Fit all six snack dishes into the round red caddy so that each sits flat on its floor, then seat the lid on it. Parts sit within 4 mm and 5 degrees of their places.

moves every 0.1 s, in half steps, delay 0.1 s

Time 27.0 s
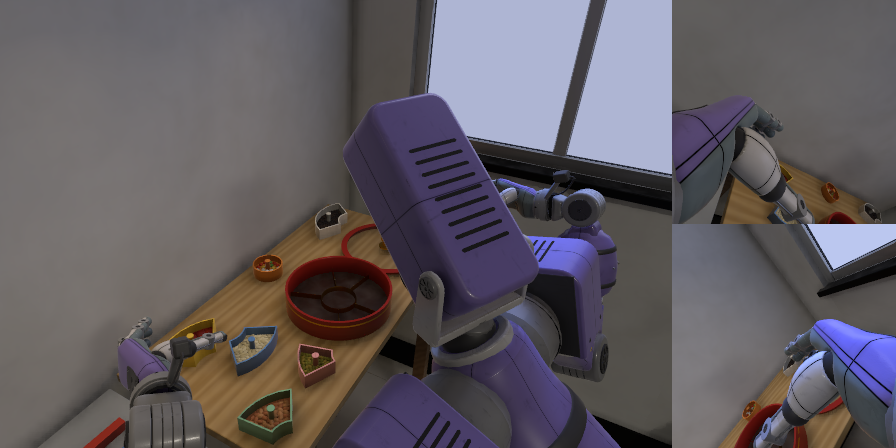C531 R566626486405529496495500600096t515488623i521606624m504606625r487607622e616680430 L441622383526532591597494475096t515512623i521394624m504394625r487393622e459669292

hold
B501498502
B503494506
B505488511
B508482516
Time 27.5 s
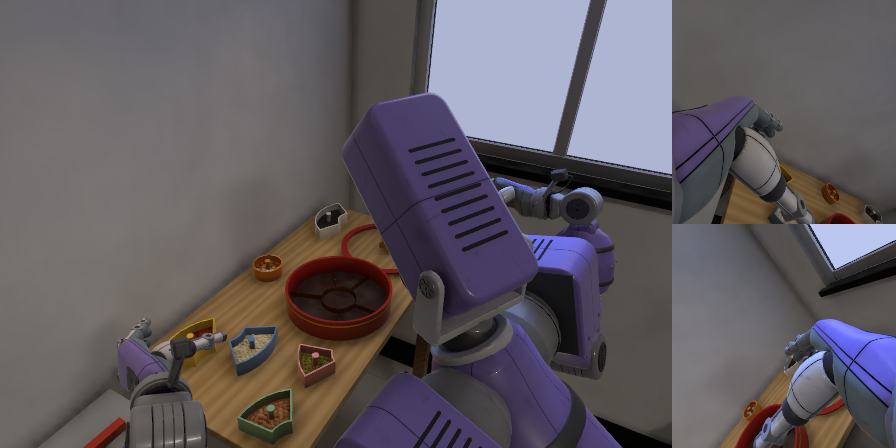C531 R565625487405529495494499600096t515488623i521606624m504606625r487607622e615680431 L440622383525532591597494476096t515512623i521394624m504394625r487393622e460669292

B510477521
B512473526
B514469530
B516467532
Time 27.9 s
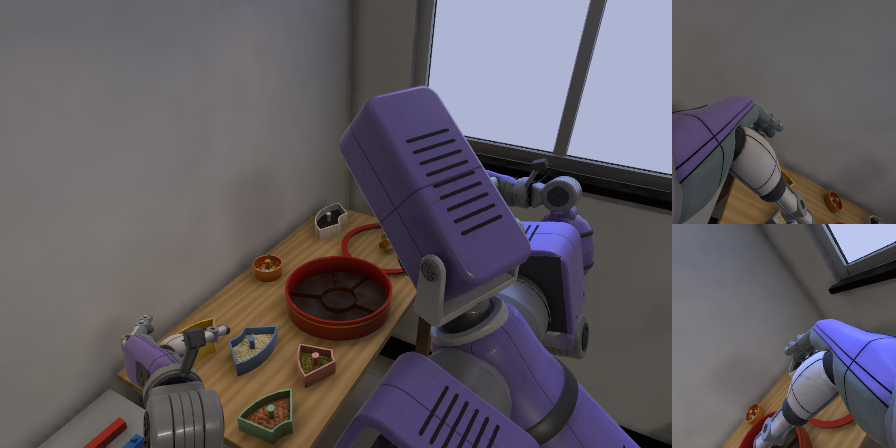C531 R558626498405529488488500599096t515488623i521606624m504606625r487607622e612680444 L441622386519532593598494482096t515512623i521394624m504394625r487393622e466669296

B517464535
B517464535
B516464534
B516466533
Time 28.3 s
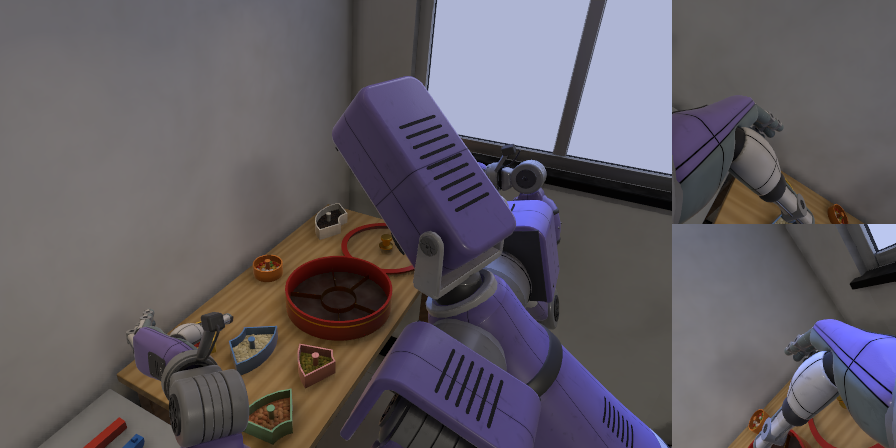C531 R546626513407529479478500598096t515488623i521606624m504606625r487607622e606680465 L441622390509532594600494492096t515512623i521394624m504394625r487393622e474669303

B515468531
B513472527
B511475523
B509480519
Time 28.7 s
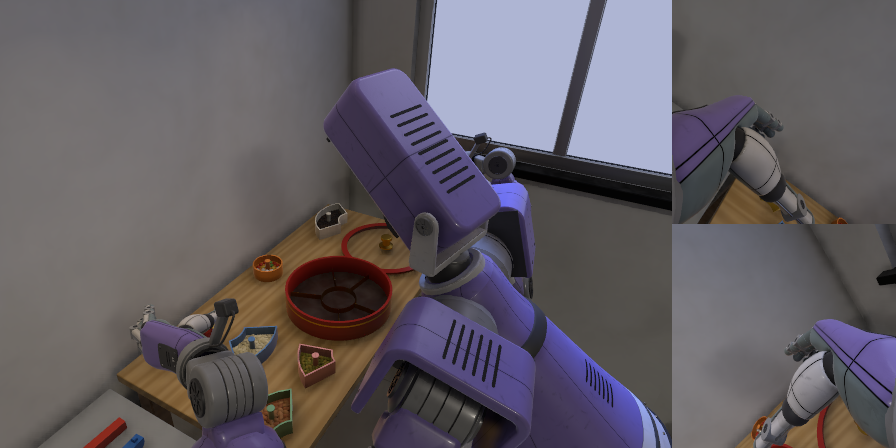C531 R534626526409529471469500595096t515488623i521606624m504606625r487607622e598680483 L440622394501532595600494501096t515512623i521394624m504394625r487393622e482669310

B506486514
B504492508
hold
hold
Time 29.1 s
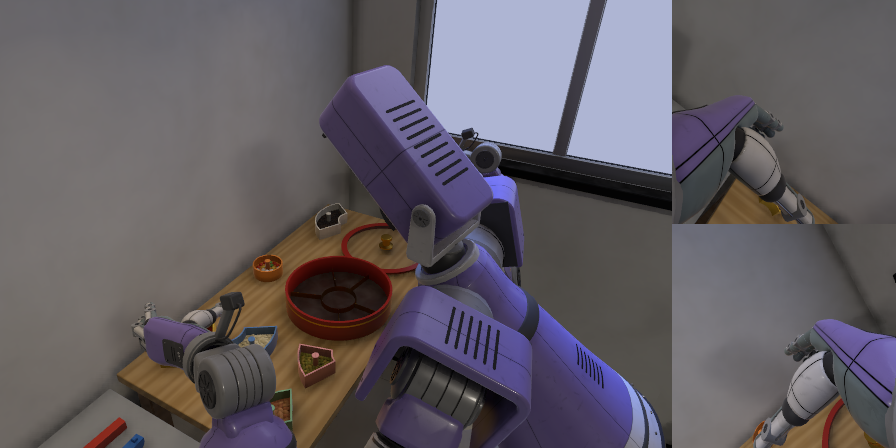C531 R529626530410529468466500594096t515488623i521606624m504606625r487607622e593680492 L440622395498532595600494505096t515512623i521394624m504394625r487393622e485669313

hold
hold
hold
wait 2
R500494500e507494498 L500494500e501492494
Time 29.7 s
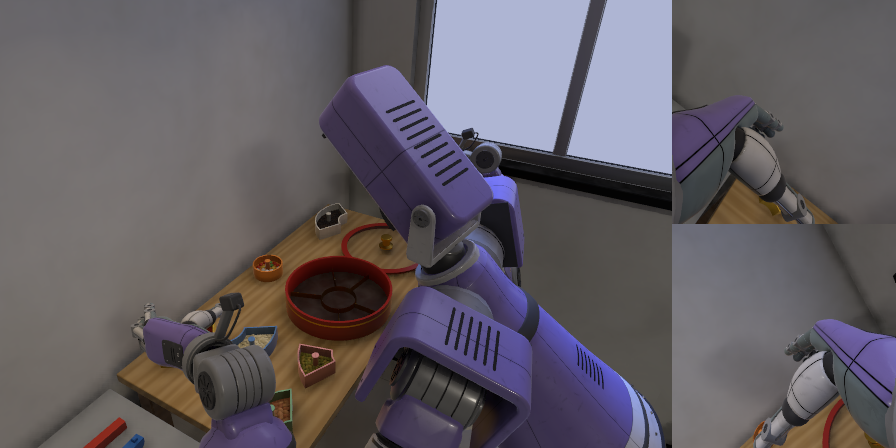C531 R529626530410529468466500594096t515488623i521606624m504606625r487607622e593680491 L440622395498532595600494505096t515512623i521394624m504394625r487393622e485669313

R500484500e514482495 L500484500e505476487
R502472500e518468494 L502472499e508462484
R502462499e520458495 L502462499e508452485
R500452500e519450499 L500452500e504442484
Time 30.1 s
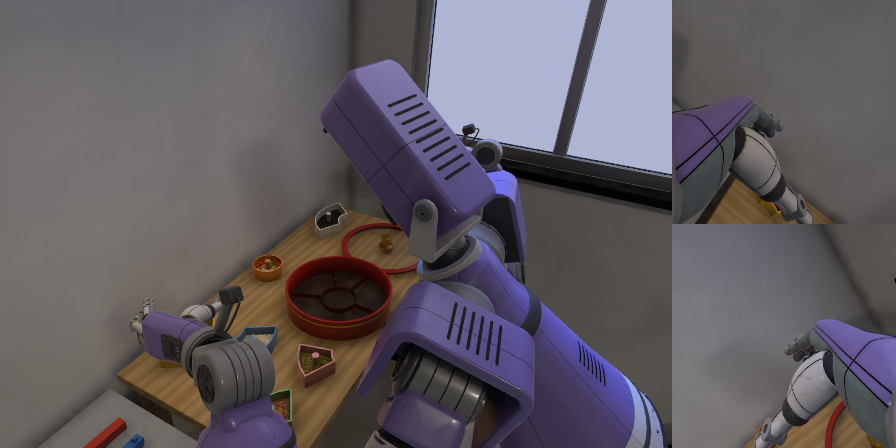C531 R530622530410529468466500594096t515488623i521606624m504606625r487607622e596676491 L440619395498532595600494505096t515512623i521394624m504394625r487393622e485664311

R500444500e517444504 L500444500e500436485
R500444500500500502500e516446504 L500442500500500502500e499436487
R500452500e512452501 L500450500e501446490
R500456500e508456500 L500456500e504452493
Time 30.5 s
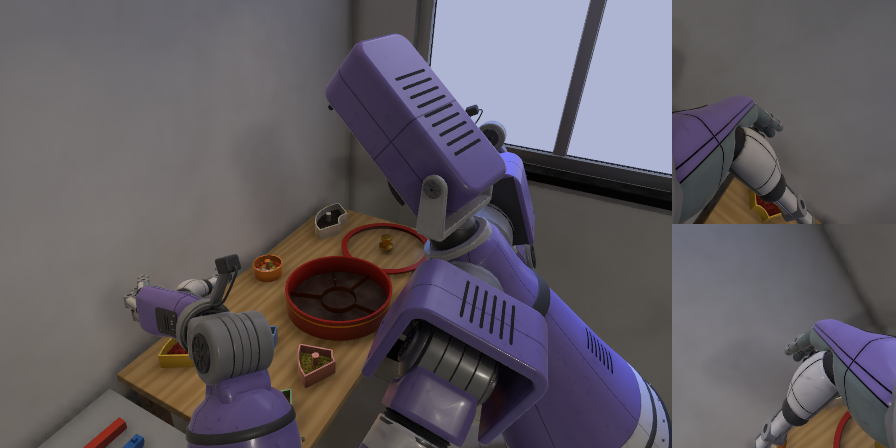C531 R530611530410529468466499594096t515488623i521606624m504606625r487607622e600665492 L441608395498532595600494504096t515512623i521394624m504394625r487393622e485651309

R500458500e506458500 L500458500e505456495
R500454500e506454501 L500452500e503450495
R500454500e508454502 L500452500e504448493
R500454500e506454501 L500454500e506450493
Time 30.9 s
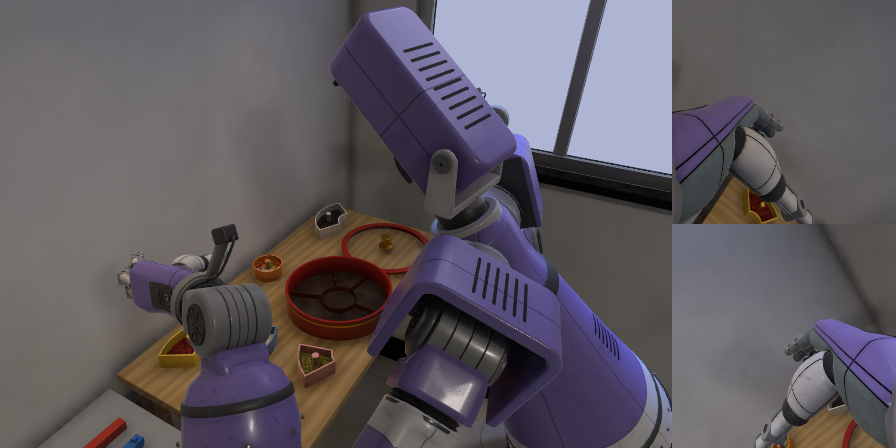C531 R530602530410528468466499594096t515488623i521606624m504606625r487607622e601655492 L441598395498532595600495504096t515512623i521394624m504394625r487393622e486641307

R500456500e506456500 L500458500e507454496
R500454500502500500500e506454500 L500454500e507450496
R500454500e506454500 L500454500e508450494
R500458500500500500500e506456500 L498458500e510452494
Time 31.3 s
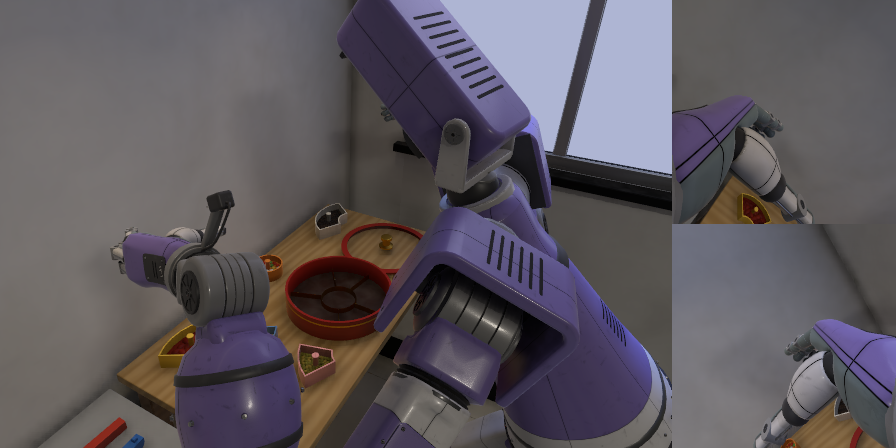C531 R530591530410529468466499594096t515488623i521606624m504606625r487607622e602645492 L441588395498532595600495504096t515512623i521394624m504394625r487393622e487630306

R500460500e507454498 L498460500e512454495
R500466500e506458493 L500468500e516458496
R500478500e507468489 L500480500e517468496
R498492500499500498500e506482493 L498494501500500498500e511482497
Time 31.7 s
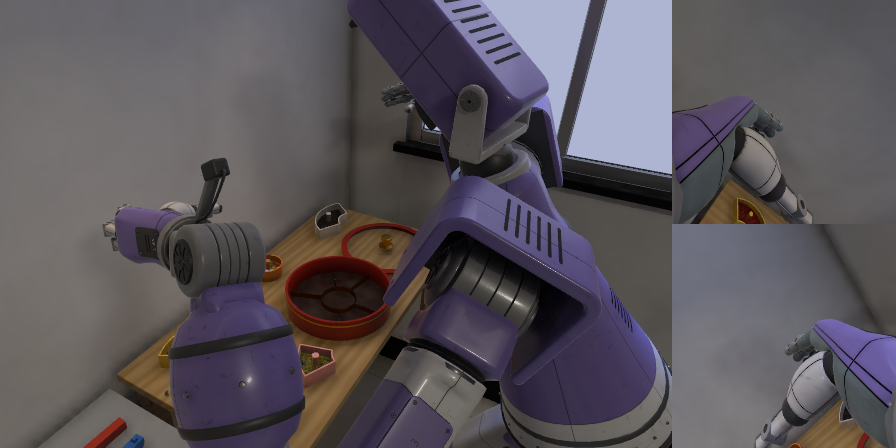C531 R530583530410528468466499594096t515488623i521606624m504606625r487607622e604636492 L440579395497533595600495504096t515512623i521394624m504394625r487393622e489620305

R498500501e504492499
hold
hold
hold
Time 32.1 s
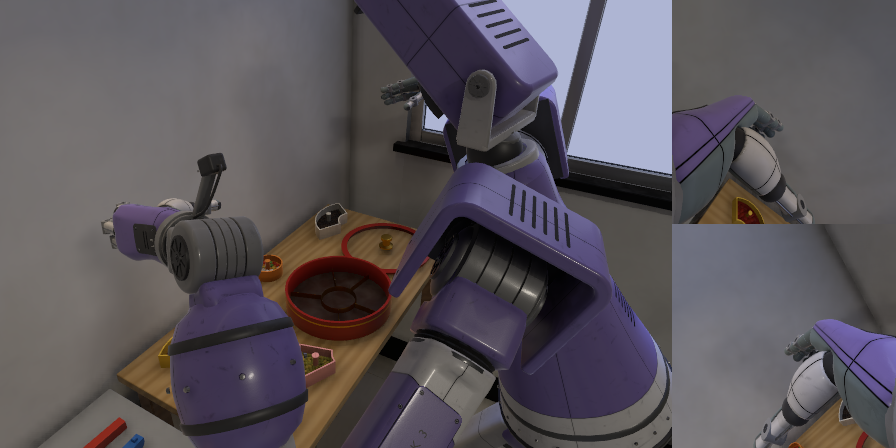C531 R529583530410529467466500594096t515488623i521606624m504606625r487607622e605633491 L440579395498532595600494504096t515512623i521394624m504394625r487393622e491618305

hold
hold
Ri501500500r500487501
Ri502500500m501500500r500460494
Ri502500500m502500500r502439468
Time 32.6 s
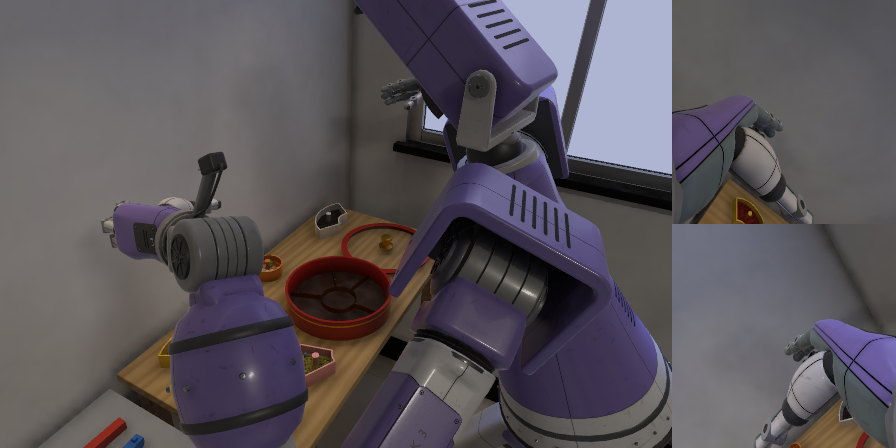C531 R529582530410529468466500594096t515488623i522605624m504606625r487598622e605633491 L440579395498532595600494504096t515512623i521394624m504394625r487393622e491618305

Rr503450451
Rr503477453
hold
Rr500500491
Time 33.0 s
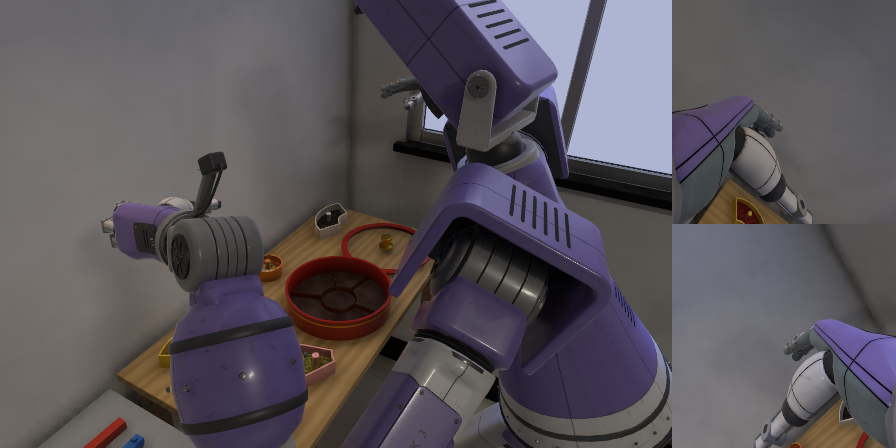C531 R529582530410529468466500594096t515488623i523606624m506606625r490540571e605633491 L440579395498532595600494504096t515512623i521394624m504394625r487393622e491618305

hold
R498500500
R493502502
R483504504499498498500
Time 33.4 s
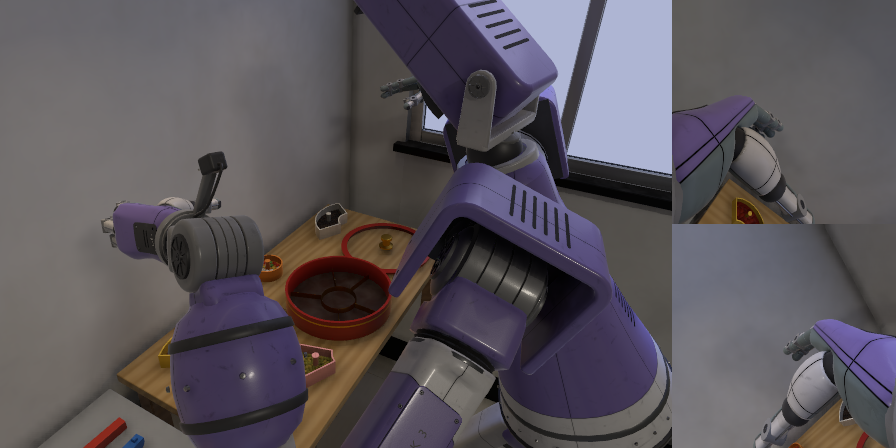C531 R529582530410529468466500594096t515488623i523606624m506606625r490540566e605633491 L440579395498532595600494504096t515512623i521394624m504394625r487393622e491618305

R471508507499494496500e487494517
R459514508498492493500e480494524
R448518510498492493500e477492527
R437522511499492489500e474488530
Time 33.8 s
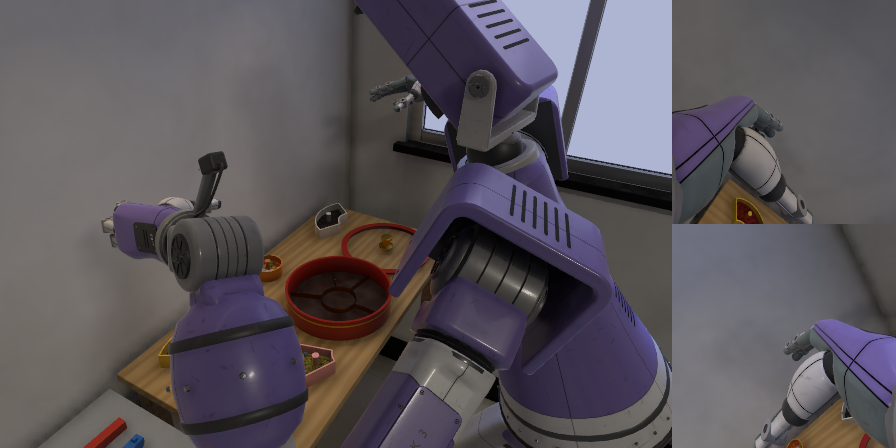C531 R522585532413532463462503592096t515488623i523606624m506606625r490540566e602632494 L440579395498532595600494504096t515512623i521394624m504394625r487393622e491618305

R427528510499490487500e470484536
R422534507500490484500e468480537
R418542506501490480500e468478537
R414546505504490476500e465470541
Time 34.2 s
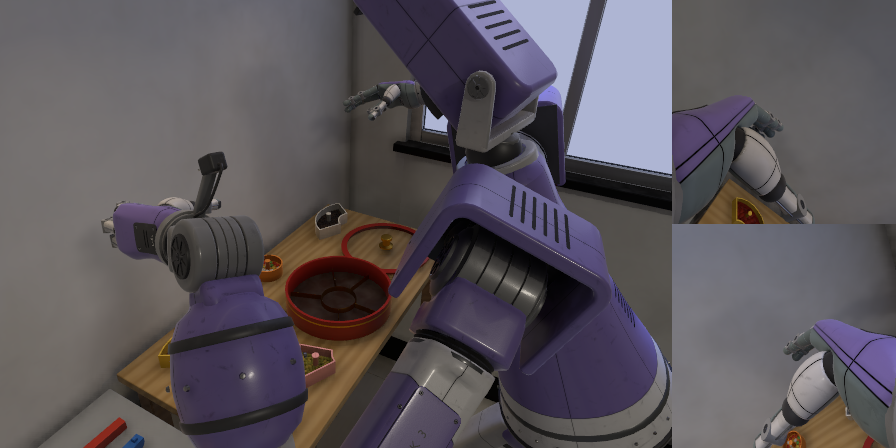C531 R507592533420541456455507589096t515488623i523606624m506606625r490540566e596629501 L440579395498532595600494504096t515512623i521394624m504394625r487393622e491618305

R416556506505492472500e465468539
R420562505507494471500e465466539
R428568507512494468500e468462537
R439576511515496465500e471460534
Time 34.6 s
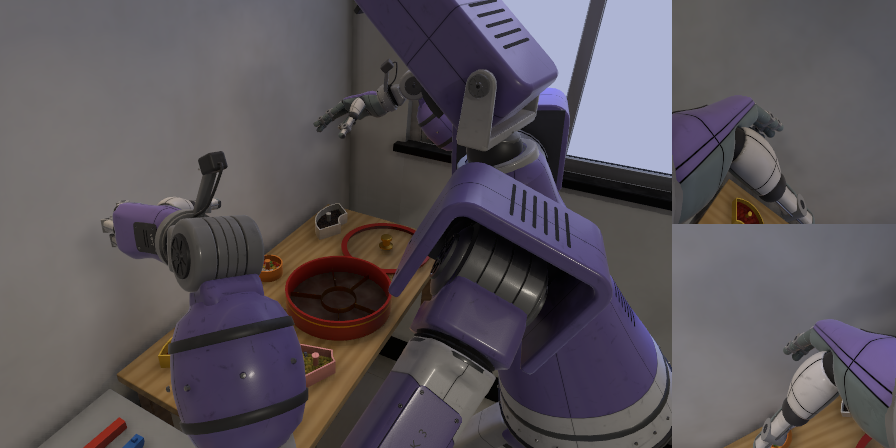C531 R490605534433558454452513586096t515488623i523606624m506606625r490540566e589622509 L440579395498532595600494504096t515512623i521394624m504394625r487393622e491618305

R452578519520500464500e475456533
R466582527522502462500e480456530
R483580535522502462500e483456525
R499576543524502463500e486456521
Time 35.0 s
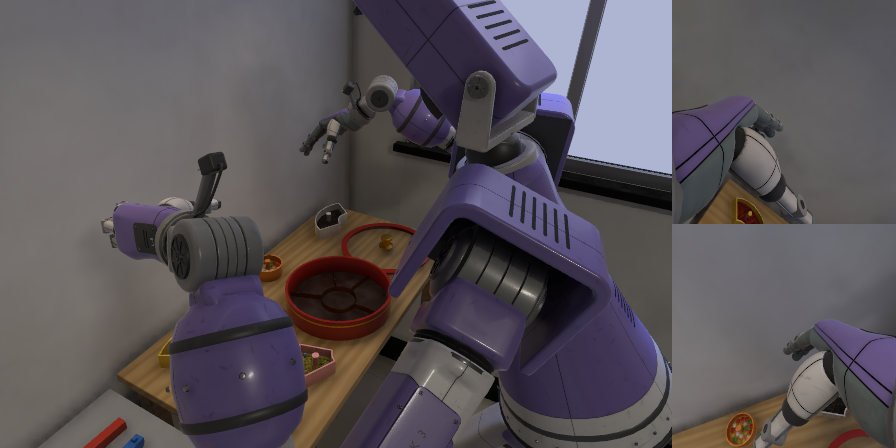C531 R481622539452579462454514588096t515488623i523606624m506606625r490540566e583613517 L440579395498532595600494504096t515512623i521394624m504394625r487393622e491618305

R512572549526504463500e491458518
R524568553525506465500e496458517
R533556558525506467500e498460514
R541548558524506469500e501464511
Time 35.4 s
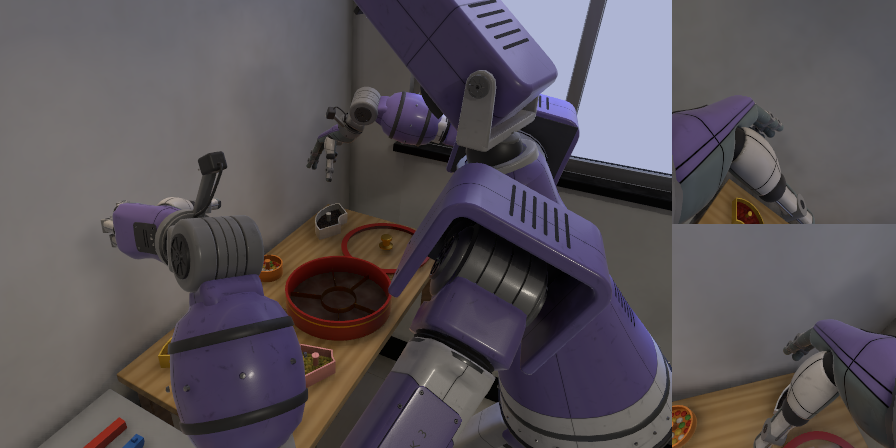C531 R485638550475594479460510591096t515488623i523606624m506606625r490540566e581604521 L440579395498532595600494504096t515512623i521394624m504394625r487393622e491618305

R544538554521506472500e502468509
R545530551519506476500e502472507
R540522545515506481500e503478505
R532516535514504485500e503482503
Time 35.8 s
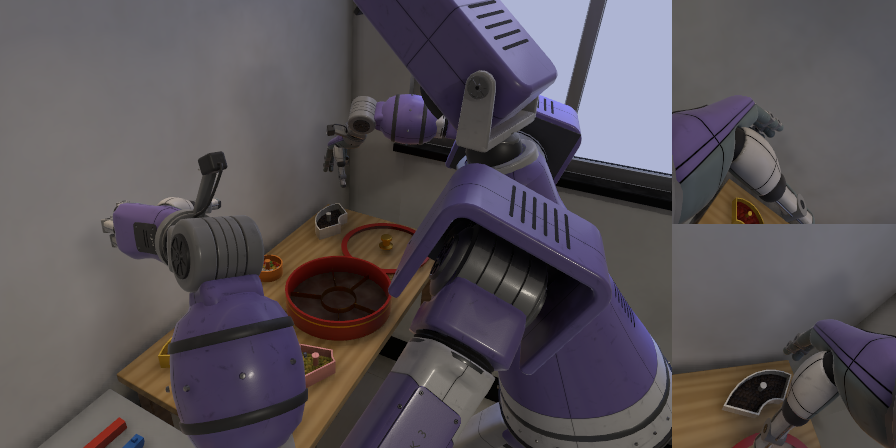C531 R495646562493600494465503594096t515488623i523606624m506606625r490540566e581597523 L440579395498532595600494504096t515512623i521394624m504394625r487393622e491618305

R525512525509502488500e501486502
R516504517506502493500e502492500
hold
hold
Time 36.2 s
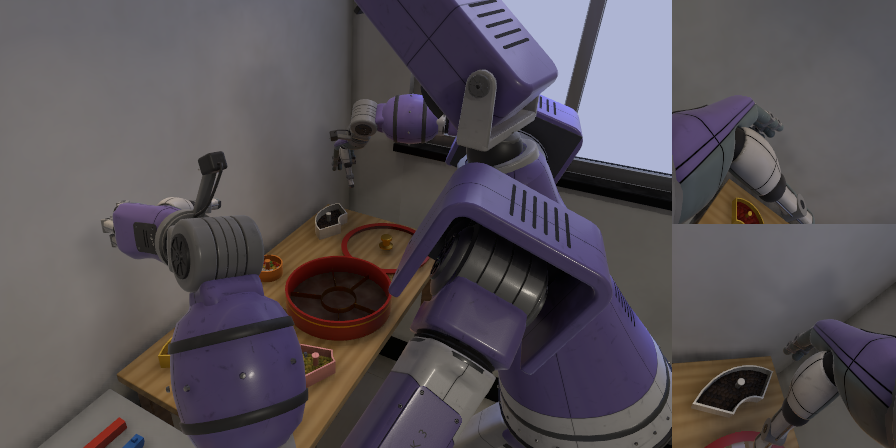C531 R500648567500600500467500594096t515488623i523606624m506606625r490540566e582594523 L440579395498532595600494504096t515512623i521394624m504394625r487393622e491618305

hold
hold
R495508503500498500500t500504501i500493501m500496500
R488518507500496500500t500510501i500487501m500490500
R476534513500494500500t500511501i501486501m500488500
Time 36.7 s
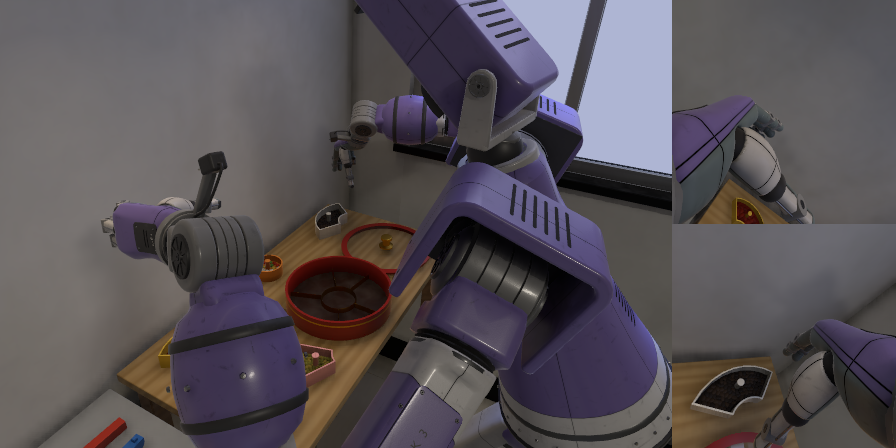C531 R500649568500600500466500594096t515490624i523601625m506604625r490540566e581595523 L440579395498532595600494504096t515512623i521394624m504394625r487393622e491618305

R466546518500492500500t500512500i501489500m500488500
R460556521500490500500t500512500i500489500m500488500
R459556523502490500500t500513500i500489500m500488500
R460556521502490500500t500513500i500489500m500488500
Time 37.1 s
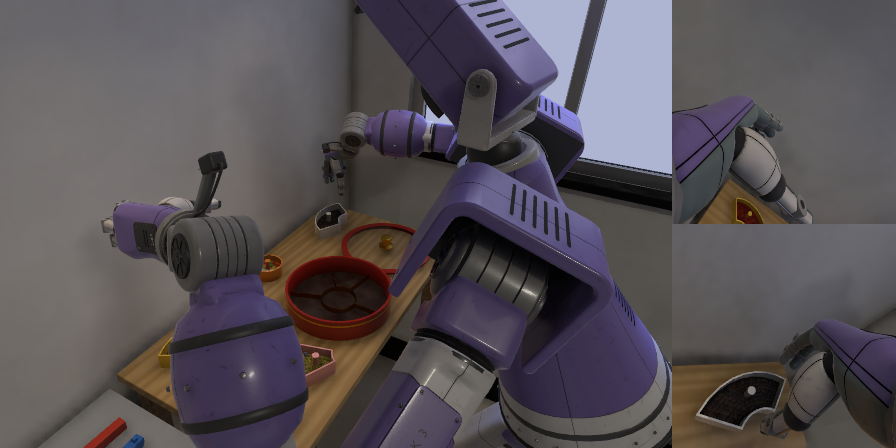C531 R493659572500600499461501592065t515506624i524584626m506588625r490540566e574605521 L440579395498532595600494504096t515512623i521394624m504394625r487393622e491618305

R464550520502492500500t500511500i500488500m500488500
R471540515502494500500t500510500i500488500m500488500
R483526510502496500500t500509500i500488500m501488500
R492512506t500509500i500494500m501489500
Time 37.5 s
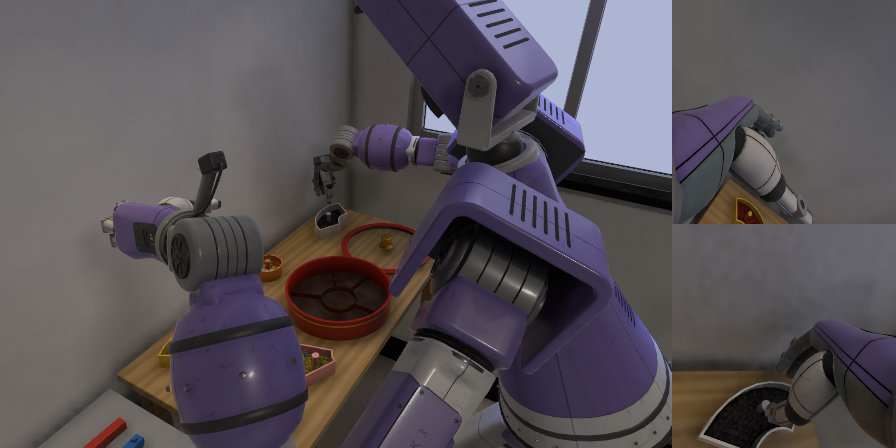C531 R486668575500600500456500590036t515520624i524570626m506572625r490540566e564612519 L440579395498532595600494504096t515512623i521394624m504394625r487393622e491617305

Rt500509500i500496500m500495500
Rt500502499i500496499m500498499
Rt501513496i499491497m499492497r500500498
R502500500t500502500i500499500m500498500r500500499
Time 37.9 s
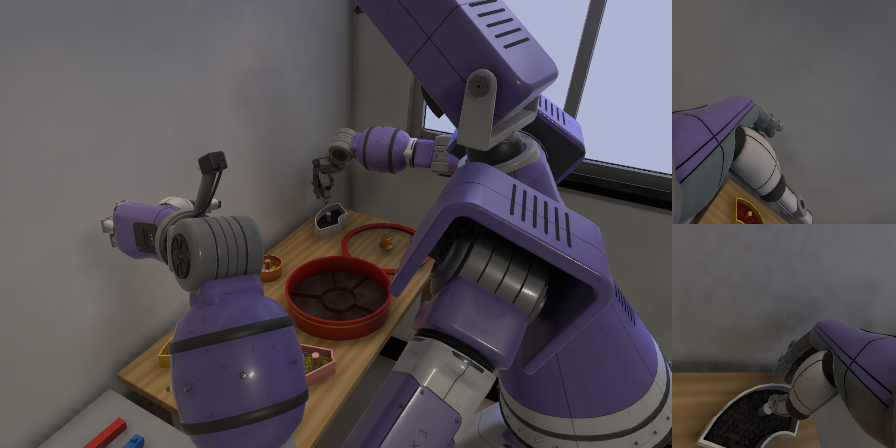C531 R485669576500600500455500589021t515528624i524562625m506565625r490540566e563613518 L440579395498532595600494504096t515512623i521394624m504394625r487393622e491617305

R506508500t500507499i499498500m500497500r500500499
R513520499t501511497i499496499m500496498r500500497
R517536498498500500500t500498500i500502500m500501500r500500501
R519548499498500501500t499493502i501505501m500504501
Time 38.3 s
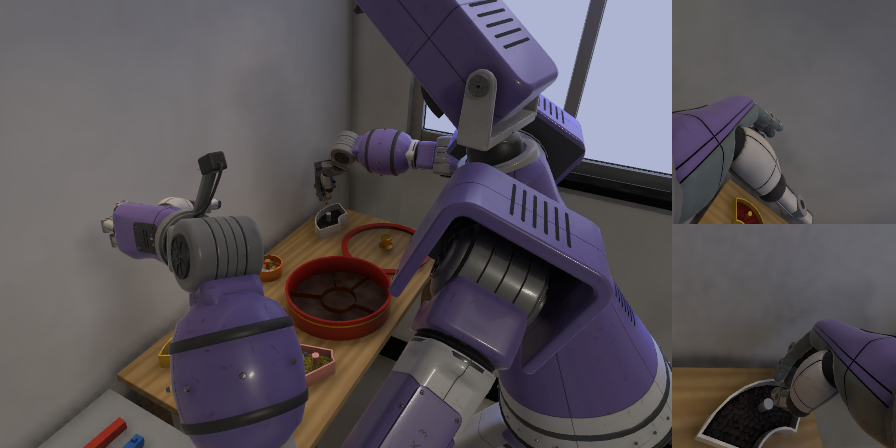C531 R487672576500600500455500589003t516539621i523557624m506558623r490540564e564614518 L440579395498532595600494504096t515512623i521394624m504394625r487393622e491618305

R513554499t499491503m500505502
R506546500t500498502i500499501m500499501
R500534498t500504500i500496500m500496500
R500524500t500506500i500495500m500496500
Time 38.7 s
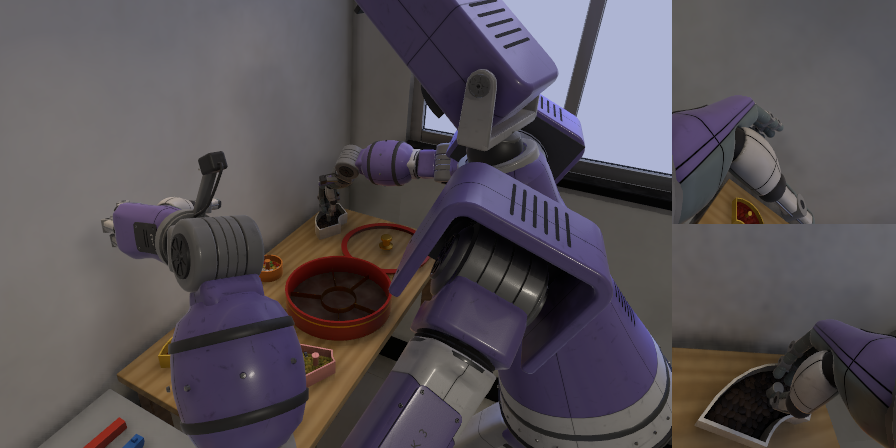C531 R489682575500600499455501589016t515531624i524562626m506562625r490540566e564617516 L440579395498532595600494504096t515512623i521394624m504394625r487393622e491618305

R500512500t500506500i500494500m500495500
Ri500495500
Rt500499500i500494500m500495500
Rt500503499i500498499m500499499
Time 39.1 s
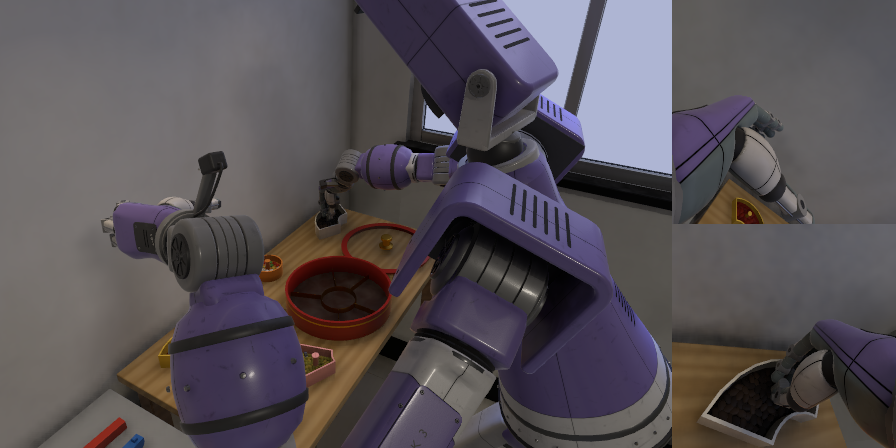C531 R489684575500600499455500589006t515536625i524556626m506557625r490540566e563618515 L440579395498532595600494504096t515512623i521394624m504394625r487393622e491618305

Rt501508497i499497498m500498498r500500498
Rt501514496i499497498m500497498r500500497
Ri499496498r500500497
R500490502i499495498r500500497
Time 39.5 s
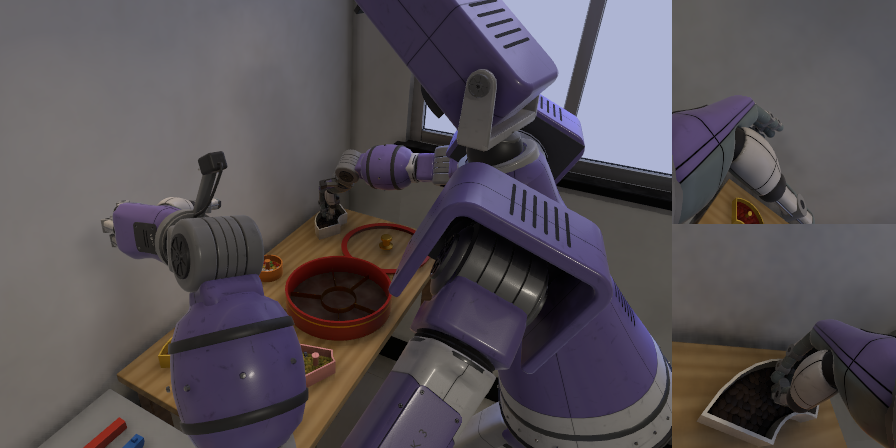C531 R489684575500600499455500589004t515538624i524556625m506557625r490540564e563618515 L440579395498532595600494504096t515512623i521394624m504394625r487393622e491618305

R500480500502500500500t501510497i498494498m500495498r500500497
R500462500504500501500t501509497r500500497
R500448500506500501500r500500497
R500438500505500503500e523470516
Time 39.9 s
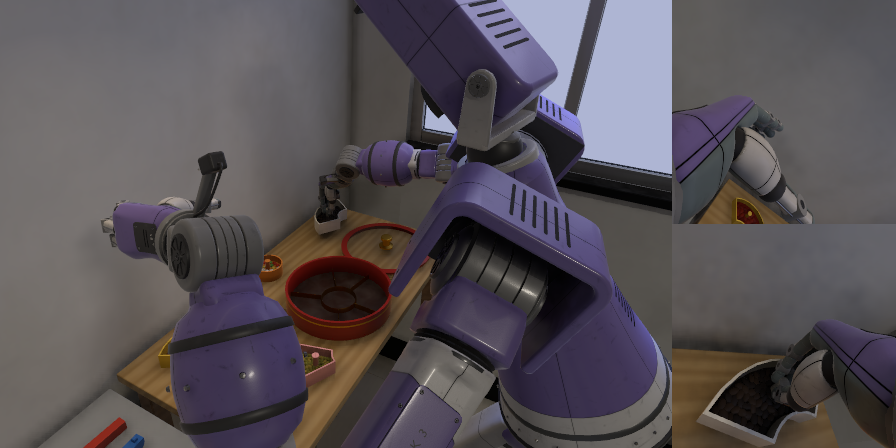C531 R489679575499600501455498589003t515538624i524556625m507557625r490540560e565617516 L440579395498532595600494504096t515512623i521394624m504394625r487393622e491618305

R500442498504502501500r500501497e521470516
R500456498504500501500
R500474498
R500486500r500501499
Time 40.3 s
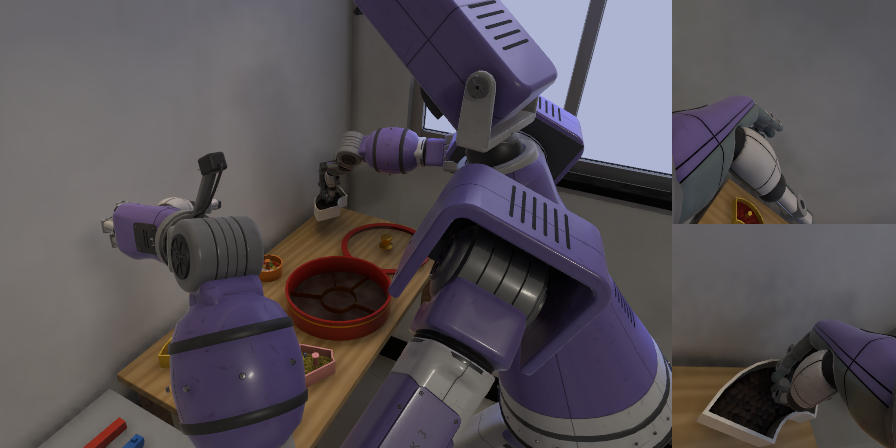C531 R489668575498600505455494589003t515538624i524556625m507557625r490541557e569612519 L440579395498532595600494504096t515512623i521394624m504394625r487393622e491618305

hold
hold
Ri499494498r500502499
hold
R500498492500498500500
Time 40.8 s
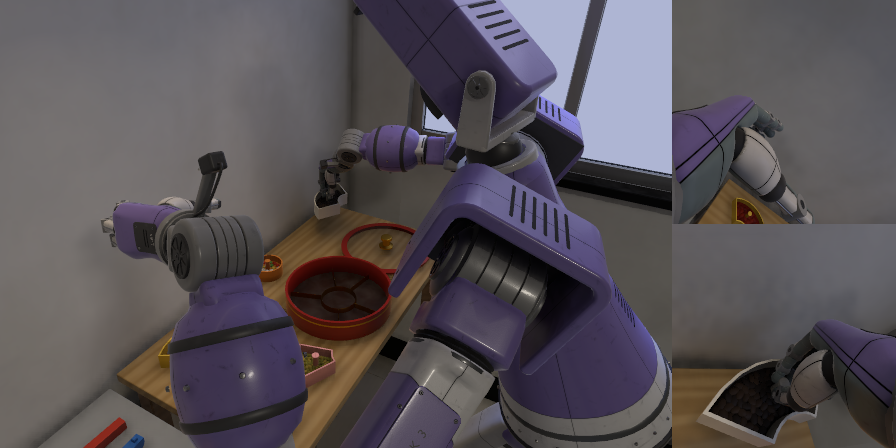C531 R489667575498600505455495589003t515538624i524556625m507557625r490542556e570611519 L440579395498532595600494504096t515512623i521394624m504394625r487393622e491618305

R499498481500496500500
R499500465500490500500
R497500446500484500500
R495500422500478500500
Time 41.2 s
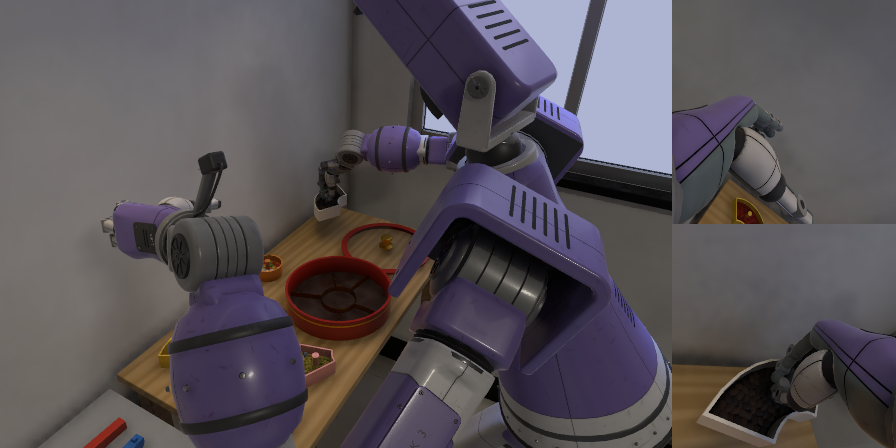C531 R489667571498600505452495588003t515538624i524556625m507557625r490544555e572610520 L440579395498532595600494504096t515512623i521394624m504394625r487393622e491618305

R494498408500474500500
R493498399499472498500
R494498395499470498500
R494500395498470500500
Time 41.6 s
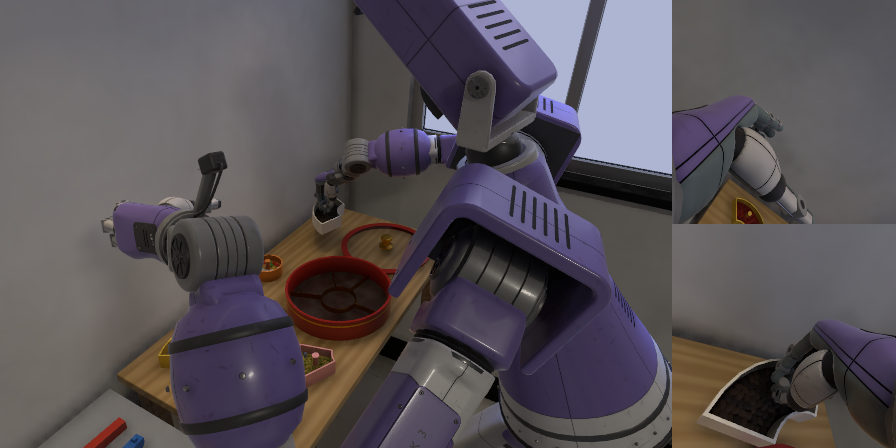C531 R488667553497600505437494578003t515538624i524556625m507557625r490544555e578607520 L440579395498532595600494504096t515512623i521394624m504394625r487393622e491618305

R492500393498470500500
R494500395500470498500
R494500395500470498500t502509497m499494497e500498500
R494500395498470500500e497506497
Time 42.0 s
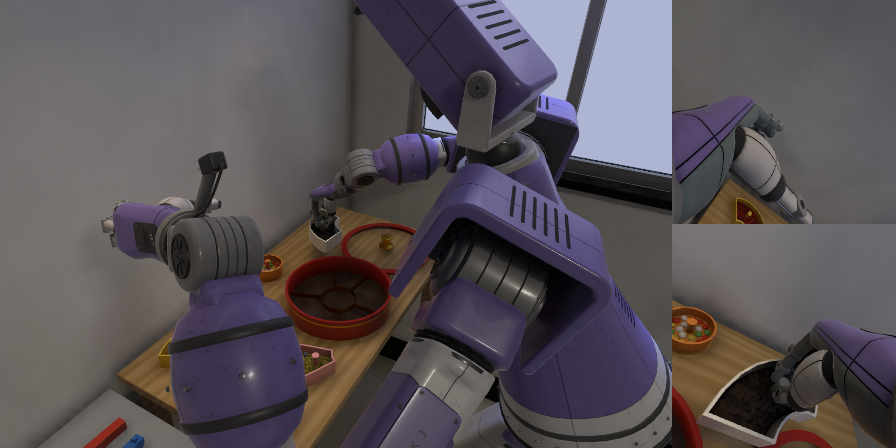C531 R486667531497600505422495563003t515538624i524556625m507557625r490544555e581606520 L440579395498532595600494504096t515512623i521394624m504394625r487393622e491618305

R492498395498470500500e493516494
R494500393499470498500
R492498395498470500500
R493500397498470500500
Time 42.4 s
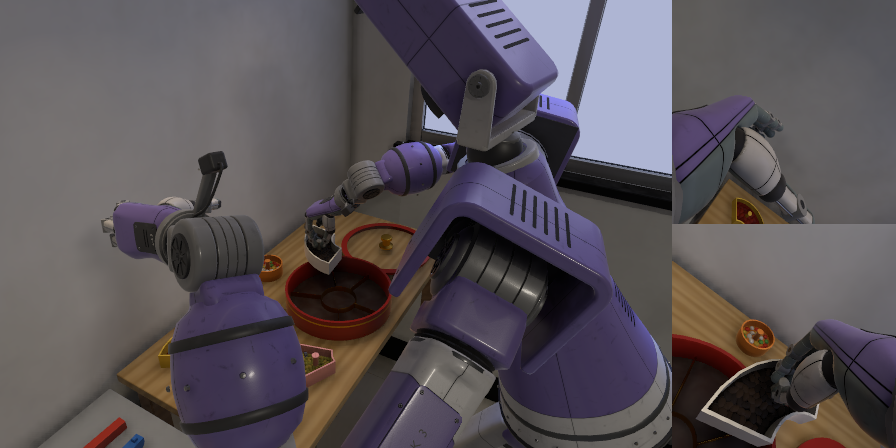C531 R485667508497600504410496544003t516538624i524556625m506556625r490544555e580610519 L440579395498532595600494504096t515512623i521394624m504394625r487393622e491618305

R494500393500470498500
R493500399500472498500
R492498403498472500500
R494500416498476500500
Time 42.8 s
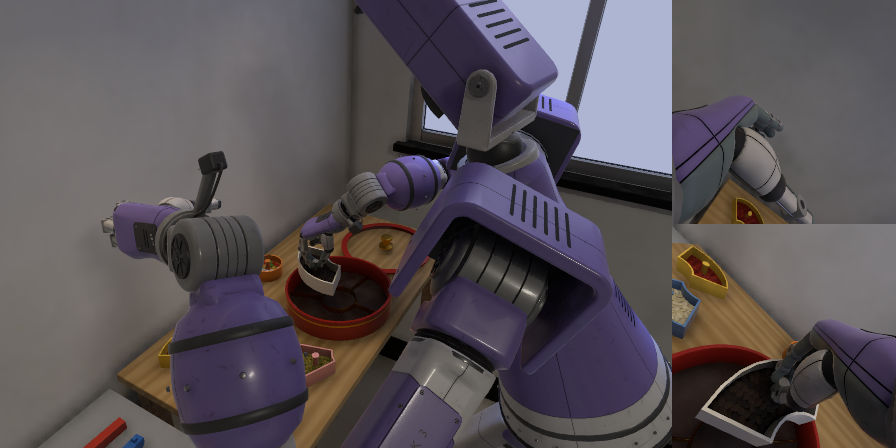C531 R483667486497600503403496524003t516538624i524556625m506556624r490544555e575618515 L440579395498532595600494504096t515512623i521394624m504394625r487393622e491618305

R496500435500482500500
R497500454500486500500
R499498473500492500500
R499498487498496500500
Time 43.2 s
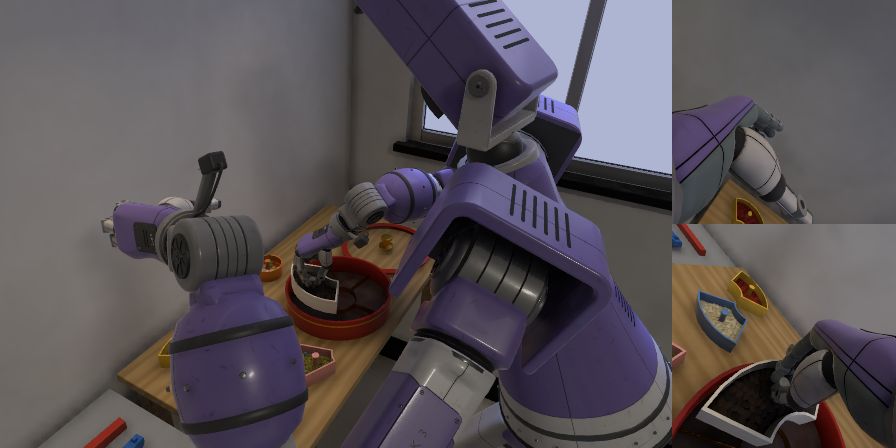C531 R482667472497600503400497509003t516538624i524556625m506556624r490544555e570625511 L440579395498532595600494504096t515512623i521394624m504394625r487393622e491618305

Rt500510497m500496498
R500500500
hold
hold
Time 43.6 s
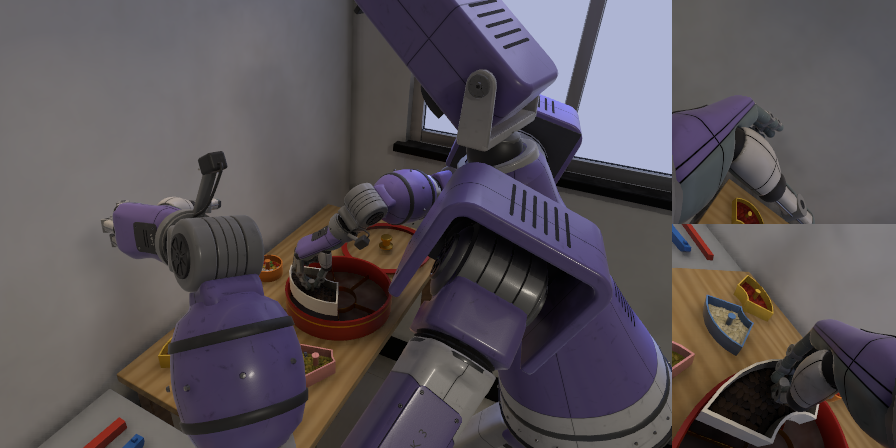C531 R482667470497600502400497508003t515538624i524556625m506556625r490544555e570625511 L440579395498532595600494504096t515512623i521394624m504394625r487393622e491618305

R500504502500496500500
R498512501498494500500
R498528501499494498500
R498540500
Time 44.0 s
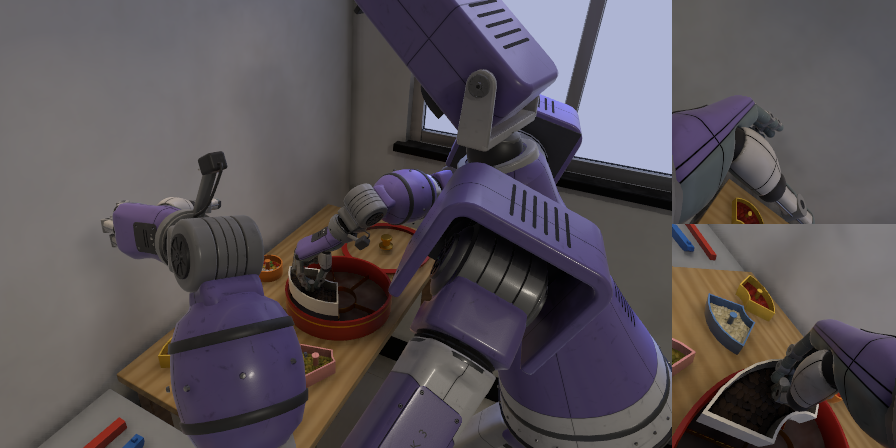C531 R482668470497600501400497505003t515538624i524556625m506556625r490544555e570625511 L440579395498532595600494504096t515512623i521394624m504394625r487393622e491618305

R500546500500498500500e503508495
R500542498
R500532500
R500522498
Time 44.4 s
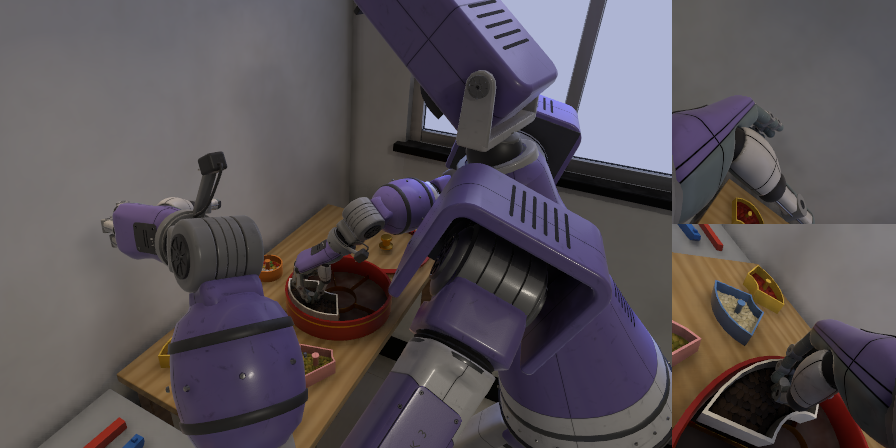C531 R482677470498600501400498503003t515538624i524556625m506556625r490544555e571627510 L440579395498532595600494504096t515512623i521394624m504394625r487393622e491618305

R500518500
R500514500
R500508500
R500502500
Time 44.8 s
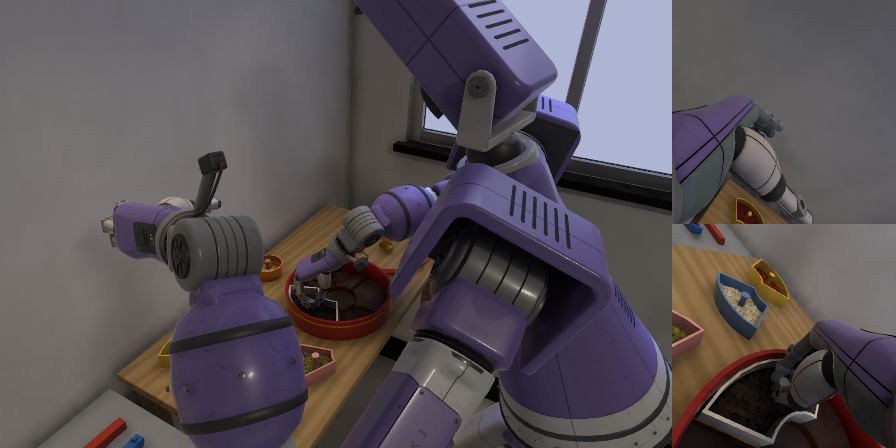C531 R482682470498600501400498503003t515538624i524556625m506556625r490544555e572628509 L440579395498532595600494504096t515512623i521394624m504394625r487393622e491618305

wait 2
R500502500t500505498i499497499m500498499
Rt499500500i500499500m500499500
Rt500499500i500501500m500501500
Rt500499500i500502500m500502500
Rt500498500i500503500m500503500
R500502500t500497500i500503500m500503500
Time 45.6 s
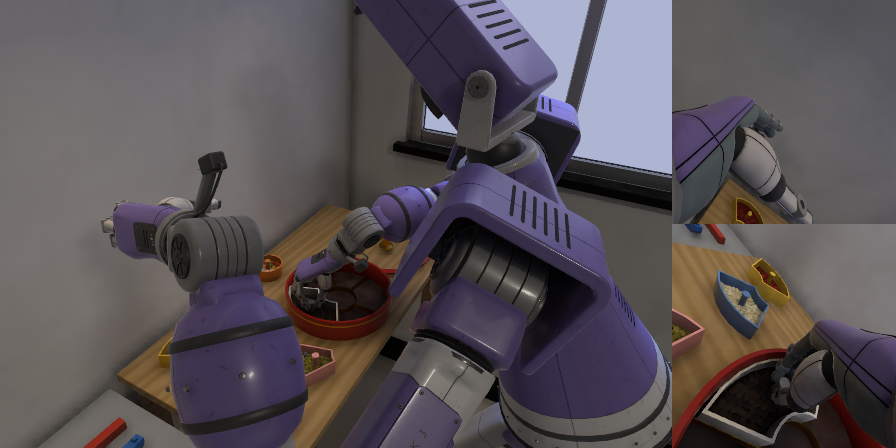C531 R482682470498600501400498503007t515536624i524558626m506558625r490544555e572628509 L440579395498532595600494504096t515512623i521394624m504394625r487393622e491618305

Rt500494500i500506500m500506500r500498504
Ri500504500r500499505
Rt500497500m500502501r500499505
R500492500r500499505
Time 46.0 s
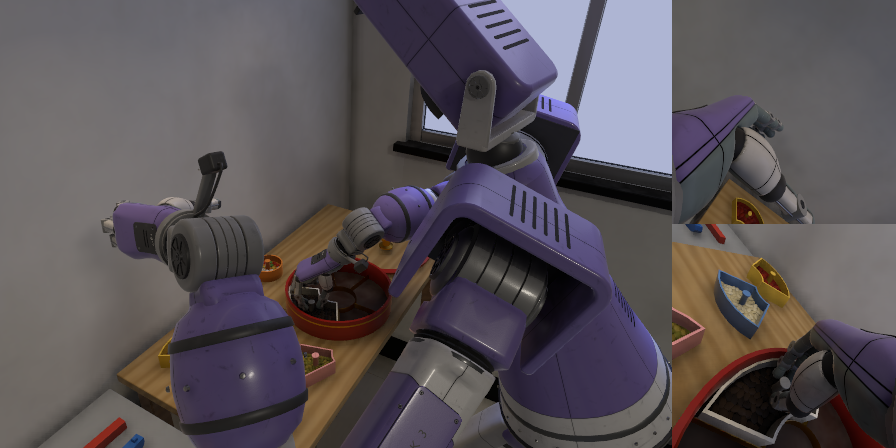C531 R482682470498600501400498503018t515531624i524563626m506564625r490542559e572628509 L440579395498532595600494504096t515512623i521394624m504394625r487393622e491618305

R500482500r500499505
R500464500r500499504
R499446498r500499503
R494444476
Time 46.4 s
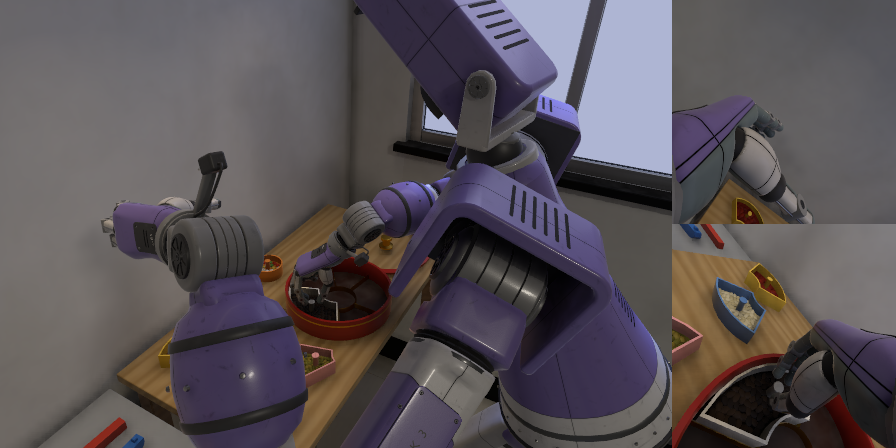C531 R482677470497600501400497503018t515530624i524563626m506563626r490541565e571627510 L440579395498532595600494504096t515512623i521394624m504394625r487393622e491618305

R487456445500502500500
R482474417500504498500
R479490402499506498500
R478498393499506498500e428558426
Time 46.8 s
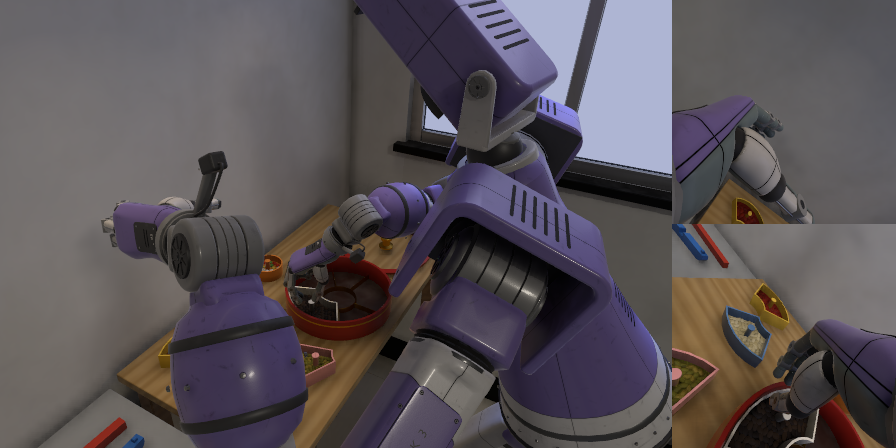C531 R479669457498600501400498506018t515530624i524563626m506563626r490540566e564632506 L440579395498532595600494504096t515512623i521394624m504394625r487393622e491618305

R477500395500506500500e429548422
R476500391500506500500
R477500395
R476498393500504500500
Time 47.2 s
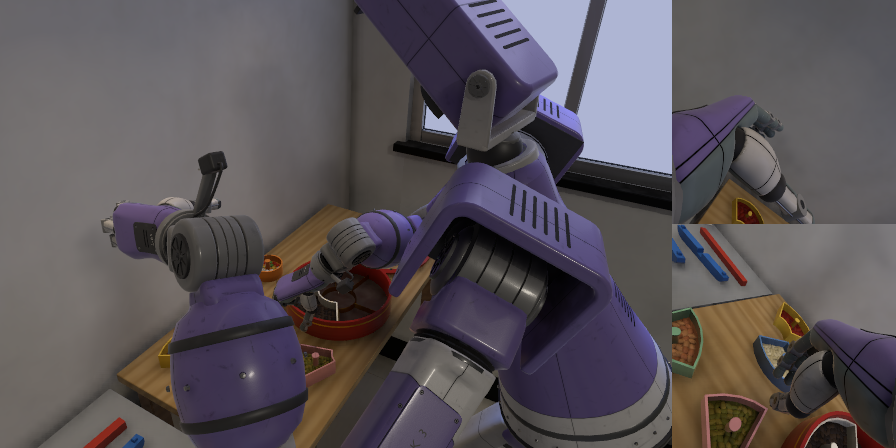C531 R474669435499600500401499510018t515530624i524563626m506563626r490540566e549643489 L440579395498532595600494504096t515512623i521394624m504394625r487393622e491618305

R477500395500506498500e441520409
R477500395499506498500e445512410
R477500395498506500500e451504409
R482506409
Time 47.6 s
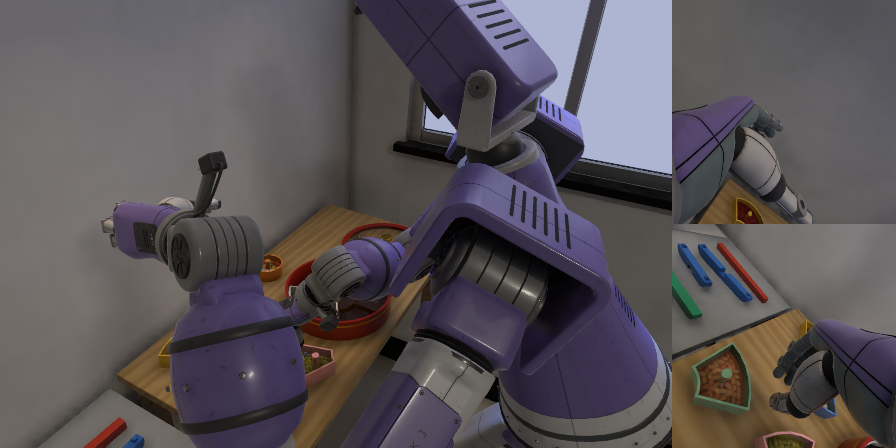C531 R469669412500600500401500514018t515530624i524563626m506563626r490540566e536648469 L440579395498532595600494504096t515512623i521394624m504394625r487393622e491618305

R486518433500502500500
R491526463500502500500
R498526485
R500518498
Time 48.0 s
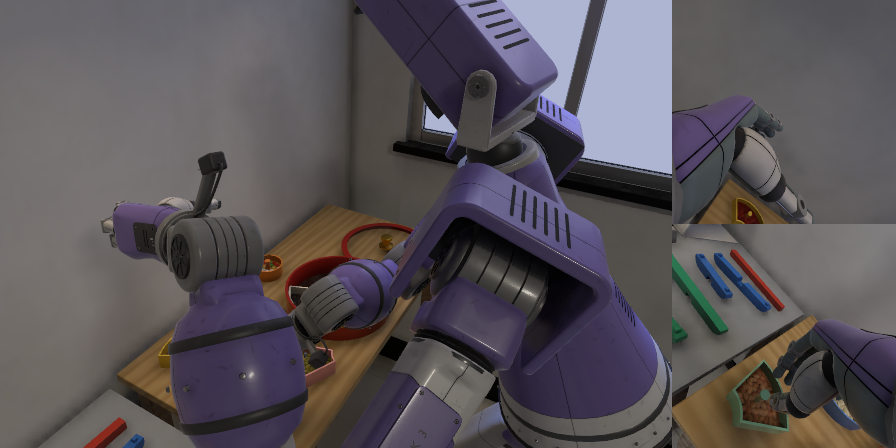C531 R467673400500600500401500516018t515530624i524563626m506563626r490540566e531648456 L440579395498532595600494504096t515512623i521394624m504394625r487393622e491618305

hold
hold
hold
R500508500
R500516500
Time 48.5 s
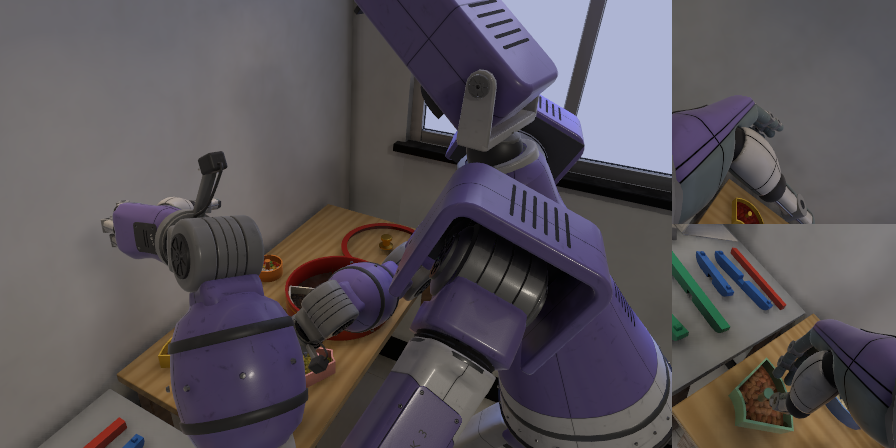C531 R467674400500600500401500516018t515530624i524563626m506563626r490540566e532649456 L440579395498532595600494504096t515512623i521394624m504394625r487393622e491618305

R500528500
R498534500
R500534502
R500526502t500503500i500496500m500497500
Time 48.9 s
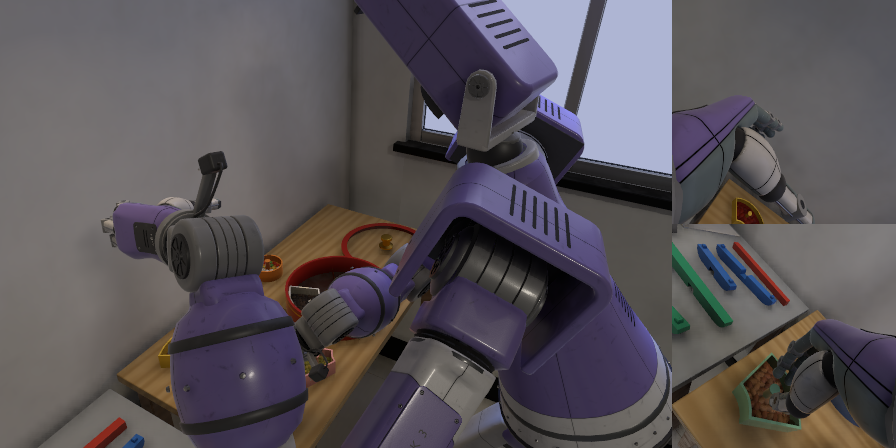C531 R467680400500600500401500516018t515530624i524563626m506563626r490540566e534650456 L440579395498532595600494504096t515512623i521394624m504394625r487393622e491618305

R500520500t500505500i500494500m500494500
R500514500t500505500i500494500
R500508500t500505500i500493500m500494500
Rt500505500i500494500m500494500
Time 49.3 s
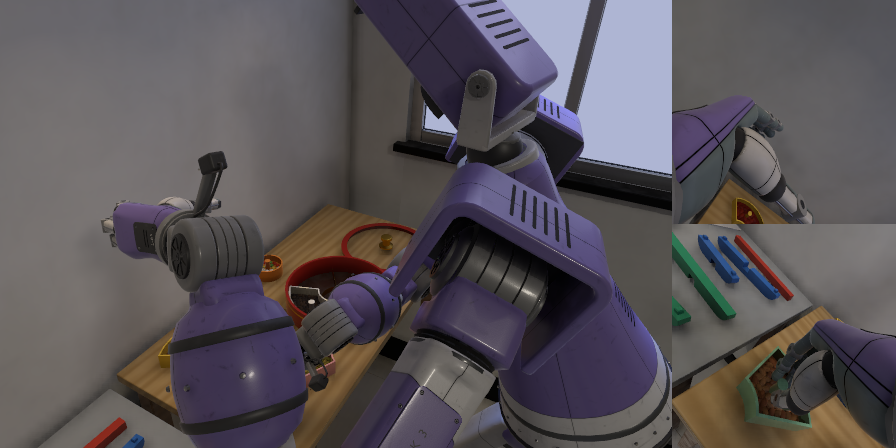C531 R467684400500600500401500516009t515534624i524558626m506558626r490540566e535650456 L440579395498532595600494504096t515512623i521394624m504394625r487393622e491618305

Rt500500499i499498500m500494500
Rt500504498i499497498m500498498
Rt501509497i498495498m500498497r500500498
Rt501513497i499495498m500498498r500500497
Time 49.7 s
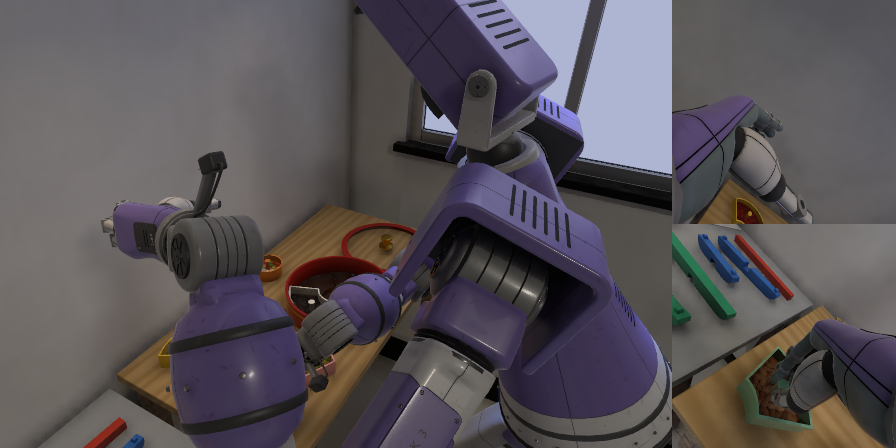C531 R466684400500600500401500516005t515534624i524555626m506554626r490540566e535650456 L440579395498532595600494504096t515512623i521394624m504394625r487393622e491618305

Rt501511497m500497498r500500497
R500492500500500502500i499494498m500495498r500500497
R500480500r500500497
R500462500501500504500r500500497e486494505
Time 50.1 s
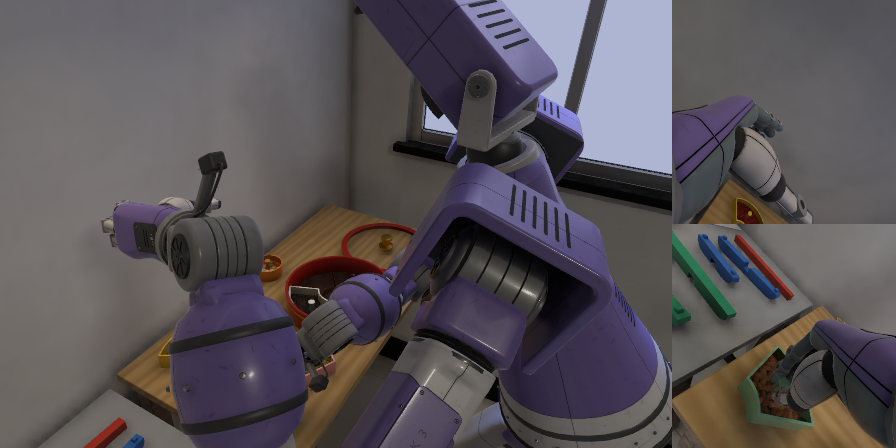C531 R467684400500600500401500516003t515537624i524555626m506555625r490540563e536650456 L440579395498532595600494504096t515512623i521394624m504394625r487393622e491618305

R500448500501500504500i498493497r500500497
R502442500501500504500t502510496r500501497
R500440498501500504500
R500456498501500504500i498494498m499495497r500501498
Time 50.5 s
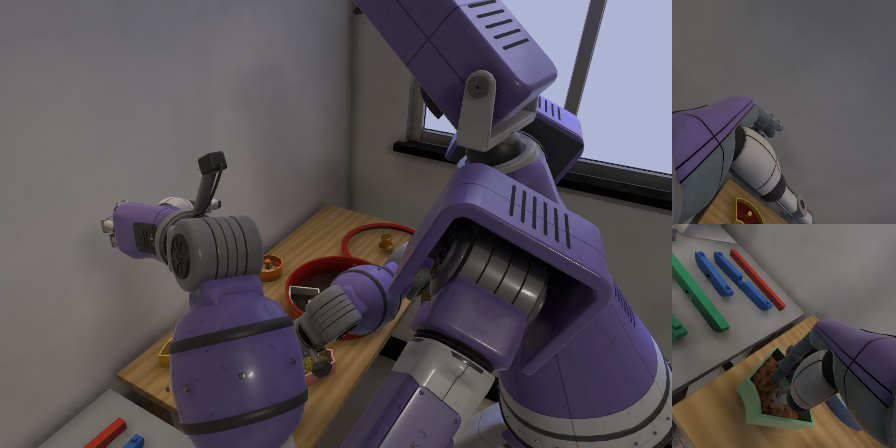C531 R467674400497600500401497516003t515537624i524554626m507555625r490541559e533649456 L440579395498532595600494504096t515512623i521394624m504394625r487393622e491618305

R500472498
R500486500
Rr500501499
hold
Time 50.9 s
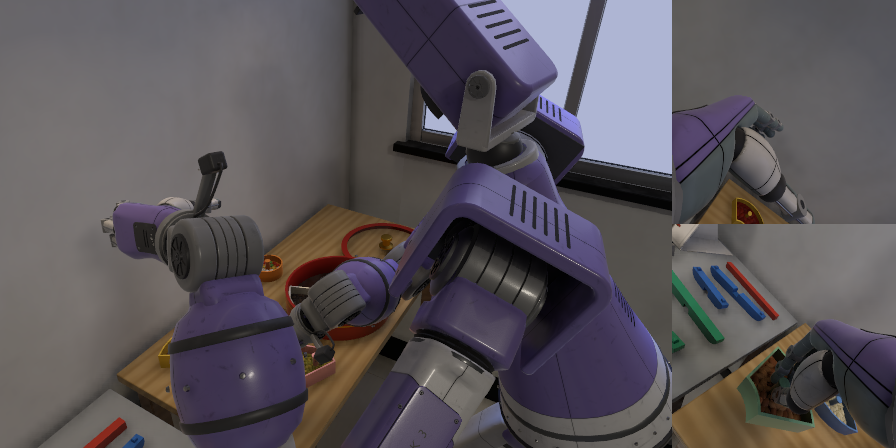C531 R467668400495600501401495516003t515537624i524555626m506554625r490542557e531648455 L440579395498532595600494504096t515512623i521394624m504394625r487393622e491618305

hold
R503500503500496500500
R506500508500490500500
R510500517500480500500
R513500524500470500500e508492558
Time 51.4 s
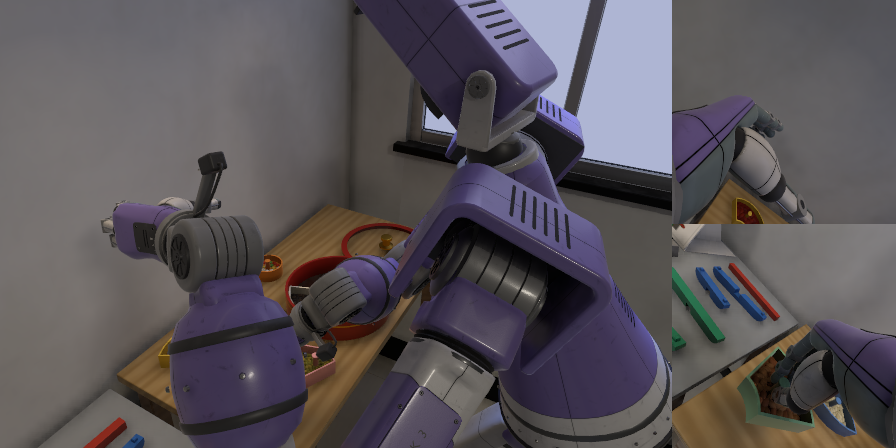C531 R467667400495600500401495513003t515537624i524555626m506554625r490543556e532648457 L440579395498532595600494504096t515512623i521394624m504394625r487393622e491618305

R515500529500464498500
R515500529500462498500
R517500529500462498500
R517500529500460498500
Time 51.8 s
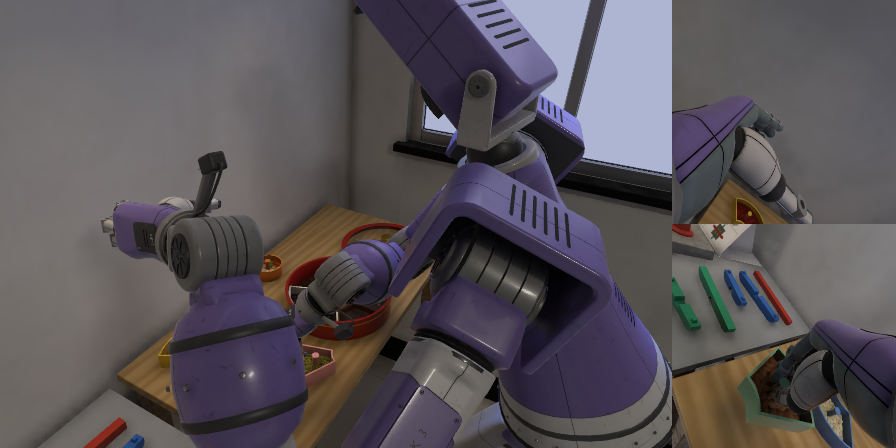C531 R470668406495600500401495488002t515537624i524555626m506554625r490543556e534647470 L440579395498532595600494504096t515512623i521394624m504394625r487393622e491618305

R517500529500462498500
R517500529500462498500
R517500531500462498500
R517500531500460500500
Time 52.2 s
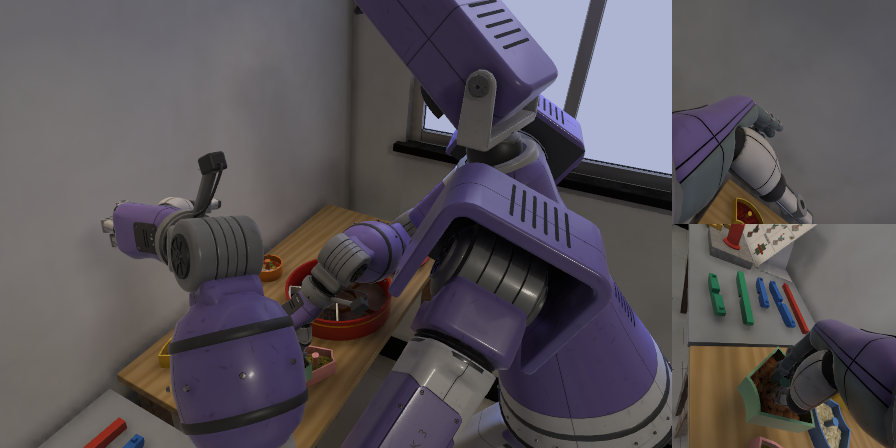C531 R474668412496600499408496461002t515537624i524555626m506554625r490543556e537642483 L440579395498532595600494504096t515512623i521394624m504394625r487393622e491618305

R517500529500462498500
R517500529500462498500e505460555
R517500529500462498500
R515500531500462498500t501510497i498493497m500496498
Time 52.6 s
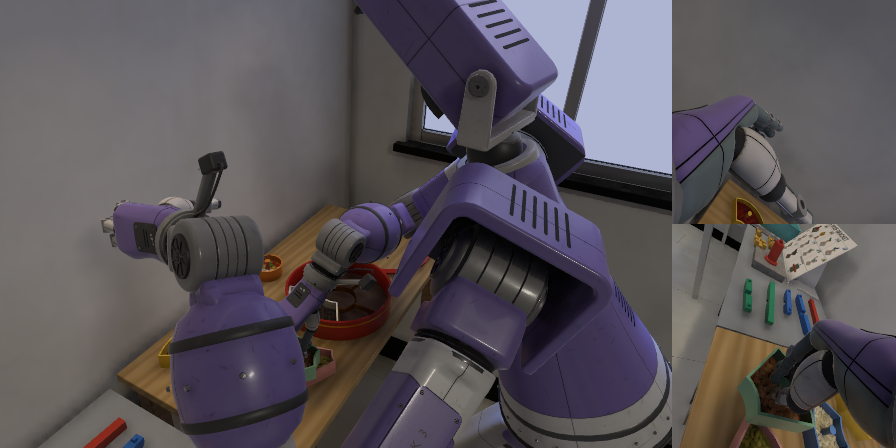C531 R478668418497600499423497436002t515537624i524555626m506554625r490543556e539635495 L440579395498532595600494504096t515512623i521394624m504394625r487393622e491618305

R515500531500462498500
R517500529500462498500
R517500529499462498500
R517500529499460498500
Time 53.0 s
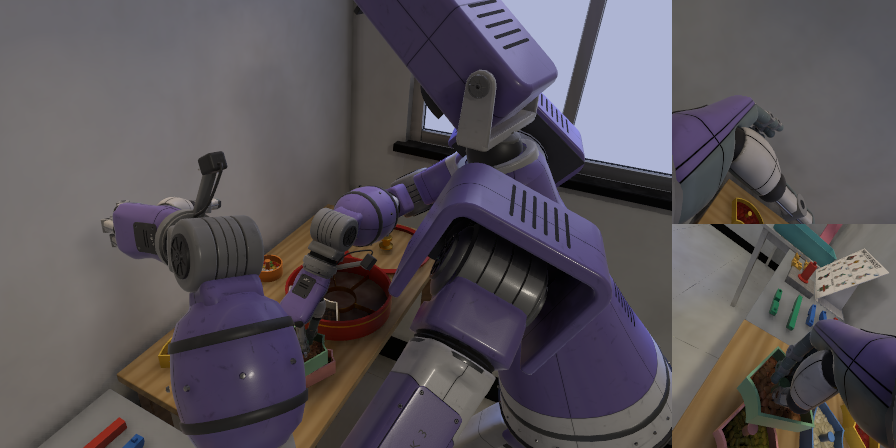C531 R481668424498600499444498417003t515537624i524555625m506554625r490543556e541628503 L440579395498532595600494504096t515512623i521394624m504394625r487393622e491618305

R515500529500460498500
R517500529500462498500
R517500529500462498500
R517500529500462498500
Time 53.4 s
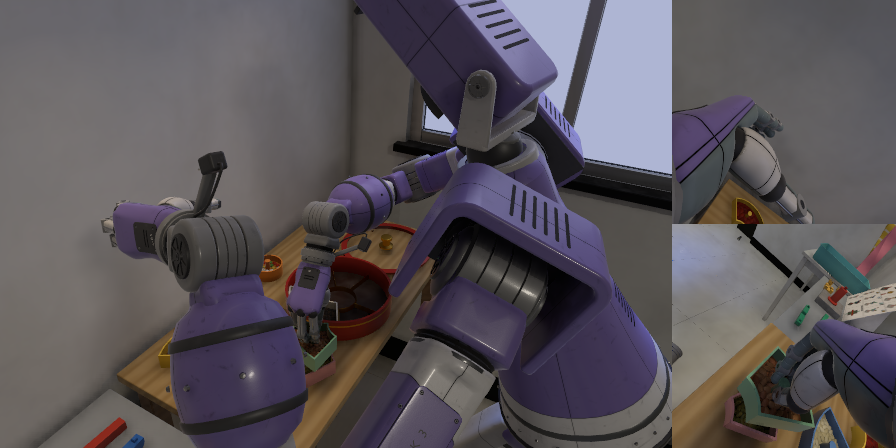C531 R485668431499600499470498405003t515537624i524555625m506554625r490543556e541622508 L440579395498532595600494504096t515512623i521394624m504394625r487393622e491618305

R517500529500460498500
R517500529500460498500
R517500529500460498500
R517500529500462498500
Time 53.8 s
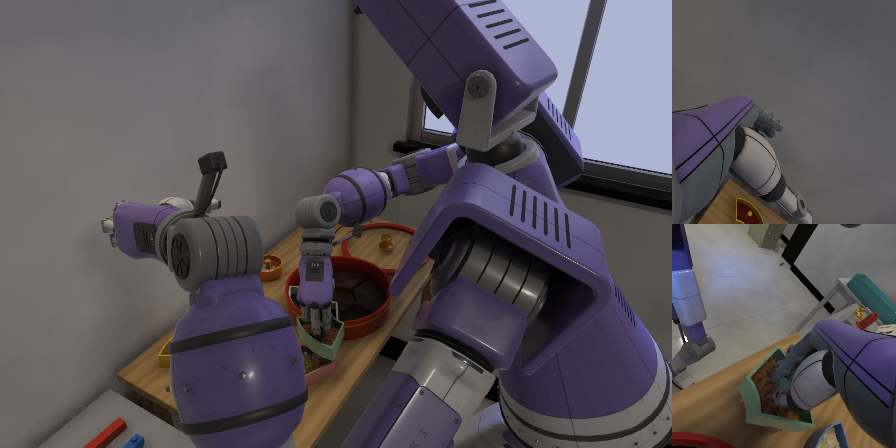C531 R489668437501600499498499400003t515537624i524555625m506554625r490543556e541619510 L440579395498532595600494504096t515512623i521394624m504394625r487393622e491618305

R517500529500462498500
R515500529500462498500
R515500529499462498500
R517500529499460498500
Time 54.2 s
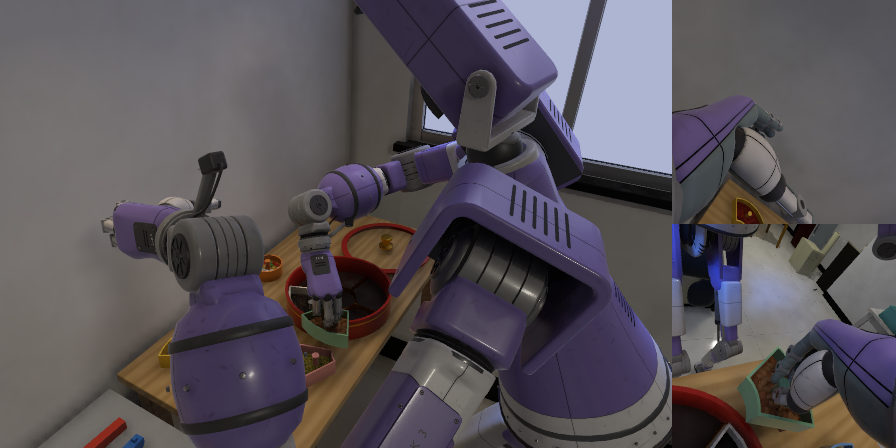C531 R492668443502600499525499403003t515537624i524555625m506554625r490543556e540617510 L440579395498532595600494504096t515512623i521394624m504394625r487393622e491618305

R517500529500460500500
R517500529500460500500
R517500529500462498500
R515500529500462498500
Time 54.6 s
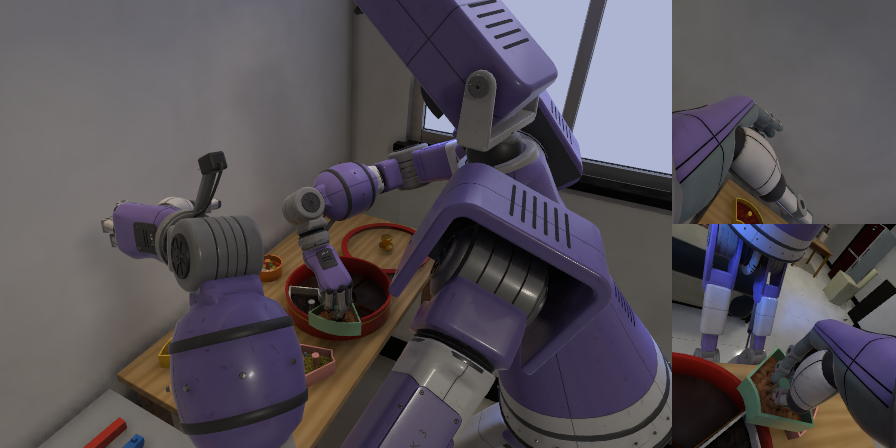C531 R496668449502600499553497415003t515537624i524555625m506554625r490543556e538616510 L440579395498532595600494504096t515512623i521394624m504394625r487393622e491618305

R515500529500462498500
R517500529500462498500
R517500529500460498500e489488501
R517500529499460498500
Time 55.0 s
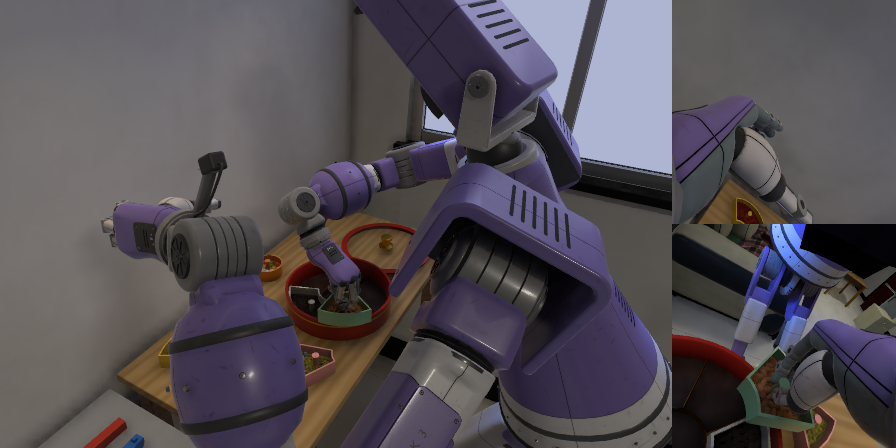C531 R500668455504600499574497433003t515537624i524555625m506554625r490543556e537615510 L440579395498532595600494504096t515512623i521394624m504394625r487393622e491618305

R518498527499462498500
R518500527500462498500e493484504
R516500527500464498500e488474507
R514500526500468498500t500510497m500497499e488472507
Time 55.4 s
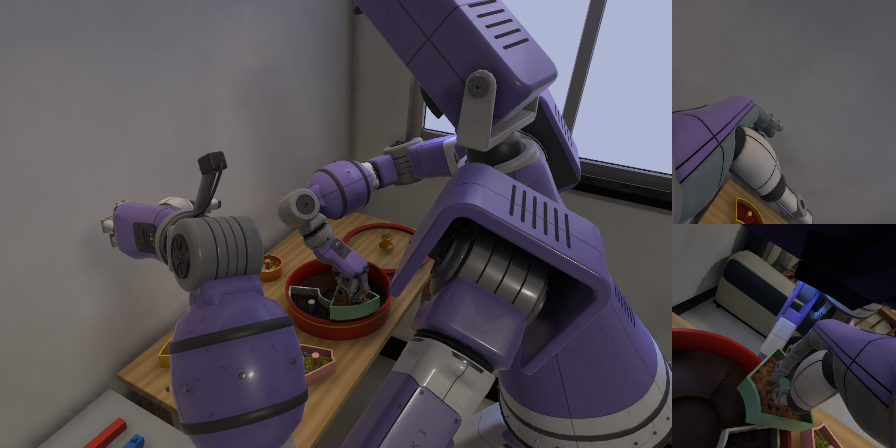C531 R504668461505600500590495457003t515537624i524555625m506554625r490543556e535612511 L440579395498532595600494504096t515512623i521394624m504394625r487393622e491618305

R512500519500474498500e492478506
R507498512500484500500e495484505
Re497490503
R501500502500498500500
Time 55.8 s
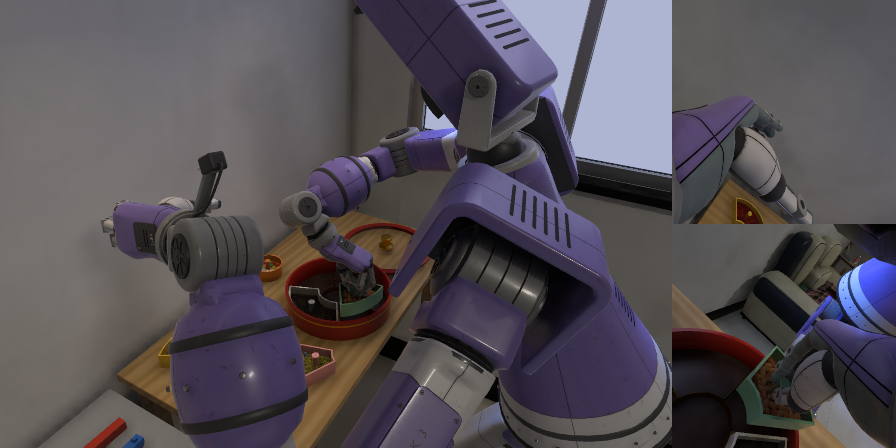C531 R506668466506600501596495474003t514537624i524555625m506555625r490543556e533607512 L440579395498532595600494504096t515512623i521394624m504394625r487393622e491618305

hold
hold
R500502500498504500500
R500508500496508501500
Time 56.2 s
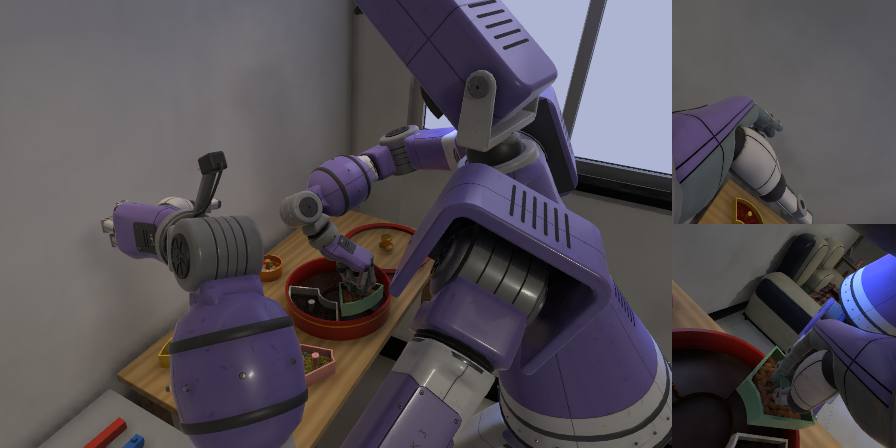C531 R506668466506600501597495475003t514537624i524555625m506555625r490543556e533607512 L440579395498532595600494504096t515512623i521394624m504394625r487393622e491618305

R500522500493510502500
R502536499495508503500
R502544499498506501500t502510497m500496498
R500544500
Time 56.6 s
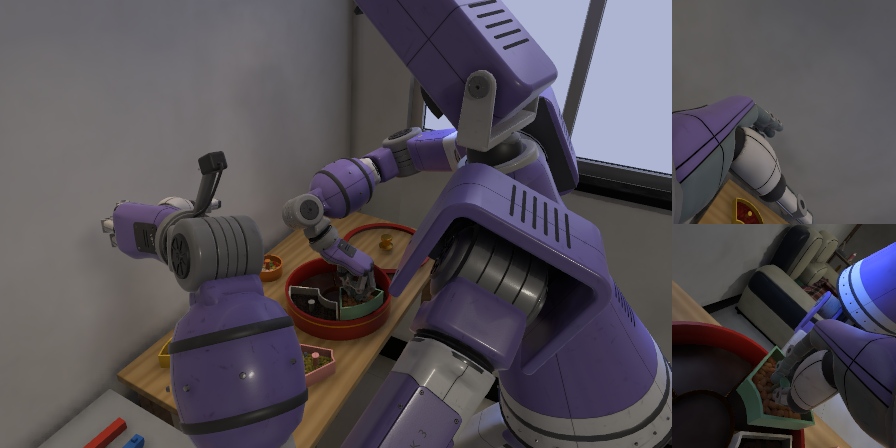C531 R506672466505600497595495470003t514537624i524555625m506555625r490543556e535609513 L440579395498532595600494504096t515512623i521394624m504394625r487393622e491618305

R500536500
R500526500
R500520500
R500516500
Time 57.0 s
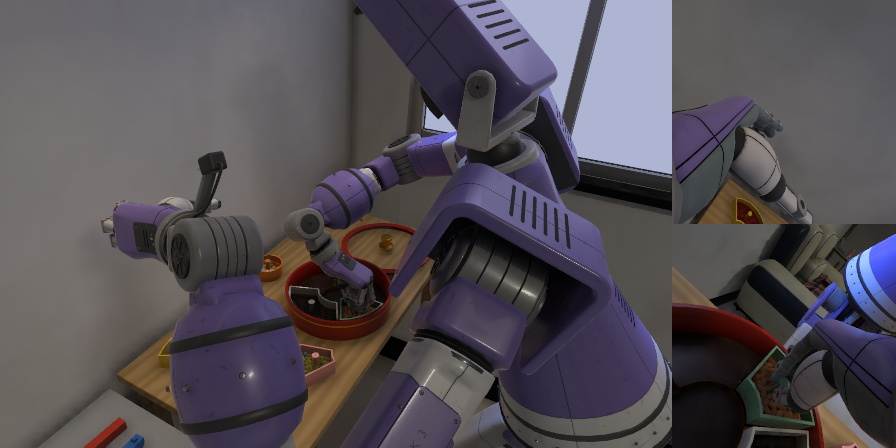C531 R506680466504600496595495469003t514537624i524555625m506555625r490543556e536612511 L440579395498532595600494504096t515512623i521394624m504394625r487393622e491618305

R500508500
hold
R500500500
hold
Rt502508498i499495499
R500500500t501503499i500498499m500499499
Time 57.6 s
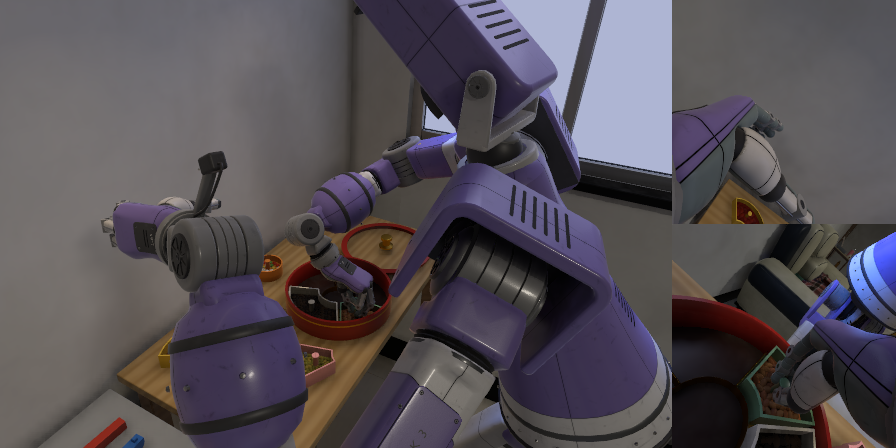C531 R506682466504600496595495469003t514537624i524555625m506555625r490543556e535613511 L440579395498532595600494504096t515512623i521394624m504394625r487393622e491618305

R500502500t500499500i500501500m500501500
Rt500499500m500501500
Rt500498500i499502500m500502500
Rt500498500i500502500m500503500
Rt500494500i500507500m500507500r500499501
Ri500507499m500507500r500499505
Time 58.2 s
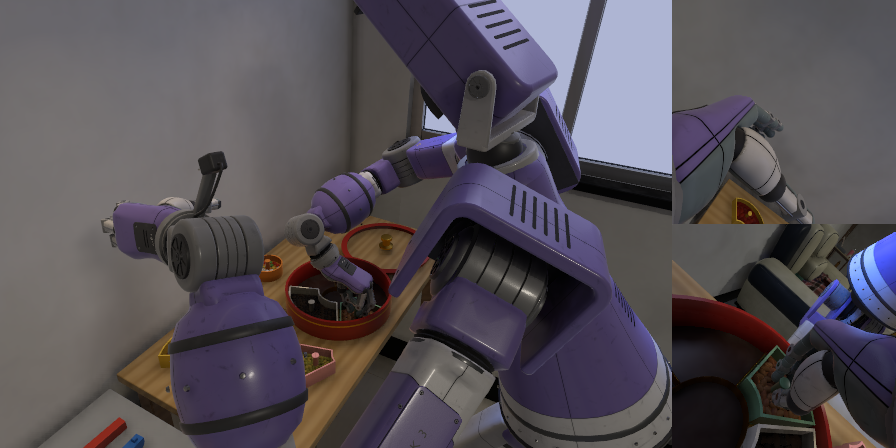C531 R506682466504600496595495469008t514535624i524557626m506557625r490543556e535613511 L440579395498532595600494504096t515512623i521394624m504394625r487393622e491618305

Rt501497500i500505500m500504500r500499505
R500498500r500499506
R500490500r500499505
R500476500i500499500r500499504
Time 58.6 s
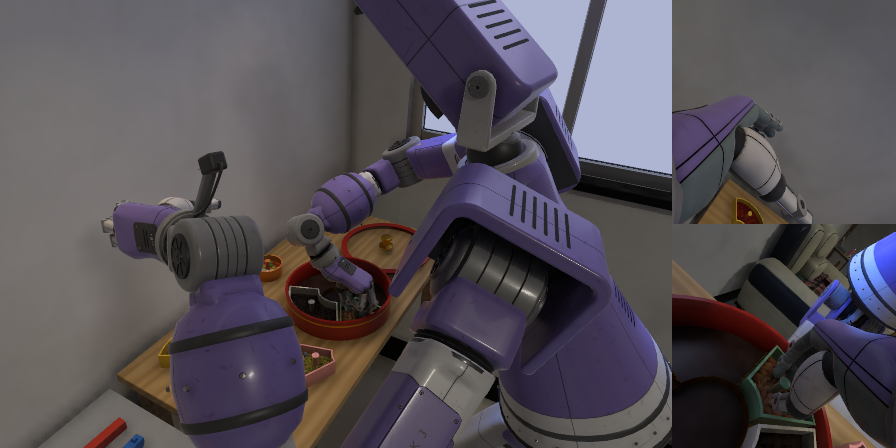C531 R506682466504600496595495469019t515530624i524564626m506564625r490541562e535613511 L440579395498532595600494504096t515512623i521394624m504394625r487393622e491618305

R500456500
R495444495500496500500r500500501
R486446476500490500500
R473460454500482502500e448490477
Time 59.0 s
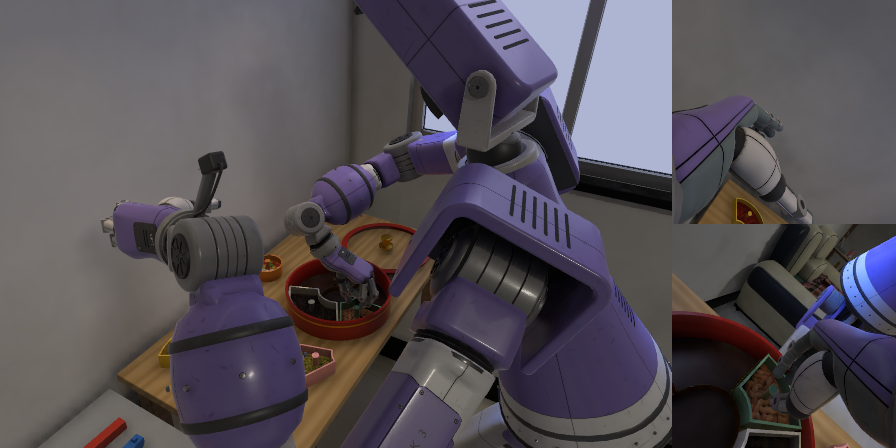C531 R506674465504600497595495469018t515530624i524563626m506563625r490540565e536610512 L440579395498532595600494504096t515512623i521394624m504394625r487393622e491618305

R459478434501474502500e425494454
R450494421501468502500e407490437
R447500414501464502500e399480425
R447500416503464505500e407478419
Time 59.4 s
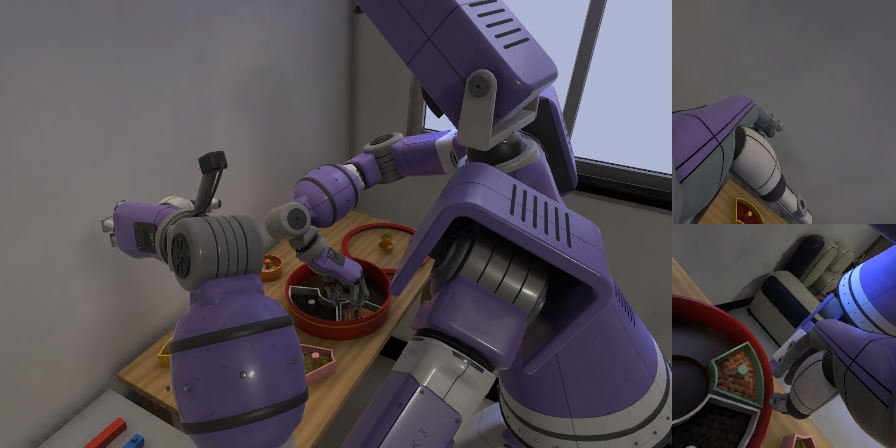C531 R498669453503600498599497487018t515530624i524563626m506563625r490540566e521608504 L440579395498532595600494504096t515512623i521394624m504394625r487393622e491617305

R450498419501466504500e423482414
R457502427501470504500e434478417
R468514447501478504500e455486435
R477524467500486502500
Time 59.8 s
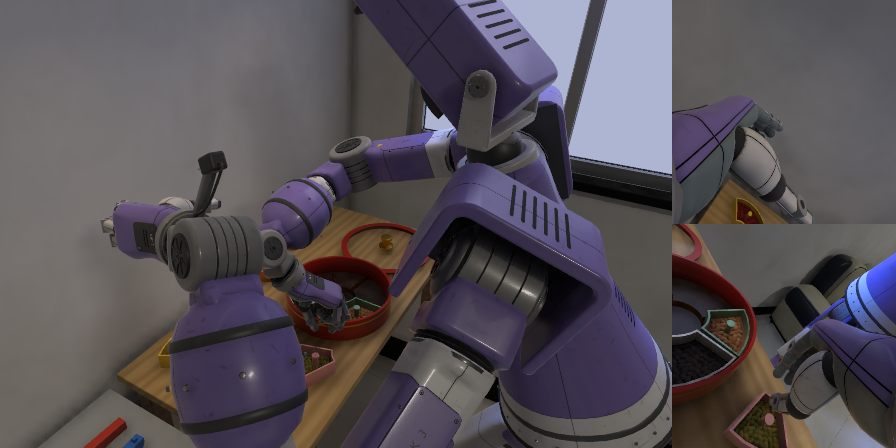C531 R488669436501600500599499511018t515530624i524563626m506563625r490540566e504604486 L440579395498532595600494504096t515512623i521394624m504394625r487393622e491618305

R491526487500494502500
R499522498500498502500
hold
R500504500
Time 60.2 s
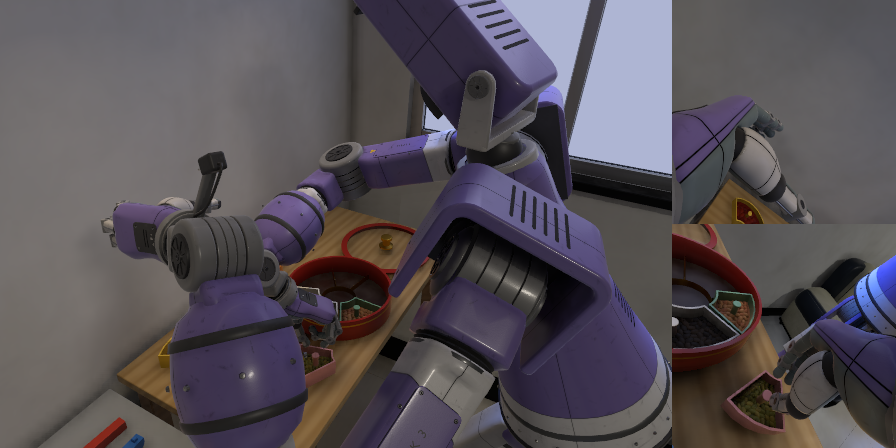C531 R485674432500600500598500518018t515530624i524563626m506563625r490540566e501605480 L440579395498532595600494504096t515512623i521394624m504394625r487393622e491618305

hold
hold
R498506500
R498514500
R498526500
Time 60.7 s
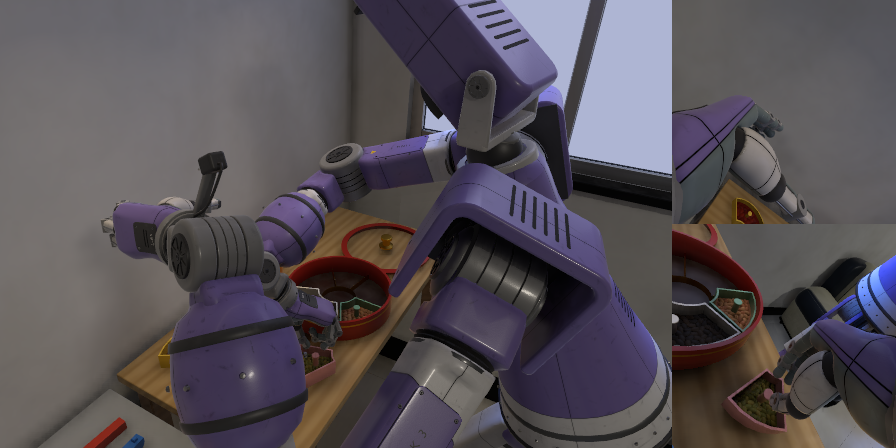C531 R485675432500600500598500518018t515530624i524563626m506563625r490540566e501606479 L440579395498532595600494504096t515512623i521394624m504394625r487393622e491618305

R498536500500502500500
R498534500
R500528502t500502500i500497500m500498500
R500520500t500504500i500494500m500495500
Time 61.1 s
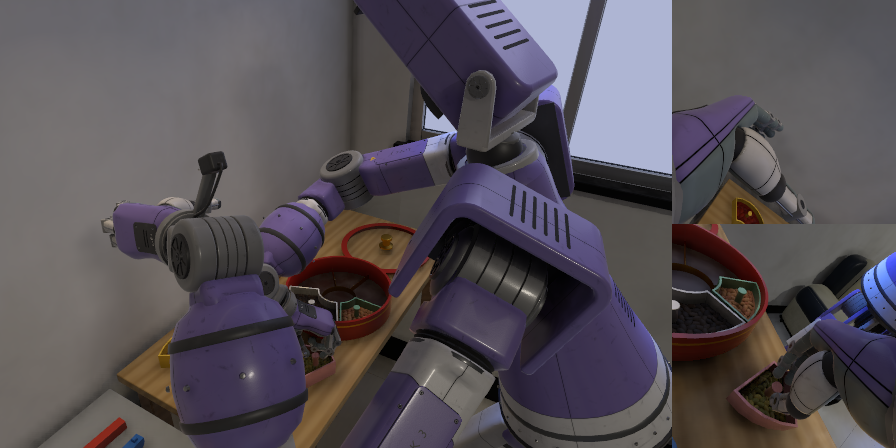C531 R484681431500600500599500517018t515530624i524563626m506563625r490540566e501609477 L440579395498532595600494504096t515512623i521394624m504394625r487393622e491618305

R500514498
R500506500t500503500i500494500m500495500
R500504500t500503500i500494500m500495500
Rt500503500i500494499m500495500
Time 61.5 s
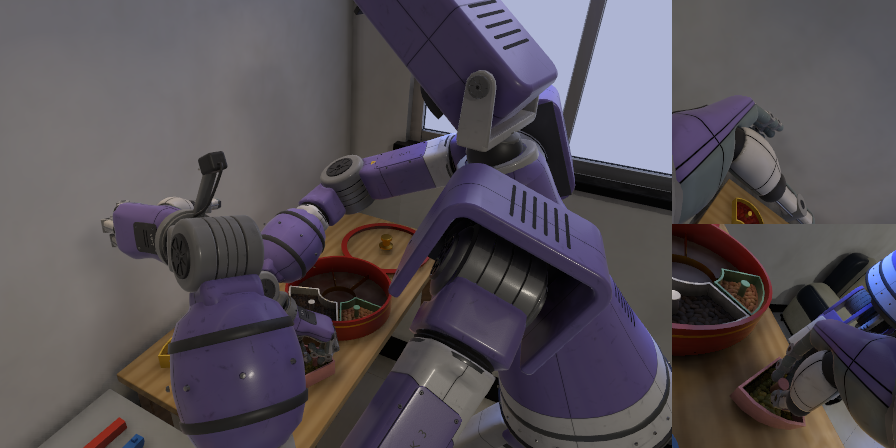C531 R484684431500600500599500517009t515534624i524557626m506558625r490540566e502611477 L440579395498532595600494504096t515512623i521394624m504394625r487393622e491618305

Rt500499500i499497499m500497500
Rt500503499i499498499m500499499
Rt501509497i499497499m500498498r500500498
R500498500t501513496i499495498m500497497r500500497
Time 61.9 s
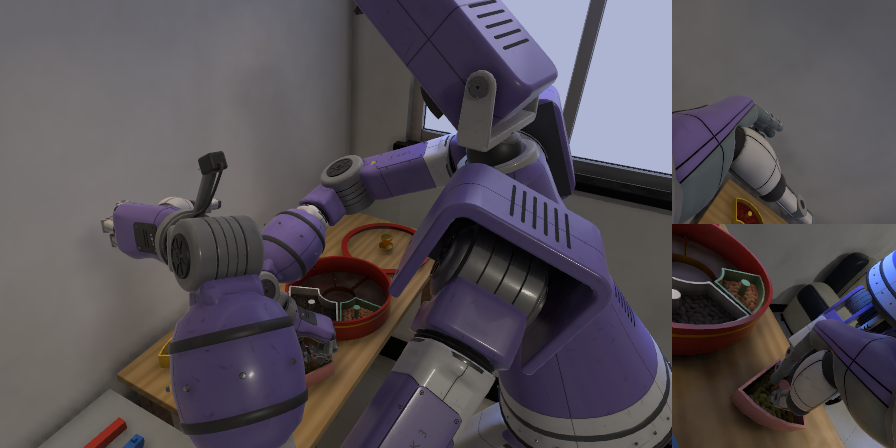C531 R484685431500600500599500517006t515534624i524553625m506555625r490540566e502611477 L440579395498532595600494504096t515512623i521394624m504394625r487393622e491618305

R500490500t501511497m500496498
R500480500500500498500i498494498m500495498r500500497
R498464501501500496500r500500497
R498448500501500494500e490470506
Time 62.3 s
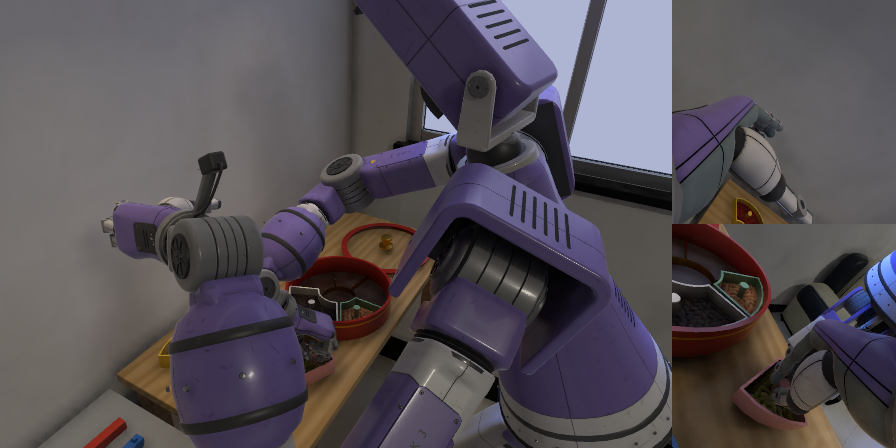C531 R484683431500600500599500517003t515537624i524553625m506556625r490540562e502610477 L440579395498532595600494504096t515512623i521394624m504394625r487393622e491618305

R500440500501500494500r500500497
R500442500501498494500
R500458500r500501497
R500474500501500496500
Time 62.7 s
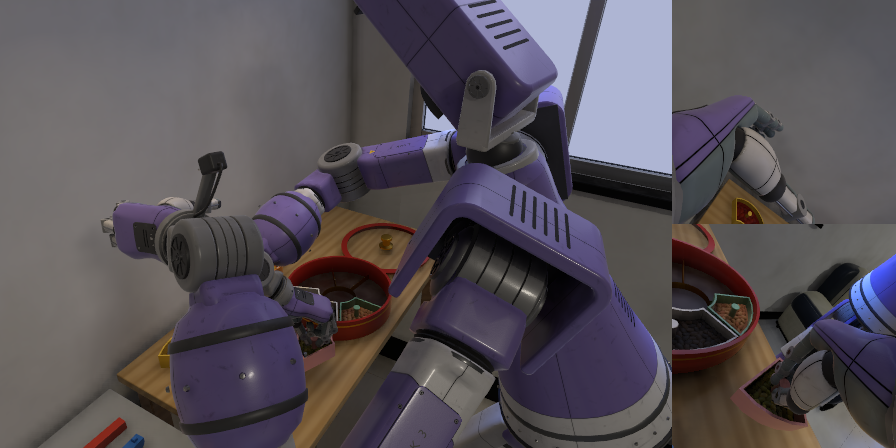C531 R484671431504600501598496518003t515536624i524553626m506556625r490540559e500604478 L440579395498532595600494504096t515512623i521394624m504394625r487393622e491618305

hold
R498496500i499495498r500501499
hold
hold
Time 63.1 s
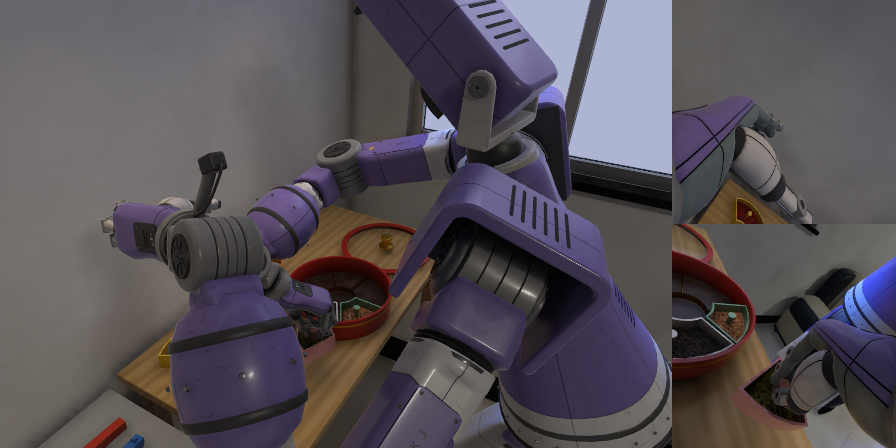C531 R484668432505600501598494518003t515536624i524553626m506556625r490542557e499603478 L440579395498532595600494504096t515512623i521394624m504394625r487393622e491618305

R502500507500506500500r499501499
R503500513500512500500
R506500524500520500500
R510500534500528500500
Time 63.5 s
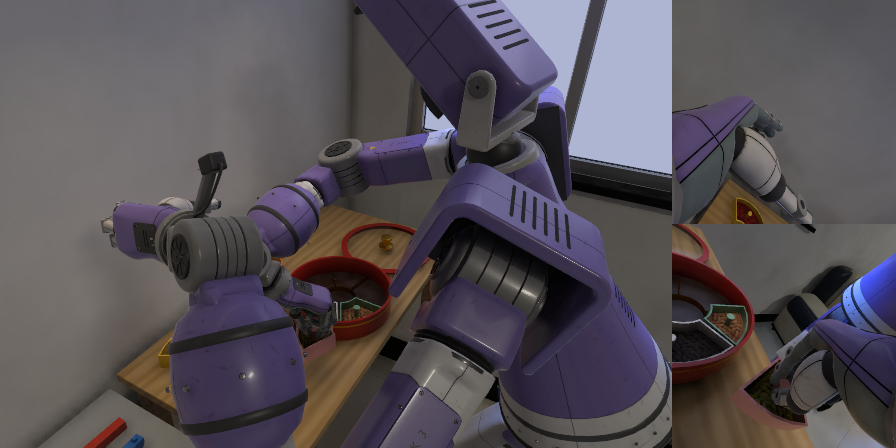C531 R485668433506600501599494514003t515536624i524553625m506556625r489543556e500603480 L440579395498532595600494504096t515512623i521394624m504394625r487393622e491618305

R512500542500534500500
R513500547500538502500e535494558
R512500549500538500500
R512500549502540500500
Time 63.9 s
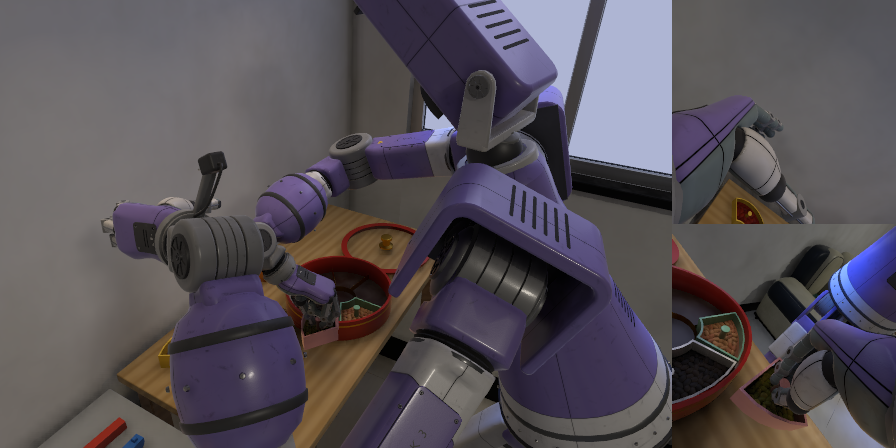C531 R487668441505600500599495490003t515536624i524553625m506556625r489543555e506603491 L440579395498532595600494504096t515512623i521394624m504394625r487393622e491618305

R512500549500540500500
R513500547500538500500
R513500547500538500500
R511498546502538500500
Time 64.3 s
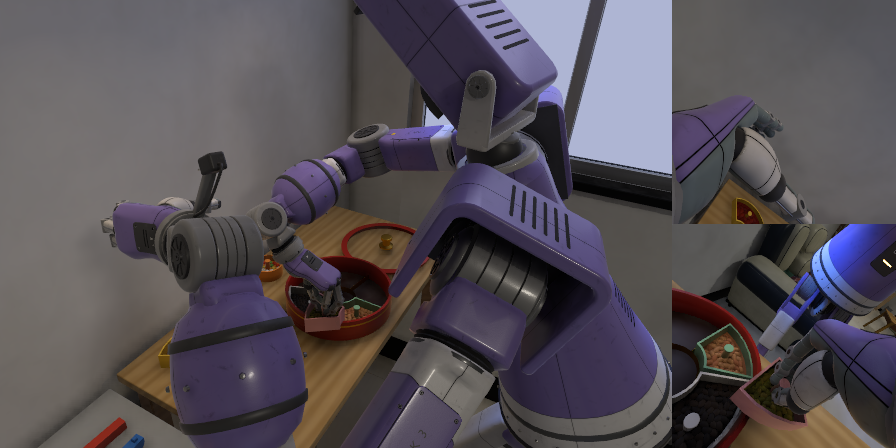C531 R489668451504600499593495462003t515536624i524553625m506556625r489543555e516602502 L440579395498532595600494504096t515512623i521394624m504394625r487393622e491618305

R511500546500538500500
R511500546500538500500e552488540
R513500547500538500500e552486538
R513500547502538500500
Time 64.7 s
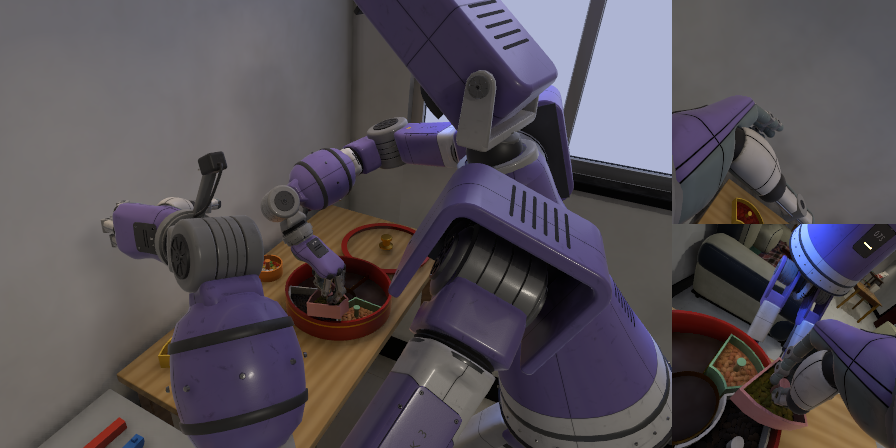C531 R492668461504600498578496438003t515536624i524553625m506556625r489543555e527601511 L440579395498532595600494504096t515512623i521394624m504394625r487393622e491618305

R513500547500540500500
R513500547500540500500
R513500547500538500500
R513500547502538500500
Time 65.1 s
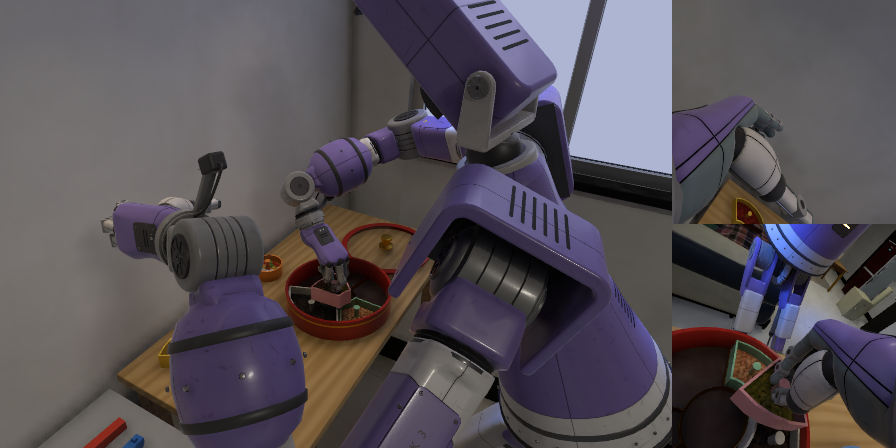C531 R495668471503600498557496418003t515536624i524553625m506556625r489543555e539599518 L440579395498532595600494504096t515512623i521394624m504394625r487393622e491618305

R513500547502538500500
R512500549501538502500
R513500547500538502500
R513500547500540500500
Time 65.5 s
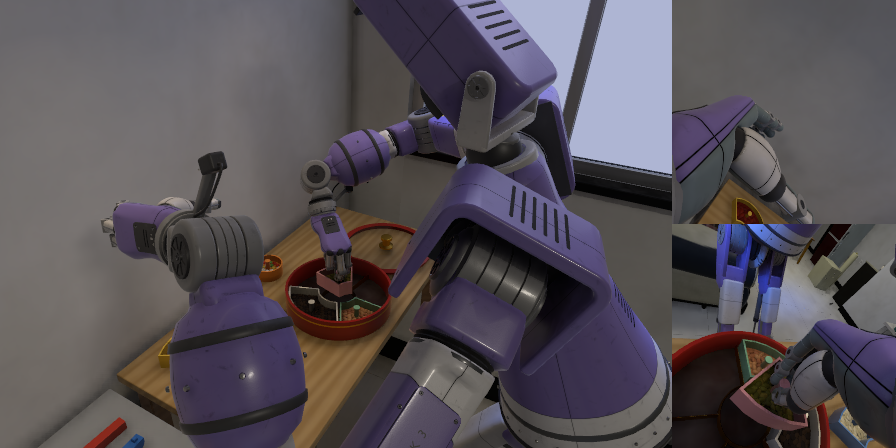C531 R497668481502600498532497405003t515536624i524553625m506556625r489543555e551597522 L440579395498532595600494504096t515512623i521394624m504394625r487393622e491618305

R511498546500538500500e549480510
R513498547502538500500e549478508
R513500547502538500500e548482506
R513500545500538502500
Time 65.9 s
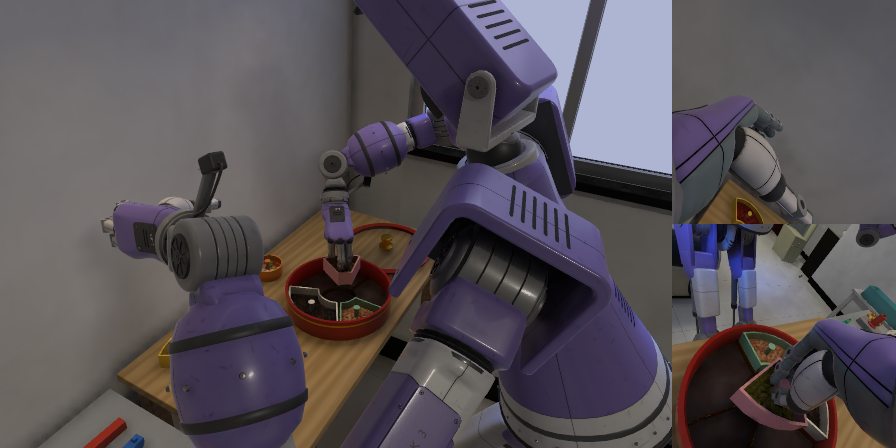C531 R500667491501600498504498400003t515536624i524553625m506556625r489543555e562593525 L440579395498532595600494504096t515512623i521394624m504394625r487393622e491618305

R512502542500536502500
R511500540502532500500
R507500529502524500500
R506500518500516500500
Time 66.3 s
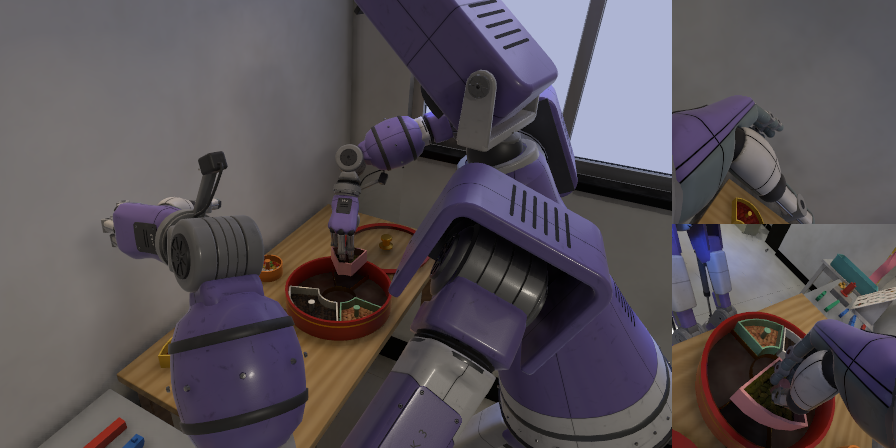C531 R502668500500600498478498403003t515536624i524553625m506556625r489543555e571591525 L440579395498532595600494504096t515512623i521394624m504394625r487393622e491618305

R502500507
hold
hold
hold
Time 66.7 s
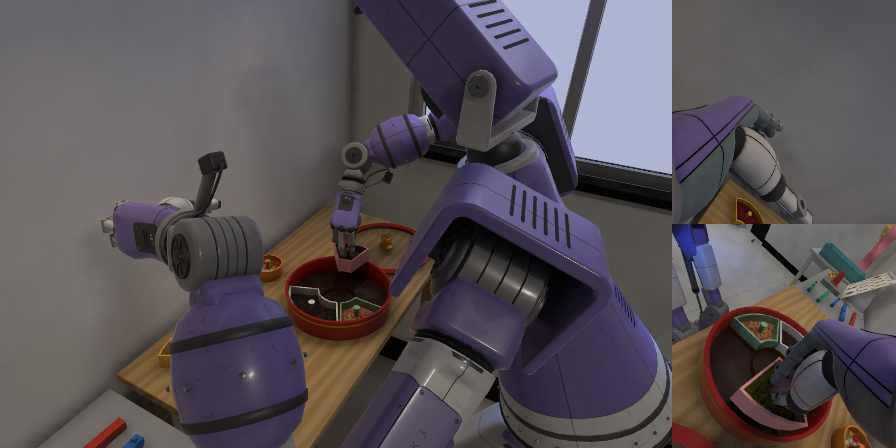C531 R503668502499600498471498404003t515536624i524553625m506556625r489543555e573590525 L440579395498532595600494504096t515512623i521394624m504394625r487393622e491618305

R498506501500502502500t502510497i499496499
R496516501
R498532501
R500542502
R501542502
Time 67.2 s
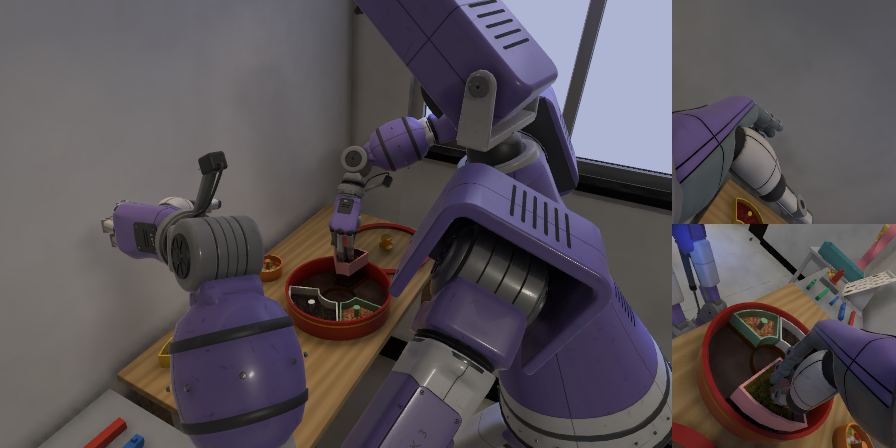C531 R502671502499600498470497405003t516537624i525554626m506556625r489543555e572591525 L440579395498532595600494504096t515512623i521394624m504394625r487393622e491618305

R502538500
R500528500
R500520500
R500516500
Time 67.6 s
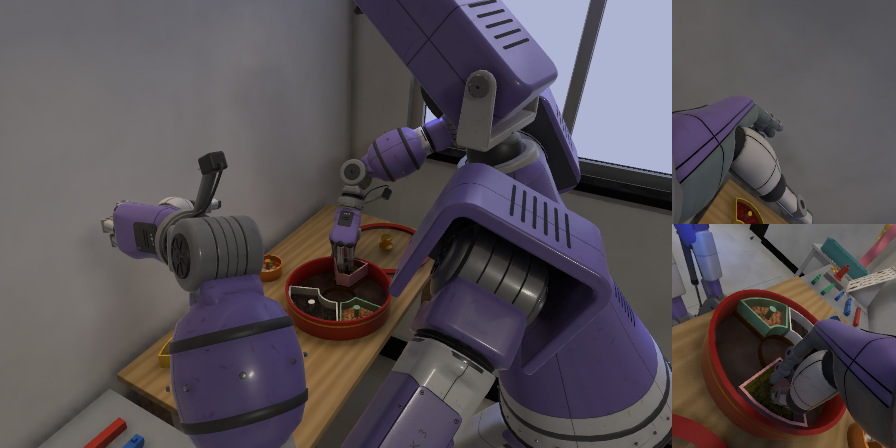C531 R502679503499600498470497405003t516537624i525554626m506556625r489543555e570595524 L440579395498532595600494504096t515512623i521394624m504394625r487393622e491618305

R500514498
hold
R500502500
hold
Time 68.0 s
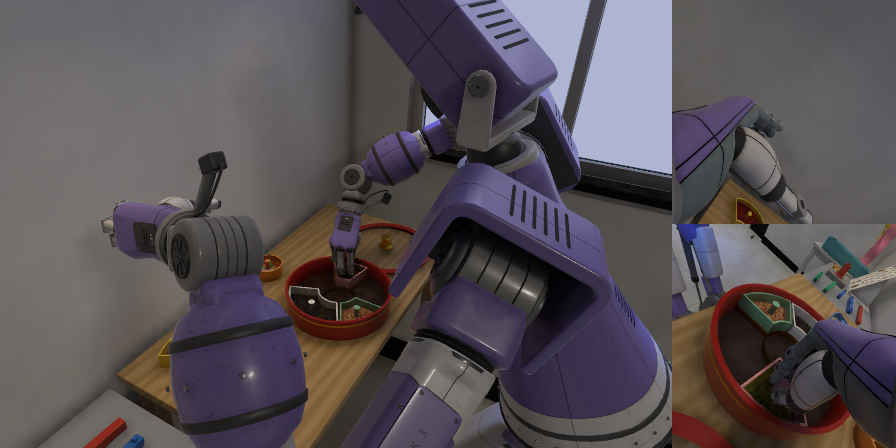C531 R502682502499600498470497405003t516537624i525554626m506556625r489543555e569596524 L440579395498532595600494504096t515512623i521394624m504394625r487393622e491618305

hold
R500502500t500505499i499498499m500497499
Rt500501500i500499500m500499500
Rt500499500i500501500m500501500
Rt500499500i500502500m500502500
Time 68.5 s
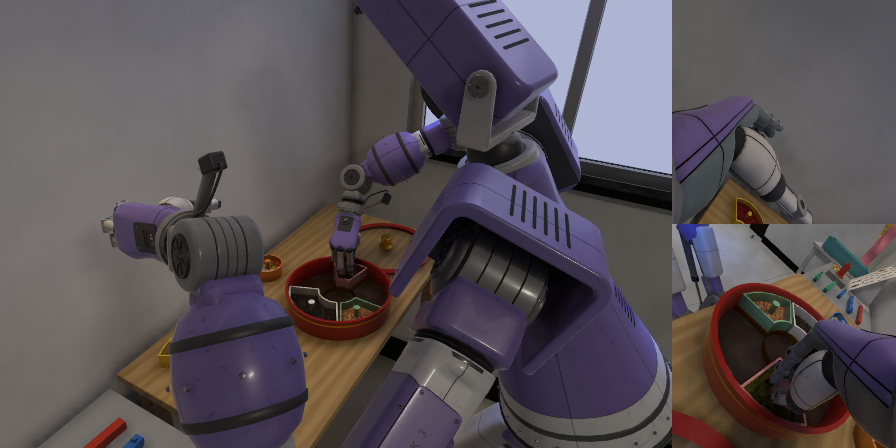C531 R502682503499600498470498405004t515536624i525554626m507556625r489543555e569596524 L440579395498532595600494504096t515512623i521394624m504394625r487393622e491618305

Rt500498500i500503500m500503500
Rt500497500i500503500m500503500
Rt500494500i500509500m500506500r500499504
Rt500496500r500499505
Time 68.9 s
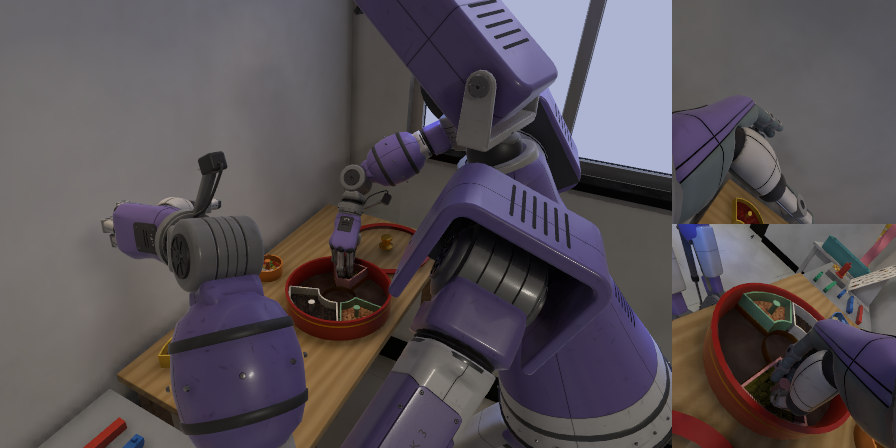C531 R502682503499600498470498405010t515533624i525557626m507559625r489543556e569596524 L440579395498532595600494504096t515512623i521394624m504394625r487393622e491618305

Rt500499500i499505499m500503500r500499506
R500496500r501499505
R500486500r501499505
R500468502
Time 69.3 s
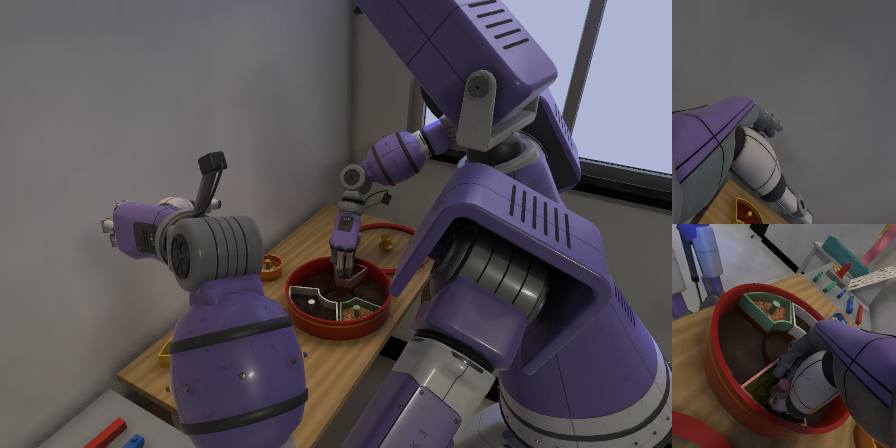C531 R502682503499600498470498405018t515531624i524563625m507563625r490541563e569596524 L440579395498532595600494504096t515512623i521394624m504394625r487393622e491618305

R496446501500502500500r500499502
R483438502500508500500
R457452508500518500500e489482503
R433472514500528500500e467496502
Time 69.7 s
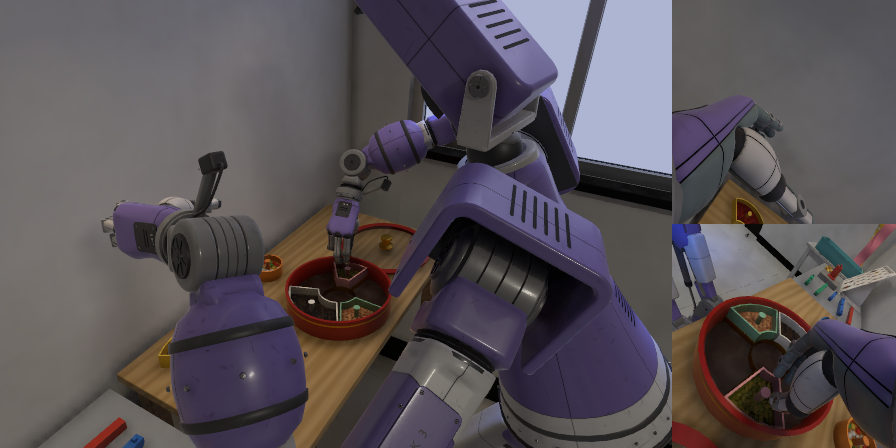C531 R500671503498600498466498406018t515531624i524563625m507563625r490540566e571592525 L440579395498532595600494504096t515512623i521394624m504394625r487393622e491618305

R415488520500536498500
R410498521502540499500
R411500519502540500500
R409500518502540500500
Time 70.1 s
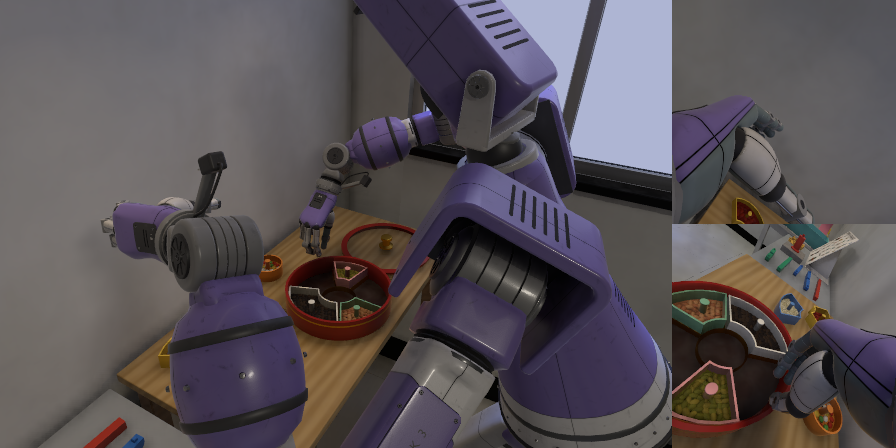C531 R482669507499600499443499418018t515531624i524563625m507563625r490540566e563593525 L440579395498532595600494504096t515512623i521394624m504394625r487393622e491618305

R409500518502538500500
R409500518502538500500e441506487
R411500519502538500500e438502484
R419504519502536500500e440502483
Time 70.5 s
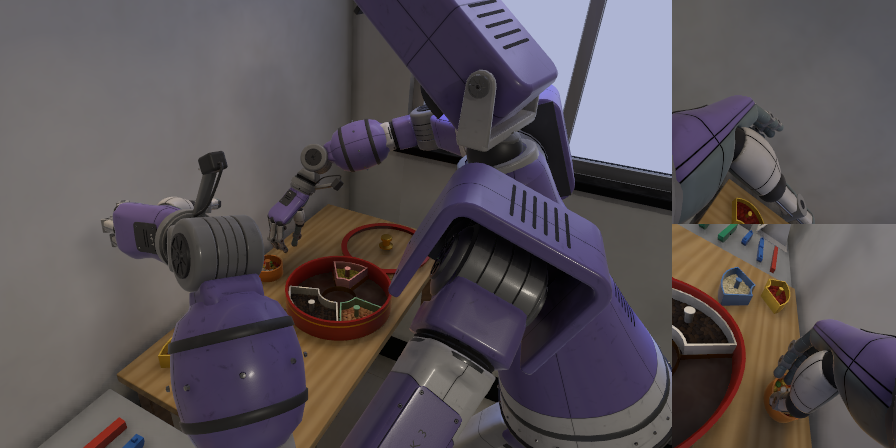C531 R463669511500600500422500437018t515531624i524564625m507563625r490540566e551596522 L440579395498532595600494504096t515512623i521394624m504394625r487393622e491618305

R434514514502530500500
R456524510502520500500
R480528505
R495526503
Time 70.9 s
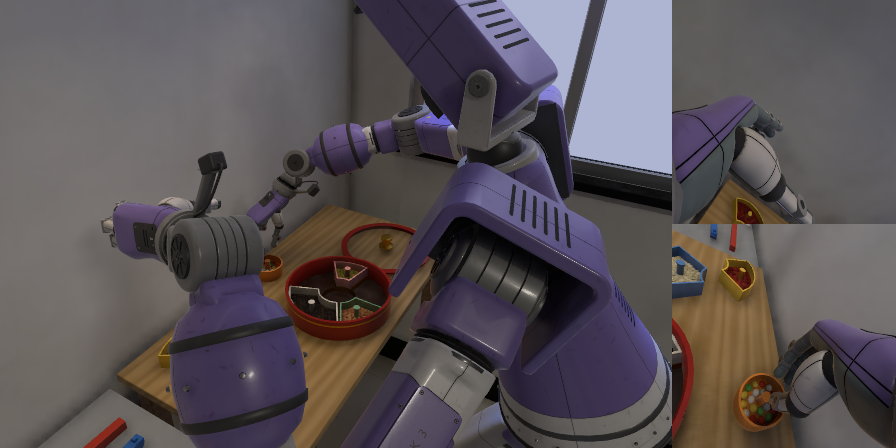C531 R451672513500600500412500453018t515531624i524564625m507563625r490540566e540597519 L440579395498532595600494504096t515512623i521394624m504394625r487393622e491618305

hold
R500504500
hold
hold
R502508500
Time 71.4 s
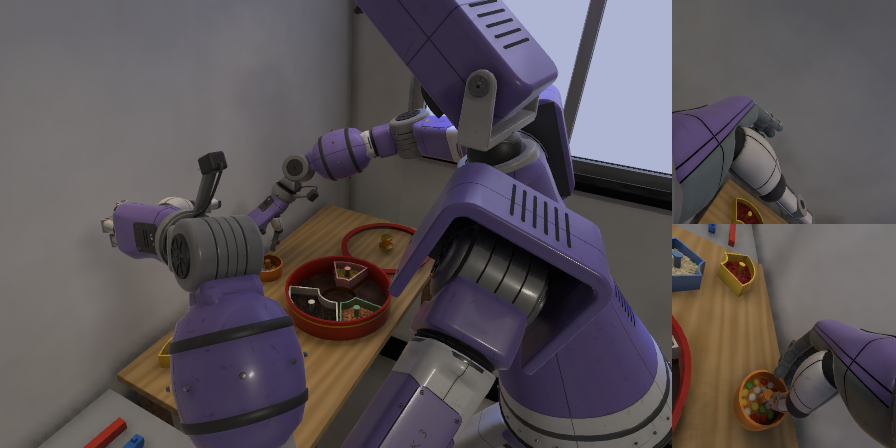C531 R451674514500600501412500453018t515531624i524564625m507563625r490540566e539599518 L440579395498532595600494504096t515512623i521394624m504394625r487393622e491618305

R500516500
R500528500498500500500
R500534502
R500534500
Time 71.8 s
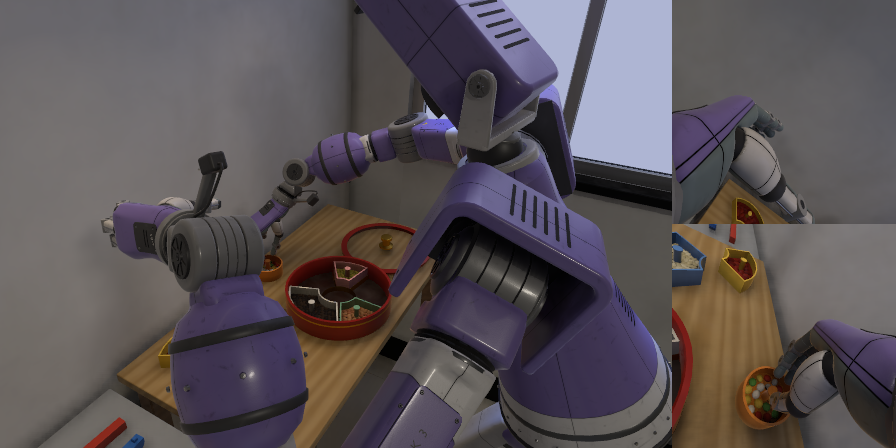C531 R451679514500600500412500453018t515531624i524564625m507563625r490540566e538601517 L440579395498532595600494504096t515512623i521394624m504394625r487393622e491618305

R500526500t500502500i500499500m500497500
R500520500t500504500i500496500m500495500
R500514500t500504500m500495500
Rt500504500i500496500m500495500
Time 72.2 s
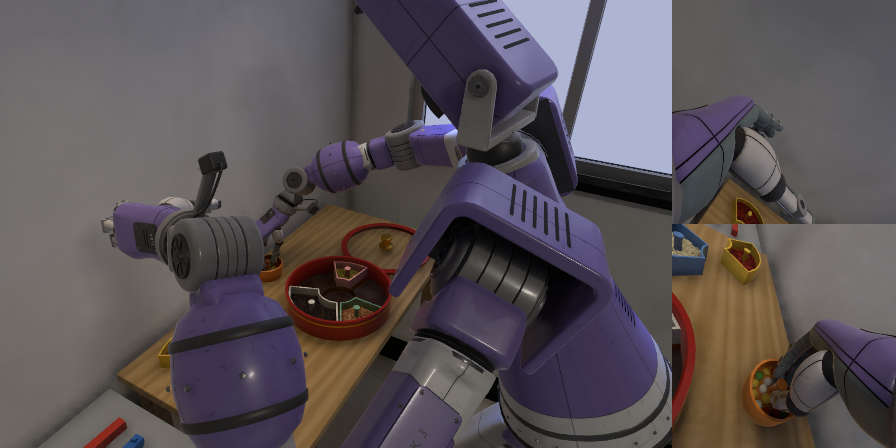C531 R451684514500600500412500453012t515533624i524561625m507560625r490540566e536605515 L440579395498532595600494504096t515512623i521394624m504394625r487393622e491618305

Rt500504500i500496500m500495500
Rt500504500i500496500m500494500
Rt499499500i500496500m500500499
Ri500496500
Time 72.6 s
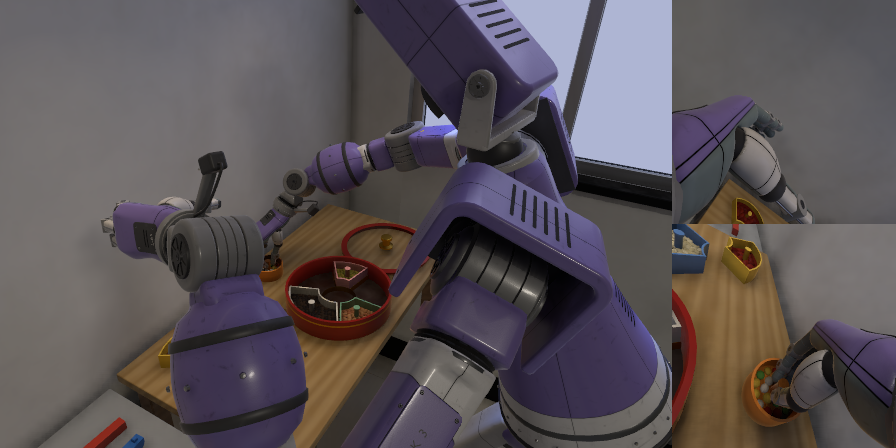C531 R451684514500600500412500453006t516535625i524557625m507556626r490540566e536605515 L440579395498532595600494504096t515512623i521394624m504394625r487393622e491618305

Rt500504499i499500500m499496499
Rt501510497i499499499m499494498r500500499
R500492500t501511497r500500497
R500482500t501510497i500497499m500495498
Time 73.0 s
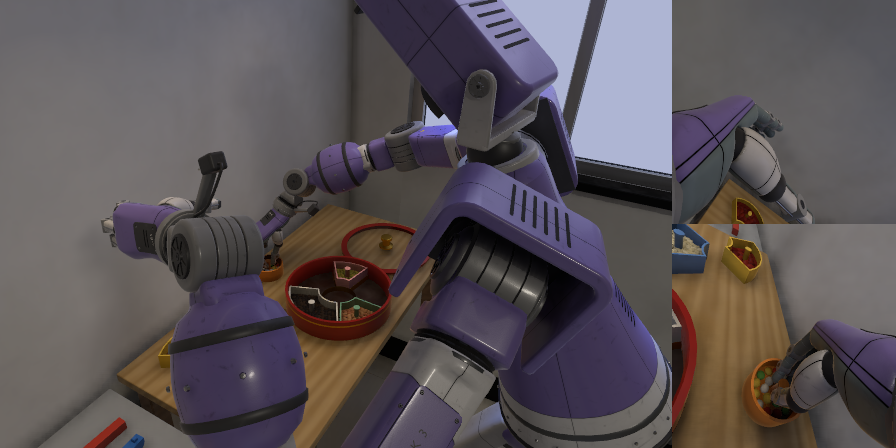C531 R451684514500600500412500453004t515536624i523556625m506555625r490540565e536605515 L440579395498532595600494504096t515512623i521394624m504394625r487393622e491618305

R500462502500500502500r500500497
R500448500497500503500t500508498i499496499r500500497
R500438500497500505500m500494498e520466519
R500442500497500505500i499496498m500494497r500500497e518468517
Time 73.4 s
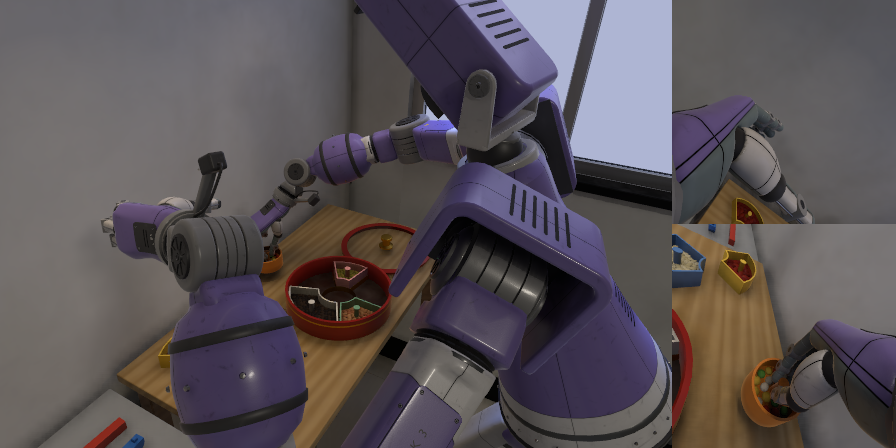C531 R451676514498600499412498453004t516537624i524556625m506555626r490540561e539602517 L440579395498532595600494504096t515512623i521394624m504394625r487393622e491618305

R500458500t499510497i499495498r500501497
R500472500498500501500t500511496m499493497
Rt500512496r500501498
Rr500501498
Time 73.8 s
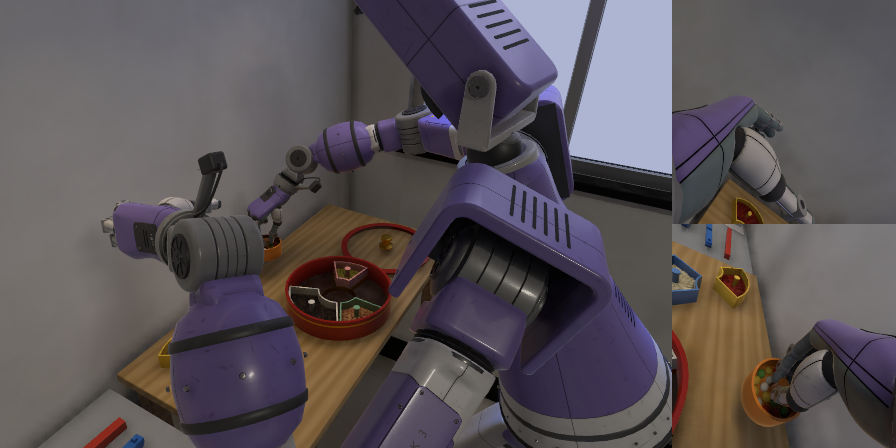C531 R451668514496600497412495453003t516537624i524556625m506554626r490541558e542597520 L440579395498532595600494504096t515512623i521394624m504394625r487393622e491618305

R500500500t499511496
Rt499508498i499497499m500495497r500501499
R502500499r500501500
R508500494502502500500
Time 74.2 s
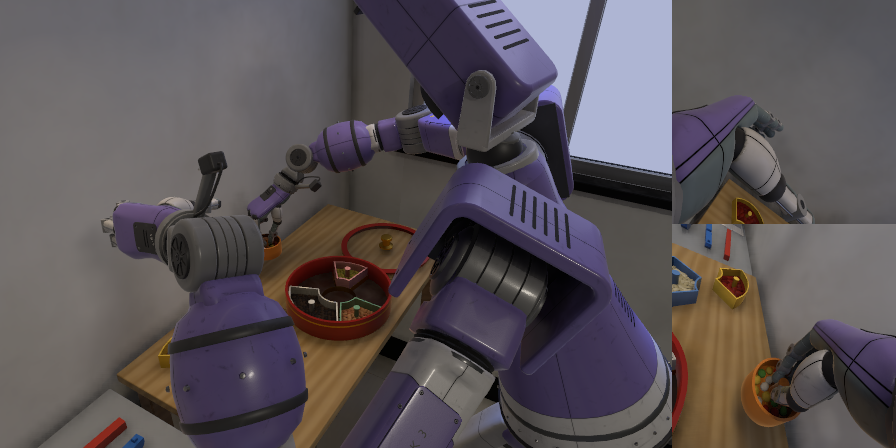C531 R451667514496600497412495453003t516537625i523556625m506554626r490542556e542597520 L440579395498532595600494504096t515512623i521394624m504394625r487393622e491618305

R519500488502504500500
R537498476502508500500
R554500464500512500500
R572500452500518500500
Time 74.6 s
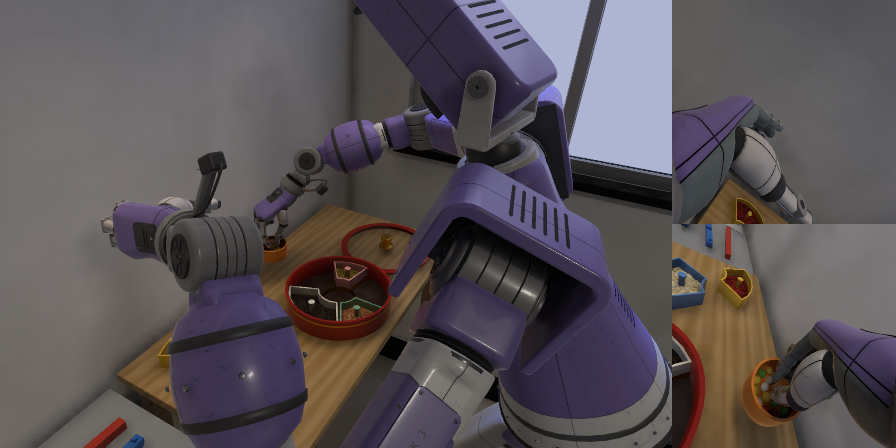C531 R457667510496600499410496457004t516537625i523556625m506554626r490543556e547595522 L440579395498532595600494504096t515512623i521394624m504394625r487393622e491618305

R585500443502520500500t499510496i500496498m500494497
R592500437502522500500t499511496i499495498m500493497
R593500435500522500500
R593500435500522500500
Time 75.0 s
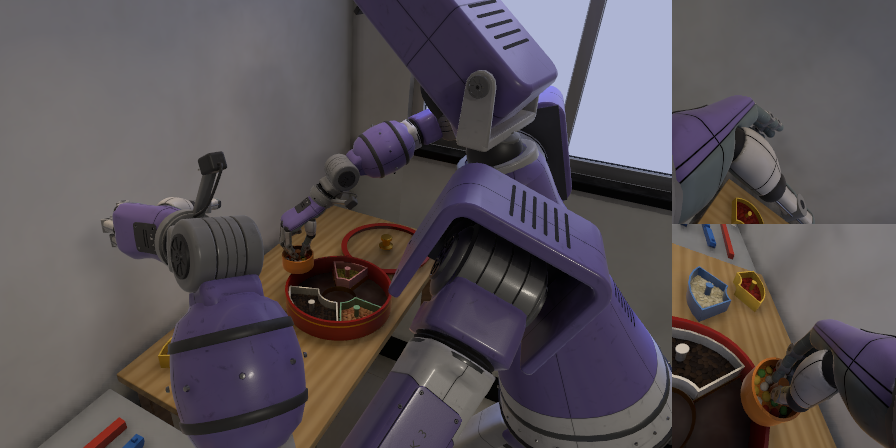C531 R475668498495600501405496471003t516537624i524556625m507554626r490543556e563590525 L440579395498532595600494504096t515512623i521394624m504394625r487393622e491618305

R590500438502522500500
R575498447502520500500
R563498456500518500500
R543500470500512500500
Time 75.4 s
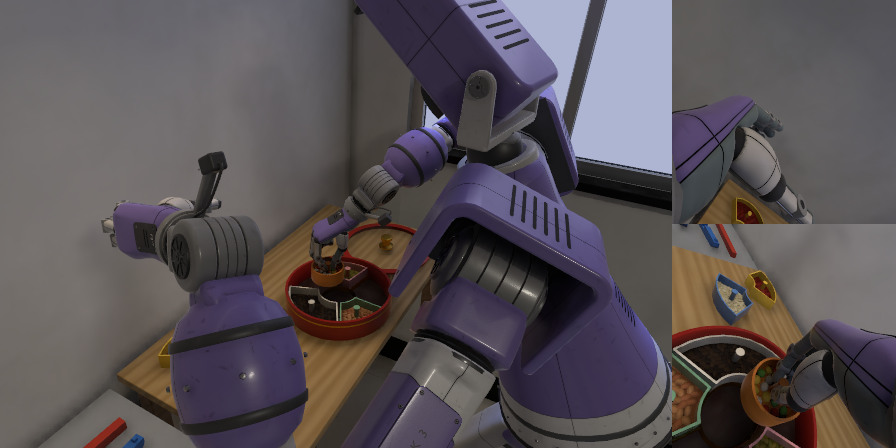C531 R492667486495600503401495485003t516537624i523556625m507554626r490543556e576590525 L440579395498532595600494504096t515512623i521394624m504394625r487393622e491618305

R525500482500506500500
R513500491
hold
Rt498511497m499492496
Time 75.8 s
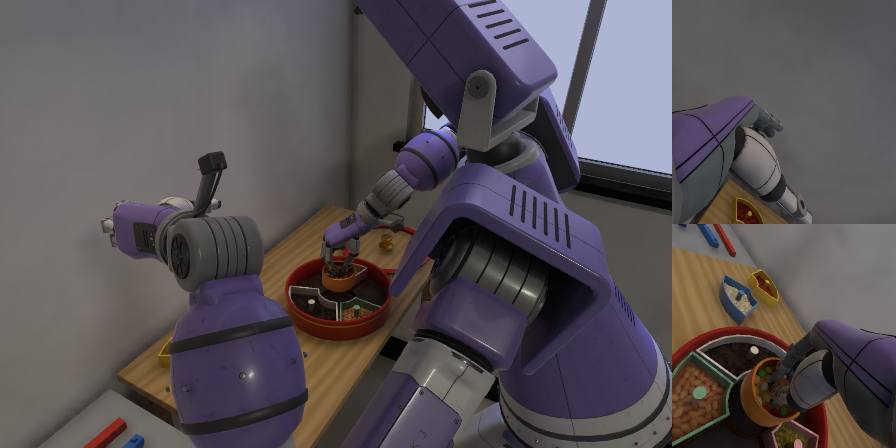C531 R497667483495600503401495490003t516537624i523556625m507554626r490543556e580589524 L440579395498532595600494504096t515512623i521394624m504394625r487393622e491618305

hold
R500502500
R500508500500500498500
R500516500501500496500
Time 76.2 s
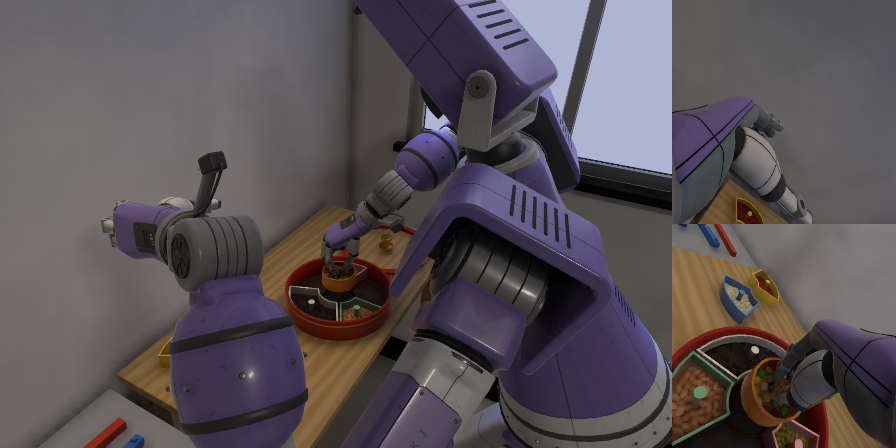C531 R497668483495600503401495489003t515537625i523556625m506554626r490543556e580589524 L440579395498532595600494504096t515512623i521394624m504394625r487393622e491618305

R500530500
R500542502e480514499
R500544500
R500538502
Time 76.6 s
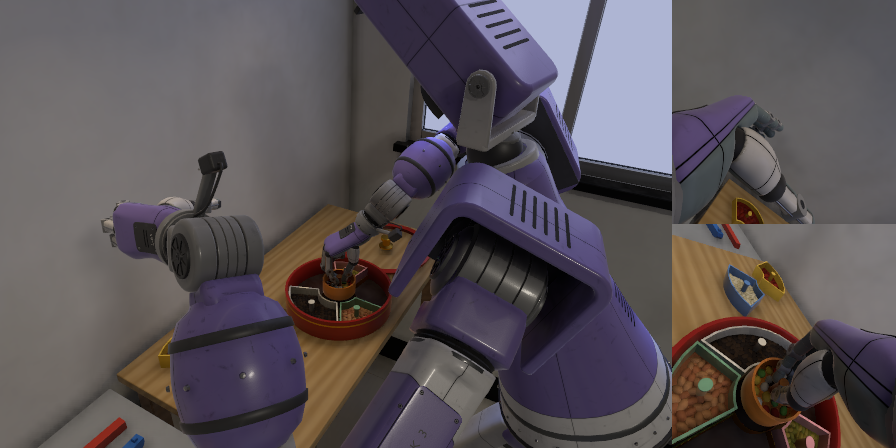C531 R497675483497600504401497489003t515537625i523556625m506554626r490543556e577592524 L440579395498532595600494504096t515512623i521394624m504394625r487393622e491618305

R500530498t498509497i500497499
R500522500t498507497m499493496
R500516500i500498499
R500512500m500494497
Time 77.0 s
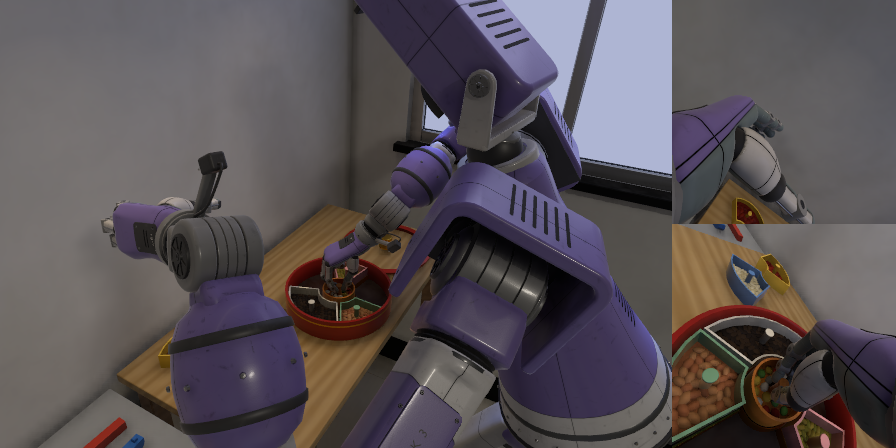C531 R497681483496600504401497489003t515537625i524556625m506554625r490543556e574595524 L440579395498532595600494504096t515512623i521394624m504394625r487393622e491618305

R500508500
hold
hold
hold
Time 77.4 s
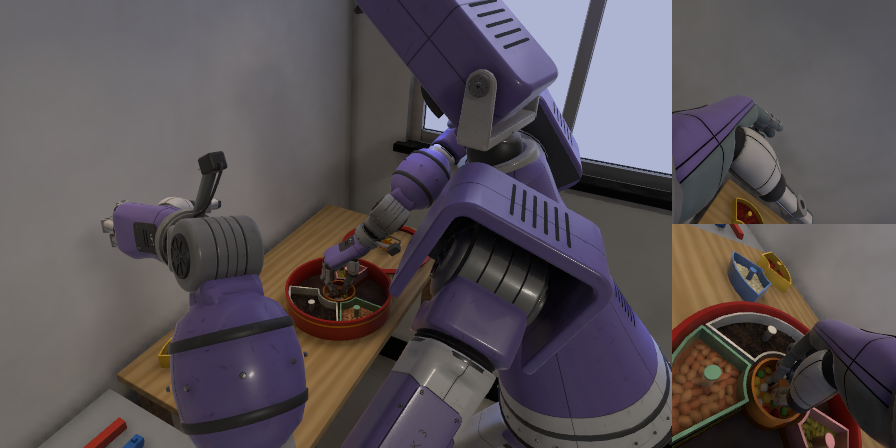C531 R497682483496600504401497489004t515536624i524556625m507554625r490543556e574596524 L440579395498532595600494504096t515512623i521394624m504394625r487393622e491618305

Rt499504499i500499500m500497498
R500502500t500499500i500499500m500499500
Ri500501500m500501500
Rt500498500i500502500m500502500
Rt500498500i500503500m500503500
Rt500497500i500503500m500503500
Rt500496500i500505500m500508500r500499504
Rr500499505
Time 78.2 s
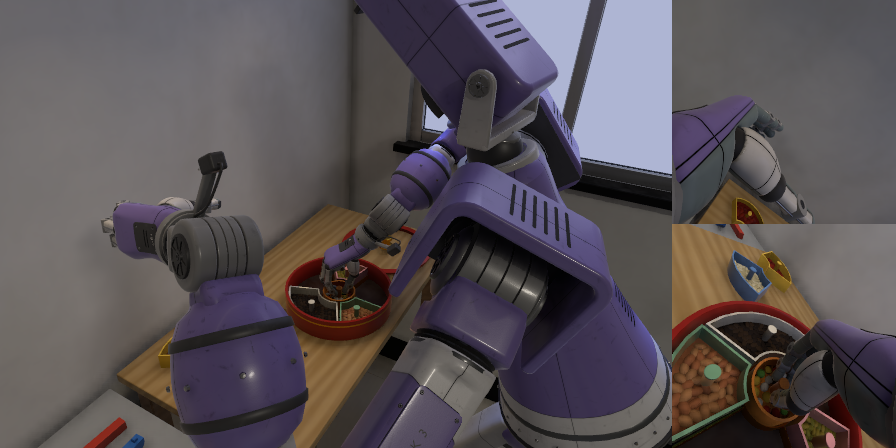C531 R497682483496600504401497489010t515533625i524559625m507557625r490543556e574596524 L440579395498532595600494504096t515512623i521394624m504394625r487393622e491618305

Rm500504500r500499505
R500494500i500501501r500499505
R500484500r500499505
R500466500
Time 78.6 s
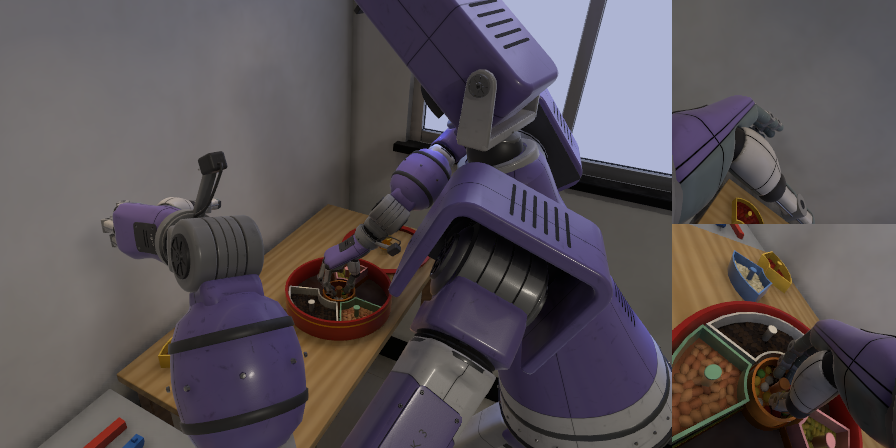C531 R497682483497600504401497489018t515530624i524563625m507563625r490541562e574596524 L440579395498532595600494504096t515512623i521394624m504394625r487393622e491618305

R496446499500502500500
R480440491500506500500
R450454477500514500500
R423474462499520498500e412528498
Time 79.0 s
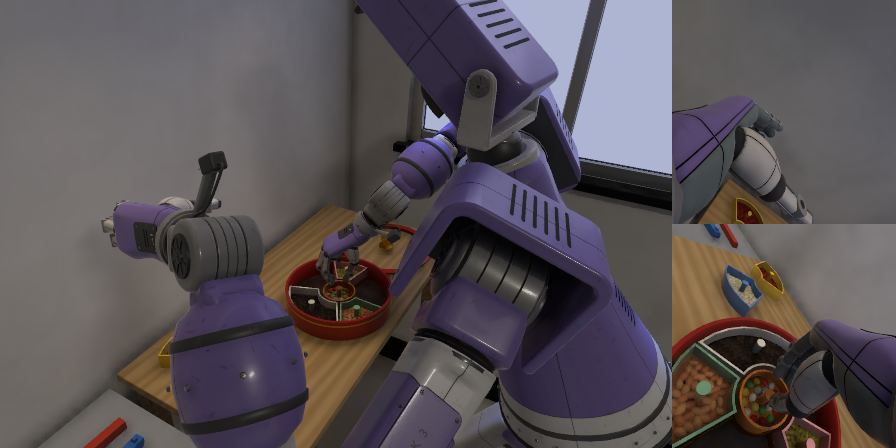C531 R496672482496600504400497491018t515530625i524563626m507563625r490541566e575592524 L440579395498532595600494504096t515512623i521394624m504394625r487393622e491618305

R404490455499526498500e383540489
R399496452498528500500e376540477
R397498449500530500500
R399498450500528500500
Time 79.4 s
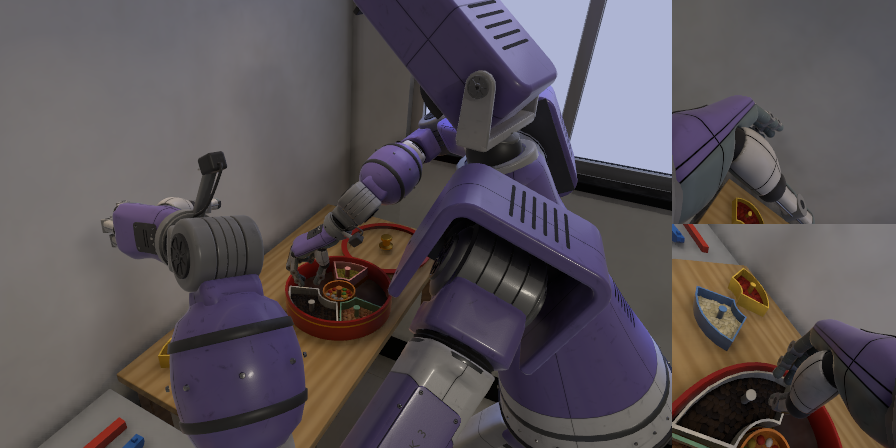C531 R477669473498600503400498509018t515530625i524563626m507563625r490541566e554599522 L440579395498532595600494504096t515512623i521394624m504394625r487393622e491618305

R399500450498528500500
R395500451498530501500
R399500452500528500500
R399500452500528500500e403514420
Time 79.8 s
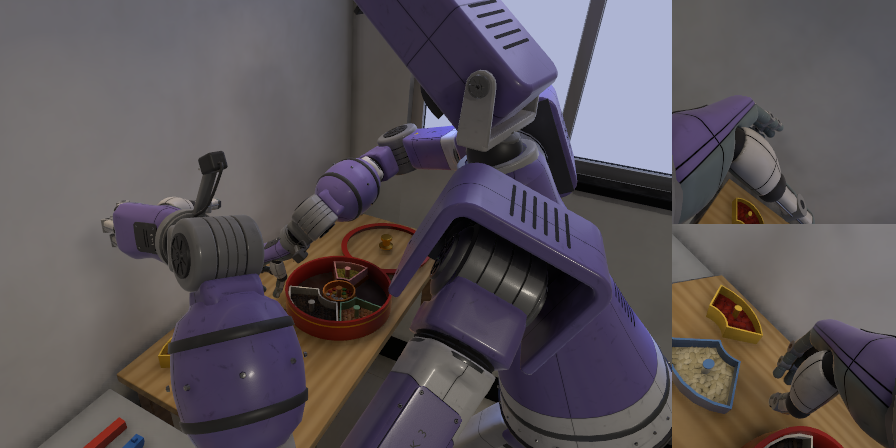C531 R456669463500600501405499530018t515530625i524563626m507563625r490541566e530607511 L440579395498532595600494504096t515512623i521394624m504394625r487393622e491618305

R397500449500528502500e407508410
R399500452500528502500e417506405
R399500452498528500500e422504394
R409504458500526500500e437500397
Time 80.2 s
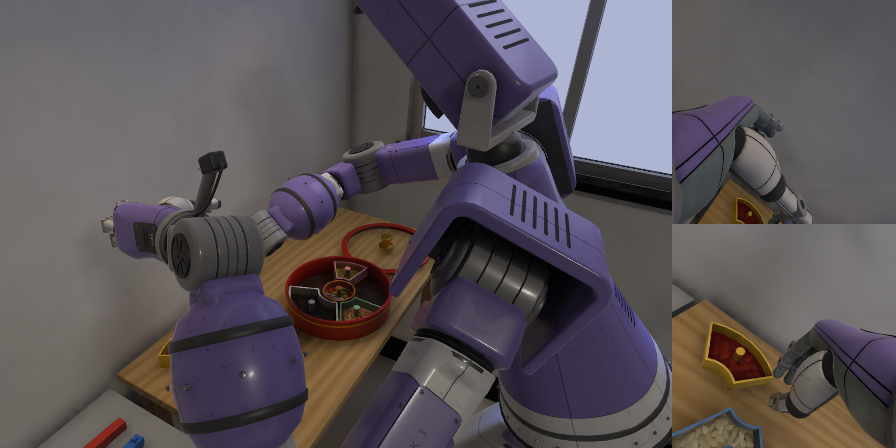C531 R434669452500600501413500549018t515530625i524563626m507563625r490541566e510609492 L440579395498532595600494504096t515512623i521394624m504394625r487393622e491617305

R428514467500520502500e455502410
R457524481500512502500e478506441
R481528493
R496524501501500502500
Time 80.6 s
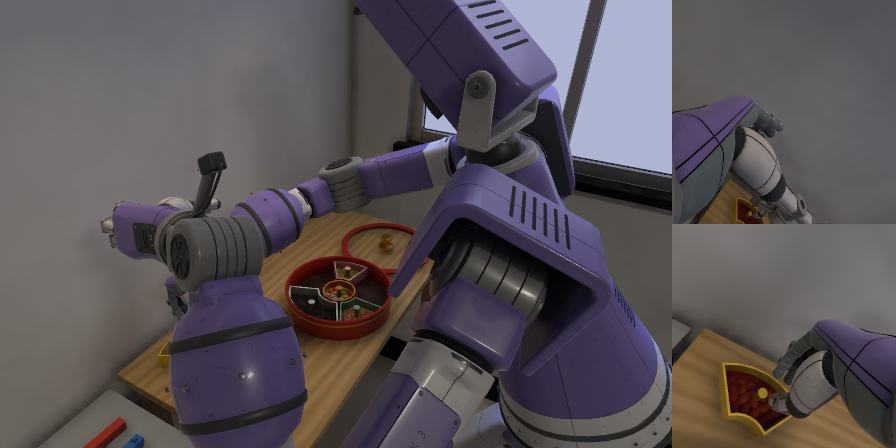C531 R419671445501600499421502562018t515530625i524563626m507563625r490541566e500610473 L440579395498532595600494504096t515512623i521394624m504394625r487393622e491618305

hold
R500504502
hold
hold
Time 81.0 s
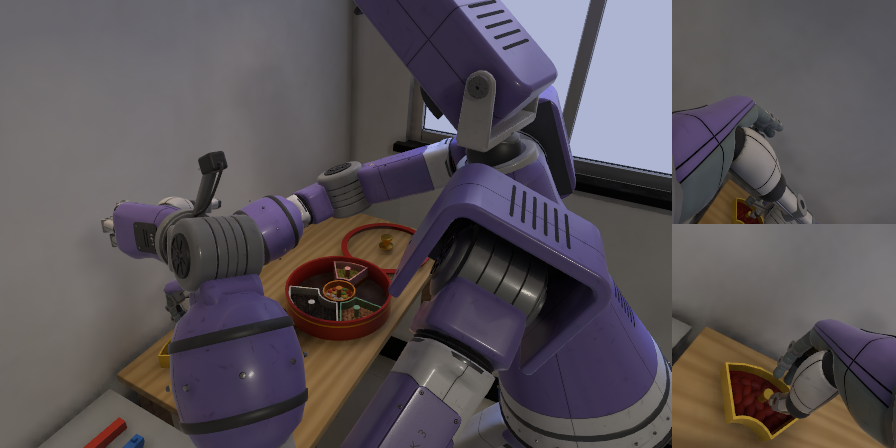C531 R419674445501600500421500562018t515530625i524563626m507563625r490541566e500611472 L440579395498532595600494504096t515512623i521394624m504394625r487393622e491618305

R500506500
R500516500
R500528500
R500536500
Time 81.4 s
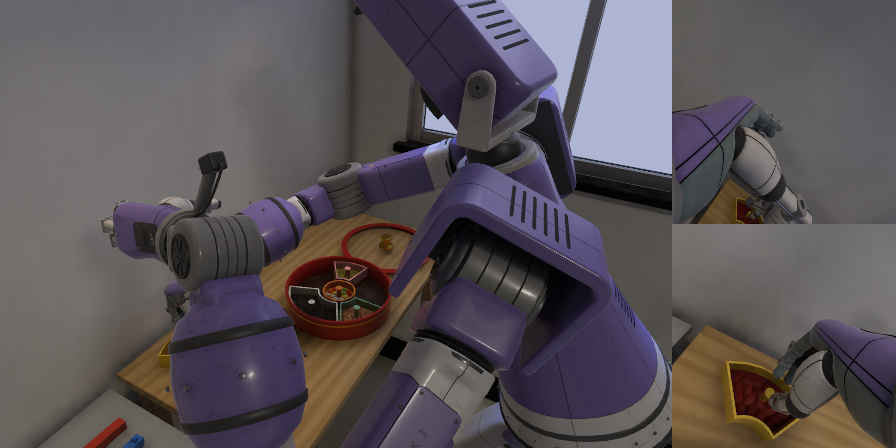C531 R419676445500600500421500562018t515530625i524563626m507563625r490541566e500612471 L440579395498532595600494504096t515512623i521394624m504394625r487393622e491618305

R500534500500500502500
R500526500t500503500i500496500m500497500
R500520500t500506500i500494500m500495500
R500514500i500494500m500495500
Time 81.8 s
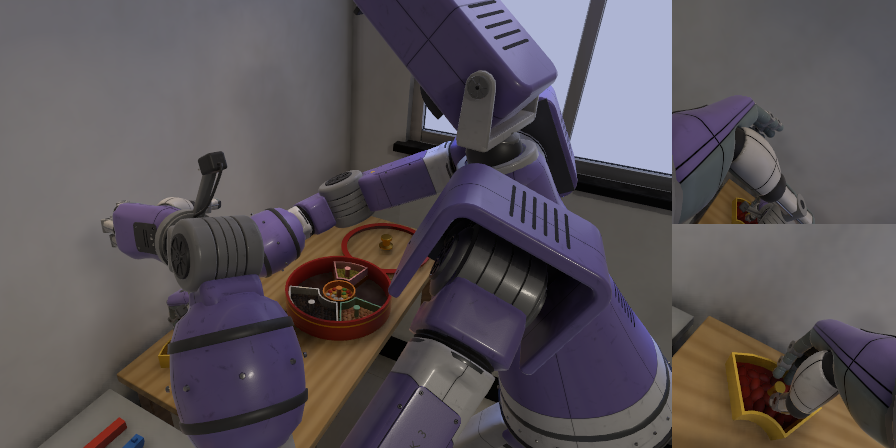C531 R418683445500600500421500562017t515530625i524562626m507563625r490541566e501615469 L440579395498532595600494504096t515512623i521394624m504394625r487393622e491618305

R500508500t500505500i500493500m500495500
Rt500505500i500493500m500495500
Rt500501500m500499500
Rt500505498i499498498m499498498
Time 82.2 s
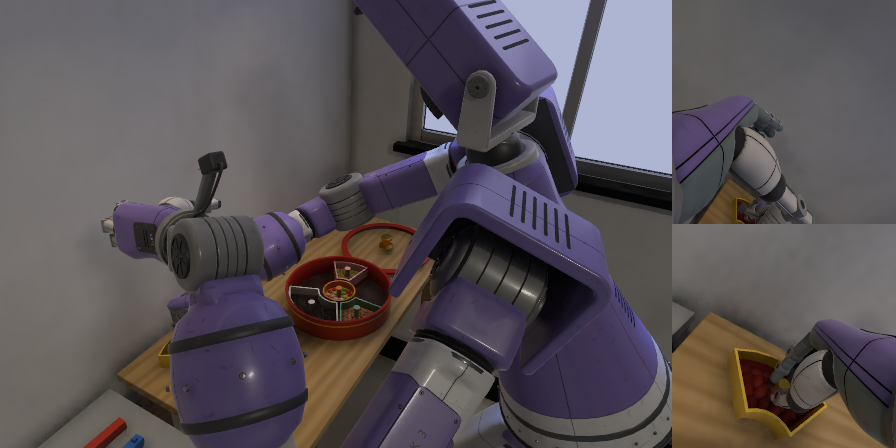C531 R418684445500600500421500562005t515535625i525555626m507557626r490541566e501616468 L440579395498532595600494504096t515512623i521394624m504394625r487393622e491618305

Rt501510496i498497497m499496497r500500497
Rt501511496
Rt501508498i499497499r500500497
R500492500t501506498r500500497
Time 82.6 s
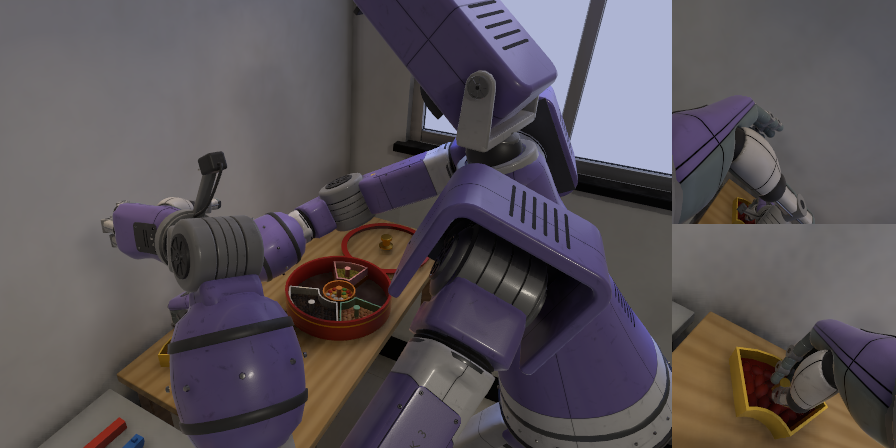C531 R419685445500600500421500562003t515537624i524554625m506557625r490541564e501616468 L440579395498532595600494504096t515512623i521394624m504394625r487393622e491618305

R500480500502500500500
R500462500503500503500t500507498r500500497
R500448498503498505500e497476522
R500438500503498505500t500509497i499495498m500495498r500501497e496470526
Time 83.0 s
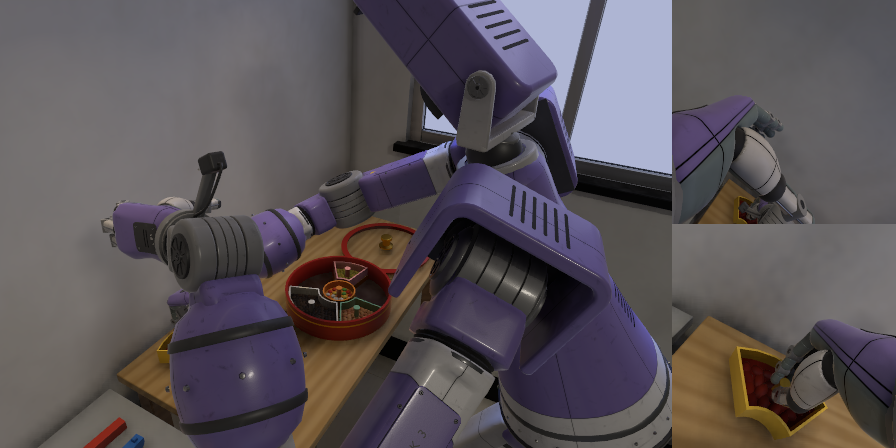C531 R419681445499600501421498562003t515537624i524554626m506557625r490541560e501615470 L440579395498532595600494504096t515512623i521394624m504394625r487393622e491618305

R502442500503500503500t501510497
R502458499m500494498r500501498
R500470500502500500500t501510497r500501498
hold
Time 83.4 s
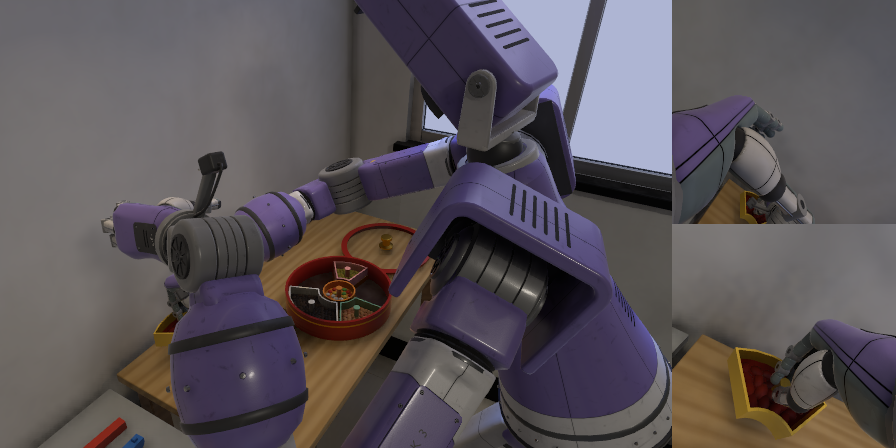C531 R419669445496600503421495561003t515537624i524554625m506557625r490542557e500610474 L440579395498532595600494504096t515512623i521394624m504394625r487393622e491618305

R500496500
hold
hold
R504500501500496500500
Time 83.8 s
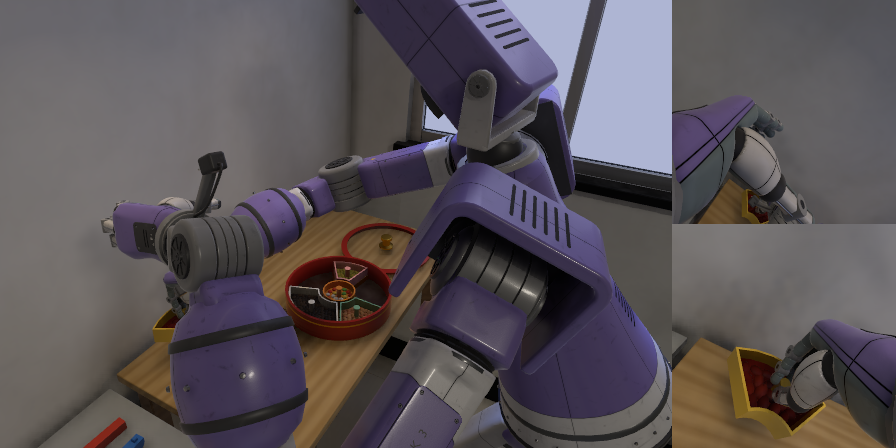C531 R419668445496600504421495561003t515537624i524553625m506557625r490542556e500609474 L440579395498532595600494504096t515512623i521394624m504394625r487393622e491618305

R509500504500490500500
R516500508500480500500
R524500512500470500500
R530500514500464498500
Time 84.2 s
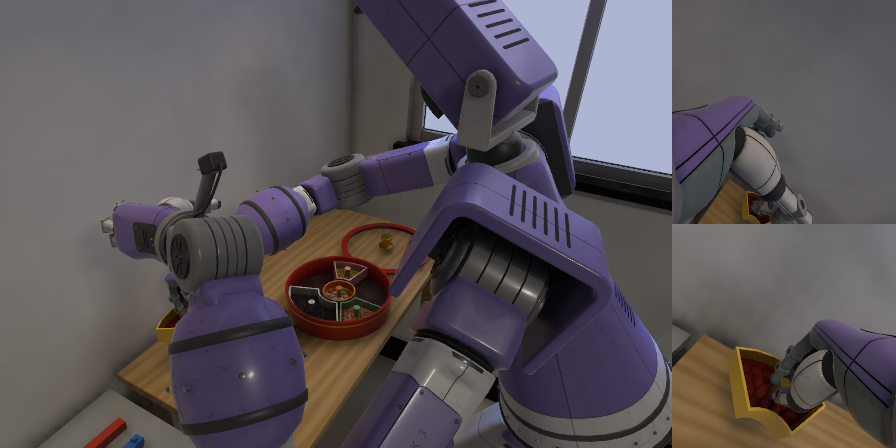C531 R420667446496600503417495555003t515537624i524553625m506557625r490542556e502609478 L440579395498532595600494504096t515512623i521394624m504394625r487393622e491618305

R533500515500464498500e530490559
R534500513499462498500e533486558
R531498514499462498500e534488554
R531498514499462498500e533488550
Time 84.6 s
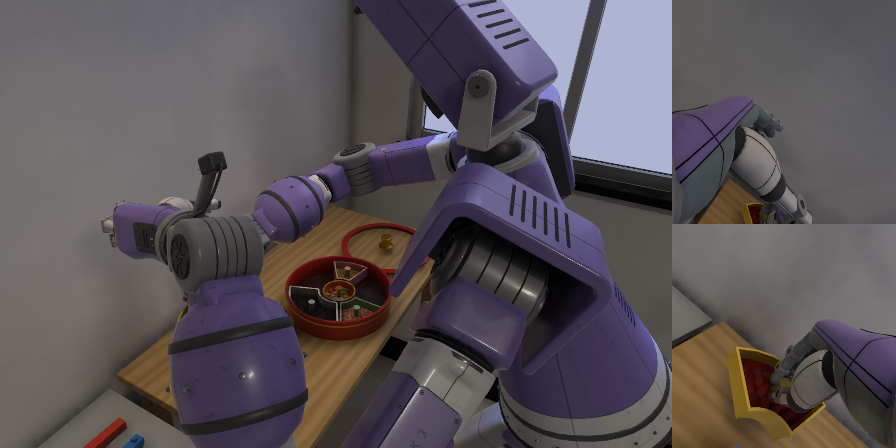C531 R427668449496600503405495531003t515537624i524553625m506557625r490542556e508608490 L440579395498532595600494504096t515512623i521394624m504394625r487393622e491618305

R533500515500462498500e535488548
R531500514500462500500e534484544
R531500514499462498500
R531500516499462498500
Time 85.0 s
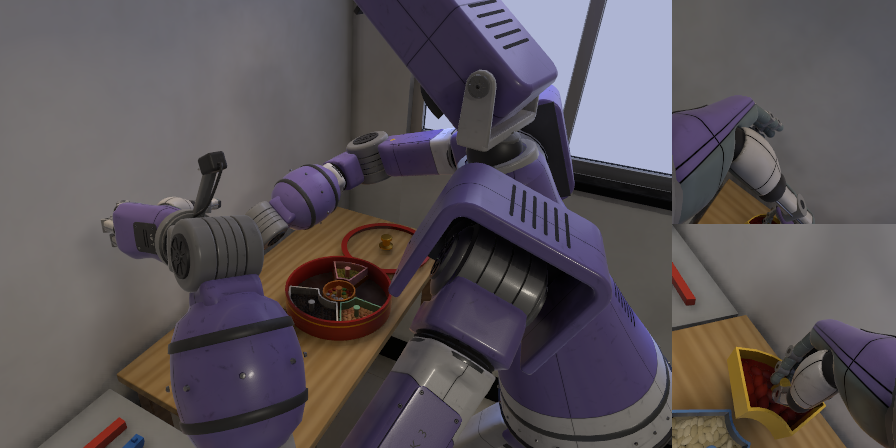C531 R434668451496600502400496503003t515537624i524553625m506557625r490542556e515605500 L440579395498532595600494504096t515512623i521394624m504394625r487393622e491618305

R531500514500462498500
R531498514500464498500
R531498514499464498500
R533500515499462498500
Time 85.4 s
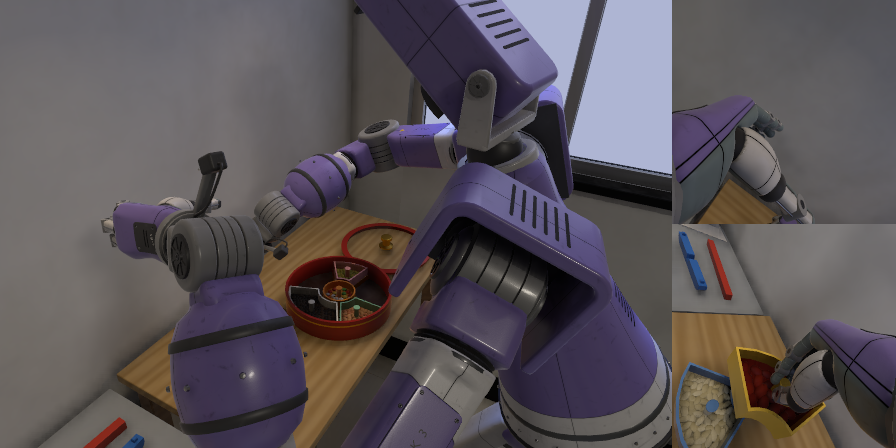C531 R441668455497600501403497476003t515537624i524553625m506557625r490542556e522601507 L440579395498532595600494504096t515512623i521394624m504394625r487393622e491618305

R531500514500462500500
R531500514500462500500
R531498514500462498500m499493497r500501500e514472516
R531500514499462498500e513476514
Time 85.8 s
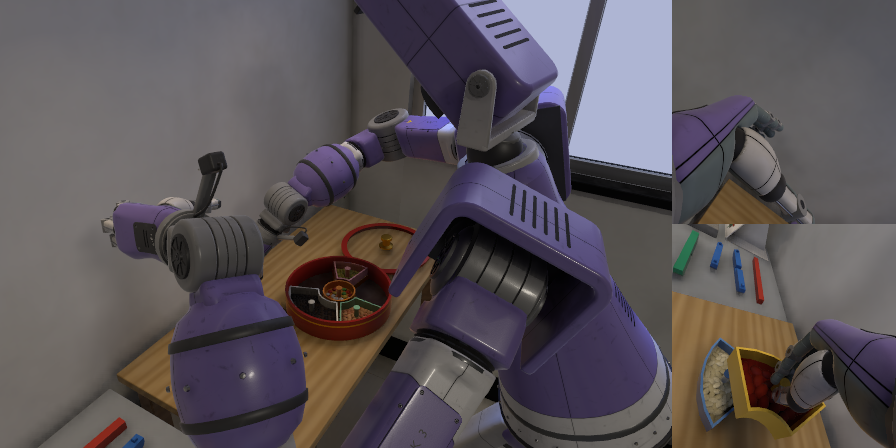C531 R448668458497600500414498450003t515537624i524553625m506557625r490542556e527597512 L440579395498532595600494504096t515512623i521394624m504394625r487393622e491618305

R531500514499462498500
R531500514500462498500
R531498514500462498500
R533500515500460498500
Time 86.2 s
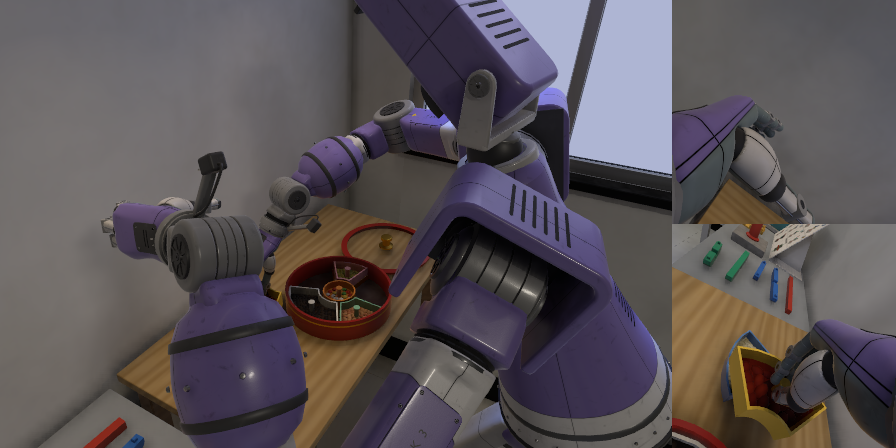C531 R454668461498600500430498428002t515537624i524553625m506556625r490543556e530594515 L440579395498532595600494504096t515512623i521394624m504394625r487393622e491618305

R533500515500460500500
R531500514500462500500
R531500514500462498500
R531500514499462498500
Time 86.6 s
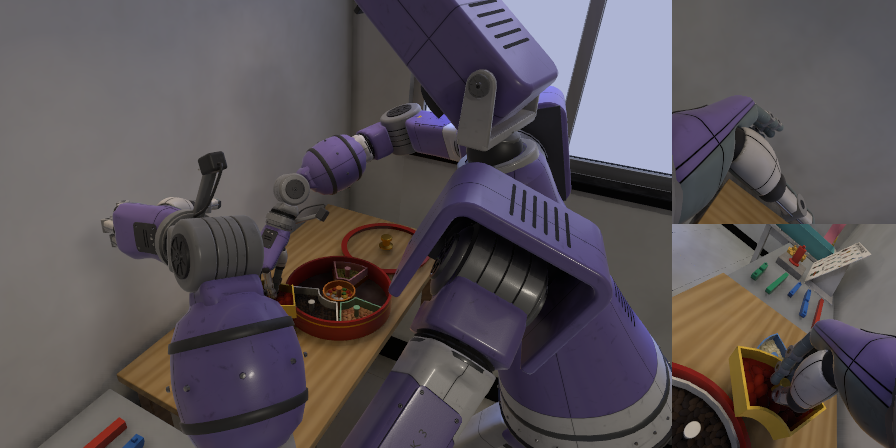C531 R461667464499600499453499412002t515537624i524553625m506556625r490543556e534596516 L440579395498532595600494504096t515512623i521394624m504394625r487393622e491618305

R531500514498462500500
R531500514500460500500e502500500
R531500514500462498500e498496500
R532498512500462498500e498498500
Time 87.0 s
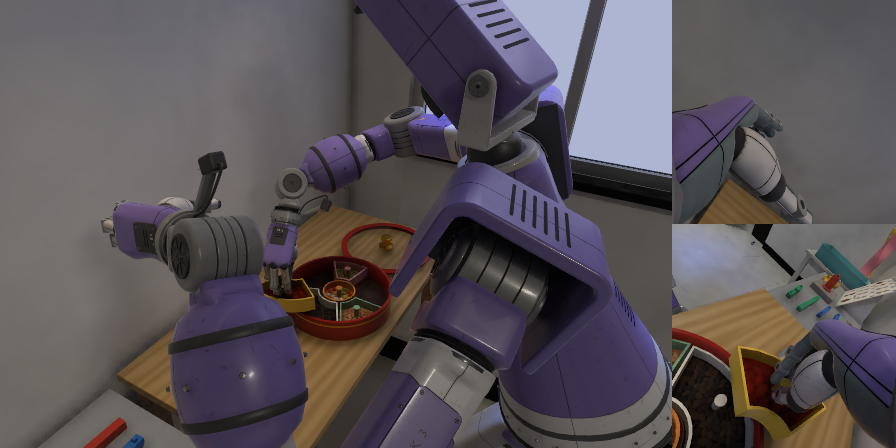C531 R468668467499600498480498402002t515537624i524553625m506556625r490543556e535597517 L440579395498532595600494504096t515512623i521394624m504394625r487393622e491618305

R534500513500462500500
R531500514500462500500
R531500514500462500500
R531500514500462498500
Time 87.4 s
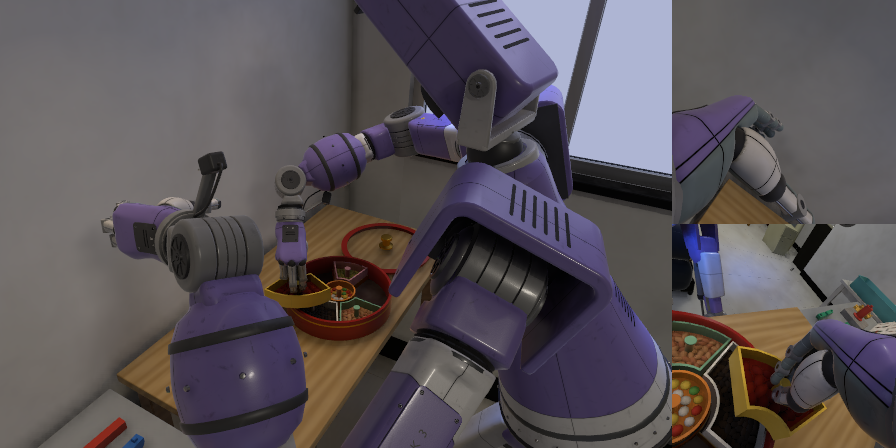C531 R475668469500600498508498400002t515537624i524553625m506556625r490543556e535597517 L440579395498532595600494504096t515512623i521394624m504394625r487393622e491618305

R531500514500462498500
R531500514498462500500e494494500
R531500514498462500500
R531498514500462500500
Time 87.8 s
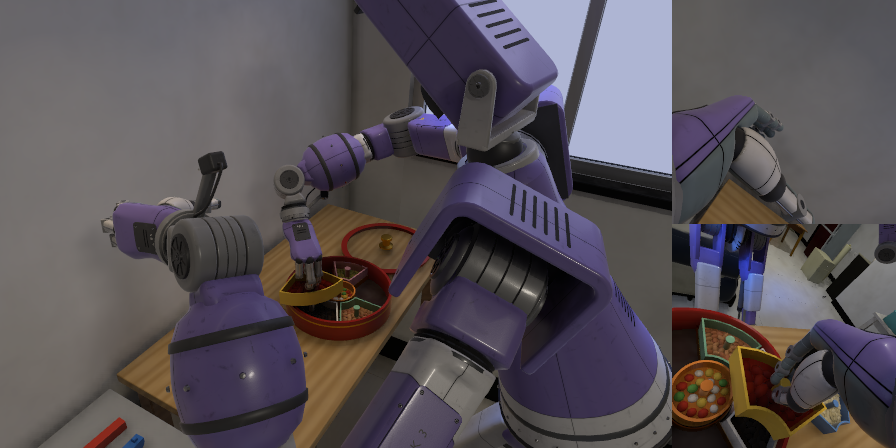C531 R482668472500600498535498406002t515537624i524553625m506556625r490543556e535597517 L440579395498532595600494504096t515512623i521394624m504394625r487393622e491618305

R531498514500462500500
R531500514500462498500
R531500514500462498500
R531500514500464500500
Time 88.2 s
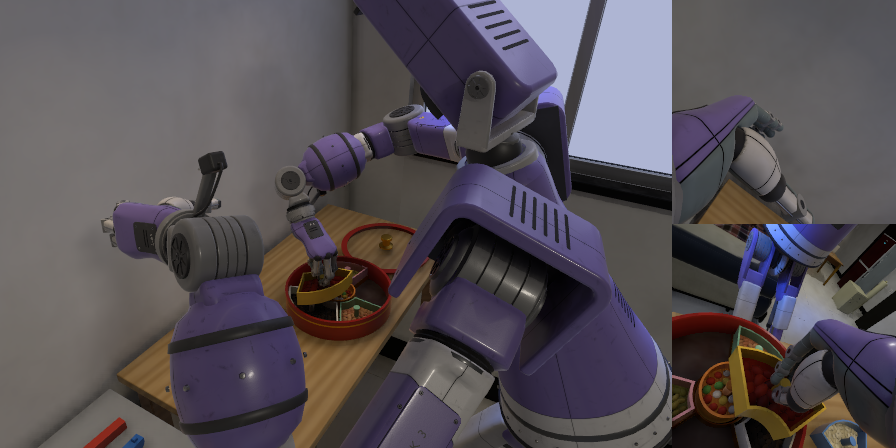C531 R489668475501600497560497420002t515537624i524553625m506556625r490543556e535597517 L440579395498532595600494504096t515512623i521394624m504394625r487393622e491618305

R531500514498464500500
R534500513498462500500e501492502
R532500512498462500500e501490502
R531500514500462500500
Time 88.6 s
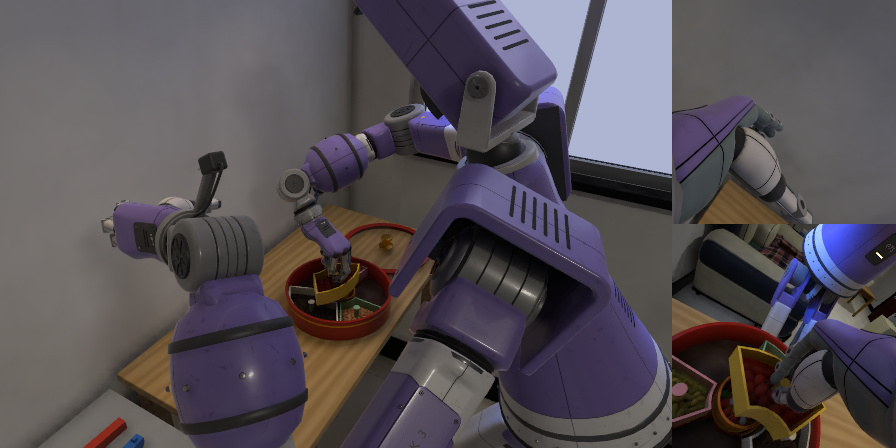C531 R496668478502600497579497439002t515537624i524553625m506556625r490543556e536596517 L440579395498532595600494504096t515512623i521394624m504394625r487393622e491618305

R531500514500462498500
R531498514500462500500
R531498514498462500500
R532500512498462500500
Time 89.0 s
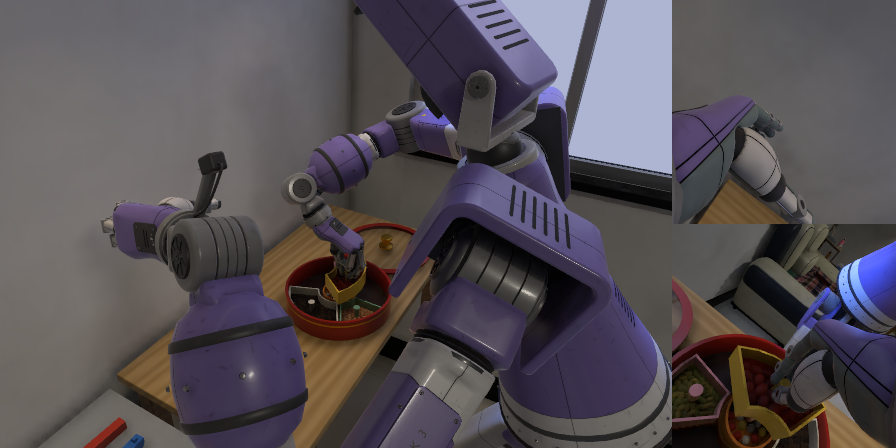C531 R502668481502600497593497464002t515537624i524553625m506556625r490543556e537595518 L440579395498532595600494504096t515512623i521394624m504394625r487393622e491618305

R532500512500462500500
R531500514500464500500
R531500514500464500500e509492504
R531500514498464500500e511490505
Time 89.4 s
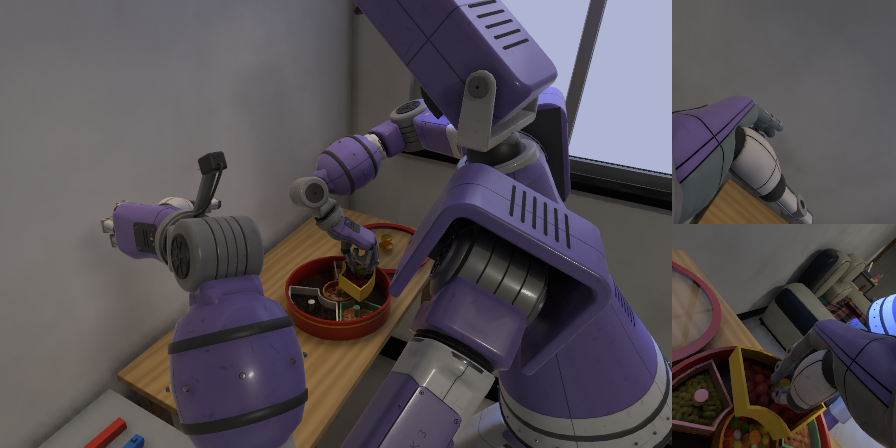C531 R509668484503600497599497491002t515537624i524553625m506556625r490543556e539594519 L440579395498532595600494504096t515512623i521394624m504394625r487393622e491618305

R528498511498468500500
R521500507500476498500
R511500505500486498500
R505500503500494500500t500510497m500493496
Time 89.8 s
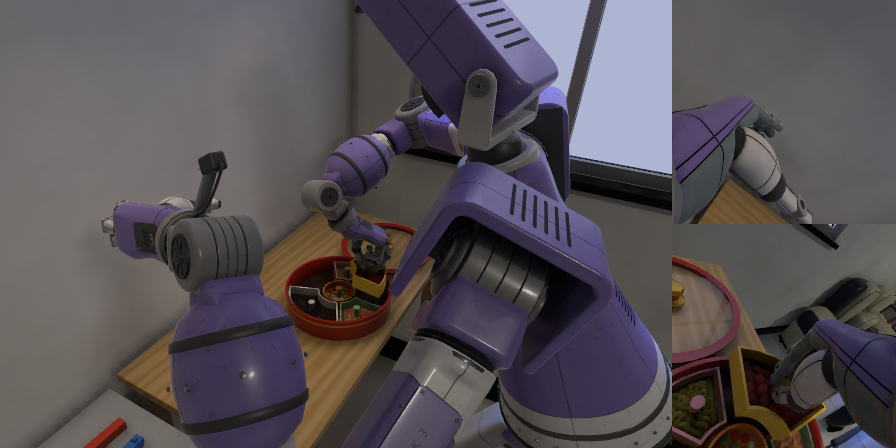C531 R515668487504600497599496514002t515537624i524553625m506556625r490543556e542593520 L440579395498532595600494504096t515512623i521394624m504394625r487393622e491618305

R502500500500498500500
hold
hold
R500504500500496500500
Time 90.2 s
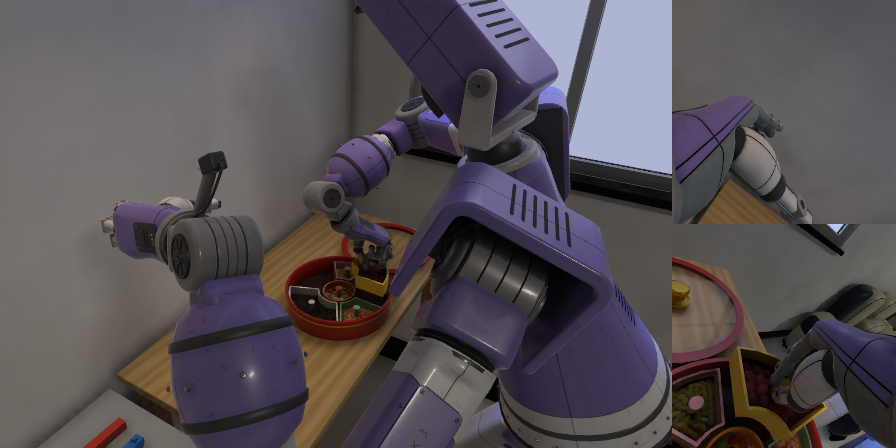C531 R516668487504600497598496517002t515537624i524553625m506556625r490543556e542593520 L440579395498532595600494504096t515512623i521394624m504394625r487393622e491618305

R502510499501492502500
R504526499501492502500
R502540499
R502544500
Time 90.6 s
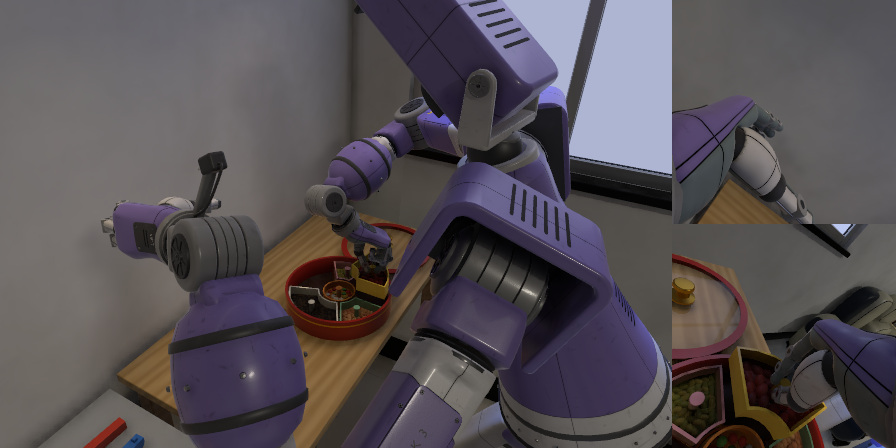C531 R516670487503600498598497521002t515537624i524553625m506556625r490543556e542594520 L440579395498532595600494504096t515512623i521394624m504394625r487393622e491618305

R500540500
R500532500
R500524498
R500518500
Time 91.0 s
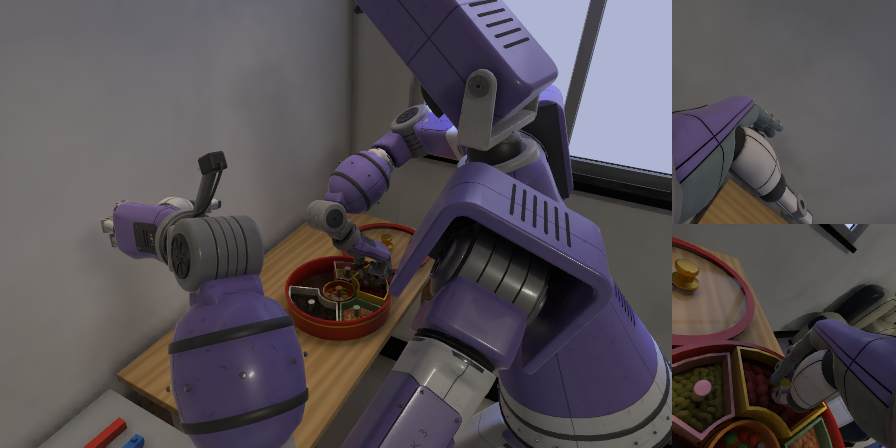C531 R516679487504600498598497521002t515537624i524553625m506556625r490543556e540598519 L440579395498532595600494504096t515512623i521394624m504394625r487393622e491618305

R500514500
R500508500
hold
hold
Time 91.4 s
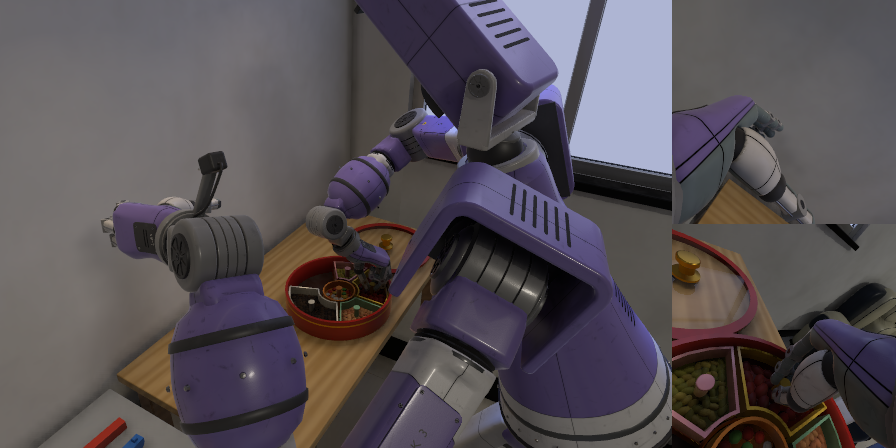C531 R516682487503600498598497521002t515537624i524553625m506556625r490543556e540600518 L440579395498532595600494504096t515512623i521394624m504394625r487393622e491617305

R500500500t500508497i499497499m500495498
R500502500t500503499i500499500m500498499
Rt500499500i500501500m500501500
Rt500499500i500501500m500501500
Rt500498500i500502500m500502500
Rt500498500i500503500m500502500
Rt500494500i500508500m500506500r500499501
Rt500495500i500508500m500506500r500498505
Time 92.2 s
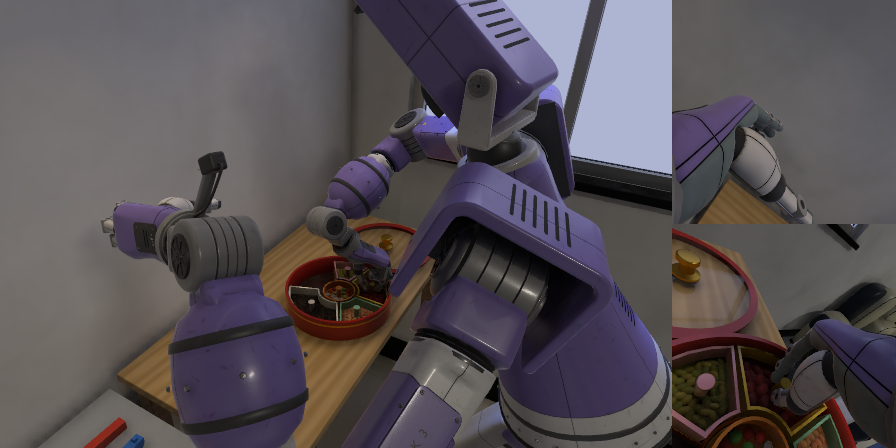C531 R516682487503600498598497521008t515534624i524556625m506559625r490543556e540600518 L440579395498532595600494504096t515512623i521394624m504394625r487393622e491618305

Rt500497500m500503500r500499505
R500494500r500499505
R502486500i499500500m500502501r500499505
R500468500r500499504
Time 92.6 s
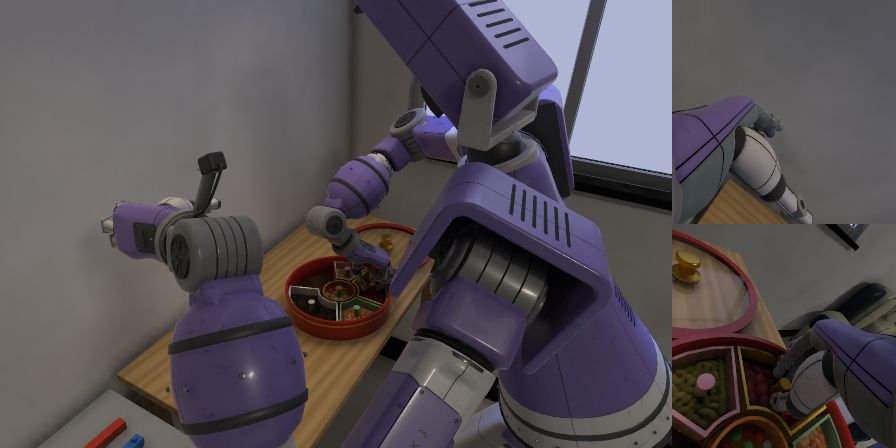C531 R516682487504600498598497521018t515530624i524563625m506563625r490541562e540600518 L440579395498532595600494504096t515512623i521394624m504394625r487393622e491618305

R498448500r500499503e504470509
R489442493500506500500
R475452483500516500500
R461470474500526498500
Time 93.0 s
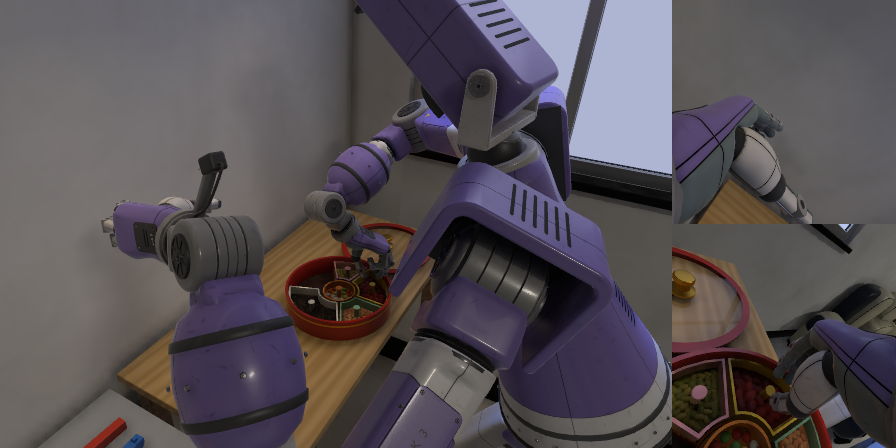C531 R515672486503600498598498518018t515530624i523563625m506564625r490540565e541595519 L440579395498532595600494504096t515512623i521394624m504394625r487393622e491618305

R449486466502534500500
R445496463502538500500
R445500463500538500500
R447500464500536500500
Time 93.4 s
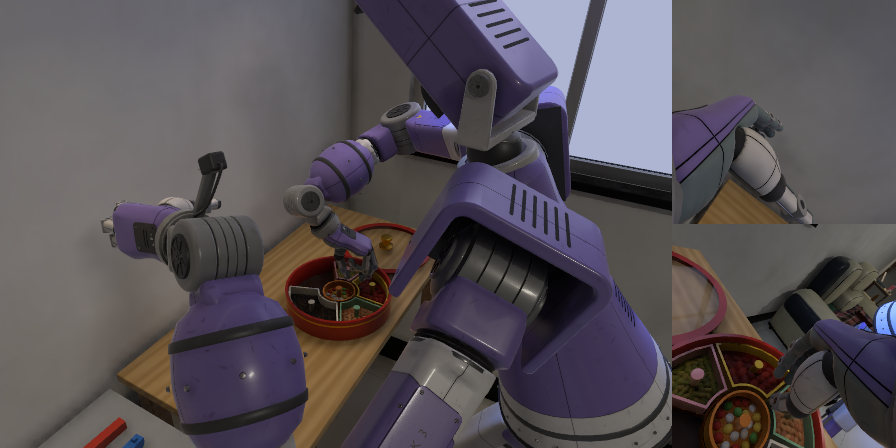C531 R504669479503600498600497493018t515530624i523563625m506564625r490540566e534596516 L440579395498532595600494504096t515512623i521394624m504394625r487393622e491618305

R447502464502536500500
R447502464502538500500
R447500464500538502500e470504480
R447500464500536502500e470502480
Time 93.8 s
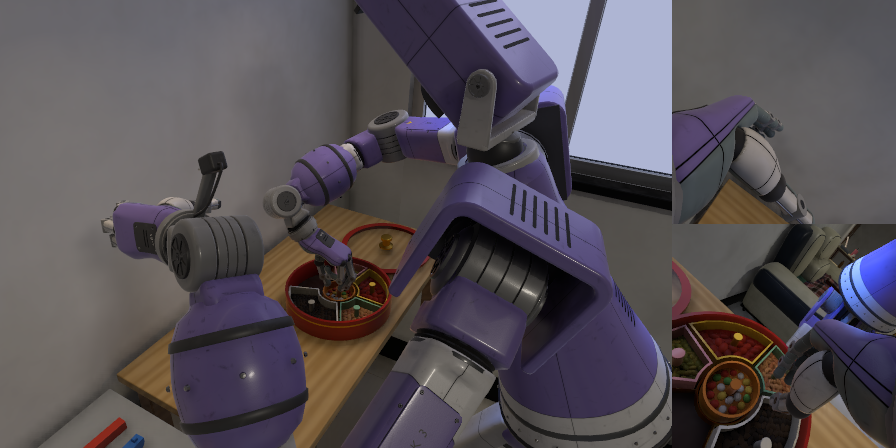C531 R493669471503600498594497466018t515530624i523563625m506564625r490540566e526598512 L440579395498532595600494504096t515512623i521394624m504394625r487393622e491617305

R447500466501536502500
R447500464501536502500
R447500464501536502500
R447500464500538500500
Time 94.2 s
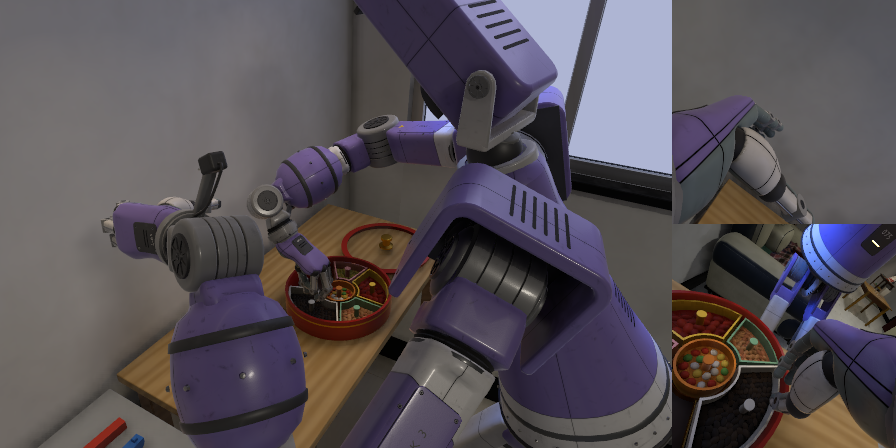C531 R482669463501600499582498443018t515530624i523563625m506564625r490540566e520599507 L440579395498532595600494504096t515512623i521394624m504394625r487393622e491618305

R445500465500538500500
R447500466501536502500
R445500463501536502500e477500478
R447500464501538502500e477500478
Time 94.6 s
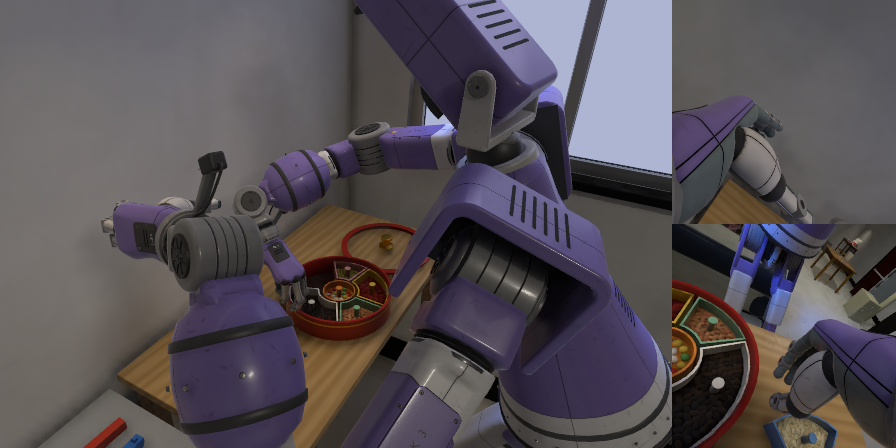C531 R470669456501600499563499423018t515530624i523563625m506564625r490540566e515601502 L440579395498532595600494504096t515512623i521394624m504394625r487393622e491618305

R445500463500538502500e479502476
R447500464500536502500
R447500464502536500500
R451506467502534500500
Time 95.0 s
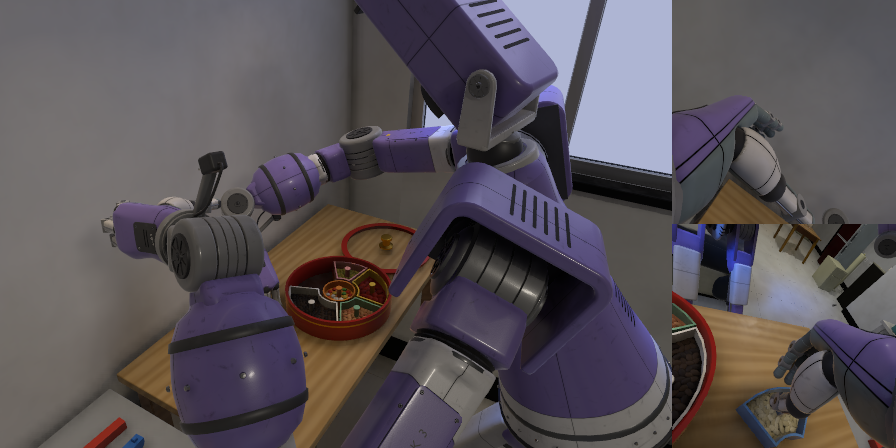C531 R459669448501600500540499408018t515530624i523563625m506564625r490540566e510602496 L440579395498532595600494504096t515512623i521394624m504394625r487393622e491618305

R463516474500526502500
R477524484500516502500
R489526493
R496520499
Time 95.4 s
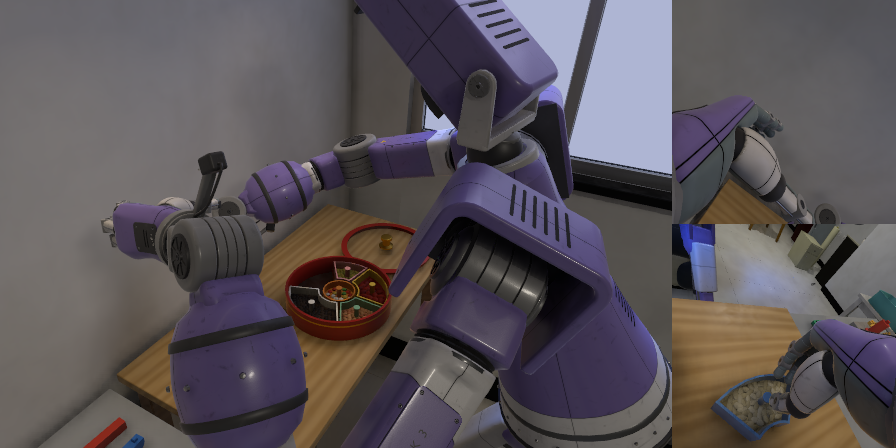C531 R451672443501600500524500403018t515530624i523563625m506564625r490540566e507604491 L440579395498532595600494504096t515512623i521394624m504394625r487393622e491618305

R500512500
hold
hold
hold
R500506500500502500500
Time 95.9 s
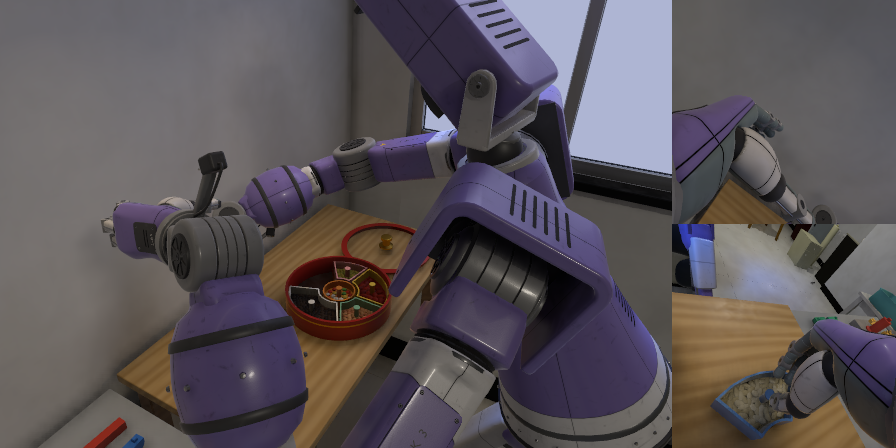C531 R451675443500600500524500403018t515530624i523563625m506564625r490540566e507606490 L440579395498532595600494504096t515512623i521394624m504394625r487393622e491618305

R500514500
R500526500
R498534500
R500534500
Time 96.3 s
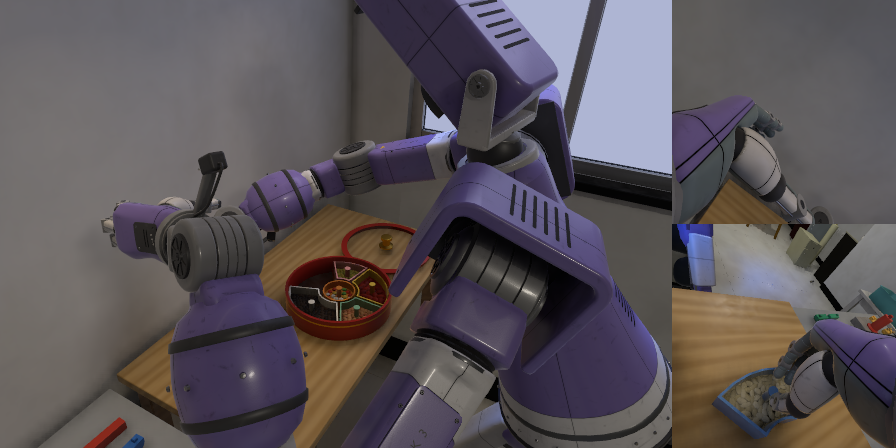C531 R451678443500600500523500403018t515530624i523563625m506564625r490540566e507607489 L440579395498532595600494504096t515512623i521394624m504394625r487393622e491618305

R500526500t500503500i500498500m500497500
R500520498t500505500i500496500m500495500
R500516500i500496500m500495500
Rt500504500i500495500m500495500
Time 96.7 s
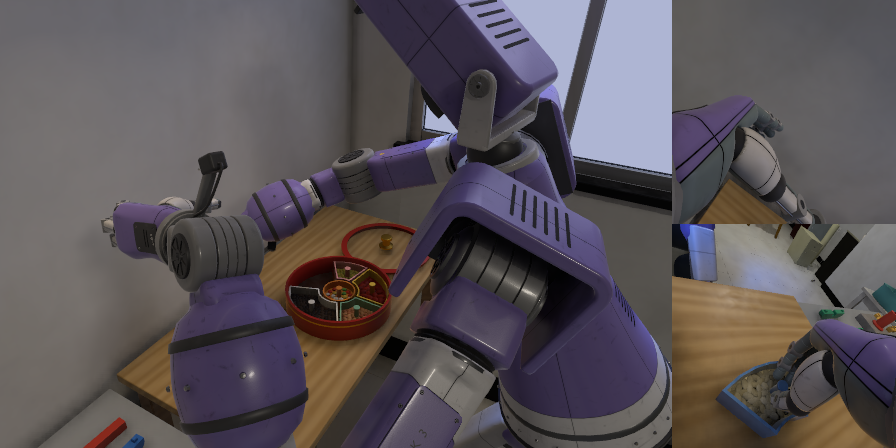C531 R451684443500600500523500403012t515534624i523560625m506560625r490540566e507610486 L440579395498532595600494504096t515512623i521394624m504394625r487393622e491618305

Rt500504500i500495500m500495500
R500500500t500504500i500495500m500495500
Rt500499500i500495500m500500499
Rt500503499i500499500m500498499
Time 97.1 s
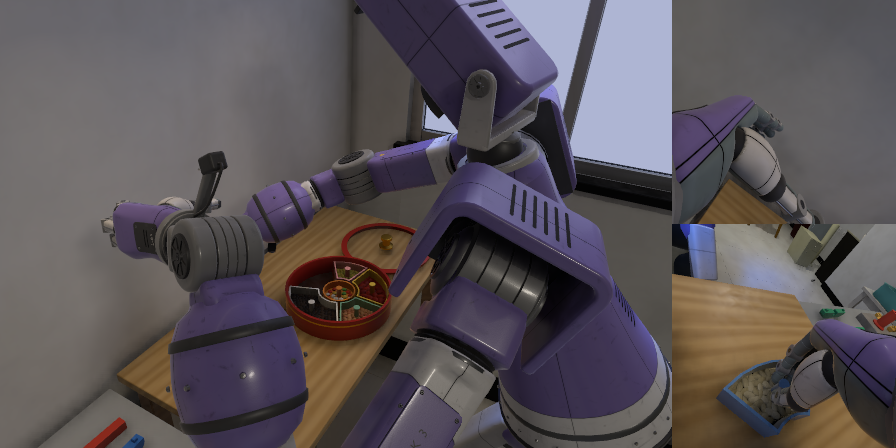C531 R451684443500600500523500403005t515536625i524555626m506557626r490540566e507611486 L440579395498532595600494504096t515512623i521394624m504394625r487393622e491618305

Rt501508498i499498499m500496498r500500499
R500500500t501511497i499498498m500495498r500500497
R500492500m500495498e498490508
R500482500i499496499m500494498r500500497e499484512
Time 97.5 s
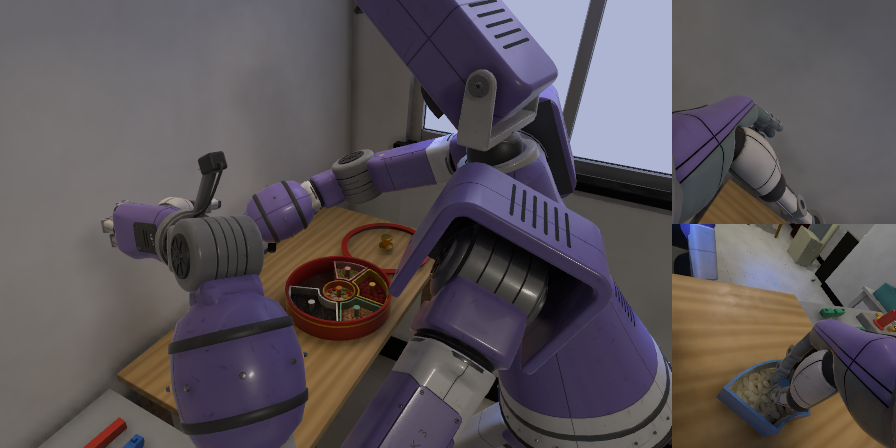C531 R451684443500600500523500403004t515537625i524555625m506557626r490540564e507611486 L440579395498532595600494504096t515512623i521394624m504394625r487393622e491618305

R500462500498502501500r500500497e501482519
R500446500494502499500t500508498e505476520
R500438502494500499500t500509497i499495498r500500497
R500444500494500499500t500510497m499494497
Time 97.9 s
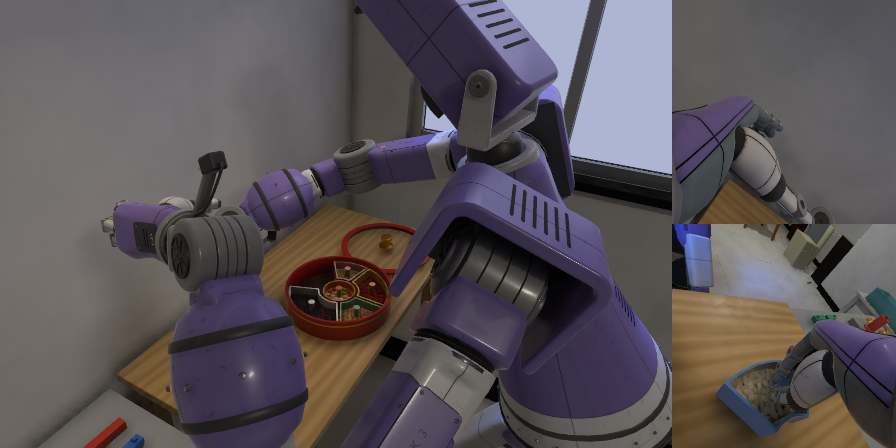C531 R451676443500600498522498403004t515537625i523555626m506556626r490540560e507607490 L440579395498532595600494504096t515512623i521394624m504394625r487393622e491618305

R500456500t500512496i499495498m499493497r500501497
R500472500496500499500
R500486500
Rr500501499
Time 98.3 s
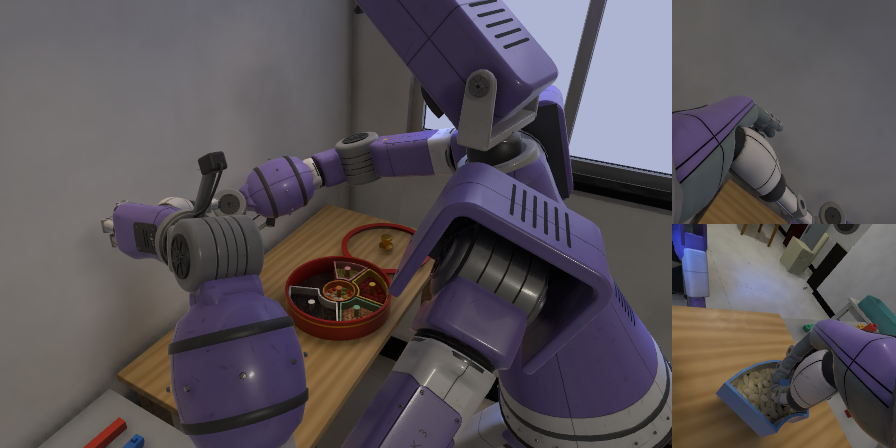C531 R451668443501600495522495403003t515537624i523555625m506556626r490541557e508603493 L440579395498532595600494504096t515512623i521394624m504394625r487393622e491618305

R500500500
hold
Rr499501499
R501500502500504500500
R503500505500510500500
R507500512500522500500
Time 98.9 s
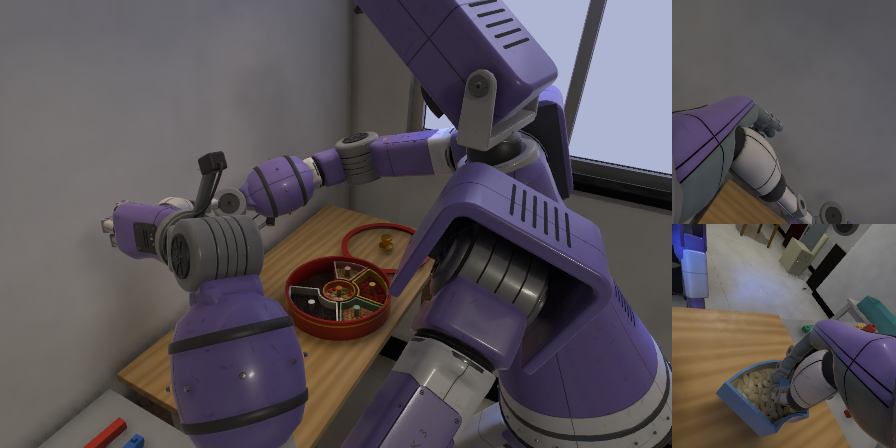C531 R451667443501600495522495402003t515537624i523555625m506556626r489543556e508603493 L440579395498532595600494504096t515512623i521394624m504394625r487393622e491618305

R510500517500530498500
R513500522502536499500e536490544
R513500522502538499500e538488545
R513498522500538500500e541490543
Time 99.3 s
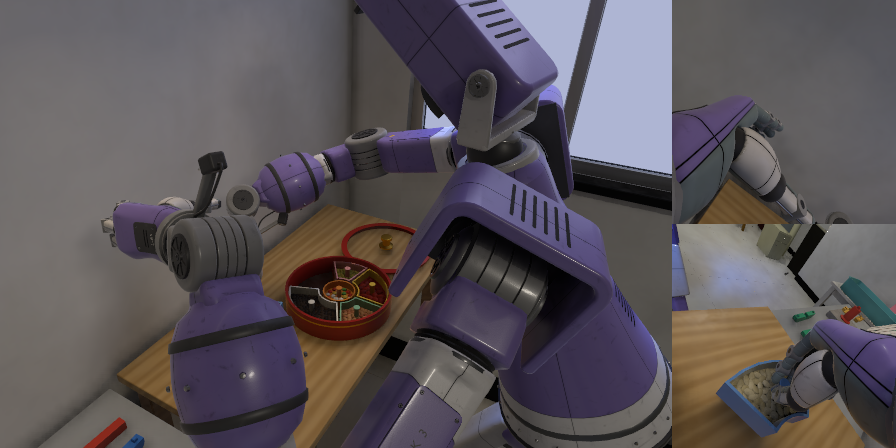C531 R453668446500600496502496400003t515537624i523555625m506556626r489543556e514603500 L440579395498532595600494504096t515512623i521394624m504394625r487393622e491618305

R513498522500538500500e542490539
R513498522500538500500e541488535
R513500522500538498500
R513500522500538498500
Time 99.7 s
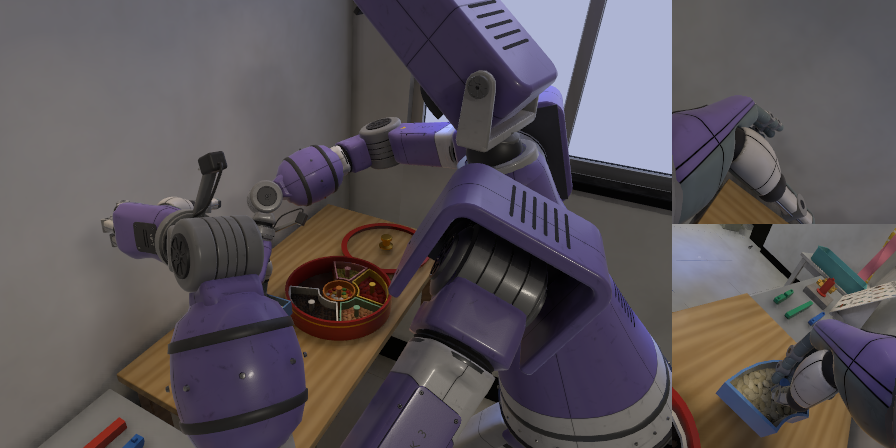C531 R456667451499600496474496403003t515537624i523555625m506556626r489543556e522600508 L440579395498532595600494504096t515512623i521394624m504394625r487393622e491618305

R513500522500540500500
R513500522500540500500
R514498520500538500500
R513498522502538499500
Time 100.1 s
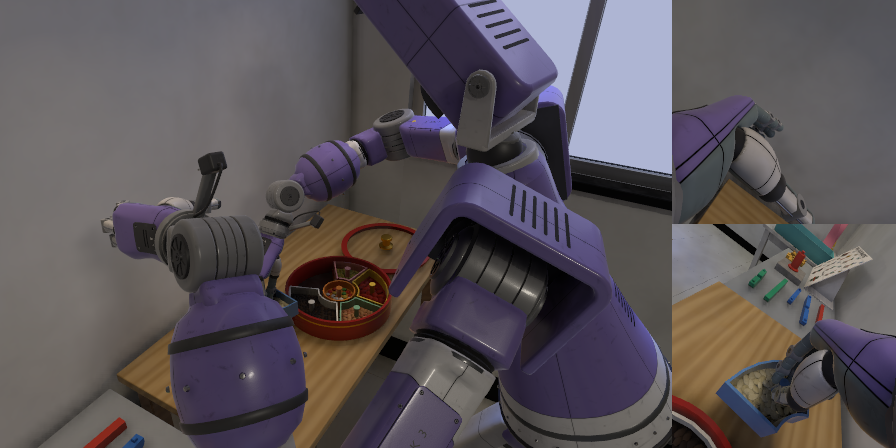C531 R458668456499600497448497415003t515537624i523555625m506556626r489543556e530598514 L440579395498532595600494504096t515512623i521394624m504394625r487393622e491618305

R513500522502538499500
R511500521500538498500e523484514
R513500522500540498500
R511498521502538500500
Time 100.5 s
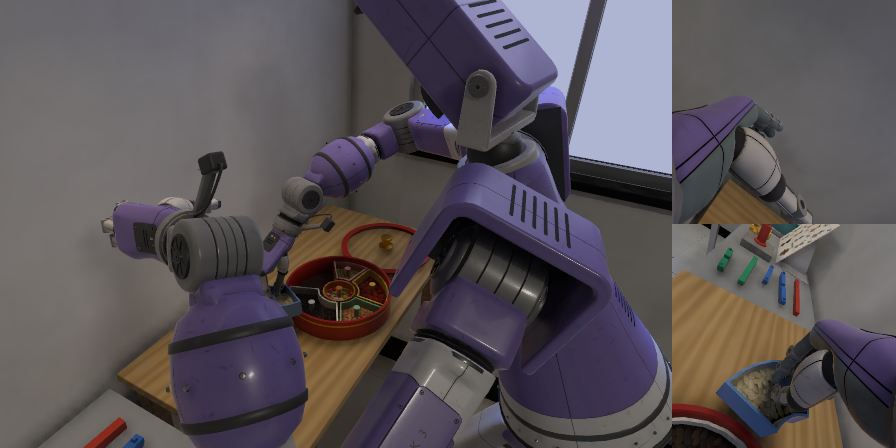C531 R461668460499600498426498432003t515537624i523555625m506556626r489543556e536594518 L440579395498532595600494504096t515512623i521394624m504394625r487393622e491618305

R514500520502538500500
R513500522500540500500
R513500522500540498500
R513500522502538499500
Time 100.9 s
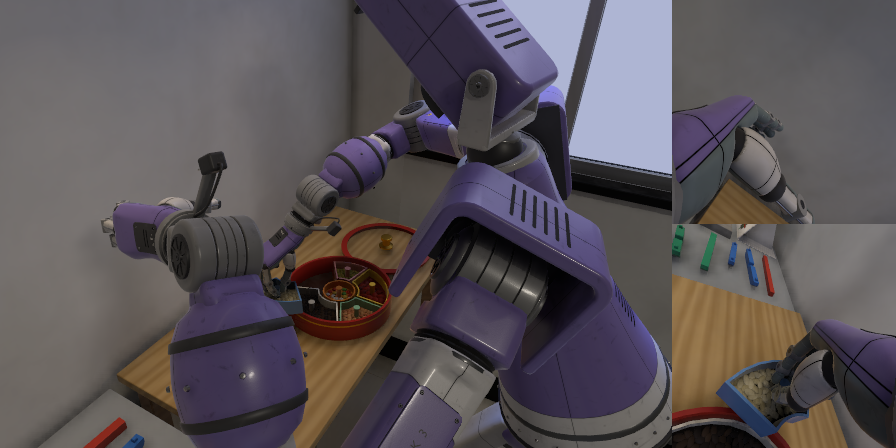C531 R464667465499600499410499456003t515537624i523555625m506556626r489543556e542596520 L440579395498532595600494504096t515512623i521394624m504394625r487393622e491618305

R511500521502538500500
R512500519500538500500
R514500520500538498500t499511496m500493496
R514500520502538499500
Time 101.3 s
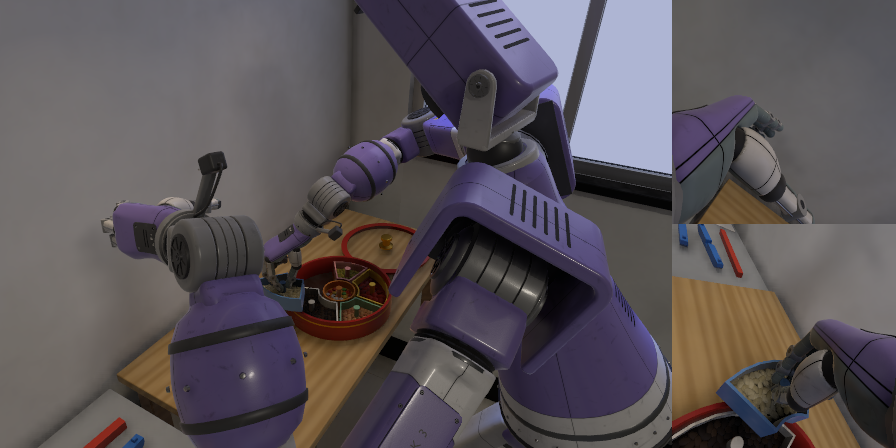C531 R466667470499600500402499483003t515537624i523555625m506556626r489543556e547599521 L440579395498532595600494504096t515512623i521394624m504394625r487393622e491618305

R511500521502538500500
R511500521502538500500e500506498
R513500522502538500500e499504498
R514498520502538500500
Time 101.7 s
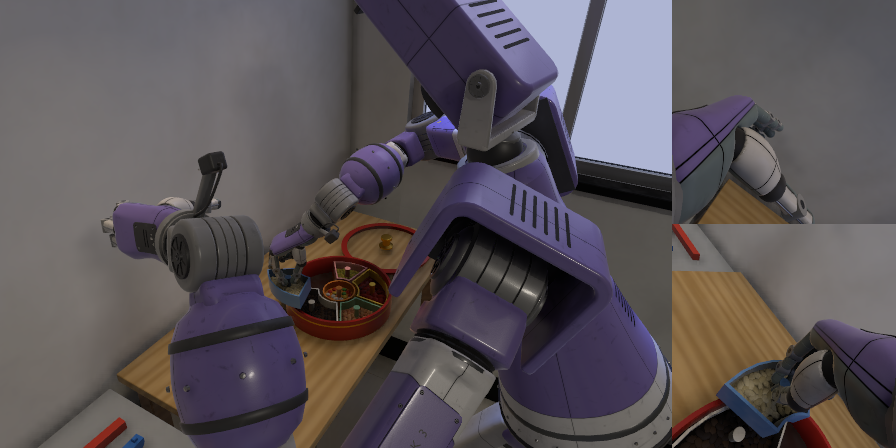C531 R469667474500600501401500511003t515537624i523555625m506556626r489543556e549601521 L440579395498532595600494504096t515512623i521394624m504394625r487393622e491618305

R513500522502540500500
R512500519502538499500
R512500519502538499500
R511500521502538500500
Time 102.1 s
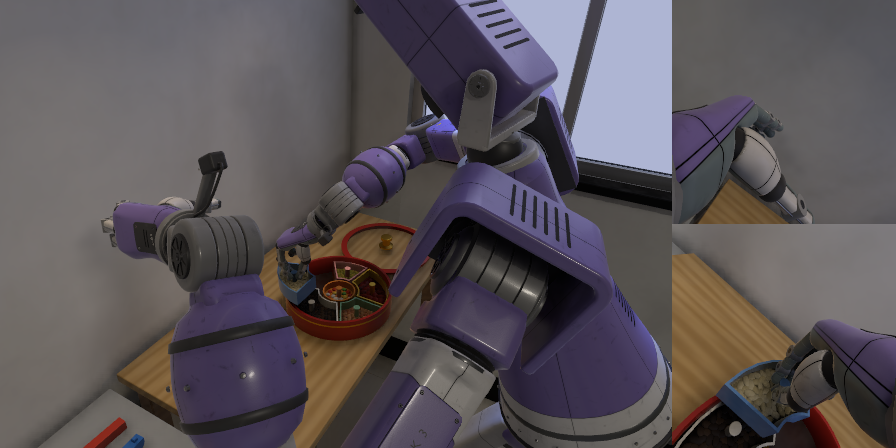C531 R472667479500600502408499538003t515537624i523555625m506556626r489543556e548603520 L440579395498532595600494504096t515512623i521394624m504394625r487393622e491618305

R513500522502538500500
R514500520502538500500e489506495
R514500520502538500500
R511500521502538499500
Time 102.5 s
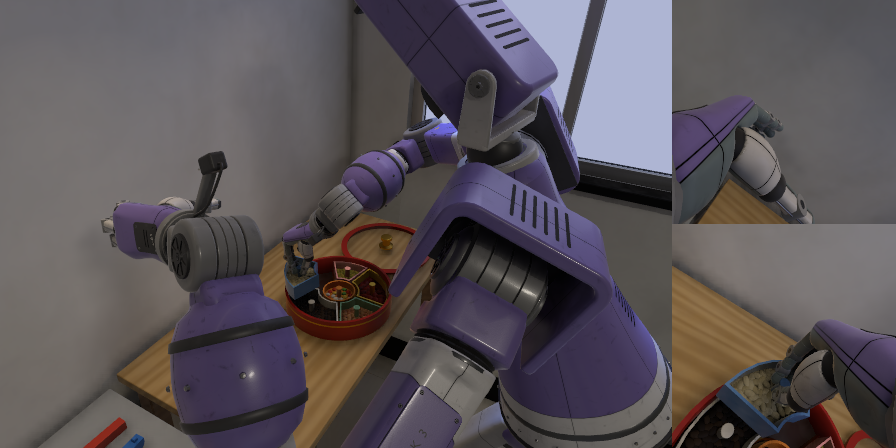C531 R475667483500600503422498562003t515537624i523555625m506556626r489543556e547605519 L440579395498532595600494504096t515512623i521394624m504394625r487393622e491618305

R511500521502538499500
R513500522502538500500
R514500520502538500500
R514500520502538499500
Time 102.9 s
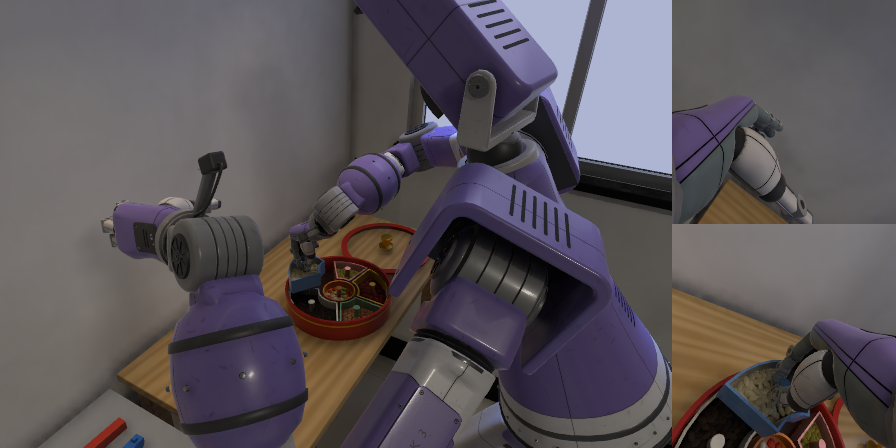C531 R477667488501600504442498582003t515537624i523555625m506556626r489543556e545607517 L440579395498532595600494504096t515512623i521394624m504394625r487393622e491618305

R511498521502538500500e485504492
R511500521502538500500
R511500521502538500500
R514500520502536499500
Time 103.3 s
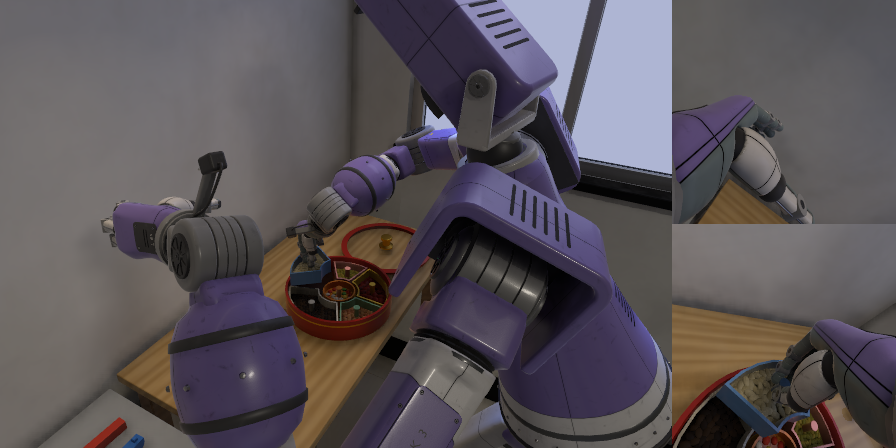C531 R480667492502600504467496594003t515537624i523555625m506556626r489543556e543609516 L440579395498532595600494504096t515512623i521394624m504394625r487393622e491617305

R512498519502534499500
R507500514500524500500
R504500509500516500500
hold
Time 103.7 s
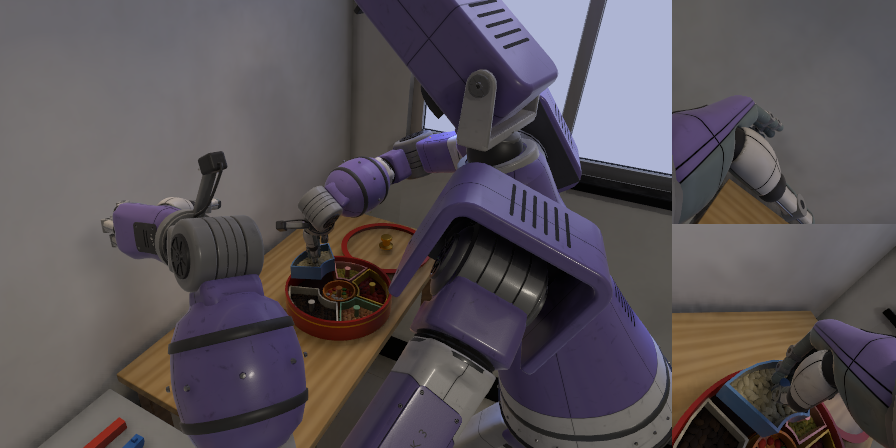C531 R482667496503600504491496599003t515537624i523555625m506556626r489543556e542611515 L440579395498532595600494504096t515512623i521394624m504394625r487393622e491618305

hold
hold
R500506500501502502500
R500514500503506505500
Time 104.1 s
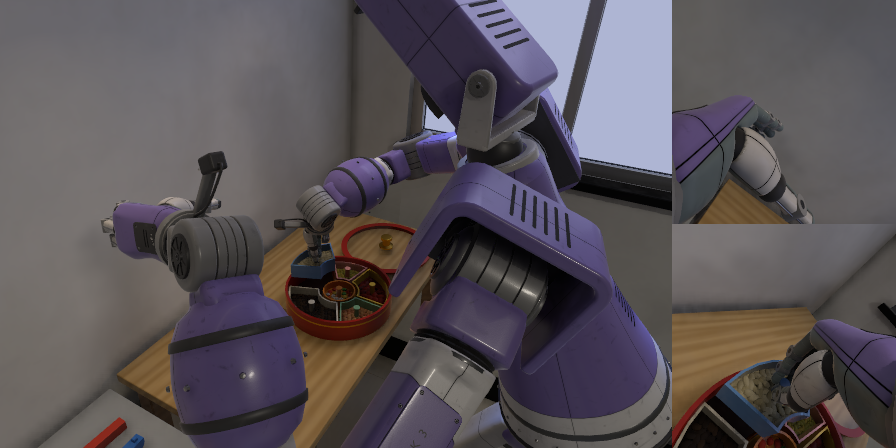C531 R482667497503600505494496600003t515537624i523555625m506556626r489543556e541611514 L440579395498532595600494504096t515512623i521394624m504394625r487393622e491618305

R500530500
R498542500
R498544500e498512493
R500540500e497508495
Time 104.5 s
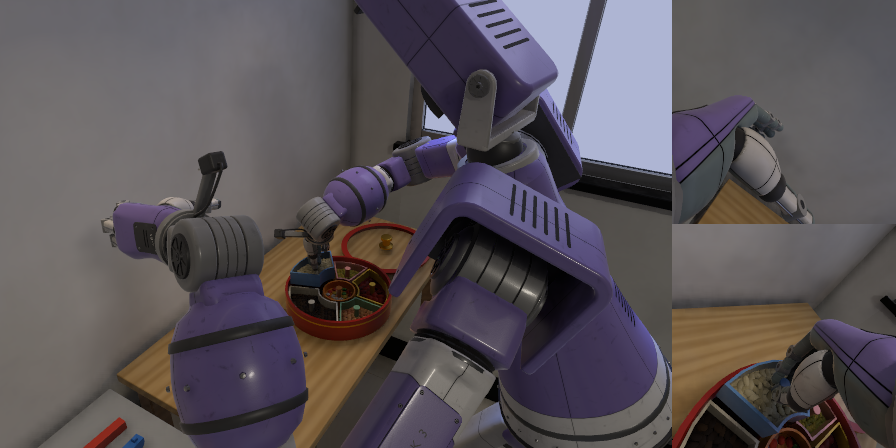C531 R482674497502600506497495600003t515537624i523555625m506556626r489543556e541614513 L440579395498532595600494504096t515512623i521394624m504394625r487393622e491618305

R500528502
R500522500
R500518500i499494498m500493497
R500514498
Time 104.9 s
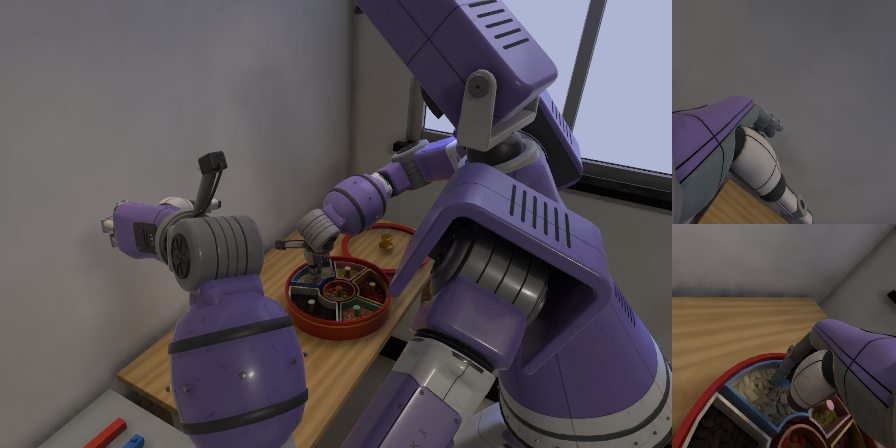C531 R482680497502600506497494600003t515537624i523555625m506556626r489543556e541616512 L440579395498532595600494504096t515512623i521394624m504394625r487393622e491618305

hold
R500502500
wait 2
R500502500t500505499i499497499m500496499
Rt500501500i500501500m500499500
Rt500499500m500501500
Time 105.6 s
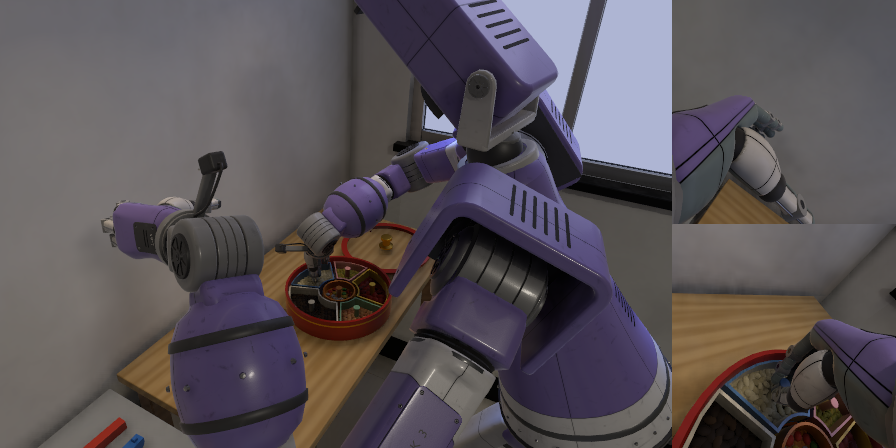C531 R482682497501600506497494600005t515536625i524555626m506557626r489543556e541616511 L440579395498532595600494504096t515512623i521394624m504394625r487393622e491618305

Rt500499500i500502500m500502500
Rt500498500i500502500m500502500
Rt500497500i500503500m500503500
Rt500494500i500507500m500507499r500499504
Rt500496500m500505499r500499505
Rr500499506
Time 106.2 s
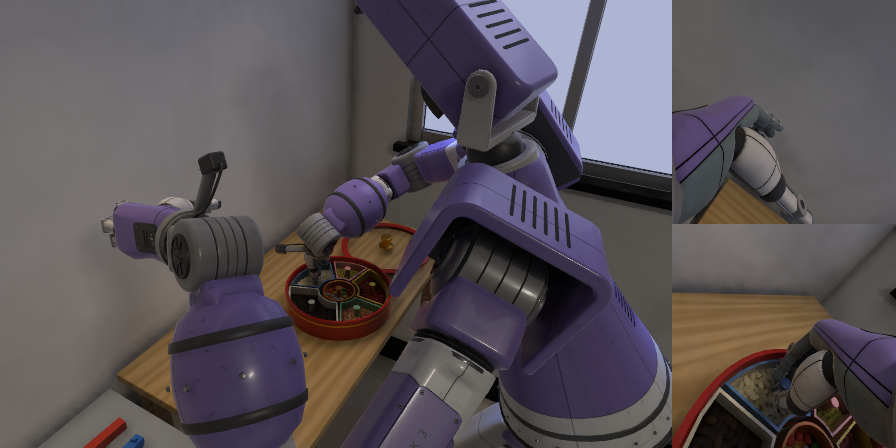C531 R482682497501600506497494600015t515531625i524561625m506563626r489542558e541617511 L440579395498532595600494504096t515512623i521394624m504394625r487393622e491618305

Rr501499505
R500492500m500499500r501499505
R500482500
R500466502
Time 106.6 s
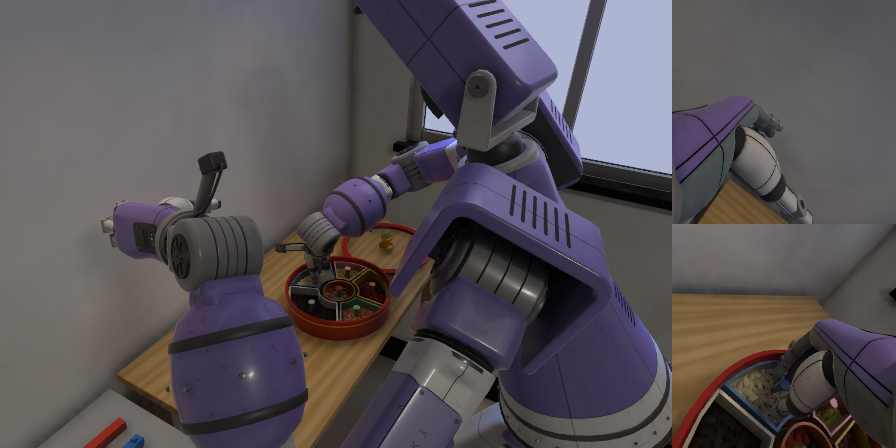C531 R482681497501600506497494600018t515530625i524563625m506564625r490541564e541616511 L440579395498532595600494504096t515512623i521394624m504394625r487393622e491618305

R500452500
R502446500
R500448500
R500460500
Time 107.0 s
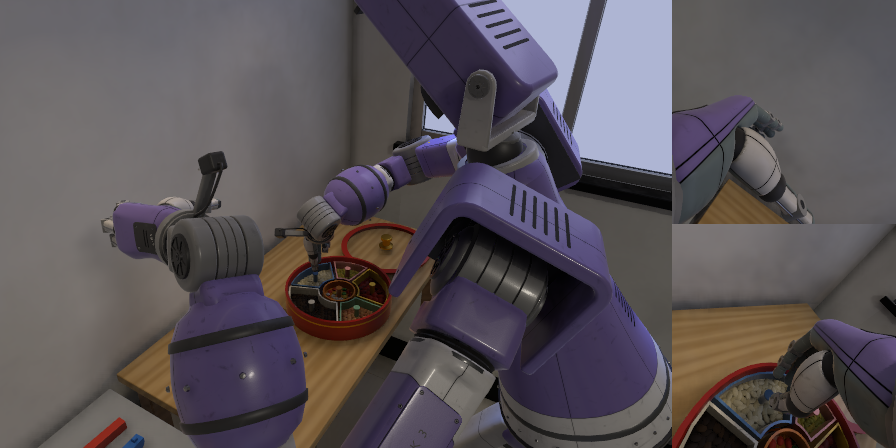C531 R482671497501600506497494600018t515530625i524563625m506563625r490541565e542613513 L440579395498532595600494504096t515512623i521394624m504394625r487393622e491618305

R498474500r500500501e495484505
R500490500
hold
R500500500
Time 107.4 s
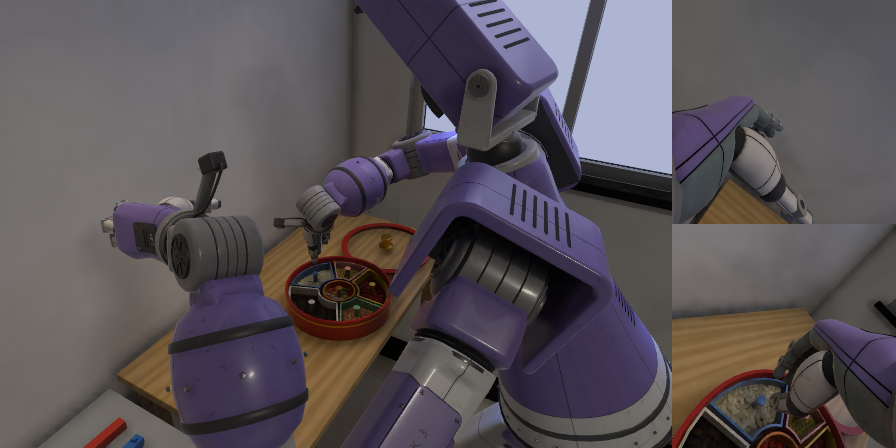C531 R482667497501600506497494600018t515530625i524563625m506563625r490541566e541610514 L440579395498532595600494504096t515512623i521394624m504394625r487393622e491618305

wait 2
B498496497
B496488491
B493479485
B490472480
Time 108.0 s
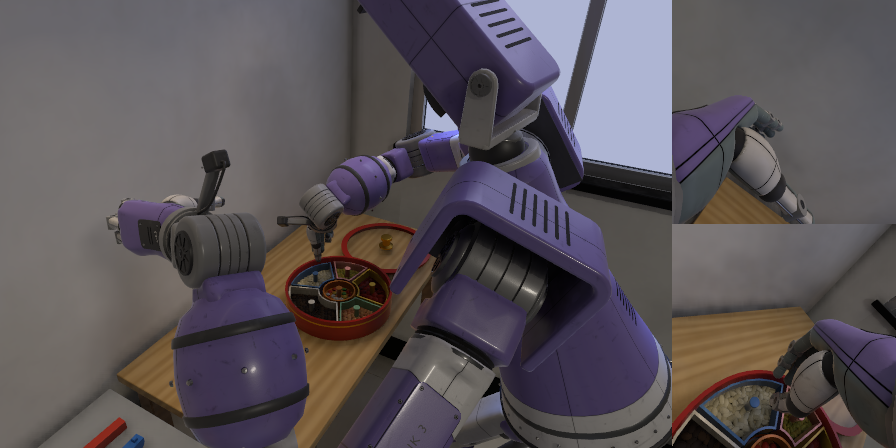C531 R485666500502600506498494600018t515530625i524563625m506563625r490541566e543610516 L442579398499532595600494503096t515512623i521394624m504394625r487393622e491618307

B489470478
B489470479
B490473481
B492479485
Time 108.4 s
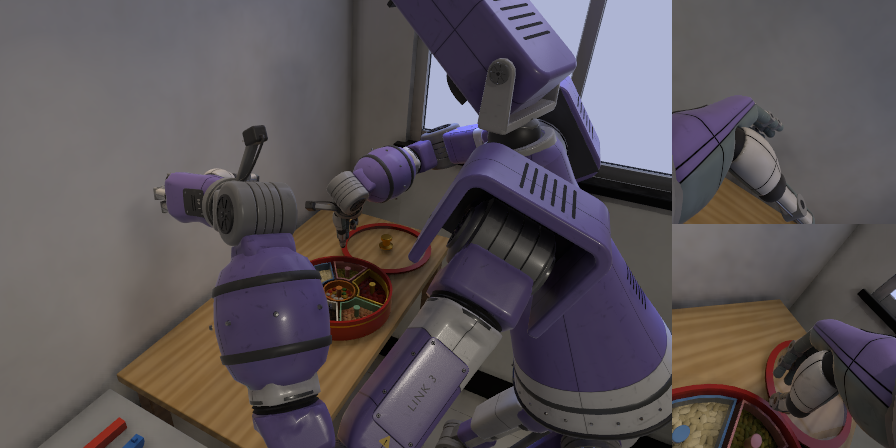C531 R501666515502600505504494600018t515530625i524563625m506563625r490541566e559610527 L451579417505532594600494497096t515512623i521394624m504394625r487393622e494618322

B495487490
hold
hold
hold
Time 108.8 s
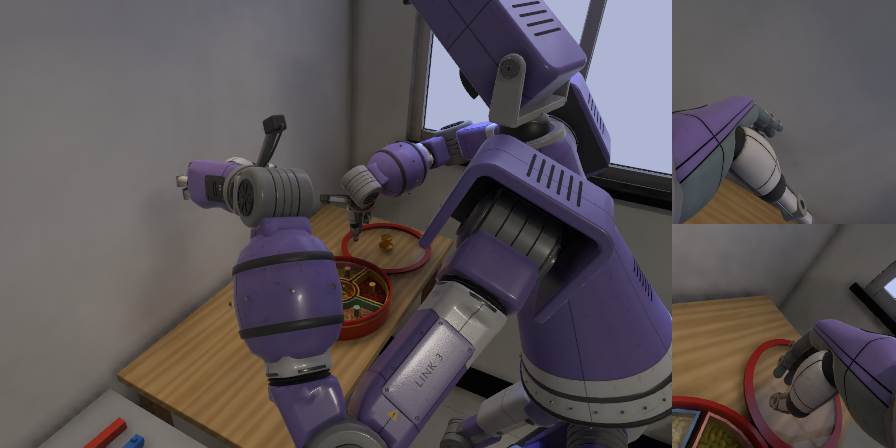C531 R507667521502600505507495600018t515530625i524563625m506563625r490541566e568610532 L455579424507532594600494494096t515512623i521394624m504394625r487393622e496618329

hold
hold
hold
hold
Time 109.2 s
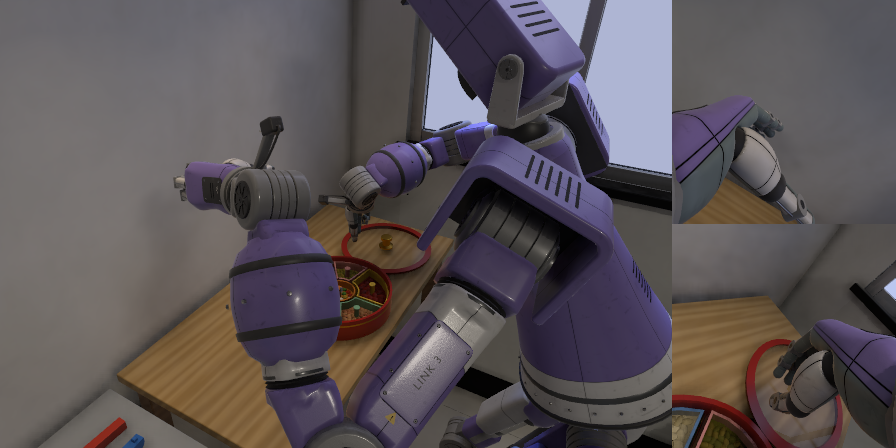C531 R507667521502600505507494600018t515530625i524563625m506563625r490541566e567610532 L455579423507532594600494494096t515512623i521394624m504394625r487393622e496618329

R505500503501500504500m500501500
R513500507500502508500t500494500i500506500m500506500
R523502514500504515500t500488500i500512500m500512500
R532504519502506523500
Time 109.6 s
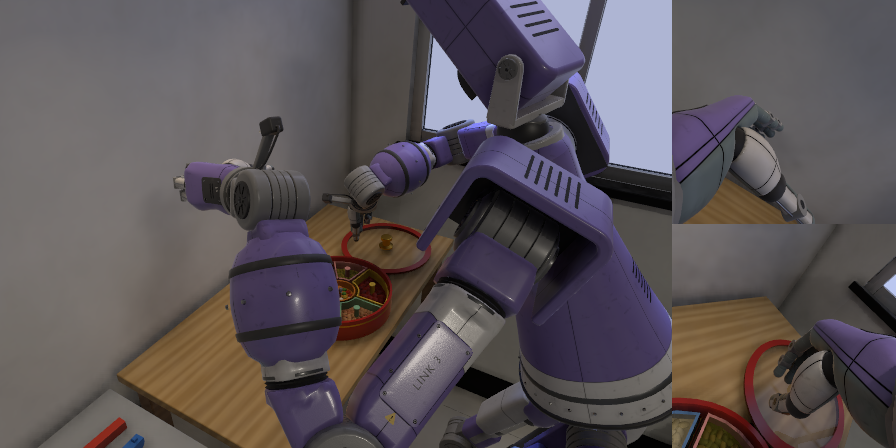C531 R508666522498600506508495600024t515527625i524567625m506567625r490541566e569610533 L455579423507532594600494494096t515512623i521394624m504394625r487393622e496618329

R543504525505506530500
R549504527504506532500
R551504527504506534500
R550506529503508536500
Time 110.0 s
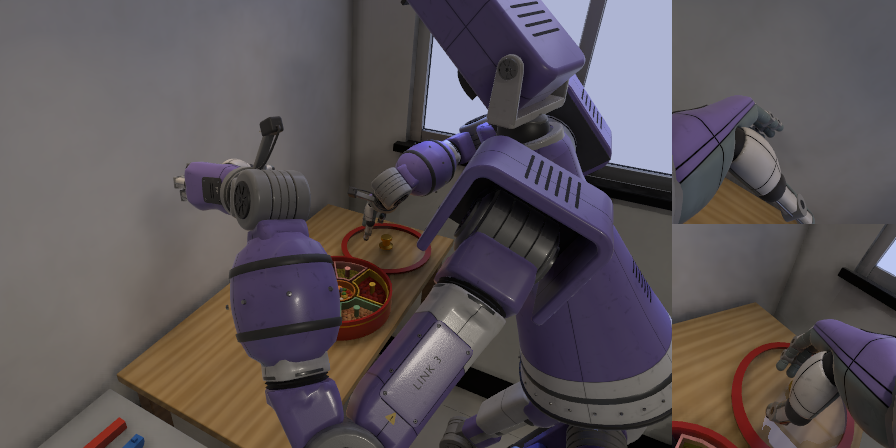C531 R517667527477597509513494599042t515518625i524575626m506575625r490541566e584608536 L455579423507532594600494494096t515512623i521394624m504394625r487393622e496618329

R548506529503508536500
R550506529504508534500
R550506529504508534500
R549506527504506534500
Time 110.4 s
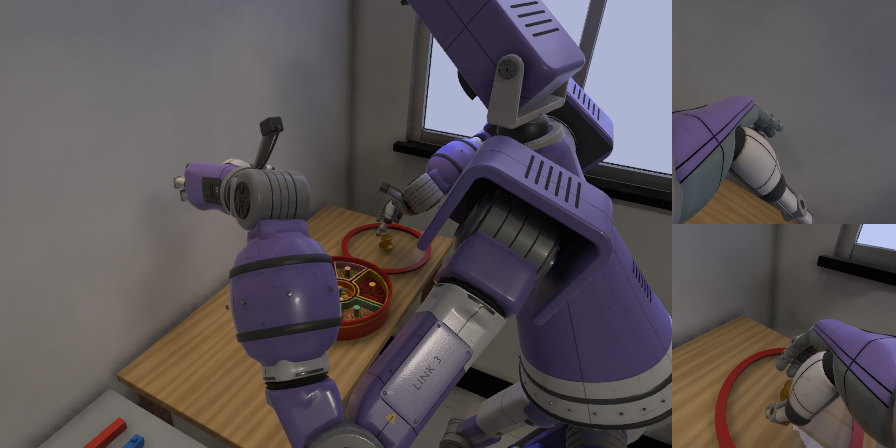C531 R526668533454588514520496598042t515518625i524575626m506575625r490541566e601601537 L455579423507532594600494494096t515512623i521394624m504394625r487393622e496618329

R540506522503506530500
R531504516502504523500e537484493
R520502511500502515500e534500488
R511502507500502506500e523506491
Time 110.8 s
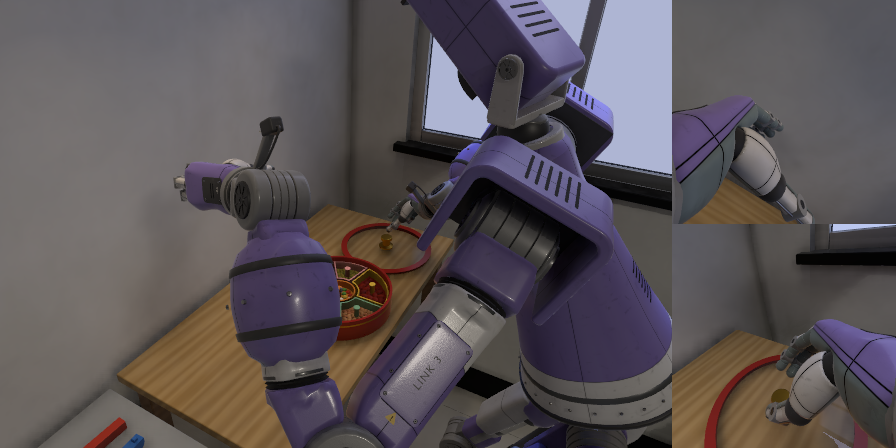C531 R533669538438577517524498597042t515518625i524575626m506575625r490541566e611595536 L455579423507532594600494494096t515512623i521394624m504394625r487393622e496618329

Re509504496
hold
R500500500
hold
hold
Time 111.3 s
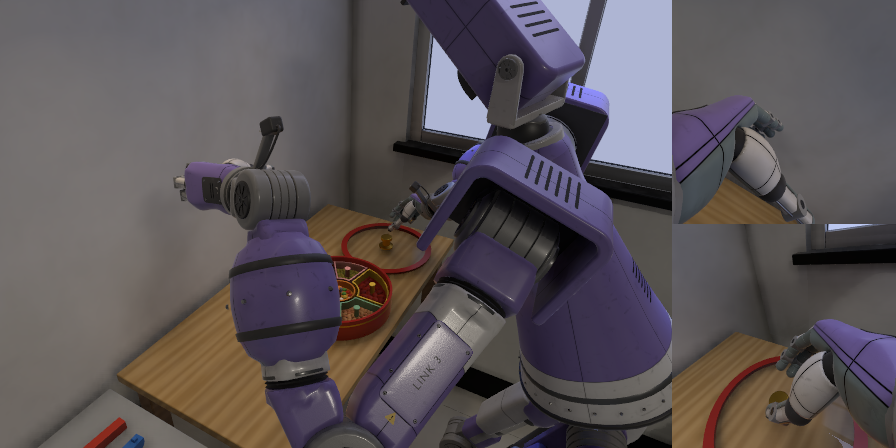C531 R534669538437575517525499597042t515518625i524575626m506575625r490541566e614596535 L455579423507532594600494494096t515512623i521394624m504394625r487393622e496618329

Re510508494
Re515516489
Re517516490
Re518518488
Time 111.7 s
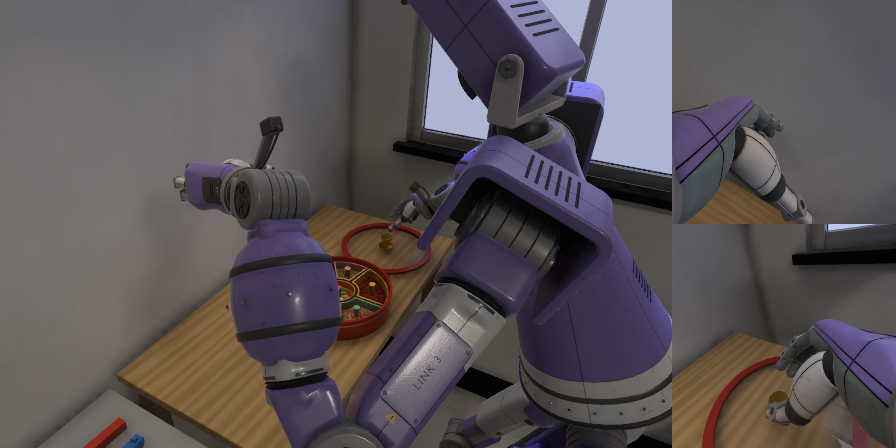C531 R534669538437576517525499597042t515518625i524575626m506575625r490541566e615597534 L455579423507532594600494494096t515512623i521394624m504394625r487393622e496618329

Re518520486
Re521522483
Re524528477
R498500500e530534472
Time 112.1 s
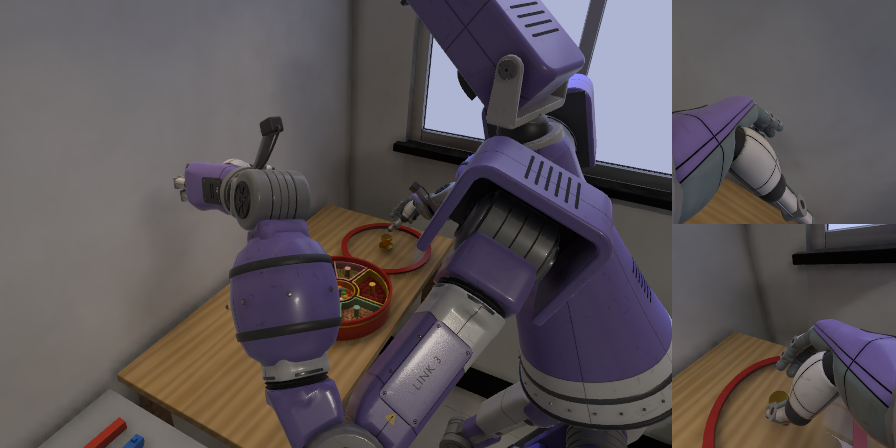C531 R534668538437576517525499597042t515518625i524575626m506575625r490541566e619601531 L455579423507532594600494494096t515512623i521394624m504394625r487393622e496618329

Re531542467
R500500500e536548457
Re536554449
Re534560440
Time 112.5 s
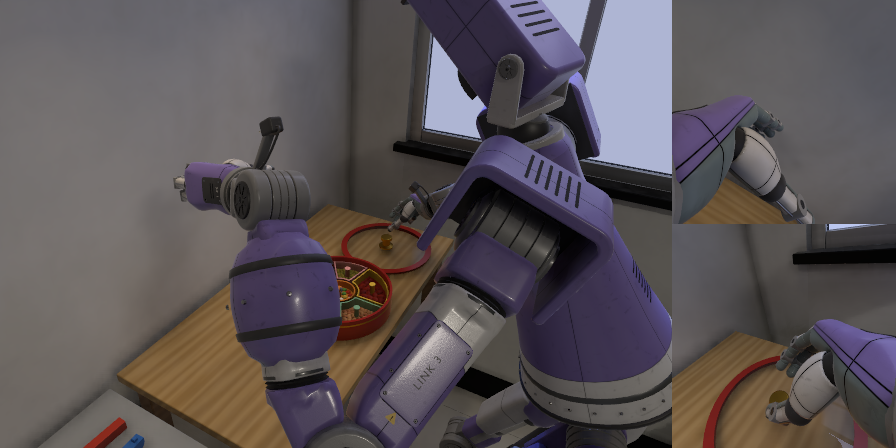C531 R534669538437576517525499597042t515518625i524575626m506575625r490541566e626610524 L455579423507532594600494494096t515512623i521394624m504394625r487393622e496618329

Re526552445
hold
R500500500
hold
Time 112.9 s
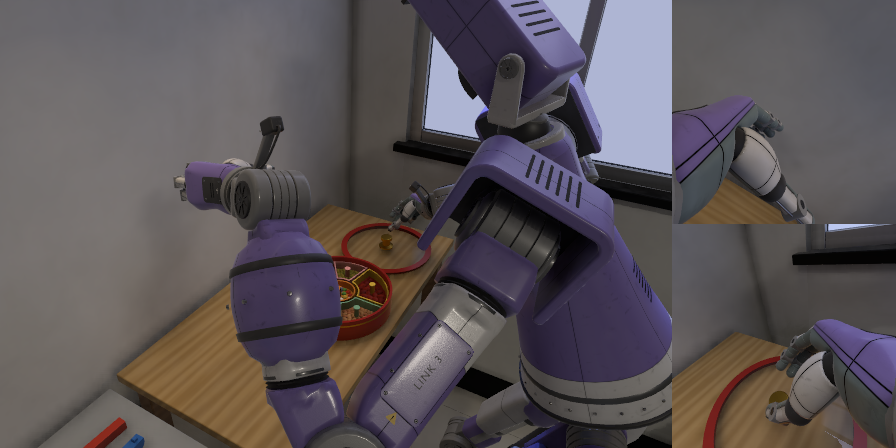C531 R534669538437576517525499597042t515518625i524575626m506575625r490541566e631619514 L455579423507532594600494494096t515512623i521394624m504394625r487393622e496617329

hold
hold
R504506501501500502500
R507514504500502506500
R513524505501504513500
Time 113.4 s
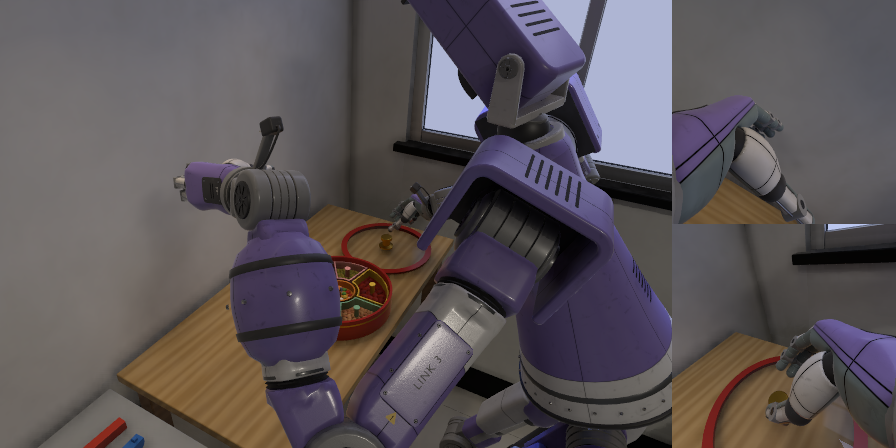C531 R534670538436575518525498597042t515518625i524575626m506575625r490541566e631619514 L455579423507532594600494494096t515512623i521394624m504394625r487393622e496617329

R516528508502504517500e526524453
R517526506502504515500e525528449
R512518503502504509500e516522461
Re507512479
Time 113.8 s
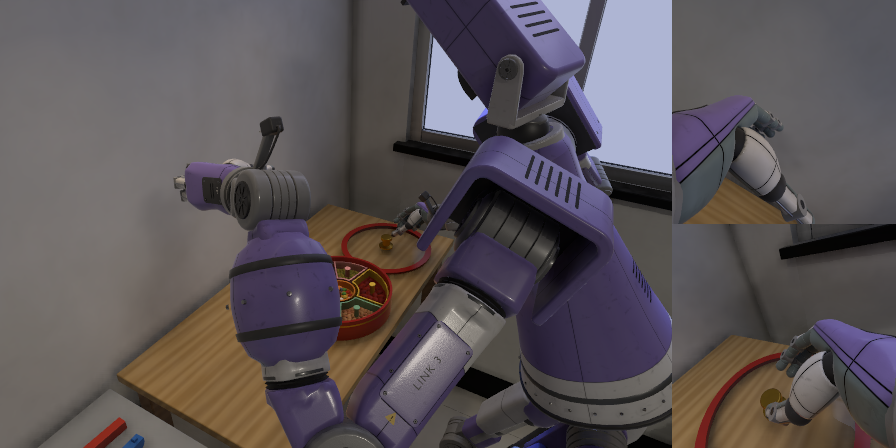C531 R537674540429568521528500596042t515518625i524575626m506575625r490541566e636623506 L455579423507532594600494494096t515512623i521394624m504394625r487393622e496618329

R502504500
hold
hold
R498506501
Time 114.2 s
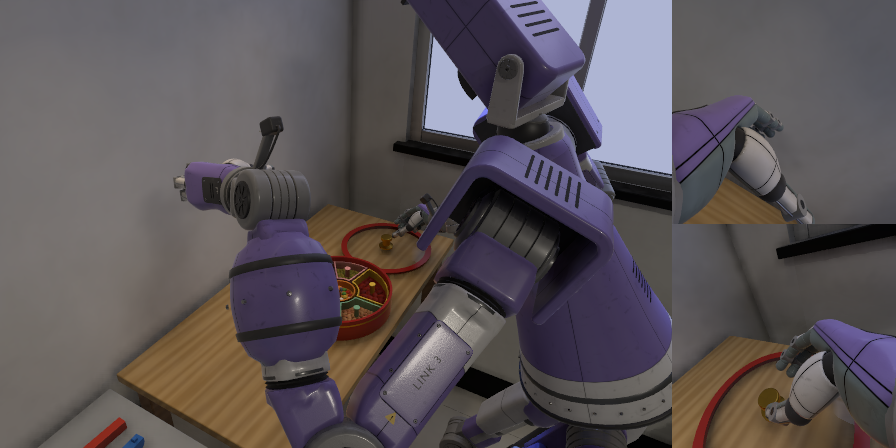C531 R538675540429567521529500596042t515518625i524575626m506575625r490541566e636625503 L455579423507532594600494494096t515512623i521394624m504394625r487393622e496618329

R493516502501500502500
R487526503
R484532504
R486530505
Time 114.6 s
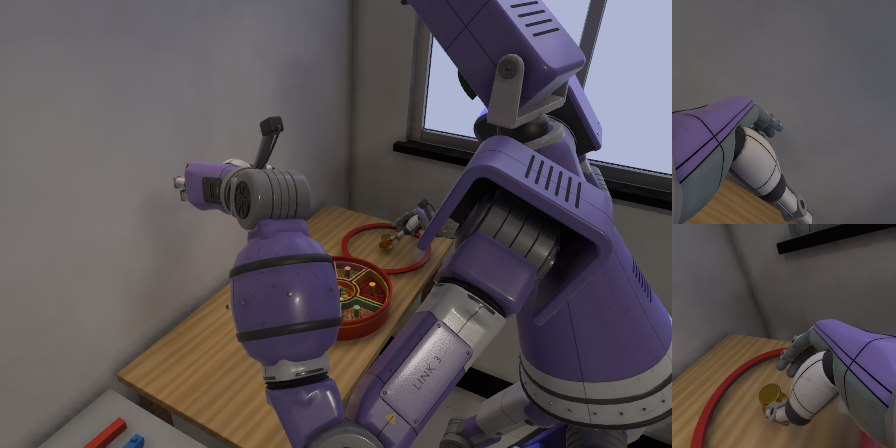C531 R536679541428566522529500596042t515518625i524575626m506575625r490541566e635627502 L455579423507532594600494494096t515512623i521394624m504394625r487393622e496618329

R486526505e484516500
R484522504
R486520505t500504500i500497500m500497500
R489518503t500507500i500495500m500495500
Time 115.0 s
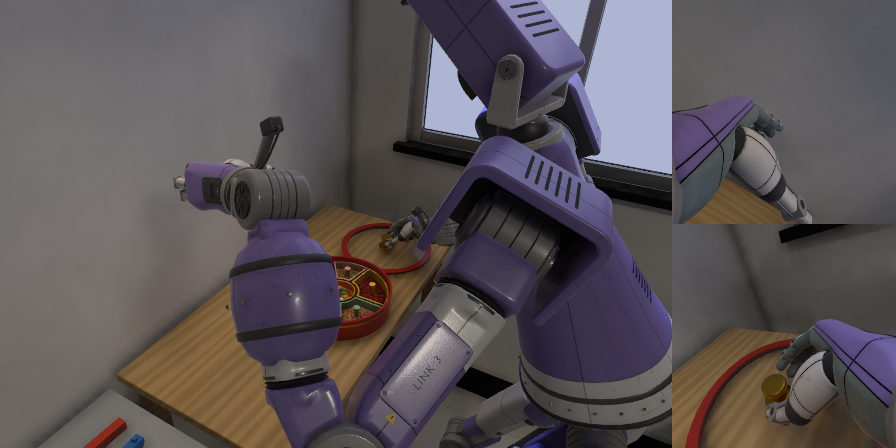C531 R533685542428566522529500596042t515518625i524575626m506575625r490541566e631632501 L455579423507532594600494494096t515512623i521394624m504394625r487393622e496618329

R491514504i500495500m500495500
R495508503t500506500i500494500m500495500
R498506500t500505500i500494500m500496501
Rt500505500i500494500m499496501
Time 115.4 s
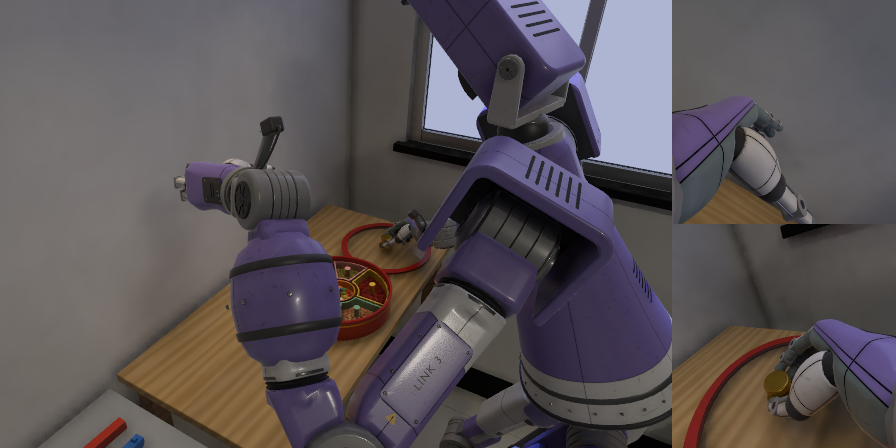C531 R531686543428566522529499596028t515526625i524568626m507569625r490541566e629634500 L455579423507532594600494494096t515512623i521394624m504394625r487393622e496618329

R499506498t500500499i500494500m499495500
Ri500494500m499494500
Ri500499500
Rt501504500i499497499m499499500
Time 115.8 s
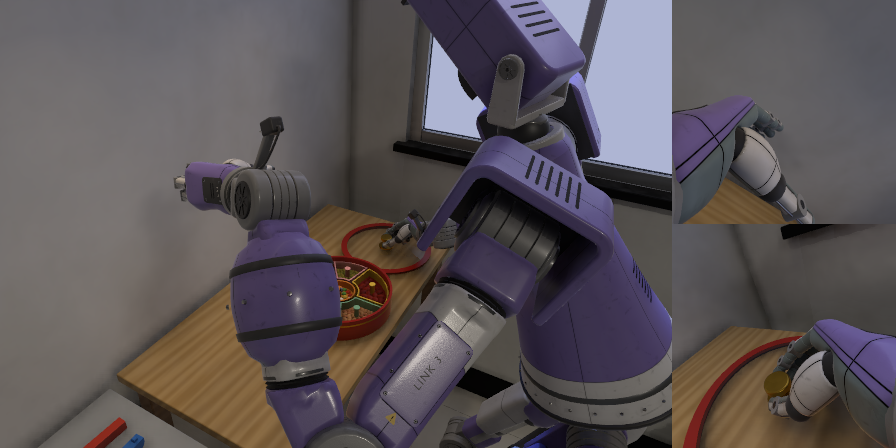C531 R531686543428566523529499596024t514525624i524563626m507566625r490541566e629634500 L455579423507532594600494494096t515512623i521394624m504394625r487393622e496618329

Rt501512498i499495498m499498499r500500498
Rt502518496i499491497m499495498r500500497
Rt502518495i499490497m499492497
R500504498r500500497
R500496498i498490497r500500497
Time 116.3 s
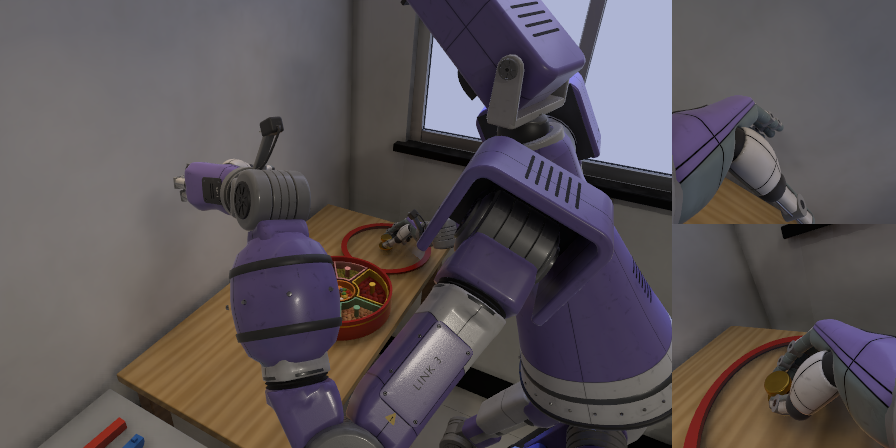C531 R531686543428566522529499596022t515528624i524563626m507567625r490541564e629634500 L455579423507532594600494494096t515512623i521394624m504394625r487393622e496618329

R500484498
R500460498498500500500r500500497e507478520
R500440500498500500500
R500430500t503515496r500501497
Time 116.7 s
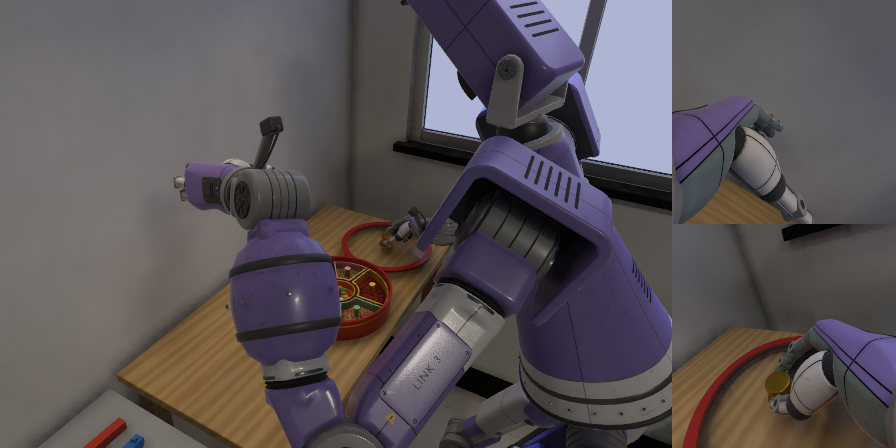C531 R531683542429567522529500596021t514528624i523563626m506566625r490541560e630632502 L455579423507532594600494494096t515512623i521394624m504394625r487393622e496618329

R500434498498500500500t503517495r500501497
R500448498e506474524
R500470500r500501498e501482519
Re500492508
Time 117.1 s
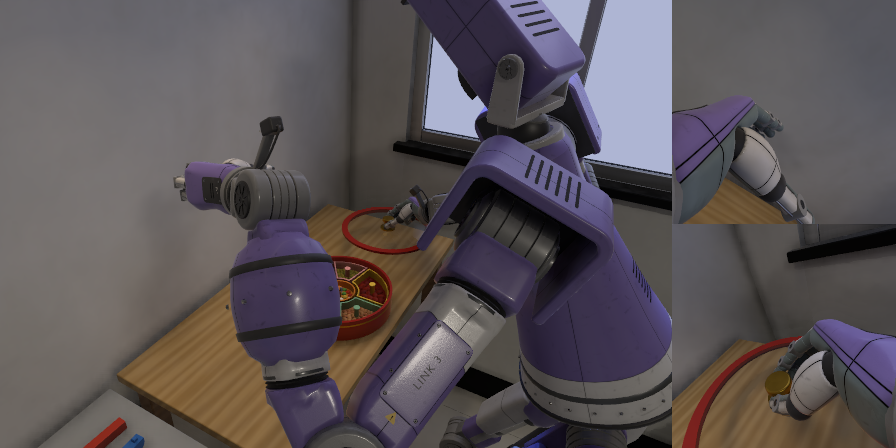C531 R531670542429567521529501596021t514528624i523563626m506566625r490542557e632626507 L455579423507532594600494494096t515512623i521394624m504394625r487393622e496618329

R500494500
hold
hold
R494500490500498500500
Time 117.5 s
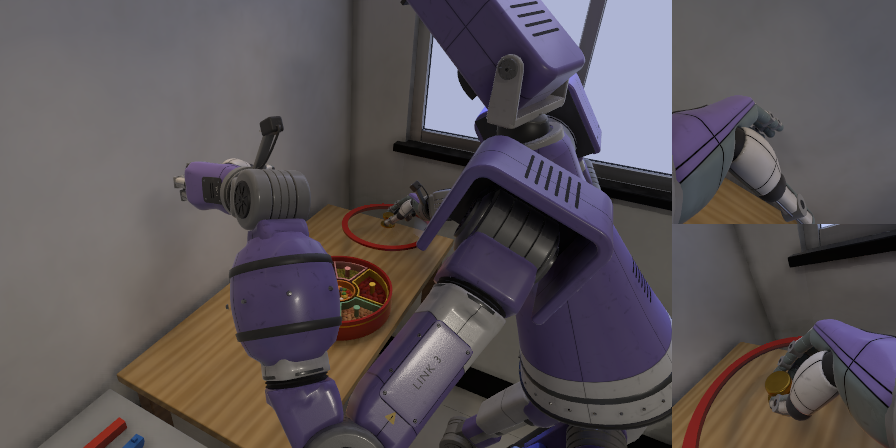C531 R531668542429567521529501596021t514528624i523563626m506566625r490543556e632625508 L455579423507532594600494494096t515512623i521394624m504394625r487393622e496618329

R488500481
R477498461500494500500
R467498442500492500500
R457500425500490500500e468542480
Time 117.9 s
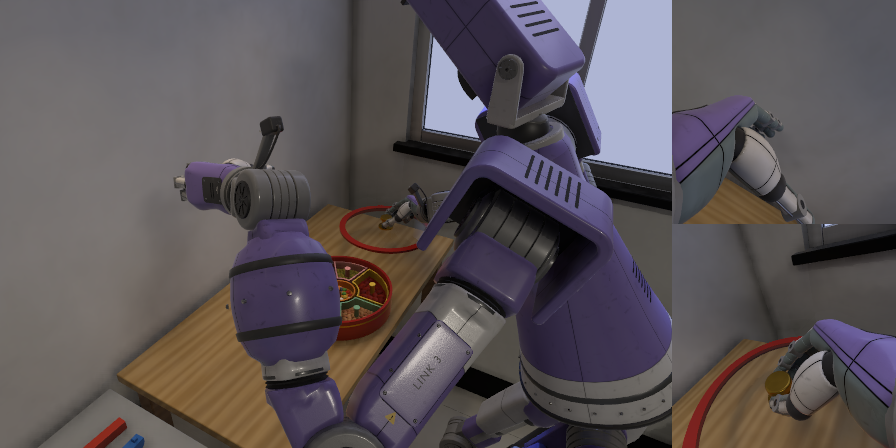C531 R529668538429567519527501596021t514529624i523563626m506566625r490543556e630628506 L455579424507532594600494494096t515512623i521394624m504394625r487393622e496618329

R450500413502488500500e459550473
R446498406502486500500e453554465
R446500406500488500500e451554459
R446498406500488500500e447550458
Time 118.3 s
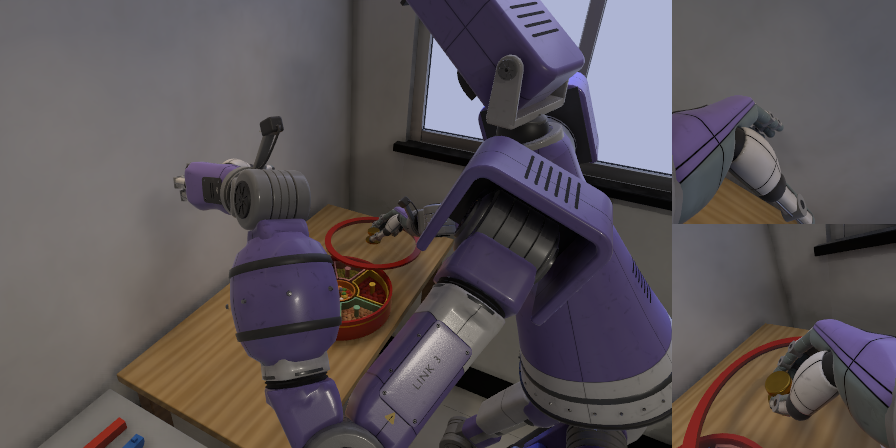C531 R519668520427567514519500598021t514529624i523563626m506566625r490543556e622638500 L455579424507532594600494494096t515512623i521394624m504394625r487393622e496618329

R446500406500486500500e446546453
R447500408500486500500e448542454
R448500411502488500500e446536451
R453500418502488500500e451528457
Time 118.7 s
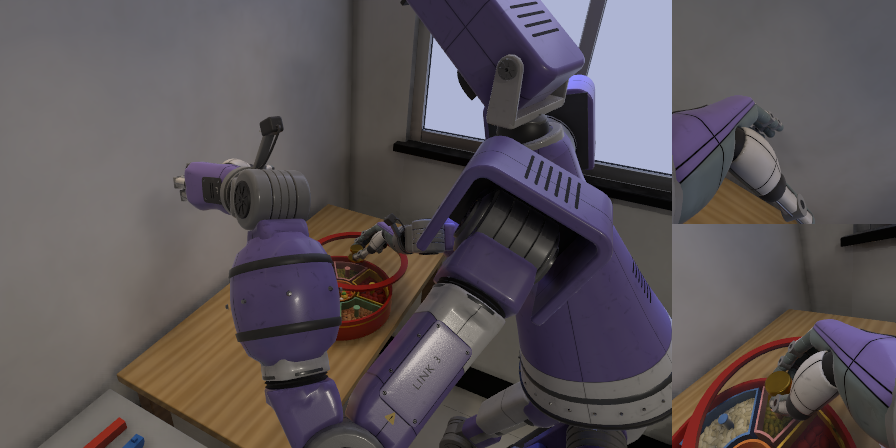C531 R507668500427568508510499599021t514529624i523563626m506566625r490543556e611649490 L455579423507532594600494494096t515512623i521394624m504394625r487393622e496618329

R461500432500490500500e460520463
R474500454e473514475
R485498471500496502500
R493498486
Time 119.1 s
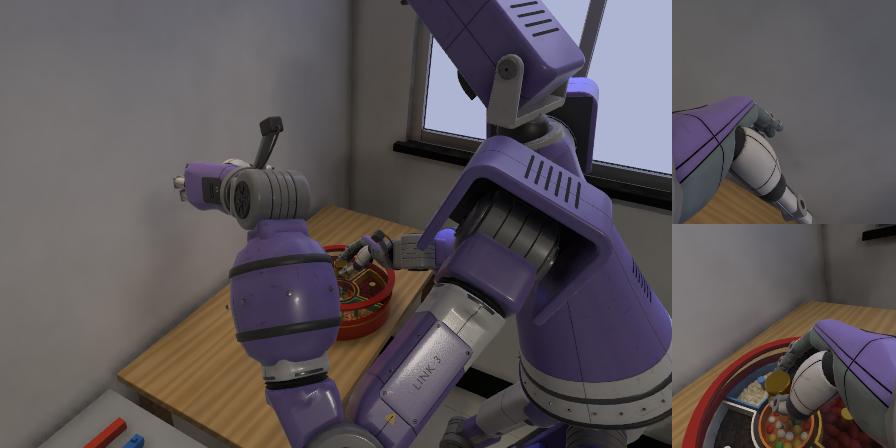C531 R498669485426568505504498600021t514529624i523563626m506566625r490543556e602654482 L455579423507532594600494494096t515512623i521394624m504394625r487393622e496618329

hold
hold
hold
R500508500500500498500
R500514500
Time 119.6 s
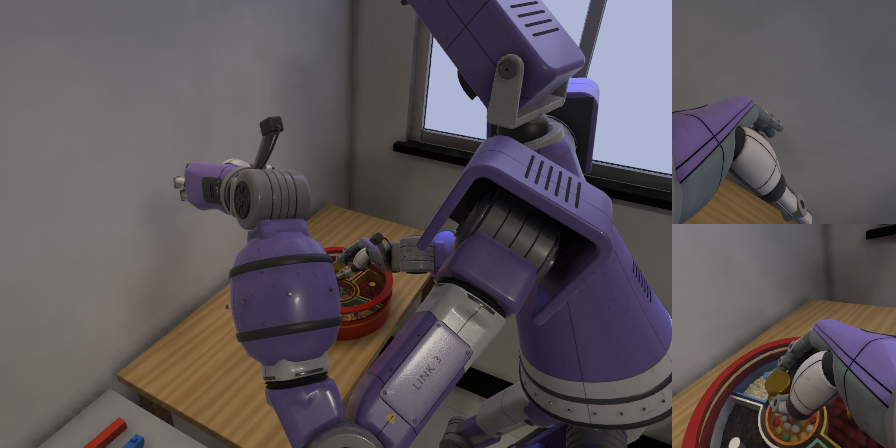C531 R498668484426567504503498600021t514529624i523563626m506566625r490543556e601654481 L455579423507532594600494494096t515512623i521394624m504394625r487393622e496618329

R500518498
R500518498
R500518500
R500516500
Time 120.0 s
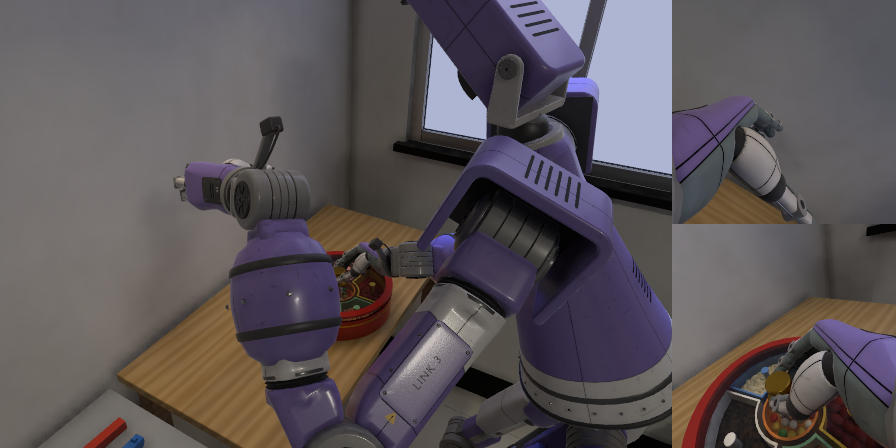C531 R497672483426568504503498600021t514529624i523563626m506566625r490543556e602654481 L455579423507532594600494494096t515512623i521394624m504394625r487393622e496618329

R502514500
R502514500
hold
R500512500
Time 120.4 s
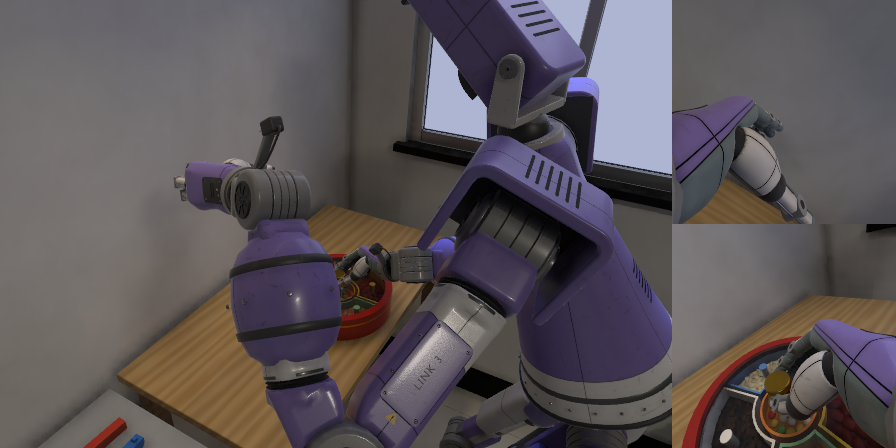C531 R497674484426567504503497600021t515528624i524563626m507566625r490543556e602654481 L455579423507532594600494494096t515512623i521394624m504394625r487393622e496617329

R500512500499500496500
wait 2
Rt500513497i499493498m499494499
Rt500504499i500497499m500498499
Rt500499500i500501500m500501500
Rt500499500i500501500m500502500
Rt499498500i500502500m500503500
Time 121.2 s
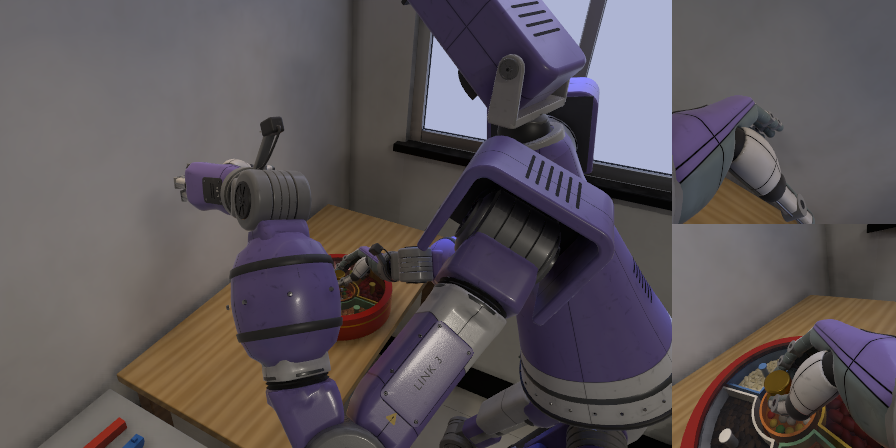C531 R497675484426568504503497600023t516527624i524564626m508567624r490543556e602654481 L455579423507532594600494494096t515512623i521394624m504394625r487393622e496618329

R502508499t499498500i500502500m499504501
R506500500t499494500i500507500m499507501r500499502
R513490499t500492500i500510500m499512502r500499505e508496508
R521472499t500494500m498512501r500498506e512494511
R523454498t500499500i500502500m499503501r500498506e513496505
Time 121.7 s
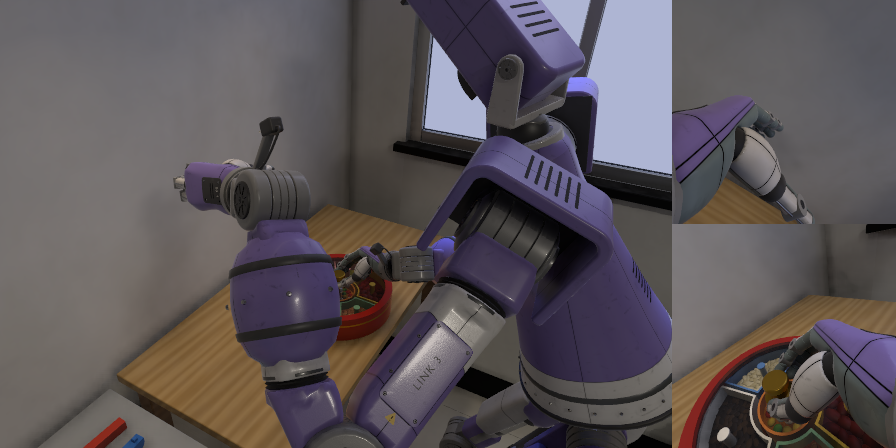C531 R499674483427568504503498600036t515522624i524571626m507574625r490542558e603654481 L455579423507532594600494494096t515512623i521394624m504394625r487393622e496618329

R519442490t500496500i500505500m500503500r500499505e503500497
R510434486t500490500i500510500m500507500r500500504e488506489
R499428479t500485500i500515500m500512500e471510482
R493434480m500508500e462512478
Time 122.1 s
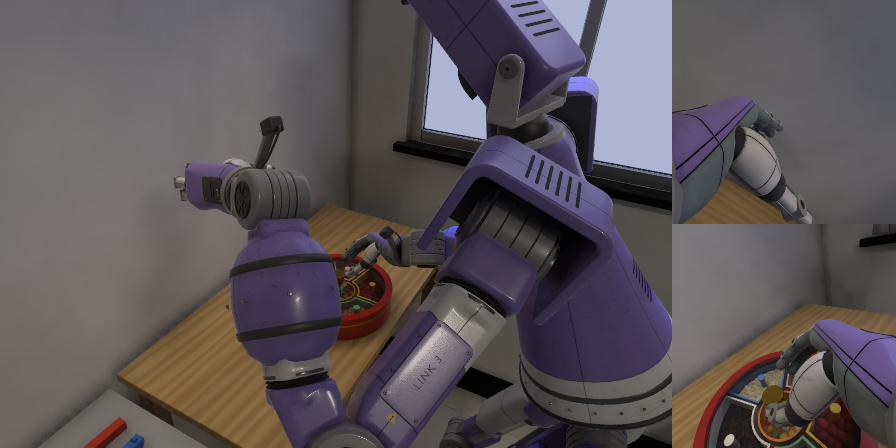C531 R503662482427568504503498600049t515516624i524579626m506581625r490540565e604654481 L455579423507532594600494494096t515512623i521394624m504394625r487393622e496617329

R492452483e466510481
R496470491
R499486496
hold
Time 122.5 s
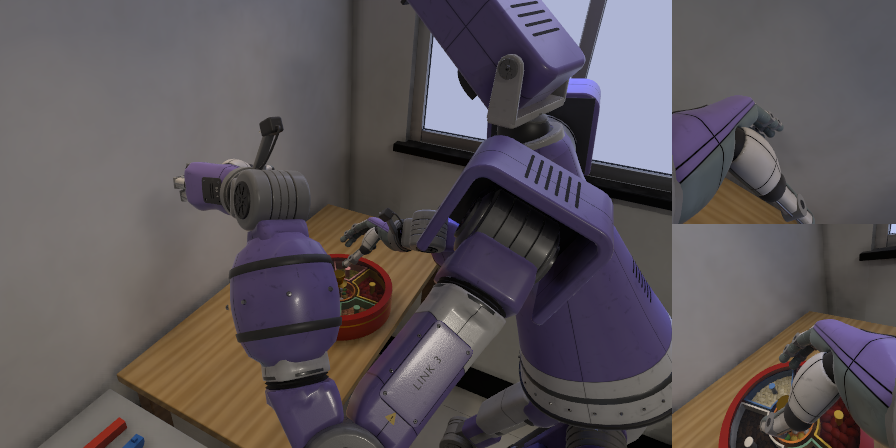C531 R502652478427568504503498600070t515504624i524590626m506589625r490540566e597656477 L455579423507532594600494494096t515512623i521394624m504394625r487393622e496618329

hold
hold
hold
R500500500
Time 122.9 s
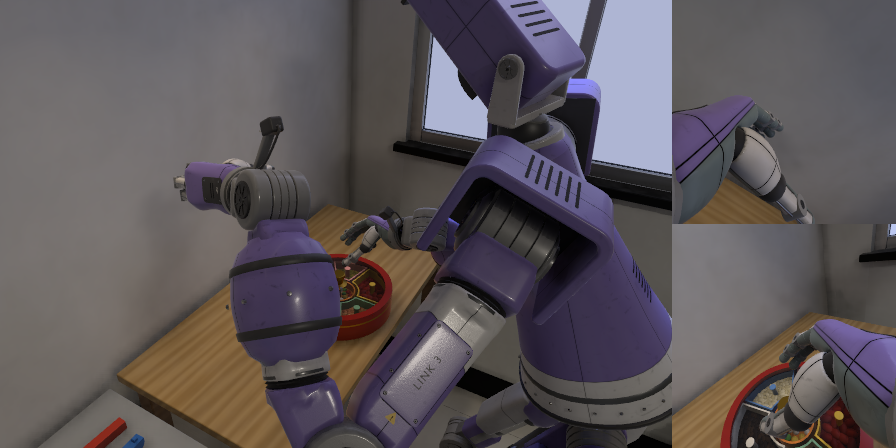C531 R501651478427568504503498600070t515504624i524590626m506589625r490540566e597656477 L455579423507532594600494494096t515512623i521394624m504394625r487393622e496618329

hold
hold
hold
hold
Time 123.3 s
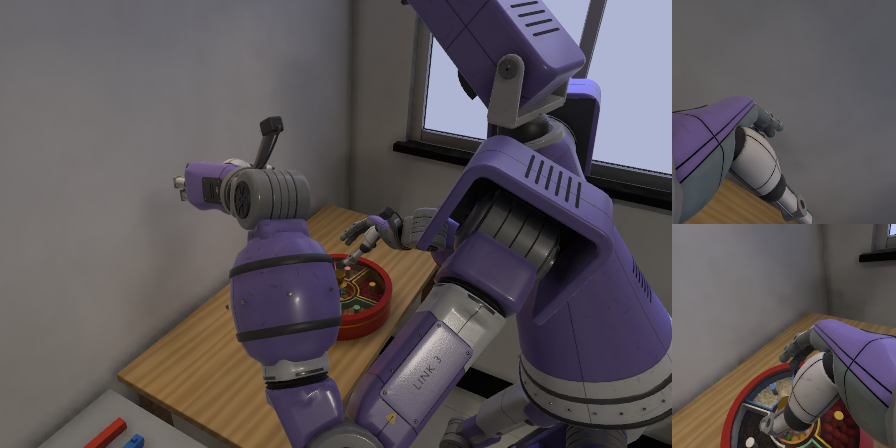C531 R501651478427568504503498600070t515504624i524590626m506589625r490540566e597656477 L455579423507532594600494494096t515512623i521394624m504394625r487393622e496617329

done
